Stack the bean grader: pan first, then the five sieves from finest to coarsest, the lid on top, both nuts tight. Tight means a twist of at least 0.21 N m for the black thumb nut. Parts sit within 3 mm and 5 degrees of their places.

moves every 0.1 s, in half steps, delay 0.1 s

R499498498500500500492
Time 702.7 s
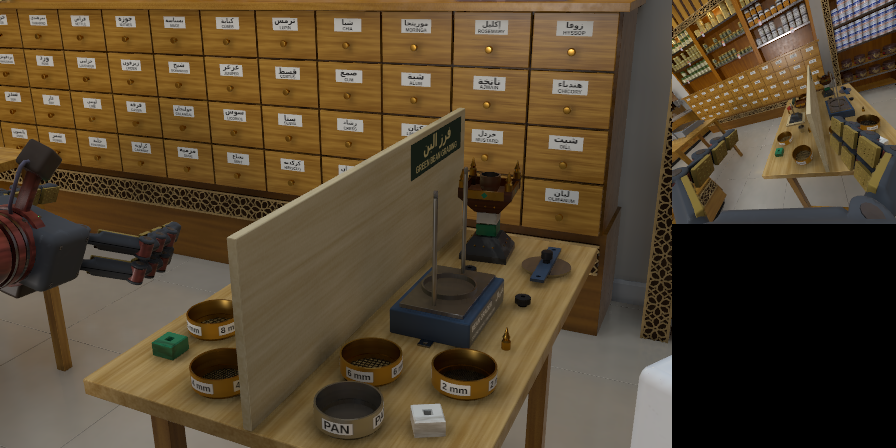C520 R439560436522519596591532473132e372458380

R510510501498502501500
R531530507493504504500
R555552513487504509500
R570568517482506511500
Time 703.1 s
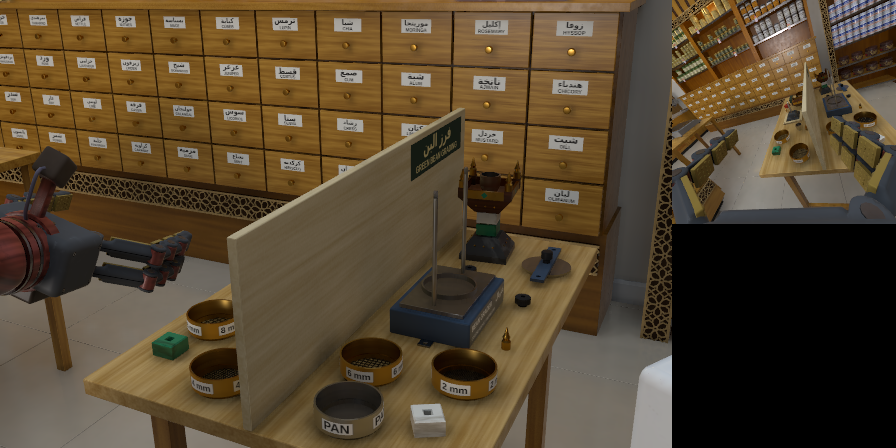C520 R443564437522522595590533471132e375459380

R578578518481508509500
R580580520480508504500
R577580521479508502500
R577580523477508499500
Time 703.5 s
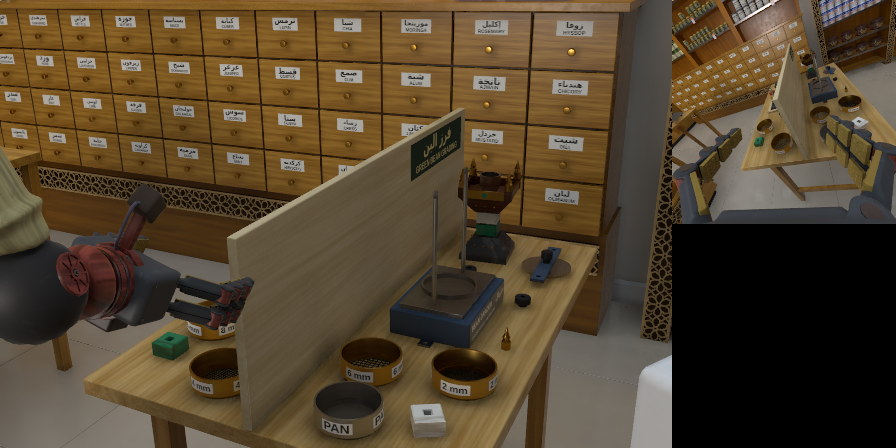C520 R460580442524535590587534464124e392463380

R576580525478508495500
R576580525479508494500
R573582529480508492500
R571582534480506490500
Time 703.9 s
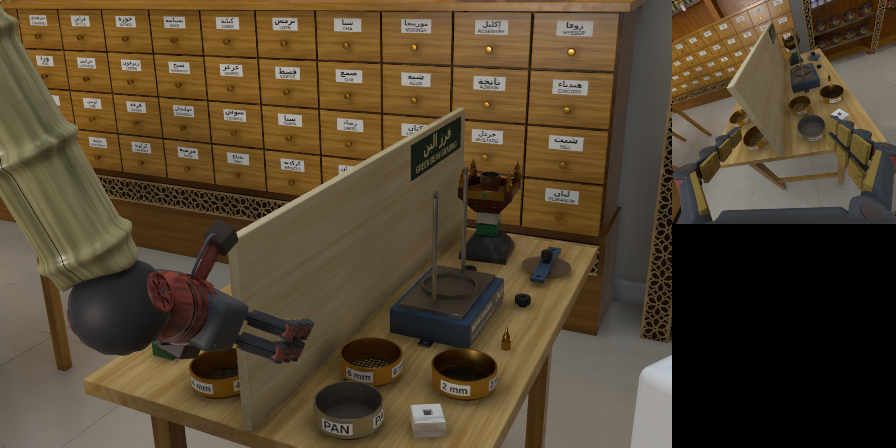C520 R475597447529547584586526456124e407471384

R562584542483504488500
R552584549483506487500
R539586558485506487500
R531586564485508487500
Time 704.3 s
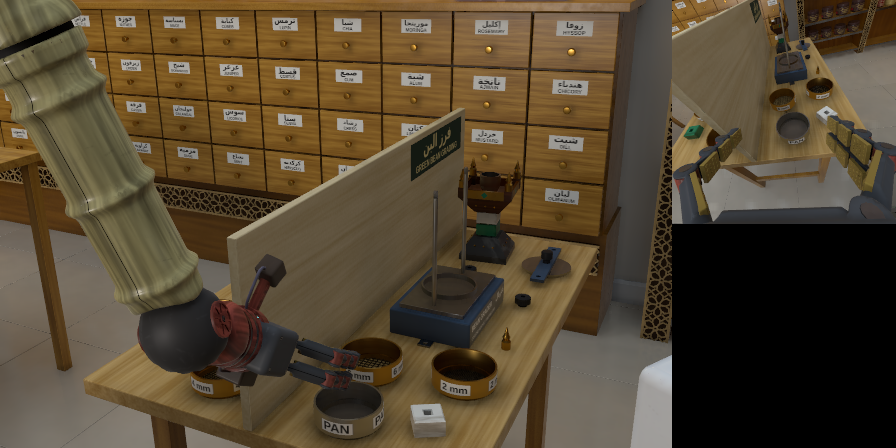C520 R488615457535554577586514452124e419482392

R524584564487508488500
R522576559489506488500
R517560547493504489500
R513542533496504493500
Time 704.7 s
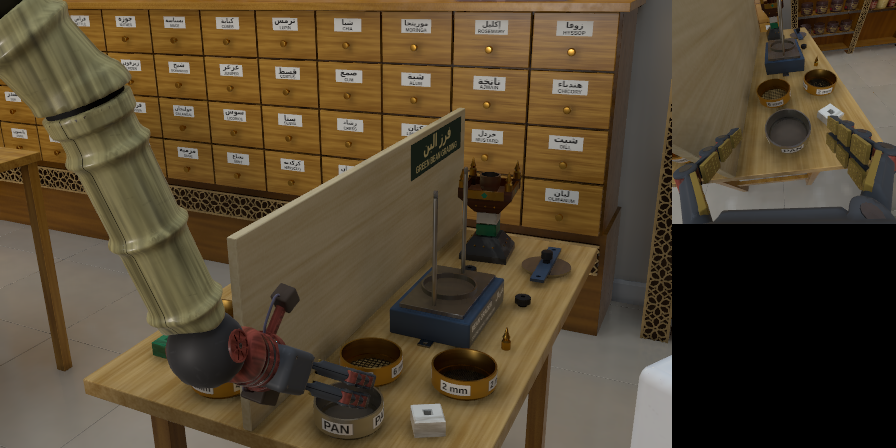C520 R494632470541557571585503448124e425496404

R507524519
R502508507499502498500
hold
hold
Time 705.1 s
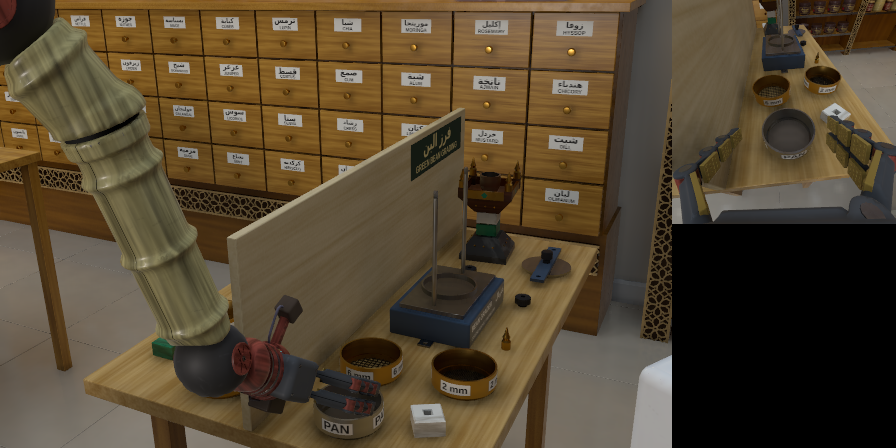C520 R495637474544556570585500447124e427502408

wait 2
R501496498
R499494498
hold
R499494498
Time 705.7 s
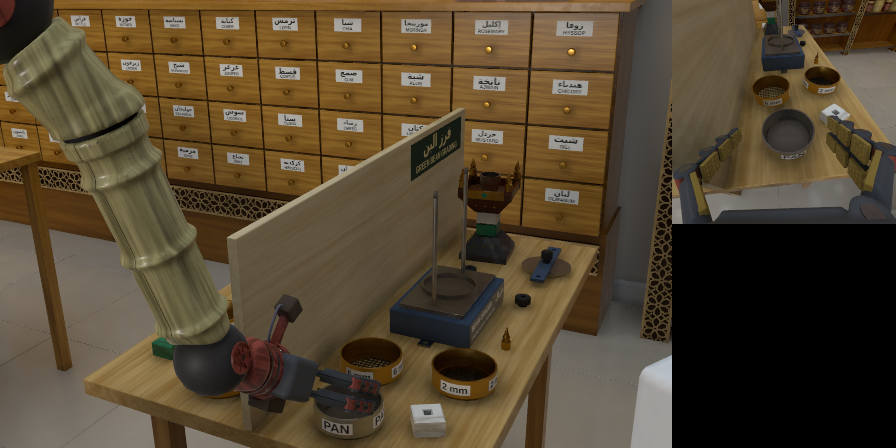C520 R495636474544556570585500447124e426502408

hold
hold
R509518505
R519536512
R523548520
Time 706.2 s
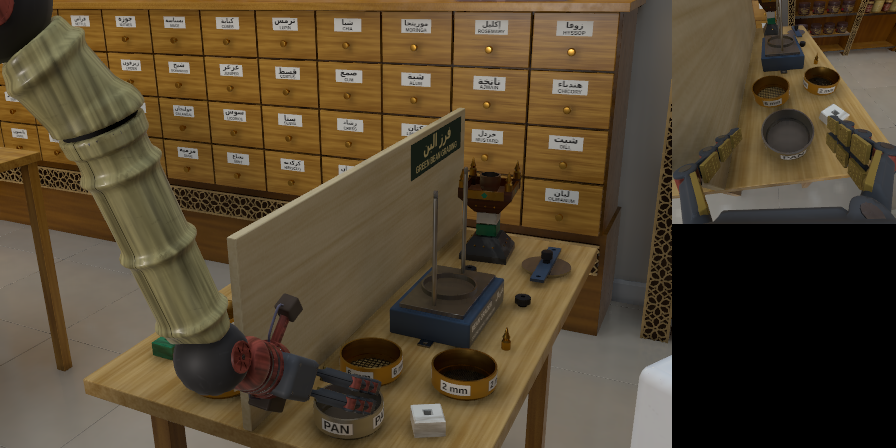C520 R496637474544556570585500447124e427503409

R523542522500500500460
R513534519500500500460
R509520513500500500460
R502508507
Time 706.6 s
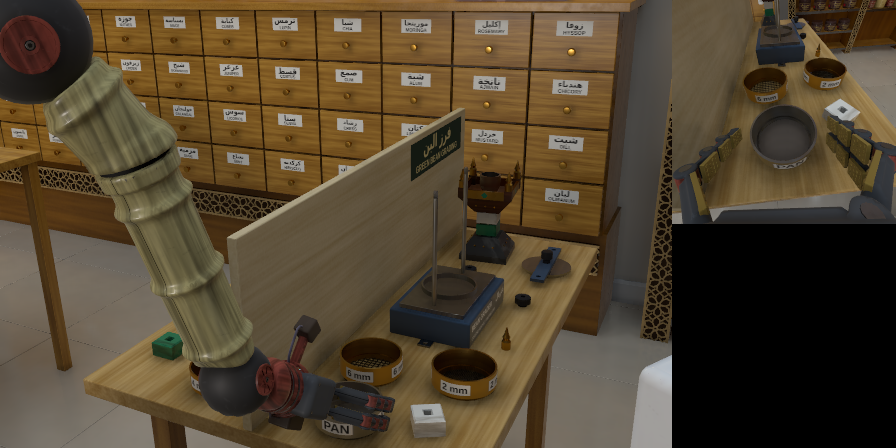C520 R501647479544557570585500447124e433512412

R499500502500500500460
R498498499500500500460
R499496498500500500460
R499496498500500500490
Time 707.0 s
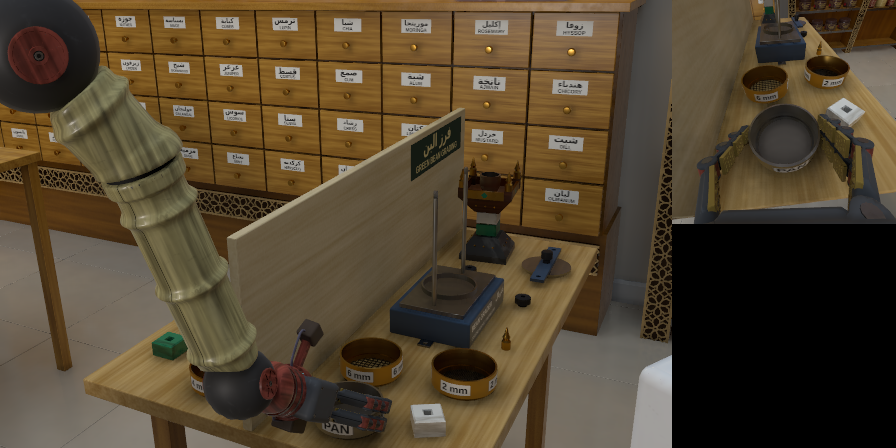C520 R501648480544557570585500447101e433513413

R498496499500500500490
R498498499500500500490
hold
hold
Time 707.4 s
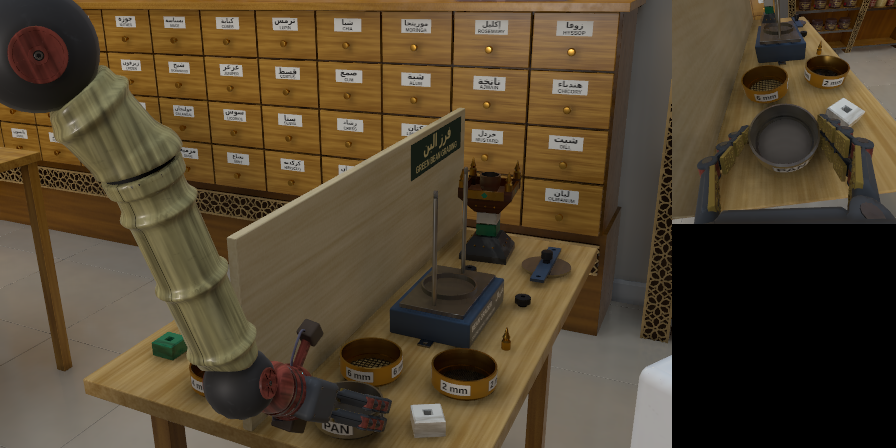C520 R501648480544557570585500447101e433513413

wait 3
R499478496
R497458491500502500500
R494432473500506500500
R485420454500510500500
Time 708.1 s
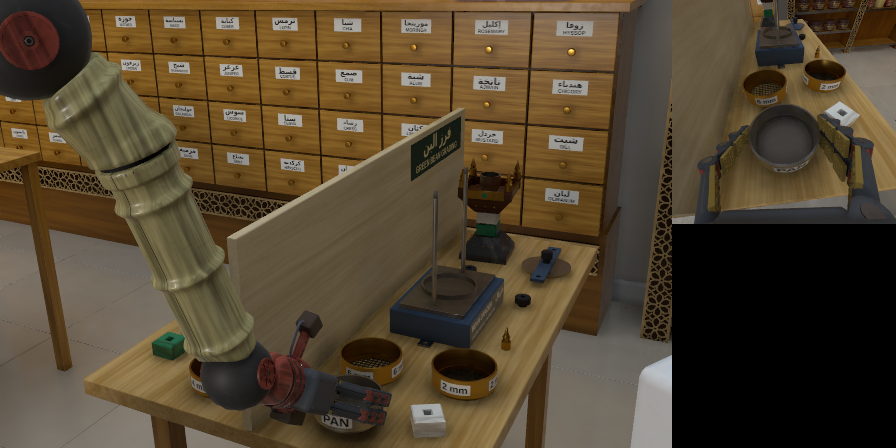C520 R501643478544557569584500446101e432510412

R482412436501512498500
R482414430500514500500
R482414428502516501500
R482414428500516500500
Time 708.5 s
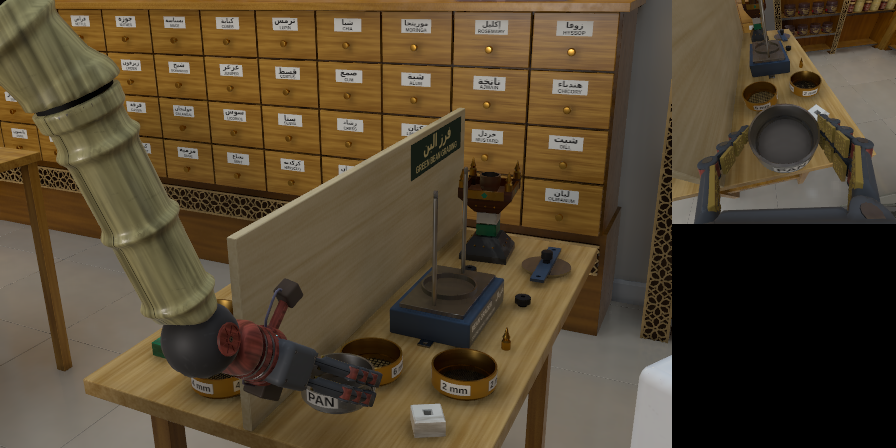C520 R497627466551557565579500438101e422495405

R481414425500516500500
R480414423500516500500
R480416423500516500500
R480416423500516500500
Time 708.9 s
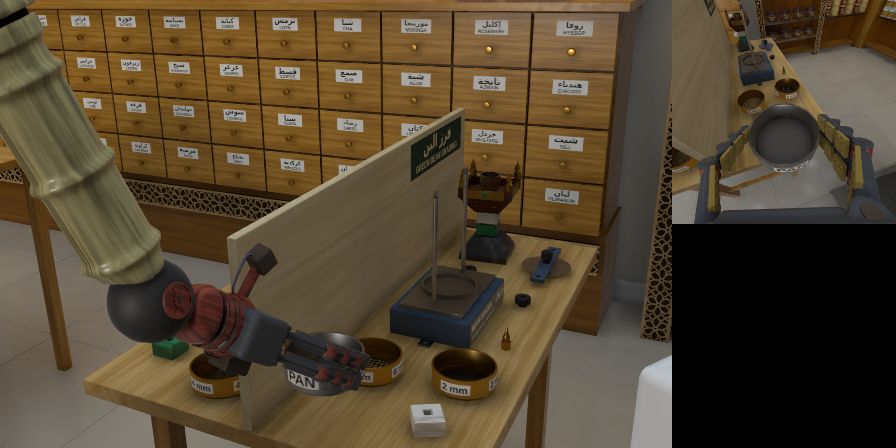C520 R493610450558557559571500430101e408481396

R480416423500516500500
R480416423500516500500
R480416423500514500500
R480416423500514500500
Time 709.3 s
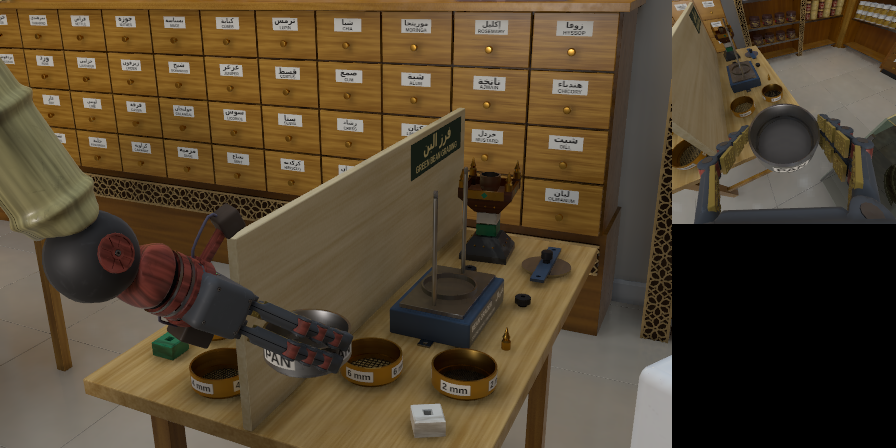C520 R488594435564557552563500422101e392469387

R482416421500514500500
R482414421500516500500
R480414421500516500500
R480416423498516499500
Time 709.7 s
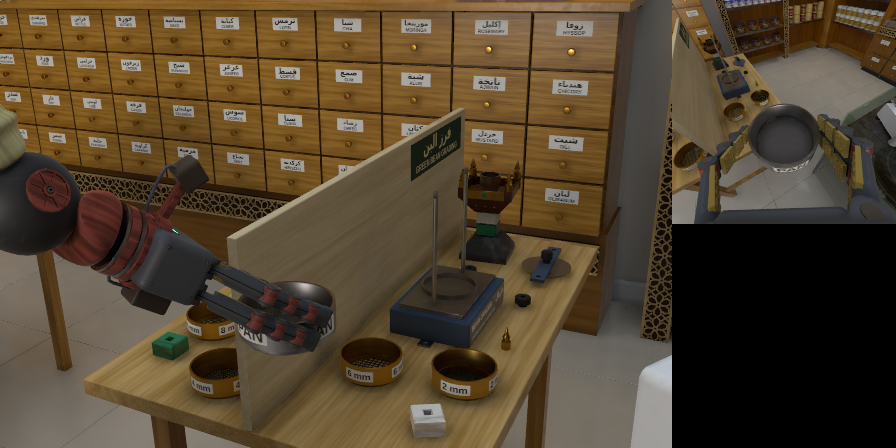C520 R484578419569557545555501416101e374459382

R482422428498516499500
R484430437501514498500
R488444450501512498500
R492460464500508500500
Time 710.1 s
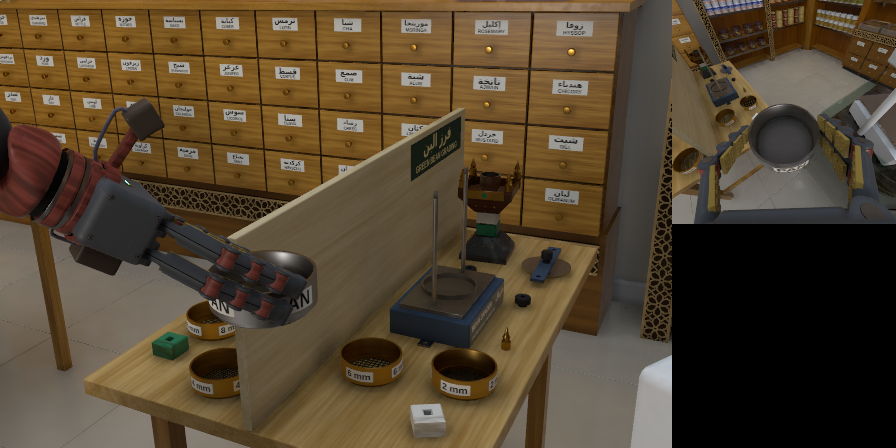C520 R480564405573557538546500411101e357453382

R498476479
hold
hold
hold
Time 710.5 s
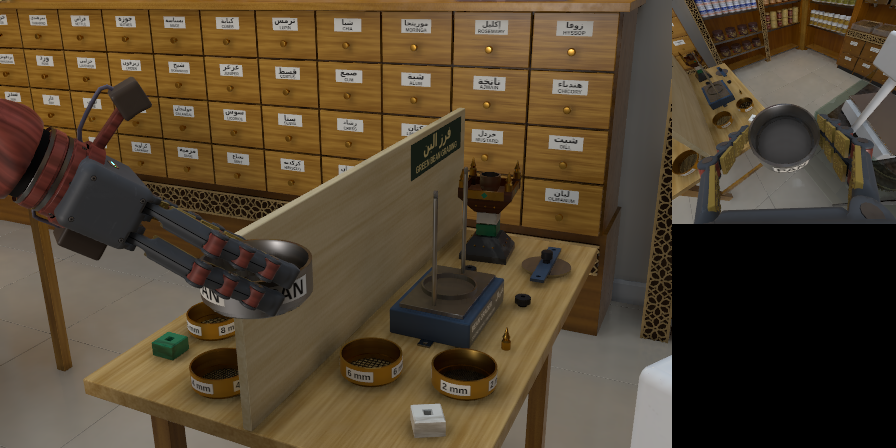C520 R480560402574557536544500410101e353451383

hold
hold
R497496497
R497496497
hold
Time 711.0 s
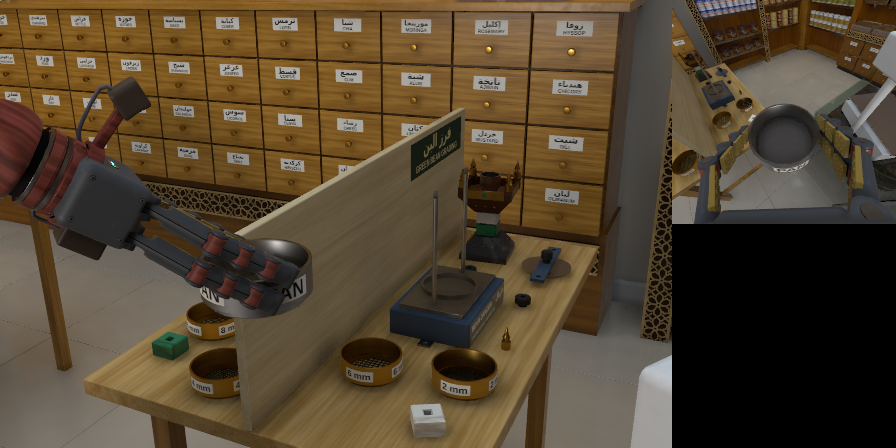C520 R480560402574557536544500410101e353451383

hold
hold
B500503499
B500506497
B500509495
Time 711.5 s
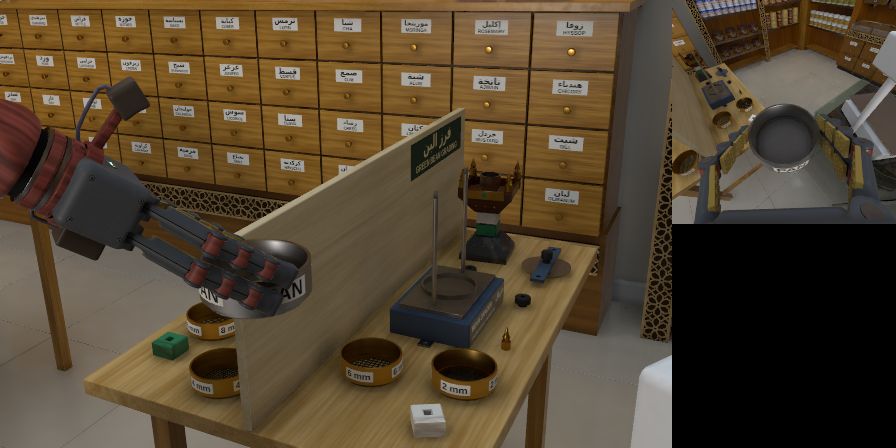C520 R480560402574557536544500410101e352451383

B501512494
B501515493
B501519492
B501522490
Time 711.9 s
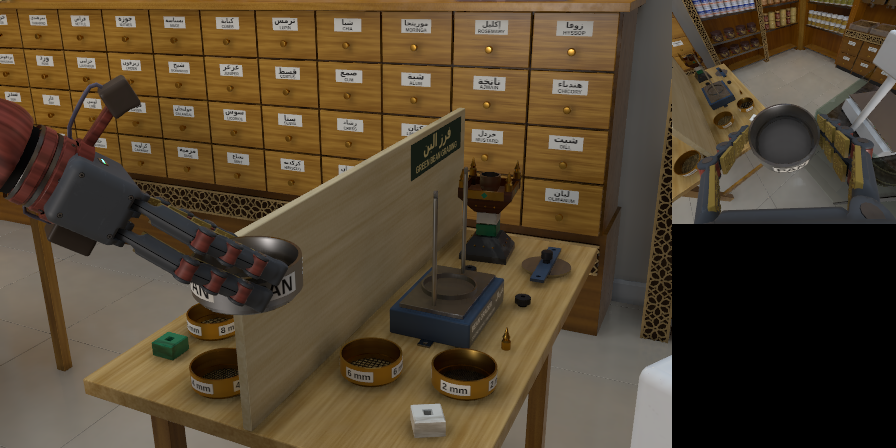C520 R477560404574557535542500409101e350451387

B501525488
B501527487
B501530486
B502533485
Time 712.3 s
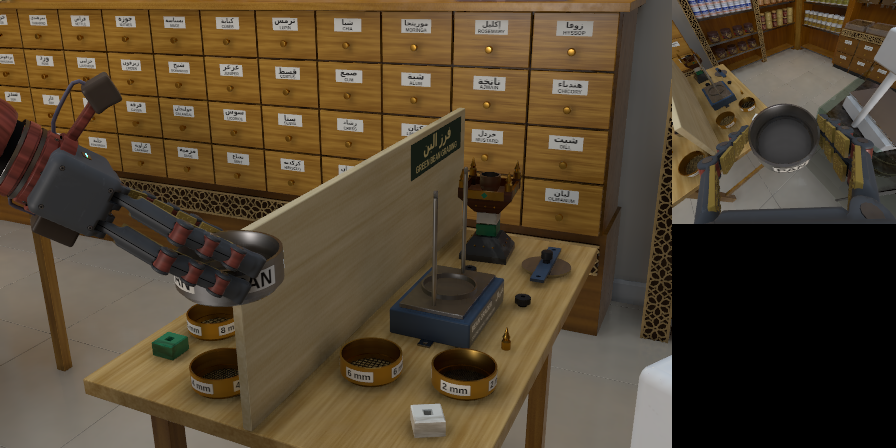C520 R472560409576557532539500408101e345451395

B502536483
B502539482
B502542480
B502545479
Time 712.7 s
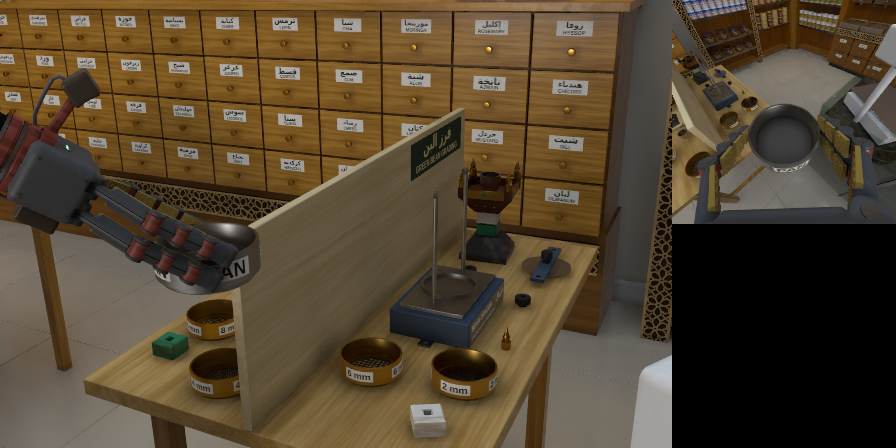C520 R466560416577557529535500406101e338451408

B502547478
B502549477
B503551476
B503554475
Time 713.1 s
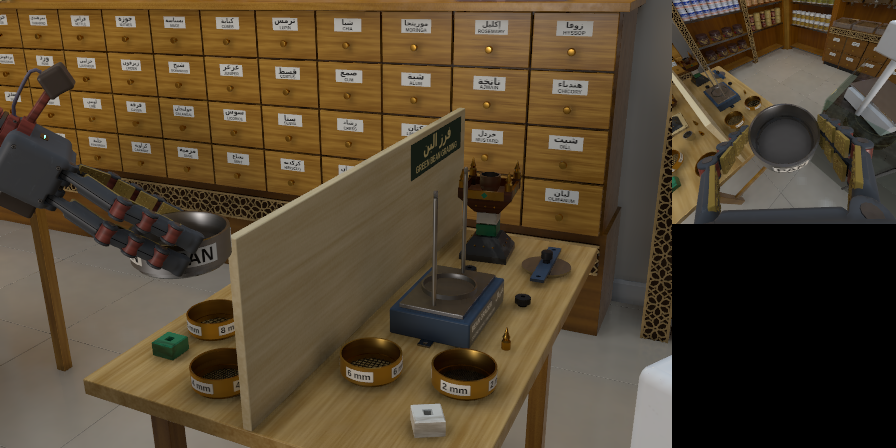C520 R457560426579557524529500404101e330451425

B503556474
B503558472
B504560471
B504563471
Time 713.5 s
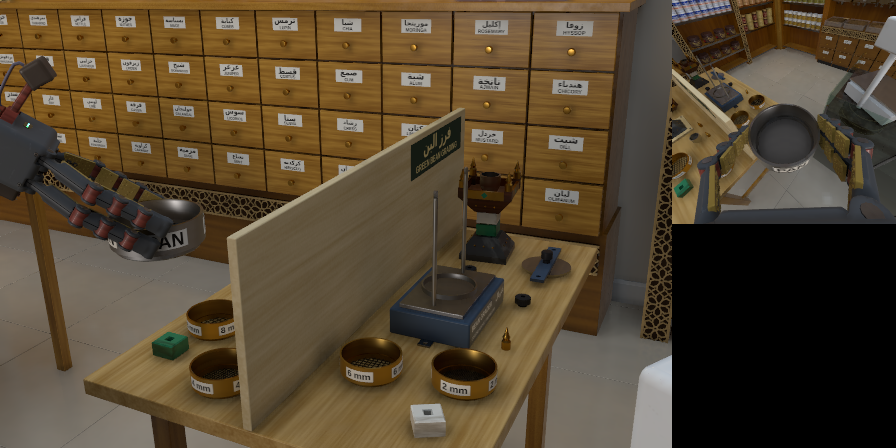C520 R449560438580557518521500402101e321451447

B504564471
B504565469
B504567468
B504569468
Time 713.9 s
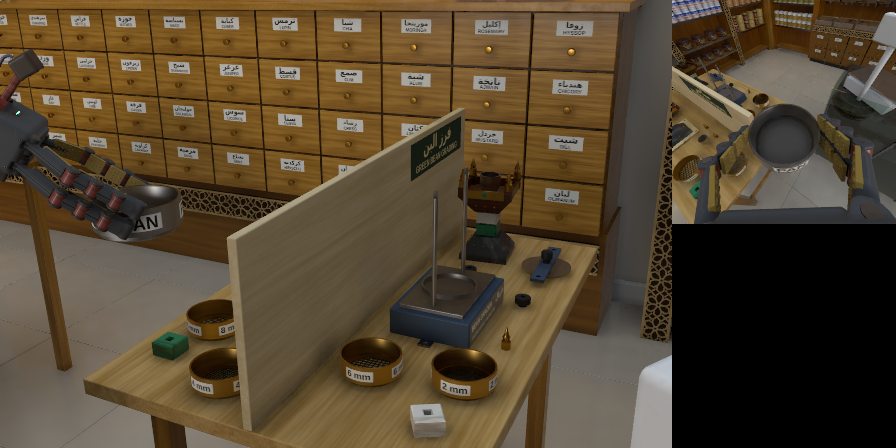C520 R440560452582557511513500401101e314451472

B504570468
B505571467
B505572466
B505572466
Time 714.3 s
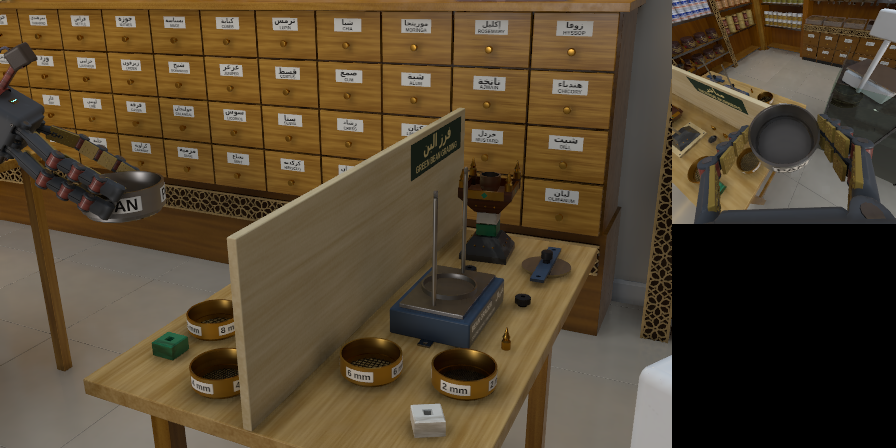C520 R431560469582557503504500400101e308451500

B504573465
B504574465
B505575465
B505575465
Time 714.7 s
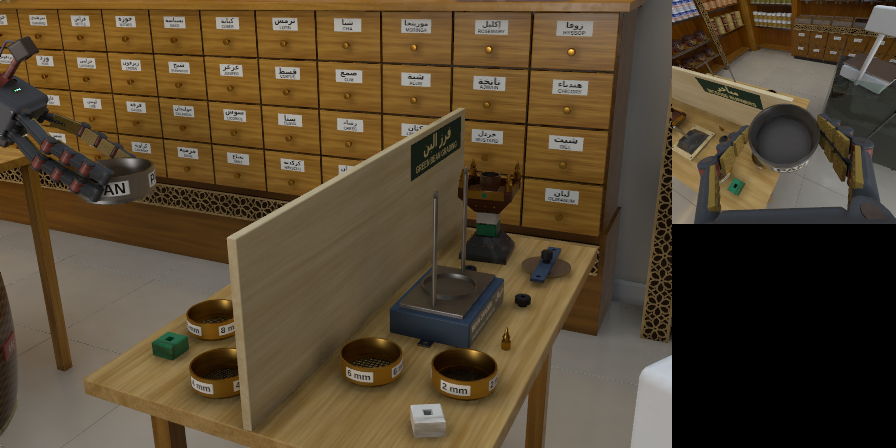C520 R424560487582557495494500400101e305451530

B505575465
B505575465
B505576464
B505576464
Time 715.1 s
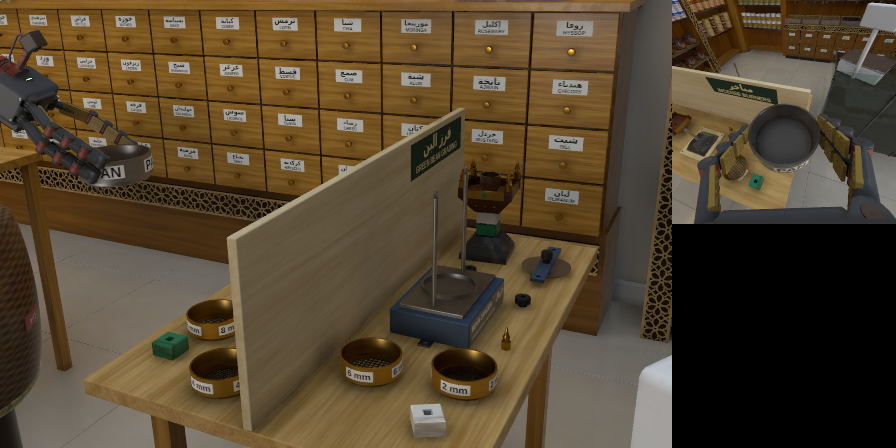C520 R419560507581557487484500401101e304451561

B505575465
B505574466
B504574465
B504573465
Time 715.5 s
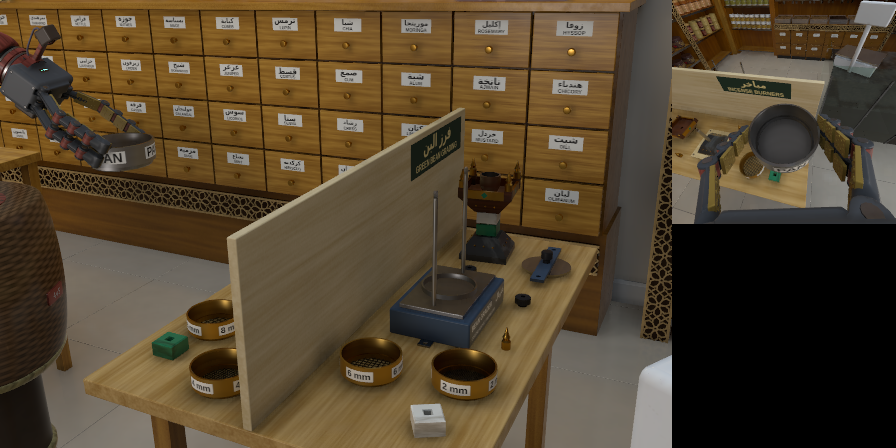C520 R416560526579557479474500403101e307451592

B505572466
B505571467
B504570467
B504569467
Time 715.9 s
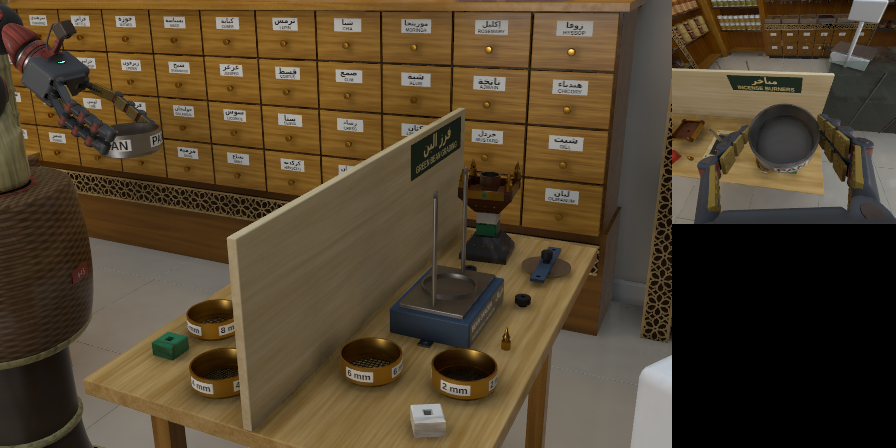C520 R415560545577557471465500406101e313451621

B504568468
B504567469
B504565470
B504563471
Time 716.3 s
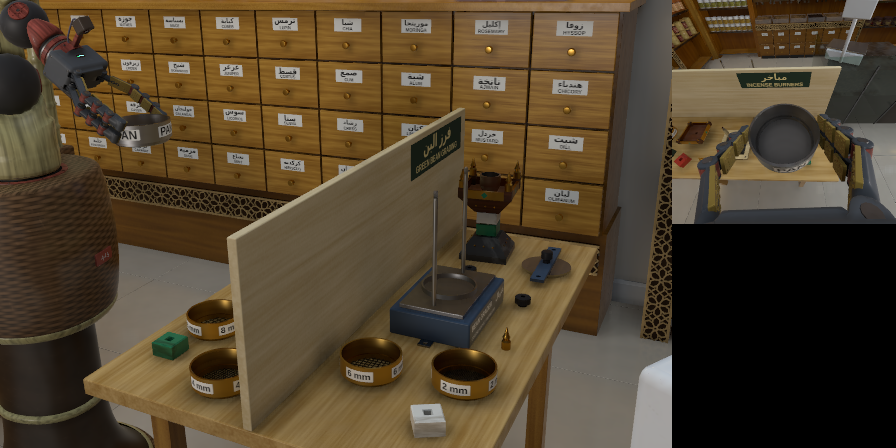C520 R415560563574557464456500410101e320451648

B504561471
B504559472
B503557473
B503555474
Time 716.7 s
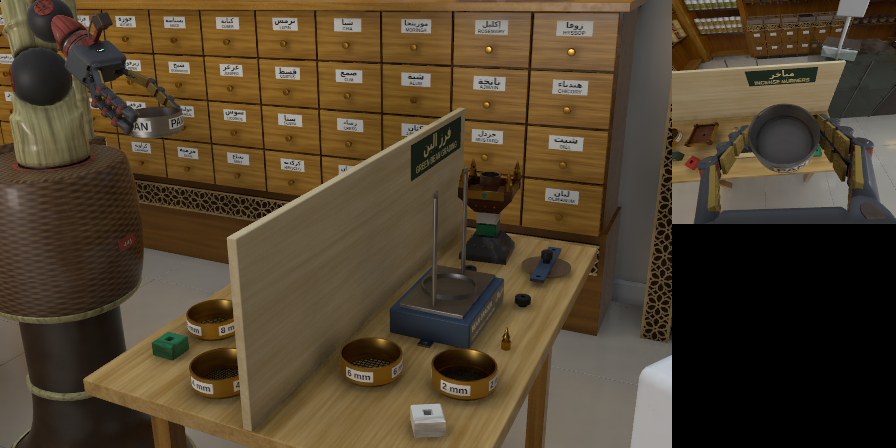C520 R417560579571557458449500414101e330451672

B503553475
B503551476
B502548478
B502546479
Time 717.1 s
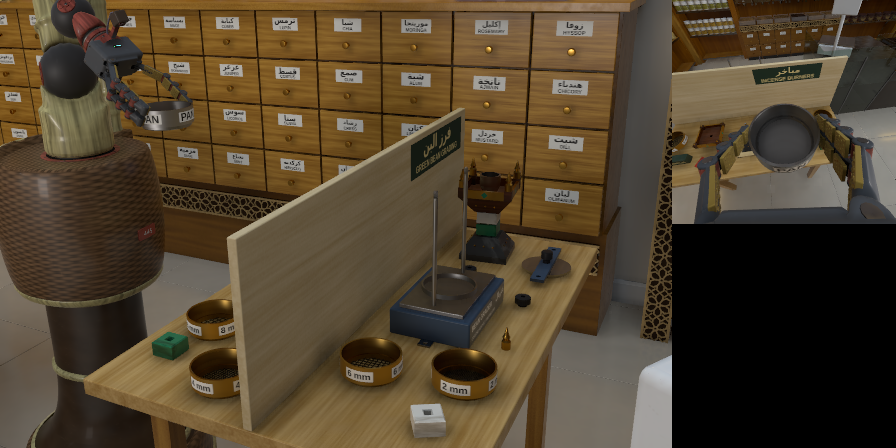C520 R420560593568557453443500418101e339451692

B502543480
B502541481
B502538482
B502535483
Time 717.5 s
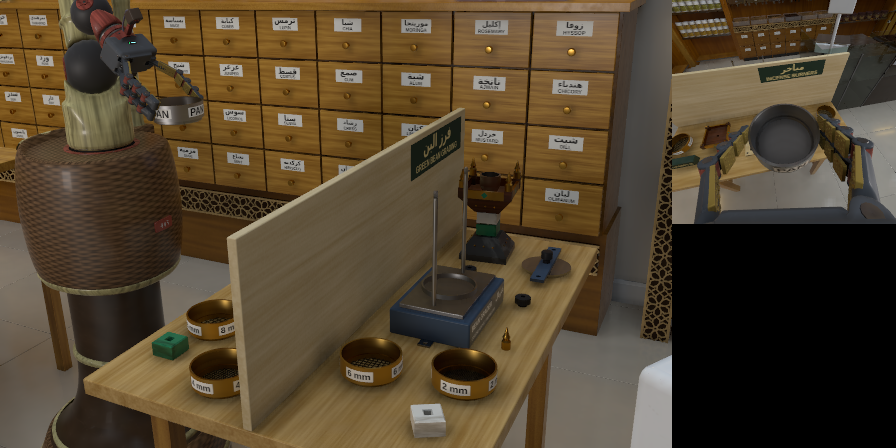C520 R423560604565557450439500421101e348451708

B502532485
B501529486
B501526488
B501523489
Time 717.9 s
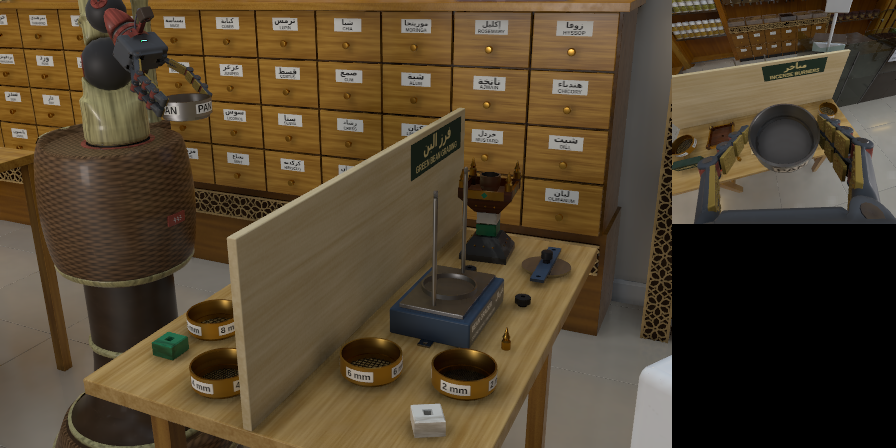C520 R425560612563557447435500424101e355451719

B501520491
B501517492
B500514493
B500511495
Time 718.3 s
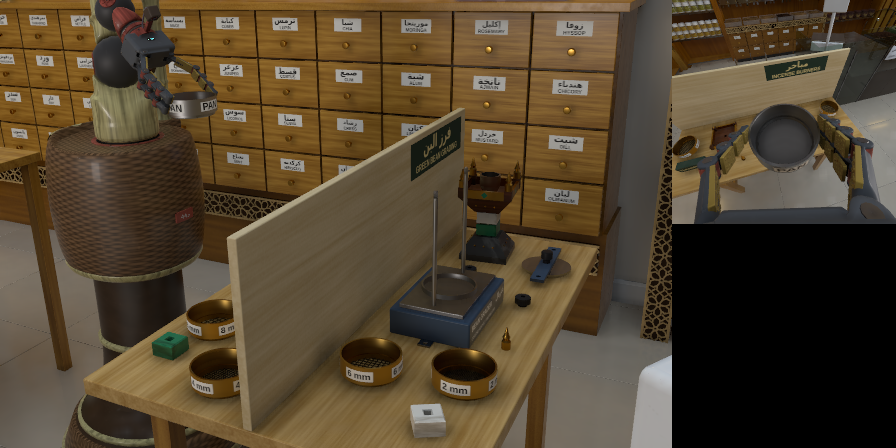C520 R427560617561557445433500425101e360451726

B500508497
B501504498
hold
hold
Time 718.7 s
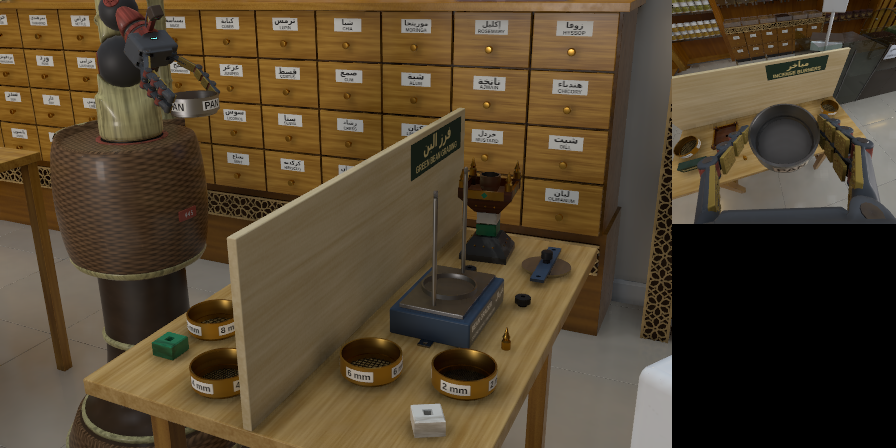C520 R427560618561557445433500426101e362451729

hold
hold
hold
hold
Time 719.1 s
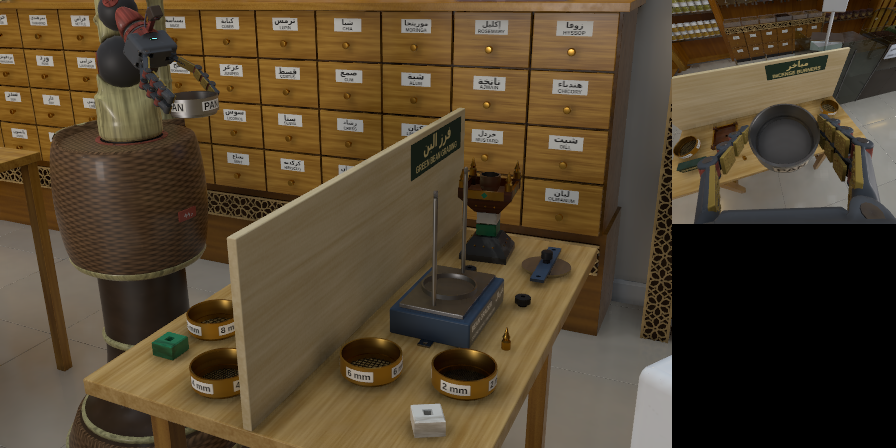C520 R427560618561557445433500426101e362451729

hold
hold
B500501499
B501504498
B501508496
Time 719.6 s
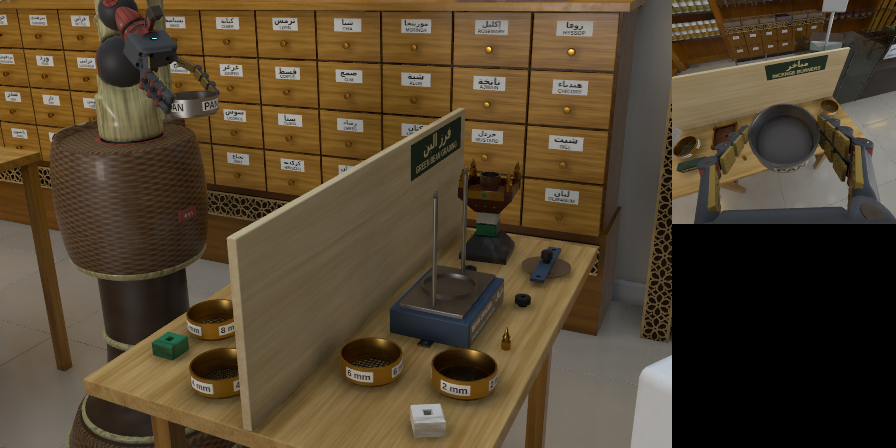C520 R427560618561557445433500426101e362451729

B502511493
B502515491
B503518489
B503522487
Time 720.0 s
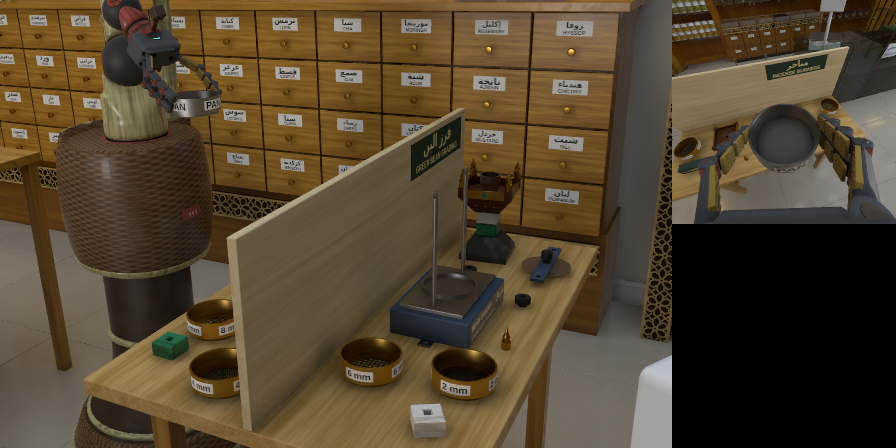C520 R428560620560557444431500427101e365451732

B504525484
B505529482
B505532481
B506536479
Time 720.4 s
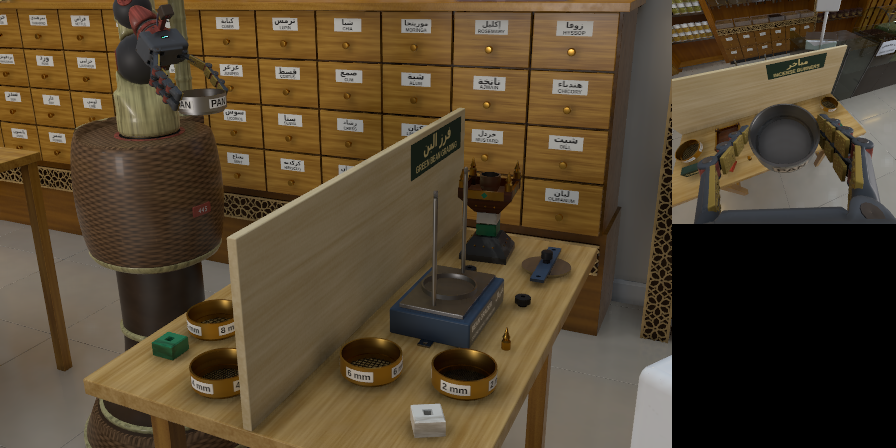C520 R431560625557557441428500431101e373451740

B506539477
B507542475
B507544473
B508547471
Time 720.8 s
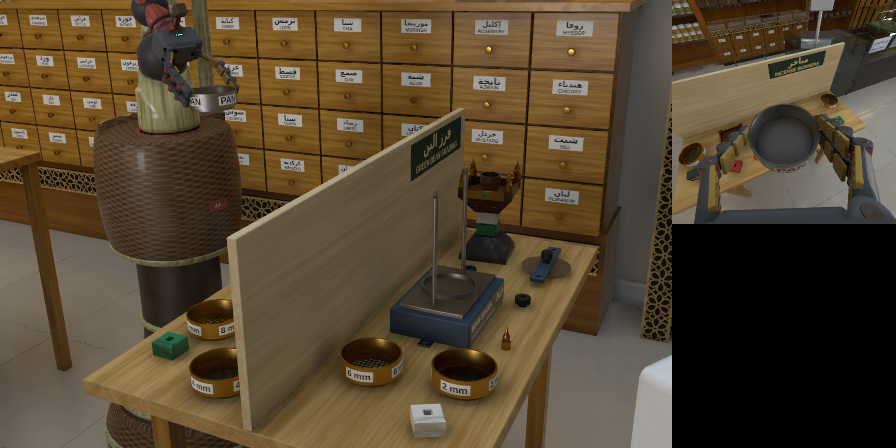C520 R435560633553557437423500436101e384451750

B509550469
B510554468
B510556466
B510558465
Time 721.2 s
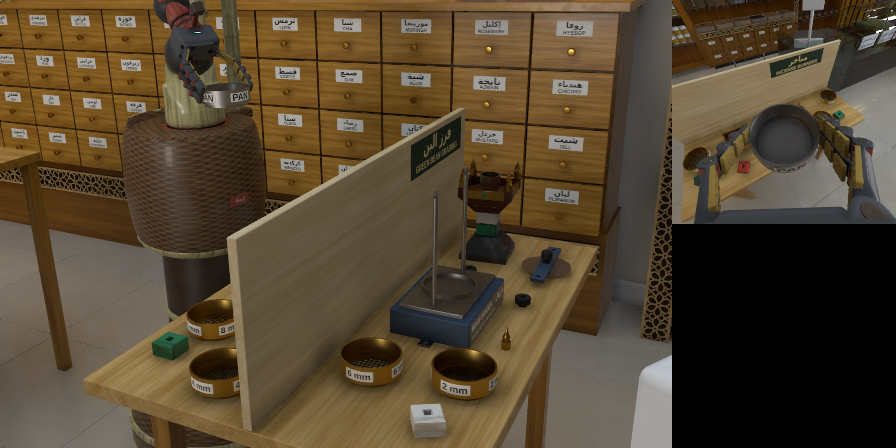C520 R442560642547557433418500443101e401451763

B511561463
B511563462
B512565460
B512567459
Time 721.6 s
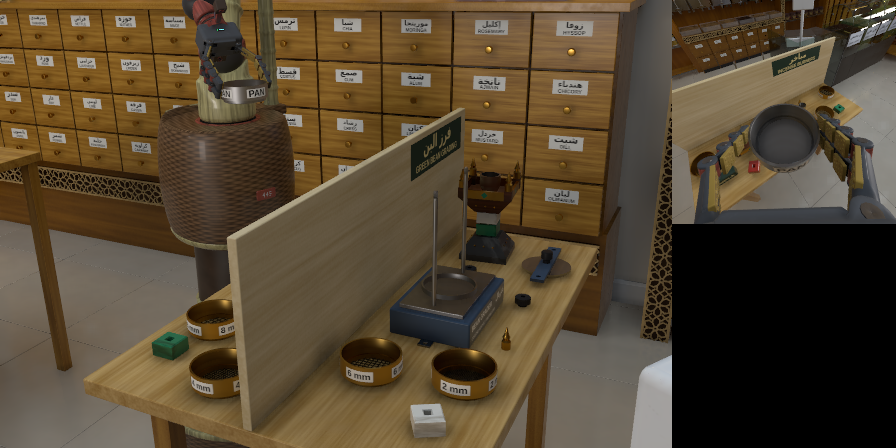C520 R451560652540557428412500452101e422451777

B513569458
B513571457
B513573456
B513574456
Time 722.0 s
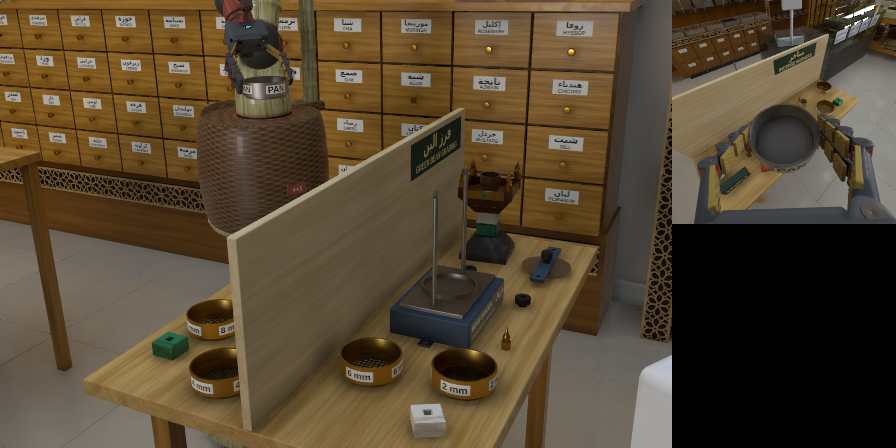C520 R462560662531557424407500463101e448451789

B514575455
B515576454
B515577453
B514578452
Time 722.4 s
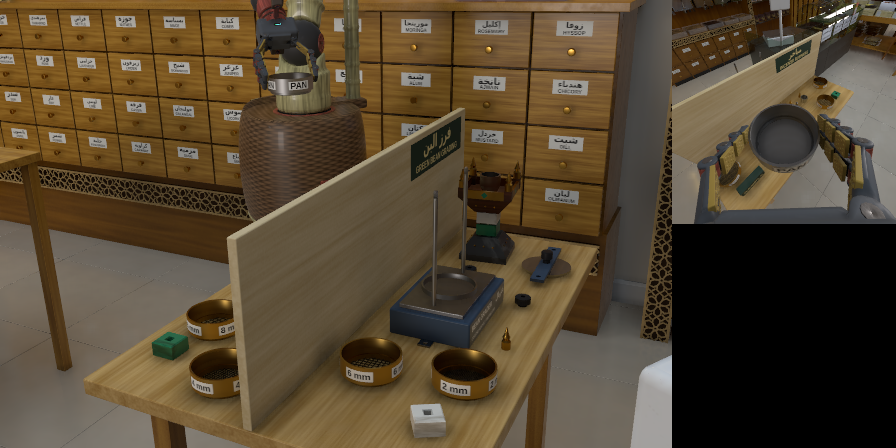C520 R475560672521557420403500475101e478451799

B514579452
B515580452
B516580452
B515580451
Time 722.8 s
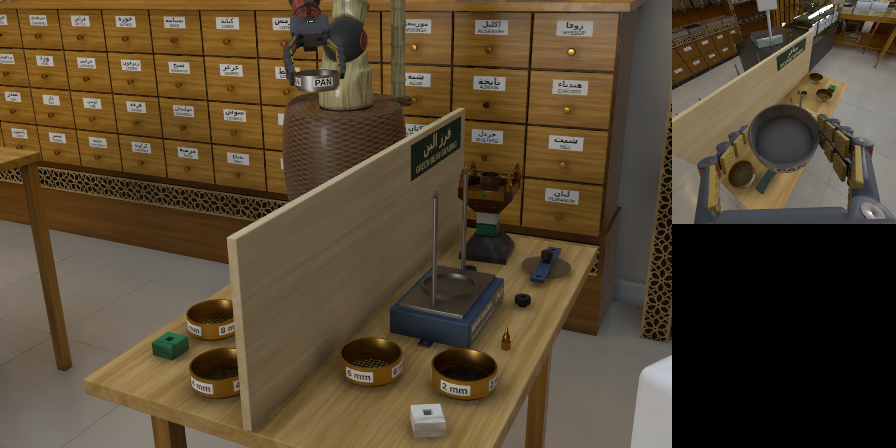C520 R491560681510557418401500488101e511451806

B515580451
B515580452
B515579452
B515579452
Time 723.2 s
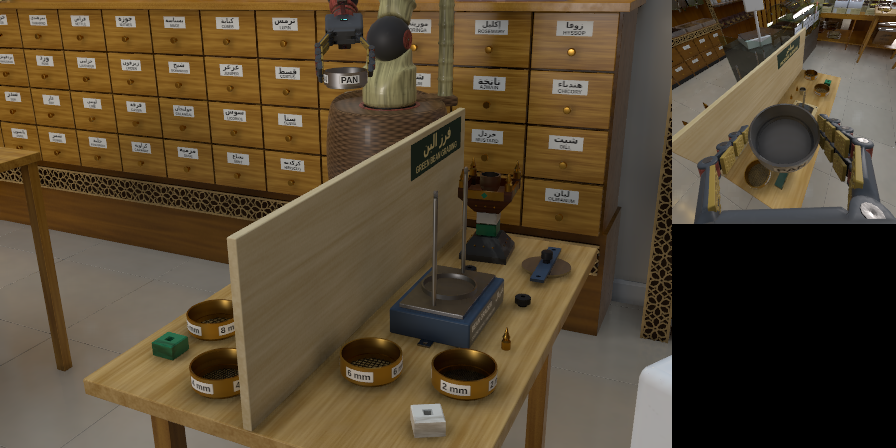C520 R507560686498557418400500502101e544451808

B515578452
B515578453
B514577453
B514576454
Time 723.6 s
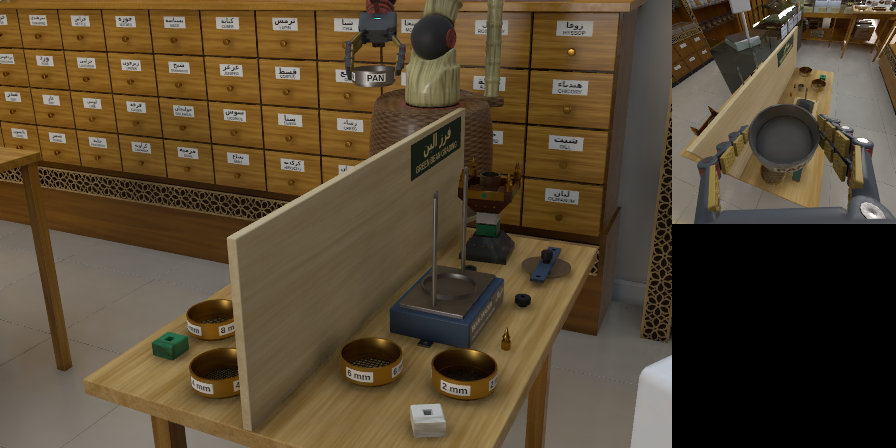C520 R524560690487557419401500516101e577451806

B514574455
B514573456
B513572456
B513570457
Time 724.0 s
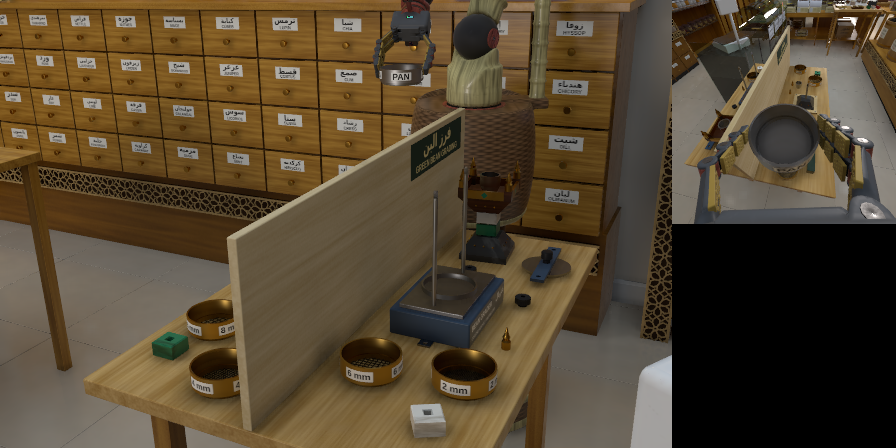C520 R540560691477557421404500528101e608451799

B513568459
B512566460
B511565461
B511562462
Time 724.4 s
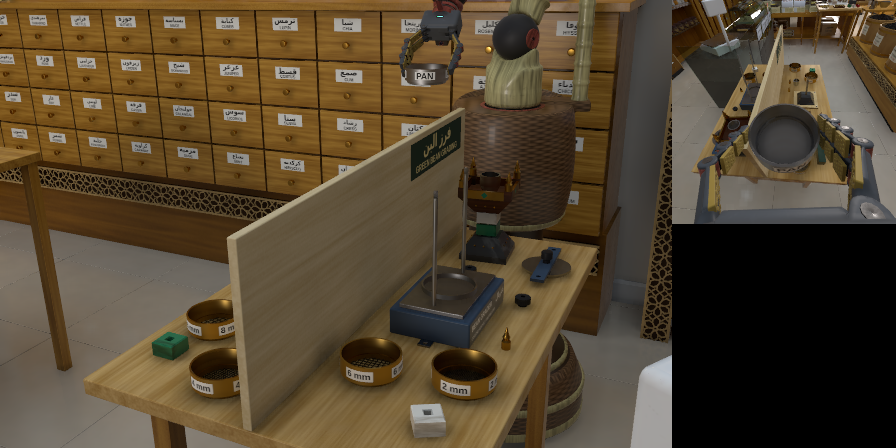C520 R555560690468557424408500539101e636451789

B511560464
B510557466
B509555467
B509552468
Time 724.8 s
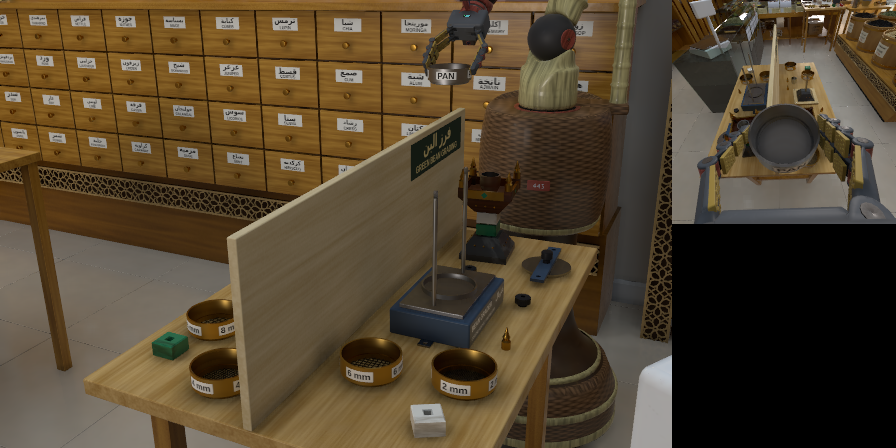C520 R568560688460557428412500548101e659451779

B509549470
B508546472
B507543474
B507540476
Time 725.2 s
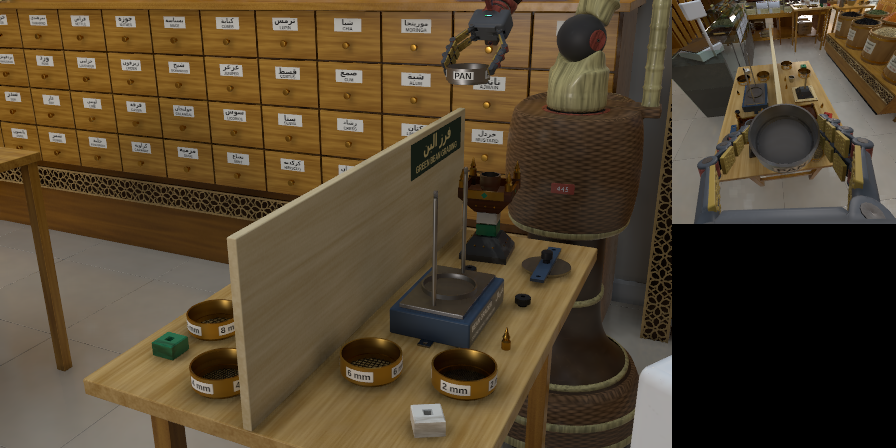C520 R578560686454557432417500556101e677451768

B506537478
B506534479
B505531481
B504527484
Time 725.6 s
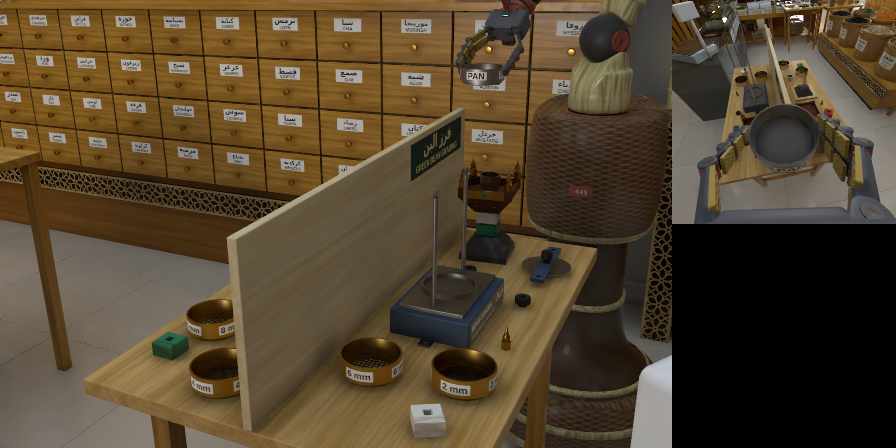C520 R586560683450557435421500561101e690451759

B503524486
B503520488
B503517490
B502513492
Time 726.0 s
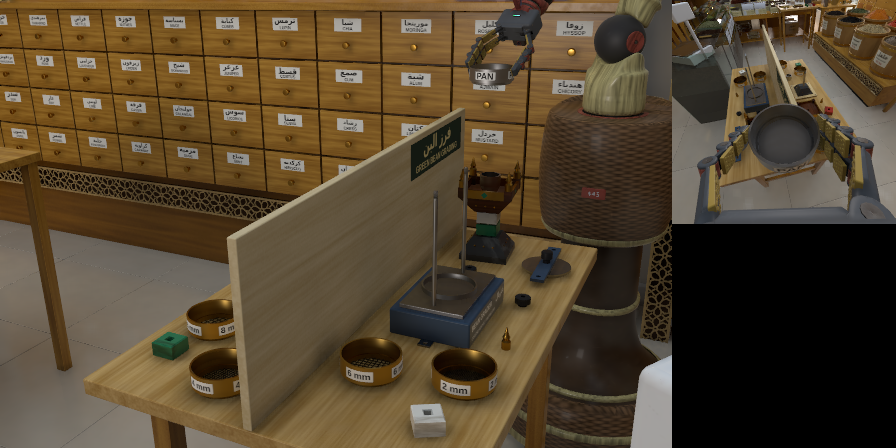C520 R591560682448557437423500564101e698451752

B502510494
B501506496
hold
hold
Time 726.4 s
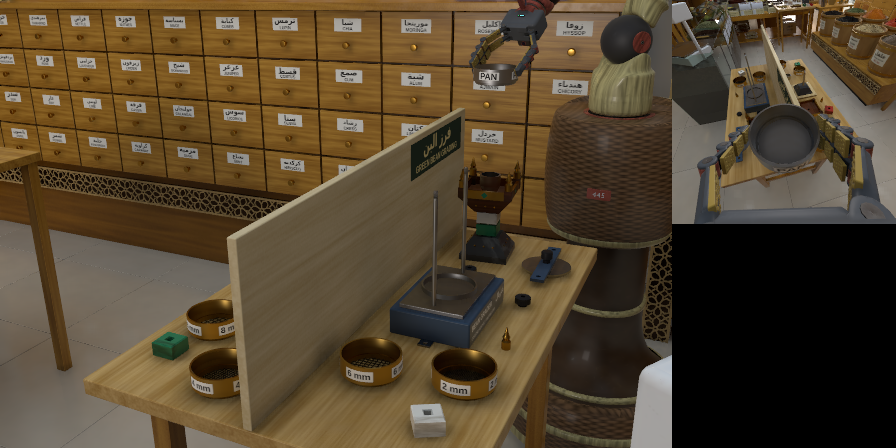C520 R592560681447557438424500565101e701451749

hold
B500501499
B502503497
B504507495
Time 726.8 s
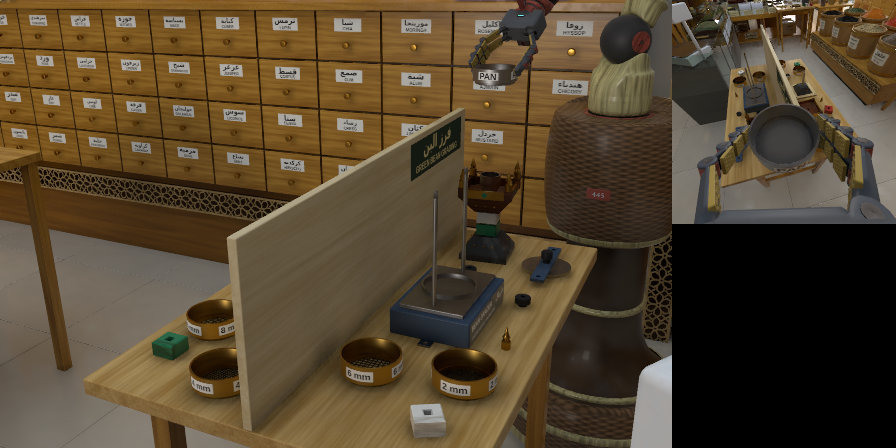C520 R592560681447557438424500565101e701451749

B506511492
B507514489
B509518486
B512522484
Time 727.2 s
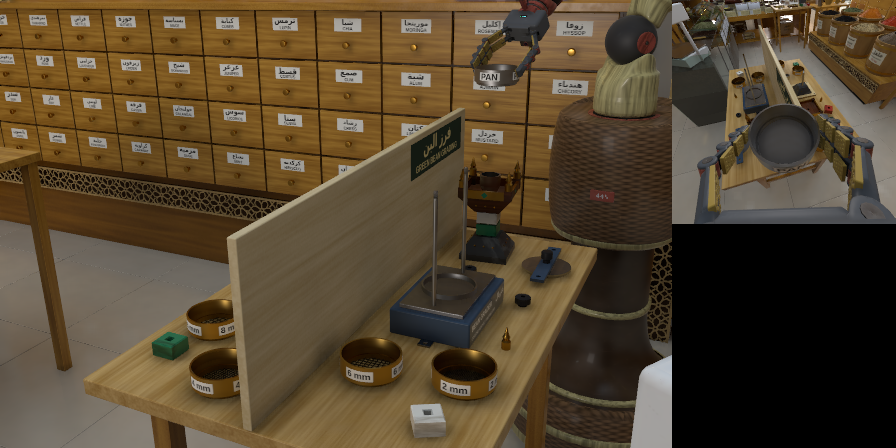C520 R593560679445557439426500567101e703451745

B514525481
B516528478
B517532475
B519536473
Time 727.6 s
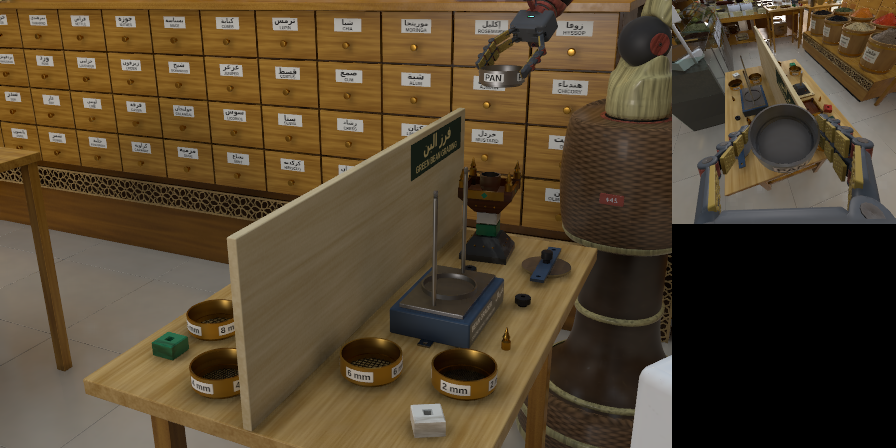C520 R595560674442557442430500571101e709451735

B521539470
B524542468
B525544466
B527547464
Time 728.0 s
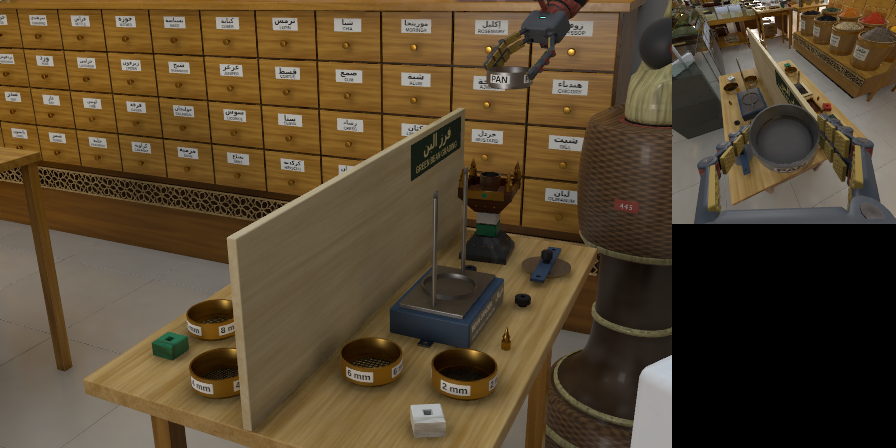C520 R598560667437557447436500577101e716451718

B528550461
B530553459
B531555457
B533557456
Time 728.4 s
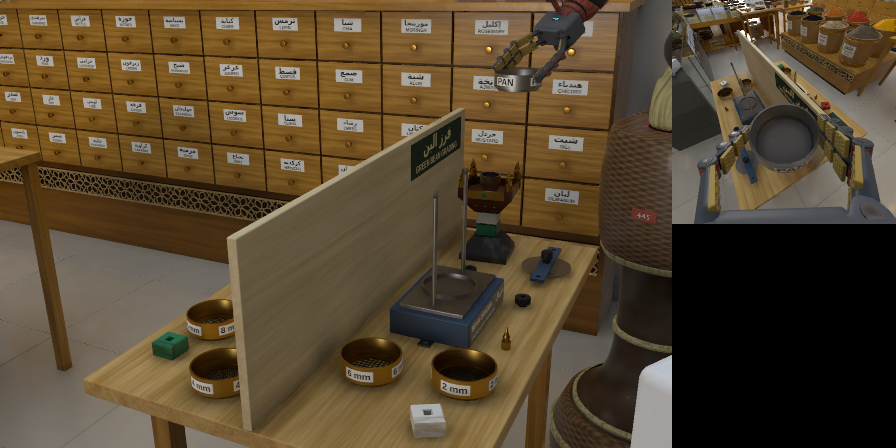C520 R601560657431557455445500583101e723451696

B534559454
B535561453
B536562451
B537564450
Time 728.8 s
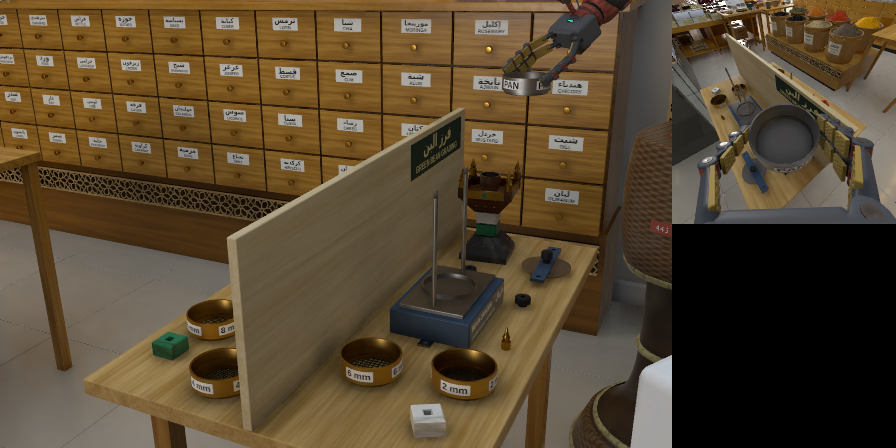C520 R602560645426557464456500590101e729451668

B538566449
B539567448
B540568447
B540569446
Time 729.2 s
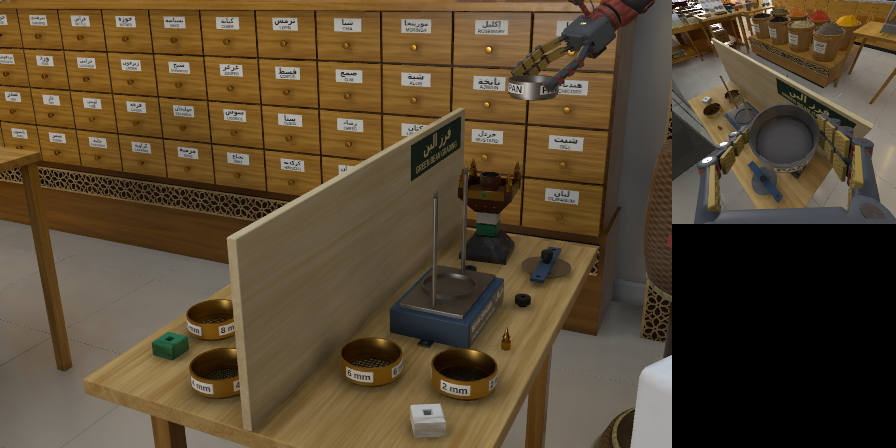C520 R602560632422557475470500595101e731451636

B540569446
B541569446
B541570445
B541571445
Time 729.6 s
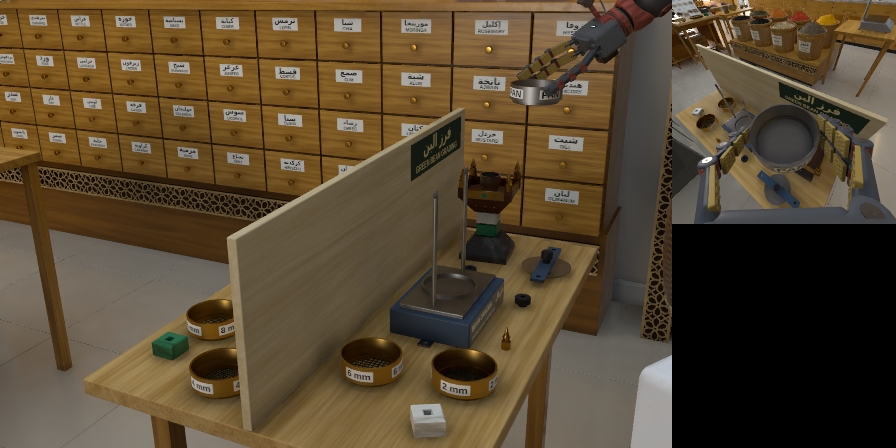C520 R600560618419557487485500599101e728451603

B541570445
B541570446
B540569446
B540569446
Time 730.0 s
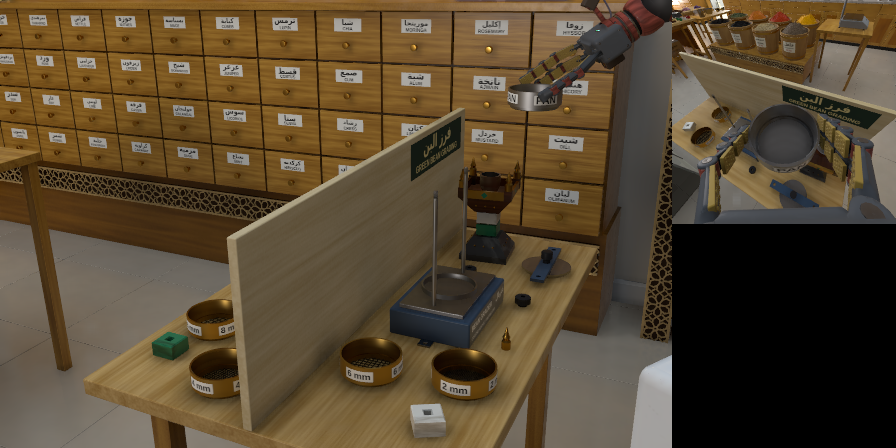C520 R596560605418557500501500600101e720451570

B540567447
B539567448
B538565449
B537564450
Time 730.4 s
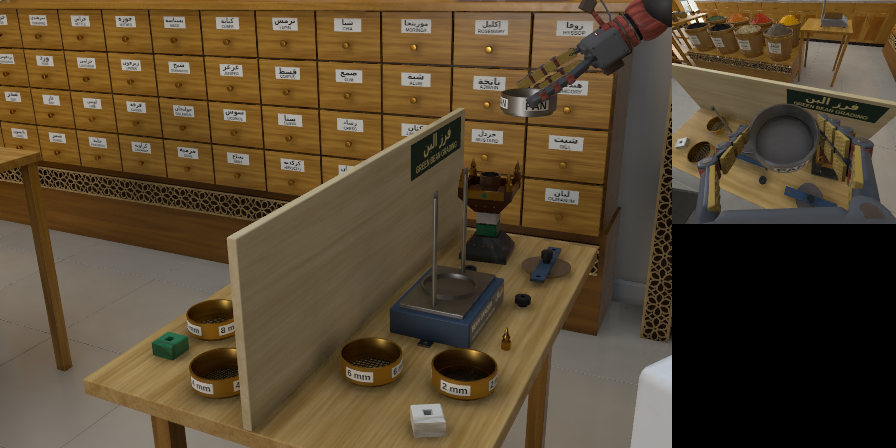C520 R590560593419557513516500599101e707451539

B536562452
B535561453
B534559454
B532557456
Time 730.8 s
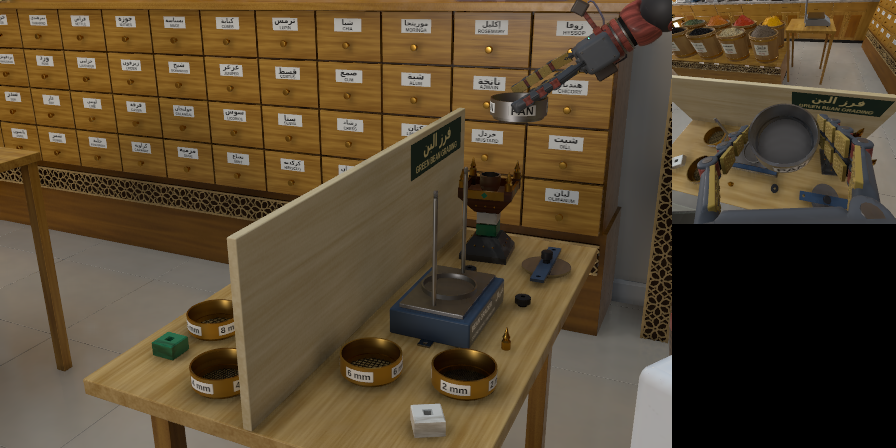C520 R582560583421557524529500596101e691451513

B531554458
B529552460
B528549461
B526547464
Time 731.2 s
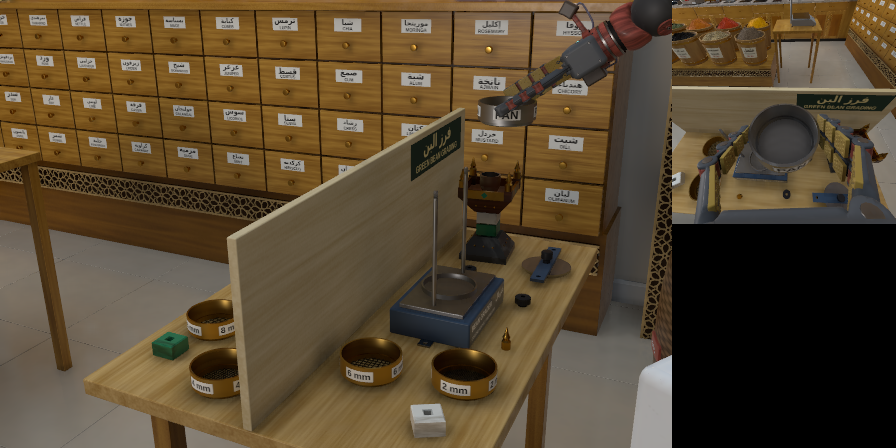C520 R575560575425557533540500592101e674451492

B525544466
B523541468
B521538470
B519535473
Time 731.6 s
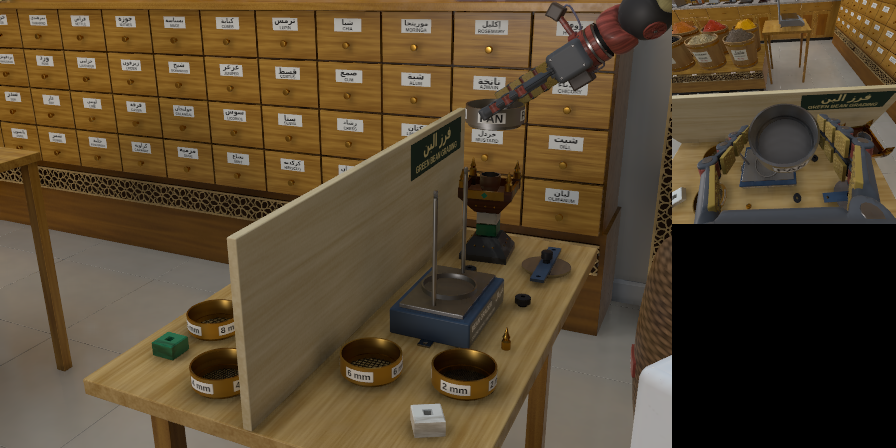C520 R569560569428557540549500587101e659451477

B517532476
B516528479
B514525481
B512521484
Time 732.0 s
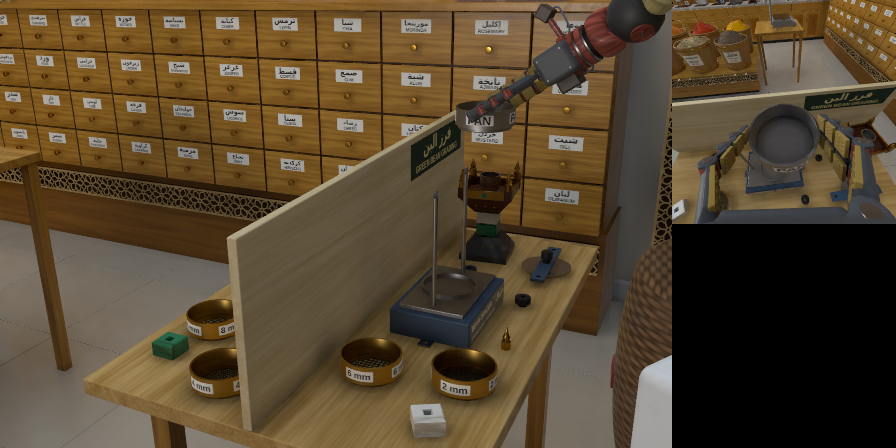C520 R564560565431557545555500584101e647451467

B509517487
B507513490
B505510492
B503507495
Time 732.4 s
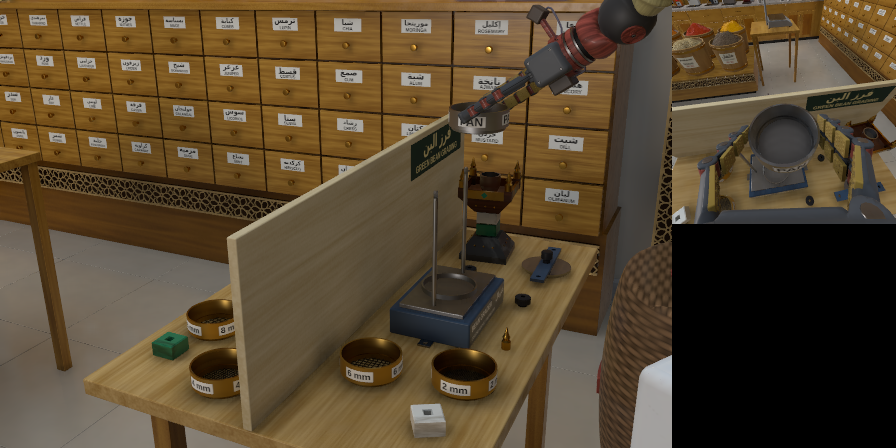C520 R561560564433557547558500582101e640451462

hold
hold
hold
R504526493
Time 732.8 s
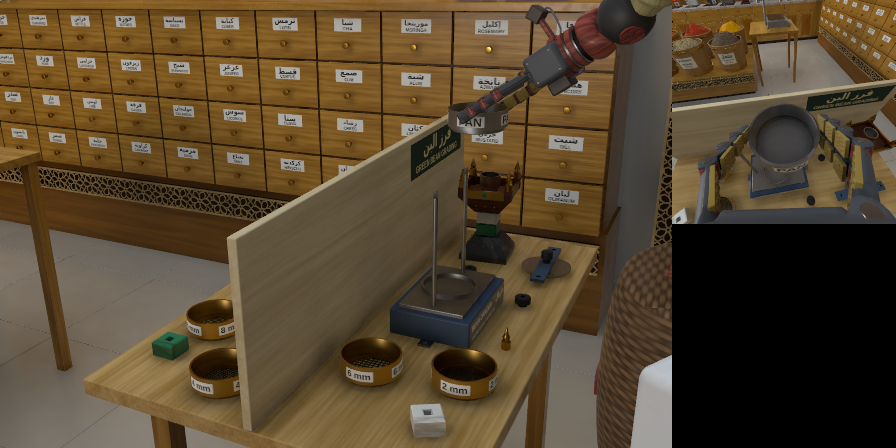C520 R561560563433557548558500581101e639451460

R505558483500498500500
R508590475
R509602471500498500500
R509612471500496500500
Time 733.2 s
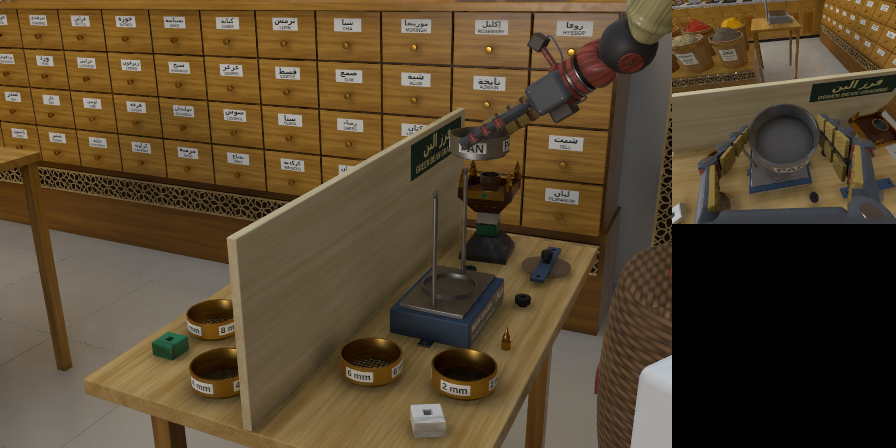C520 R562573560432557547557500582101e637454465

R510614474
R511614478498496499500
R510614480
R510616482500496500500
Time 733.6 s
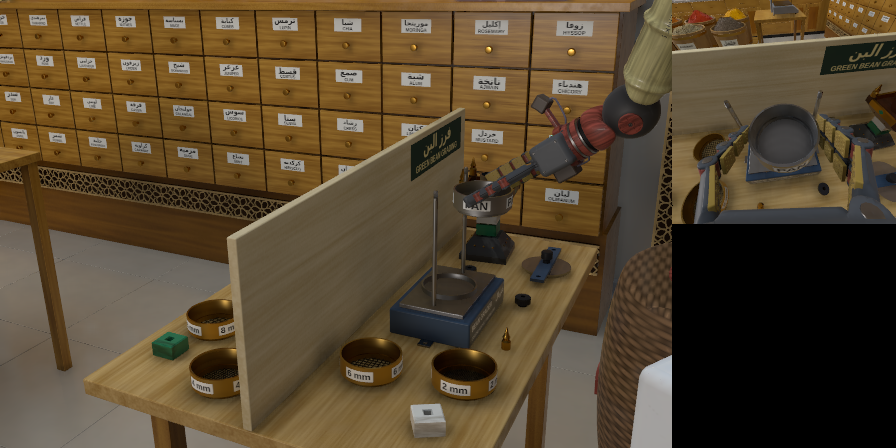C520 R563597555431557545554500584101e631465477

R510614482
R511604485500496500500
R510590488
R507564492500498500500e479550561
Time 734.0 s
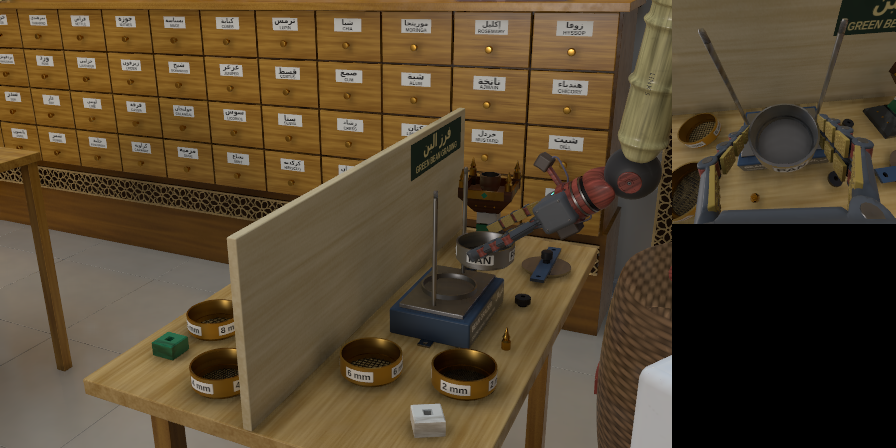C520 R564620553430557543552500585101e625479494

R504540495e482532553
R503518497e487514536
R503506497
R502500499
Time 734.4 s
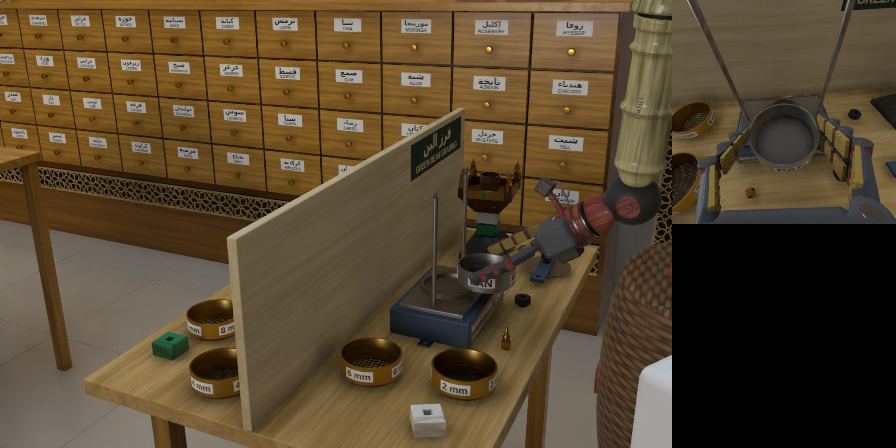C520 R565628552429557543552500586101e621487504

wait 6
R501496498
hold
hold
hold
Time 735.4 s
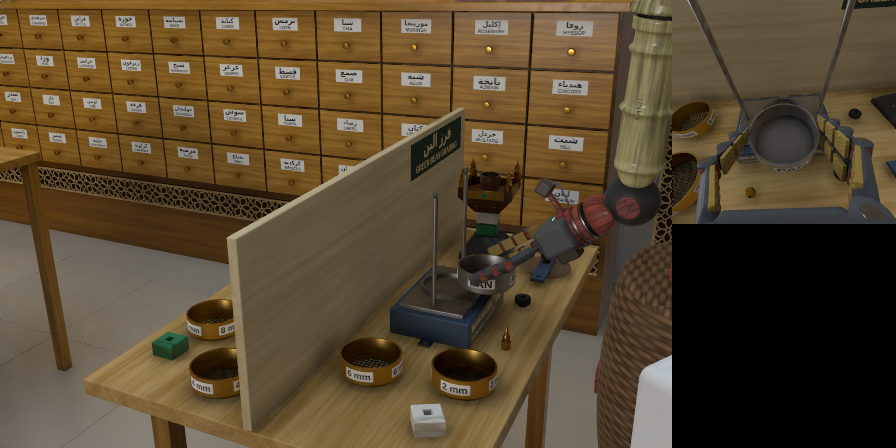C520 R565628552430557543552500585101e621487505

R480498511500498500500
R459498525
R443498535500498500500
R443498535500498500500
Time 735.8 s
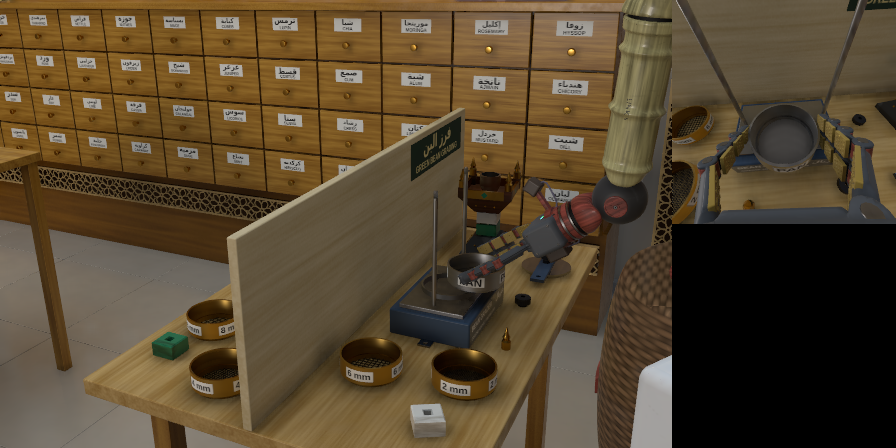C520 R559628555429557542551500586101e619488505

R454498528
R471500518
R487508509
R497514503
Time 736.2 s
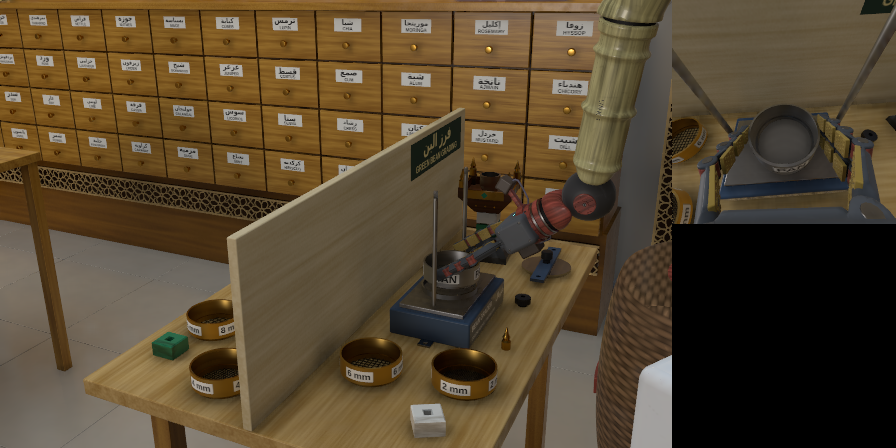C520 R550629561429557541550500586101e614490508

R500518500
R501518496500498500510
R501508498500498500508
Re493504515
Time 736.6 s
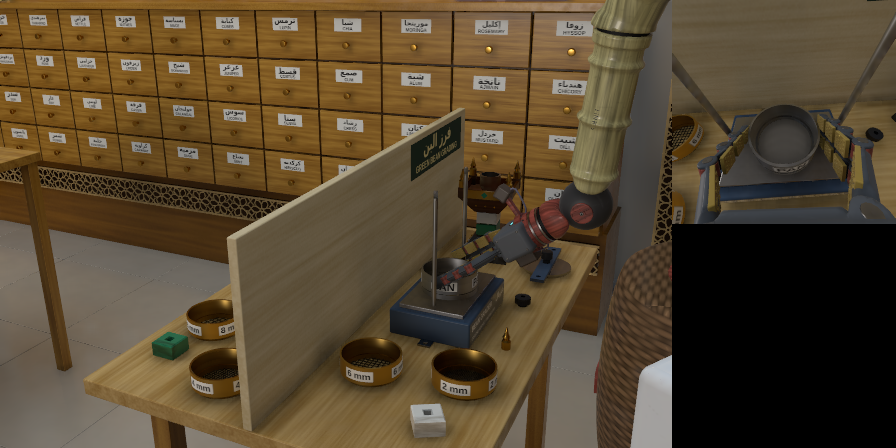C520 R549633561428557541550500587101e612493510

hold
R502498499
hold
hold
hold
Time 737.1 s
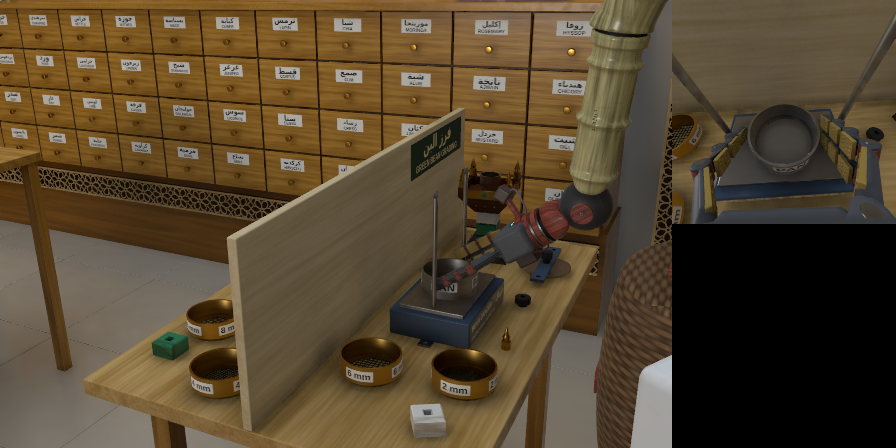C520 R550633561428557541550500587109e612493511

R518482489
R536468478502500501515
R550456465502498501500
R556454454500494500500
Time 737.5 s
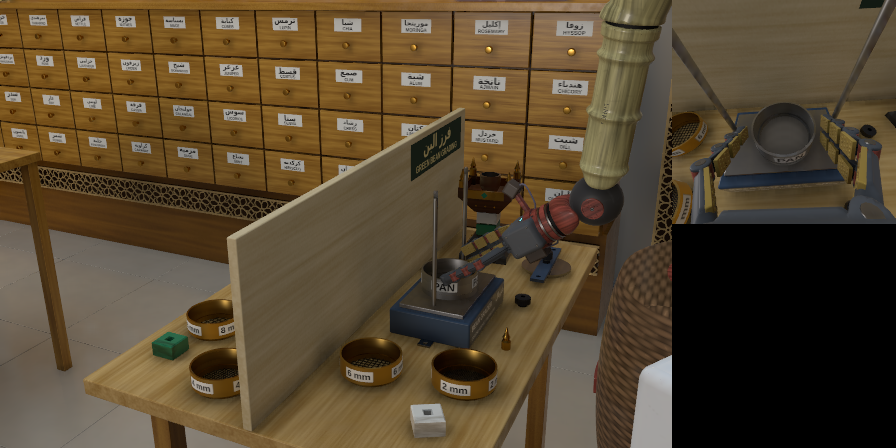C520 R554630558428557541549500587109e614490509

R554452439498484499500
R551458422497474497500
R540466412497466497500
R528476408497464495500
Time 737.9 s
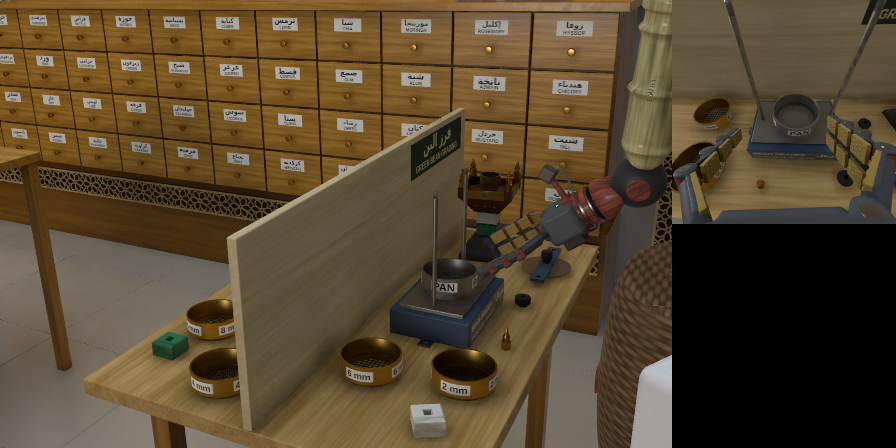C520 R565621545425558531538500592124e623481503

R515488410497462495500
R504498413499460498500
R493510414499460498500
R485520418499460498500
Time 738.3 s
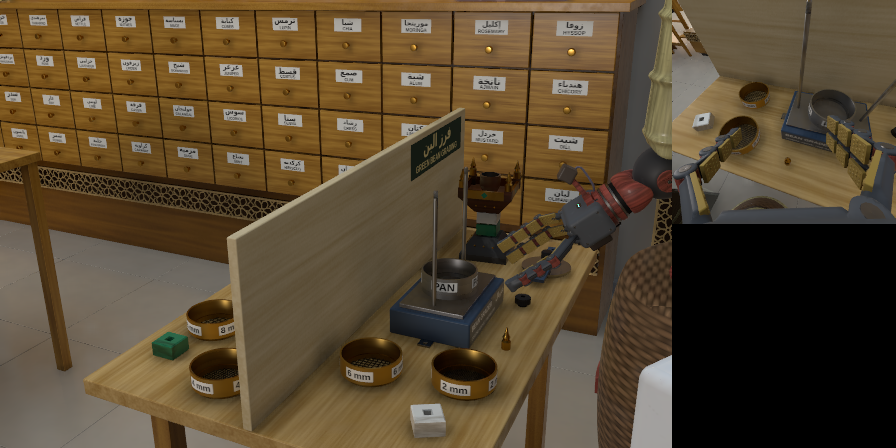C520 R568619527421561511513499599124e627476501

R476532422499460498500
R468544426499462498500
R463552436499468498500
R463554451498476499500
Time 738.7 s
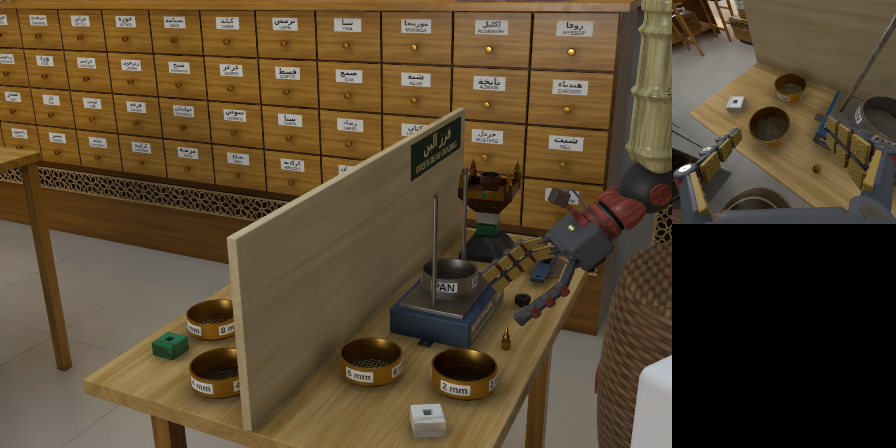C520 R562627512423563490487500599124e622480506

R470544470500486500500
R480532483500492500500
R490516493
hold
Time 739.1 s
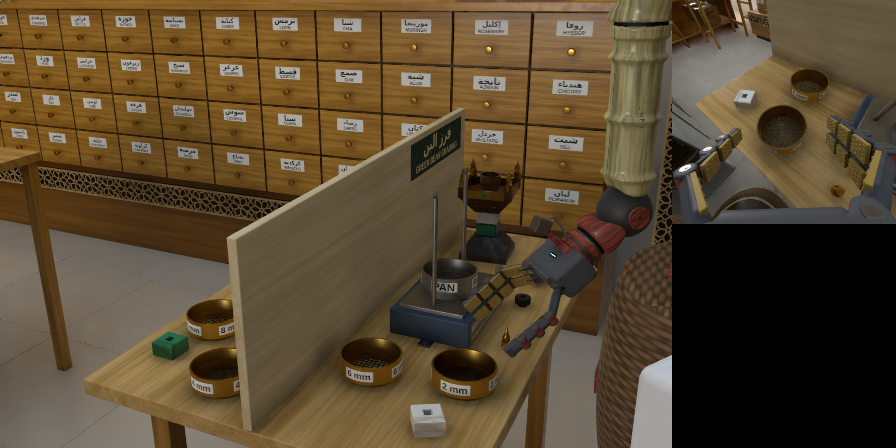C520 R556636506424563482477500597124e614489510

hold
hold
R493510496
R484524491
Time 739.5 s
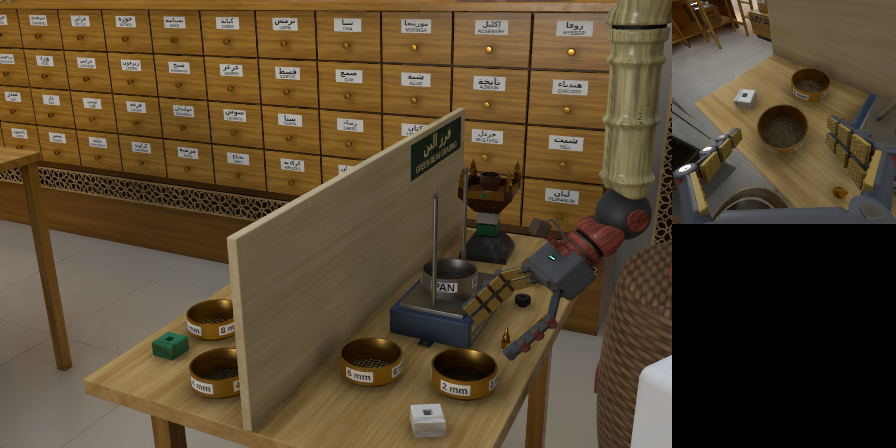C520 R556636506424563482477500597124e613490511

R476536489
R474538490e458538514
R476536490e451536523
R479532494502502501460e453534525
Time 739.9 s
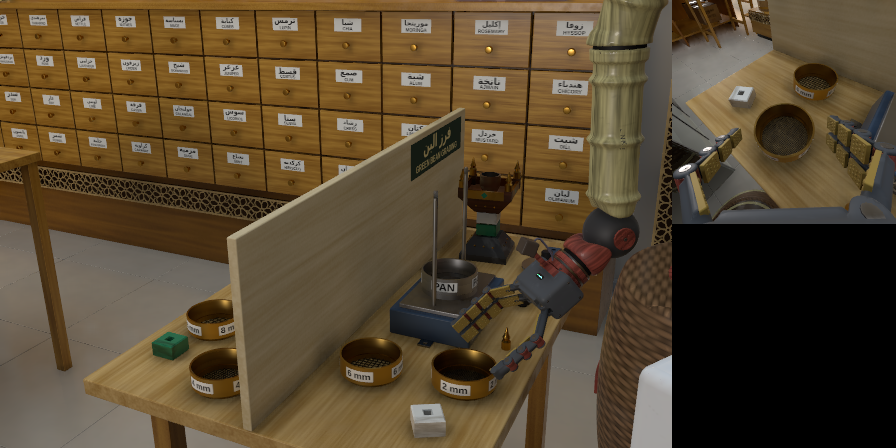C520 R551644504424563482477500597124e607496512

R485524495502500501460e461526517
R490516497500500500460e476518509
Re489510501
R501500498500502500460
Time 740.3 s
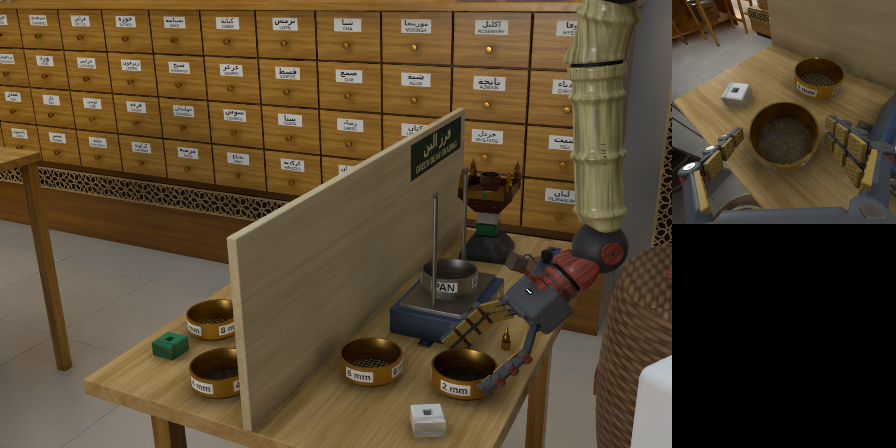C520 R547649503424563482477500597117e600502516

R502496499500500500460
R502498499500500500460
R502498501500500500490
R502498501500500500490
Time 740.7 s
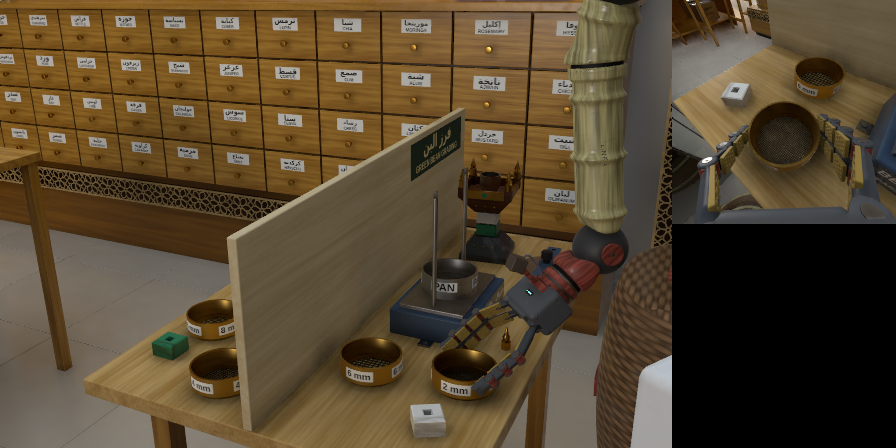C520 R547649503424563483478500597101e599502516

R502498501500500500490
hold
hold
hold
R501498498
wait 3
R503472503
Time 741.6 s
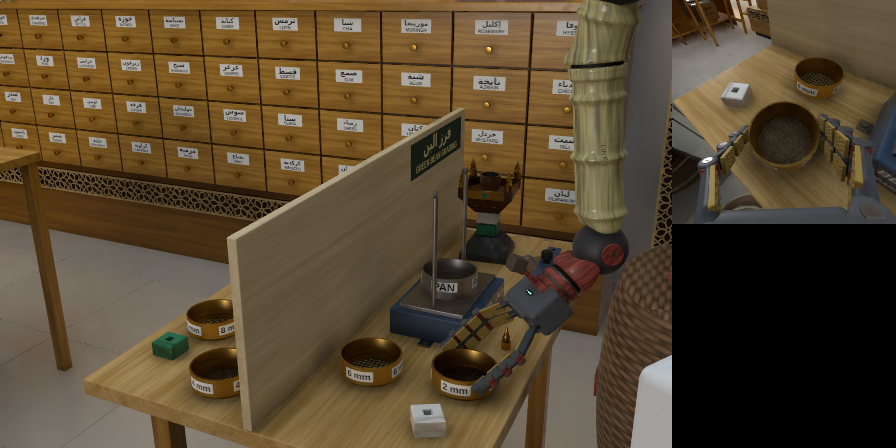C520 R547649503424563483478500597101e599502516

R504444507500504500500
R510416522500512500500
R518406537500520500500
R525408556500526500500
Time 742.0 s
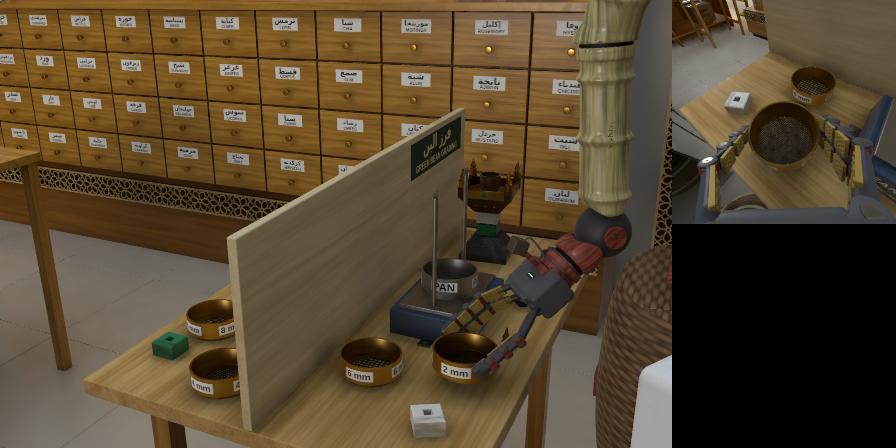C520 R548640505424563486482500598100e603493512

R530420568500532500500
R535434578500536500500
R538446583500536500500
R538460589500538500500
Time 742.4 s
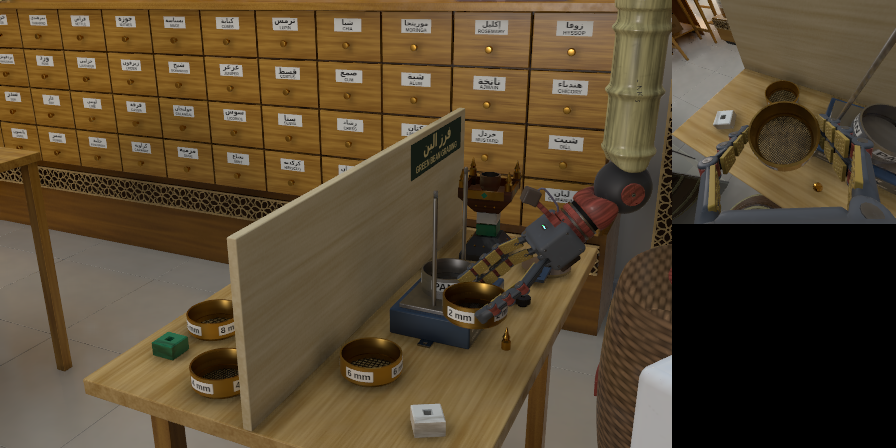C520 R554624517423564502503500600100e615477503

R538470593502538501500
R538482595502538501500
R534490594502538501500
R526502585500534500500
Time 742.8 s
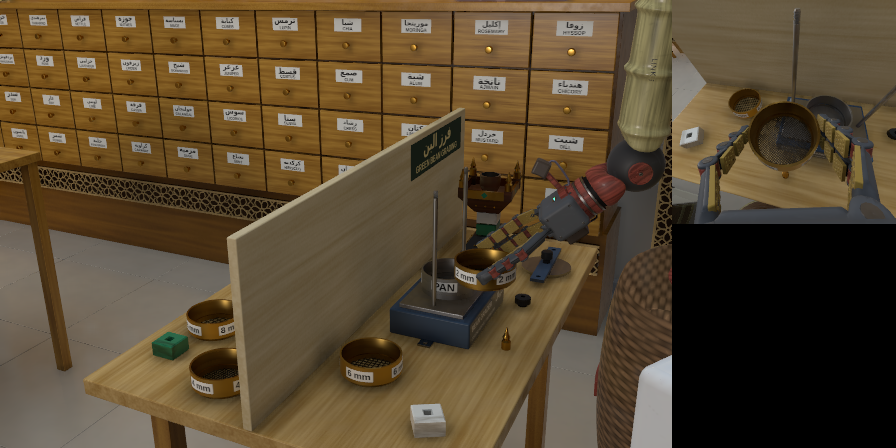C520 R561618535426563522528500596100e621473501

R520510573502530501500
R513514552502522501500
R509510532502514501500
R505504516500508500500
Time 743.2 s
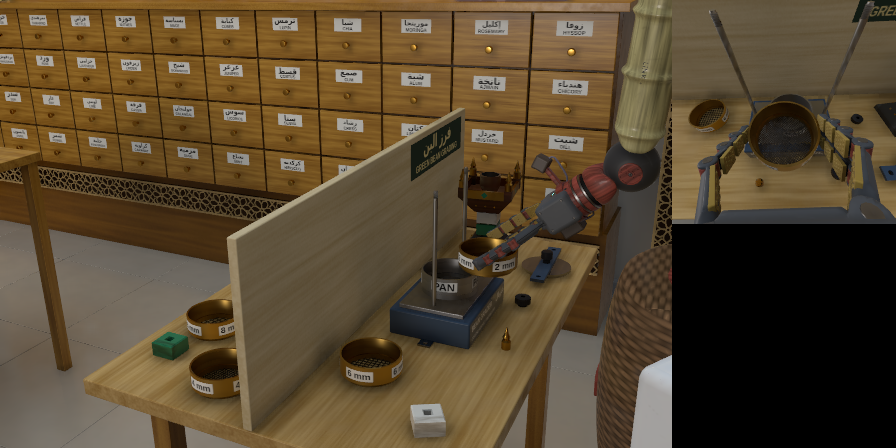C520 R565620550431563536547500588100e621475503

R504500507
hold
hold
hold
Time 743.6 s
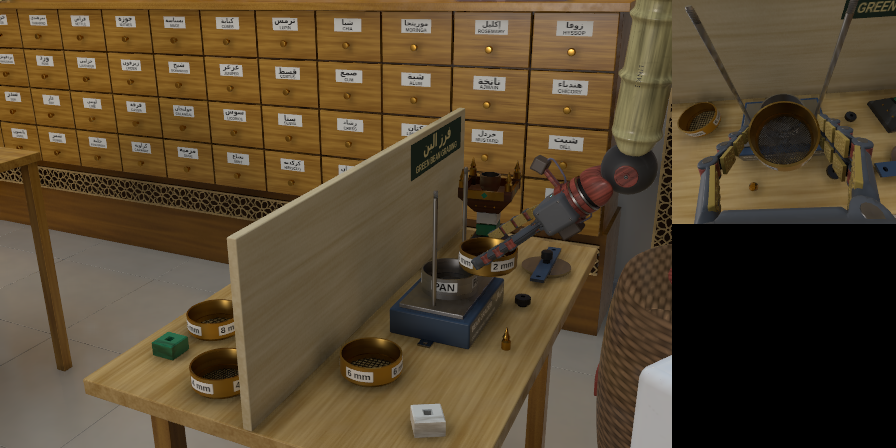C520 R565621553432563539550500587100e621476504

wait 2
R480498511
R458500523500502500500
R440500532
R440500532
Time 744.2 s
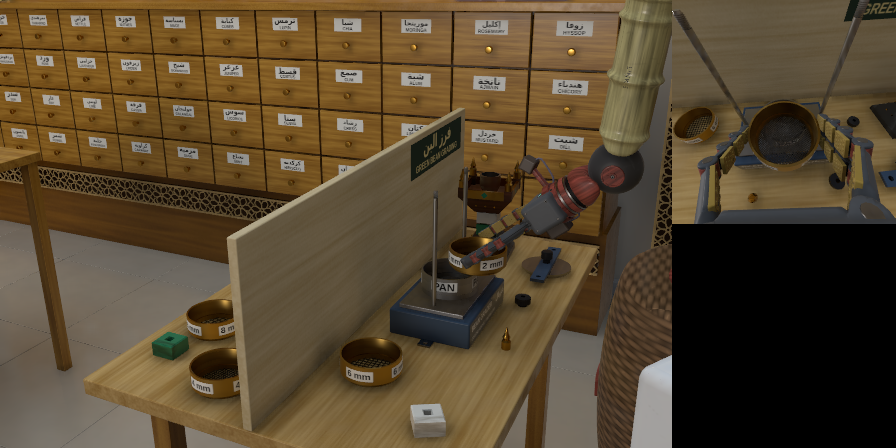C520 R560621556433563539551501586100e619477505

R453502523502500501500
R470504516502502501500
R486510506
R496514501
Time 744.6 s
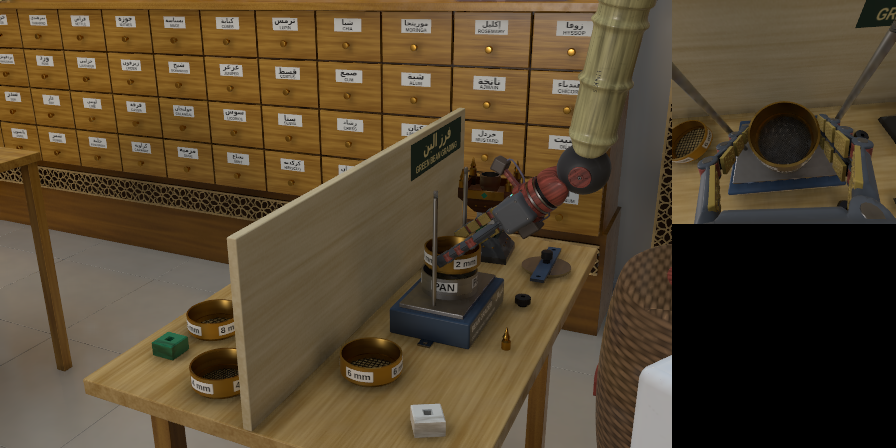C520 R550622561433563540551500586100e613480507

R501518498
R502516501500500500510
R502510499500500500508
hold
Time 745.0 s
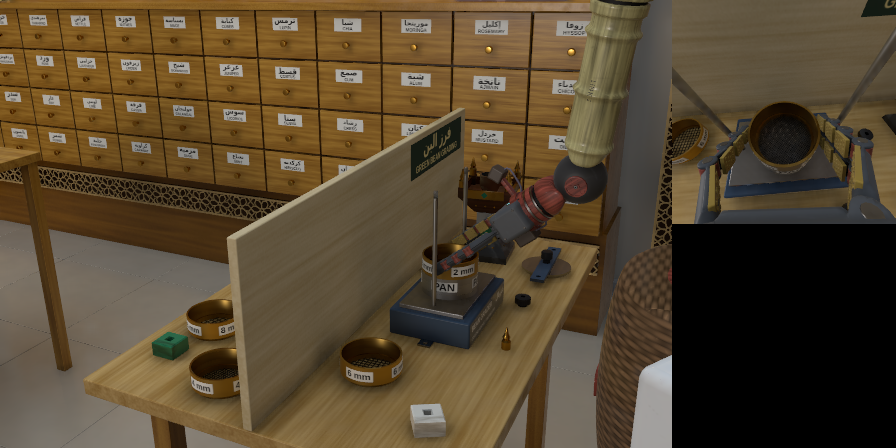C520 R550626561433563540551500586101e611483509

hold
hold
hold
hold
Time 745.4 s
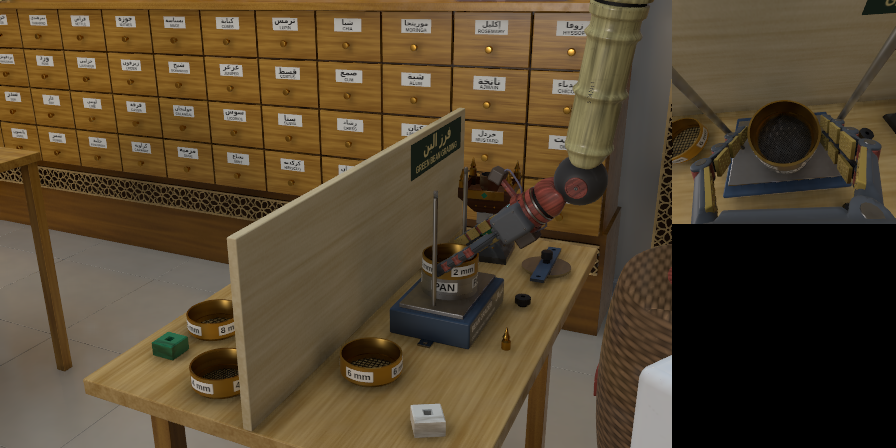C520 R550627561433563540551500586109e611483510

hold
R517482491
R534466479500500500515
R549452469500498500500
R555450464499494498500
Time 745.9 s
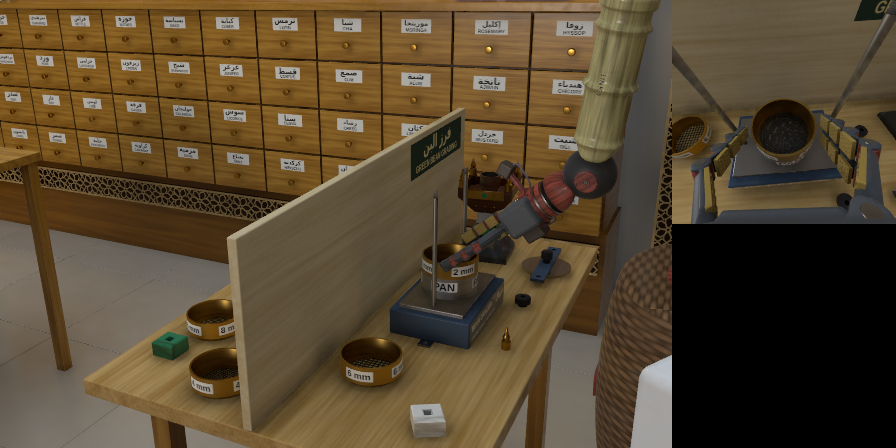C520 R554623558433563540551500586109e614480507

R557454463495484494500
R558462461495474490500
R552476466493468488500
R542490471493466488500
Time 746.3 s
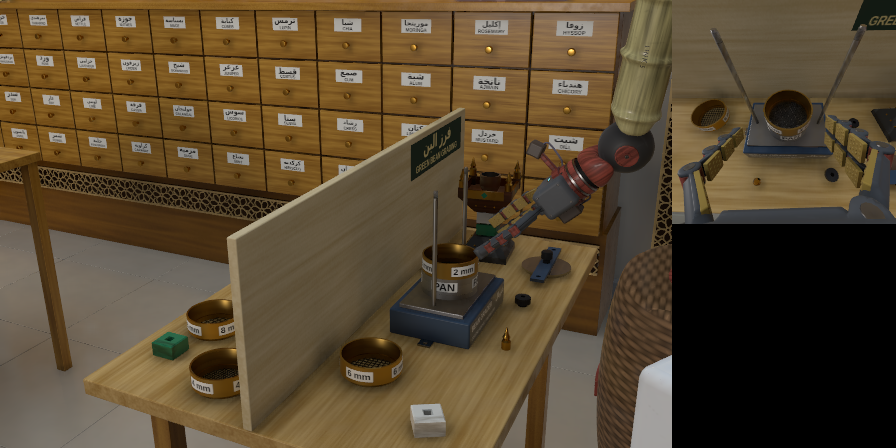C520 R566614550432567530540499592123e623470501

R534504479494466486500
R526512483496466486500
R520516489498464487500
R515520492498466487500
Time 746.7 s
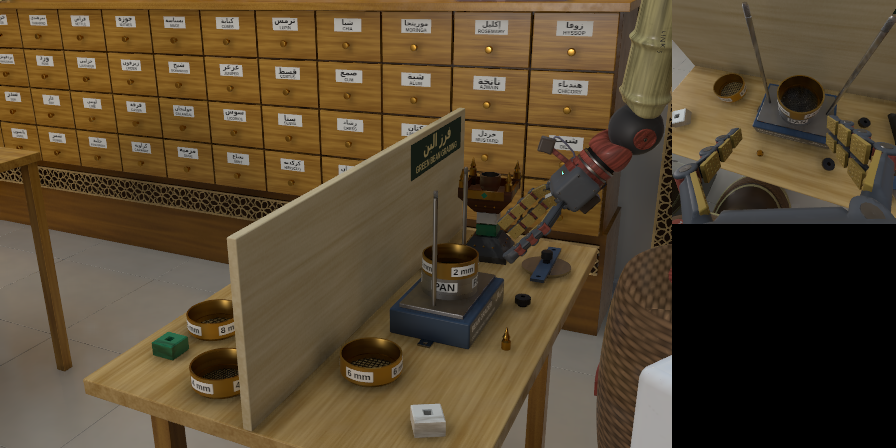C520 R572616546434574512517500598124e625466506

R513520498498470487500
R509516499499474489500
R506510500500480494500
R504506499501486496500
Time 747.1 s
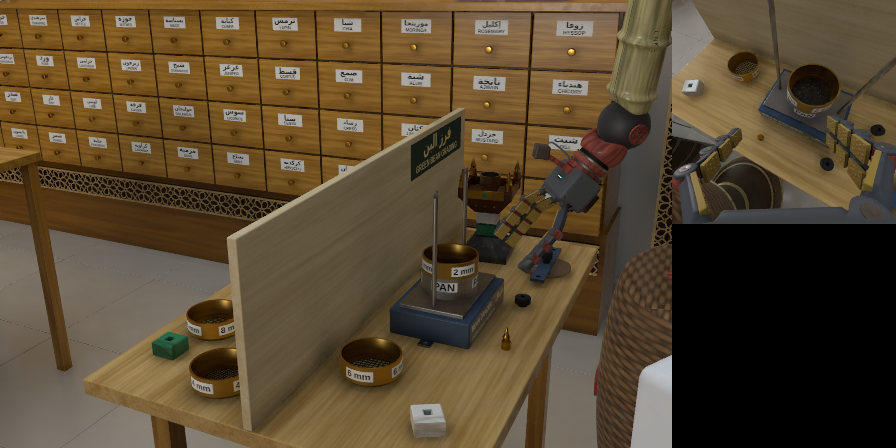C520 R574620546439579498497500600124e624467515

R502502499
R501500496501498498500
R501498496
hold
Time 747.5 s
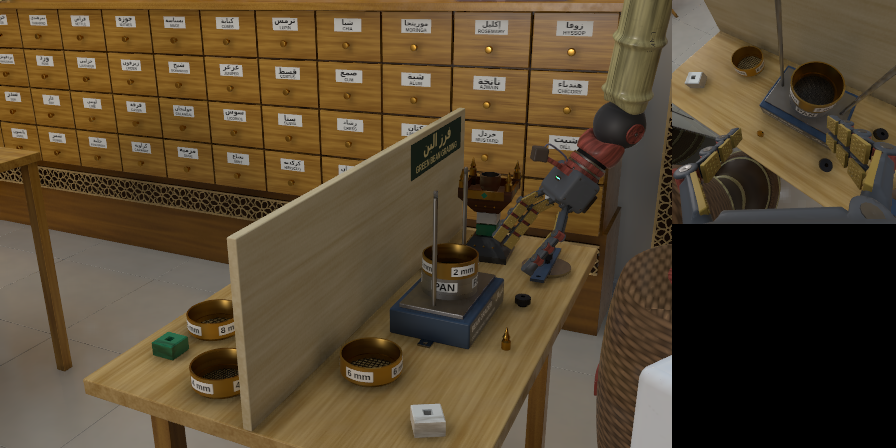C520 R574621546440580495492500600124e623467517

hold
B505492500
B512478500
B519464500
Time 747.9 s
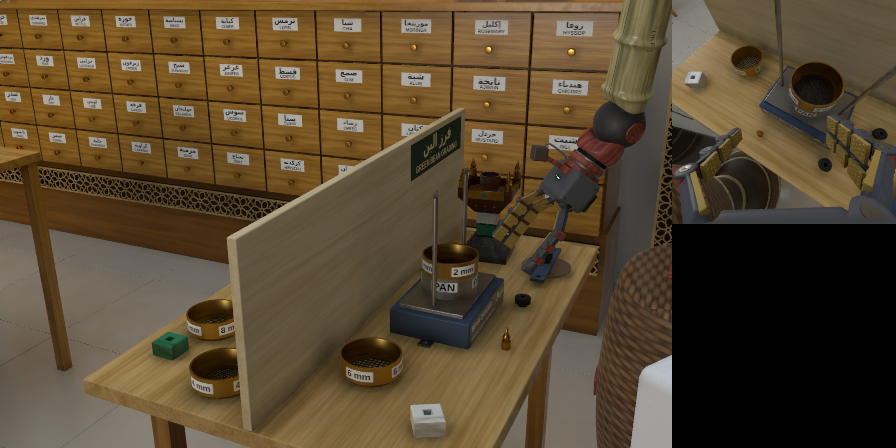C520 R574620547440580496492499600124e623467518

B523457500
B524456500
B520463500
B512477500
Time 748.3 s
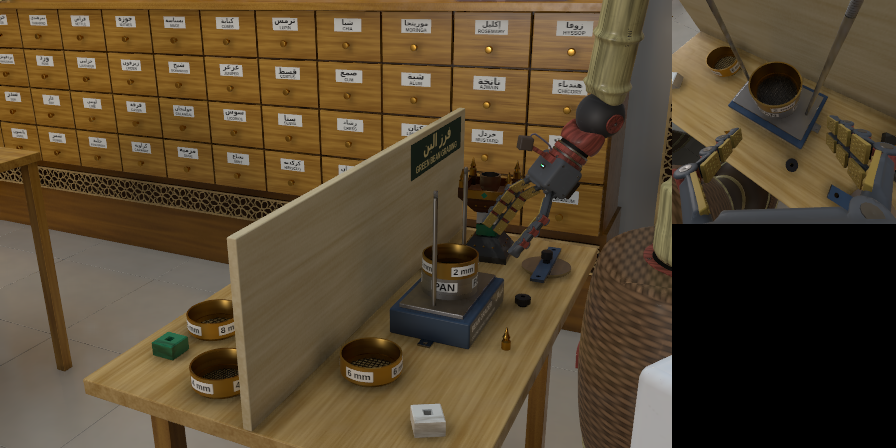C520 R573621569440580495492500600124e622467536

hold
hold
hold
hold
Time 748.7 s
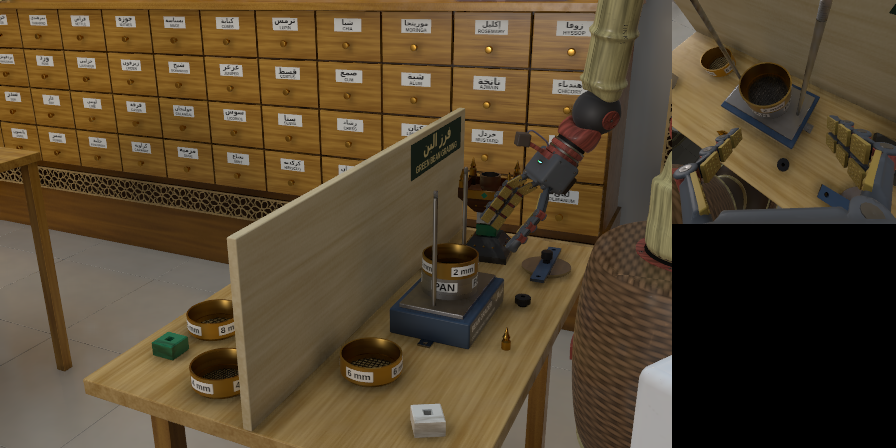C520 R573620571440580496492499600124e622467542

hold
hold
hold
hold
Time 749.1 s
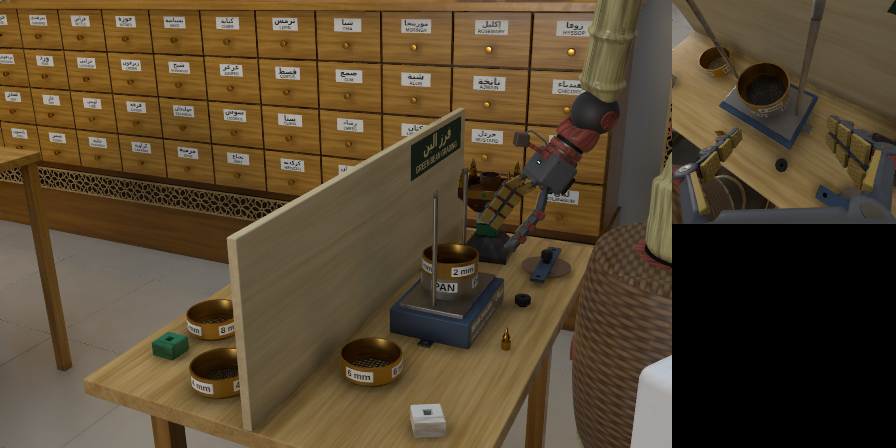C520 R573621572440580495492500600124e622467543

hold
hold
R496476513501496496500
R489450528501490490500
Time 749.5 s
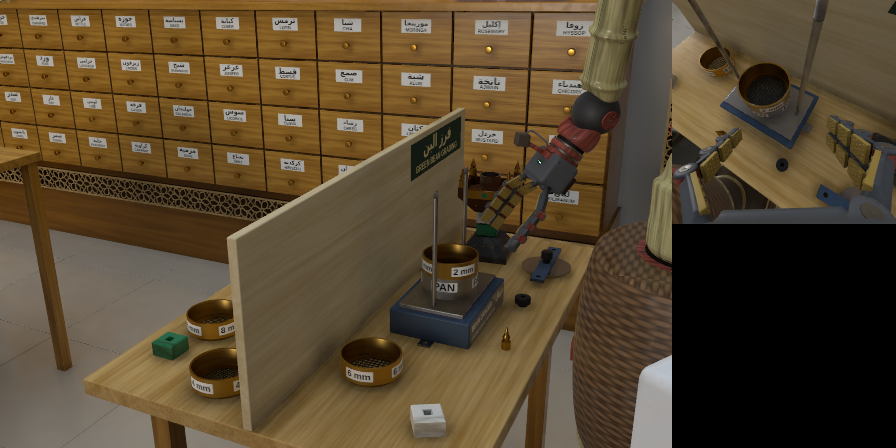C520 R573621572441580495492500600124e622467543

R482424545502486486500
R478412552503482484500
R476404559503480482500
R476404559503478482500
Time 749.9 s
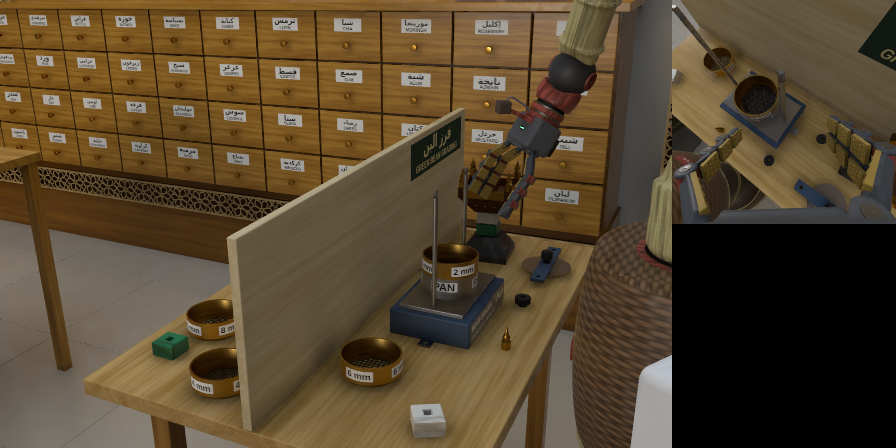C520 R569606581450586491482499598124e621458537

R473406561503476482500
R473408561505474483500
R470412564507472483500
R467416567507470485500
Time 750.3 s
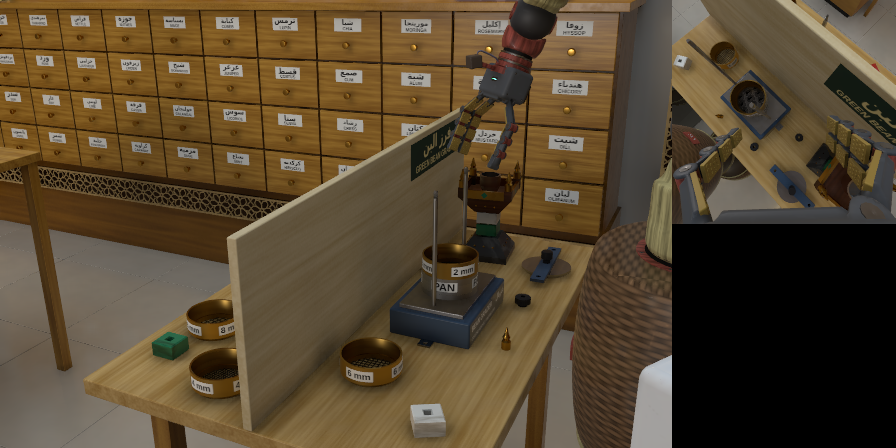C520 R564587594463592487465500594124e618453533

R461426574507468485500
R455436578509464486500
R448450582508460488500
R443462585510456488500
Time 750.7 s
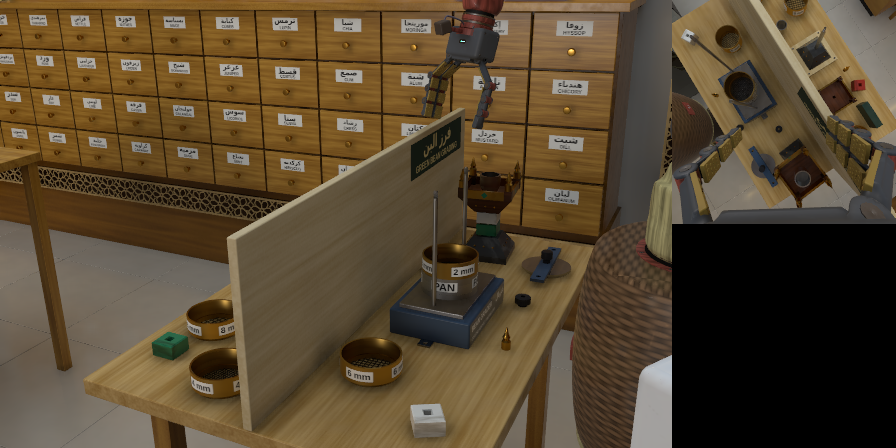C520 R555573610477596485444500583124e613454538

R440476588511454491500
R440484588511452493500
R441496589511450493500
R443506591512450493500
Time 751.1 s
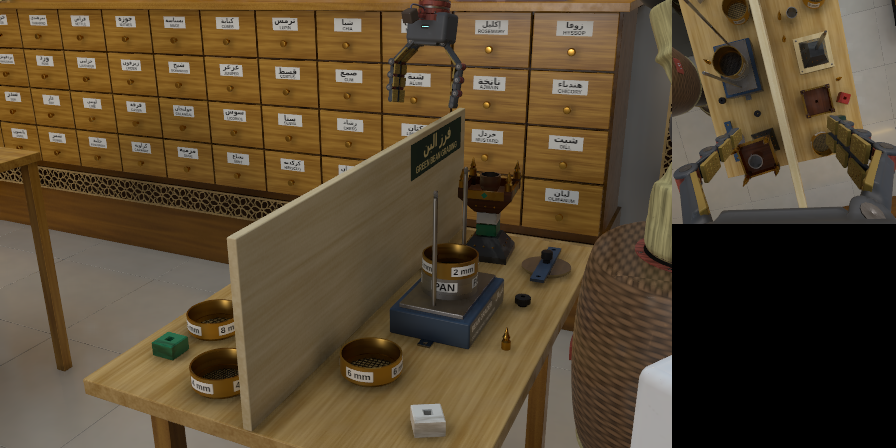C520 R543568628489598485420501560124e601463552

R445520592514450496500
R452532590513450498500
R462550584513452498500
R472566579513454498500
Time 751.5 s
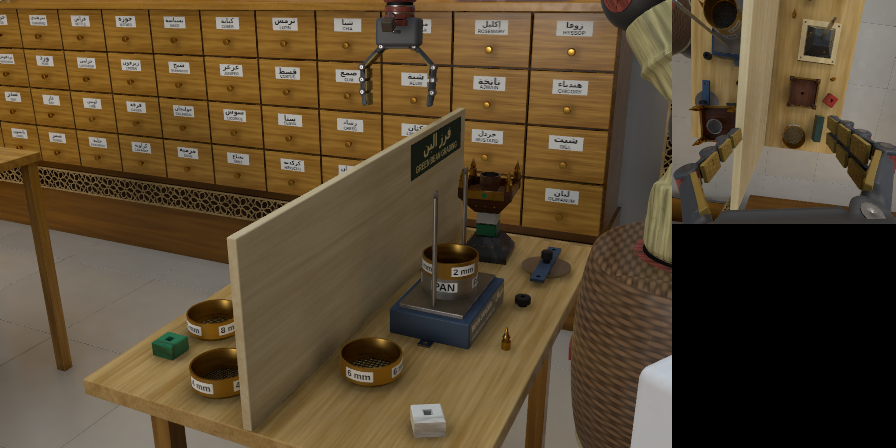C520 R531573648498600490404501528124e589478566

R485582571515458500500
R495590563514462502500
R507596552512466502500
R513598548512468502500
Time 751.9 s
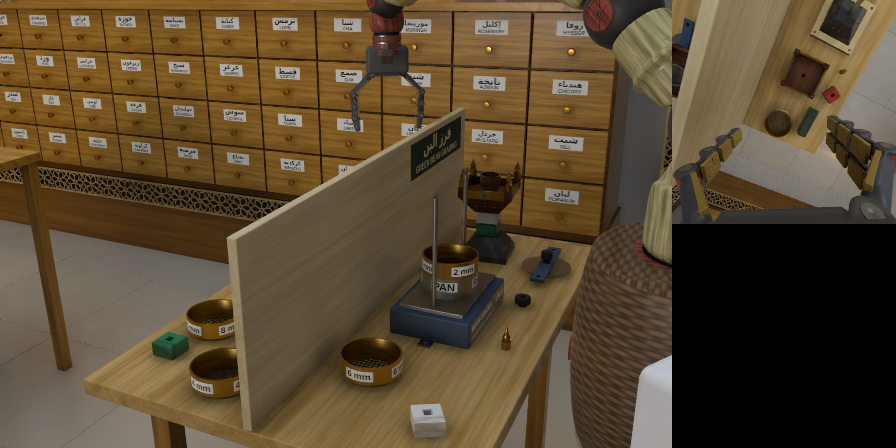C520 R528590663500600498400500499124e583493577

R515604540512470502500
R516604536511472504500
R519606533511476504500
R520604529511478504500
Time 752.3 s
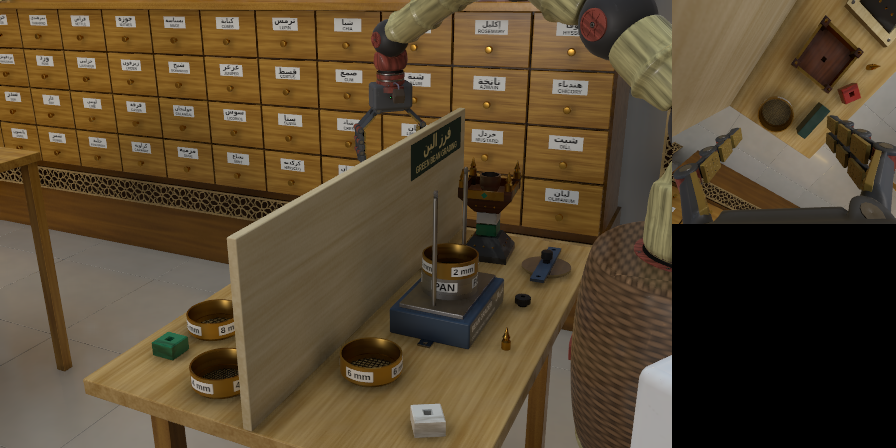C520 R530611672499600505402500478124e581504583

R518598524510482503500
R514584517507486504500
R510564509
R505542504
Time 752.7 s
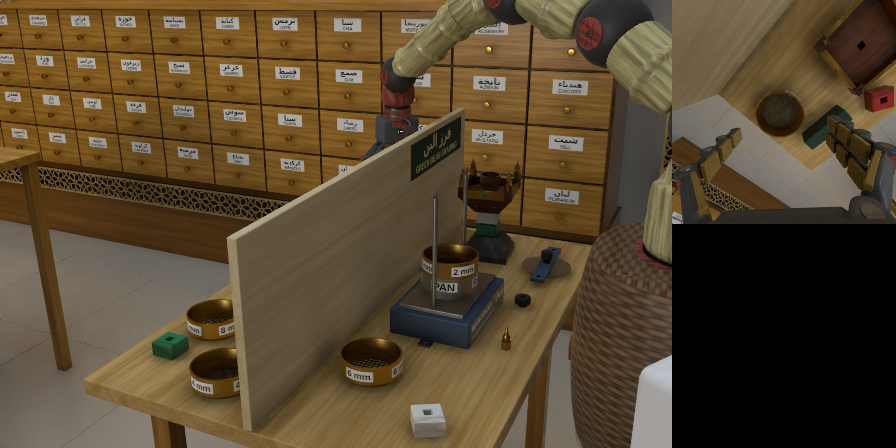C520 R533631677497600509406500467124e581514588

R504518501502498501500
R503504497
hold
hold
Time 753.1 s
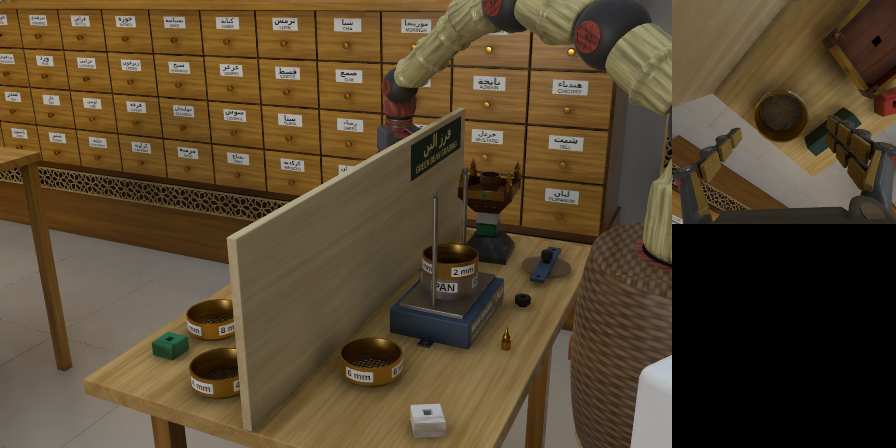C520 R533635678496599510406500466124e581517589

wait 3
R501496496
hold
hold
R505518497
R509542499
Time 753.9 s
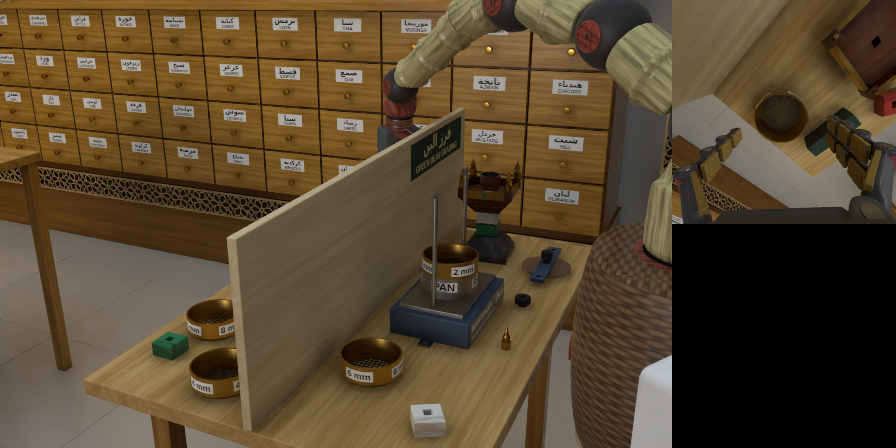C520 R533635678496599510406500466124e581517589

R511558499
R505550504502502501460
R502538501502502501460
R501524498502500501460
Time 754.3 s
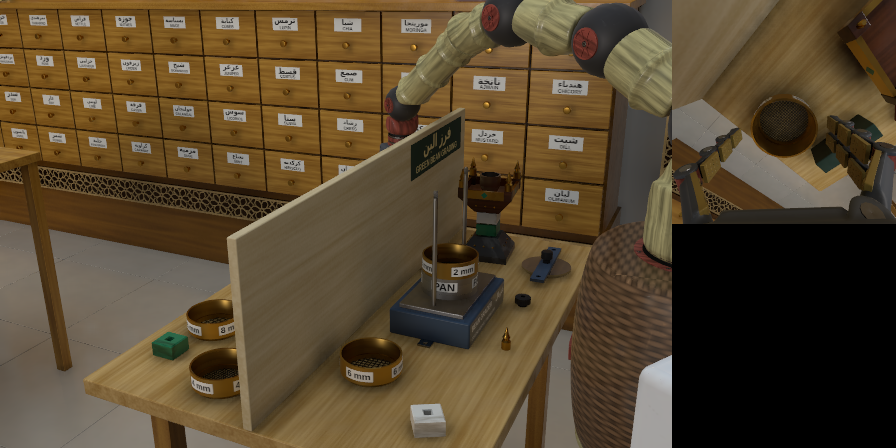C520 R535647679497599510406500466124e581524592

R501510498
hold
R501496496500500500460
R501494496500500500460
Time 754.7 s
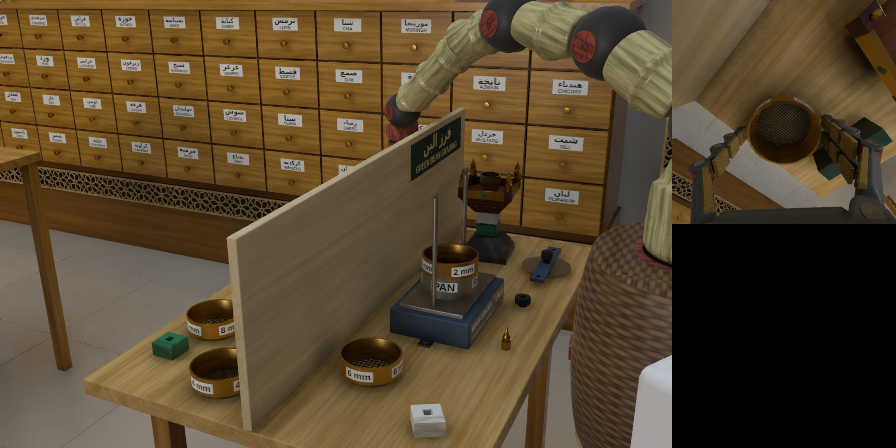C520 R535649679496599510406500466106e581526592

R501494496500500500460
R501494498500500500490
R501496498500500500490
R501496498500500500490
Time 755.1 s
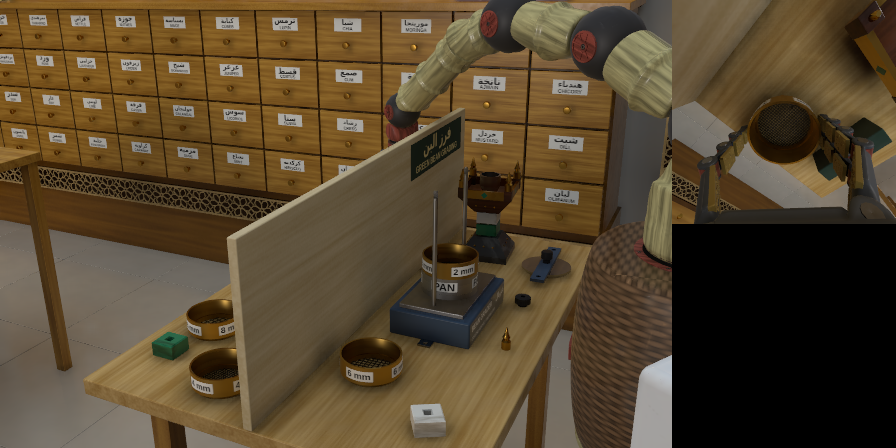C520 R534649679496599510406500466101e581526592

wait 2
R500466494
R495436488500504500500
R489402476502508501500
R483394459500514500500
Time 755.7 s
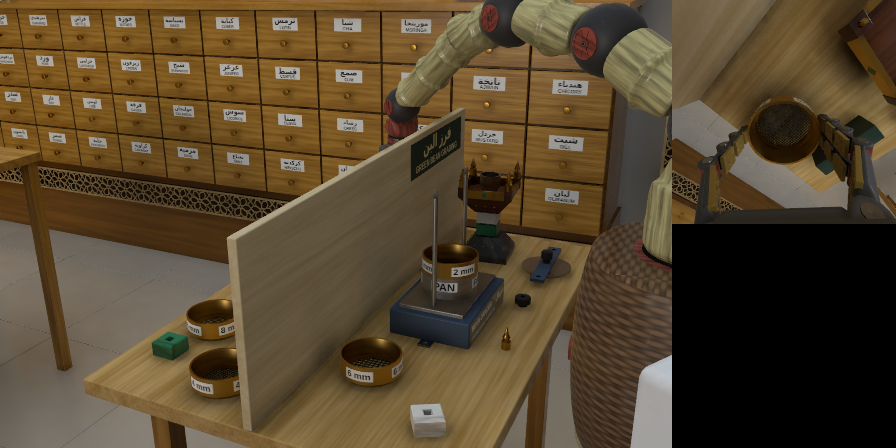C520 R534644678496599510406500467101e581522591

R478388449500516500500
R475392446498518499500
R476396442498518499500
R476398442498520499500
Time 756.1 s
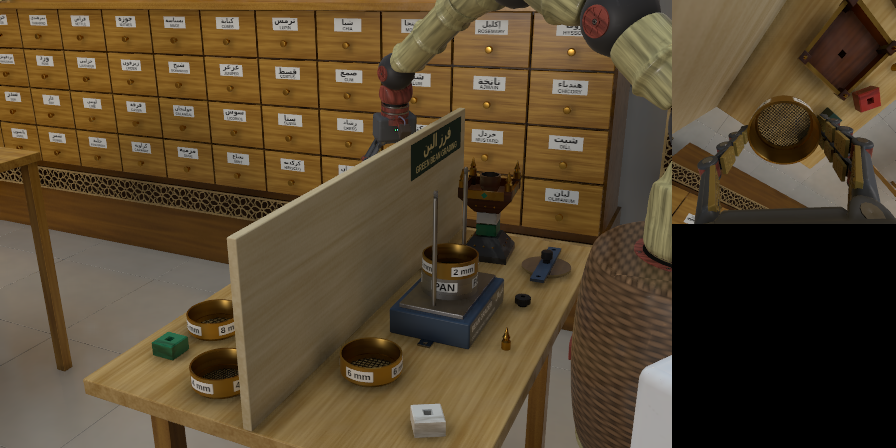C520 R530623669497599511403500477101e581505582

R477396439498520499500
R478396437498520499500
R477398432498520499500
R477402430498520499500
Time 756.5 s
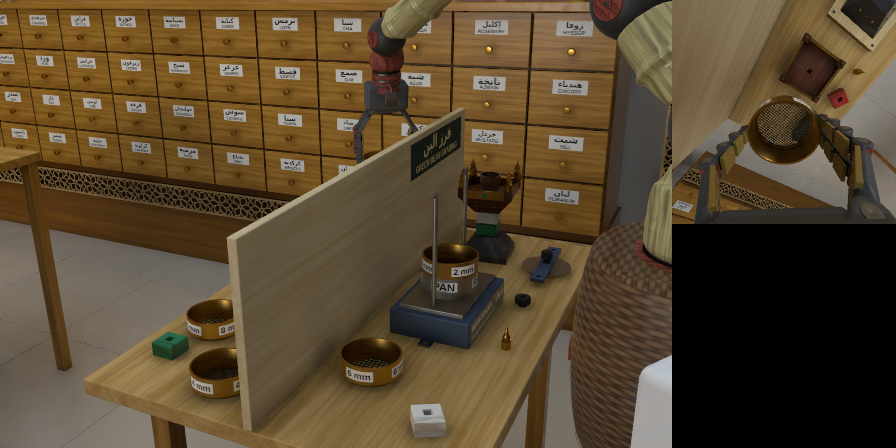C520 R525603657499599511400500491101e581490571

R480404427498520499500
R485406424498520499500
R489410419498522501500
R493414412496522501500
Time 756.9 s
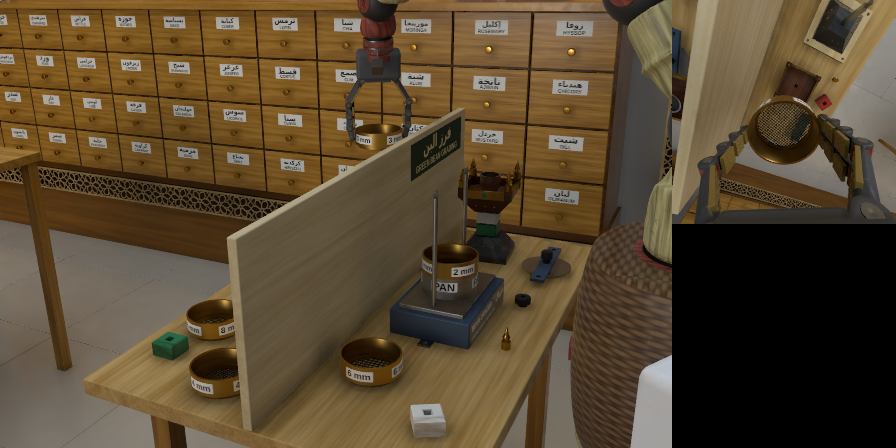C520 R522585643500599511400500505101e583477559

R501422406496522499500
R510432400498522499500
R520446395498524499500
R528456389496526499500
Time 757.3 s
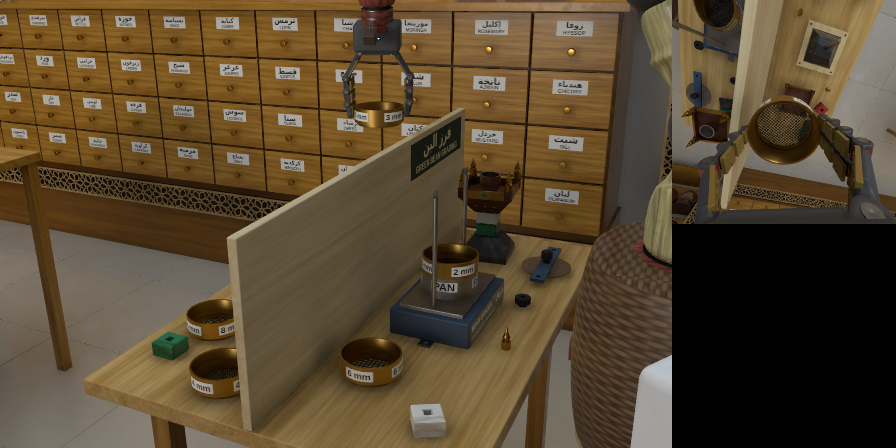C520 R522570625501600510402499520101e588465545

R533468387496526501500
R531480386496526501500
R531492384496524501500
R531500386496524499500
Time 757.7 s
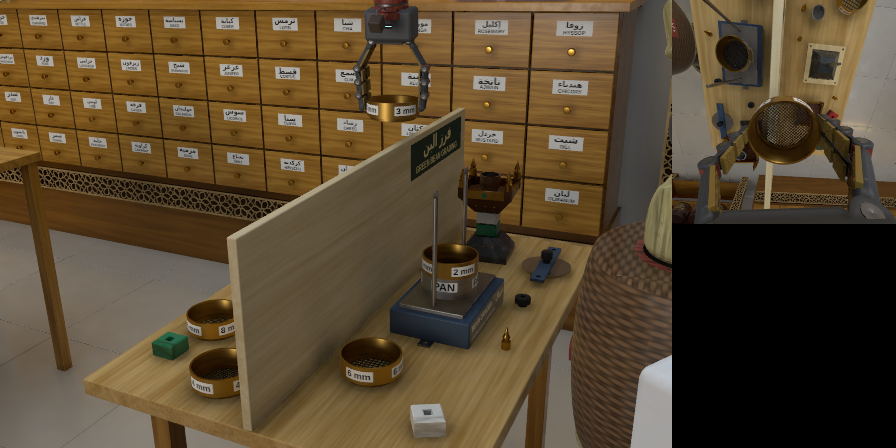C520 R528564603502600508407499538101e598456531

R533512387496524499500
R535524392498526499500
R539542399498528499500e521484465
R542560410498530499500
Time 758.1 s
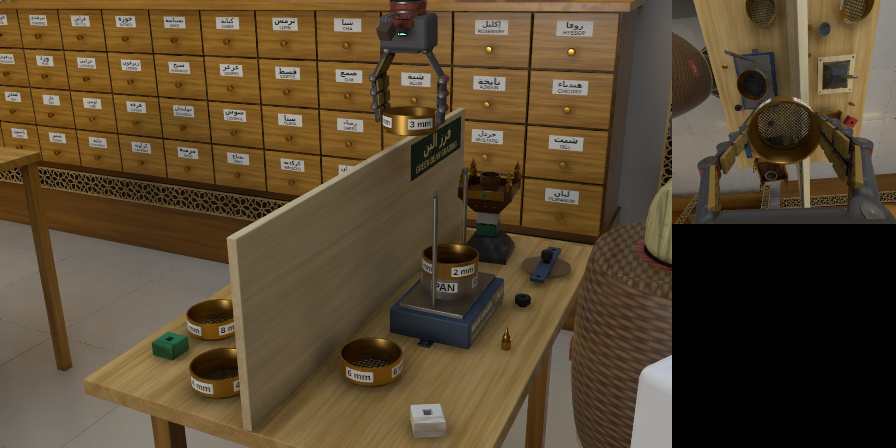C520 R534566580504600507415499553101e606451518

R541578429498530499500
R542592446501530498500
R537598461501528498500
R533600473502526499500
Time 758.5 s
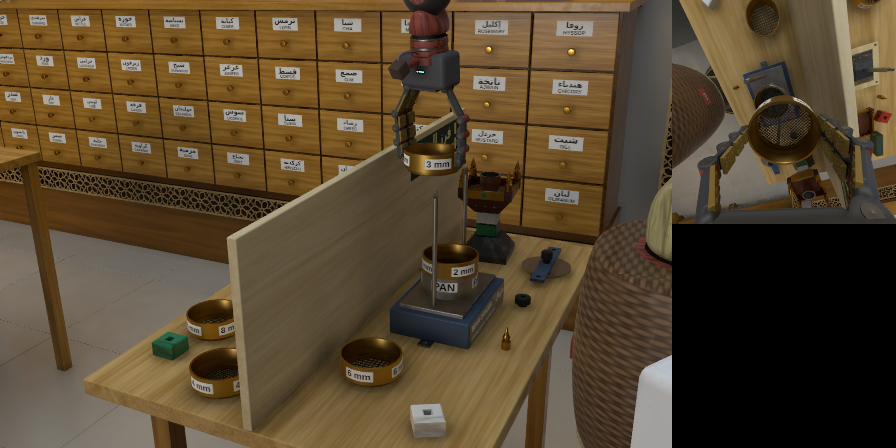C520 R543582565506600506428500570101e607450515

R526594483502520499500
R520582489501512498500
R512558493500506500500
R507536498
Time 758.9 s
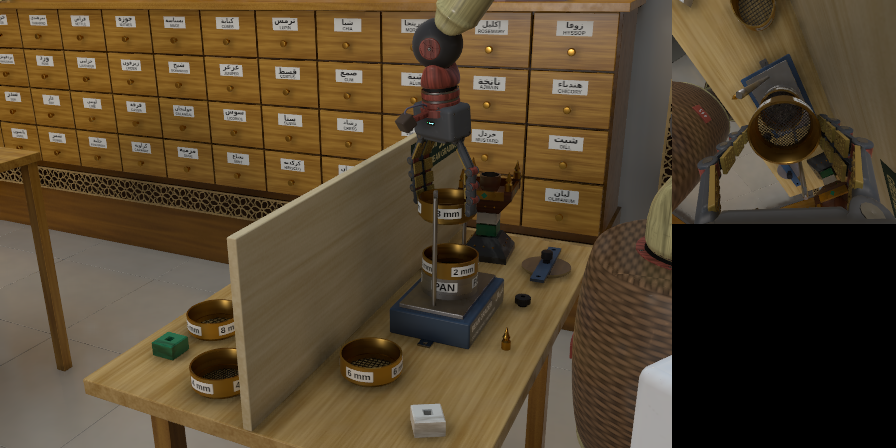C520 R548602561508599506439500579101e600455519

R502514499
R502504499
R502500501
hold
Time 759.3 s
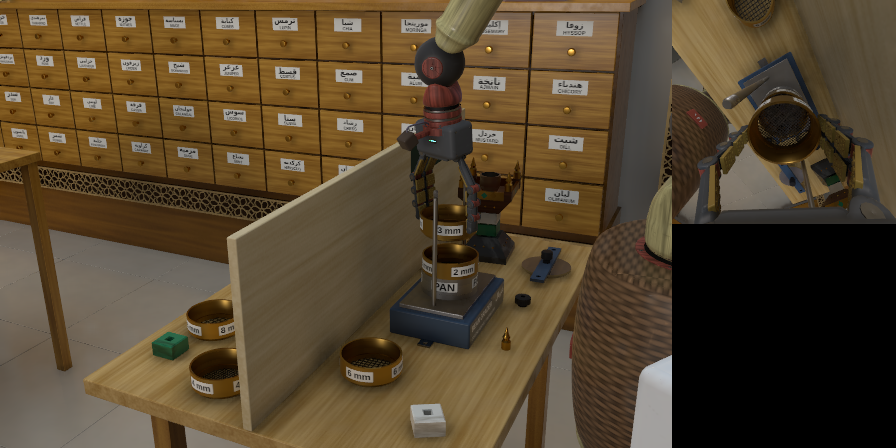C520 R548608560508599506440500580101e597457521

hold
hold
hold
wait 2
R504496501
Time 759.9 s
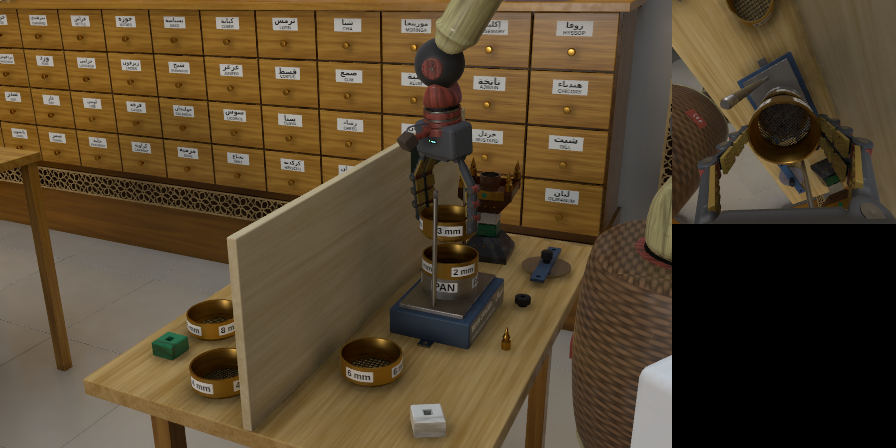C520 R548608561508599506440500580101e596457521

hold
hold
hold
R504516499
R505534497
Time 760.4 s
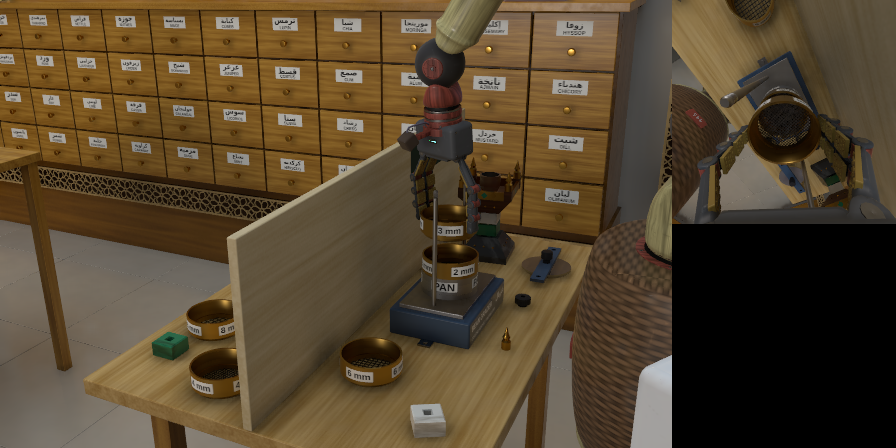C520 R548608561508599506440500580101e597457521

R505538497
R502526499
R505520497
R505518497
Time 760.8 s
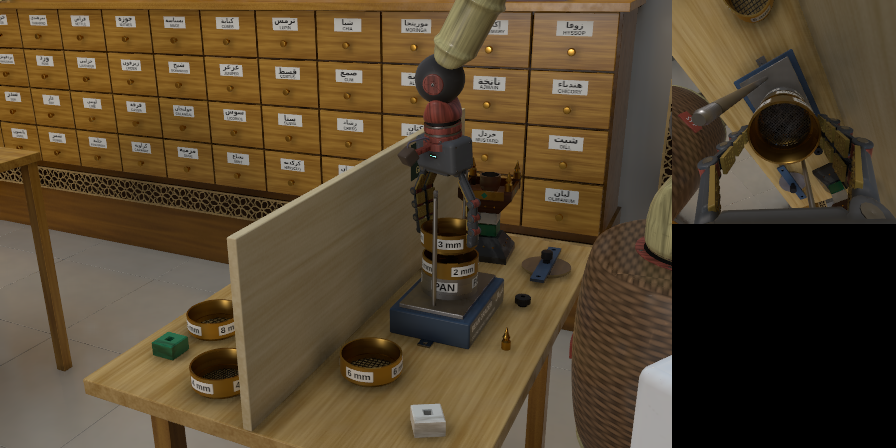C520 R549615561508599506440500580101e592460524

R502516499
R502516501500500500513
R502510501
hold
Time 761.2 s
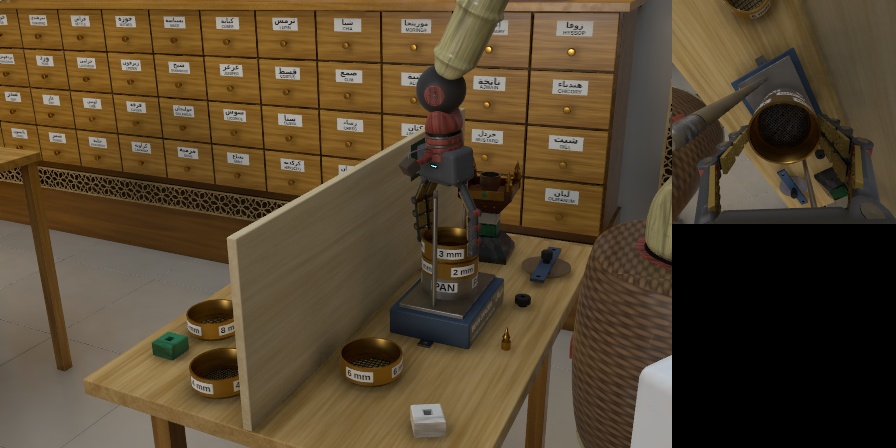C520 R549619560508599506440500580101e590462526

hold
hold
hold
hold
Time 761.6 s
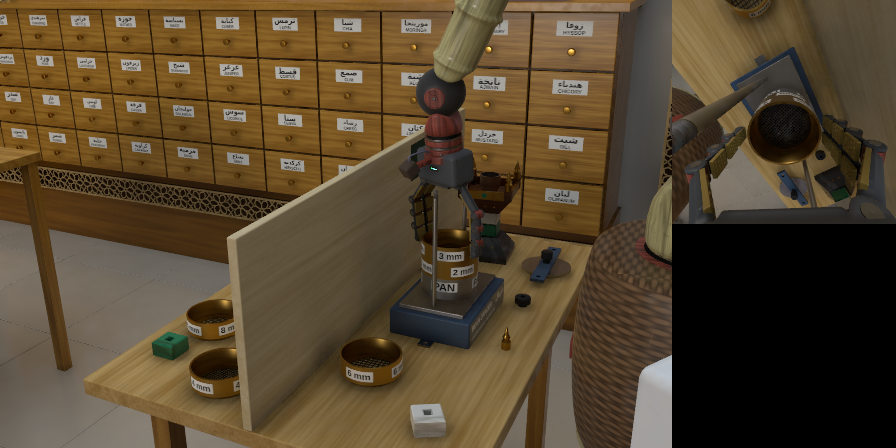C520 R549620560508599506440500580114e589462526

hold
R502470501
R500442500500500500510
R497414495
R493402488
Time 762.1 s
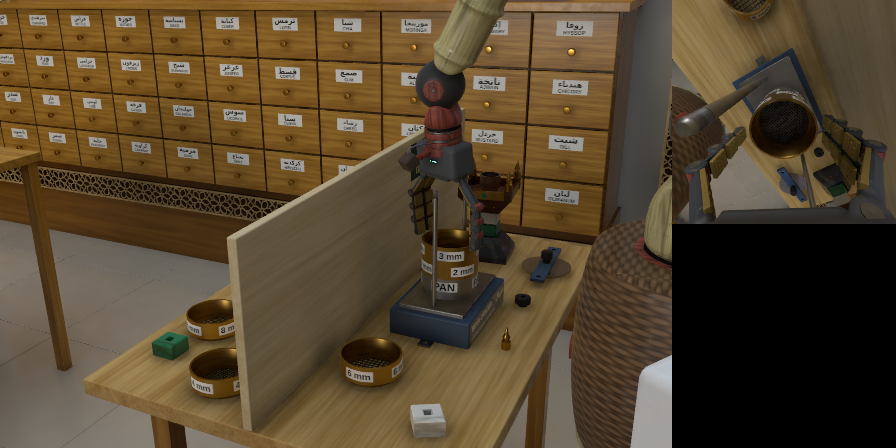C520 R549614561508599506440500580114e593460524

R479394479499502502500
R465394472
R452398466498502501500
R440404463496502501500
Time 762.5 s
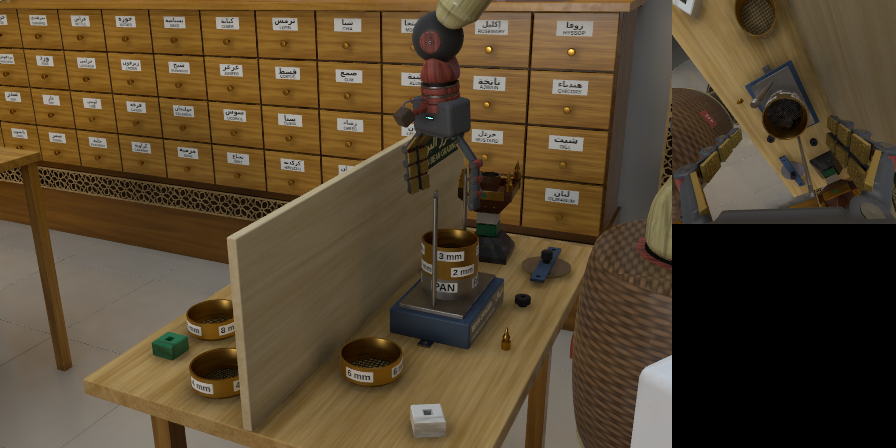C520 R545594556507600507441499581124e604452515

R428416463
R416426466498502501500
R405442469
R397454473497502503500
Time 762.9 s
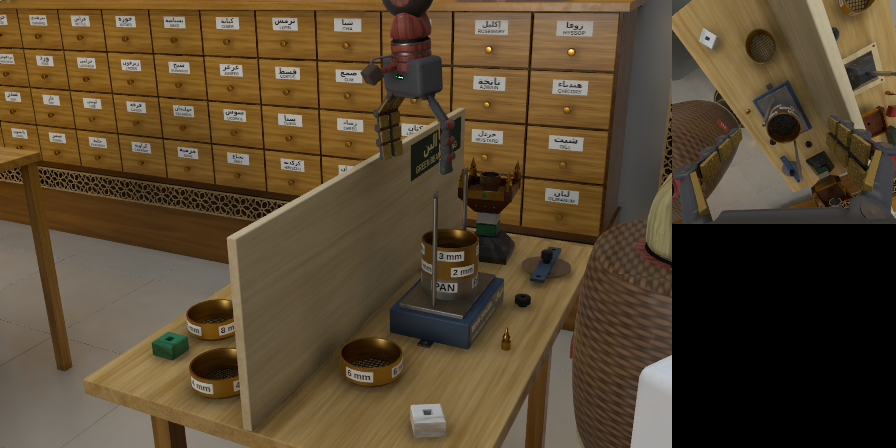C520 R531577549507600505442499581124e605450510

R391468479
R390478485
R388488484
R390498485499502504500
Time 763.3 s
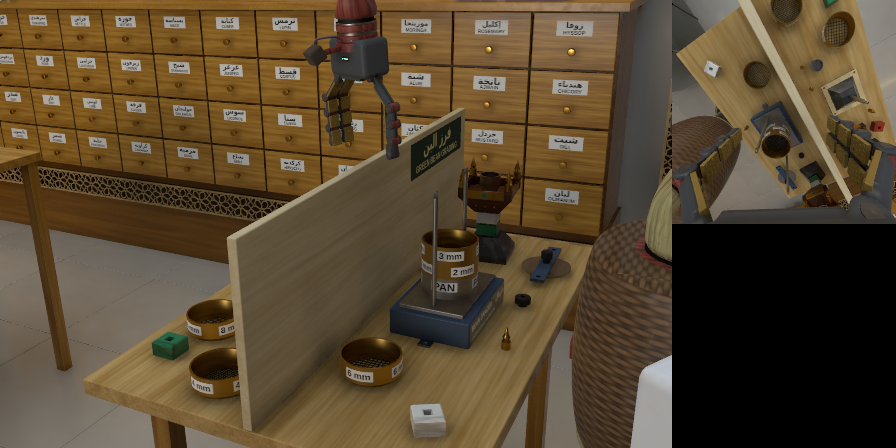C520 R509570544506600504443500582124e593453511

R390506483499502504500
R391514481
R393526480499500504500
R397536475
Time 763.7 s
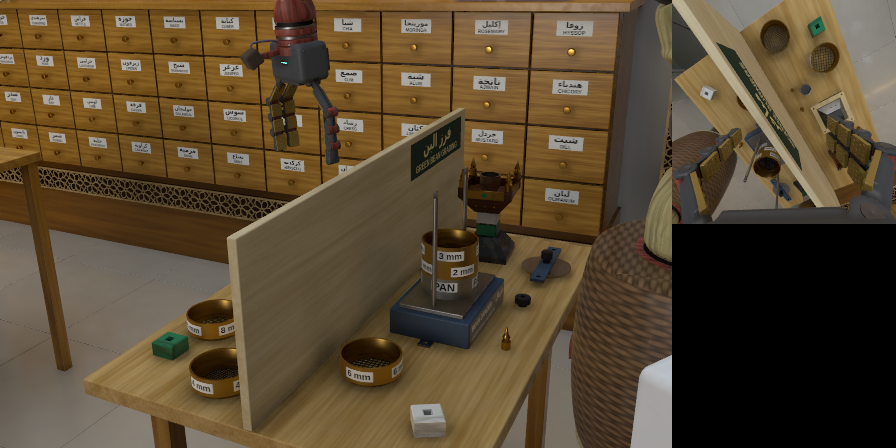C520 R485571540506600504443500582124e575461513

R406548471499500504500
R415560464
R429574459498498506500
R441584455
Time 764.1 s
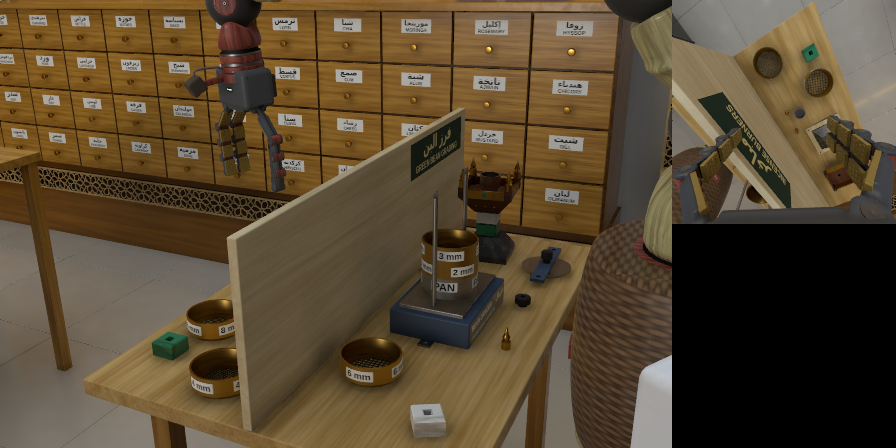C520 R465581534505600503443501582124e558474513

R456590453
R465594452498500506500
R475598451498498506500
R482602450
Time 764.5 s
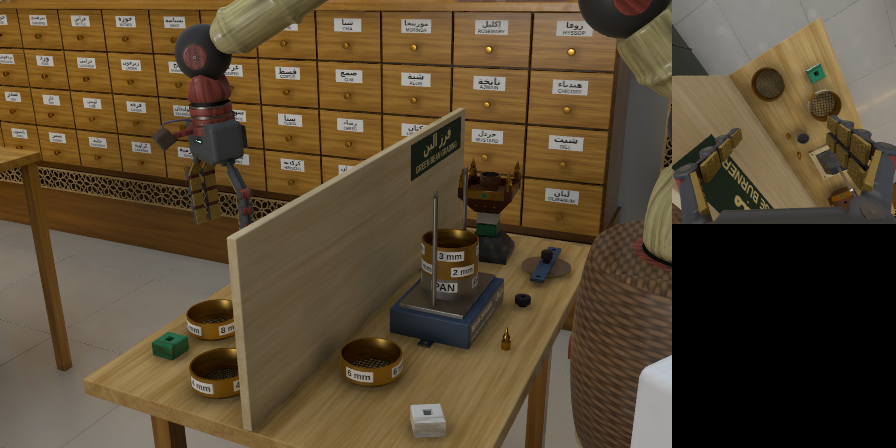C520 R454599524503600502443500582124e547486510

R486602450499498504500
R492602451
R497598455497498503500
R501586463
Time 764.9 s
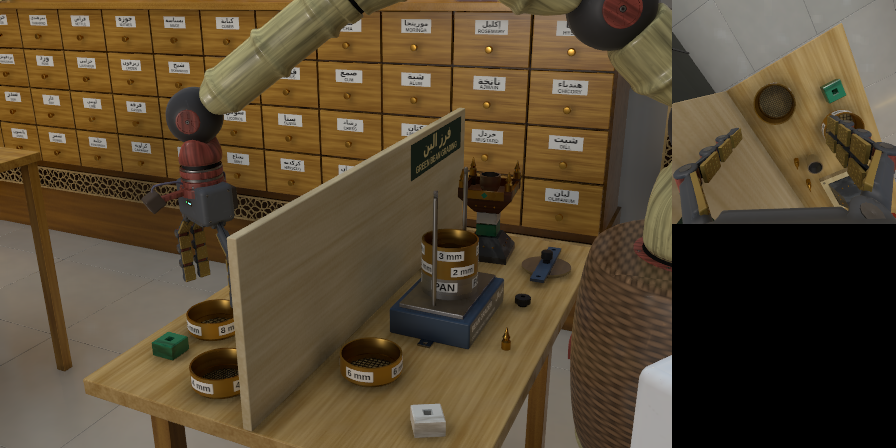C520 R450620513502600502441500581124e539497505

R504566474499500504500
R505546485499500504500
R504522493
hold
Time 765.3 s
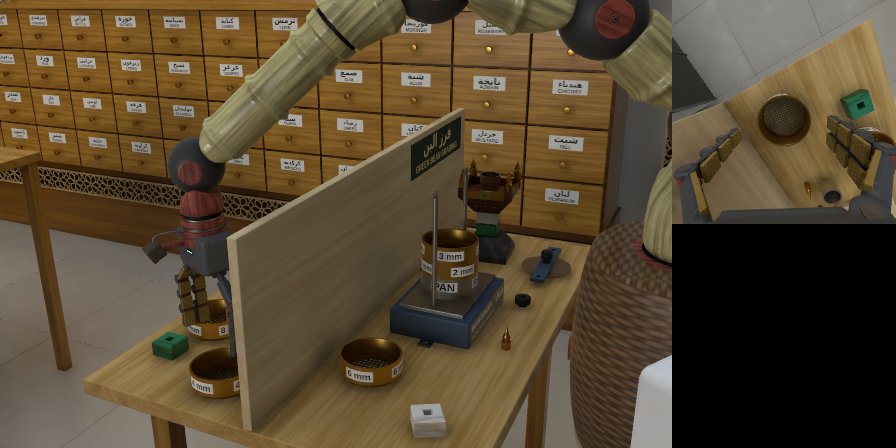C520 R450635507501600501441500581124e535505503

hold
hold
R505520506
R508542509
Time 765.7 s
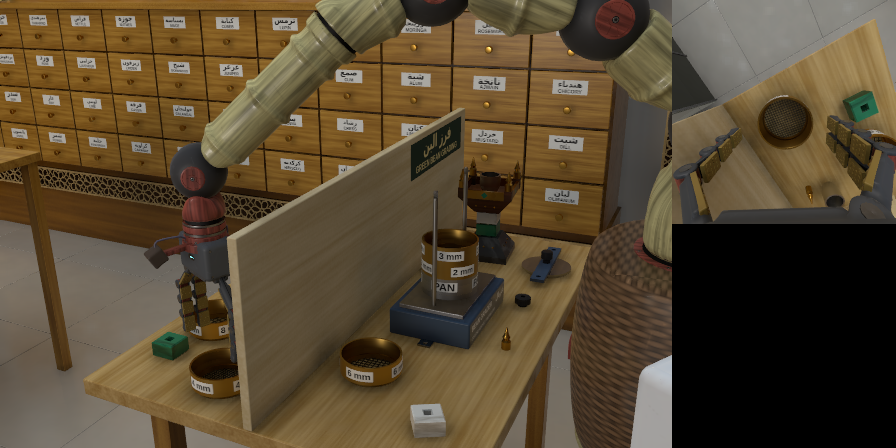C520 R450637507500600500441500581124e535505503

R510556509
R505548506499500502460
R503534503499500502460
R504522501501500502460
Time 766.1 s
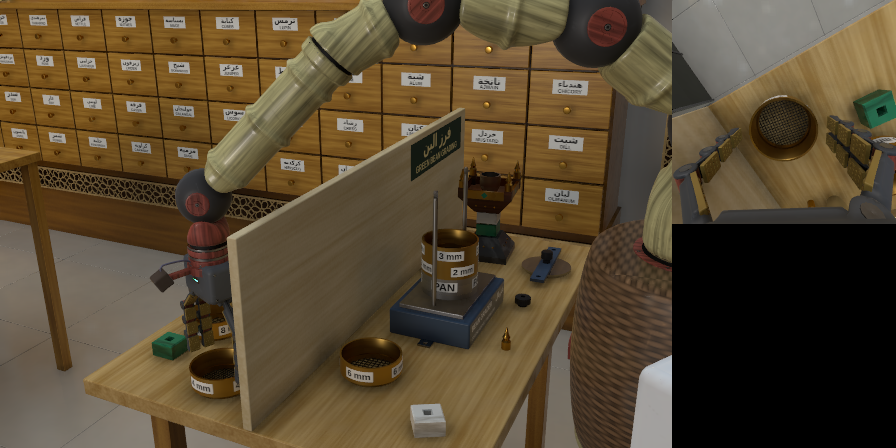C520 R450648508500600500441500581124e532511504

hold
R502500501500500500500
R502496501500500500460
R504496501500500500460
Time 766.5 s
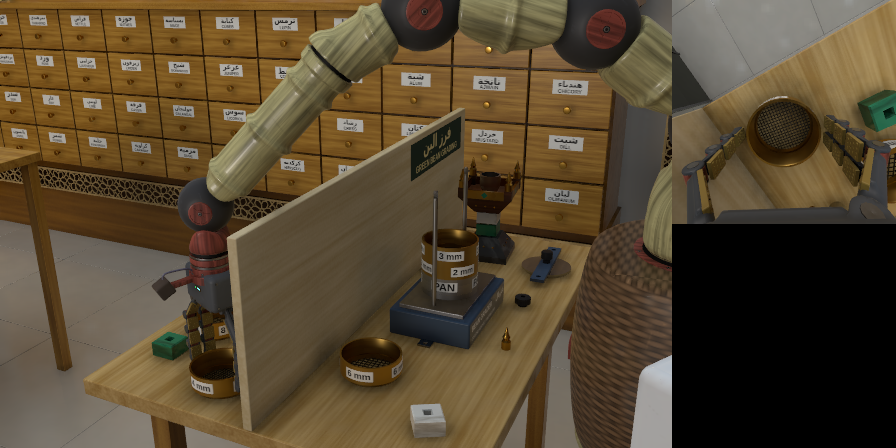C520 R450650508500600500441500581113e532513504

R504496501500500500460
R502496501500500500460
R502496501500500500490
R502496501500500500490
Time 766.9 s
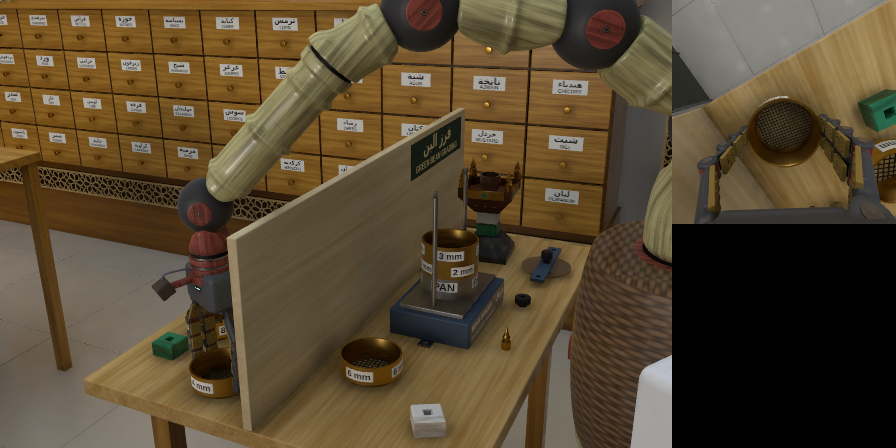C520 R450650508500600501441500581101e532513504

R504496501500500500490
hold
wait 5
R505466506
R505434510
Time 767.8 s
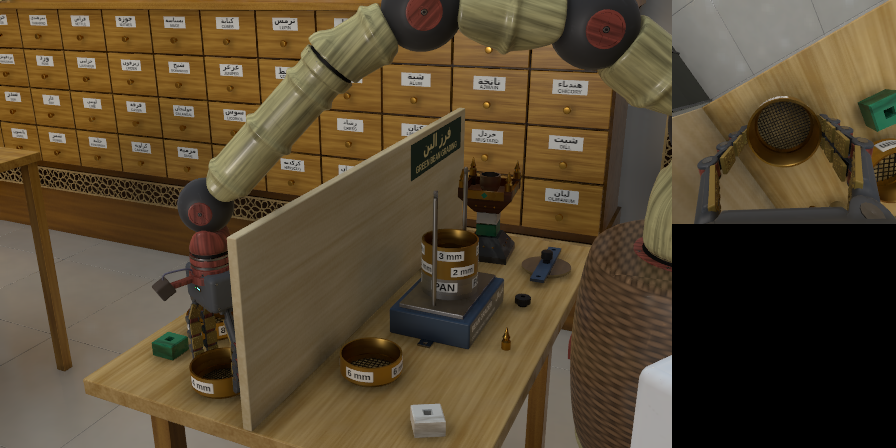C520 R450650508500600501441500581101e532513504

R509402524499504502500
R521394536
R524390545500506500500
R525390547501506498500
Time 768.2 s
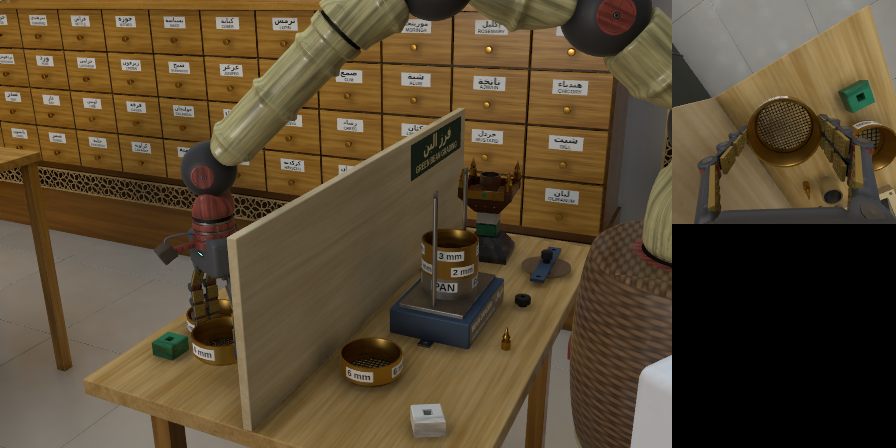C520 R452634512499600500442499582101e537502506

R528394551501508496500
R530394553501508498500
R534398554501508498500
R536396555501506498500
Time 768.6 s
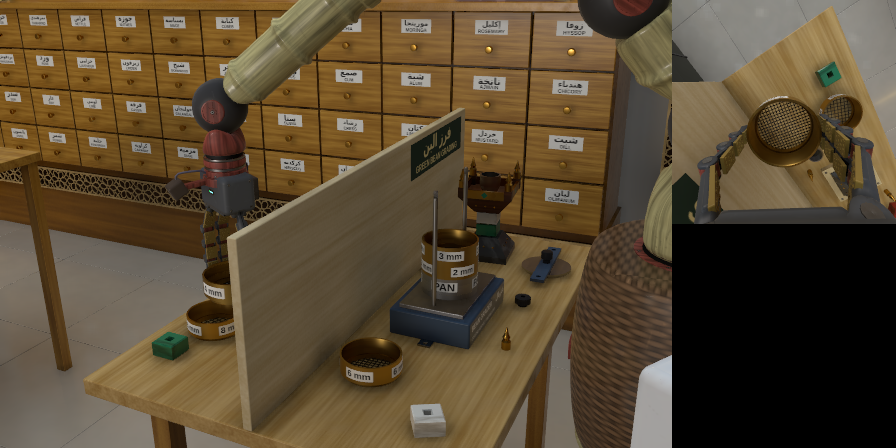C520 R458614522500600501446499584101e546488510

R539400556501506498500
R539400556501506498500
R545404558501508498500
R551406558501508498500
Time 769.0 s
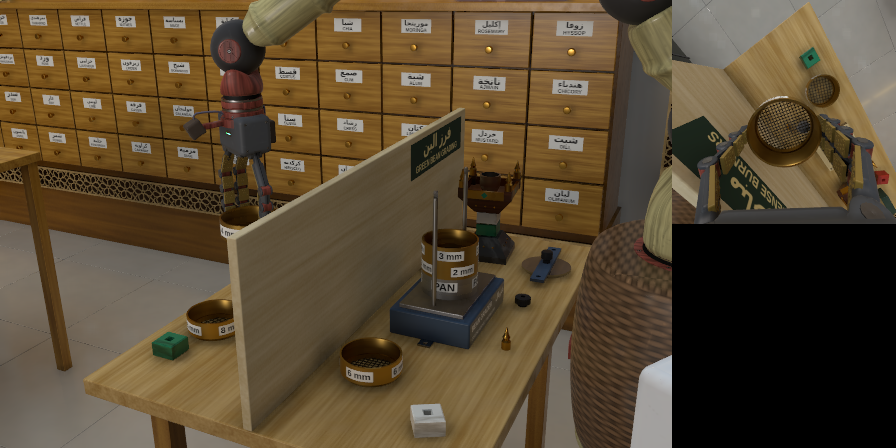C520 R465594534500600501450499587101e557477514

R562412557501508498500
R569416555501506498500
R578424553501506498500
R587434550501508498500
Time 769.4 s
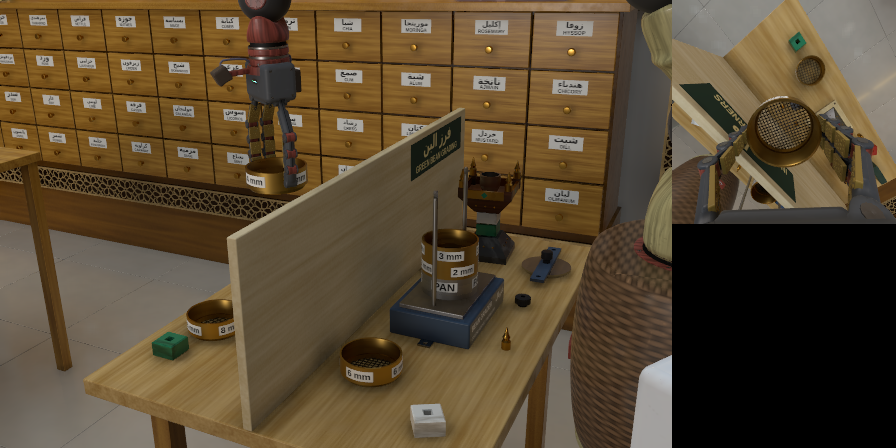C520 R476577545500600501455499589101e569467517

R597448544500508500500
R606462537498508499500
R612476532498508499500
R614486531501510498500
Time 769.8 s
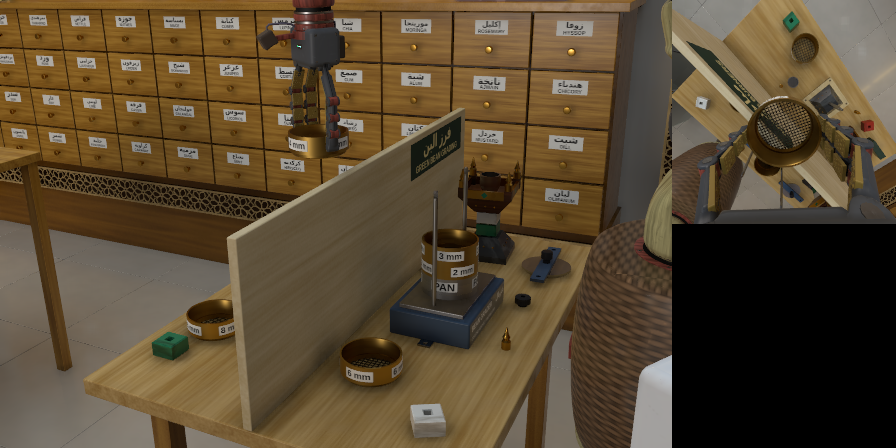C520 R495566554500600501460499592101e585457517

R615496529501510498500
R615506529501510498500
R613520526501510498500
R610534523500510500500
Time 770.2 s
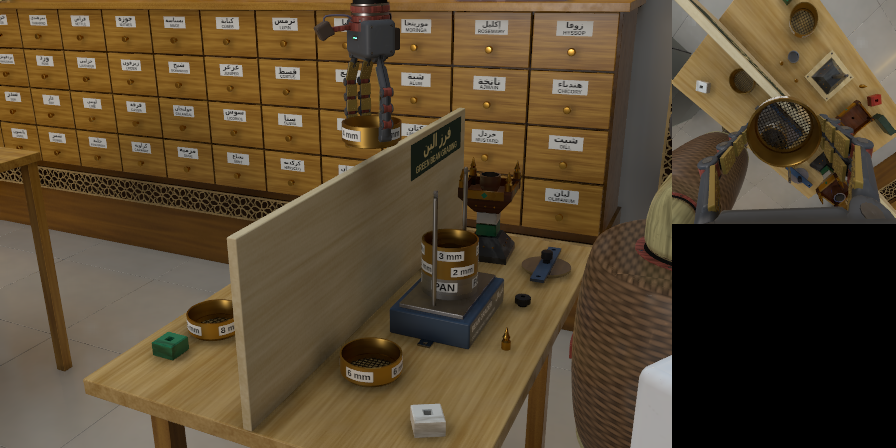C520 R517566560500600500466500594101e601451515

R600552514500510500500
R591570505501508498500
R574586498501508498500
R559594491500508500500
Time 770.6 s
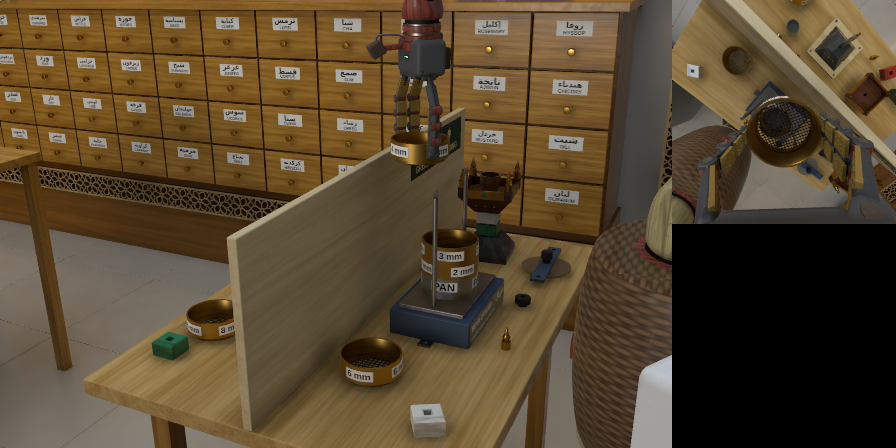C520 R538576564499600500473500596101e610450514

R548592485500508500500
R538582486500506500500
R524562489
R514540494500502500500
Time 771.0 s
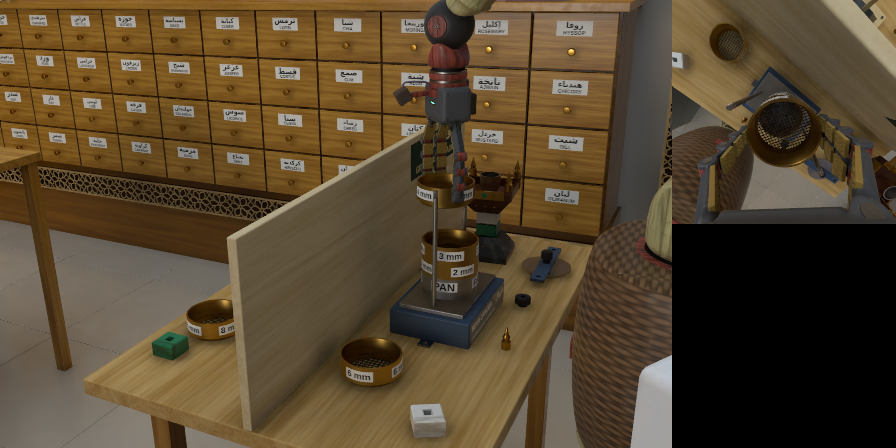C520 R548595562500600500478500597101e607453517

R507518498
R504506499
hold
R502498499
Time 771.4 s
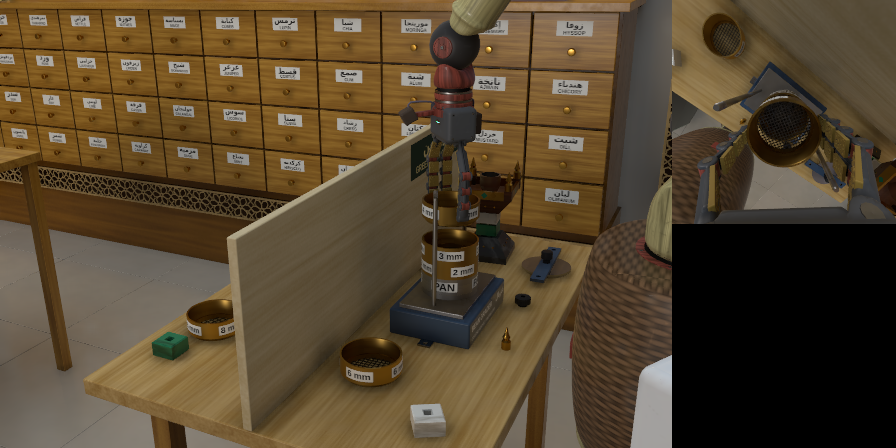C520 R549602561500600500478500598101e605455519

hold
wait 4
R502498499
hold
hold
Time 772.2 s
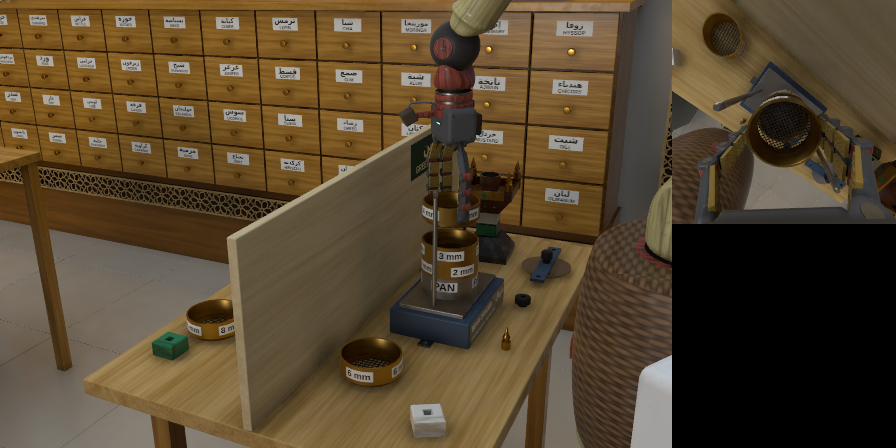C520 R549602561500600500478500598101e605455519

hold
R502512499
R502528499
R502534501
R502524501
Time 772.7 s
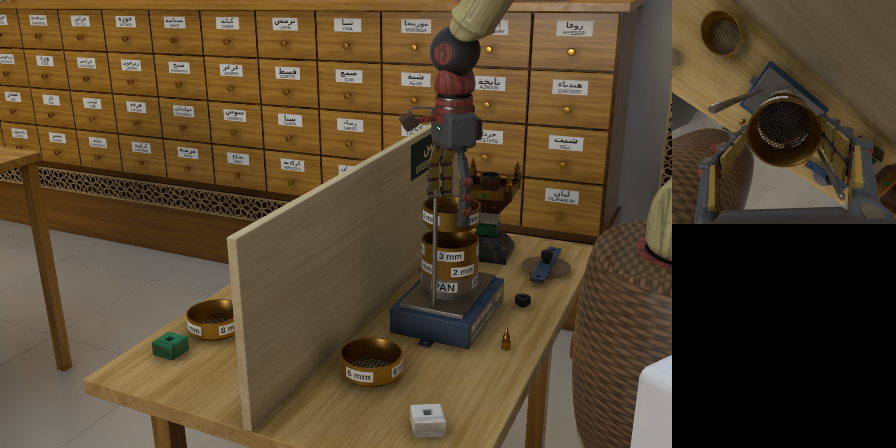C520 R549605561500600500478500598101e603456521

R502516501
R504514499
R502516499
R502516501500500500513
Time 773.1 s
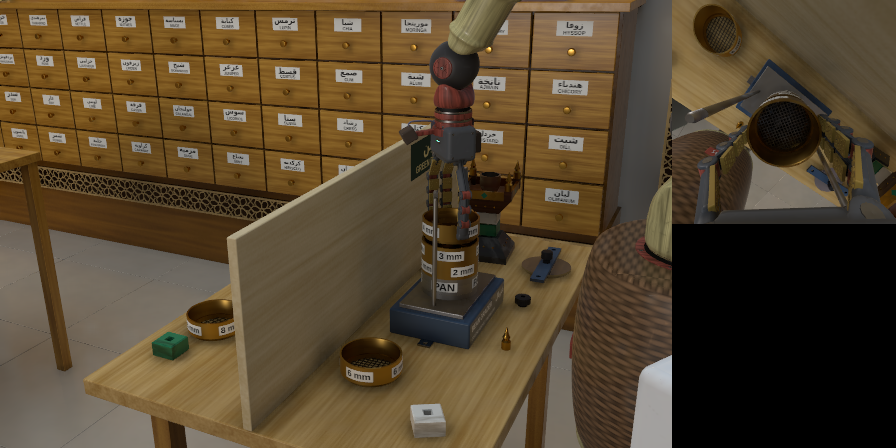C520 R549610561500600500478500598101e600458523

R502510501
hold
R502498499
hold
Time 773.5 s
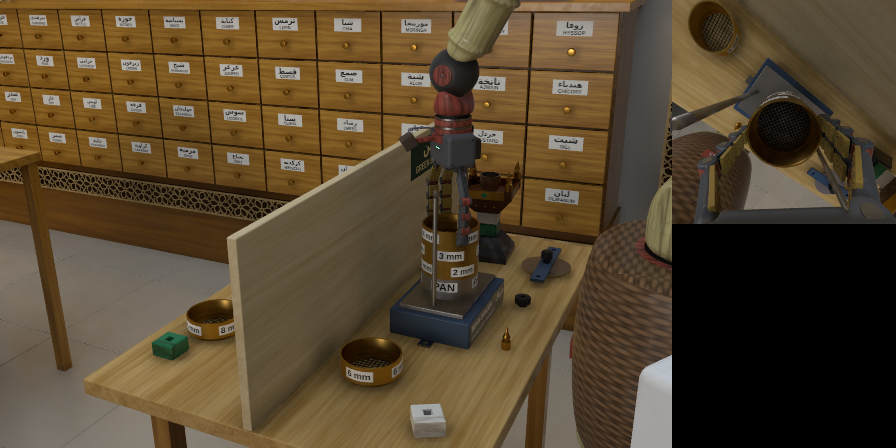C520 R549613561500600500478500598102e598459524

hold
hold
hold
R502474499
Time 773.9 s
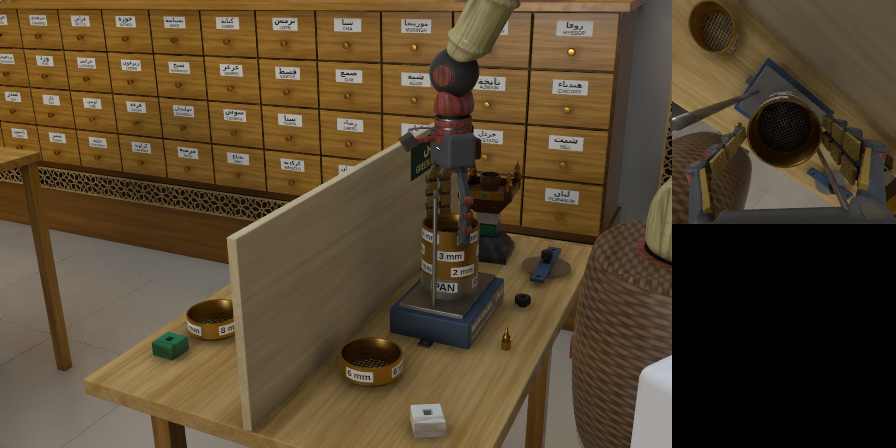C520 R549613561500600500478500598114e598459524

R502450499502500501510
R500428500501500502500
R503420497498502506500
R499414496496502511500
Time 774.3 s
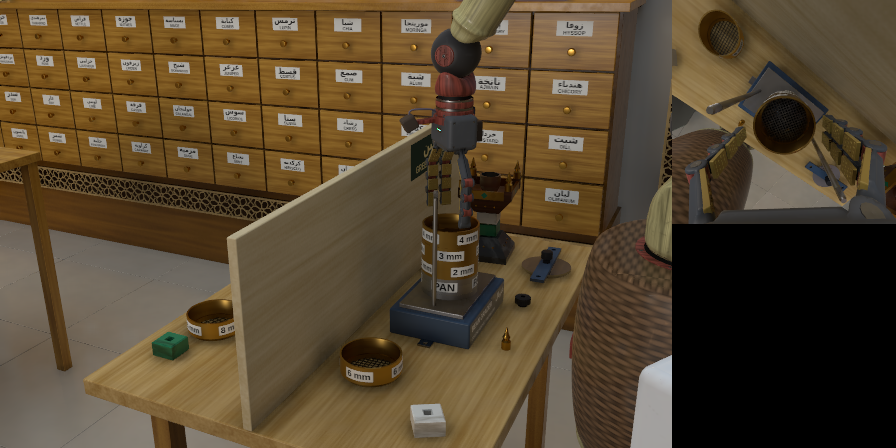C520 R549603561499600501479499598114e603456520

R499416496495504517500
R498424499495504524500
R501436502495504524500
R503454505496502520500
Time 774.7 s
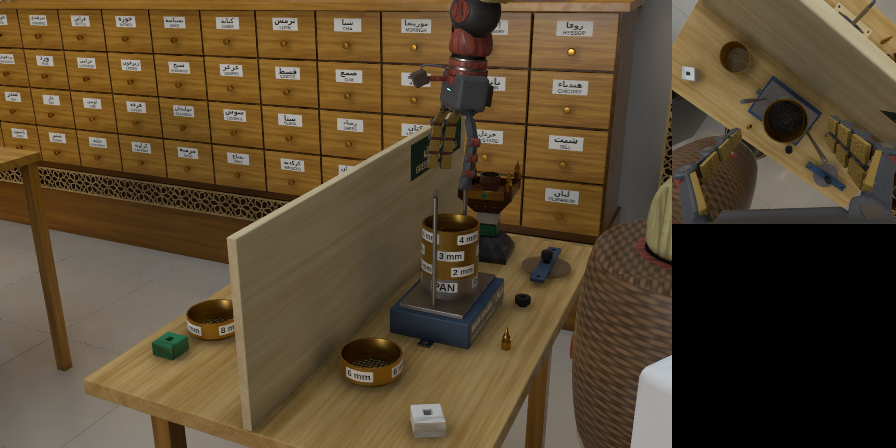C520 R549587560485599498481499598124e617450511

R501468504498502514500
R501484502
hold
hold
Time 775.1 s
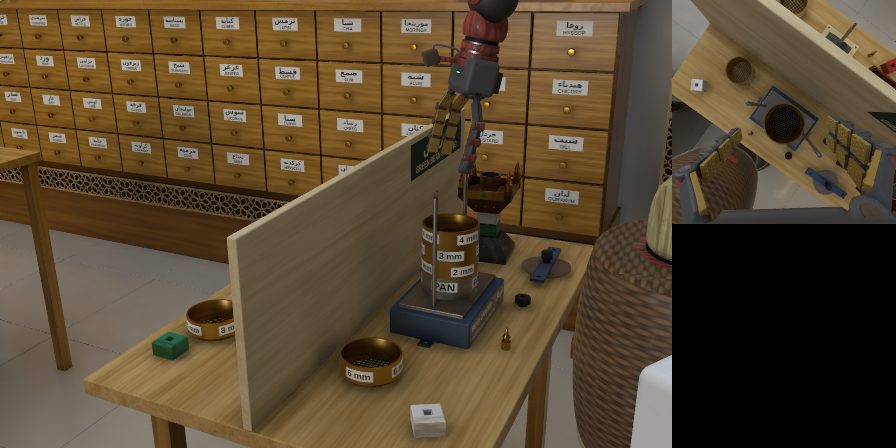C520 R549581561477597497482499598124e623449507

hold
B495506500
B487515500
B479523500
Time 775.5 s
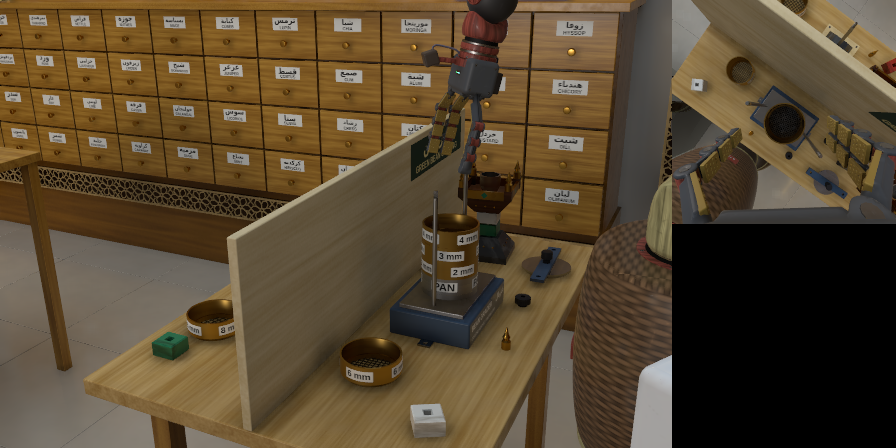C520 R549582560477597496482500598124e623449506

B478525500
R502494494 B483520500
hold
hold
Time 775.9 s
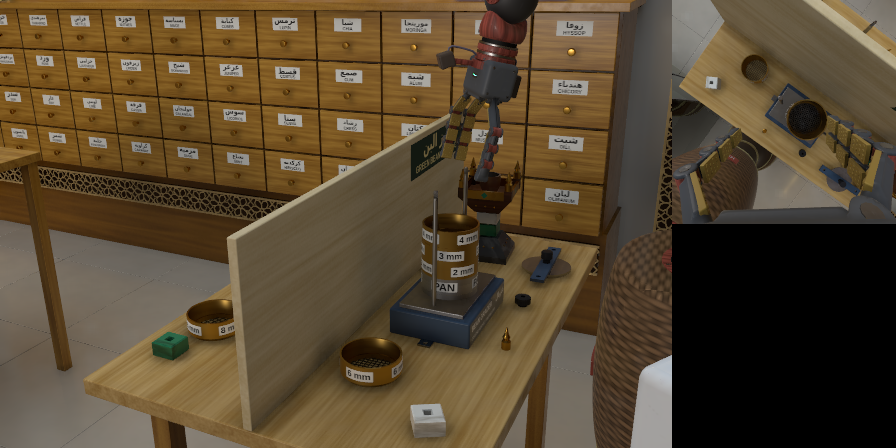C520 R553581546477597497482498598124e627449494

hold
hold
hold
hold
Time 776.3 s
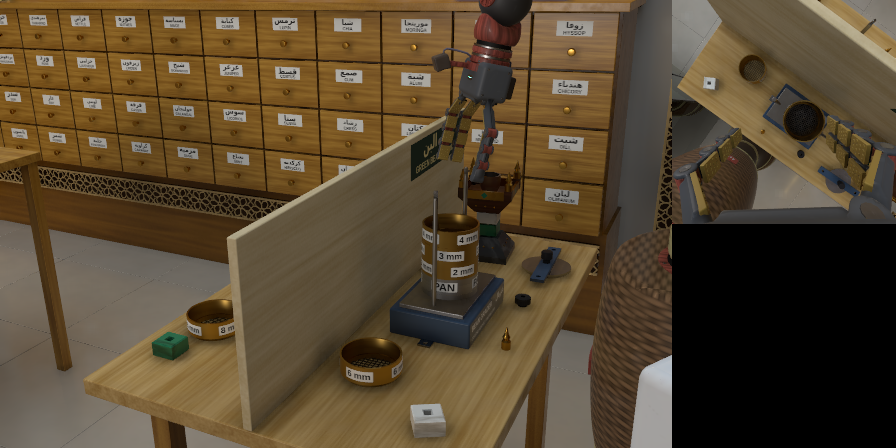C520 R552582549477597496482500598124e626449495

hold
hold
hold
hold
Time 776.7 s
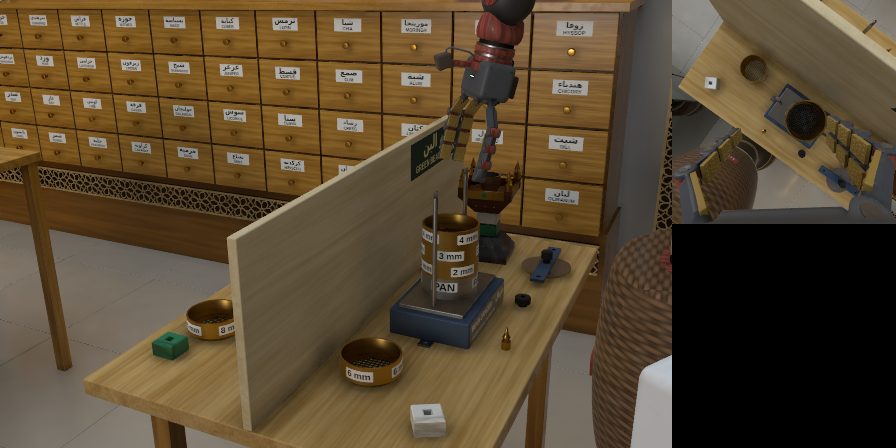C520 R552581548477597497482499598124e626449494

R504500495499500502500
R508514475499502510500
R509534450496504520500
R511552428495506530500
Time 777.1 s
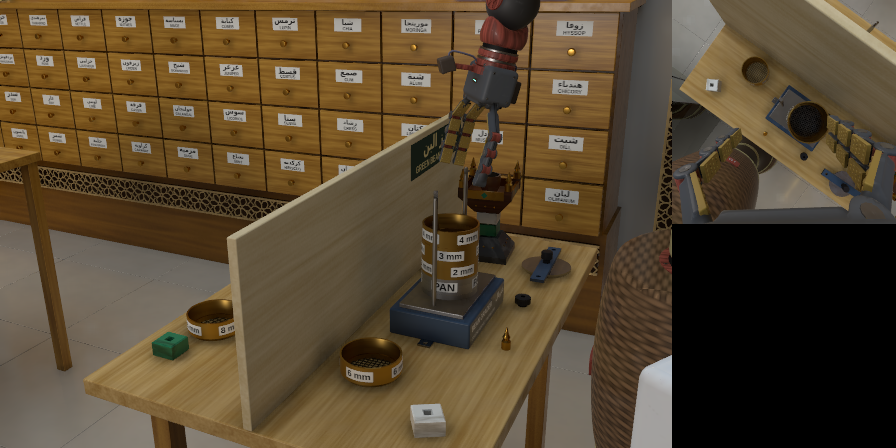C520 R553584545473596496483499599124e627449493

R511562416495508536500
R505568416495508536500
R497568422496508534500
R479570433496506532500
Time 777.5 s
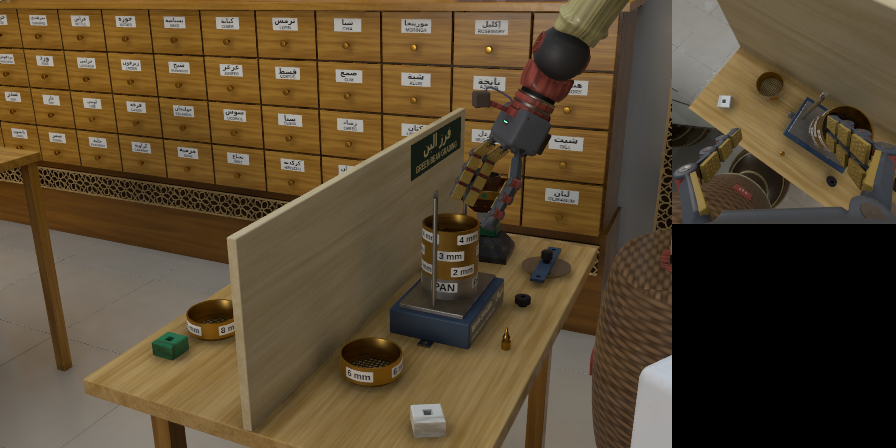C520 R554597528452587494488500599124e633454487

R464574441496506532500
R449578453497506530500
R438582464497504530500e460584534
R430578476498502529500
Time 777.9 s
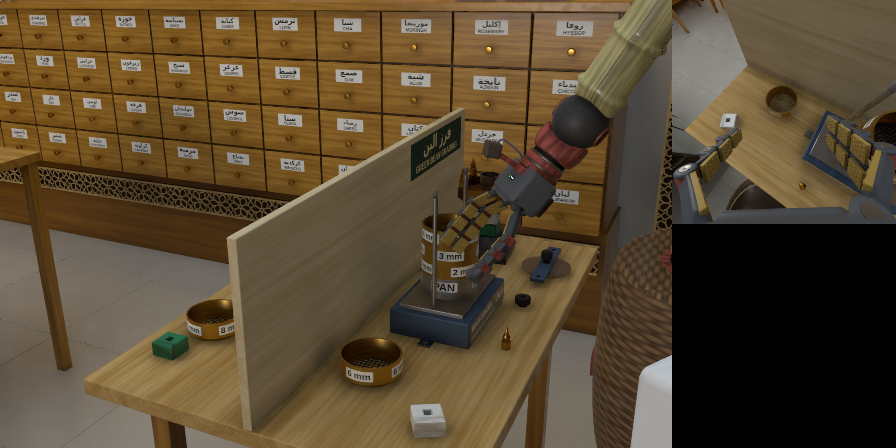C520 R545613517434575495492500600124e638474483

R428576490499502523500e415566560
R430568495500502521500
R440562498499502516500e400552559
R446556500500500515500e396550558
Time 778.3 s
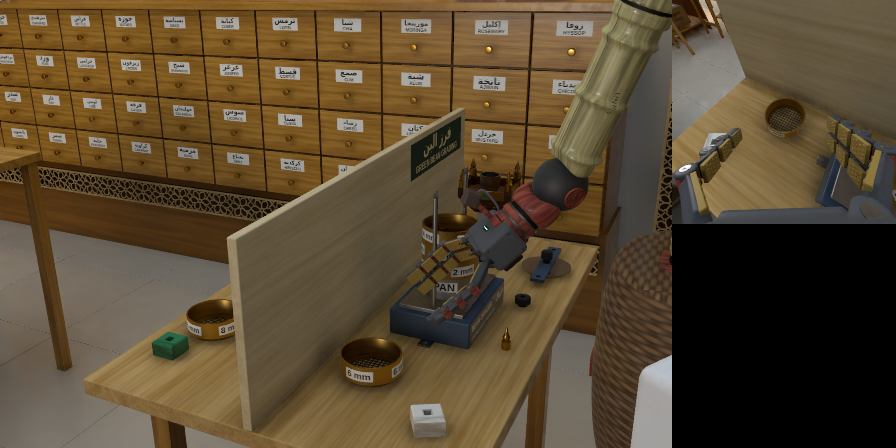C520 R530628515424565494492500600124e623488494

R455548503e408540549
R466538502500500506500e431536533
R481518500e459520519
hold
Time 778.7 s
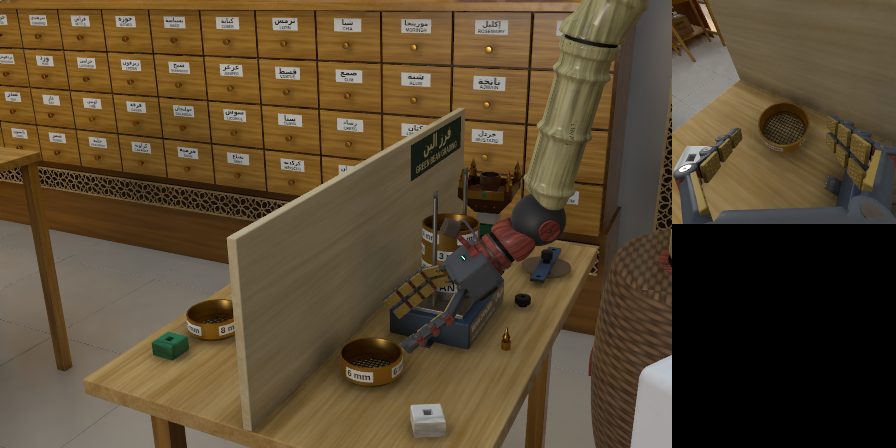C520 R521637515421560494492500600124e605496503

hold
hold
hold
R499498502
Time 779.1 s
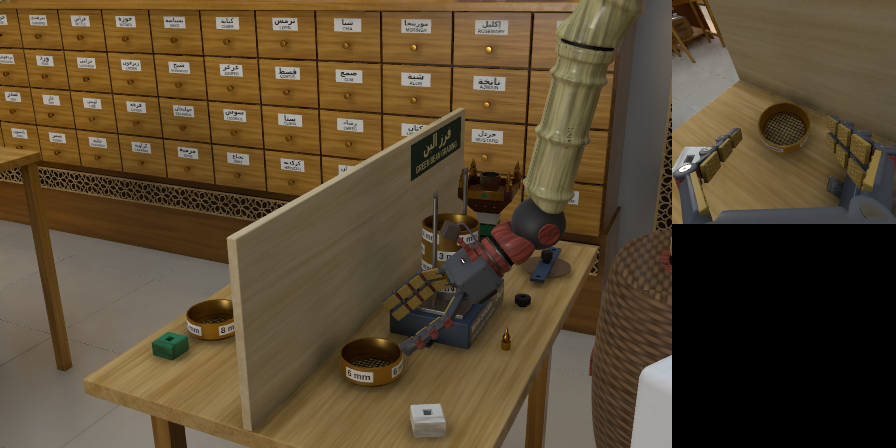C520 R521638515420560494492500600124e603497504

R499498502
hold
hold
R485512500e470514510
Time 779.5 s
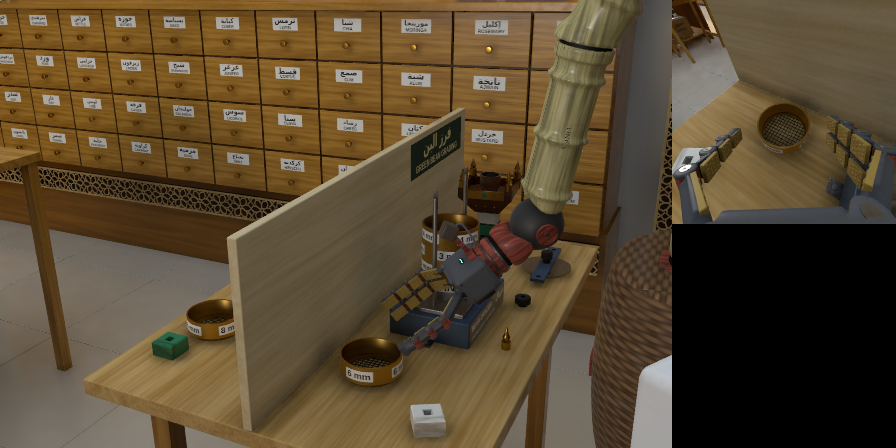C520 R521638515420560494492500600124e603497504

R470528497e445526517
R461542497e432536519
R465540498500502500460e436536518
R475532499500502500460
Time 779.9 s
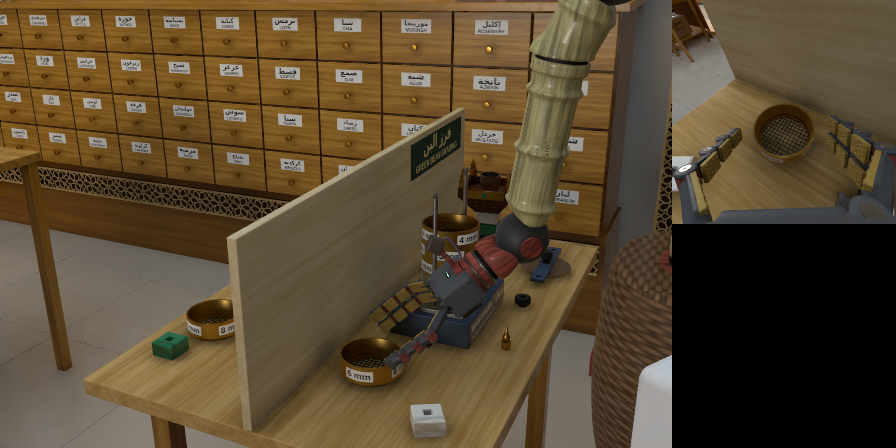C520 R514644514420560494492500600124e594501507

R485520500499500502460e464524510
R494508498
hold
hold
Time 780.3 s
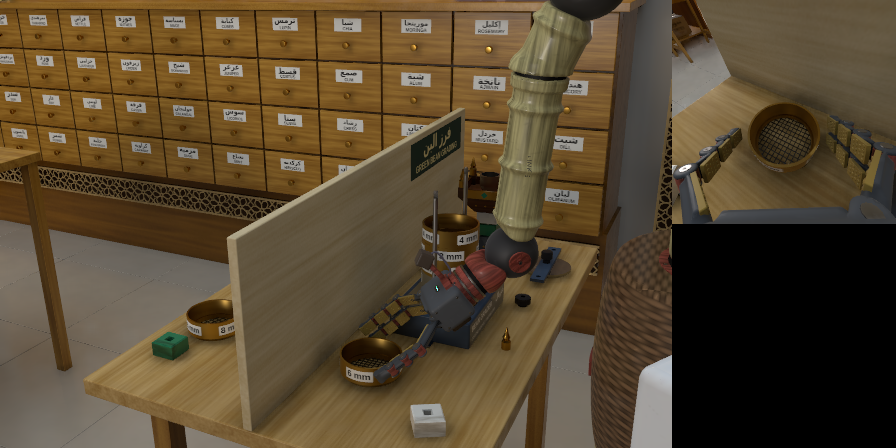C520 R511649514420560494492500600124e586506509

hold
hold
hold
R501496502500500500460
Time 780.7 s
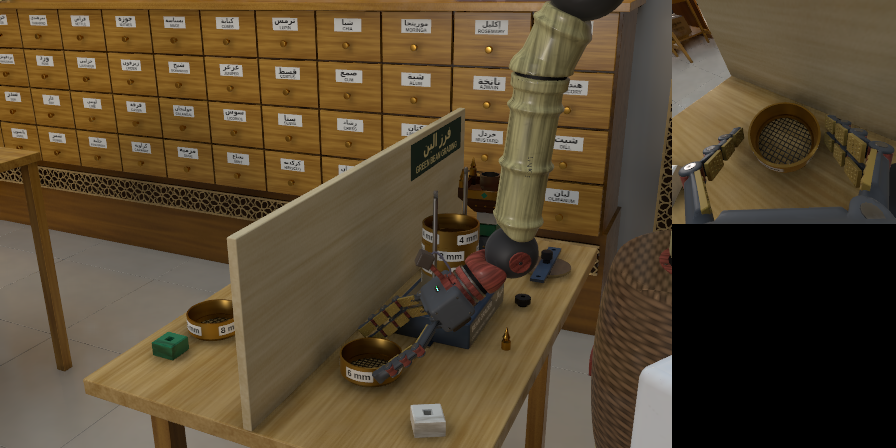C520 R511649514420560494493500600116e586506509

R502496501500500500460
R504496501500500500460
R504496501500500500490
R502496501500500500490
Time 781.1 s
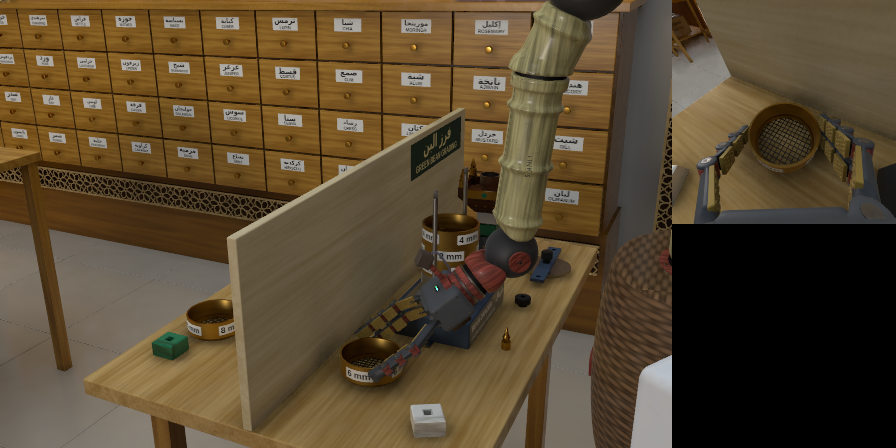C520 R511649514420560494493500600102e586506509

R504482501500502500490
R506458502
R520430504500504500500
R540412506500508500500
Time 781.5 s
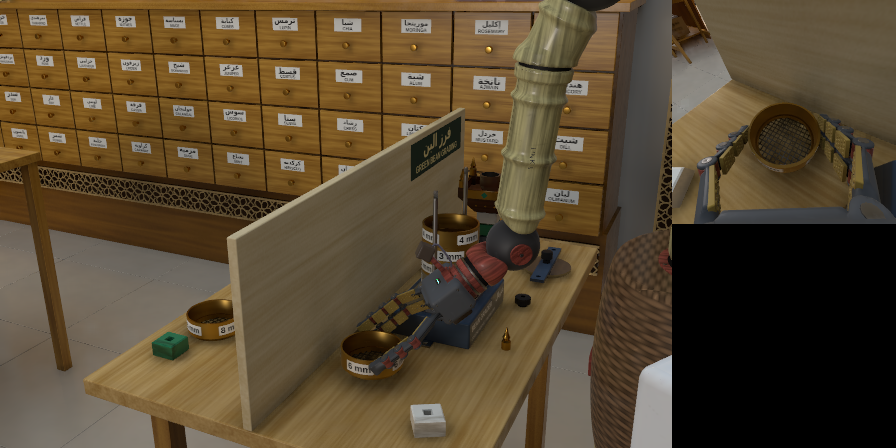C520 R512644514420560495494500600101e588503508

R558406507499512502500
R569410508499516502500
R572416510500516500500
R576418513500518500500
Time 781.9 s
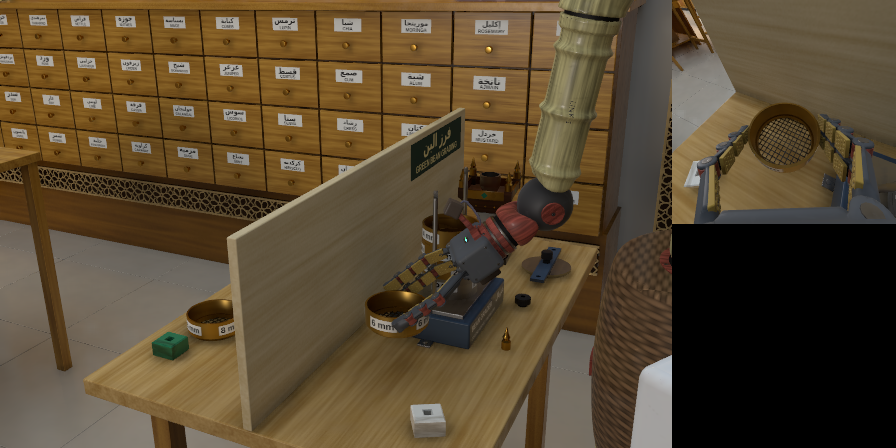C520 R524626515420560502503500600101e602487502

R578420518500518500500
R582424521500520500500
R584430528500522500500
R583434536500522500500
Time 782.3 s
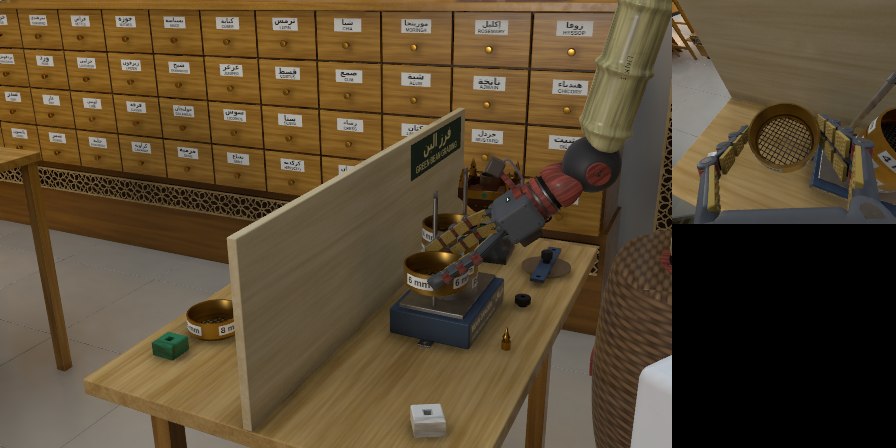C520 R540611519421560513516500599101e622473493

R581440550500522500500e587466441
R577446563500524500500e586484424
R570456578500526500500e561496429
R563470588500528500500e521496458
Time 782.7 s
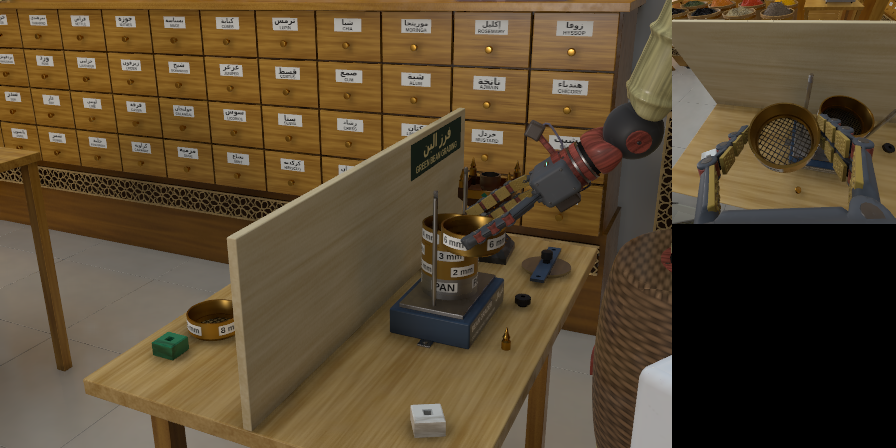C520 R555600529424560525531500595101e640465482

R551484593500528500500e490496493
R538500589501524498500e479502514
R528510573501520498500e480508523
R518510550502514501500e485508523
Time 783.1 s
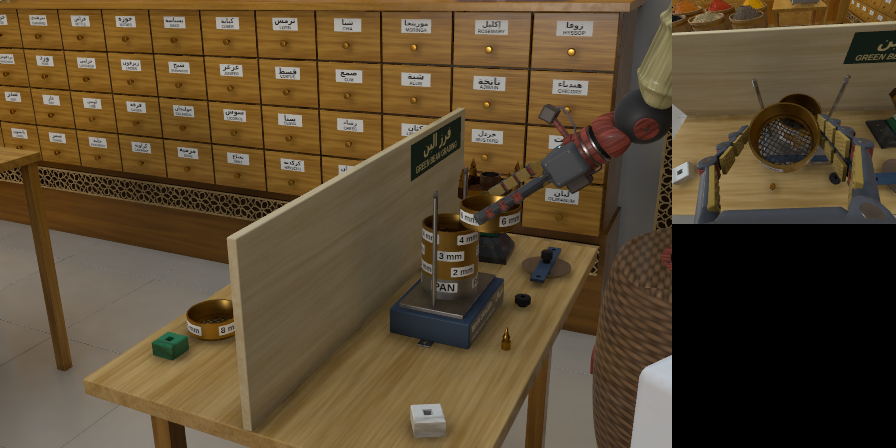C520 R564598546429560537547501588101e640465479

R513506527502508501500e491506514
R506502514e496504505
R504498507500502500500
R503498503500502500500
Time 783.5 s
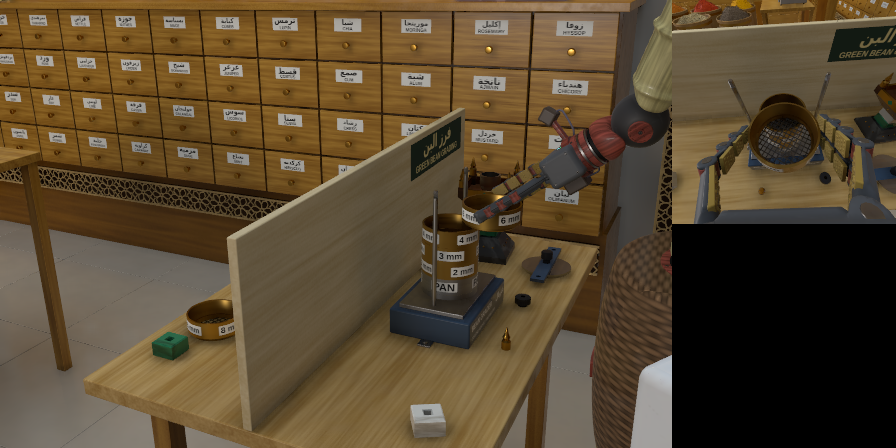C520 R566600552431560541551500586101e638466482

hold
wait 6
R504496499
hold
hold
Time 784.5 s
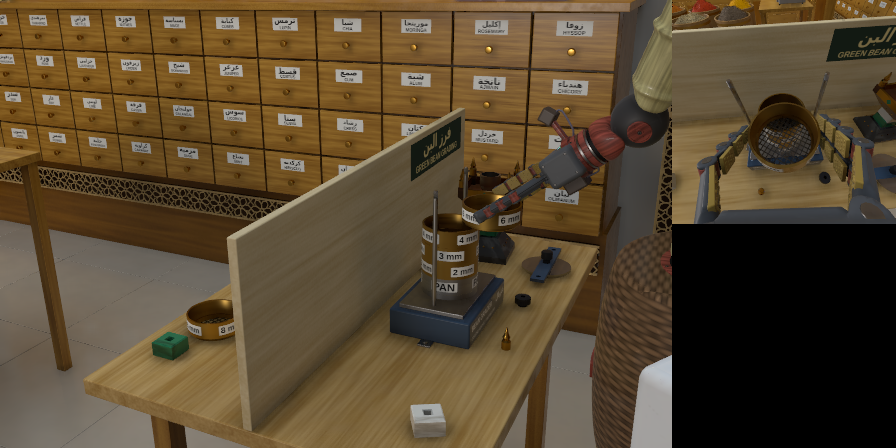C520 R566600552431560541552500586101e638466482

hold
R484496510
R465496519
R450496527
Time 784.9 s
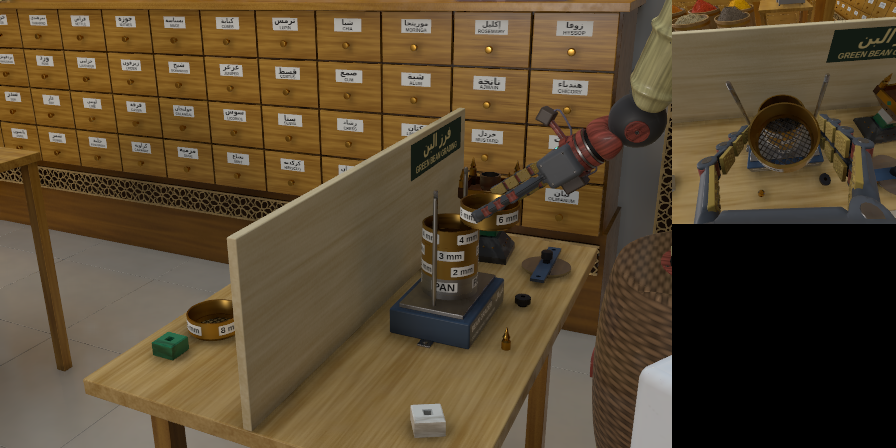C520 R564599553431560541552500586101e637467482

R447494530
R451494529500498500500
R459494525
R474498517
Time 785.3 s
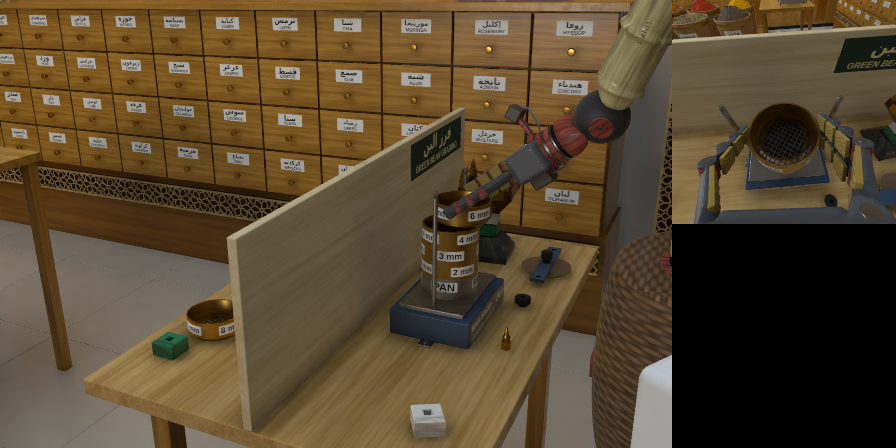C520 R553599559431560541551500586101e634468488

R485506508
R495510503
R500512500
R502514501
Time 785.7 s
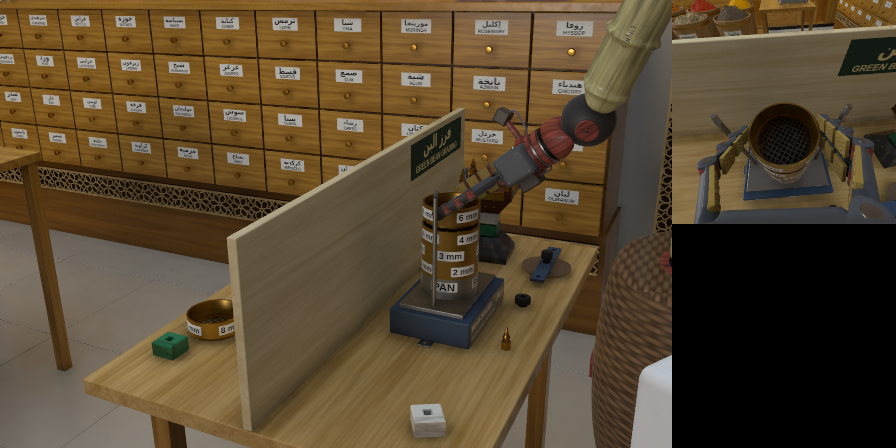C520 R550601561431560541551500586101e631470491

R502516501500500500510
R502508501500500500508
hold
hold
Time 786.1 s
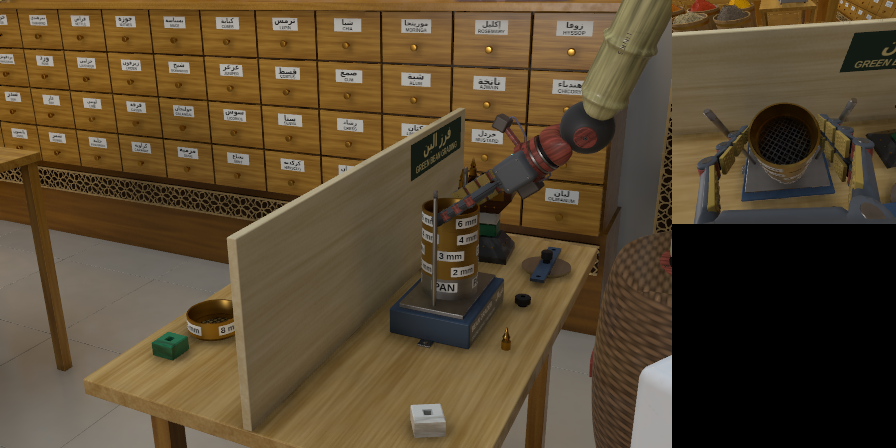C520 R549604561431560541551500586101e629472493

hold
hold
hold
hold
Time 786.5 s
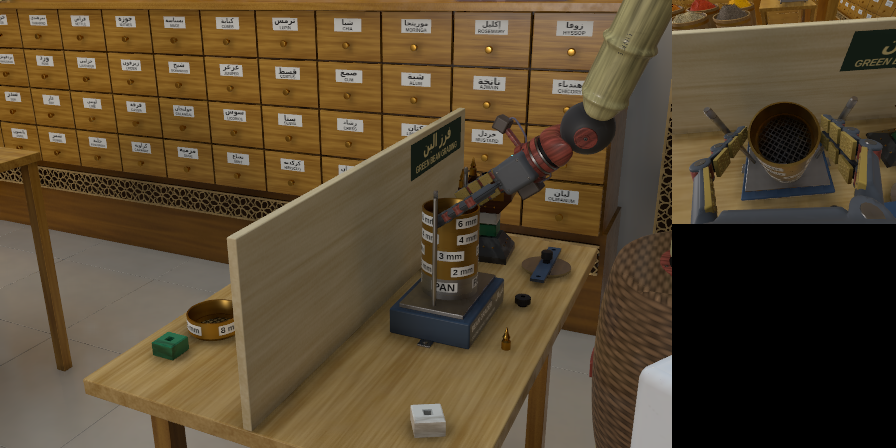C520 R550604561431560541551500586109e629472493

R522480490
R541462477500500500515
R550446467
R540436464
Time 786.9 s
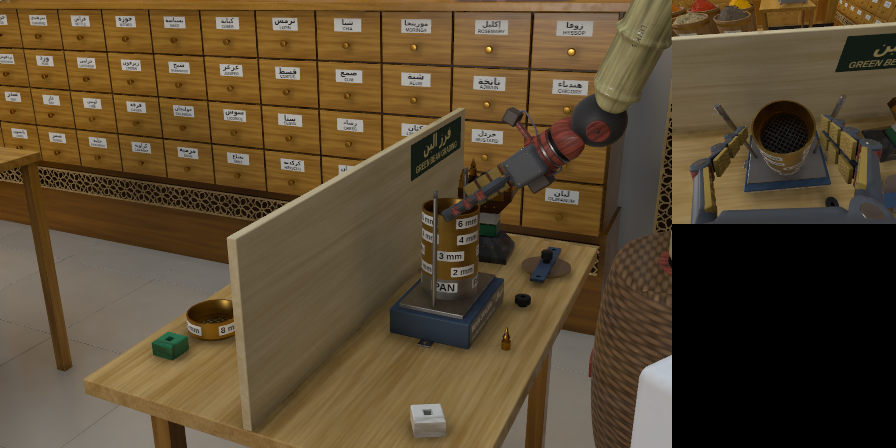C520 R555600558431560541551500586109e633469489

R511422466497496495500
R478412468496492493500
R442416478493490489500
R418426488491490487500
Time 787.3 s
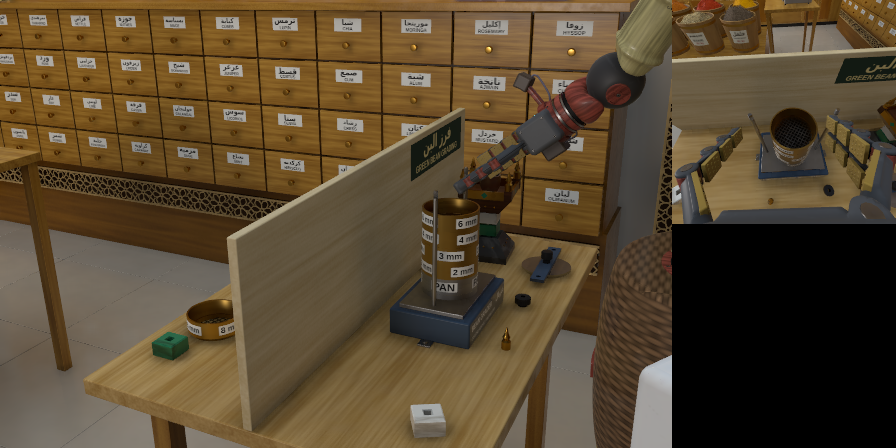C520 R555584550432563538549500587125e643461476

R404444498491488487500
R405458504493488488500
R412470507493488488500e437464554
R424476508495490490500
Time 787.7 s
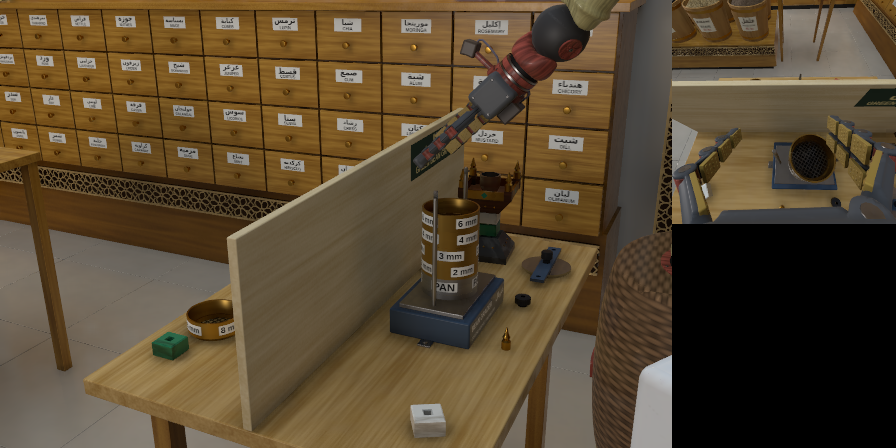C520 R536574550437572530542500591124e638450483

R435480507496490493500
R438486504496490493500
R435486507496492493500
R434490509496492493500
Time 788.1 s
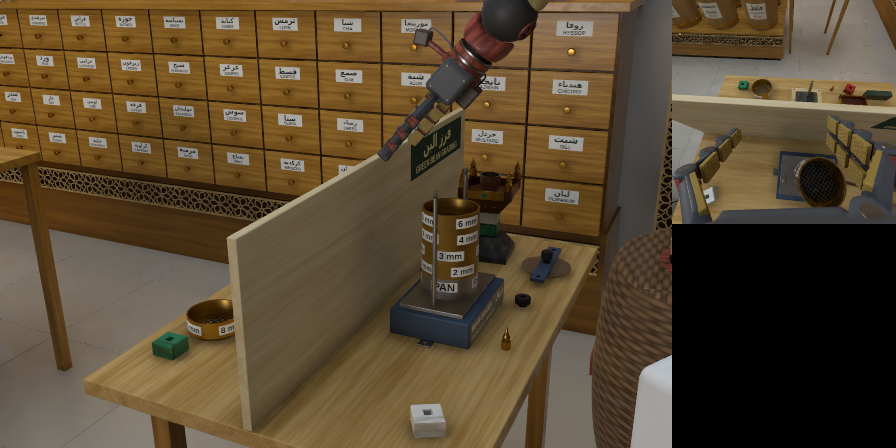C520 R522571550441577523536500593124e625444493

R436490510496492493500
R431494508496490493500
R418500508497488491500
R407512509496486486500
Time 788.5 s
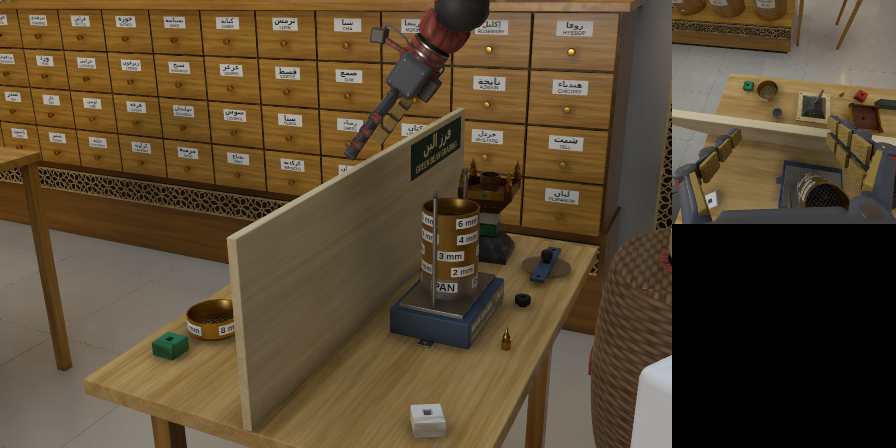C520 R508572552445582517530500595124e614445499

R398526511495484484500
R399540509495482482500
R401552508497482482500
R408560505496482484500
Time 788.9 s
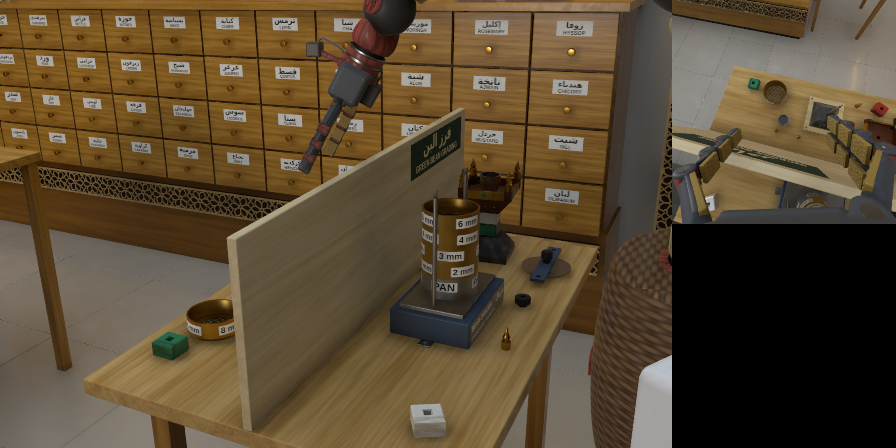C520 R487578554455589509519500598124e594452508

R415570503498482485500
R420578501498482485500
R425584500498482485500
R429588499498482485500
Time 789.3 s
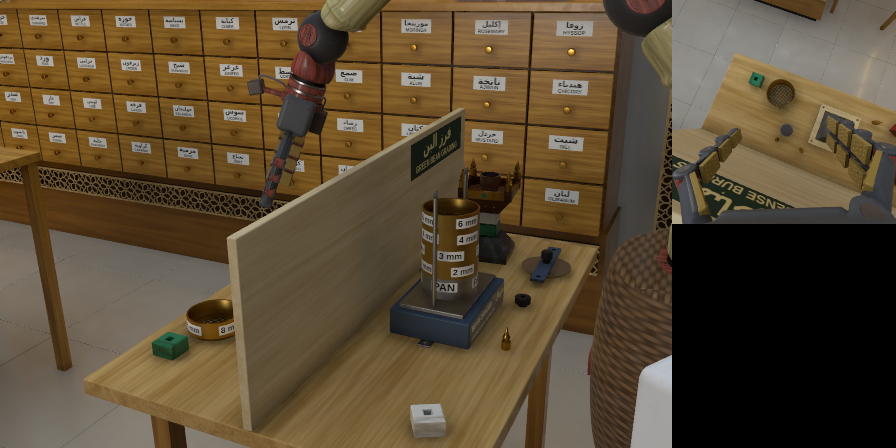C520 R469594555466594502506500600124e573466516

R433590500500482487500
R435592499500482487500
R440594498502482488500
R444594498502484488500
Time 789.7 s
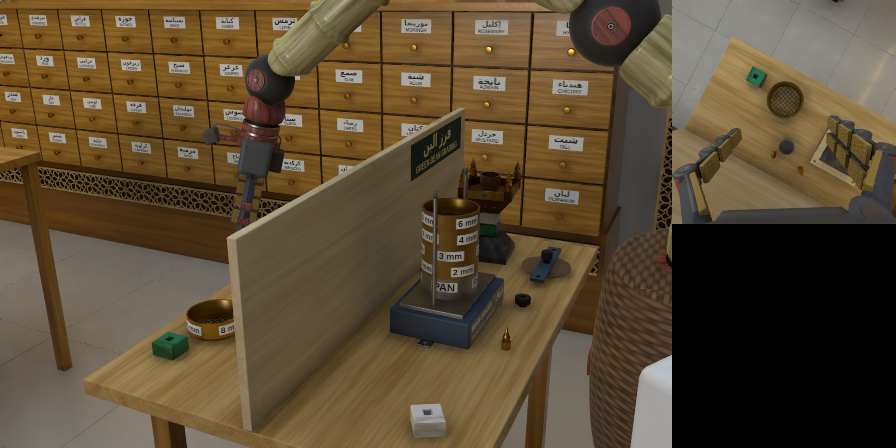C520 R454613554477597498494500600124e554485521

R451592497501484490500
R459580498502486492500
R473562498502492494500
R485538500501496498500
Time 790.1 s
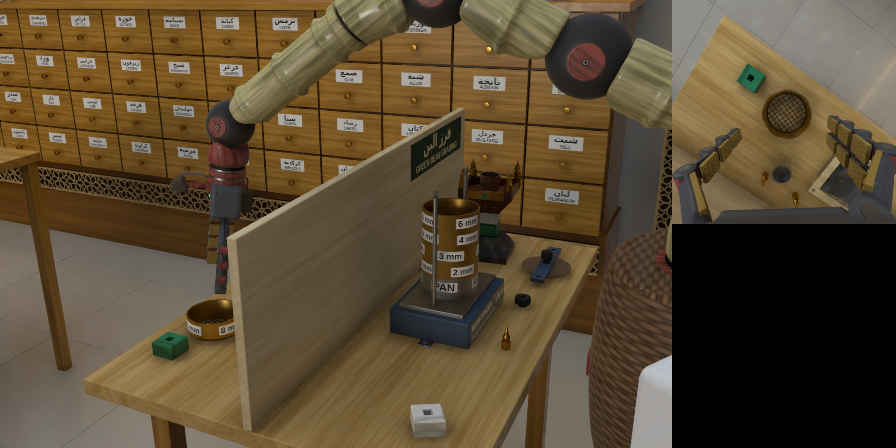C520 R444631554486599497483500599124e540508523

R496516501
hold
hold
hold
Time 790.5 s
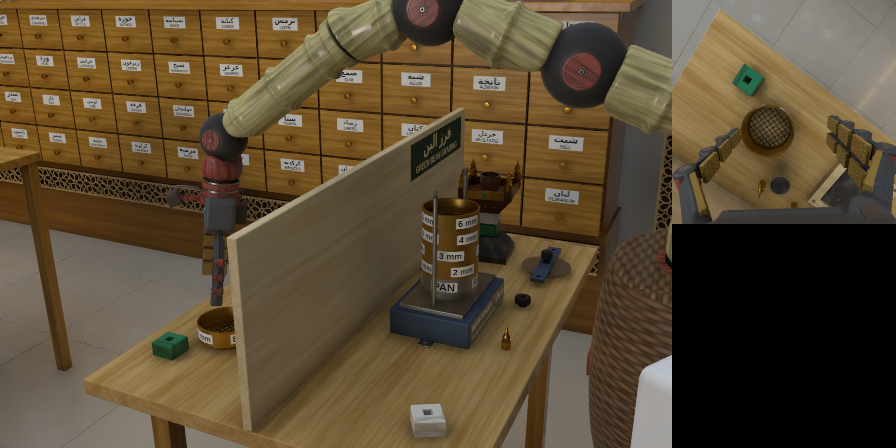C520 R442635554486599497482500598124e537514523

hold
R511494485502498494500
R520492468504496489500
R524490457502496486500
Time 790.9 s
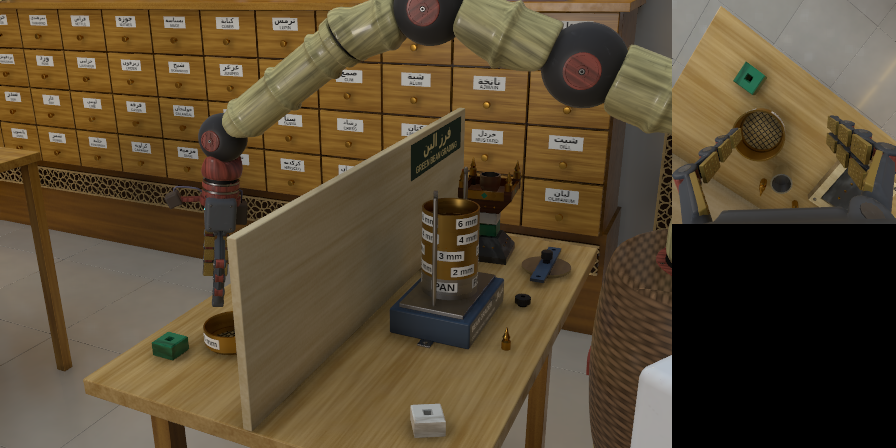C520 R443635552489599498481500598124e537514522

R525490460503496484500
R522492469502498486500
R515494477503498490500
R510496488
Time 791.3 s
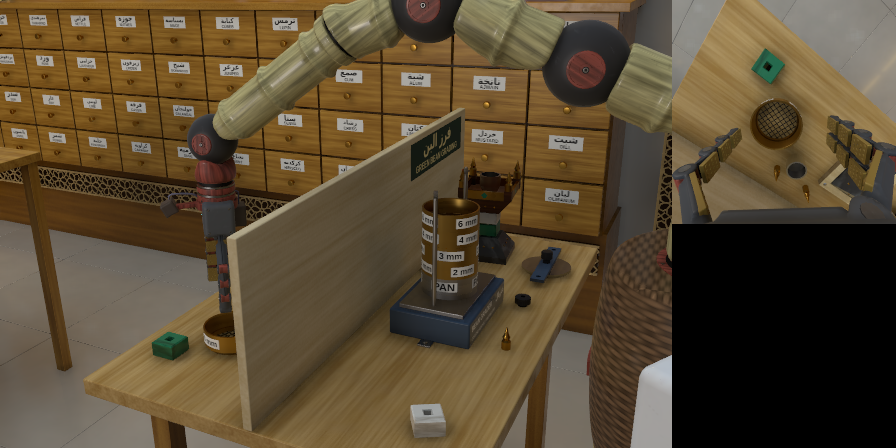C520 R447634545498600500479500598124e536512517

hold
hold
hold
R507520496498500499500
R511542491
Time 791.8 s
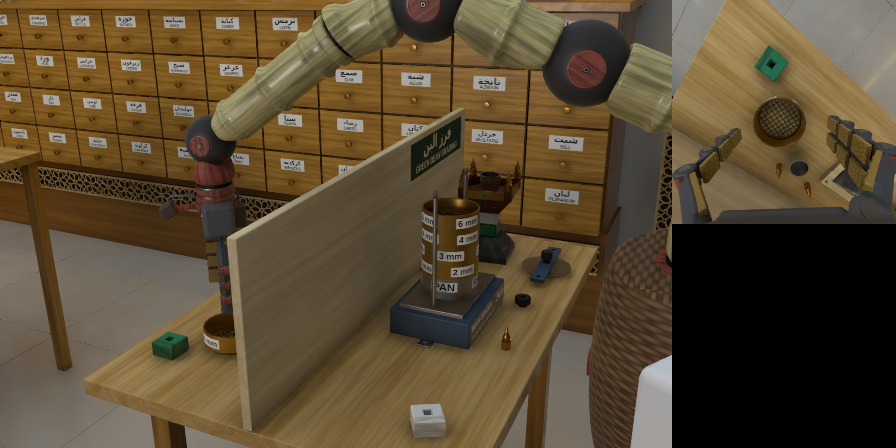C520 R448634544500600501479499598124e536512516

R512560489
R506552494500500500460
R507542496500500500460
R504528499499500502460
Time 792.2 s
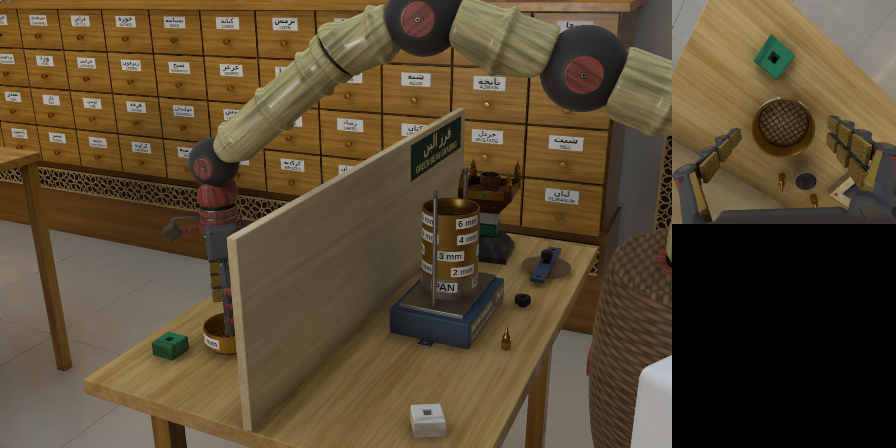C520 R449644542501600500479500598124e534518516

R504510501
R504500501
R504496501500500500460
R502496501500500500460
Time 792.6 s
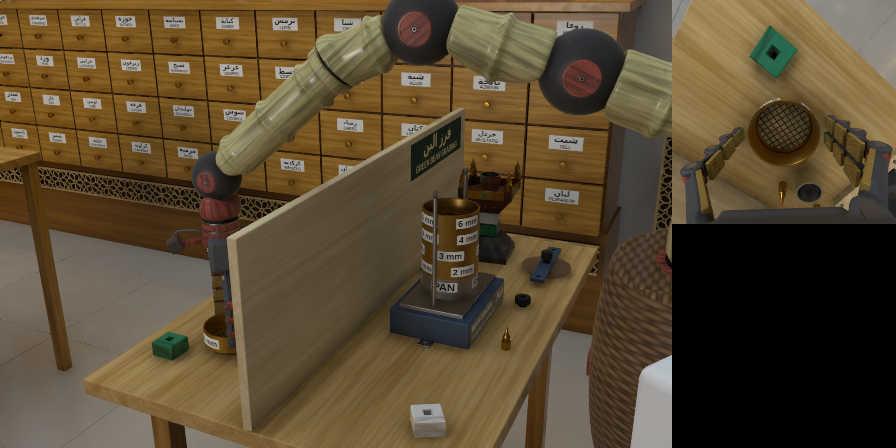C520 R450649542500600500479500598114e533520517

R502496501500500500460
R502496501500500500490
R504496501500500500490
R504496499500500500490
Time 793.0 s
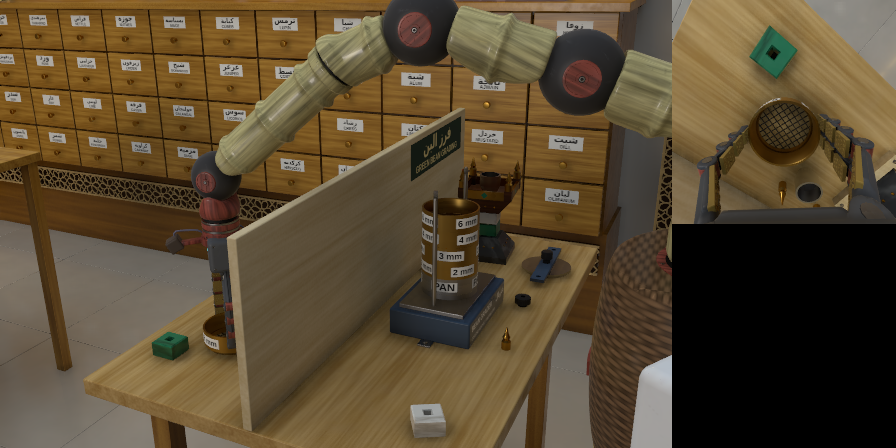C520 R449649542500600500479500598101e533520517

hold
hold
R502496501
hold
R502492501
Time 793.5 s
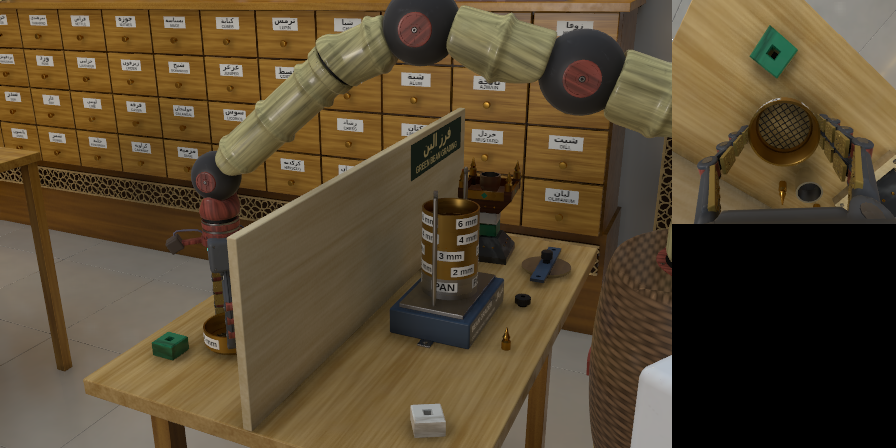C520 R449649542500600500479500598101e533520517

R504468501
R507436504
R514402510
R524388516
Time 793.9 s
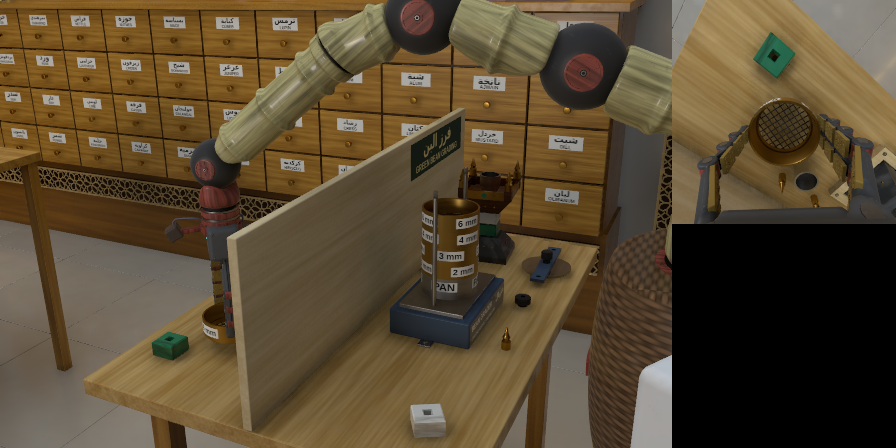C520 R450641542500600500479500598101e534516516

R531384522
R536388526
R539390529
R543392532
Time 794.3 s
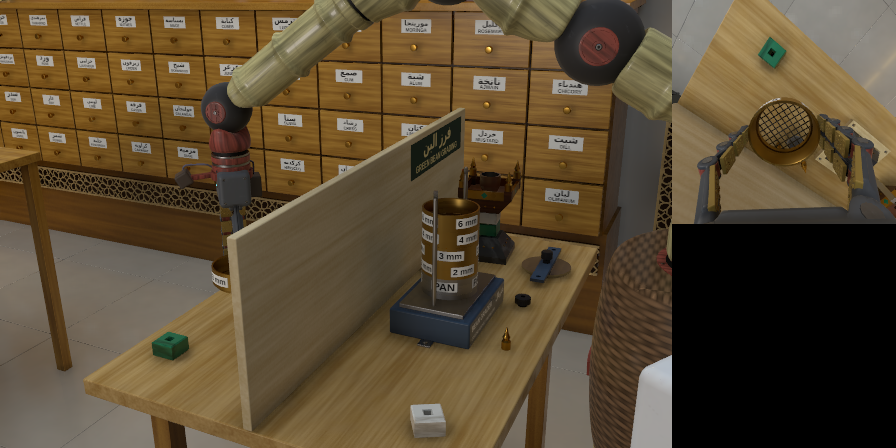C520 R456619547499600500479500598101e542500517

R544392532
R546392533501498498500
R549394532
R555396532
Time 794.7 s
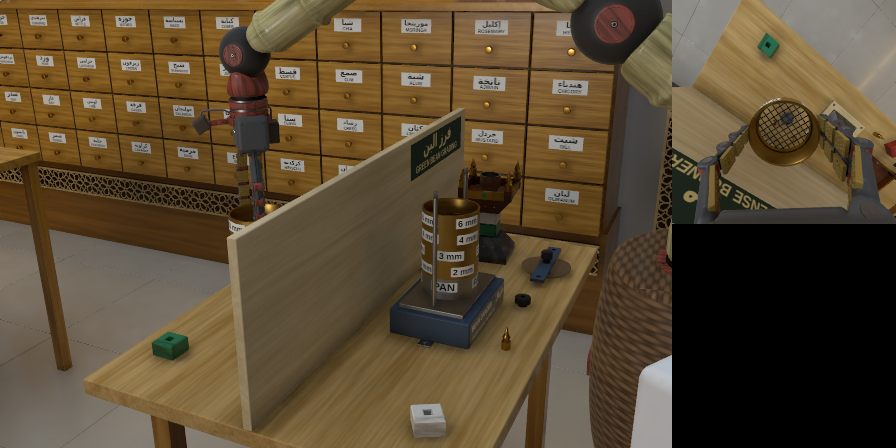C520 R465598553500600500478500598101e553485518

R563402532
R570404532
R579412528
R584418526
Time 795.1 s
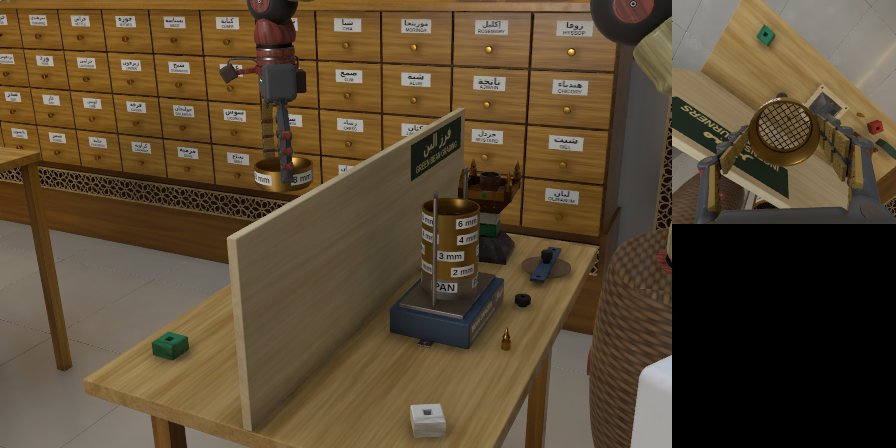C520 R477579559500600500478500598101e565473518

R594430522
R600440520
R610454517
R613468514
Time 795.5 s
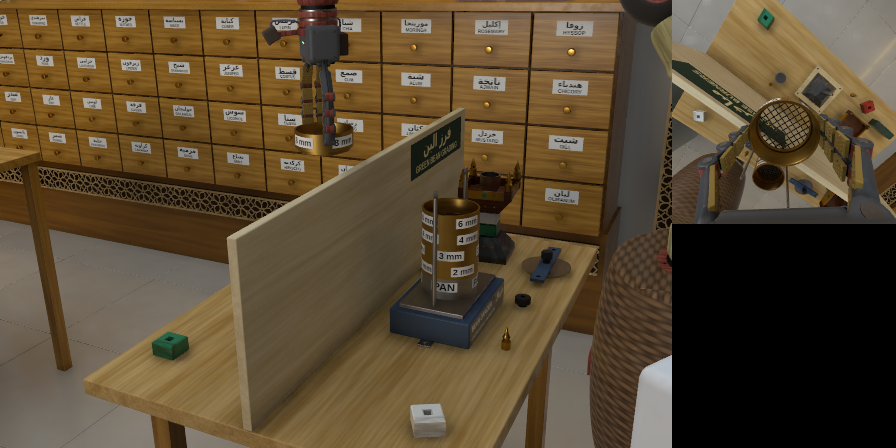C520 R496566563499600500478500598101e580461516

R617486508
R616500504
R616518498
R611534494
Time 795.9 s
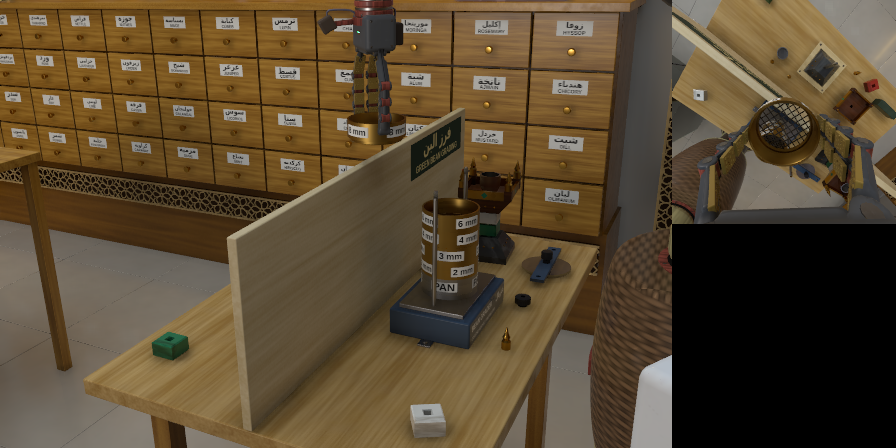C520 R519564565499600500478500598101e596452512

R603548490
R596556487
R586560486
R573558487
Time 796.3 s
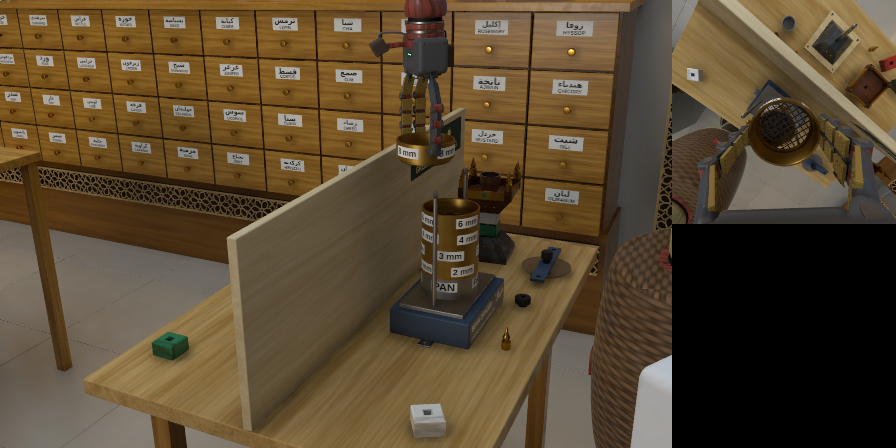C520 R540575563500600500478500598101e606448509

R550546488500500500500
R528532492
R514518496
R507508498
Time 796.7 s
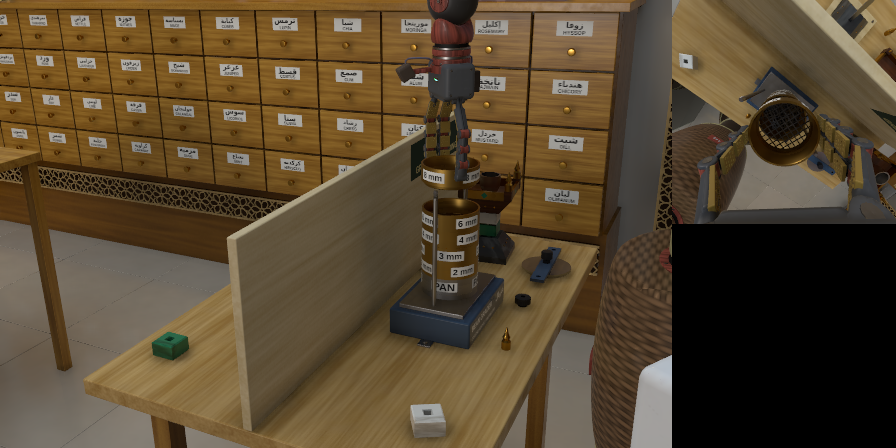C520 R548584562500600500478500598101e609448509

hold
hold
hold
hold
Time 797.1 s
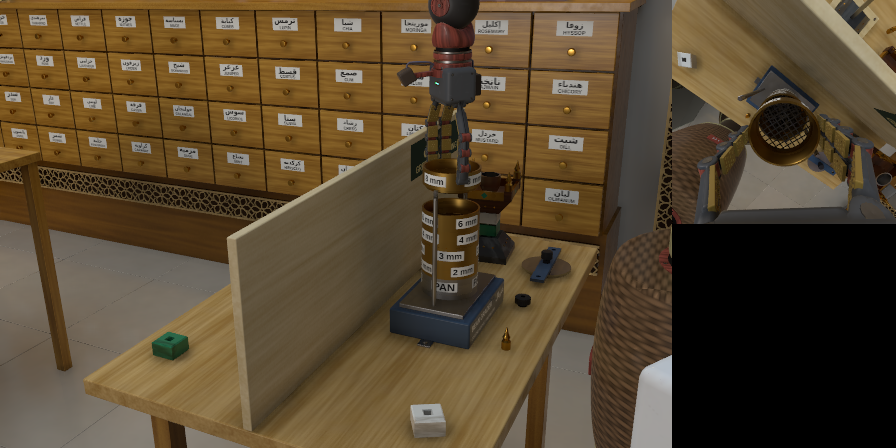C520 R549585562500600500478500598101e608448509

hold
R501516498
R499532496
R500536494
R501524496
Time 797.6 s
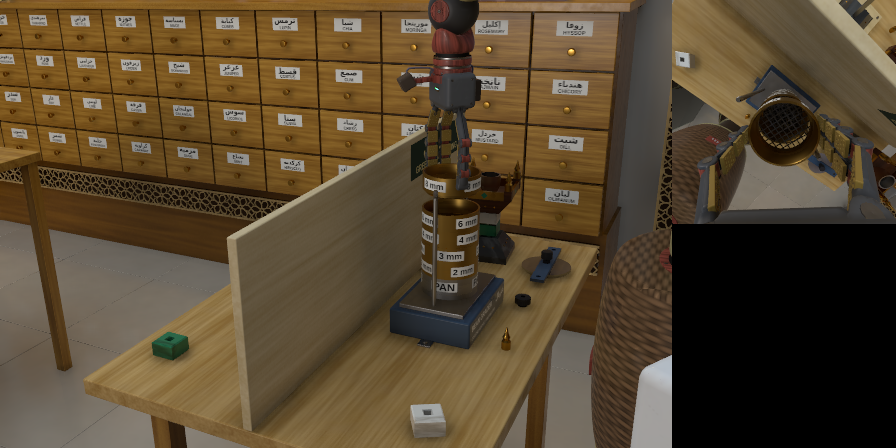C520 R549589561500600500478500598101e606449511

R503518497
R503516497
R502518499
R502516499500498500513
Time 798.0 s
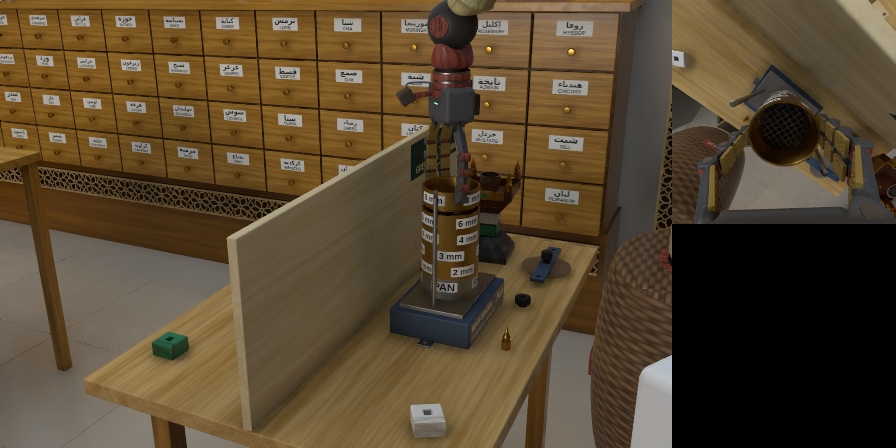C520 R548594561500600500478500598101e604451513

R502510501
hold
R502500499
hold
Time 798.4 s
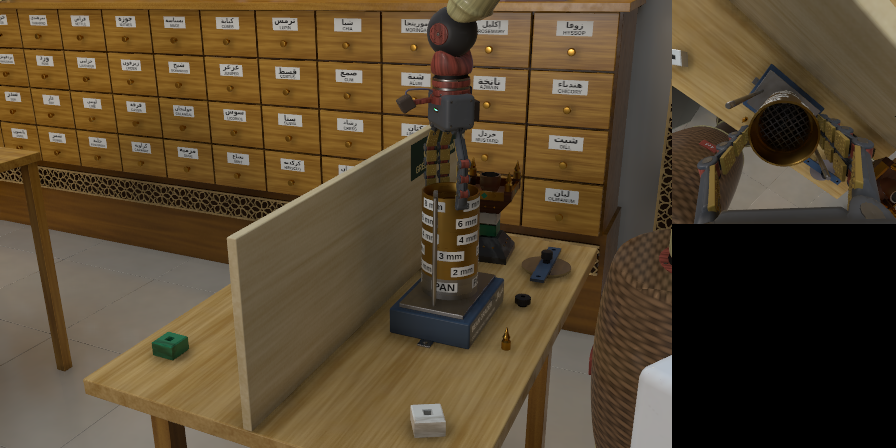C520 R548596561500600500477500597102e602452514

hold
hold
hold
hold
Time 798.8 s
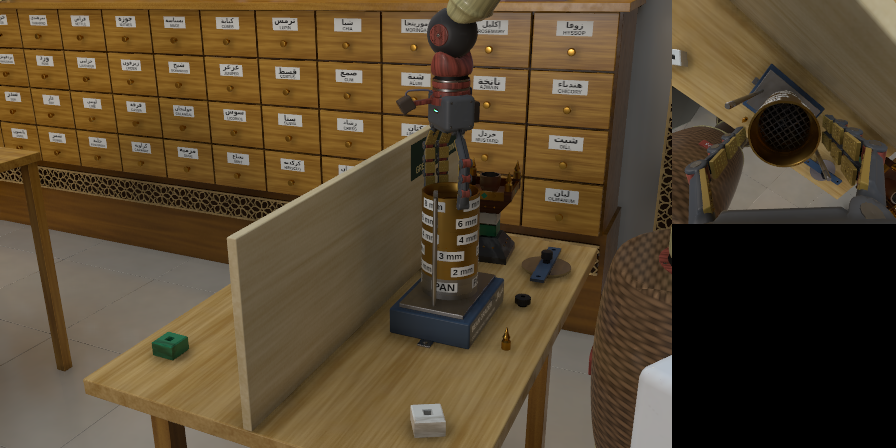C520 R548597561500600500477500597114e602452514

R502472499
R502450501500500500460
R505440504501502502460
R512450508498502506460
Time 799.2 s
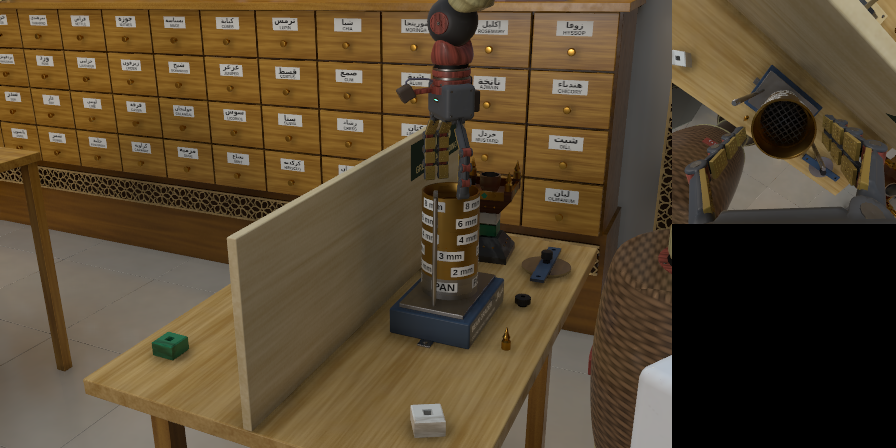C520 R548591561500600500477500597114e605450512

R528458525497502516500
R546462541494502527500
R560468552491504535460
R565472555493506538460
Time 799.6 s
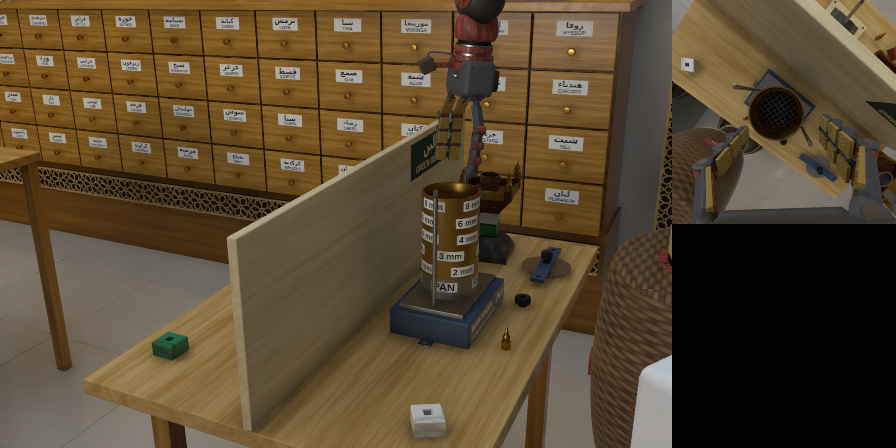C520 R554583567486599497479500598103e614447509

R566480558493506538460
R568484558495508538466
R570490557495508536500
R575496554497510537500
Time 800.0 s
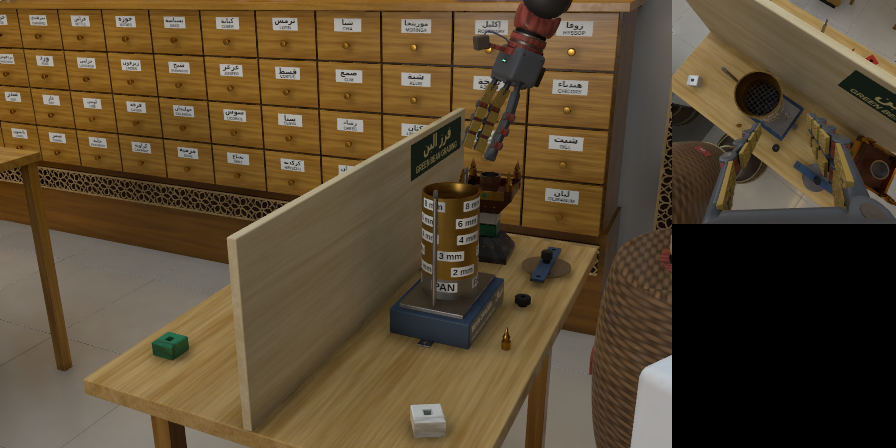C520 R568579579459591493484501599067e624446511

R580508554498512535500
R584520553498514535500
R585536549499516531500
R585548543500518527500
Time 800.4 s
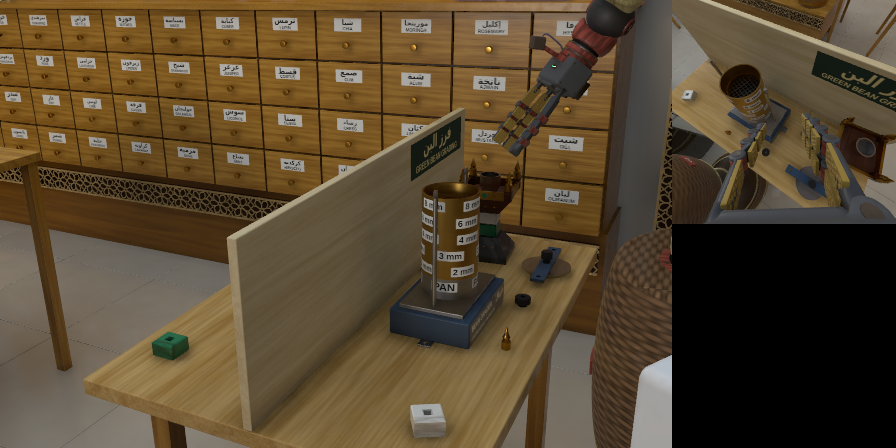C520 R584582591437577495492500600056e632450523

R581560535500520521500
R579568528502522515500
R575576523501522511500
R572580518501522509500
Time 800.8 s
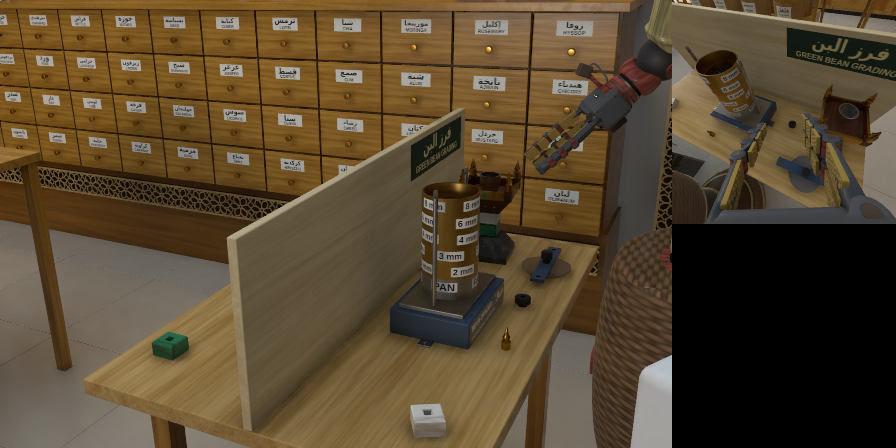C520 R601594599426567505507500600056e643459539

R569584515503522505500
R567586514501522502500
R558592516501520502500e555568565
R545596518501518502500e550578568
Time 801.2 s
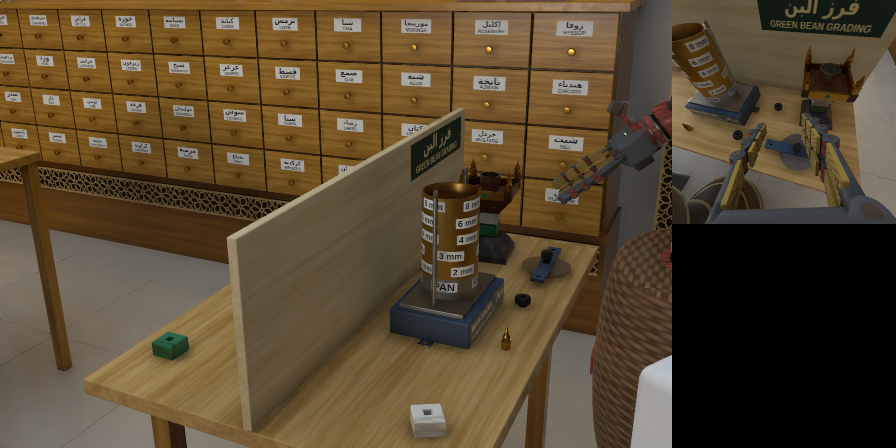C520 R615612603424563516522500598056e655471552

R526594518501514502500e537578564
R507584517500512500500e521574555
R492562512
R486542506501504498500
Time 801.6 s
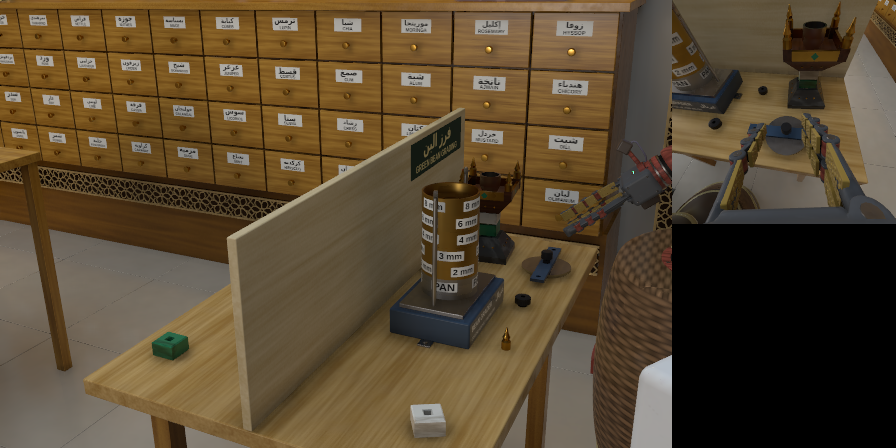C520 R620631608425561524531501595056e663487565

R489520501
hold
hold
hold
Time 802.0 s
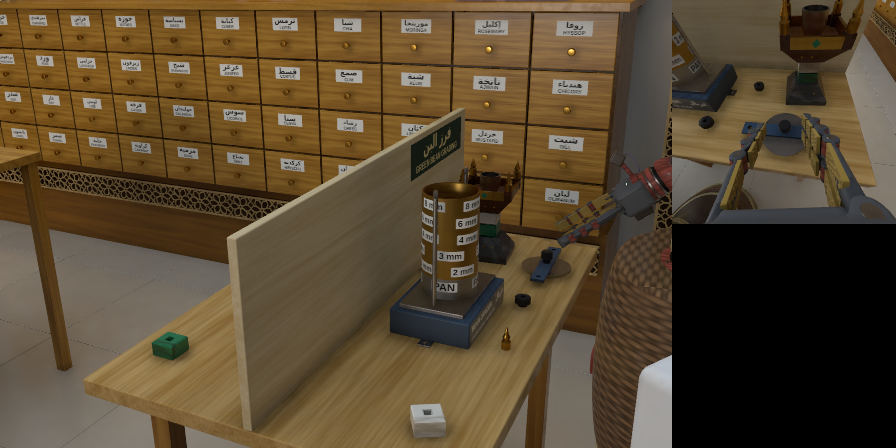C520 R618635609425562525532500595056e663492569

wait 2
R499496498
hold
R499496496
hold
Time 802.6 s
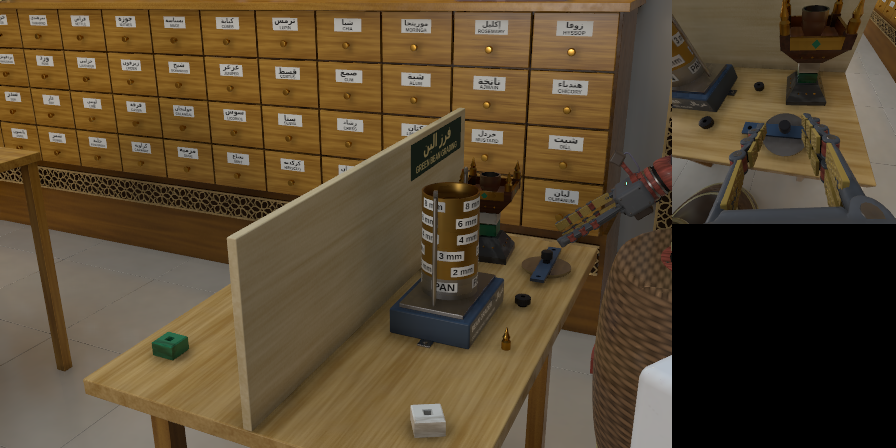C520 R618635609425562525532500595056e662491569

hold
R501496498
R493504502
R479520508
R468532509
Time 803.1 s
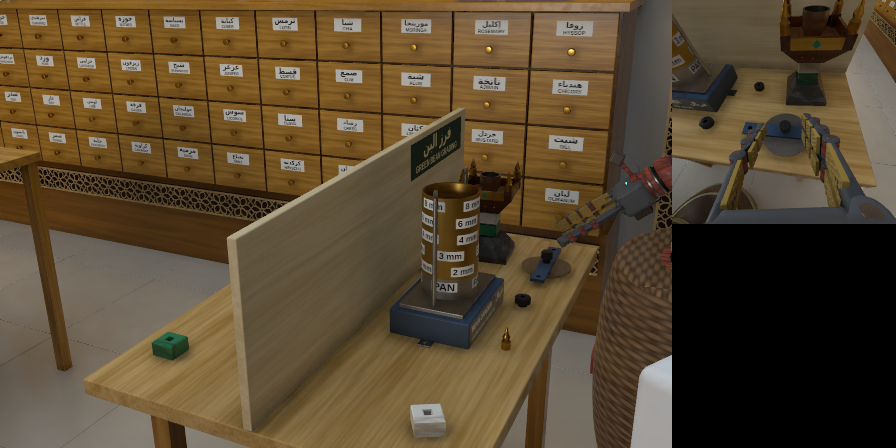C520 R617635609425562525532500595056e662492569

R467536511
R475532507502500501460
R480524504502500501460
R487514500500502500460
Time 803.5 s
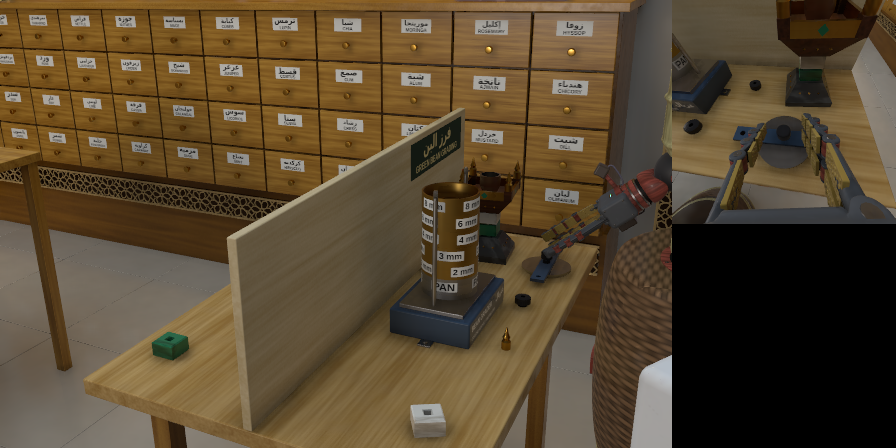C520 R611643611425562524531500595056e658498574

hold
hold
R501496498502500501460
R501498498502500501460
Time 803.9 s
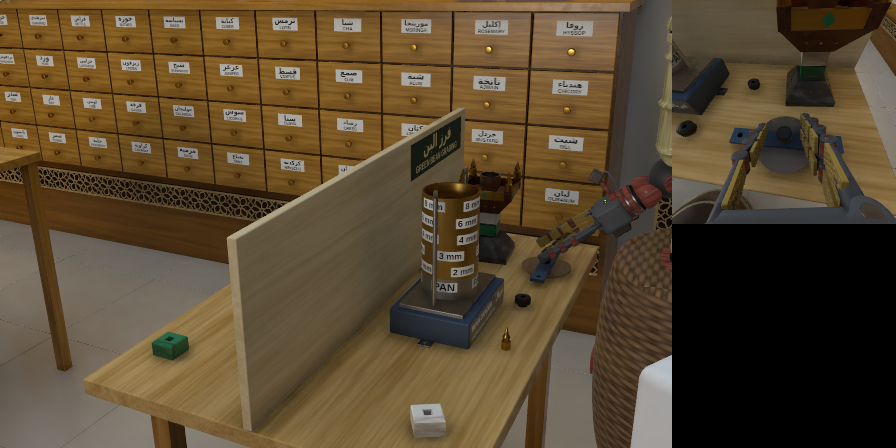C520 R609645612425562525532500595049e657500576

R501498498500500500460
hold
hold
hold
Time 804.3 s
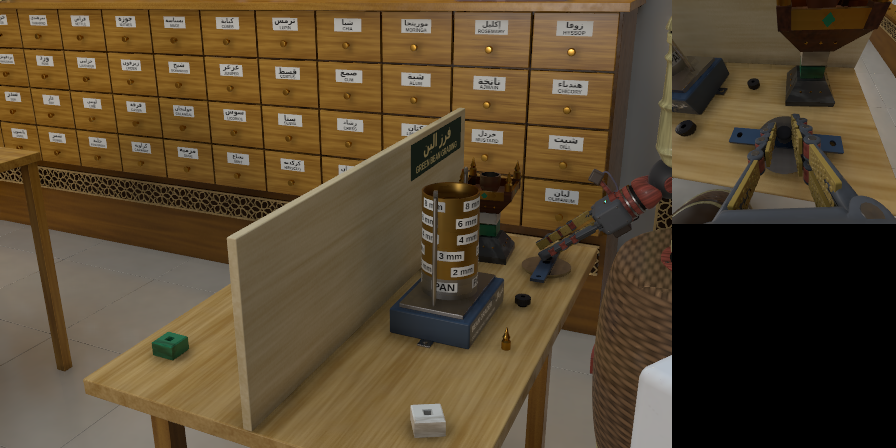C520 R609645612425561525532500595023e657501576

R502468494
R501438490499500498500
R496410478498498493500
R487400460497498489500
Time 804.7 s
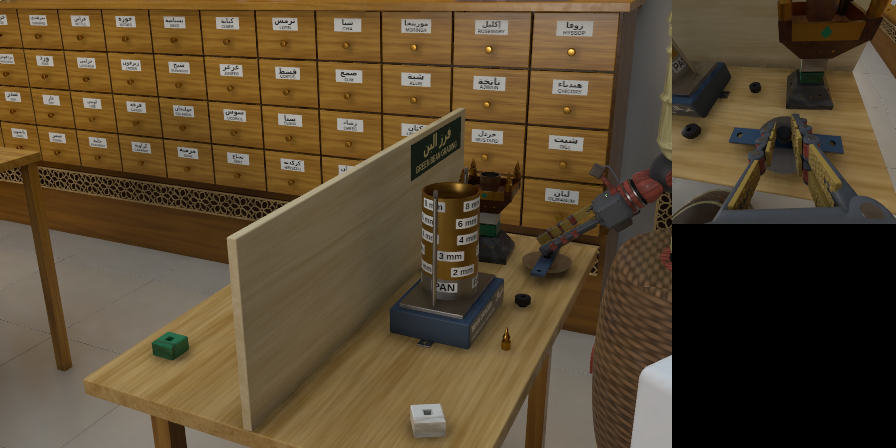C520 R609640611426562525532500595022e656495573

R468400453496498486500
R454406452495498484500
R439414454493498483500
R434418455493498481500
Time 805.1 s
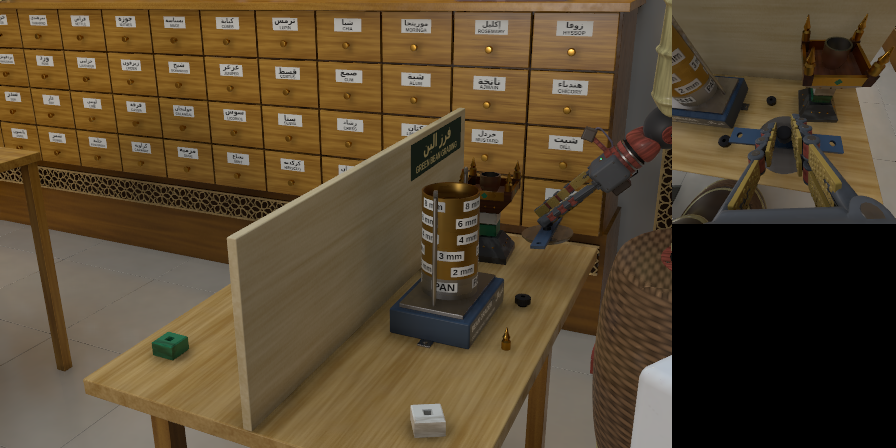C520 R603621603432570523532500595022e646474556

R431420452493498483500
R431420452495498484500
R437418447495498488500
R442416445497498491500
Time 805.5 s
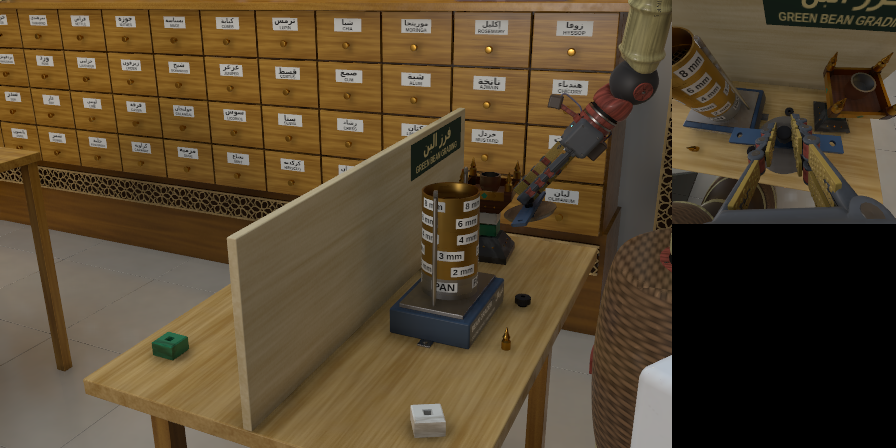C520 R590606593442579519531500595022e633457535

R456414438497498495500
R468412434500498500500e504464378
R475414425501500511500e518474374
R474418421505500518500e523484377
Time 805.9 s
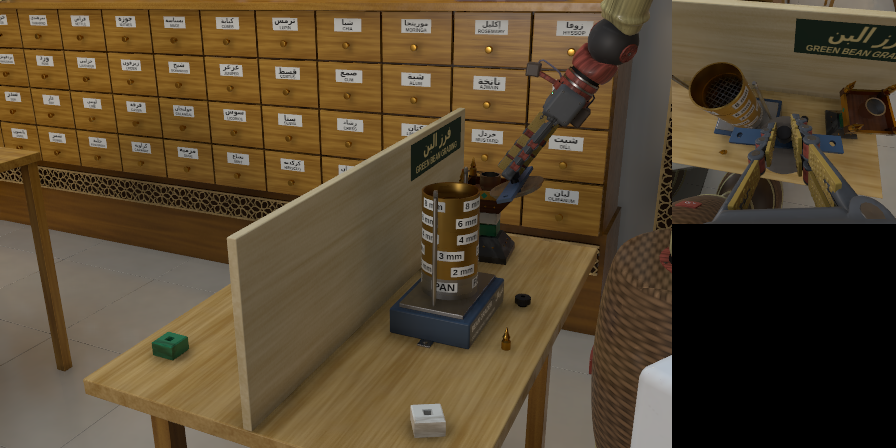C520 R580589581446582518530499595022e630446511

R462434417507502525500
R448456417508504528500
R439480425508504528500
R443494439508502523500
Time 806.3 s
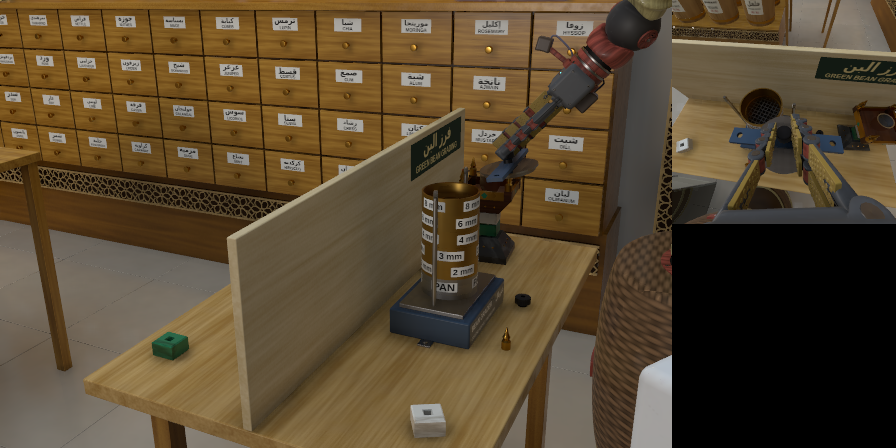C520 R573577564435572523533500595022e635444488

R458502458505502516500
R477502474503502511500
R489500488
R497498495
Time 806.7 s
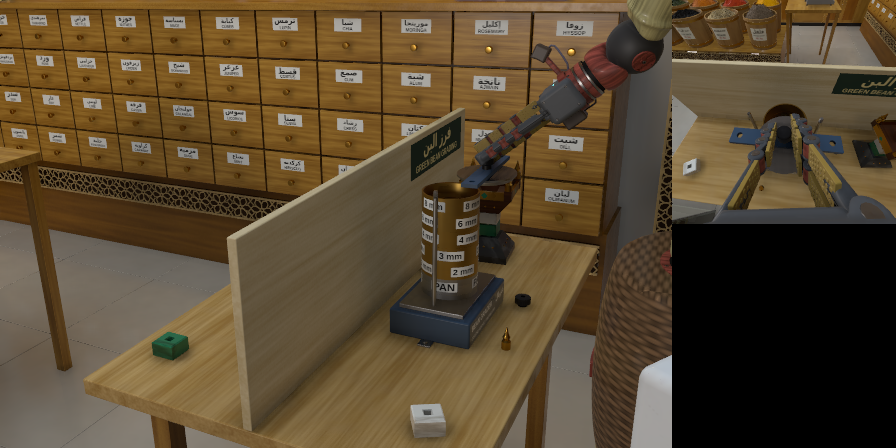C520 R563577554427563527535500594022e637447483

hold
R502496499
hold
hold
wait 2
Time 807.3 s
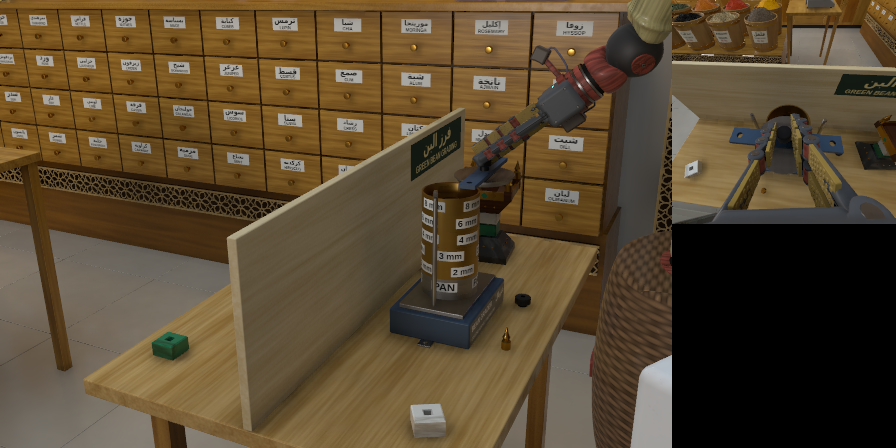C520 R563577554427562527535500594022e637447483

hold
hold
hold
R504496501
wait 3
R484498510
R465498519
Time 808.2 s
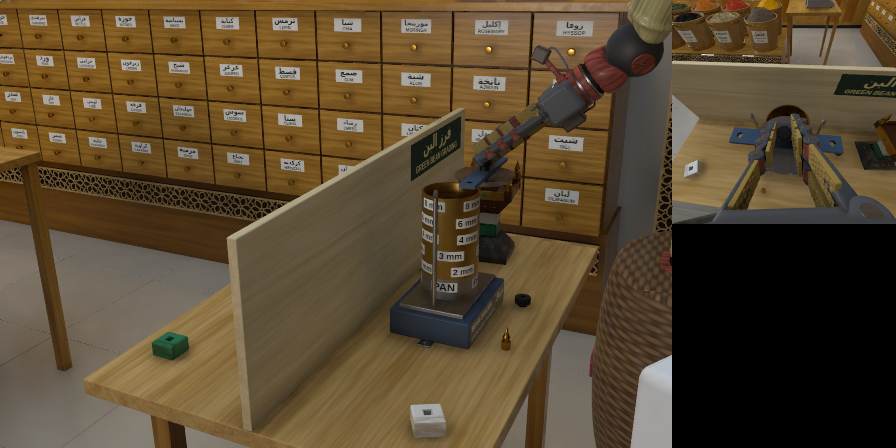C520 R563577554427562527535500594022e637447483

R451498525
R453496525
R463496520
R475500513
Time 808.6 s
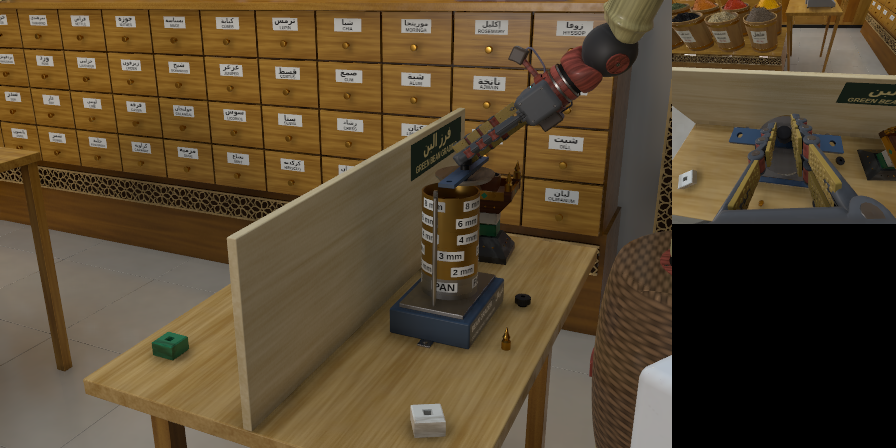C520 R554577558427563527535500594022e633448489

R488504507
R497508503
R502510501
R502512501
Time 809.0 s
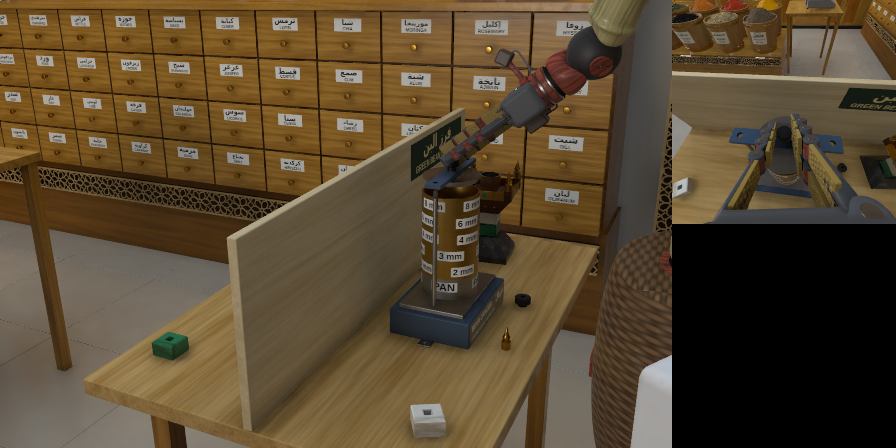C520 R550579560427562527535500594022e631449493

R502516499
R502518499
R502518499
R502516501500500500534
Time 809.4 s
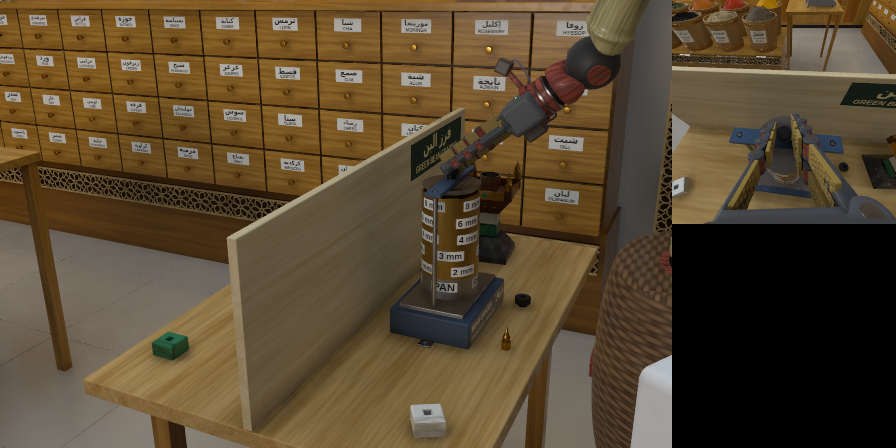C520 R550582561427562527535500594022e629450497

R502510501
R502502499
hold
hold
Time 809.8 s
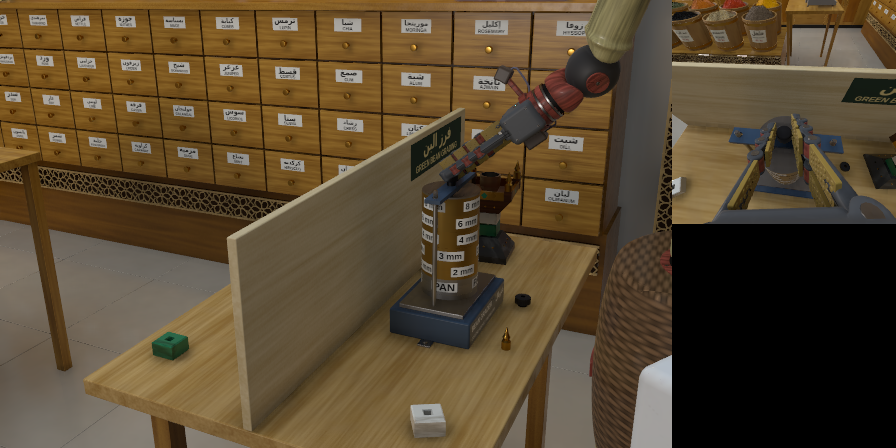C520 R550585561426562527535500594026e627451499

hold
hold
hold
hold
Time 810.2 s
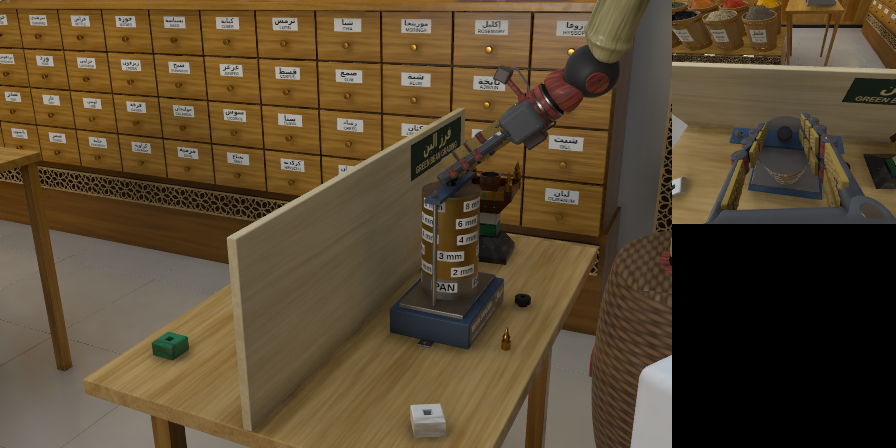C520 R549585561427562527535500594056e627451499

hold
R516476495e520496470
R530452490e540490437
R543434490499498498497e551488415
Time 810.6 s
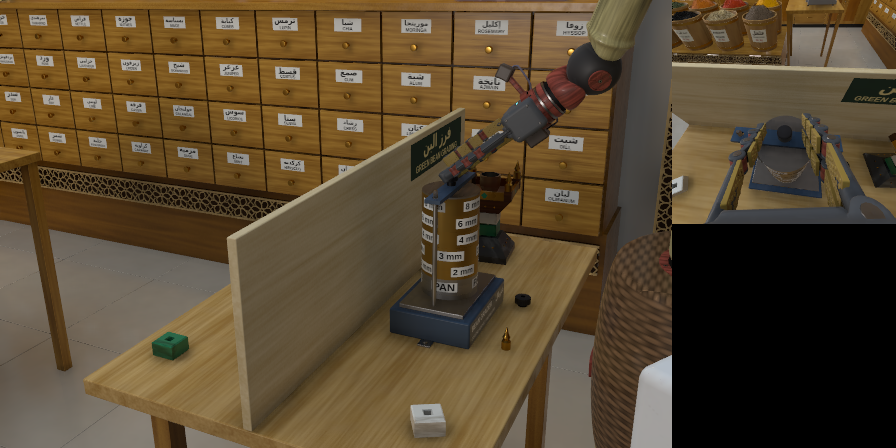C520 R551583560427562527535500594056e628451497

R549436492496494493500e543488421
R548442506494488486500e525484445
R549452519492484477500
R548462529492478472500
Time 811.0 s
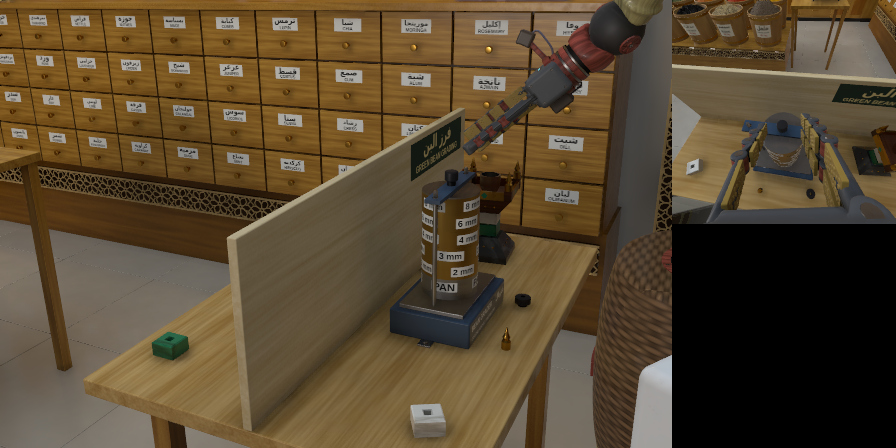C520 R561571559430568521529500596053e637448481

R548474535492472470500e492490520
R545488539495466469500
R538502539497462468500
R528518540499456468500
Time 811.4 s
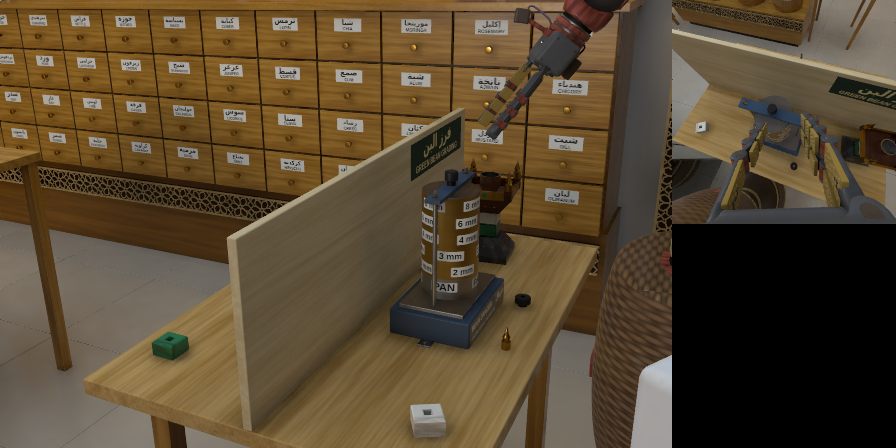C520 R569567566443582505510500600053e636445484

R518534543501450471500
R509550545502446473500
R505560545506442475500
R501568544510438476500
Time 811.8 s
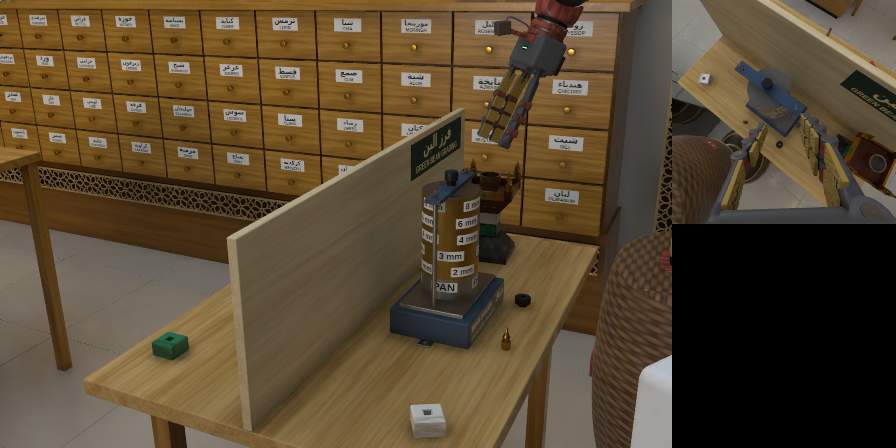C520 R572575575461592489474501597053e629447504

R497574545513434479500
R492580546513430483500
R493584544515426486500
R493584542516422488500
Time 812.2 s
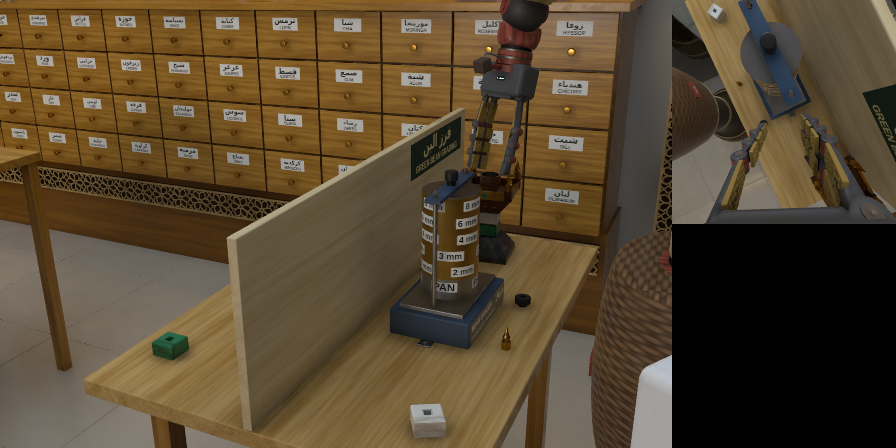C520 R571591586482597483432500574053e618454524

R492584539515416492500
R491584537514412496500
R491586537515410498500
R491586537516408501500
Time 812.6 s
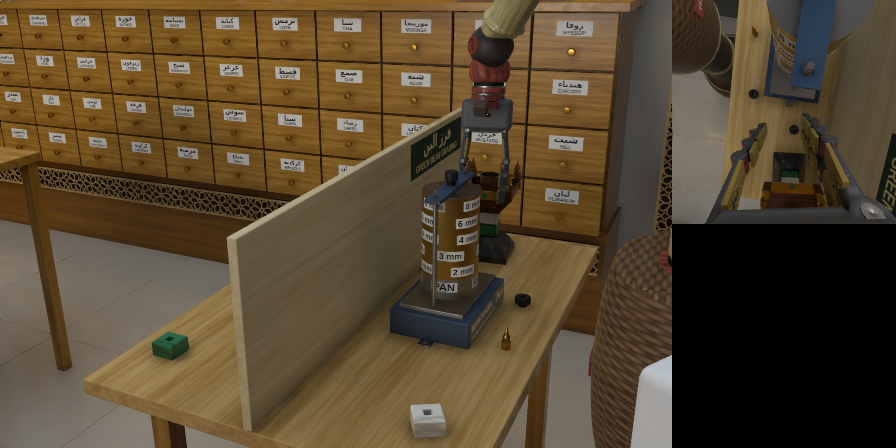C520 R569609594497599485403500523053e607464539

R491588537516406501500
R491590537516410503500
R491586535515416507500
R494576527510432507500
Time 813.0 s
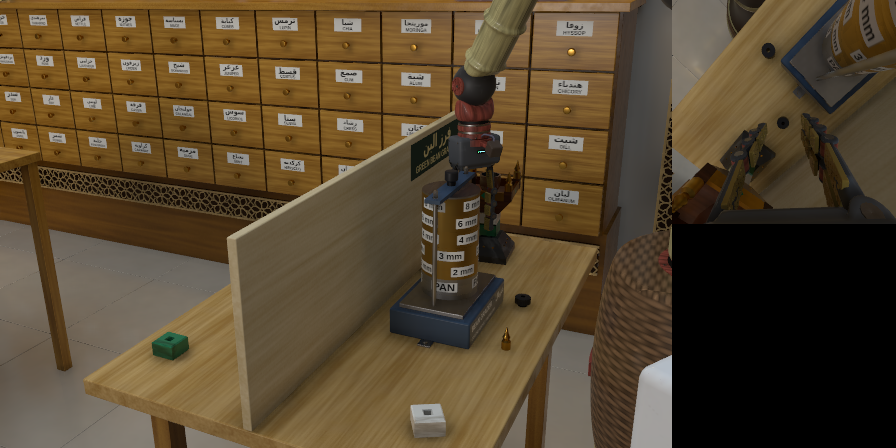C520 R567628603502600495409500459053e599475549

R497556518509452505500
R498534508505474504500
R498512501
R501500498502498501500
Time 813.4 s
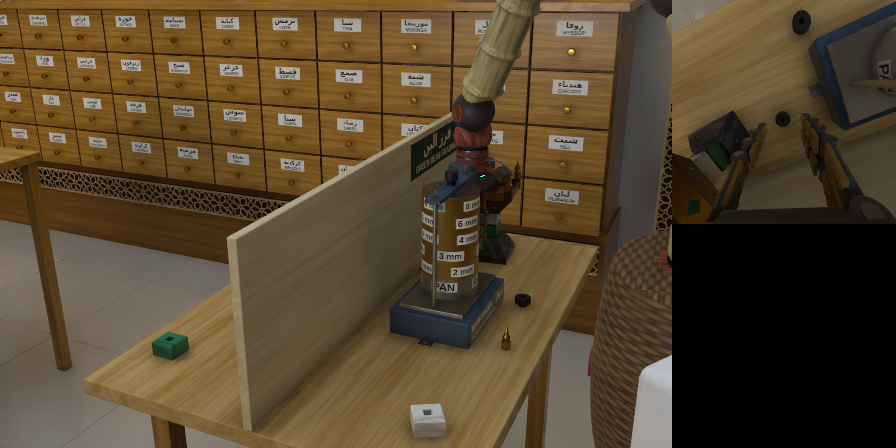C520 R566639607500600499425499434053e596483555

hold
hold
R502516499
R504536499
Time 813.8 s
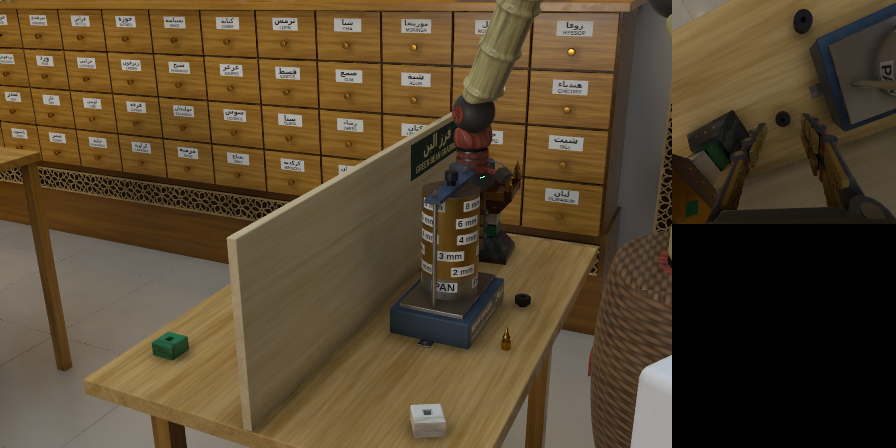C520 R566639607500600500425500434053e596484555

R505548497
R502542499502500501460
R503534497502500501460
R503522497502500501460
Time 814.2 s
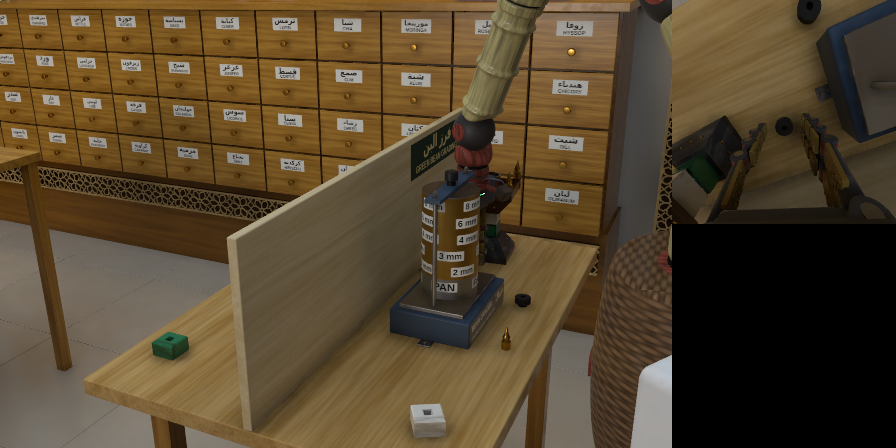C520 R567649607500600500425500434053e594490559

R501510496
R501502498
R501496498500500500460
R501496498500500500460
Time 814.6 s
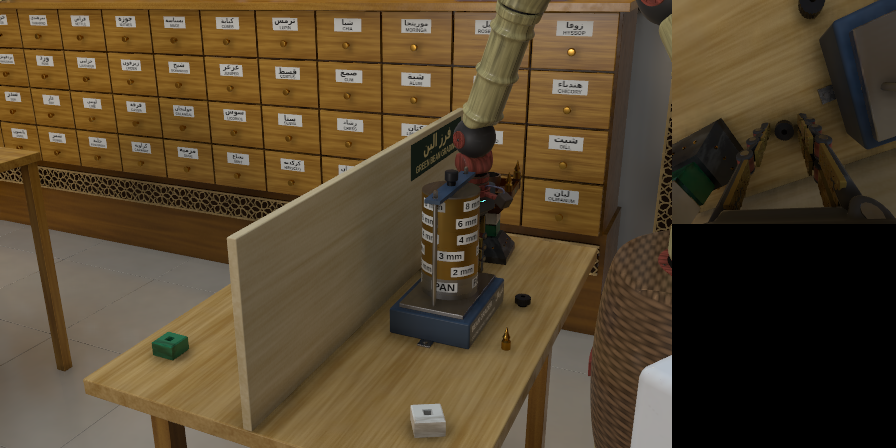C520 R567651607500600500425500434039e593492561

R501496498500500500465
hold
hold
hold
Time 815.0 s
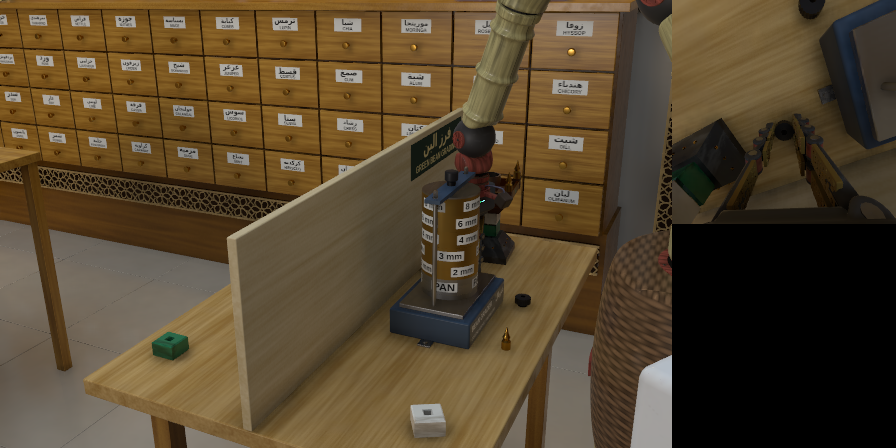C520 R567651607500600500425500434028e593492561

hold
hold
R499496496
hold
hold
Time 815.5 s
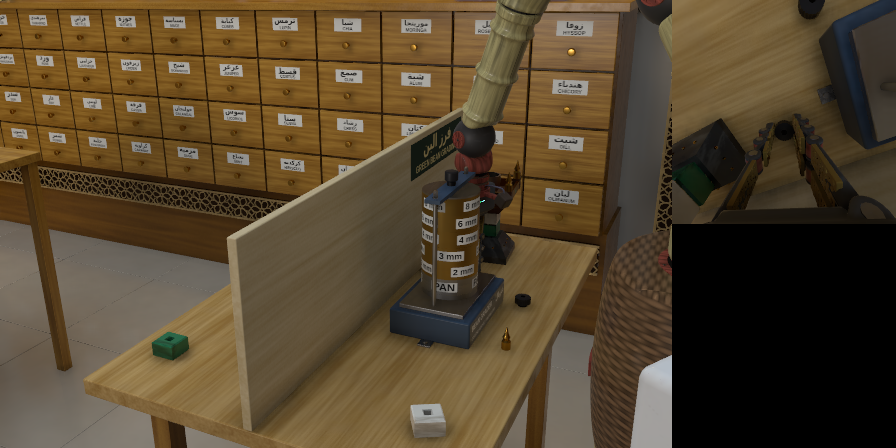C520 R567651607500600500425500434027e593492561

hold
R501472496499496502500
R502444492500488500500
R505414485502466501500
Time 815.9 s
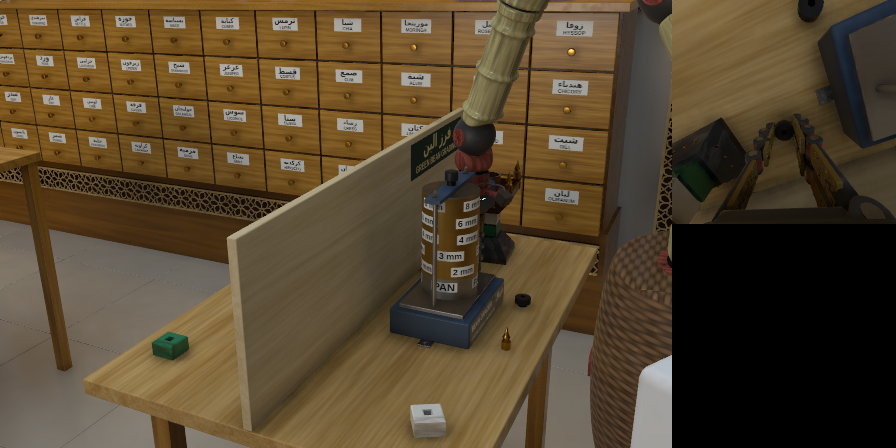C520 R566648606499600500426500432027e593491560

R508402473500444500500
R507394469500430500500
R506394468498424499500
R506394466500422500500
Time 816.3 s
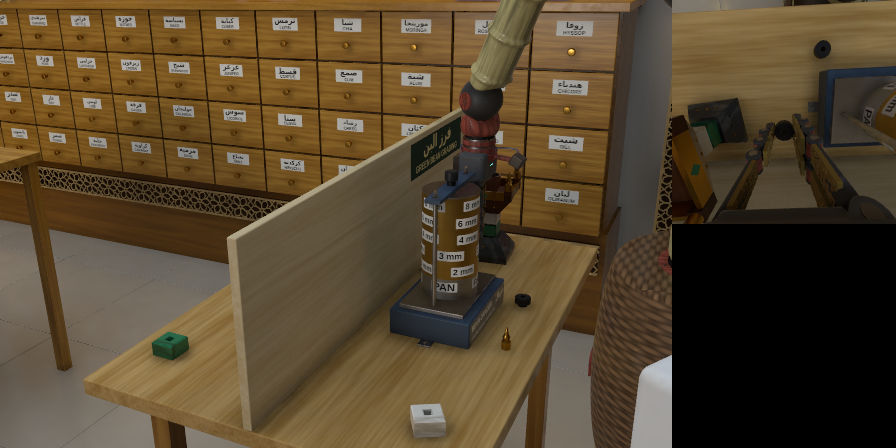C520 R568629601499600501458501409027e599477550

R506394466500420500500
R509392465500418500500
R507392462499416498500
R505394462499414498500
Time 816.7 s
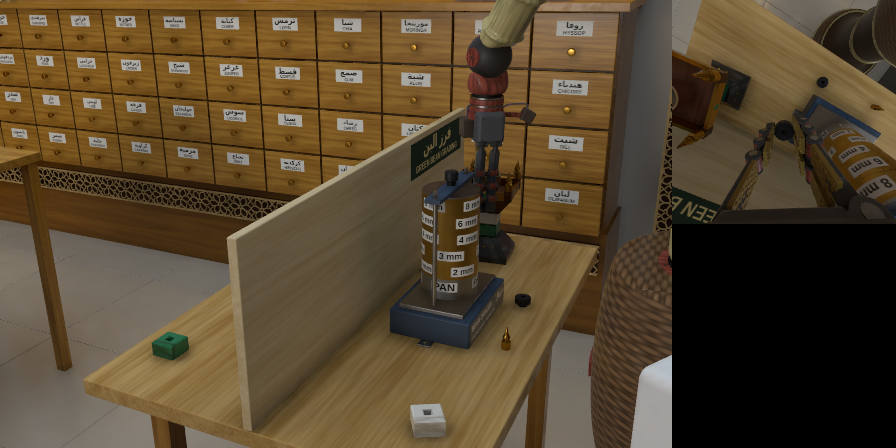C520 R569608595498600501514501401027e606464535

R502398461499412498500
R494404456498408499500
R489414455498406499500
R483428453500406500500
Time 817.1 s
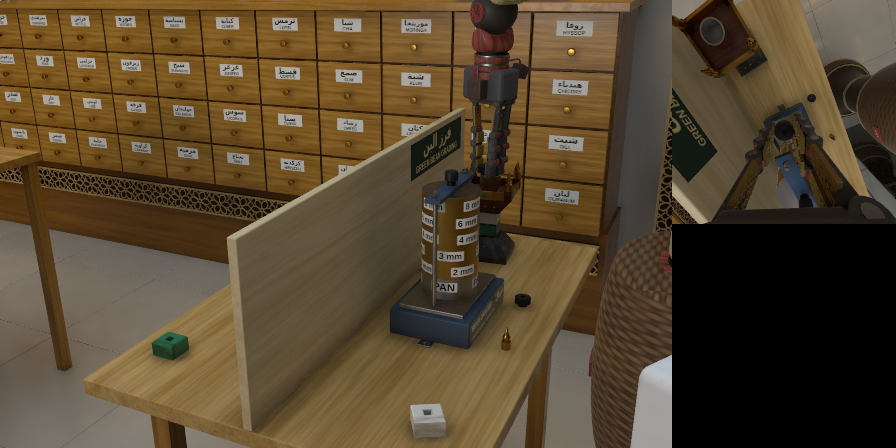C520 R569588586499600500569501428027e613454520

R479444454500406500500
R474464454500406500500
R473480458500408500500
R474498463498418499500
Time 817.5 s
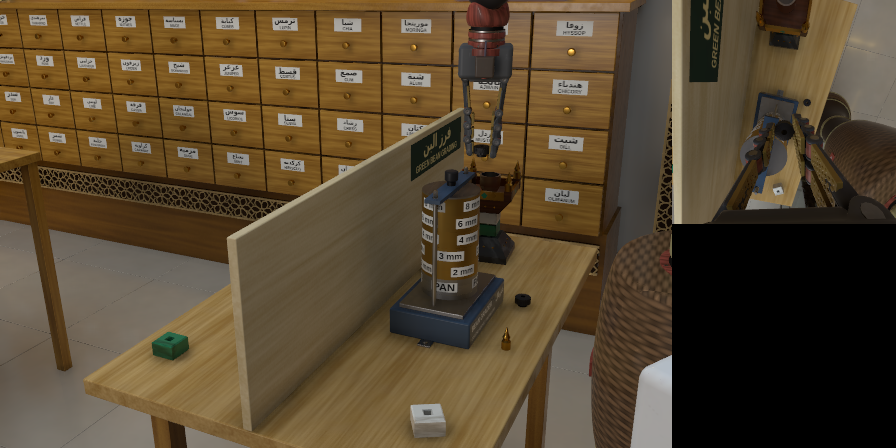C520 R565579577499600501599501486027e617450510

R476506468500430500500
R484508478500450500500
R490504484500468500500
R496500493499484502500
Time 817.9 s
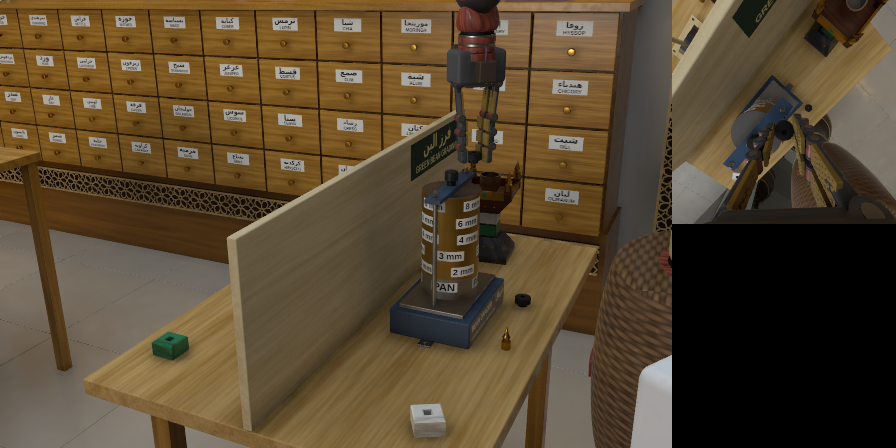C520 R560580572500600500595500530027e616450508

R499500496499492502500
hold
hold
hold
hold
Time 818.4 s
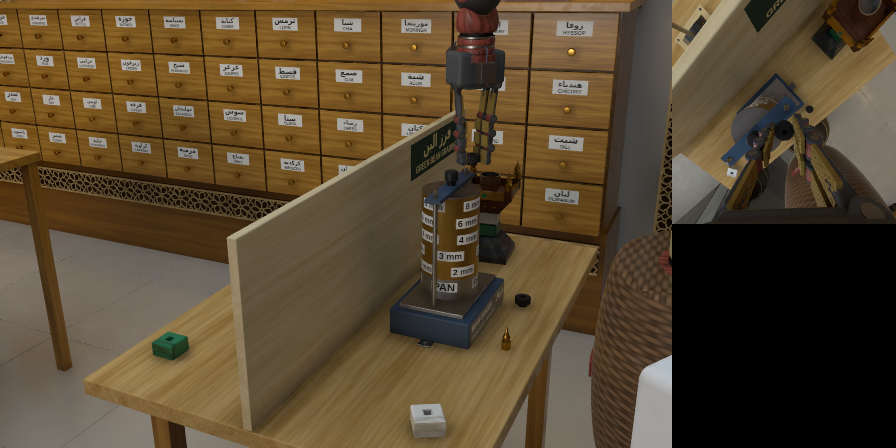C520 R560581571499600500594501535027e616450508

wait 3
R497498516
R494502534
R495506536
R499508525
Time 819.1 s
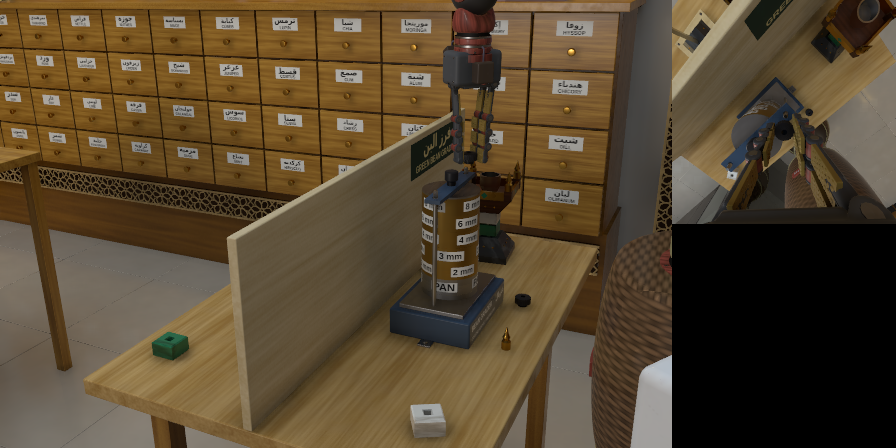C520 R559581576499600500594501535027e614451511

R501508509
R502510501
R501514496
R501516498
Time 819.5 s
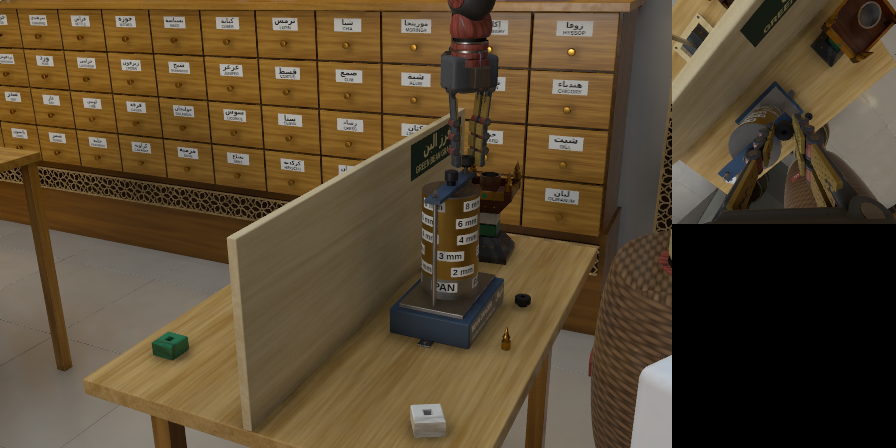C520 R558584578499600500594501535027e612452514

hold
hold
hold
R501498498500546500500
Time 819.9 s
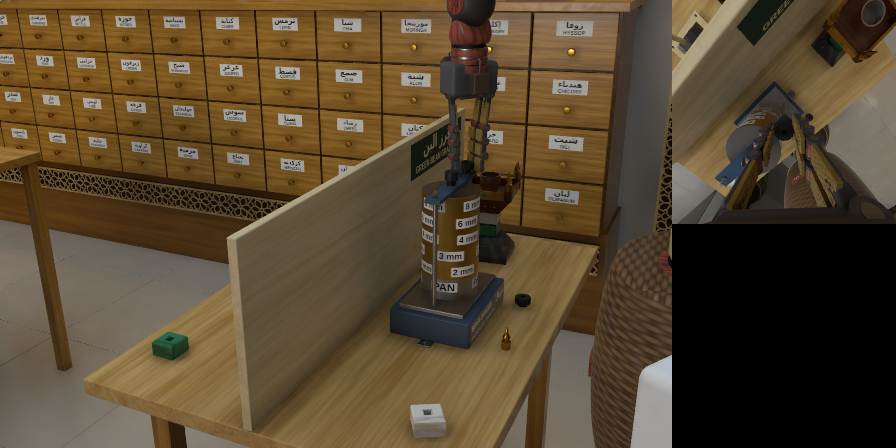C520 R558586578500600500594500535027e611453515

R502498499500590500500
R501498498500614500500e494498506
R501498498500614500500
R501498498500614500500
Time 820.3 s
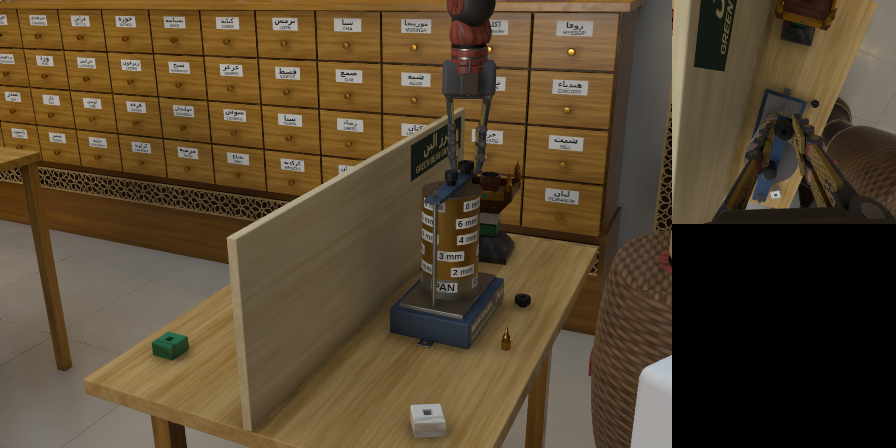C520 R558586578500600500597500476027e611453515

R501498498500616500500
R501498498500616500500
R501498498500616500500
R499498498499616502500
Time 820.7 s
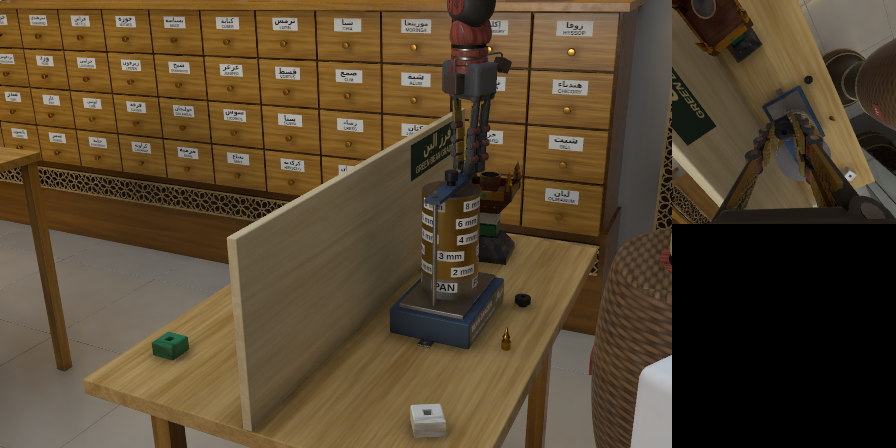C520 R559586578500600500549500413027e611453515

R499498498499616502500
R499498498500614500500
R498498499500614500500
R498498499499616502500
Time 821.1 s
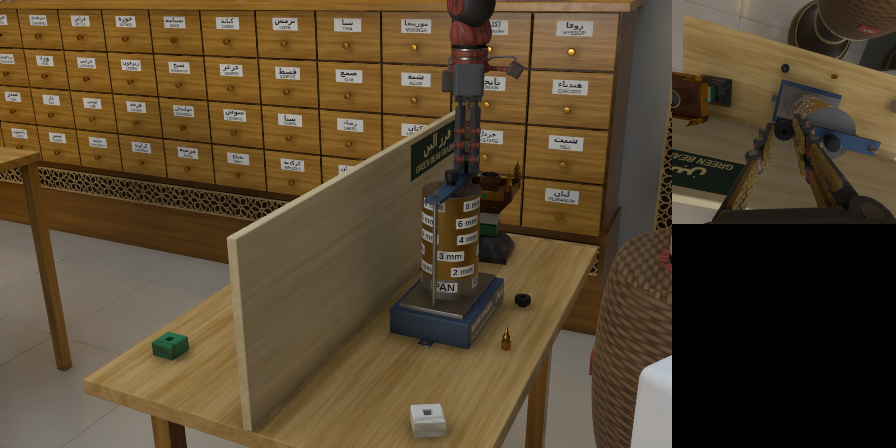C520 R559586578500600500471500404027e611453515

R498498499499616502500
R498498499499616502500
R500498500501616502500
R500498500501616502500
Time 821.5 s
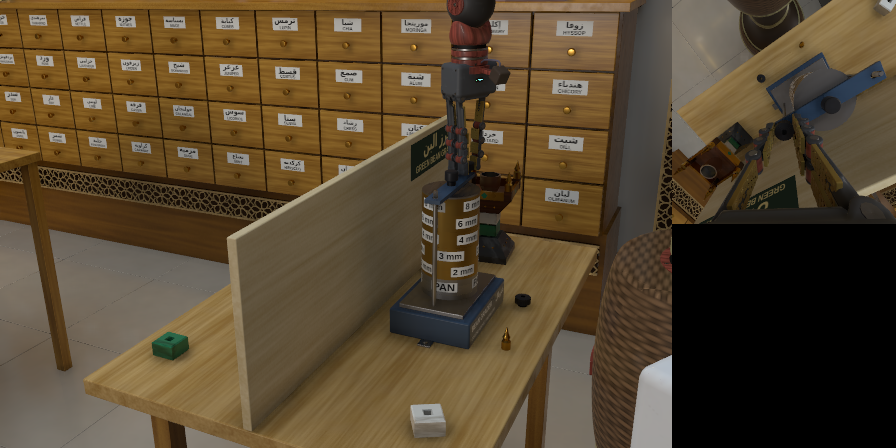C520 R559586578500600500410500456027e611453515

R500498500500614500500
R500498500500614500500
R500498500502616501500
R500498500502616501500
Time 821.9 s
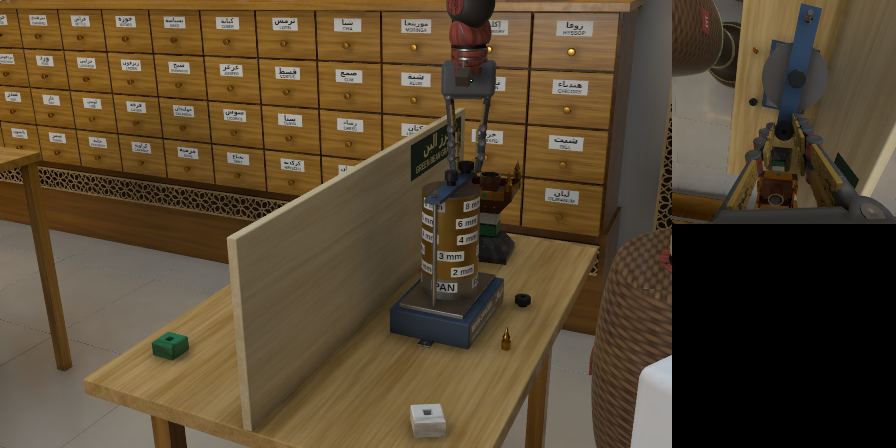C520 R558586578500600500406500534027e611453515

R502498501502616501500
R502498501500616500500
R502498501500616500500
R502498501502614501500
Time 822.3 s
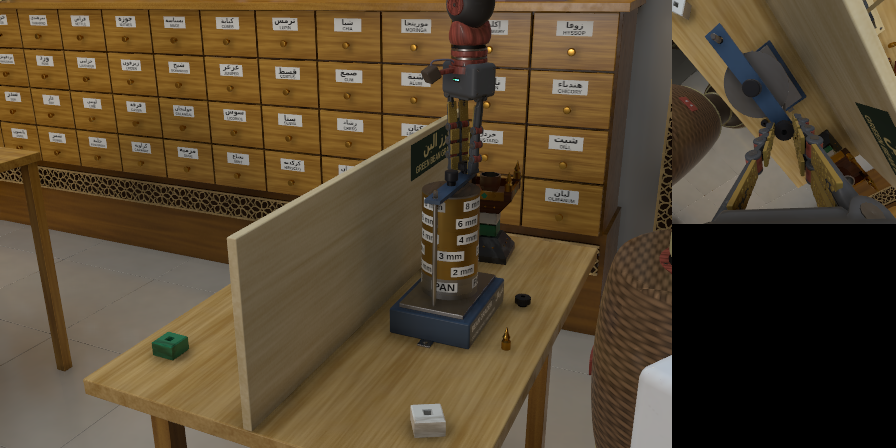C520 R558586578500600500461500592027e611453515

R502498501500614500500
R502498501500616500500
R502498499500608500500
R502498499500570500500
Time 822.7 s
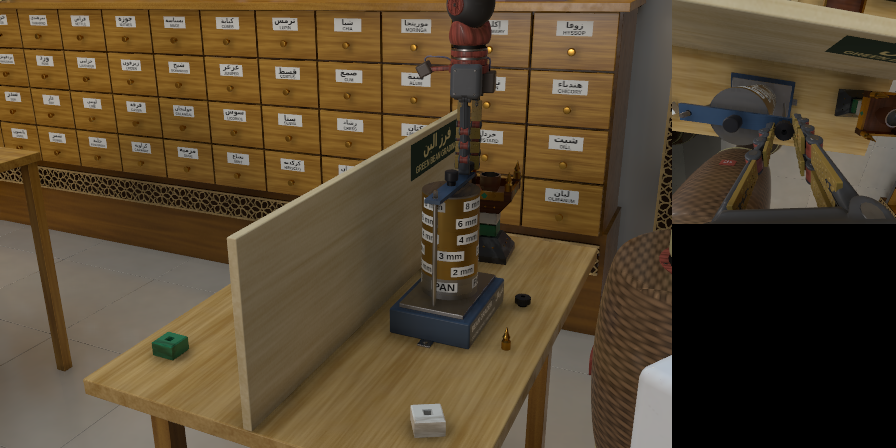C520 R558586578500600500539500592027e611453515

R502498499500528500500
hold
hold
R502498499500500500512
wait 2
R502498499500492500500
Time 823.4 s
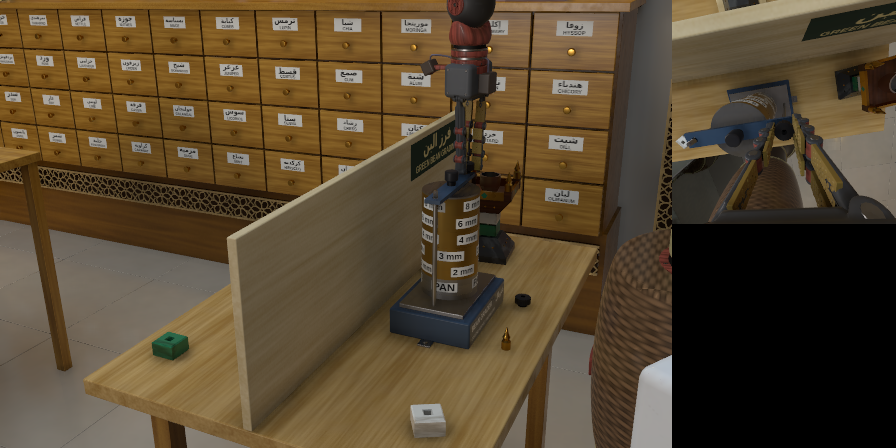C520 R558586578500600500558500582027e611453515

R502496499500454500500
R501494498500412500500
R501494498502390501500
R501494498502384501500
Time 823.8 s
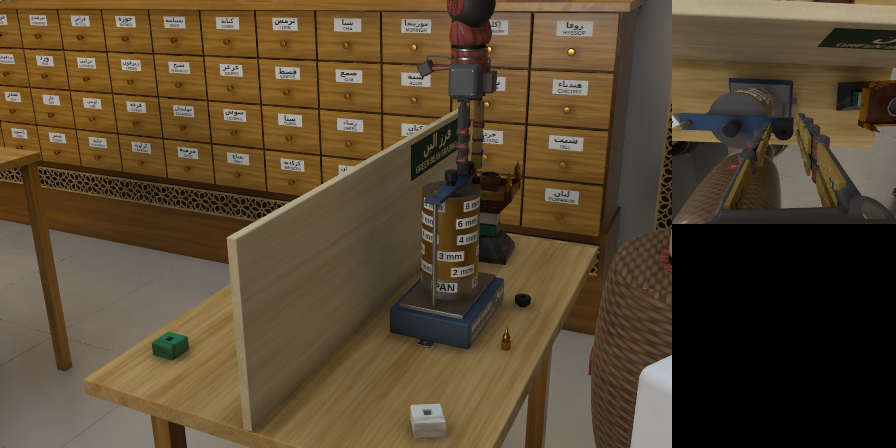C520 R558586578500600500531500595039e611453515

R502494499500384500500
R502494499500384500500
R501496498500384500500
R501494498500382500500
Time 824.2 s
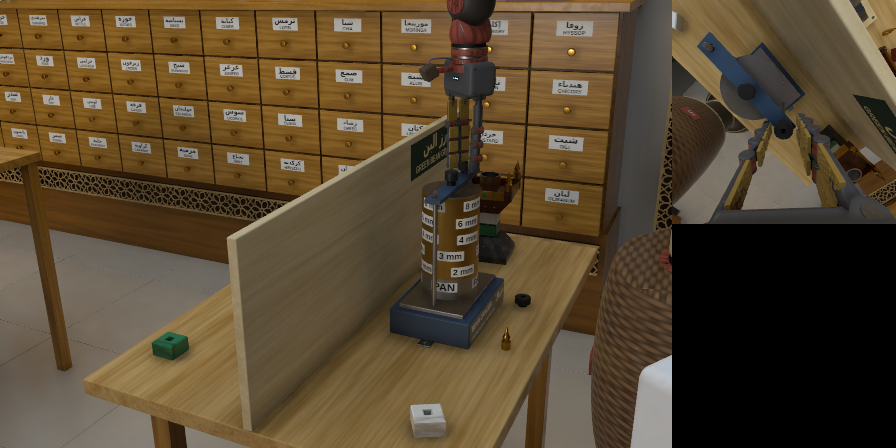C520 R558586578500600500452500588039e612453514

R501494498500382500500
R502496499500384500500
R503498497500384500500
R502498499500384500500
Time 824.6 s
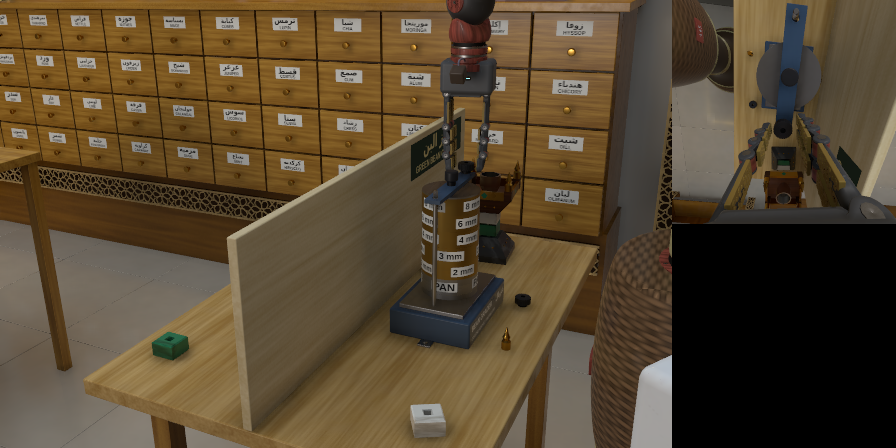C520 R558585578500600500403500524039e612453514

R502496499500384500500
R502496499502384501500
R501498498502384501500
R501498496500382500500
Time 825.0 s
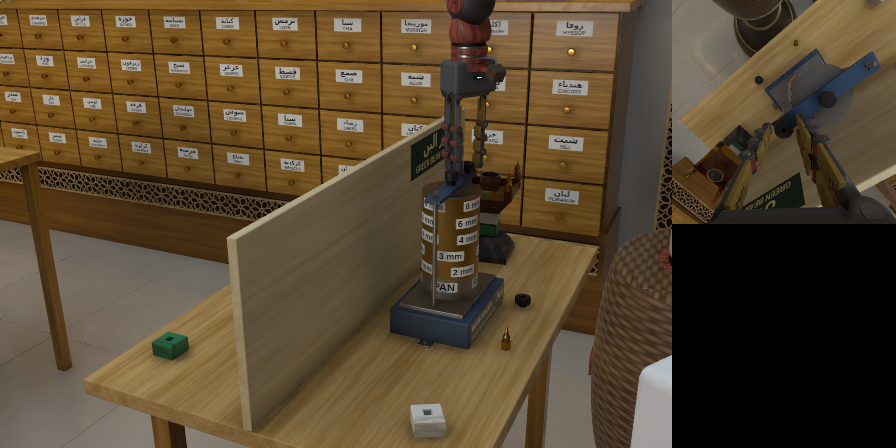C520 R558585578500600500416500445039e612453514

R501496498500382500500
R502496499500384500500
R502496499500384500500
R502496499502384501500
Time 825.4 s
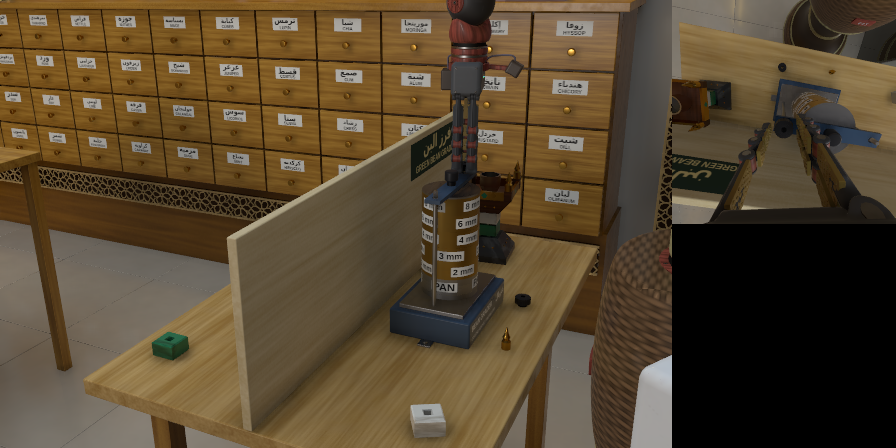C520 R558585578500600500483500401039e612453514

R501498498502384501500
R501498498500384500500
R501496498500384500500
R502496499500384500500
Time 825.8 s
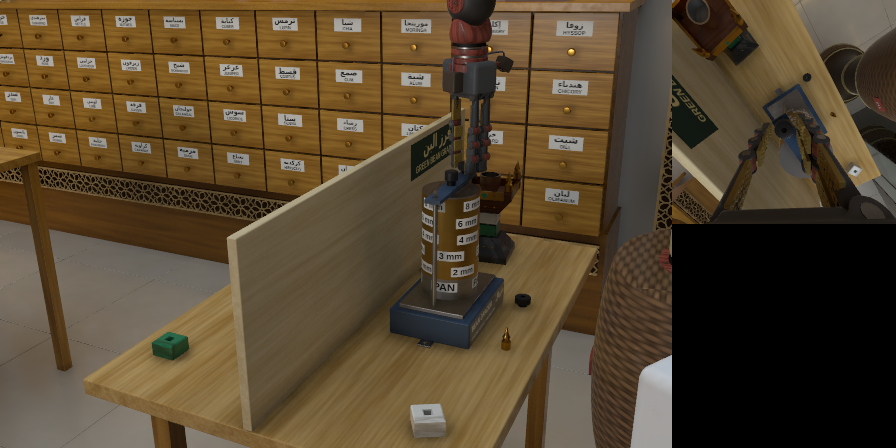C520 R558586578500600500561500421039e612453514

R502498499502382501500
R502498499502382501461
R501496498500384500500
R501496496500392500500
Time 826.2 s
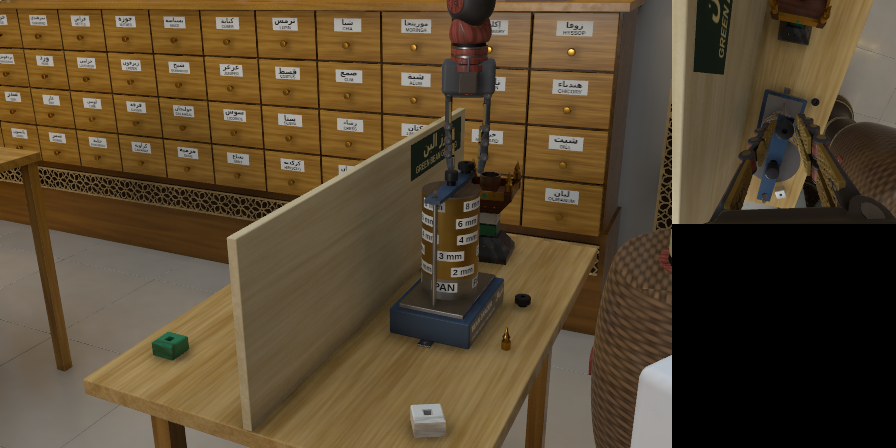C520 R558586578500600500600500491039e612453514

R501498498500430500500
R502498499500478500500
R502496499500540500500
R502496499500588500500
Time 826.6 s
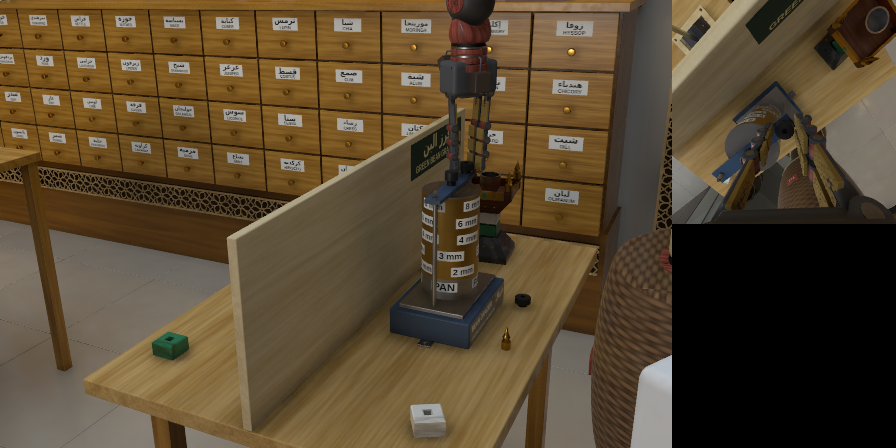C520 R558586578500600500592500540029e612453514

R501496496500612500500
R501496496500616500500
R501496496500618500500
R501496496500618500500
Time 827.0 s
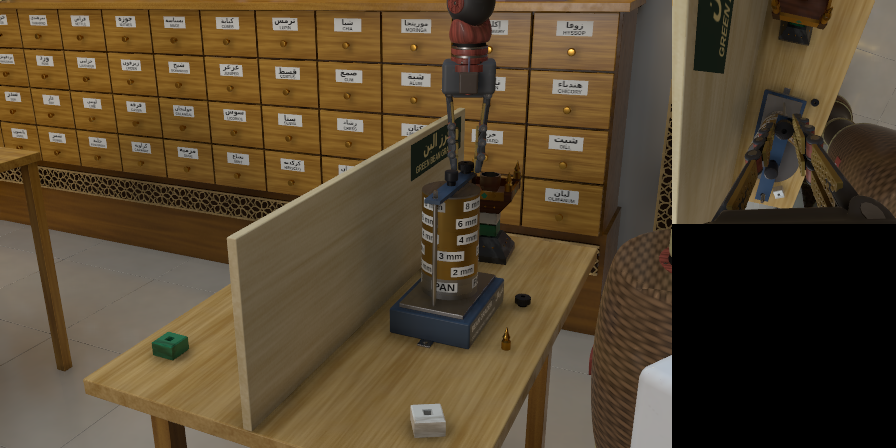C520 R558586578500600500596500473028e612453514

R499496498500616500500
R499496498500616500500
R499496498500616500500
R499496498500618500500
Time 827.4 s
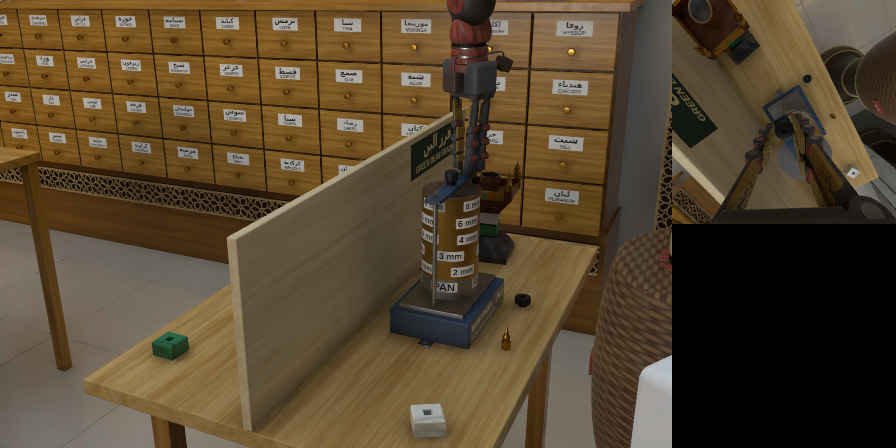C520 R559586578500600500545500411028e612453514

R499496498499618502500
R499496498499616502500
R498496499499616502500
R498496499500616500500
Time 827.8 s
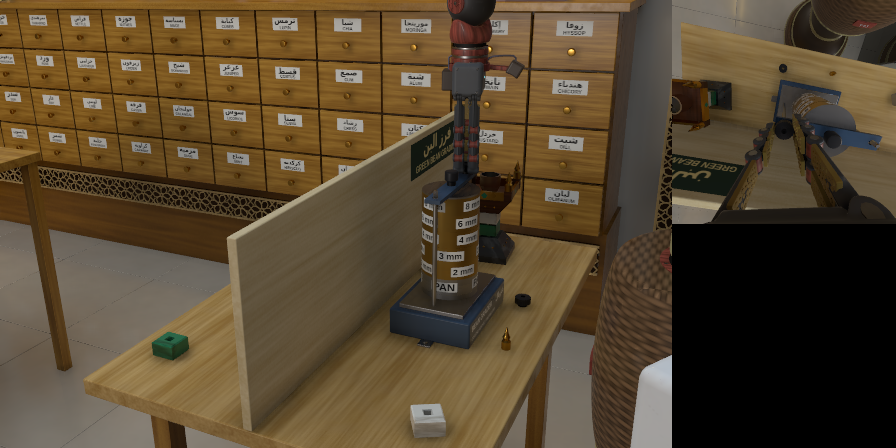C520 R559586578500600500465500406028e612454514

R498496499500618500500
R498496499501618502500
R498496499502616501500
R498496499502616501500
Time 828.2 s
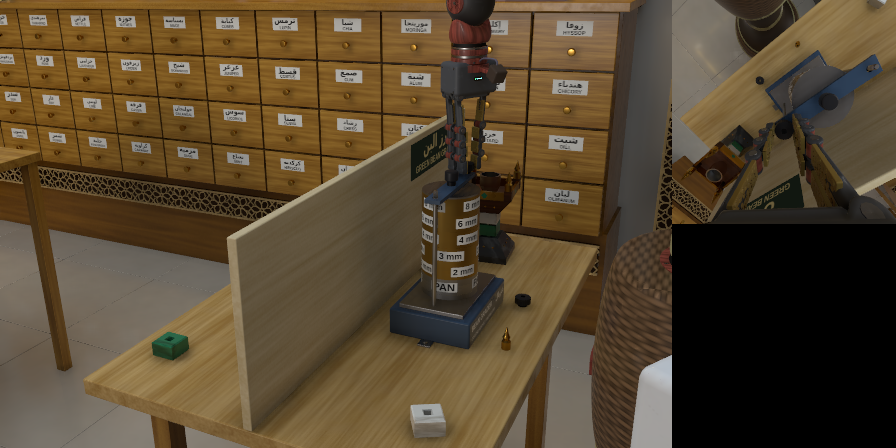C520 R559586578500600500408500462028e612454514

R500496500502618501500
R500496500502618501500
R500496500502616501500
R500496500500616500500
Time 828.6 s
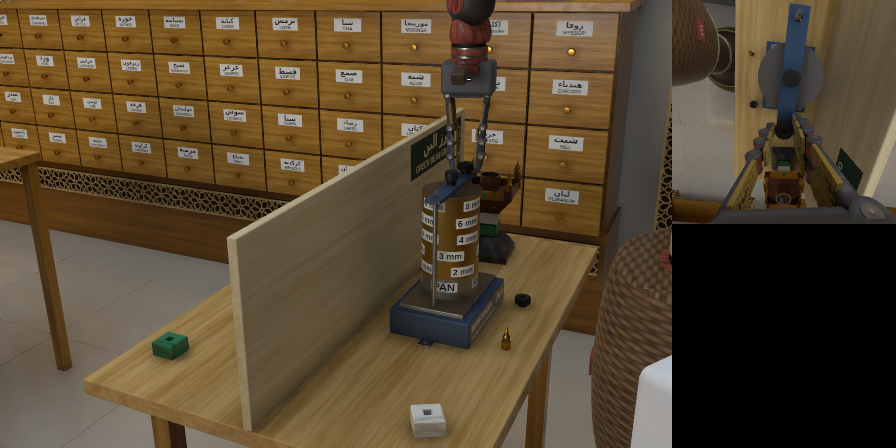C520 R558586578500600500409500542028e612454514

R500496500500616500500
R500496500502618501500
R502496501500618500500
R502496501500616500500
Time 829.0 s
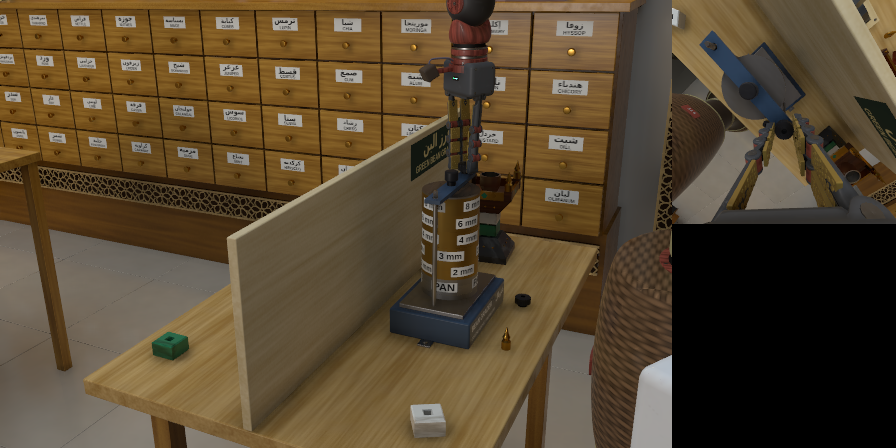C520 R558586578500600500469500595028e612454514

R502496499500616500500
R502496499500610500500
R502496499500572500500
hold
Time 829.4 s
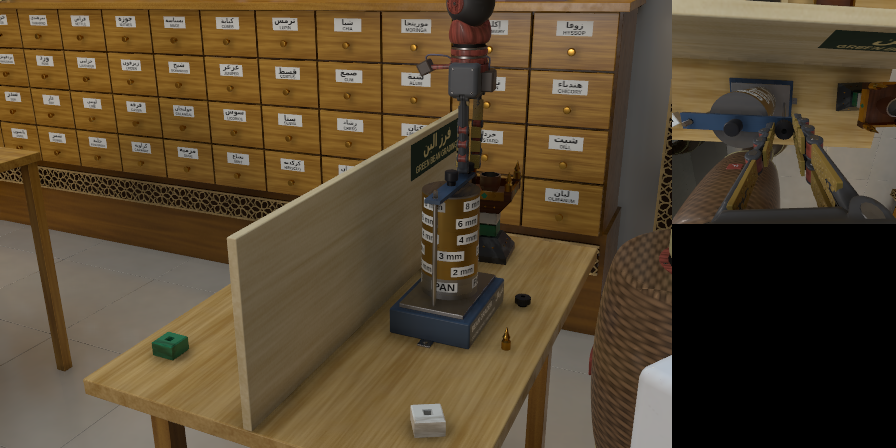C520 R558586578500600500547500588028e612454514

hold
R502496499500500500500
R502496499500500500511
hold
hold
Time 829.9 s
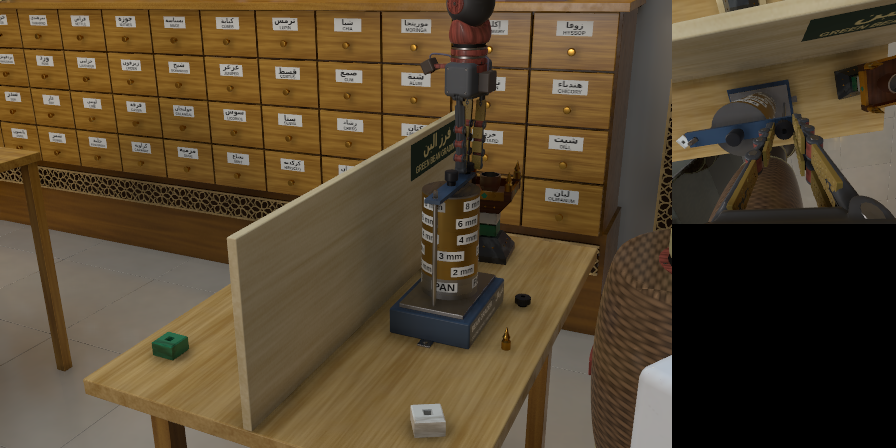C520 R558586578500600500558500582028e612454514

hold
R501496498500490500500
R501498498500454500500
R501498498500414500500
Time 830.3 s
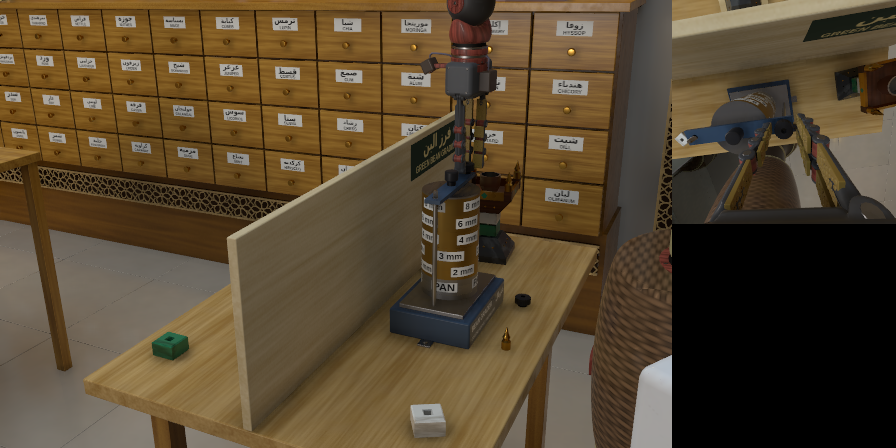C520 R558586578500600500553500585039e612454514

R501498498500390500500
R502496499500384500500
R503496497500384500500
R503496497500384500500
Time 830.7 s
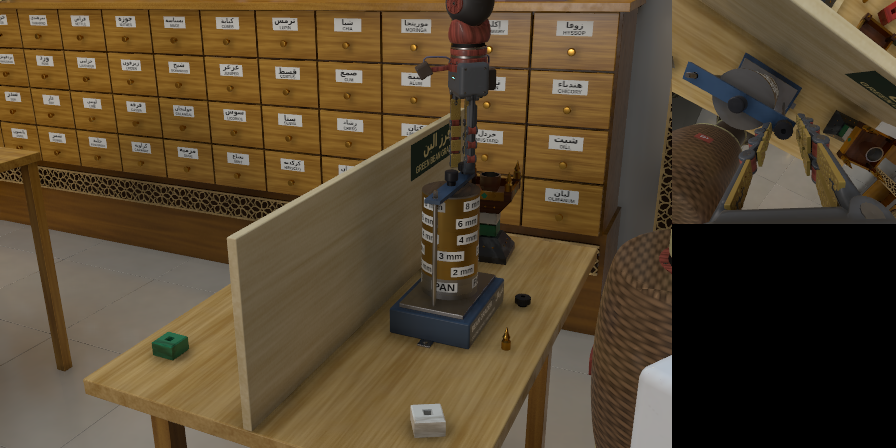C520 R558586578500600500480500598039e612454514

R501498498500382500500
R501498498500382500500
R501498498500384500500
R502496499500384500500
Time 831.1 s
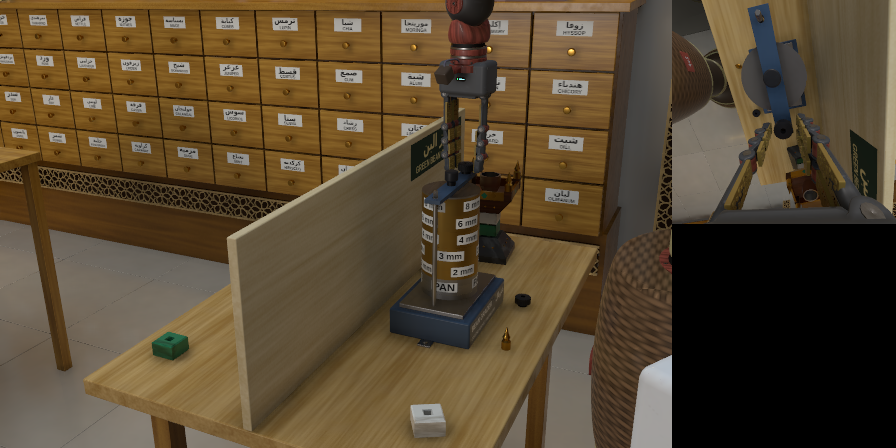C520 R558586578500600500415500552039e612454514

R502496499500384500500
R502496499500384500500
R502498499500384500500
R501498498500384500500
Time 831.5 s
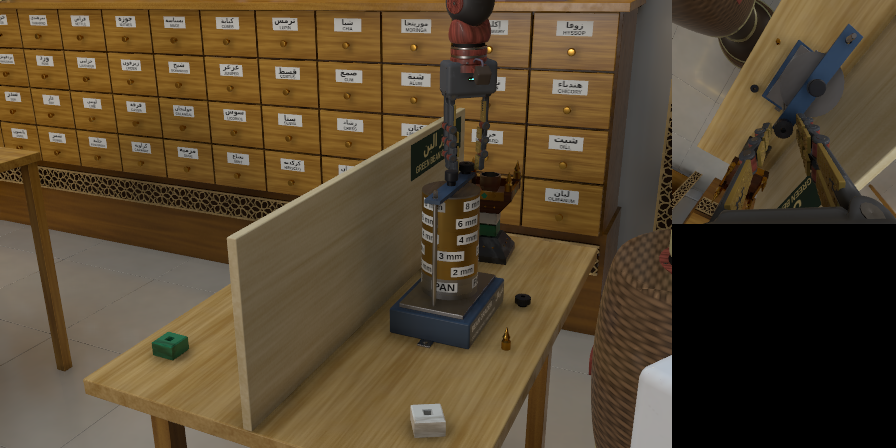C520 R558586578500600500404500473039e612454514

R501498498500384500500
R501496498500382500500
R502496499500382500500
R502496499500384500500
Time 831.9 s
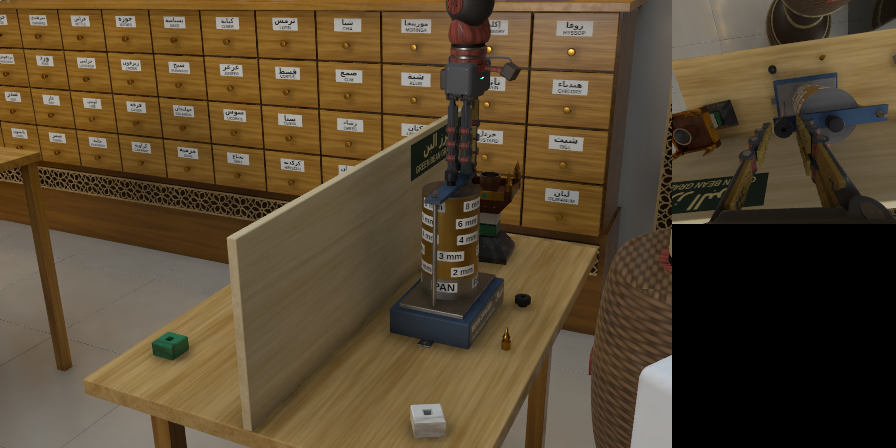C520 R558586578500600500454500411039e612454514

R502498499500384500500
R502498499500384500500
R501498498500384500500
R501496498500384500500
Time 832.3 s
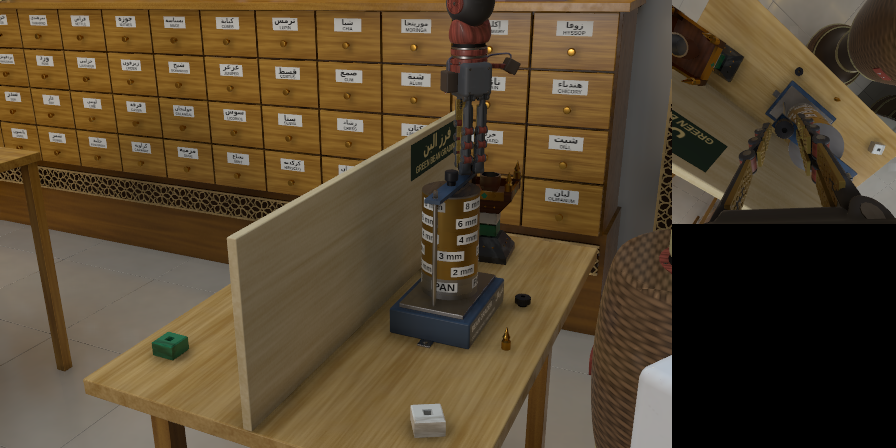C520 R558586578500600500534500406039e612454514

R501496498500382500500
R502496499502382501500
R503498497502384501500
R503496497500384500461
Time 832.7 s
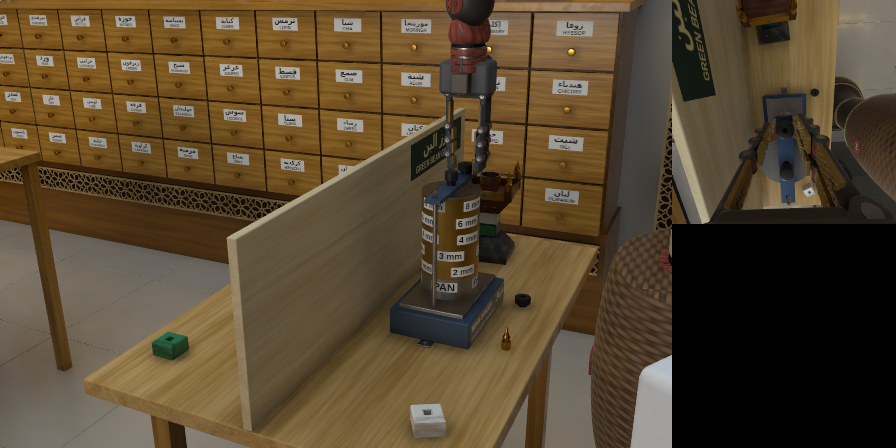C520 R558586578500600501592500461039e612454514

R501496498500384500500
R500496500500392500500
R501498498500430500500
R503498497500478500500
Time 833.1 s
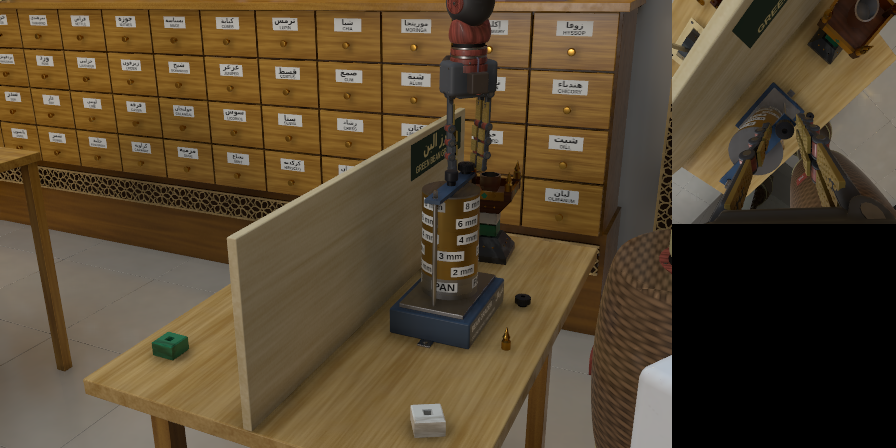C520 R558586578500600500593500536039e612454514

R502496499500540500500
R502496499500588500500
R501496498500612500500
R501496498500616500500
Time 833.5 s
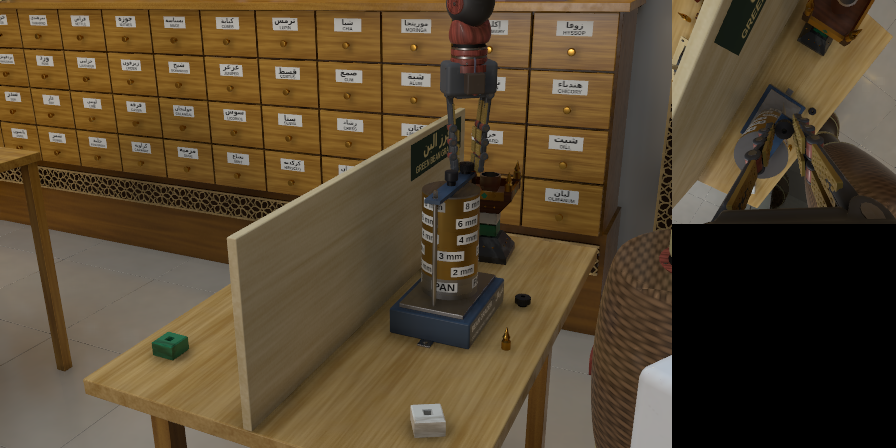C520 R558586578500600500600500503028e612454514

R501496498500616500500
R501496498500618500500
R501496498500618500500
R501496498500618500500
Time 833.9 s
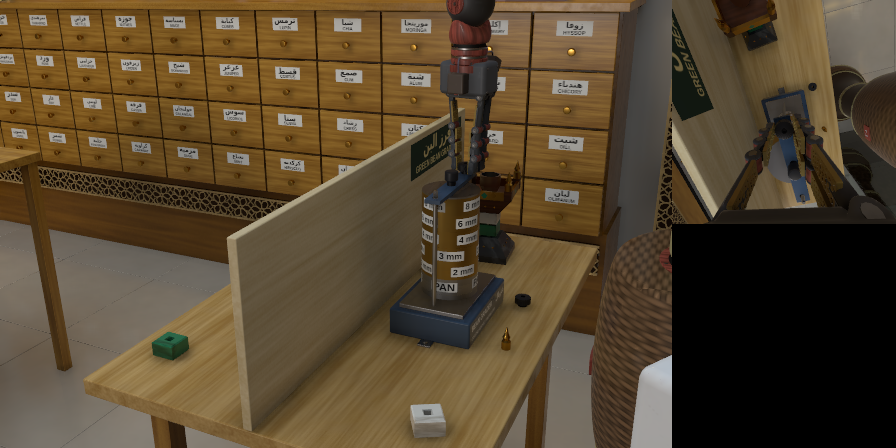C520 R558586578500600500570500429028e612454514

R499496498500616500500
R499496498500616500500
R499496498500616500500
R499496498502618501500
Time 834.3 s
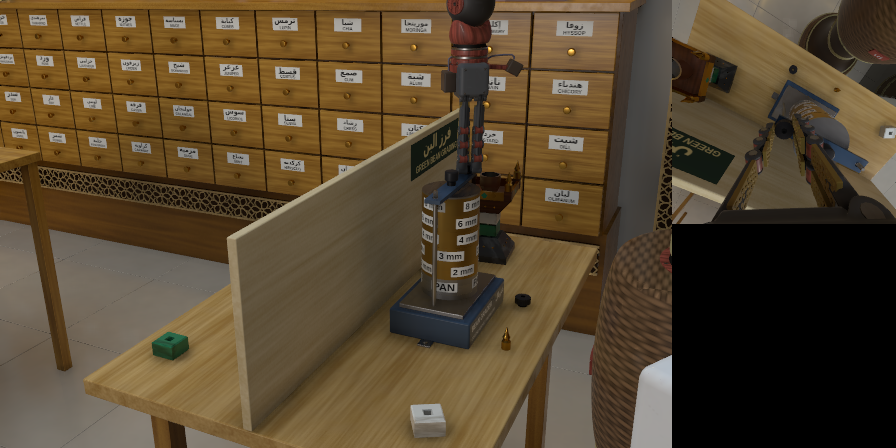C520 R559586578500600500495500400028e612454514

R499496498502618501500
R499496498502616501500
R498496499502616501500
R498496499502616501500
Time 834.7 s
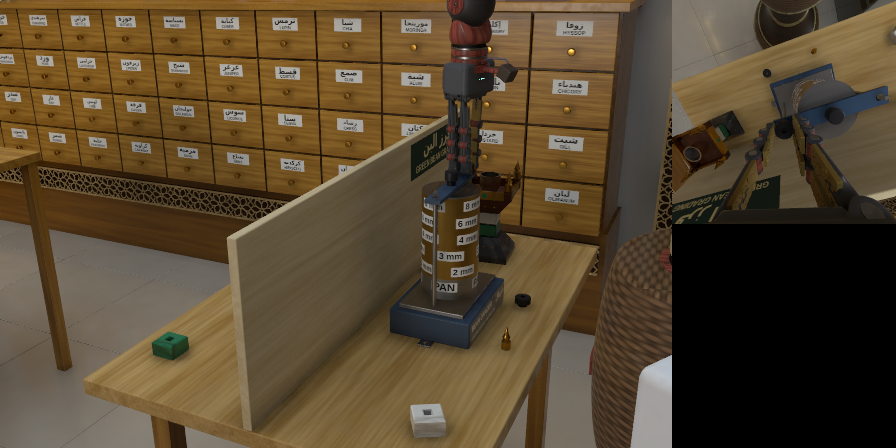C520 R559586578500600500424500435028e612454514

R498496499502618501500
R498496499500618500500
R498496499500616500500
R500496500502616501500
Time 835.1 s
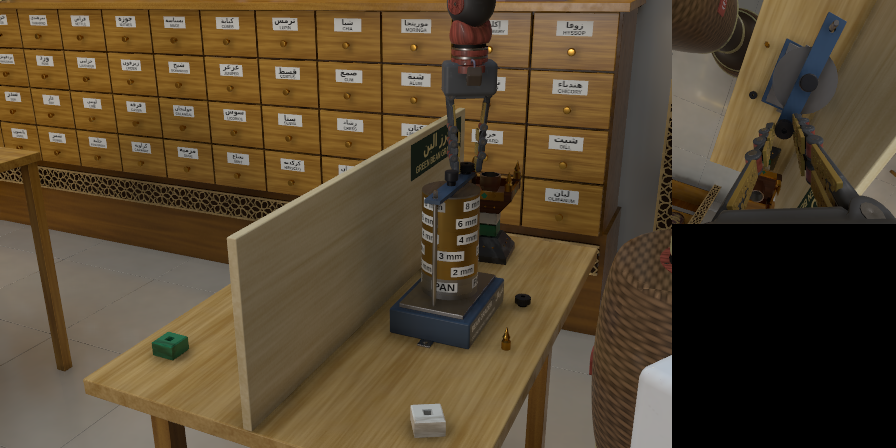C520 R559586578500600500401500512028e612454514

R500496500502616501500
R500496500500616500500
R500496500500618500500
R500496500500618500500
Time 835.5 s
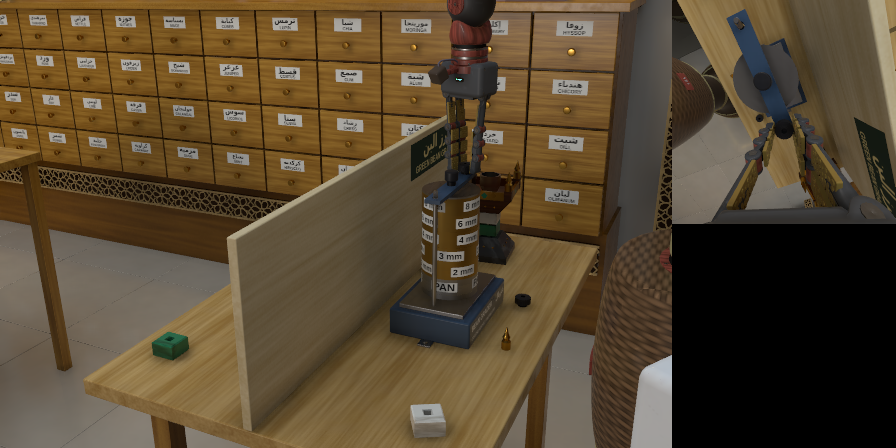C520 R558586578500600500441500581028e612454514

R500496500500616500500
R500496500500616500500
R500496500500616500500
R501496498500610500522
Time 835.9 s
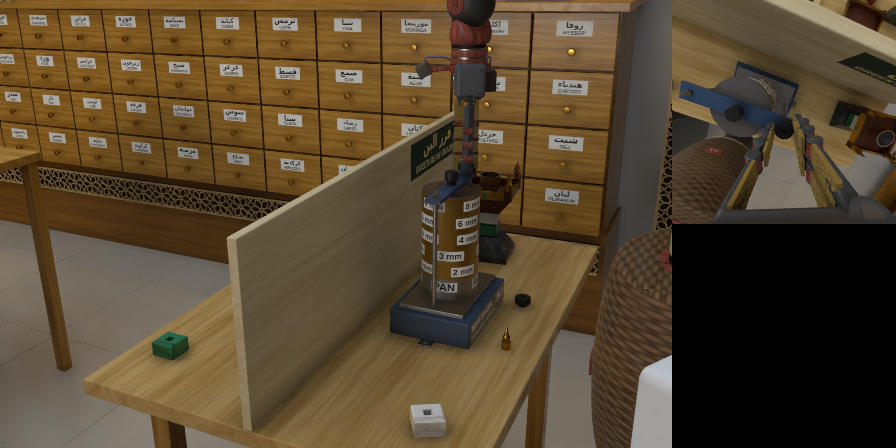C520 R558586578500600500520500598028e612454514

R501496498500572500500
hold
hold
hold
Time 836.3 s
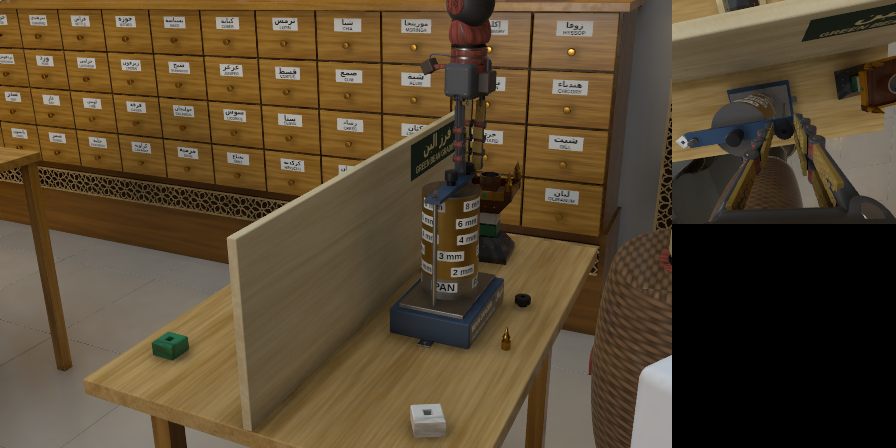C520 R558586578500600500558500582035e612454514

hold
hold
hold
hold
R502470499500500500504
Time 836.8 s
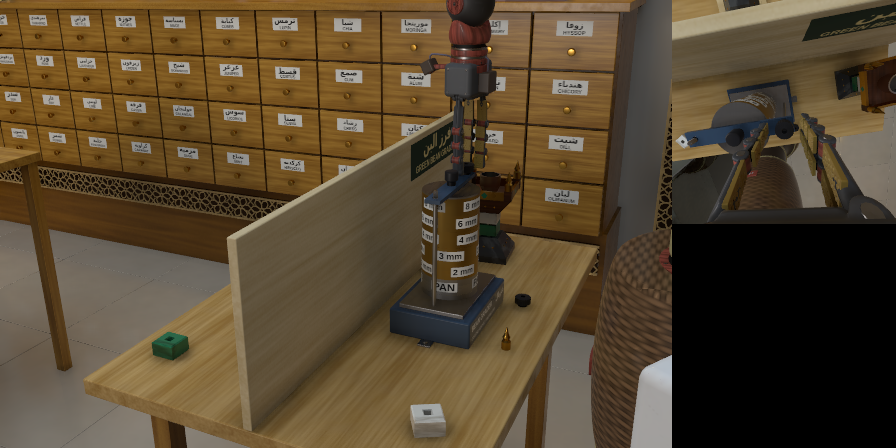C520 R558586578500600500558500582050e612454514

R502440499500496500500
R509416497502474501500
R517414491500448500500
R527428485500422500500
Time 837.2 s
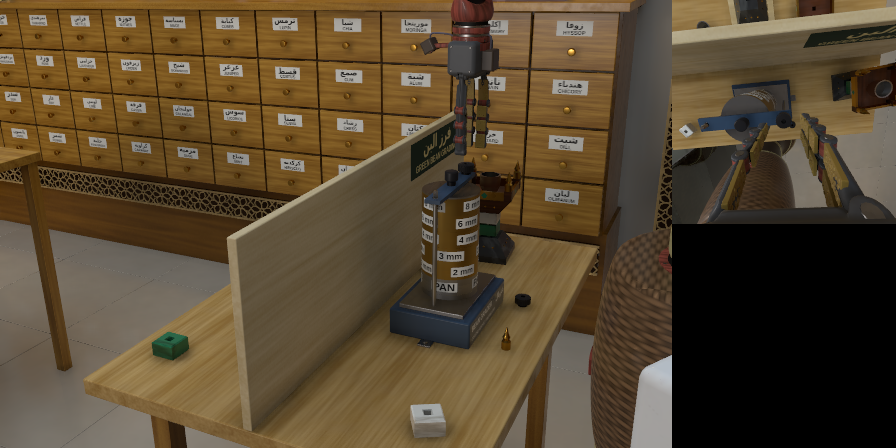C520 R559574577500600501548499588054e616452509

R532450483500406500500
R539482481500398500500
R541508481499398498500
R543532482499398498500
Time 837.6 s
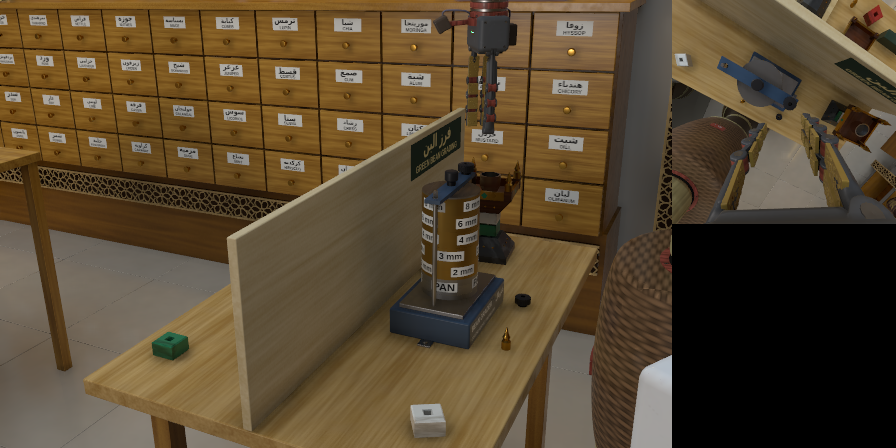C520 R566567574499600501484499599054e623449502

R541548481501398498500
R541558481500396500500
R543566484500396500500
R540576485500398500500
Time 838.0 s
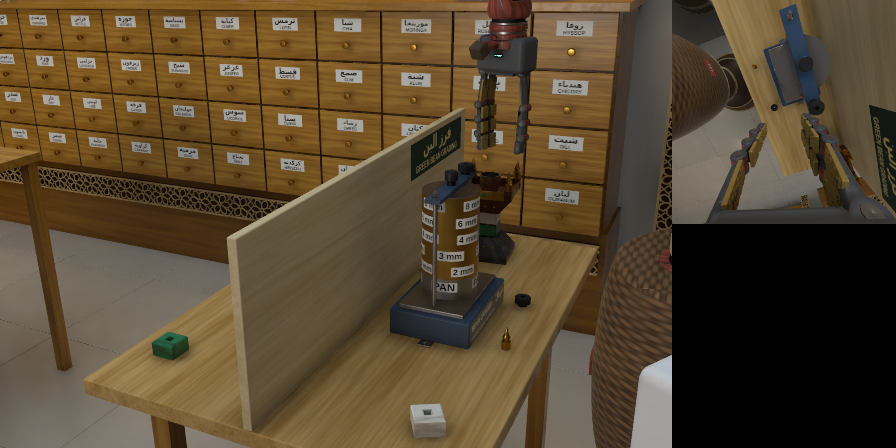C520 R574577571500600500422500563054e625449501

R535582490500398500500
R530590492500396500500e476516545
R526598496502396501500e468522555
R523604499502398501500e464532564
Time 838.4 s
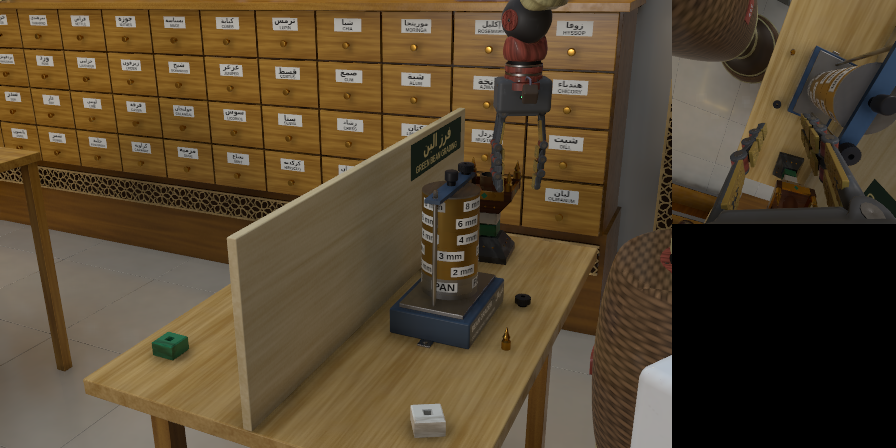C520 R581595569500600499400500496054e622452507

R519608500502398499500e459540571
R516612501502398499500
R512612502502402501500
R512606502502412501500
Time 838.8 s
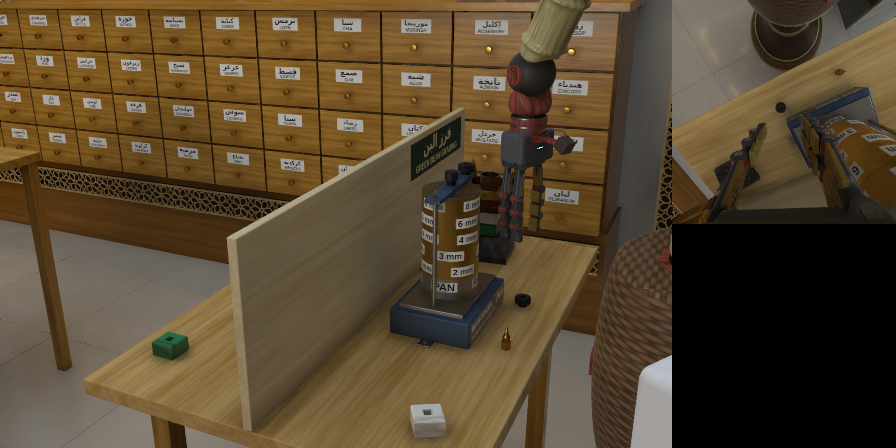C520 R584619570500600500428500431054e614460521

R510594501502426501500
R506570500502448501500
R504548499502470501500
R502522499502486501500
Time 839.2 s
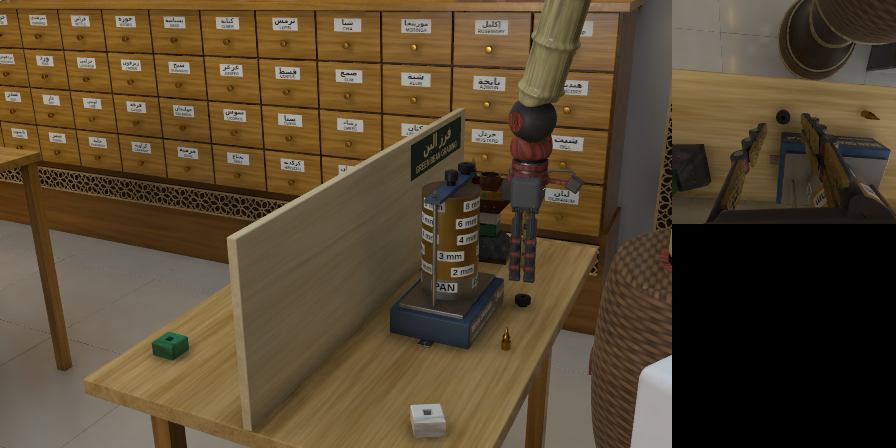C520 R586637570500600500466500406054e607471535

hold
hold
R501516498
R501538498
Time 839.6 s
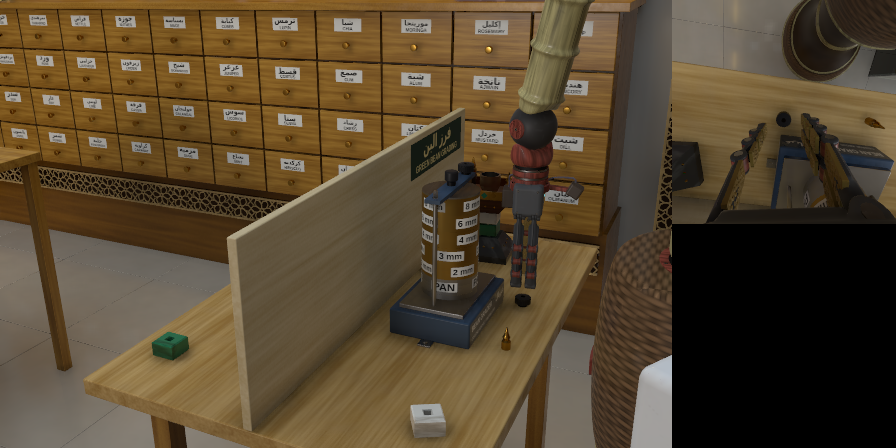C520 R586639570500600500470500405054e606473537

R501548498
R500542500499500502460
R503532497499500502460
R503524497502500501460
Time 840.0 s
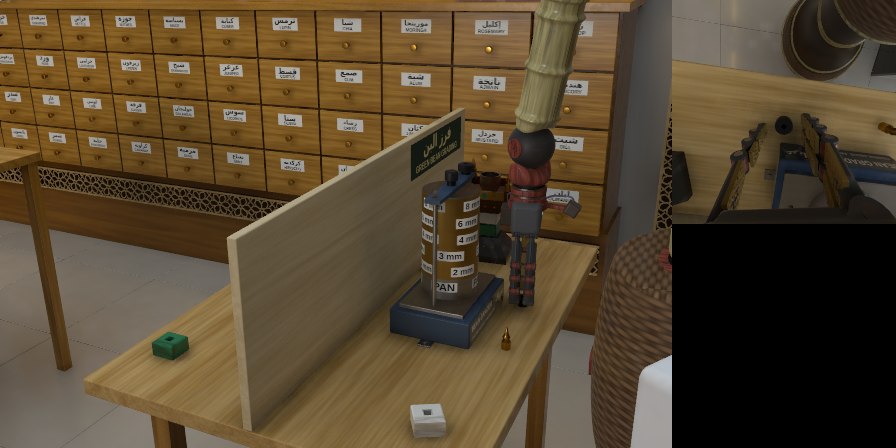C520 R586649571500600499470499405054e602480543

R501512498
hold
R501498498500500500460
R501496498500500500460
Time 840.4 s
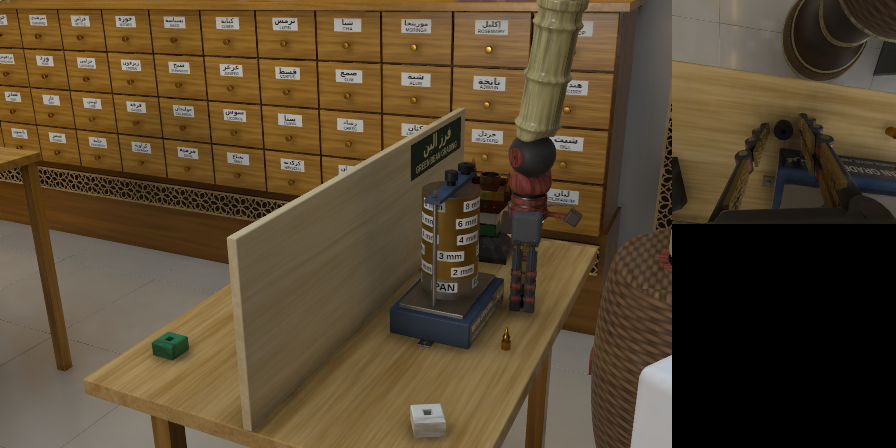C520 R586651570500600500470500405042e601483545

R502496499500500500462
hold
hold
hold
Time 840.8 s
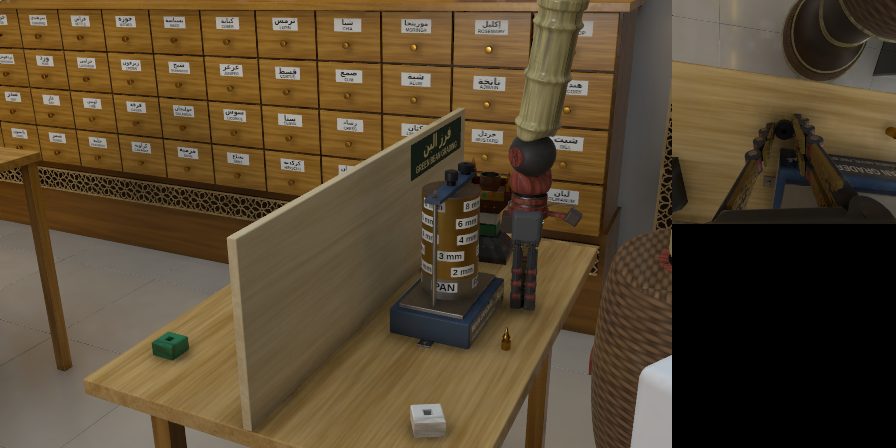C520 R586651571500600500470500405028e601483545

R499476496500496500500
R497452491500488500500
R492426477500466500500
R489412459500444500500
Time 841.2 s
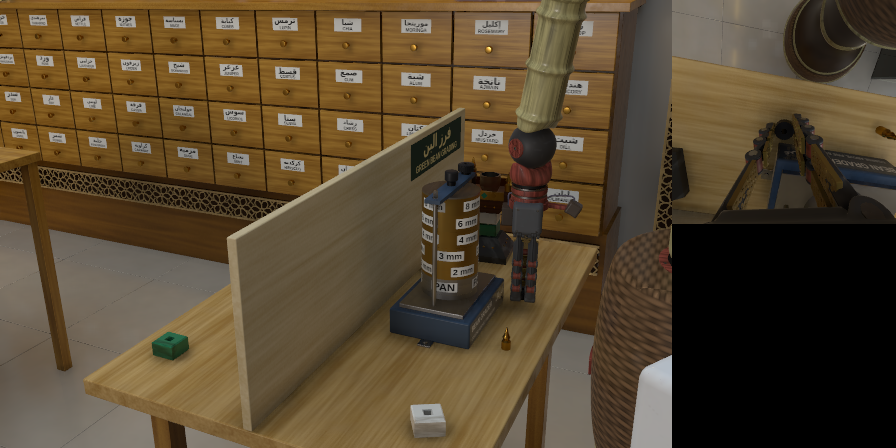C520 R586645570500600500475500403027e603479542

R484404449500426500500
R482404444499418502500
R478406443498412501500
R476406442498410499500
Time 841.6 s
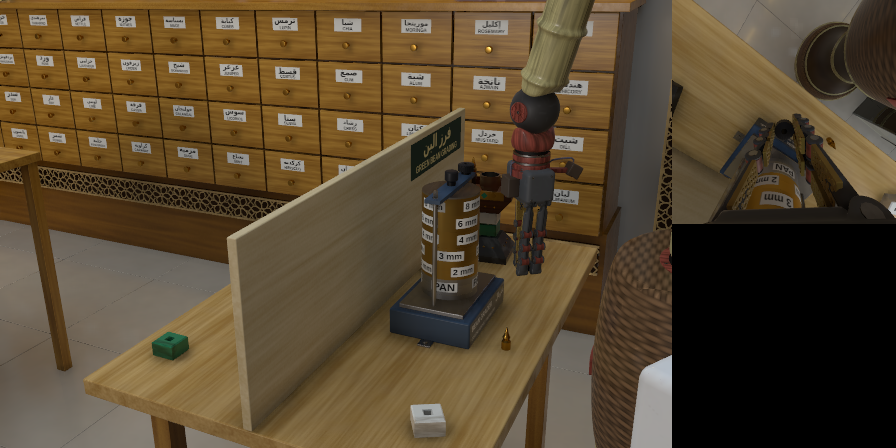C520 R583627559499600501527501404027e608465525

R471406443498408499500
R465408443498408501500
R454414446498408501500
R443418453498408499500
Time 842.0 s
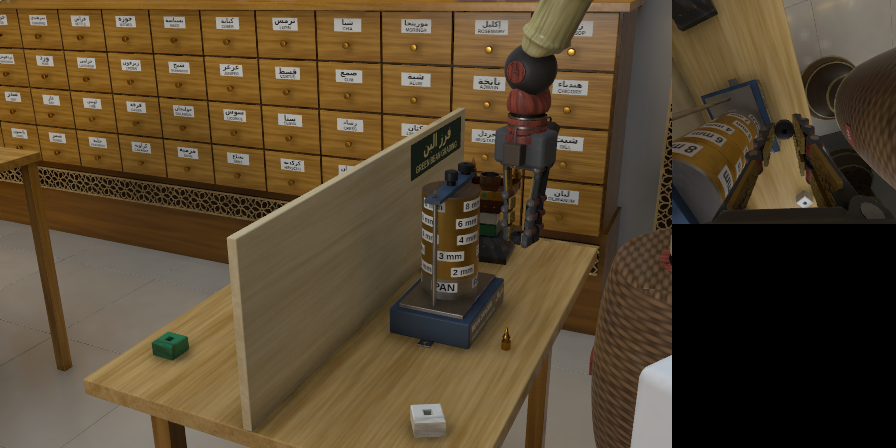C520 R576609548499600501579501439027e617455506

R433420461496406499500
R425422471498406499500
R421426478498404501500
R421430484498406501500
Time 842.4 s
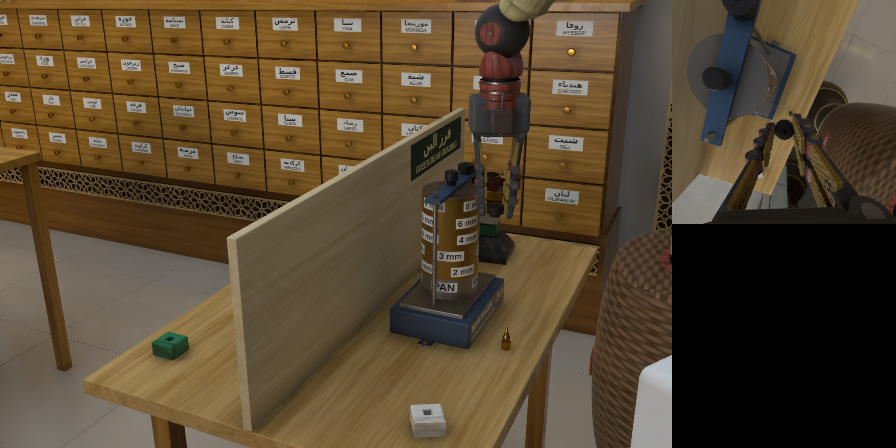C520 R563593540500600500600500500027e621450497

R426440490499416502500
R432452496499430502500
R451468497499448502500
R468480501499468502500
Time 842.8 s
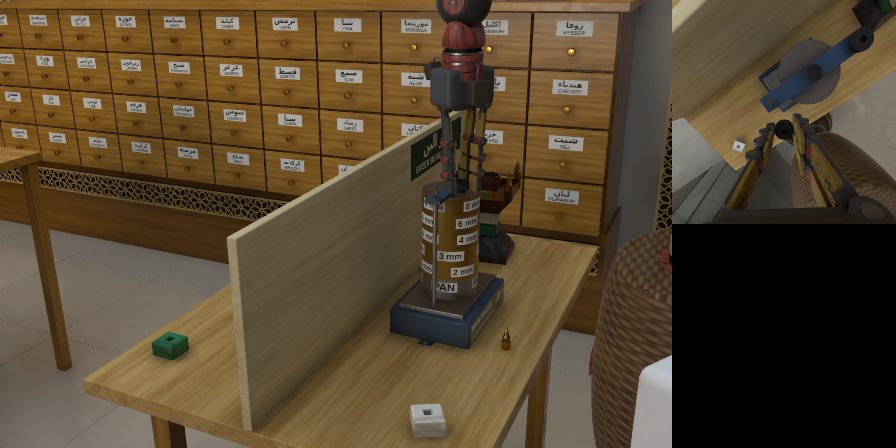C520 R548582538500600500585500553027e619449495

R485488500499484502500
R496492501499492502500
hold
R501498502
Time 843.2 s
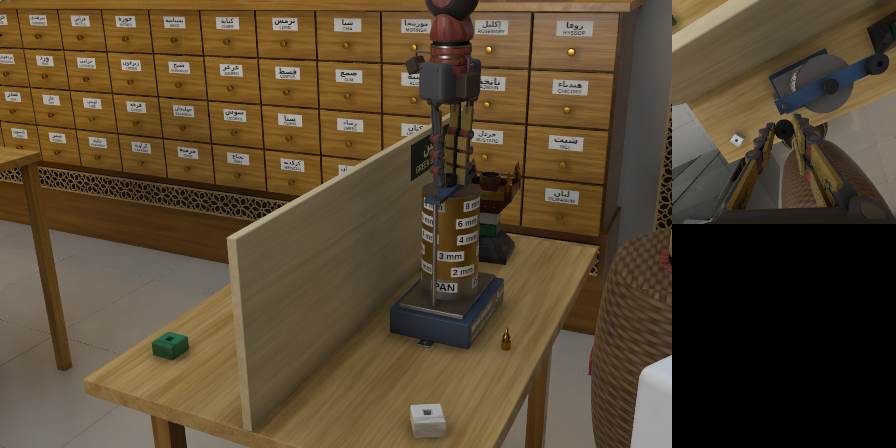C520 R544580538500600500578500563027e617449496

hold
hold
hold
hold
hold
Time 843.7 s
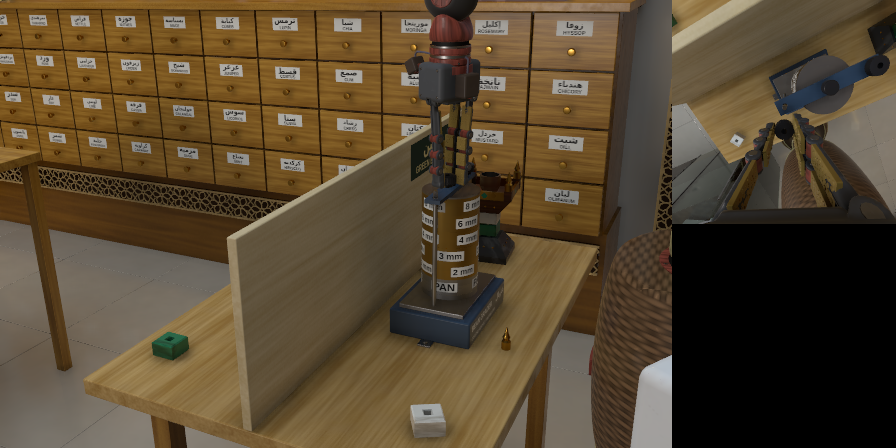C520 R544580538500600500578500563027e617449496

hold
hold
R506498502
hold
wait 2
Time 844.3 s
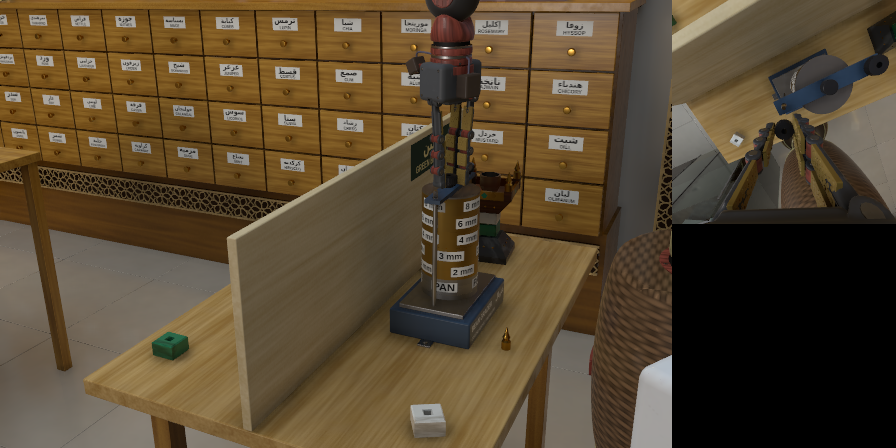C520 R545580538500600500578501563027e617449496

R491500516
R480504530
R477508533
R485508523
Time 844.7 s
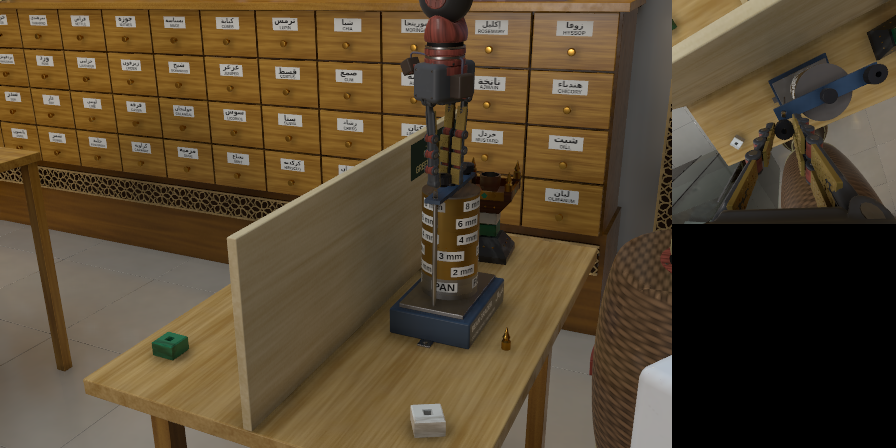C520 R542581542500600499578500563027e614450498

R495508511502500501500
R504510501
R505514497
R502516499
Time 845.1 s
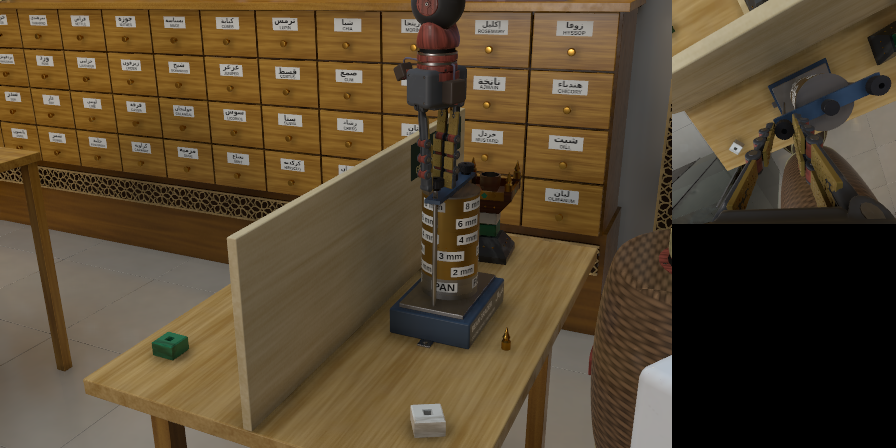C520 R540584544500600500578500563027e611451500

R502514501
hold
hold
R503498503500544500500
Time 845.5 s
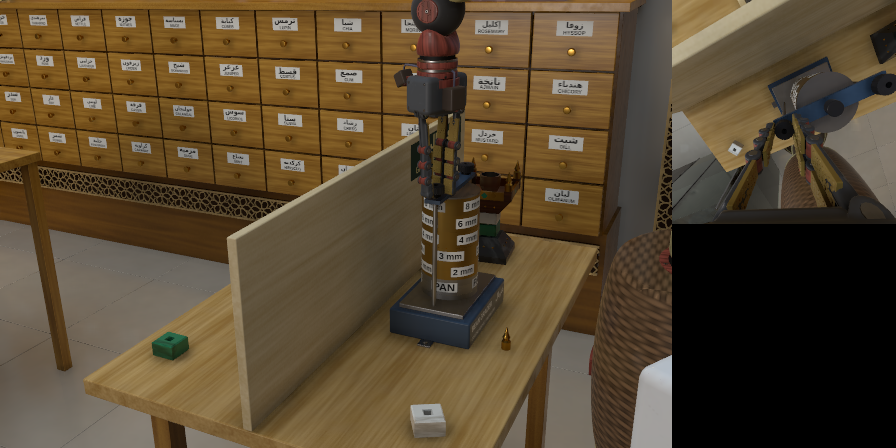C520 R540586543500600500578500563027e610452501

R504498501500590500500
R504498501502614501500
R504498501500616500500
R504498501500616500500
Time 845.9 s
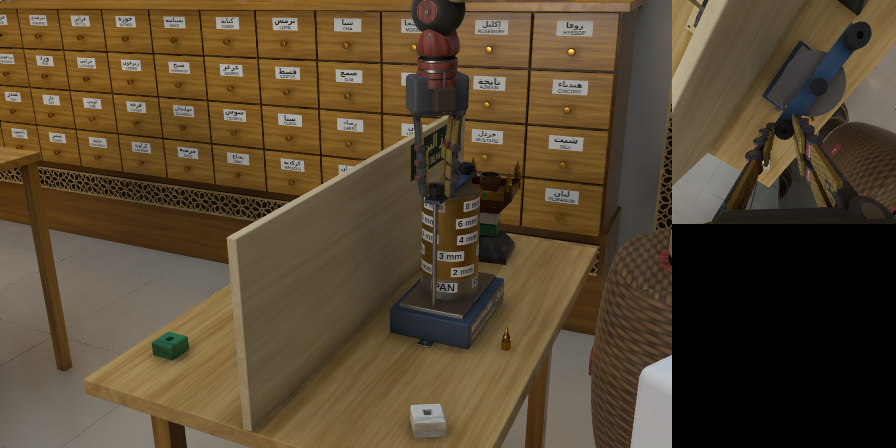C520 R540586543500600500600500508027e610452501

R504498501500616500500
R504498501500614500500
R504498501500614500500
R504498501500616500500
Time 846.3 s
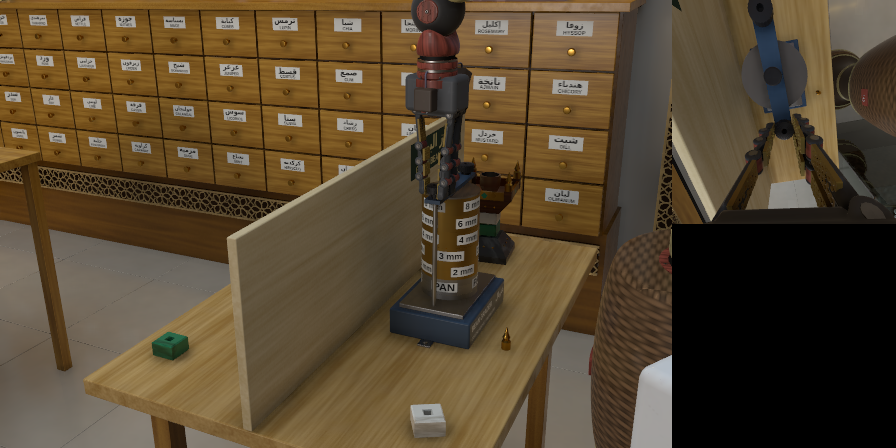C520 R540586544500600500575500433027e610452501

R504498501500616500500
R502498501500616500500
R502498501500614500500
R502498501500614500500
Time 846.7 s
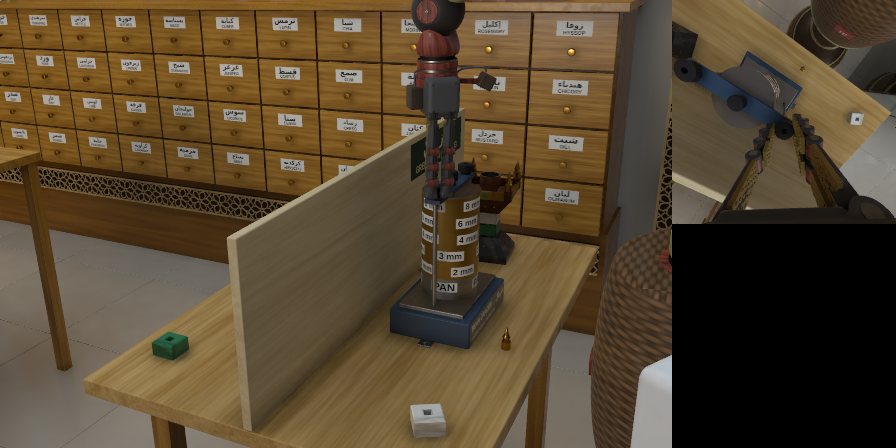C520 R540586544500600500502500400027e610452501

R502498501500616500500
R502498501500616500500
R502498501500616500500
R502498501500614500500
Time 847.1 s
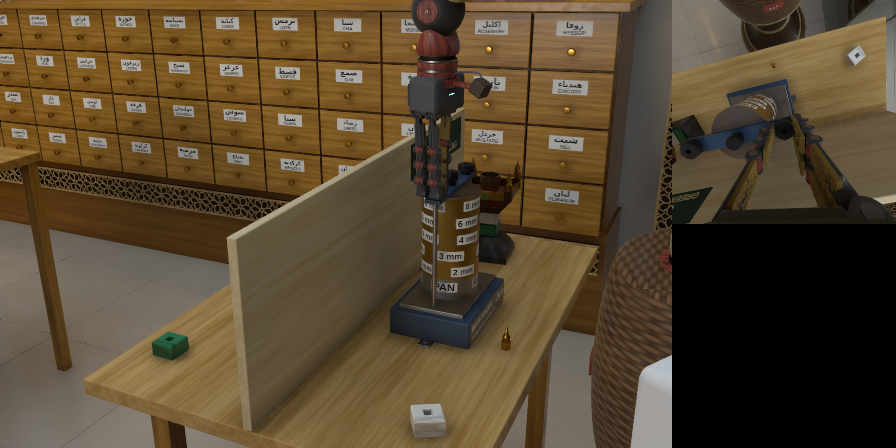C520 R540586544500600500429500429027e610452501

R502498501500614500500
R502498501500616500500
R502498501500616500500
R502498501500616500500
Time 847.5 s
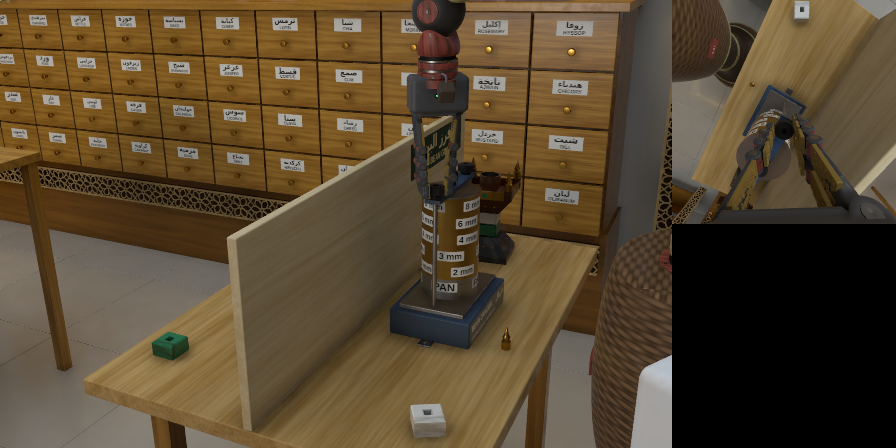C520 R540586544500600500400500503027e610452501

R502498501500616500500
R502498501500614500500
R502498501500614500500
R502498501500616500500
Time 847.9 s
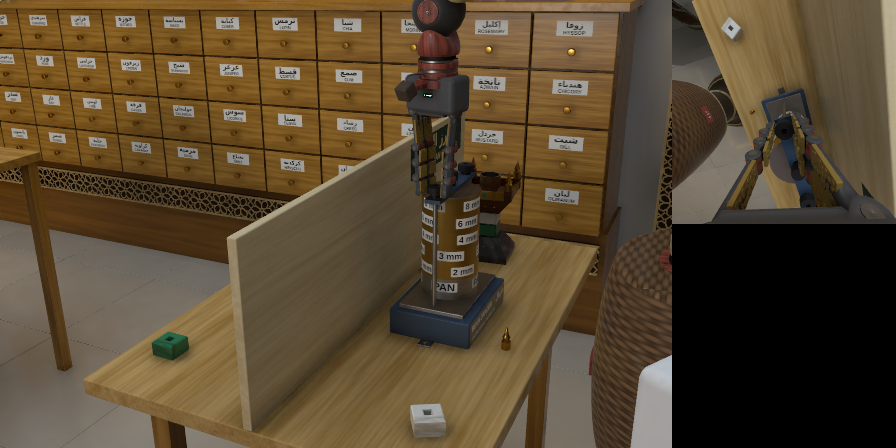C520 R540586543500600500433500574027e610452501

R502498501500616500500
R501498502500616500500
R501498502500608500500
R501498502500570500500
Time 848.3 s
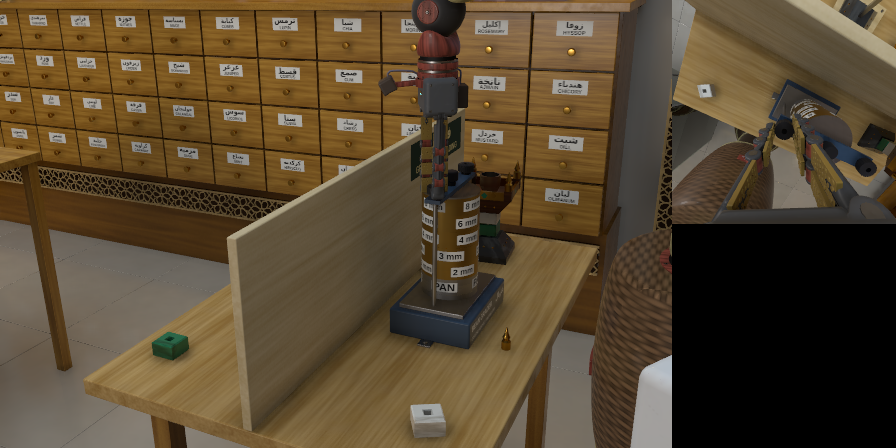C520 R540586543500600500508500600027e610452501

R501498502500528500500
hold
hold
R501498502500498500512
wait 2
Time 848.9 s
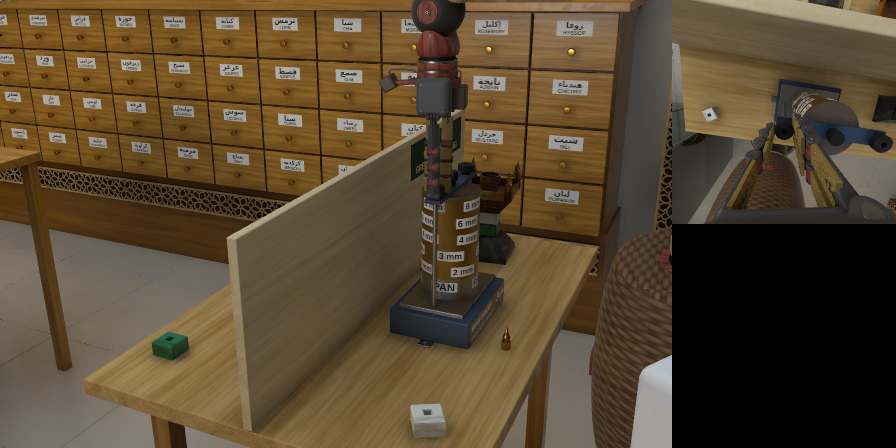C520 R540586543500600500529500596027e610452501

R501498502500490500500
R504498501500454500500
R504496499500412500500
R504494499500390500500
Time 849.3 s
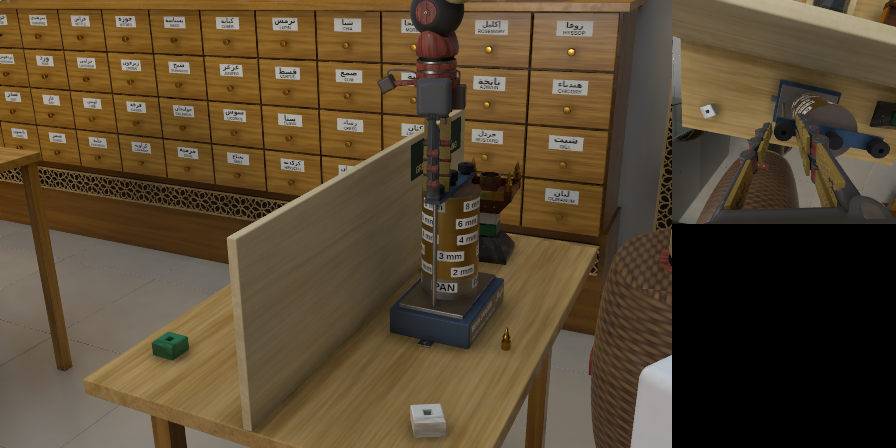C520 R540587544500600500517500599040e610452501

R504494499500384500500
R502494499500384500500
R502496501500384500500
R502496501500384500500
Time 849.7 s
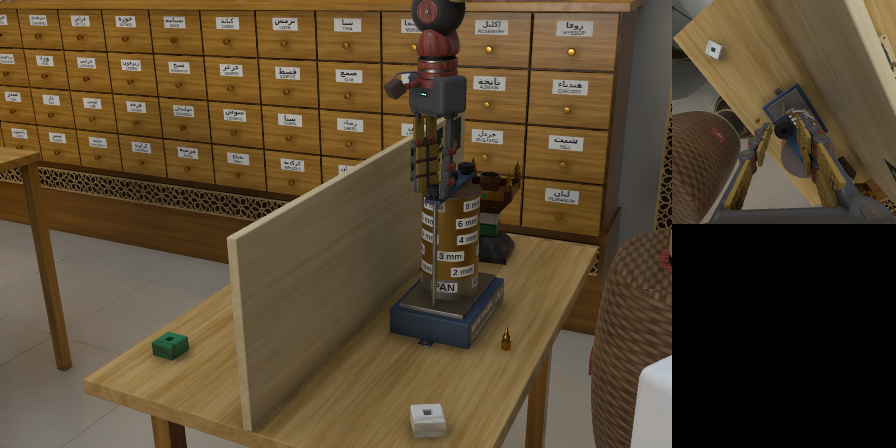C520 R540586543500600500442500581039e610452501

R504496501500382500500
R504496501500382500500
R504496501500384500500
R502496501500384500500
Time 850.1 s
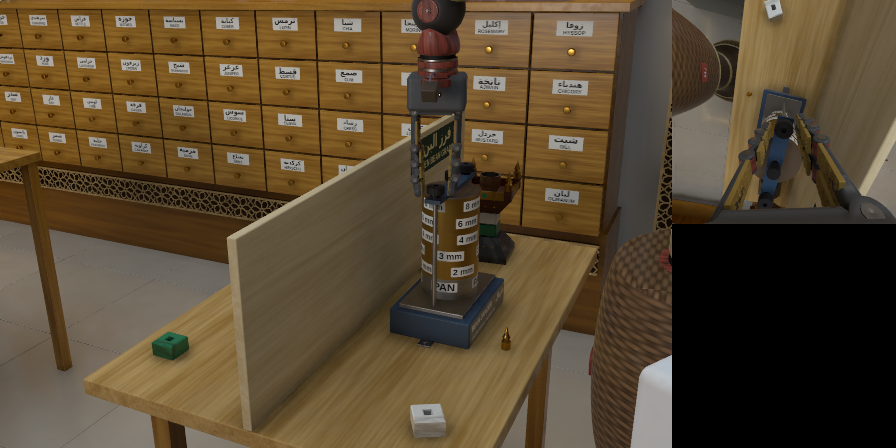C520 R540586544500600501401500512039e610452501

R502498501500384500500
R502498499500384500500
R502498499500384500500
R502496501500382500500
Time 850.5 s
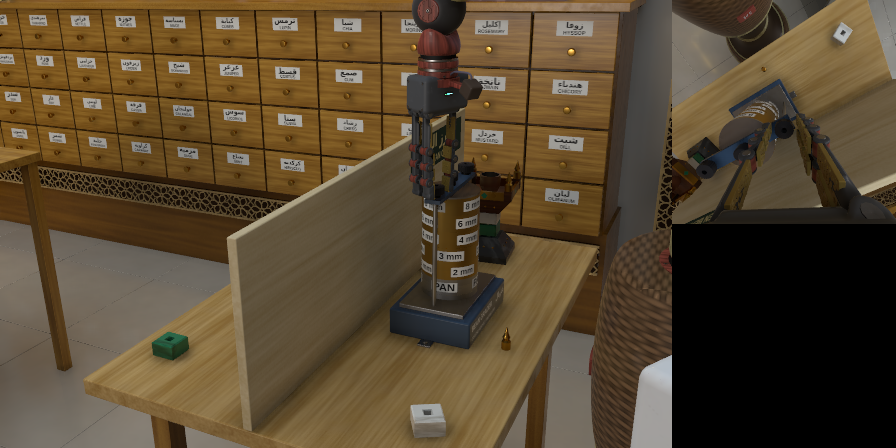C520 R540586544500600501423500436039e610452501

R502496501500382500500
R504496501500384500500
R504498501500384500500
R502498501500384500500
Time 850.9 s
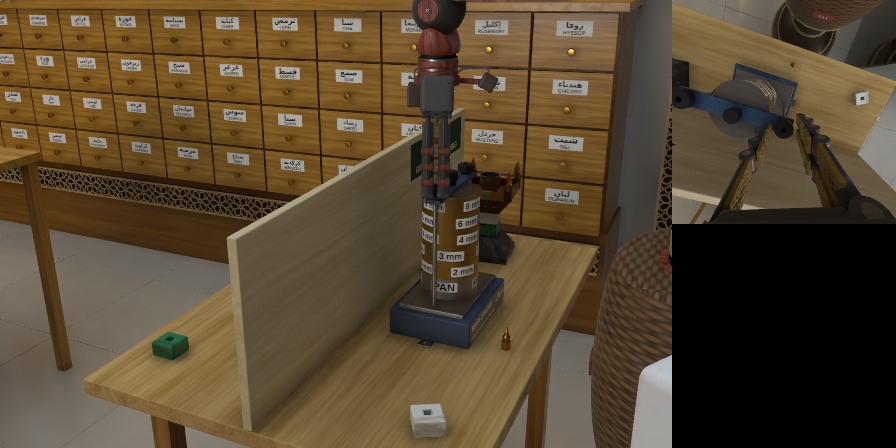C520 R540586543500600500495500400039e611452501

R502498501500384500500
R502496501500384500500
R502496501502384501500
R502496501502382501500
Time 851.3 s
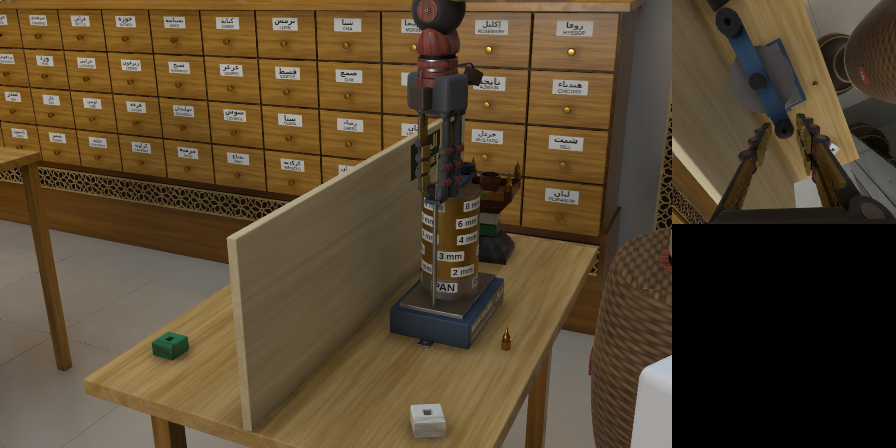C520 R540586544500600500570500428039e610452501

R504498499500382500500
R502498499500384500500
R502498501500384500461
R502496501500384500500
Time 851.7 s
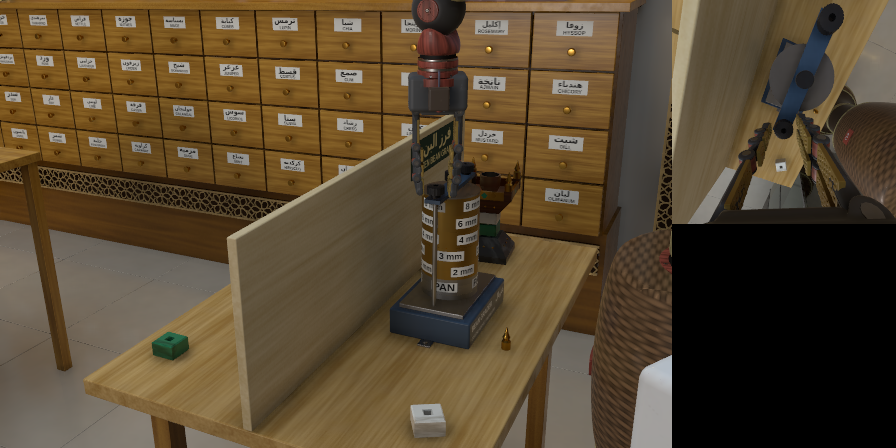C520 R540586544500600500600500503039e610452501

R504496501500392500500
R502496501500430500500
R502498499500478500500
R502498499500540500500
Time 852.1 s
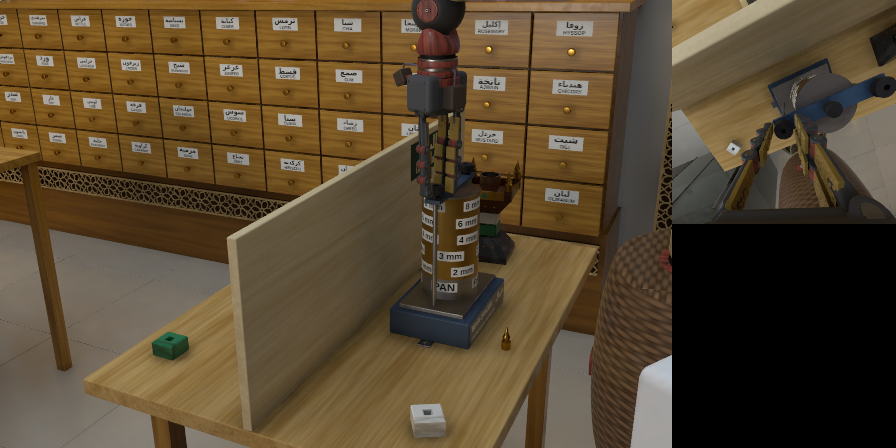C520 R540586544500600500574500567031e610452501

R504498501500588500500
R504498501500612500500
R504498499500616500500
R504498499500618500500
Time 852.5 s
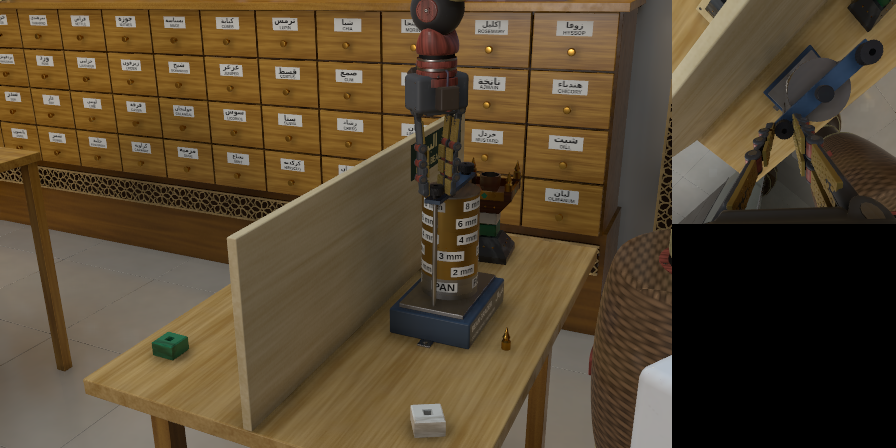C520 R540586544500600500597500525028e610452501

R504498499500618500500
R502498499500616500500
R502498499500616500500
R502498499500616500500
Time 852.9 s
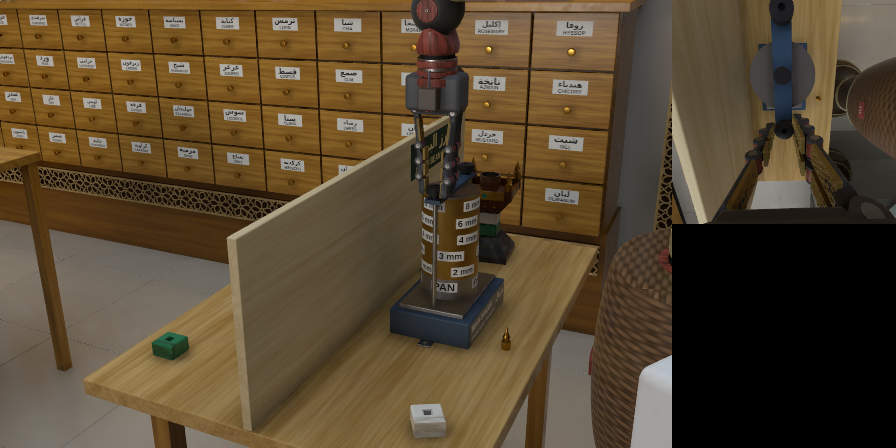C520 R540586544500600500584500446028e610452501

R502498499500618500500
R502498499500618500500
R502498499502616501500
R502498501502616501500
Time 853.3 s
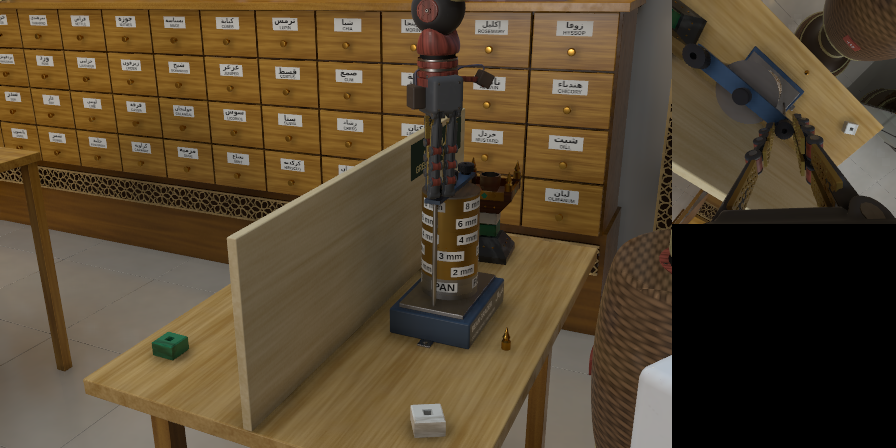C520 R540586544500600500517500401028e610452501

R502498501500616500500
R500498500500618500500
R500498500502618501500
R502498501502616501500
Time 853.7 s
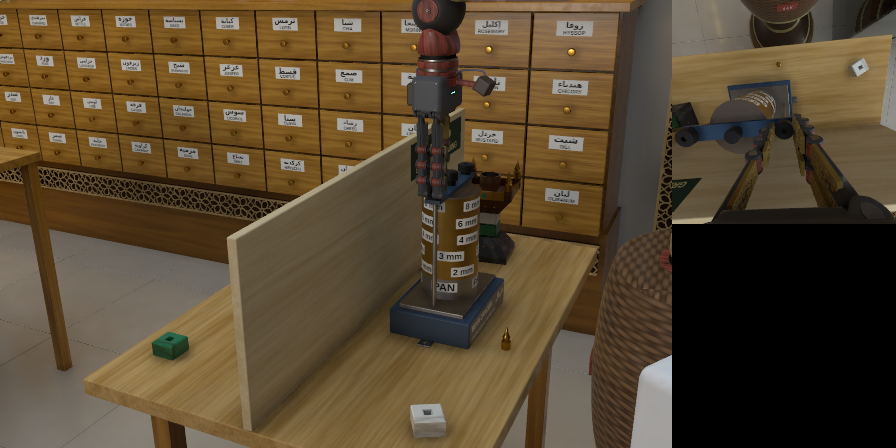C520 R540586543500600500440500420028e610452501

R502498501500616500500
R501498502500616500500
R501498502500618500500
R501498502500618500500
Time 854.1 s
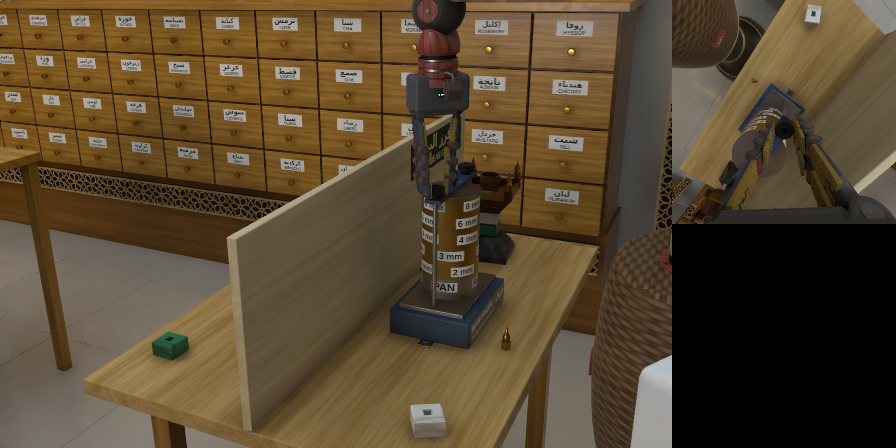C520 R540586543500600500401500490028e610452501

R501498502500616500500
R501498502500616500500
R501498502500616500500
R503498503500618500500
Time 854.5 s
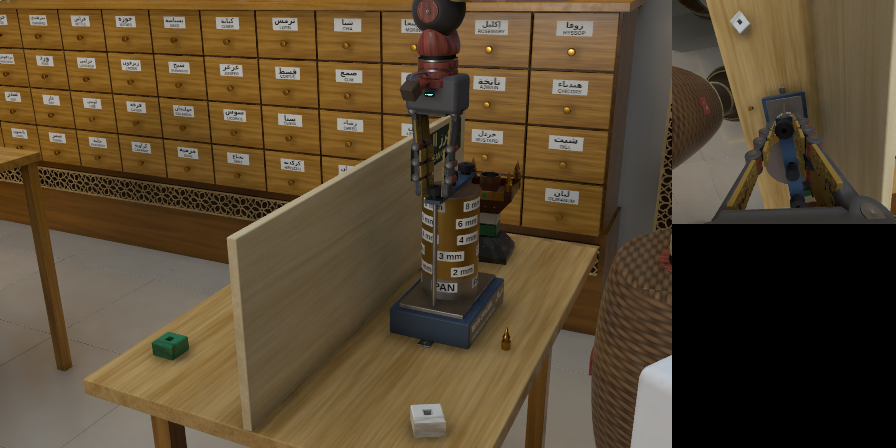C520 R540586543500600500425500566028e610452501

R503498503500618500500
R503498503500616500500
R504498501500608500500
R504498501500572500500
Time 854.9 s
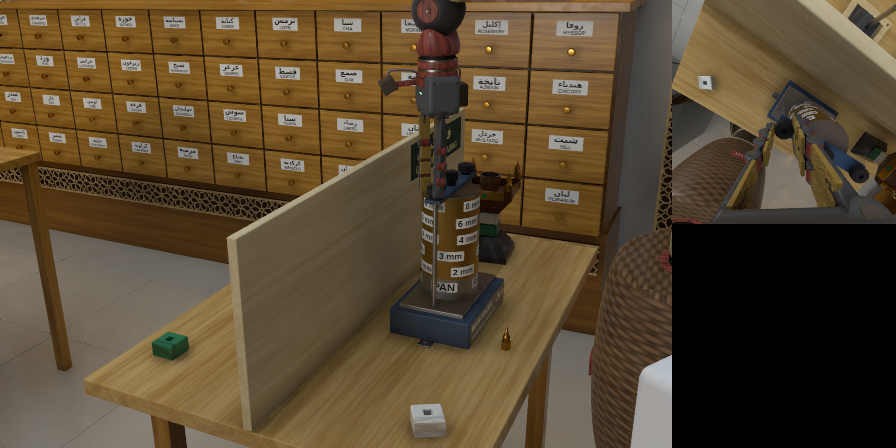C520 R540586543500600500497500600028e610452501

hold
hold
R504498501500500500500
R504498501500500500511
hold
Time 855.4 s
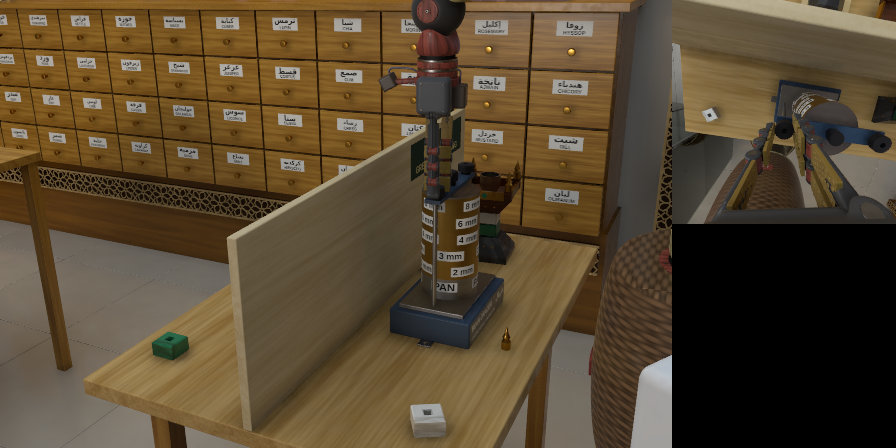C520 R540586543500600500529500596028e610452501

hold
hold
R502496501500490500500
R502496501500454500500
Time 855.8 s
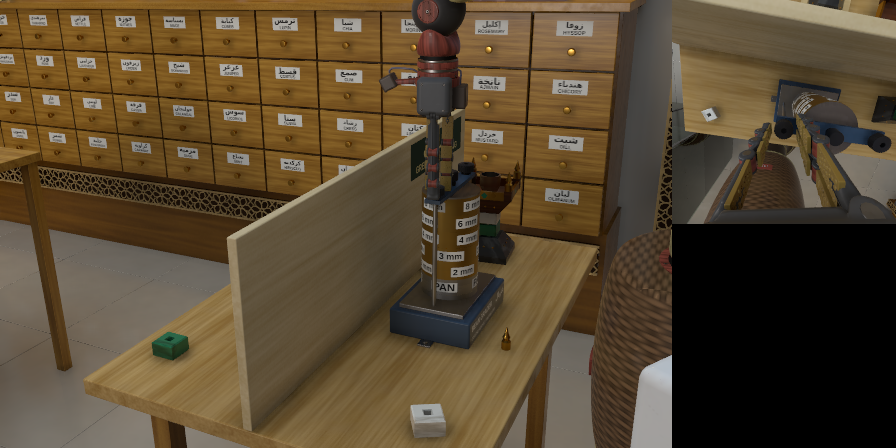C520 R540586544500600500528500596039e610453501

R502496501500414500500
R502498501500390500500
R502498501500384500500e490496505
R502496501500384500500
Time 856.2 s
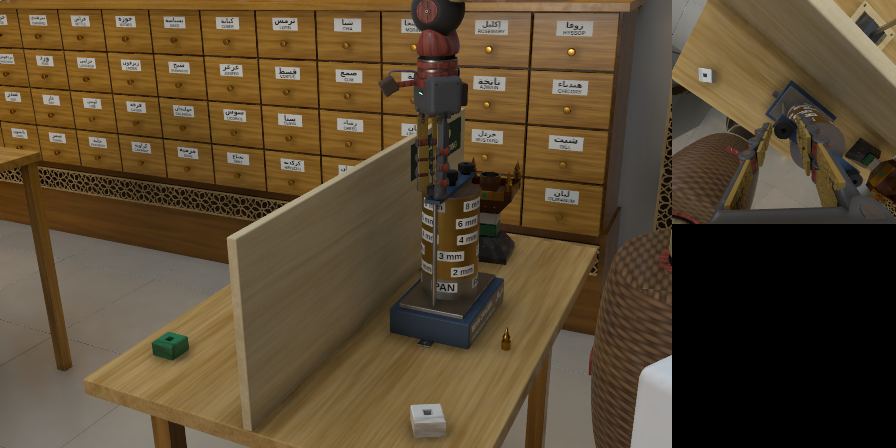C520 R540586544500600500469500595039e610453501

R502496501500384500500
R504498499500382500500
R504498499500382500500
R504496501500384500500
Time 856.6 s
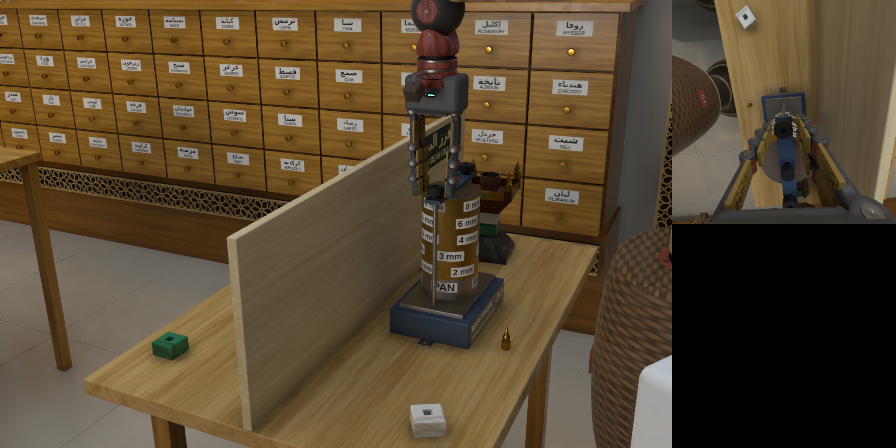C520 R540586544500600500409500541039e610452501

R502498501500384500500
R502498501500384500500
R502498501500384500500
R502496501500384500500
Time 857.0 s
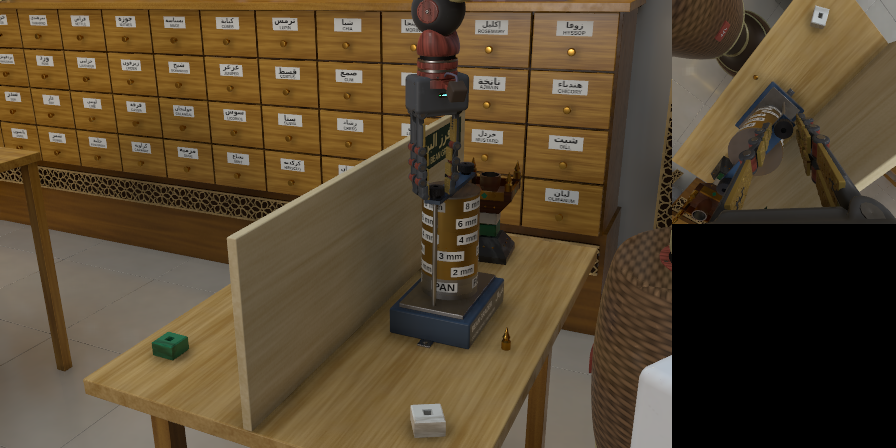C520 R540586544500600501408500462039e610452501

R502496501500384500500
R504496501500382500500
R504498501500382500500
R502498499500384500500
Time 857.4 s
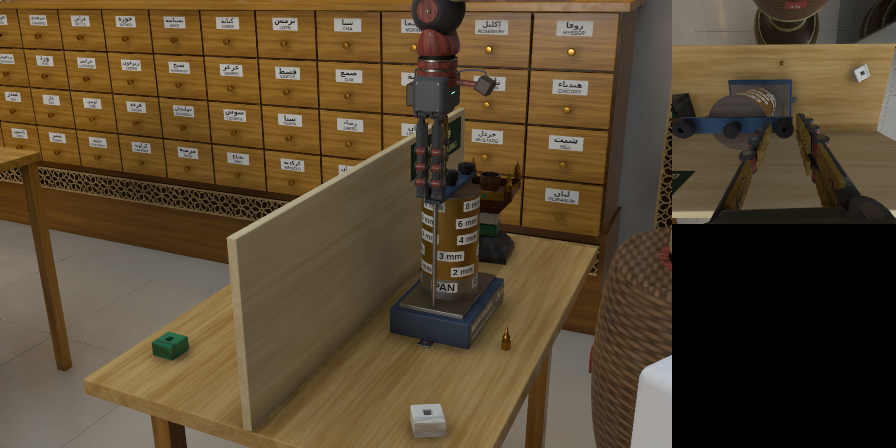C520 R540586544500600500466500406039e610452501

R502498499500384500500
R502496501500384500500
R504496501500384500500
R502498501500384500500
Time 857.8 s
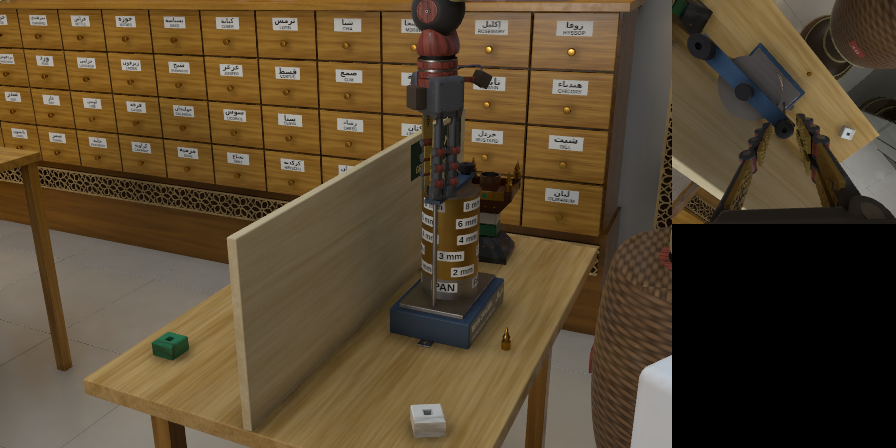C520 R540586544500600500545500411039e610452501

R502498501502384501500
R502498501502382501500
R504496499500382500500
R504496499500384500500
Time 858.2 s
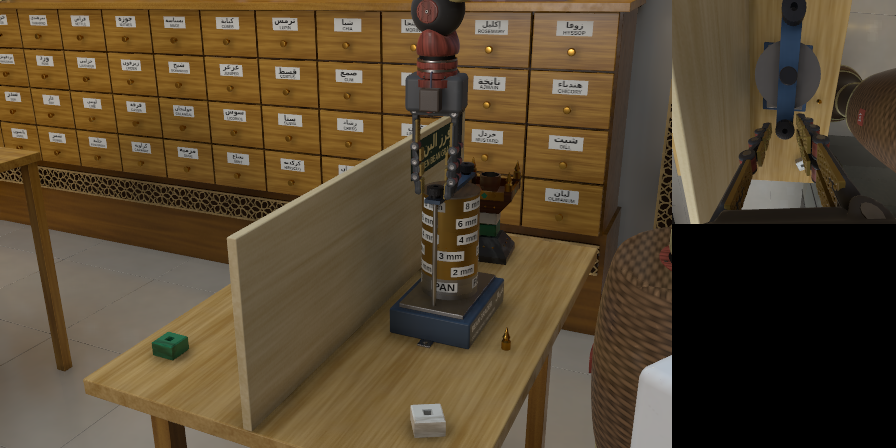C520 R540586544500600501596500473039e610452501

R502496501500384500461
R502498501500384500500
R502498501500390500500
R502498501500430500500
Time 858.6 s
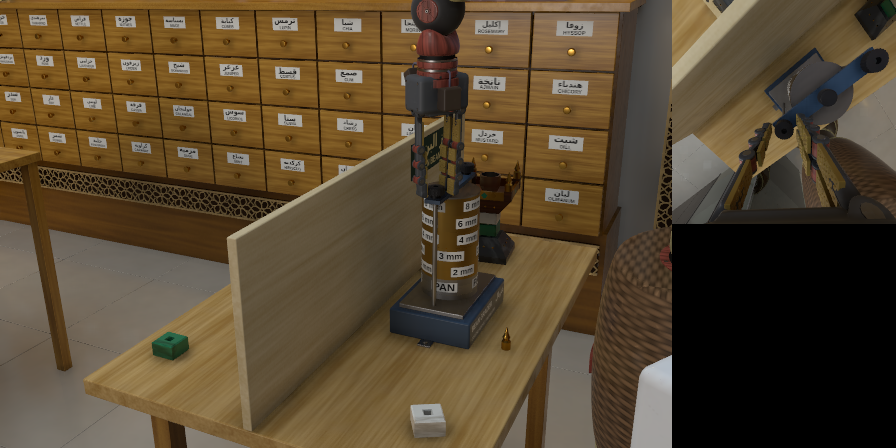C520 R540586544500600500586500551039e610452501

R502496499500480500500
R502496499500542500500
R504496499500588500500
R504496499500612500500
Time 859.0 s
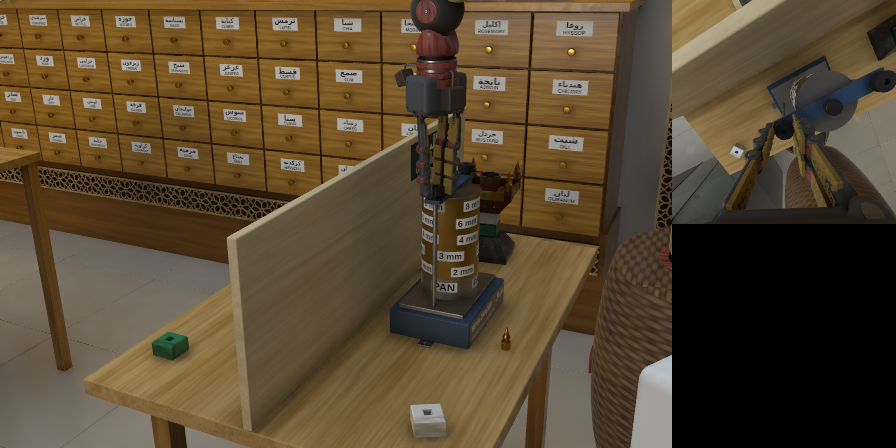C520 R540586544500600500585500552028e610452501

R504496499499616502500
R502496499499616502500
R502496499500616500500
R502496499500616500500
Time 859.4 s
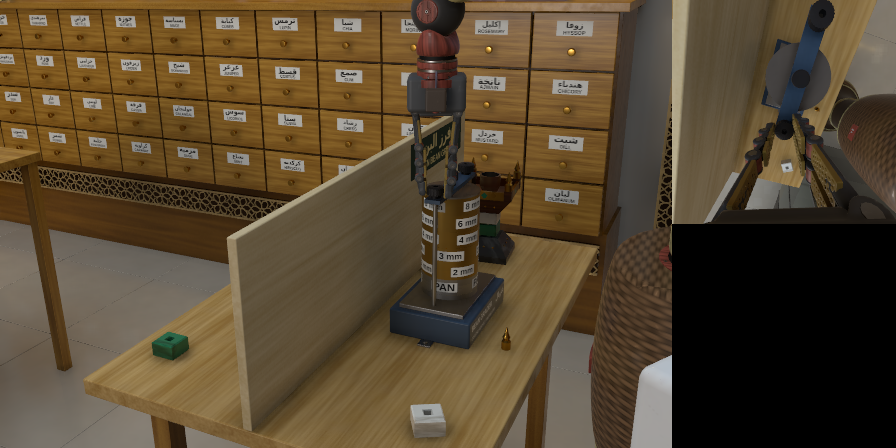C520 R540586544500600500597500474028e610452501

R501496498499618502500
R501496498499618502500
R501496498500616500500
R500496500500616500500
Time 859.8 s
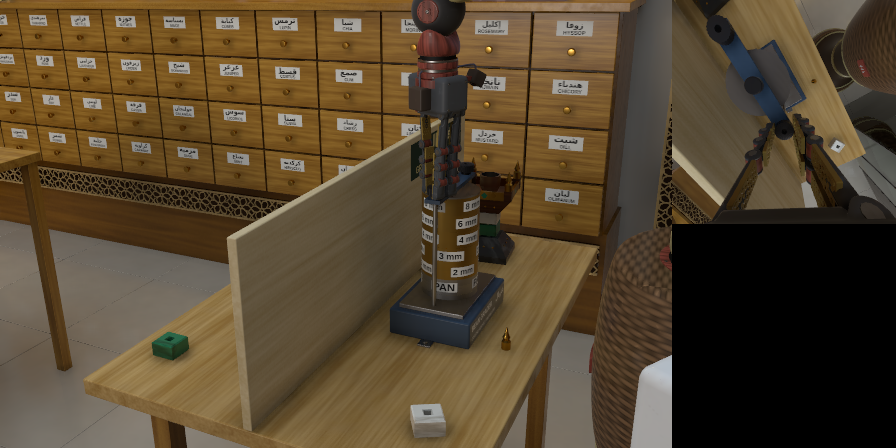C520 R540586544500600500546500411028e610452501

R500496500501616502500
R500496500501618502500
R500496500501618502500
R499496502500616500500
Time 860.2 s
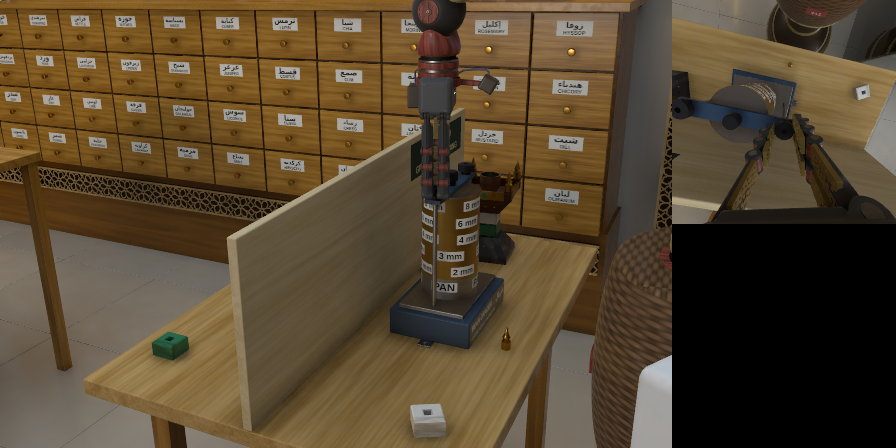C520 R541586543500600500467500406028e610452501

R499496502500616500500
R499496502502616501500
R499496502502618501500
R499496504502618501500
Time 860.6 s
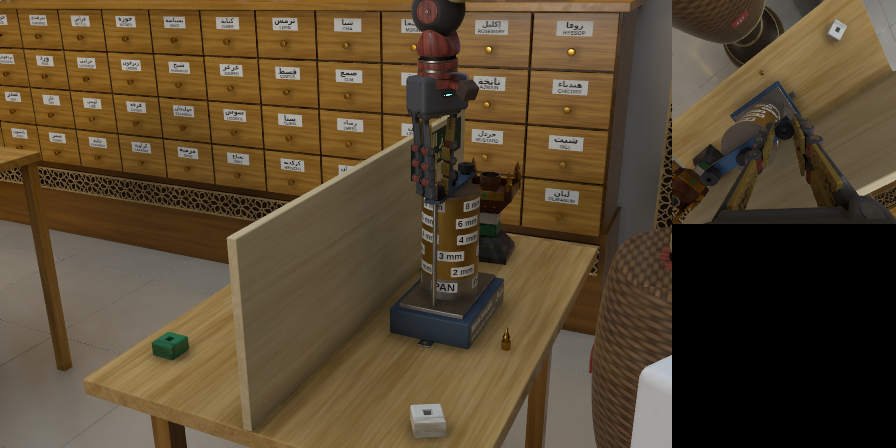C520 R540586543500600500408500460028e610452501

R499496504502616501500
R501496504502616501500
R501496504502616501500
R501496504502618501500
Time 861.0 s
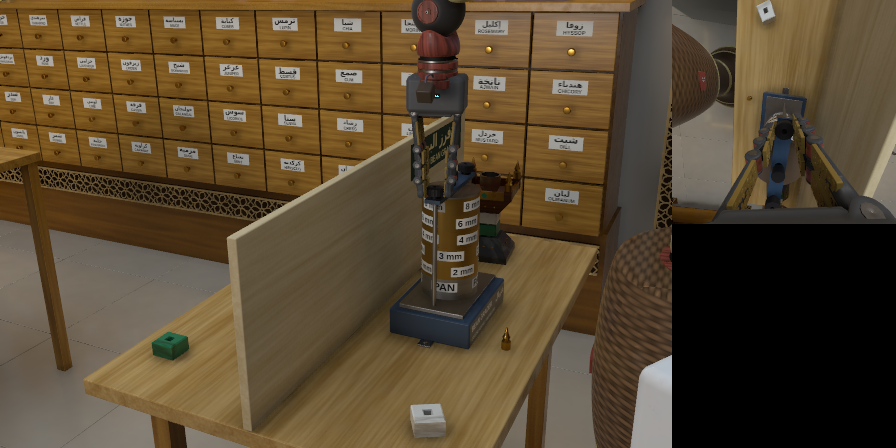C520 R540586543500600500408500540028e610452501

R503496505502616501500
R503496503500616500500
R503496503500616500500
R503496503500618500500
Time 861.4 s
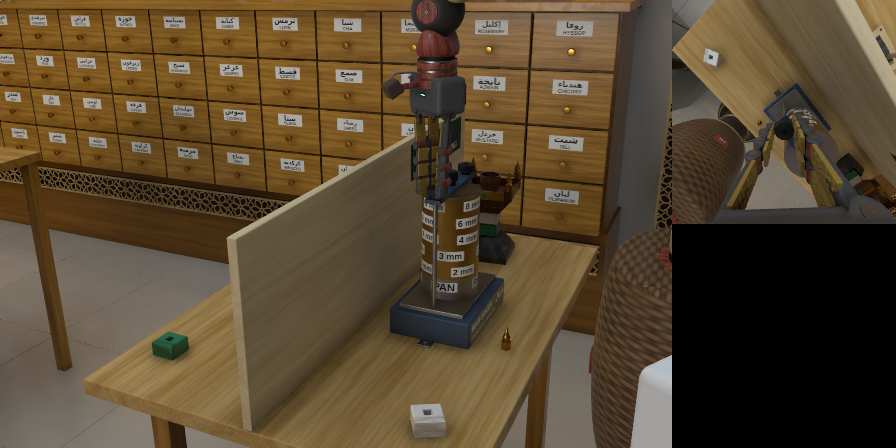C520 R540586543500600500467500594028e610452501

R503496503500610500500
R504496501500572500500
hold
R504496501
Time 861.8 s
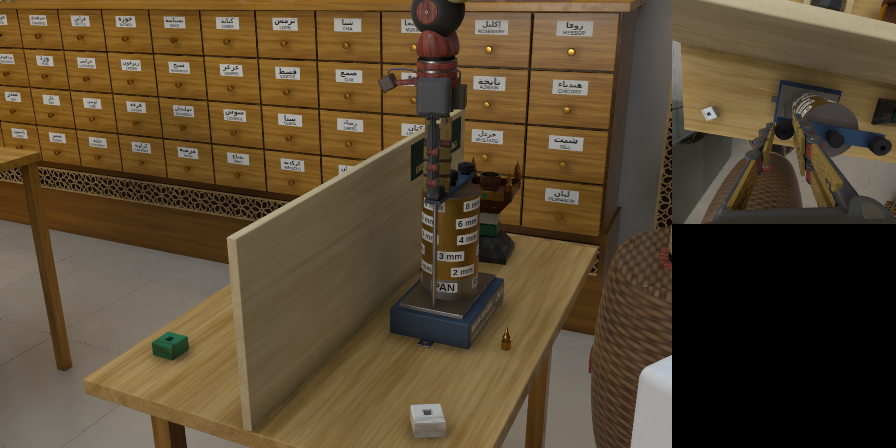C520 R540586543500600500528500596028e610452501

hold
R504496501500500500511
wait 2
R504496501500498500500
R504496501500490500500
R502498501500456500500
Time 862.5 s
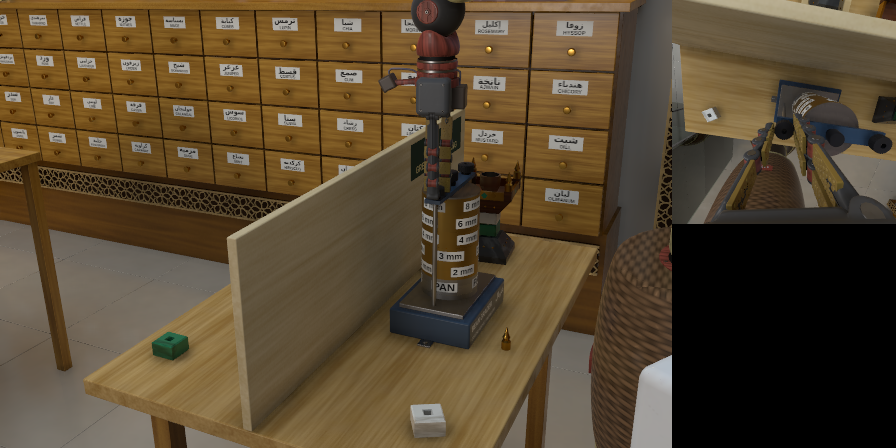C520 R540586544500600500528500596033e610452501

R502498501500416500500
R502498501500394500500
R502496501500388500500
R502496501500386500500
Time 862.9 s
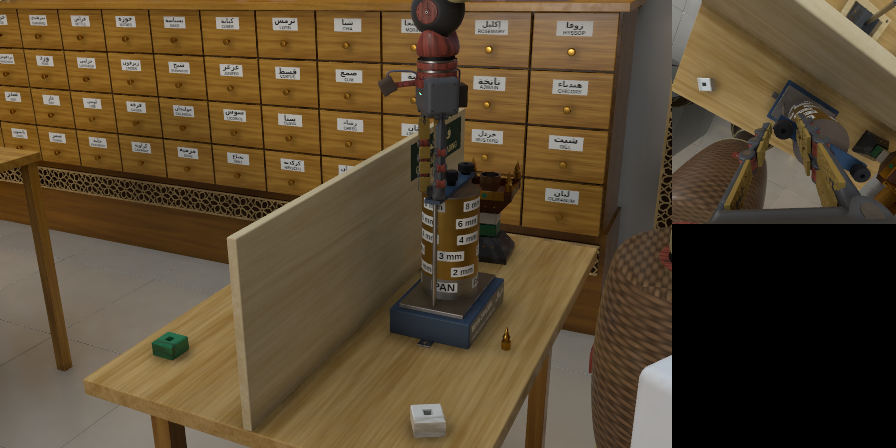C520 R540586544500600500480500598039e610452501

R502496501500386500500
R502498501500386500500
R502498501500388500500
R502498501500388500500
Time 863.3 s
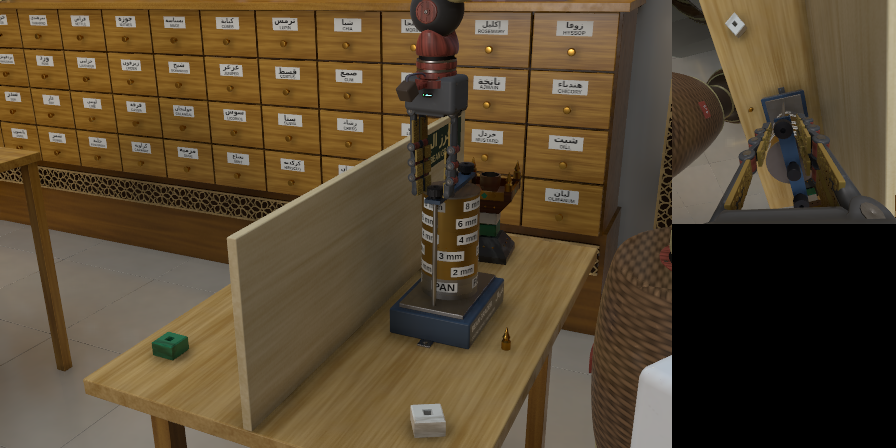C520 R540586544500600500416500554039e610452501

R504496501500386500500
R504496499500386500500
R504496499500386500500
R502498501500388500500
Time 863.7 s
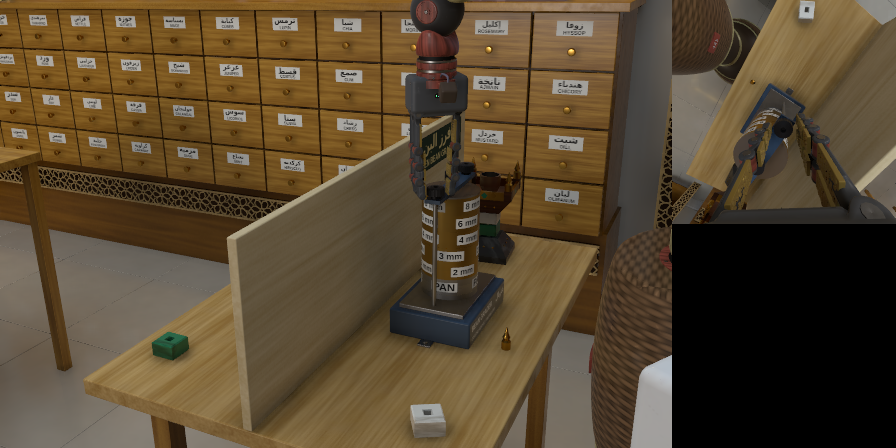C520 R540586544500600500403500477039e610452501

R502498501500388500500
R502498501500386500500
R502498501500386500500
R502498501500386500500
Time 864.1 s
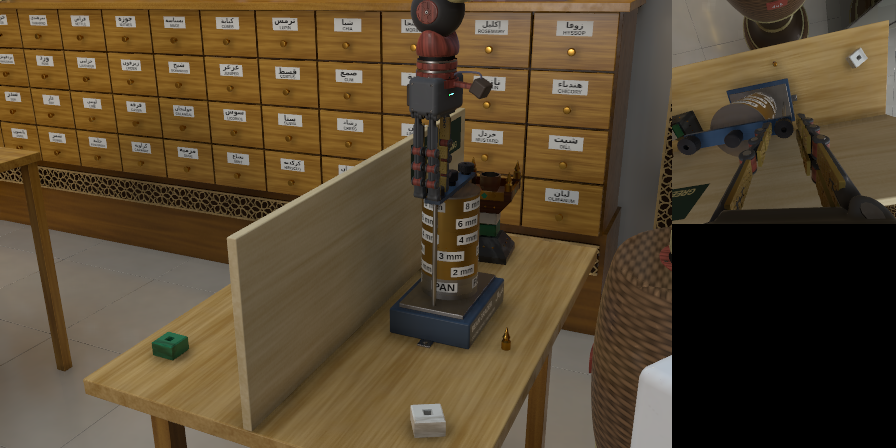C520 R540586544500600501449500414039e610452501

R502496501500388500500
R504496499500388500500
R504496499500386500461
R502498501500386500500
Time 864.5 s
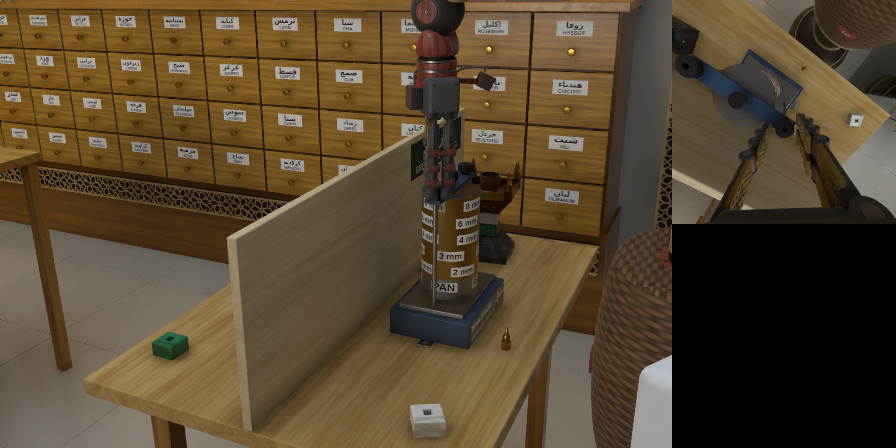C520 R540586544500600500525500403039e610452501

R502498501500394500500
R502498501500432500500
R502496501500480500500
R502496501500542500500
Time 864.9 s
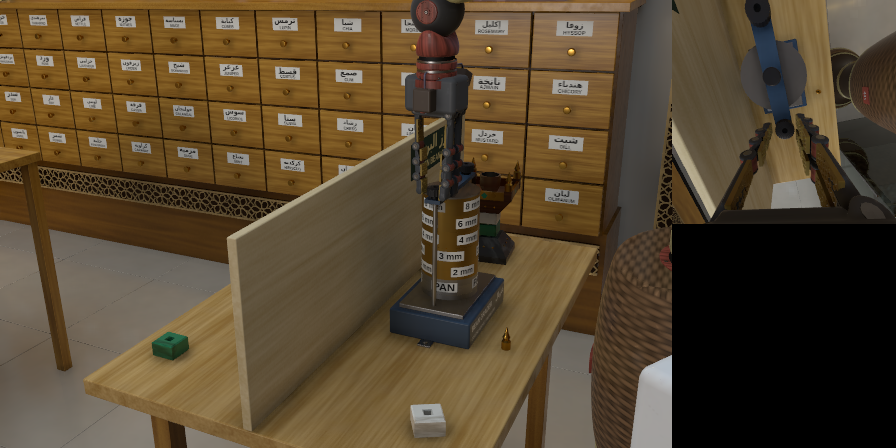C520 R540586544500600500581500441034e610452501

R502496501502588501500
R502496501502612501500
R502496501499618502500
R502496501499618502500
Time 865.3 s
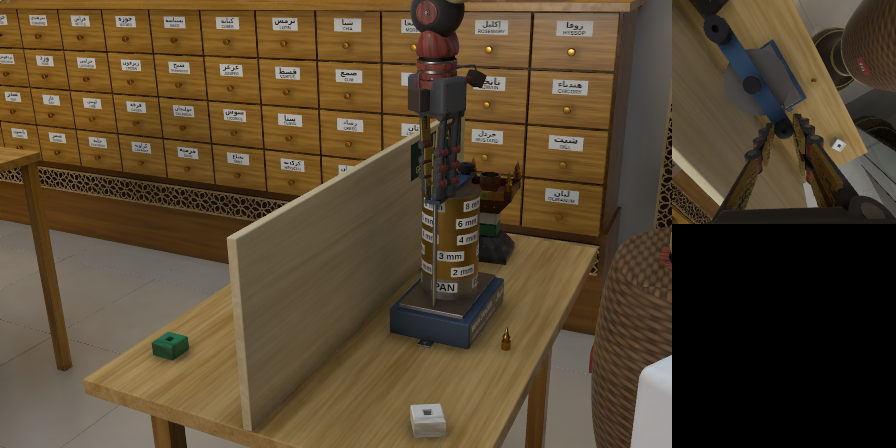C520 R540586544501600500544500410028e610452501

R502496501499618502500
R500496500500618500500
R500496500500618500500
R499496502502618501500
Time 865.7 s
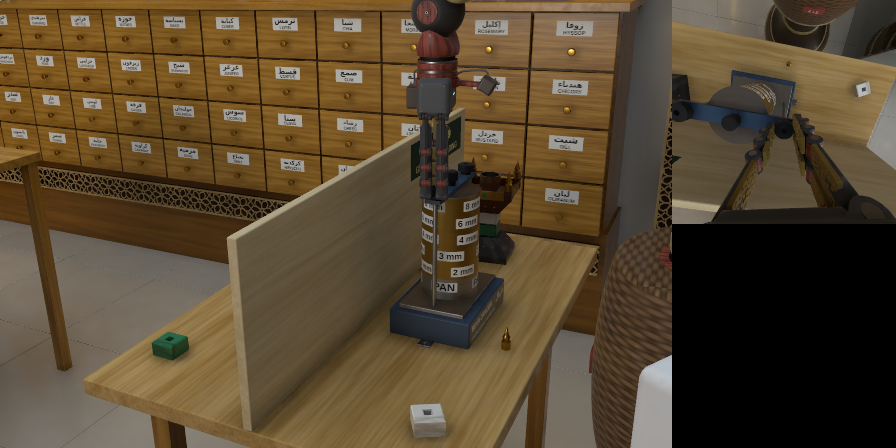C520 R540586544500600500464500407028e610452501

R499496502502618501500
R499496502502618501500
R499496502502618501500
R499496502502618501500
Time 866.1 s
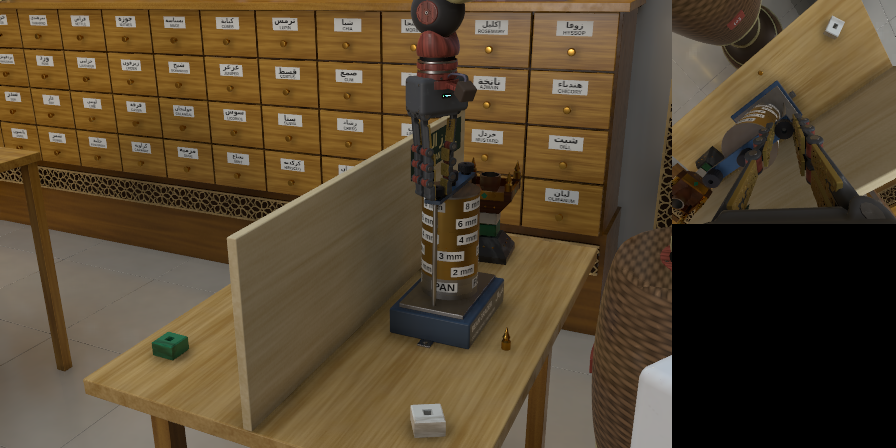C520 R540586544500600500407500463028e609452501

R499496502502616501500
R499496502499600502500
R499496502499584502500
R499496502501574502500
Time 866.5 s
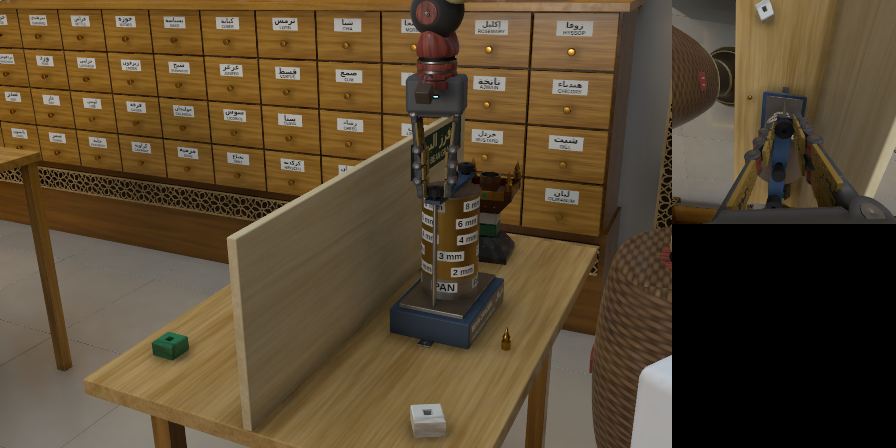C520 R540586543501600500408500538029e609452501

R499496502502572501500
R499496502502572501500
R499496502499572502500
R499496502501572502500
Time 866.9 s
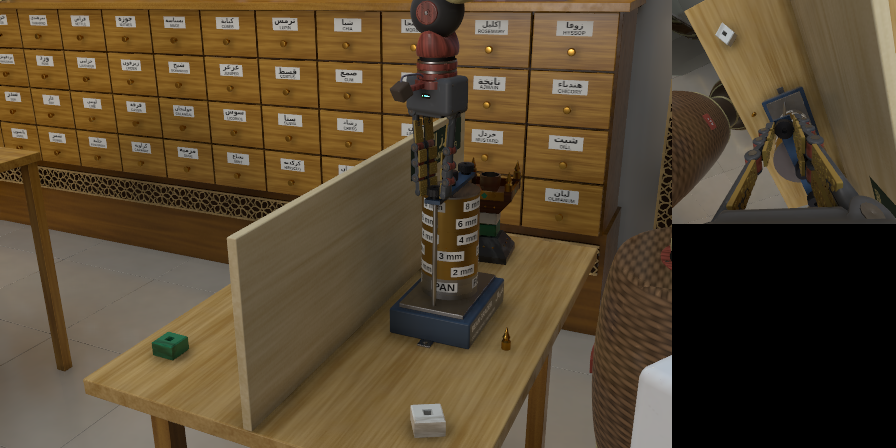C520 R540586543501600500437500578028e609452501

R501496502501566502500
R501496502502544501500
R501496502500520500500
R499496502500506500500
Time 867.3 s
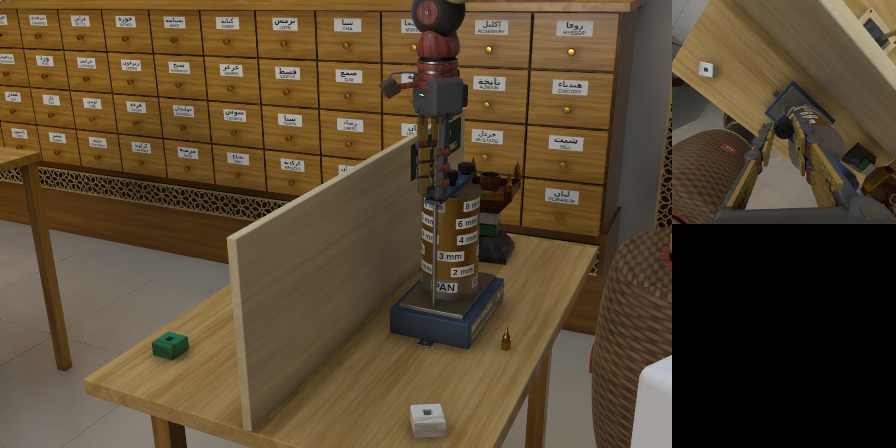C520 R540586543500600500474500597028e610452501

hold
hold
R499496502499516502500
R499496502499528502500
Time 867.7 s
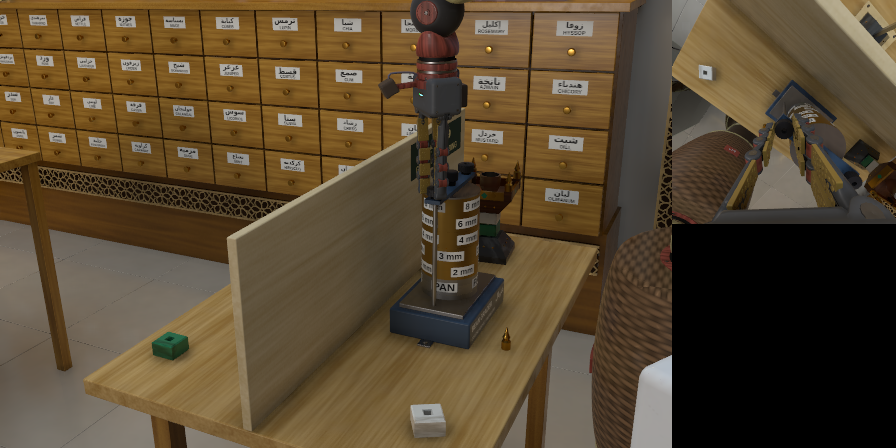C520 R540586543501600500476500597028e609452501

R501496502501524502500
hold
hold
hold
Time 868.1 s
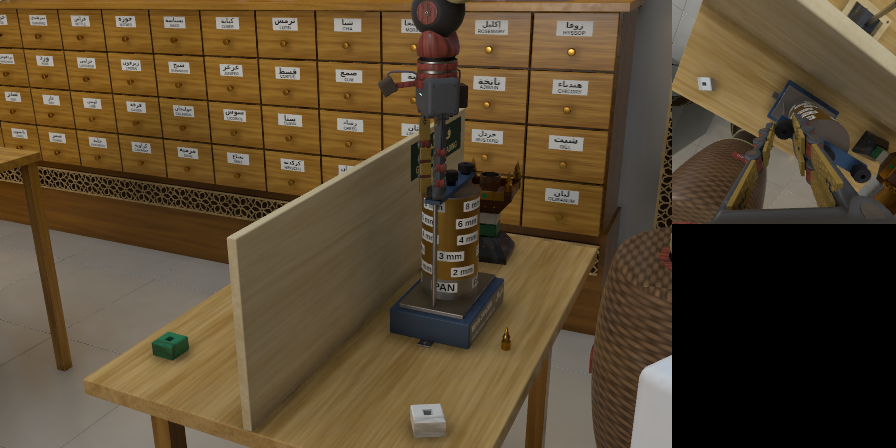C520 R540586543500600500489500599028e610452501

R501496502500500500522
hold
hold
hold
hold
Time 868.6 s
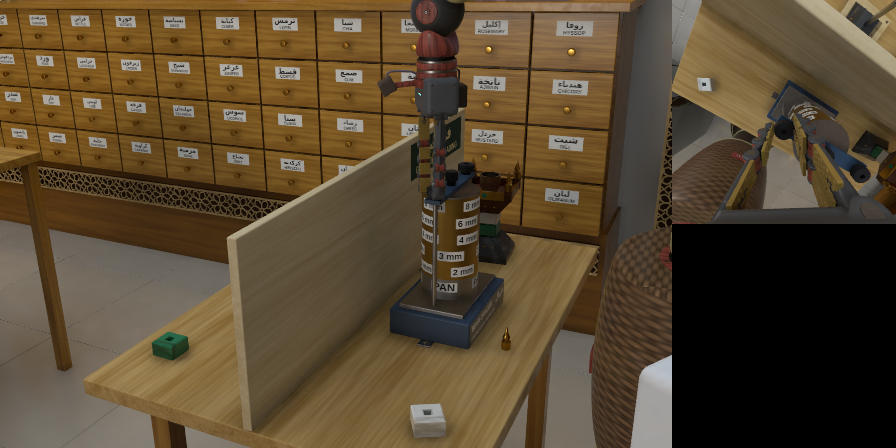C520 R540586544500600500489500599034e610452501

R504496499500496500500
R504482499500480500500
R504466501500462500500
R505458506500438500500
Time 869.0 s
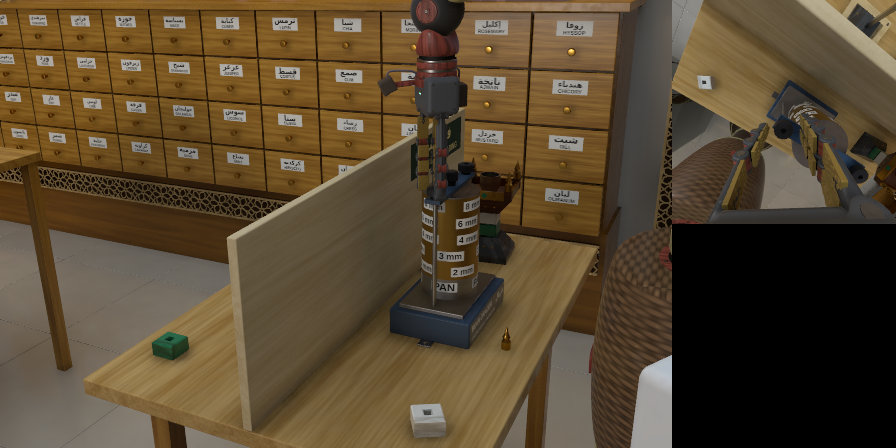C520 R540585544500600500484500599050e610452501

R509462511500418500500
R513466519500408500500
R517470526500406500500
R523480541500406500500
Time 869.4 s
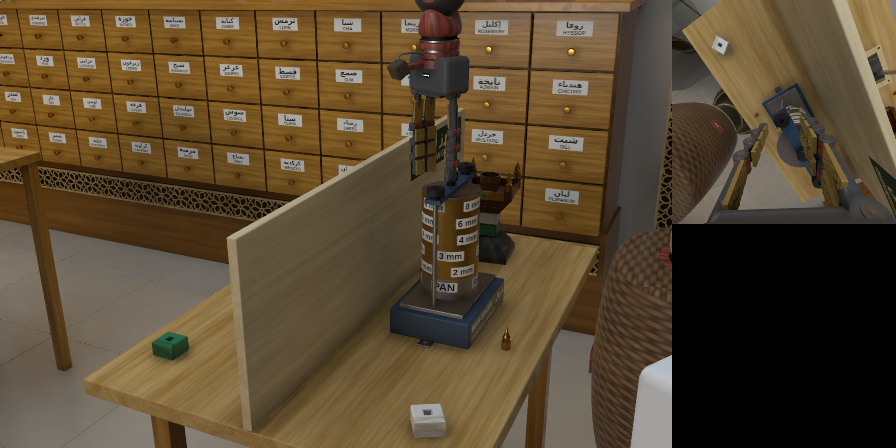C520 R541578546500600500437499578050e614450499

R532492554500404500500
R538498562501404498500
R539498564501404498500
R539496564501406498500
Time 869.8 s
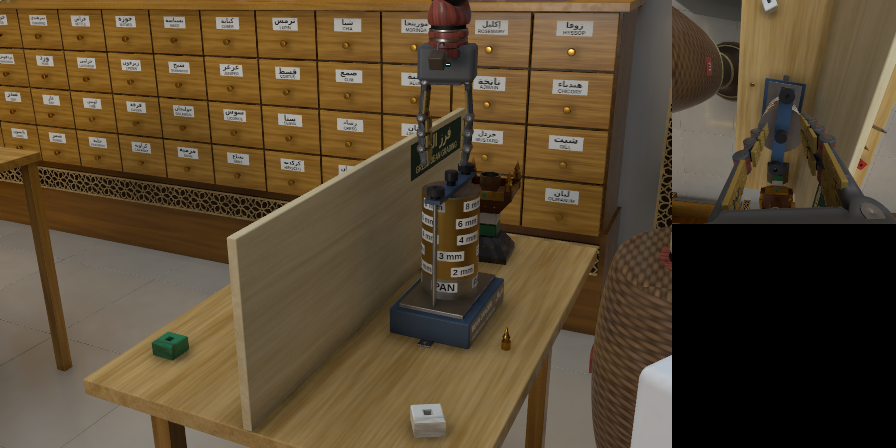C520 R546576555500600500402500521050e615450501

R539498564502406501500
R536500559502404501500
R534502554502404499500
R528506546502404499500
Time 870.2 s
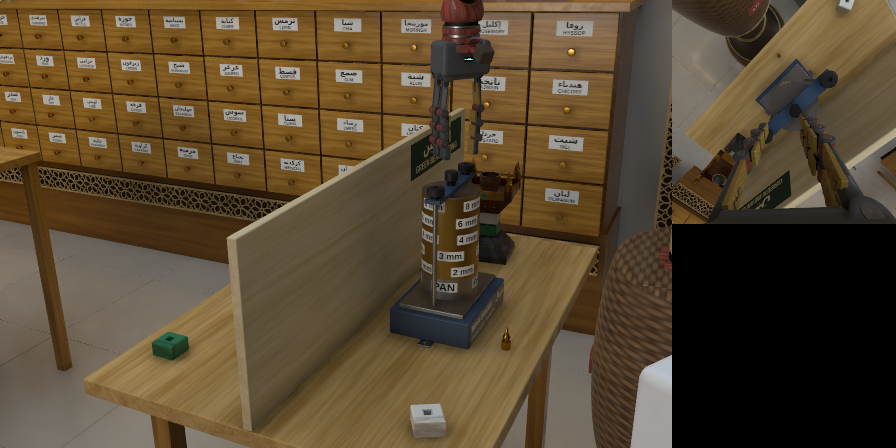C520 R553576569499600500410499456050e616451506

R524512539502404499500
R517518526500406500500
R512518516500412500500
R506512506502442501500
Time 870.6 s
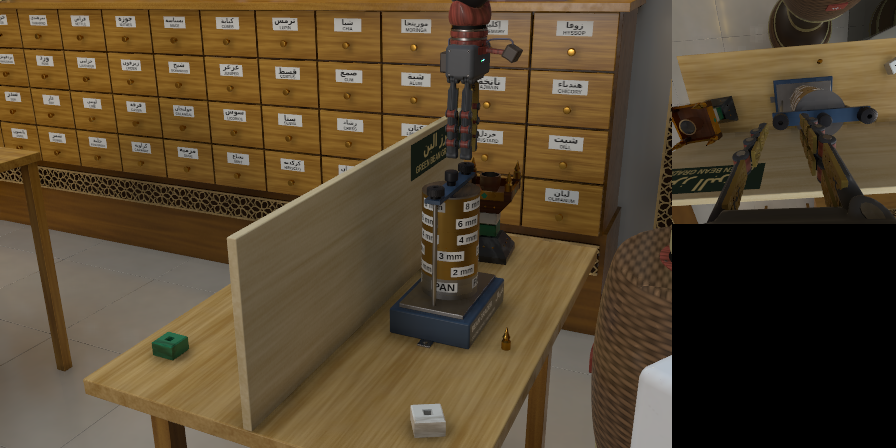C520 R558579577500600500457500410050e614452511

R504502501502476499500
hold
hold
hold
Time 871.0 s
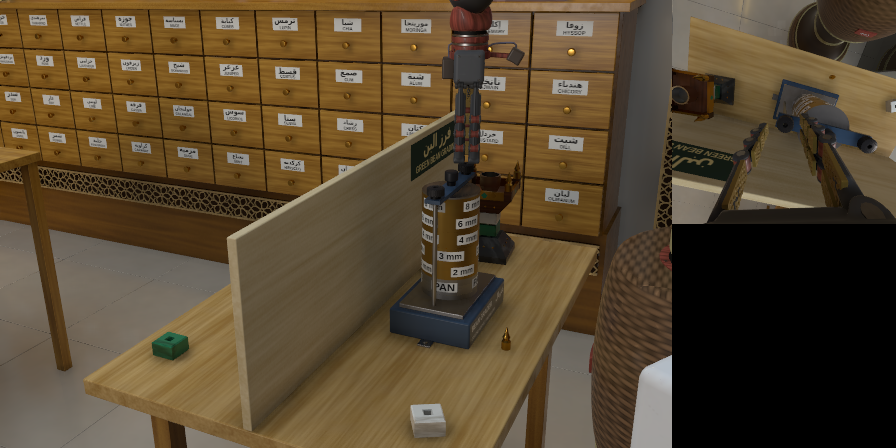C520 R559580578500600500482500402050e614453512

hold
hold
R501496496
hold
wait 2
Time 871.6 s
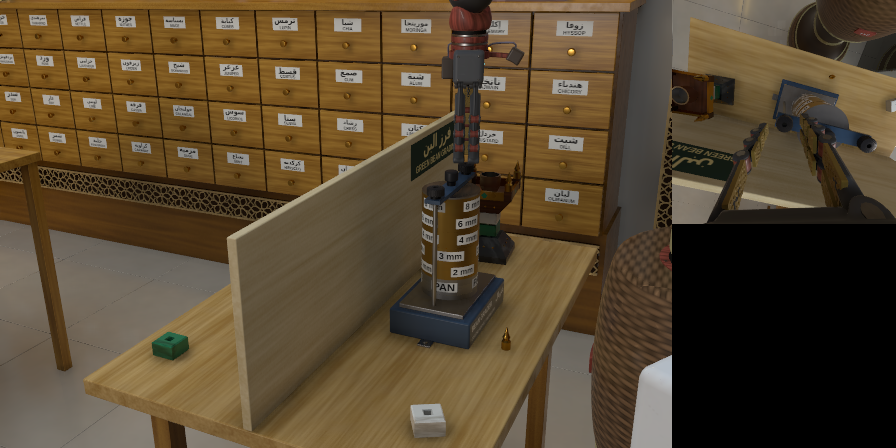C520 R558580578500600500481500402050e614453512

R501510498500500500491
R503522497499500502460
R503528497499500502460
R502522499500500500460
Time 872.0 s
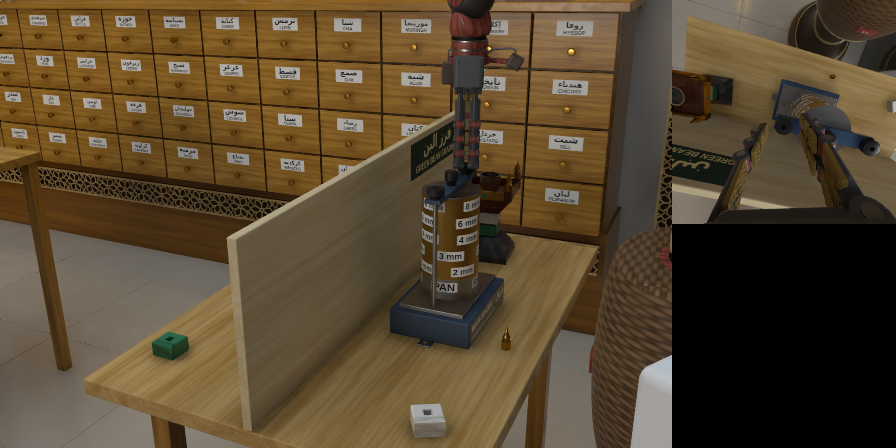C520 R558584578500600500481500402050e613453513

R502512499
R501502498500500500460
R501498498502502501461
R503496497502508501500
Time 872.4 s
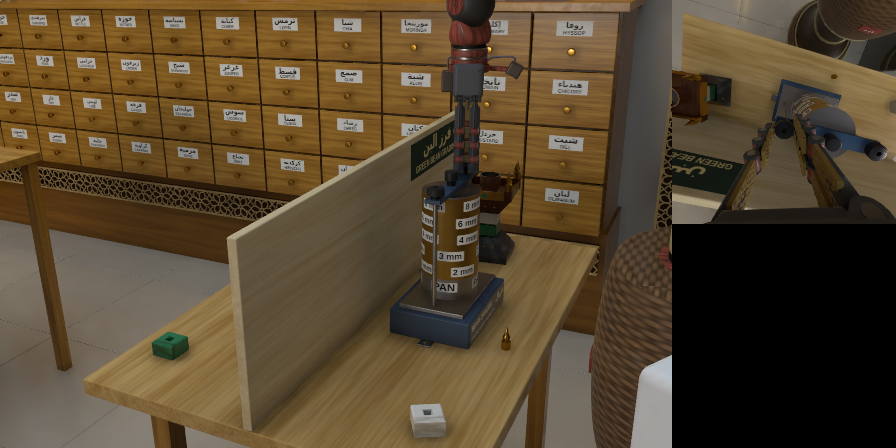C520 R558586578500600500481500402029e612454514

R502496499500546500500
R502498499500586500500
R502498499500610500500
R502498499499616502500
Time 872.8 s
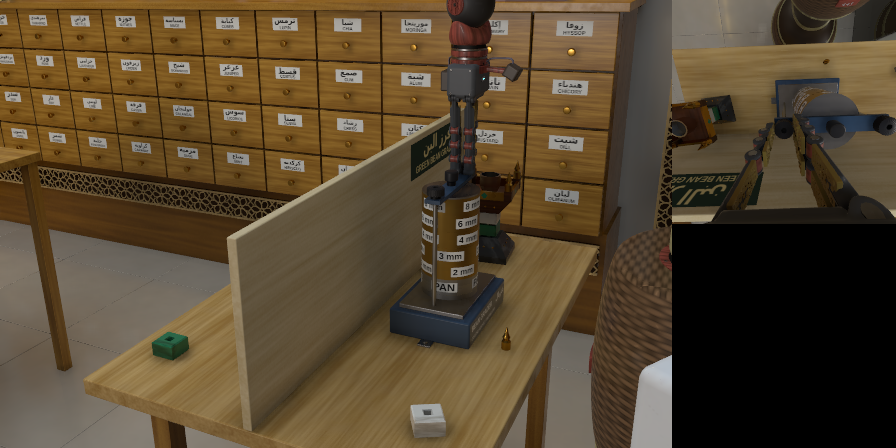C520 R558586578500600500445500416028e612454514

R502498499500618500500
R503498497500618500500
R502496499499618502500
R502496499500616500500
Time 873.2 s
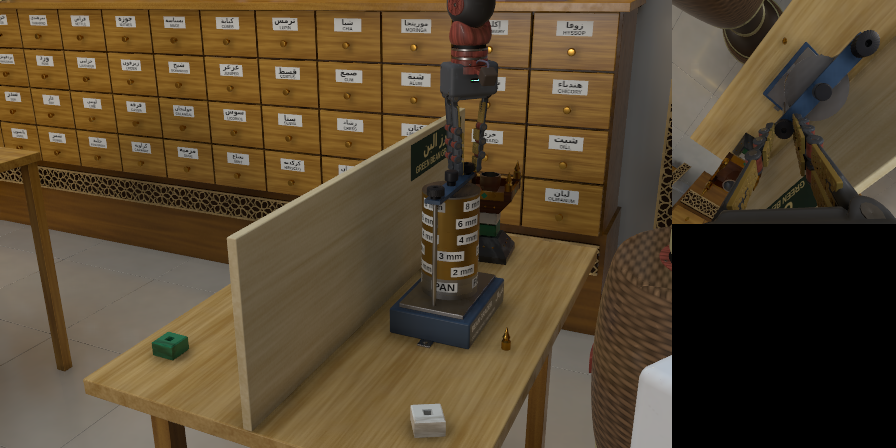C520 R558586578500600500402500482028e612454514

R501496498500600500500
R501496498500582500500
R501498498499572502500
R502498499499570502500
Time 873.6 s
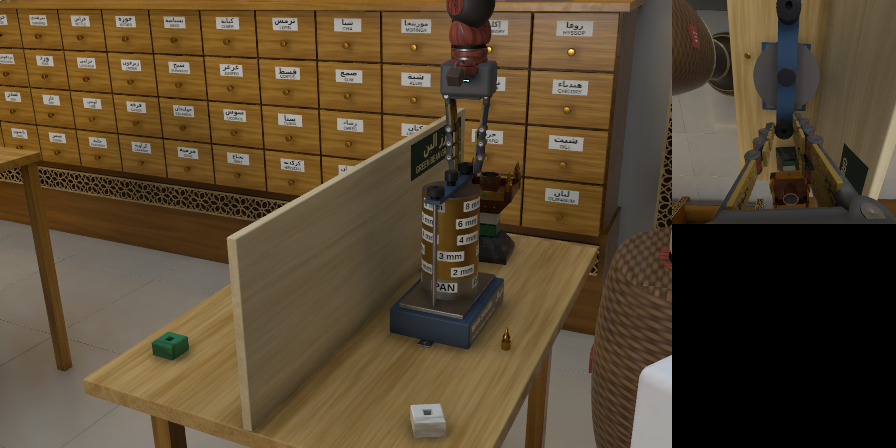C520 R558586578500600500411500546028e612454514

R502498499500570500500
R502496499500570500500
R502496499502570501500
R502496499500572500500
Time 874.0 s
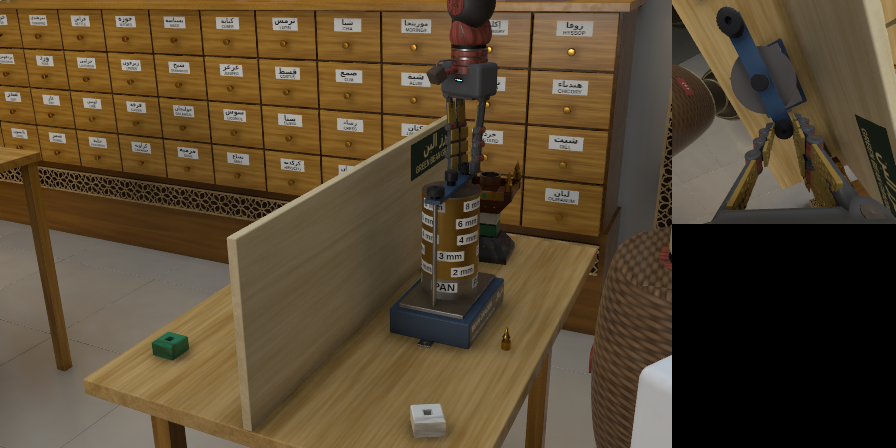C520 R558586578500600500441500581028e612454514

R502496499500572500500
R502496499500566500500
R501496498500542500500
hold
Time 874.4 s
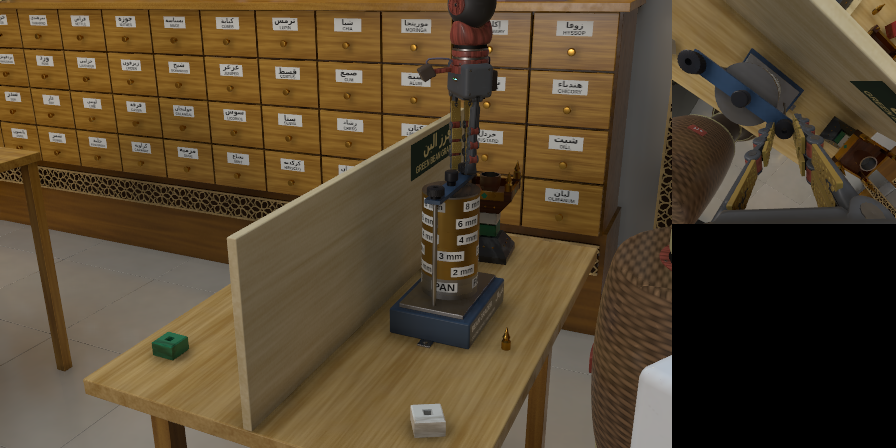C520 R558586578500600500483500599028e612454514

R502496499500506500500
hold
hold
R502496499500516500500
R502496499500528500500
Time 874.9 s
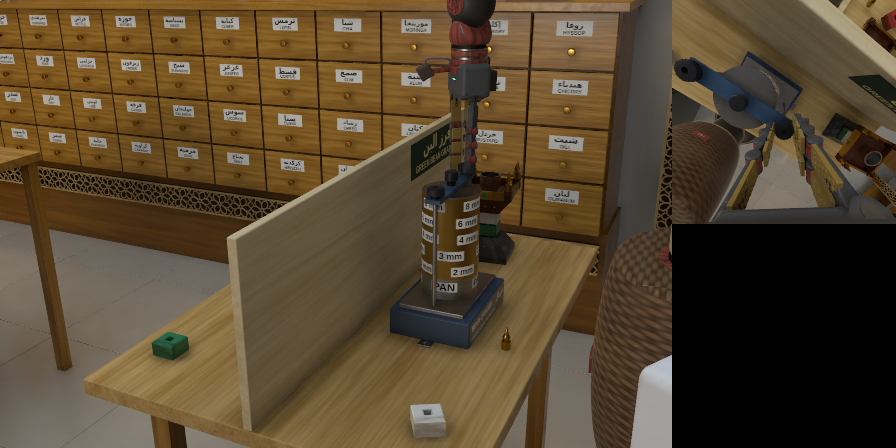C520 R558586578500600500486500599028e612454514

R504496499500524500500
hold
R502496499500506500500
hold
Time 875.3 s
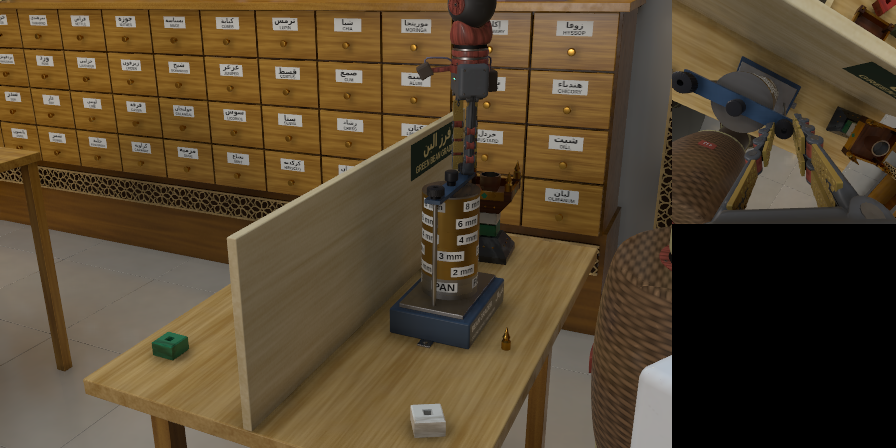C520 R558586578499600500499500600028e612454514

hold
R502496499500502500522
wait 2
R502496499500500500500
hold
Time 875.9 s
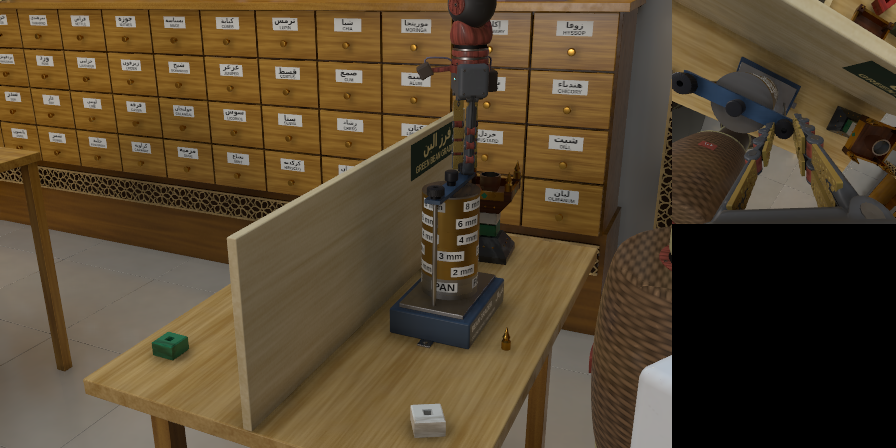C520 R559586578499600500500500600030e612454514

R501494498
R501472498
R503446497500502500540
R516420490502502501540
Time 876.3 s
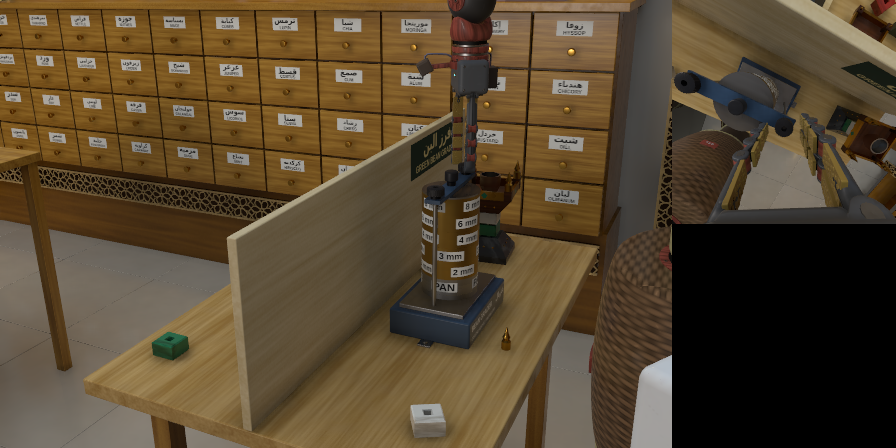C520 R558583578499600500499500600051e613454513

R531414480500502500540
R544424474500500500540
R548444473499500498540
R540462479499500498540
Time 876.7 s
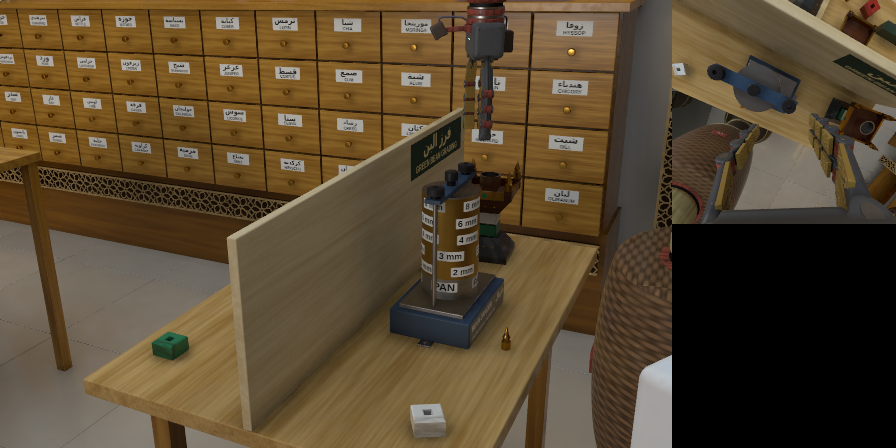C520 R565568574499600501500499600082e621449503

R525474487498500499540
R512488493498500499537
hold
hold
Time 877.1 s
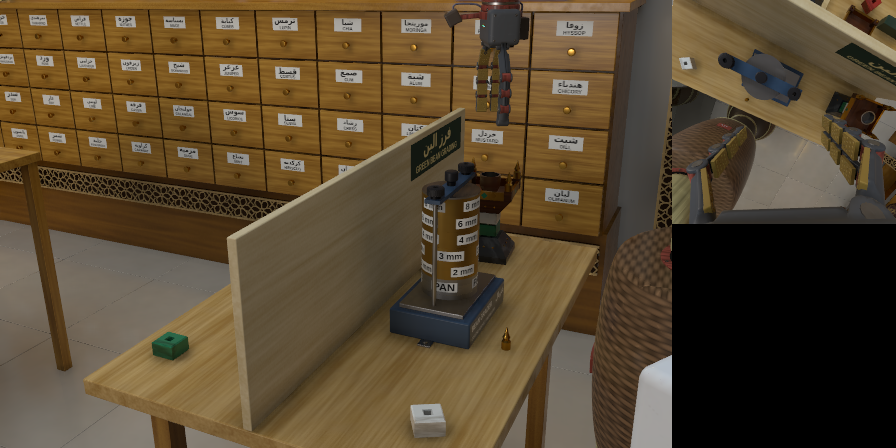C520 R570564572499600500501500600117e626447498

hold
hold
hold
hold
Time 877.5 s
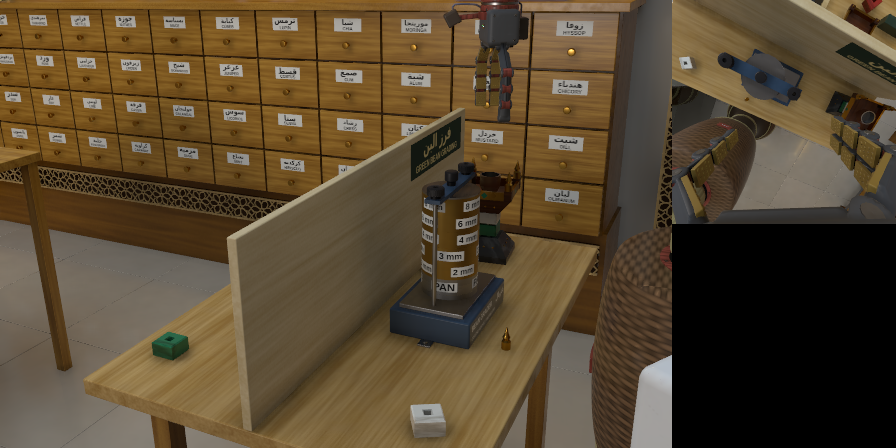C520 R570564572500600500501500600132e626447498

hold
hold
hold
hold
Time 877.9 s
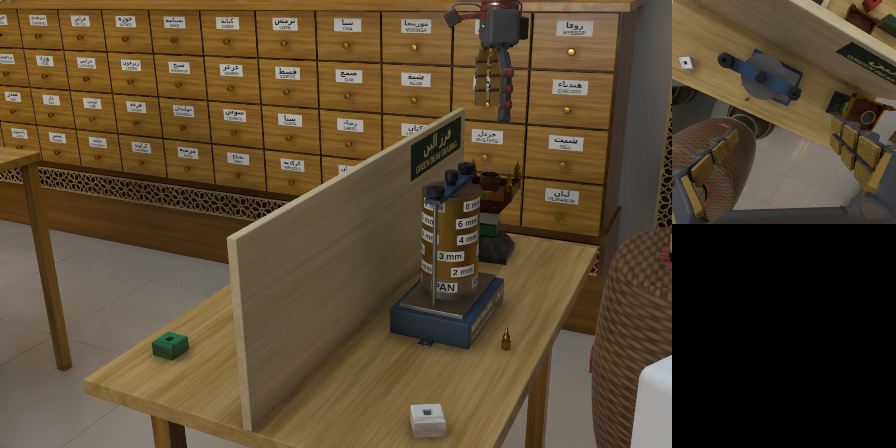C520 R570564572500600500501500600132e626447498

hold
hold
hold
hold
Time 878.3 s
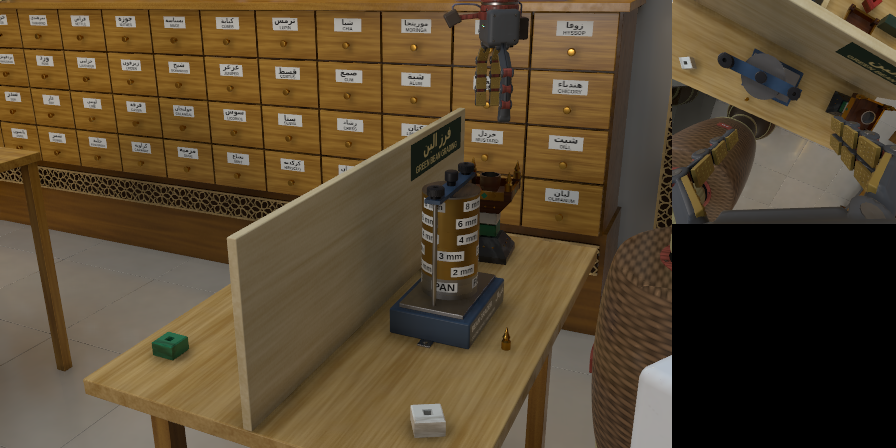C520 R570564572500600500501500600132e626447498

done
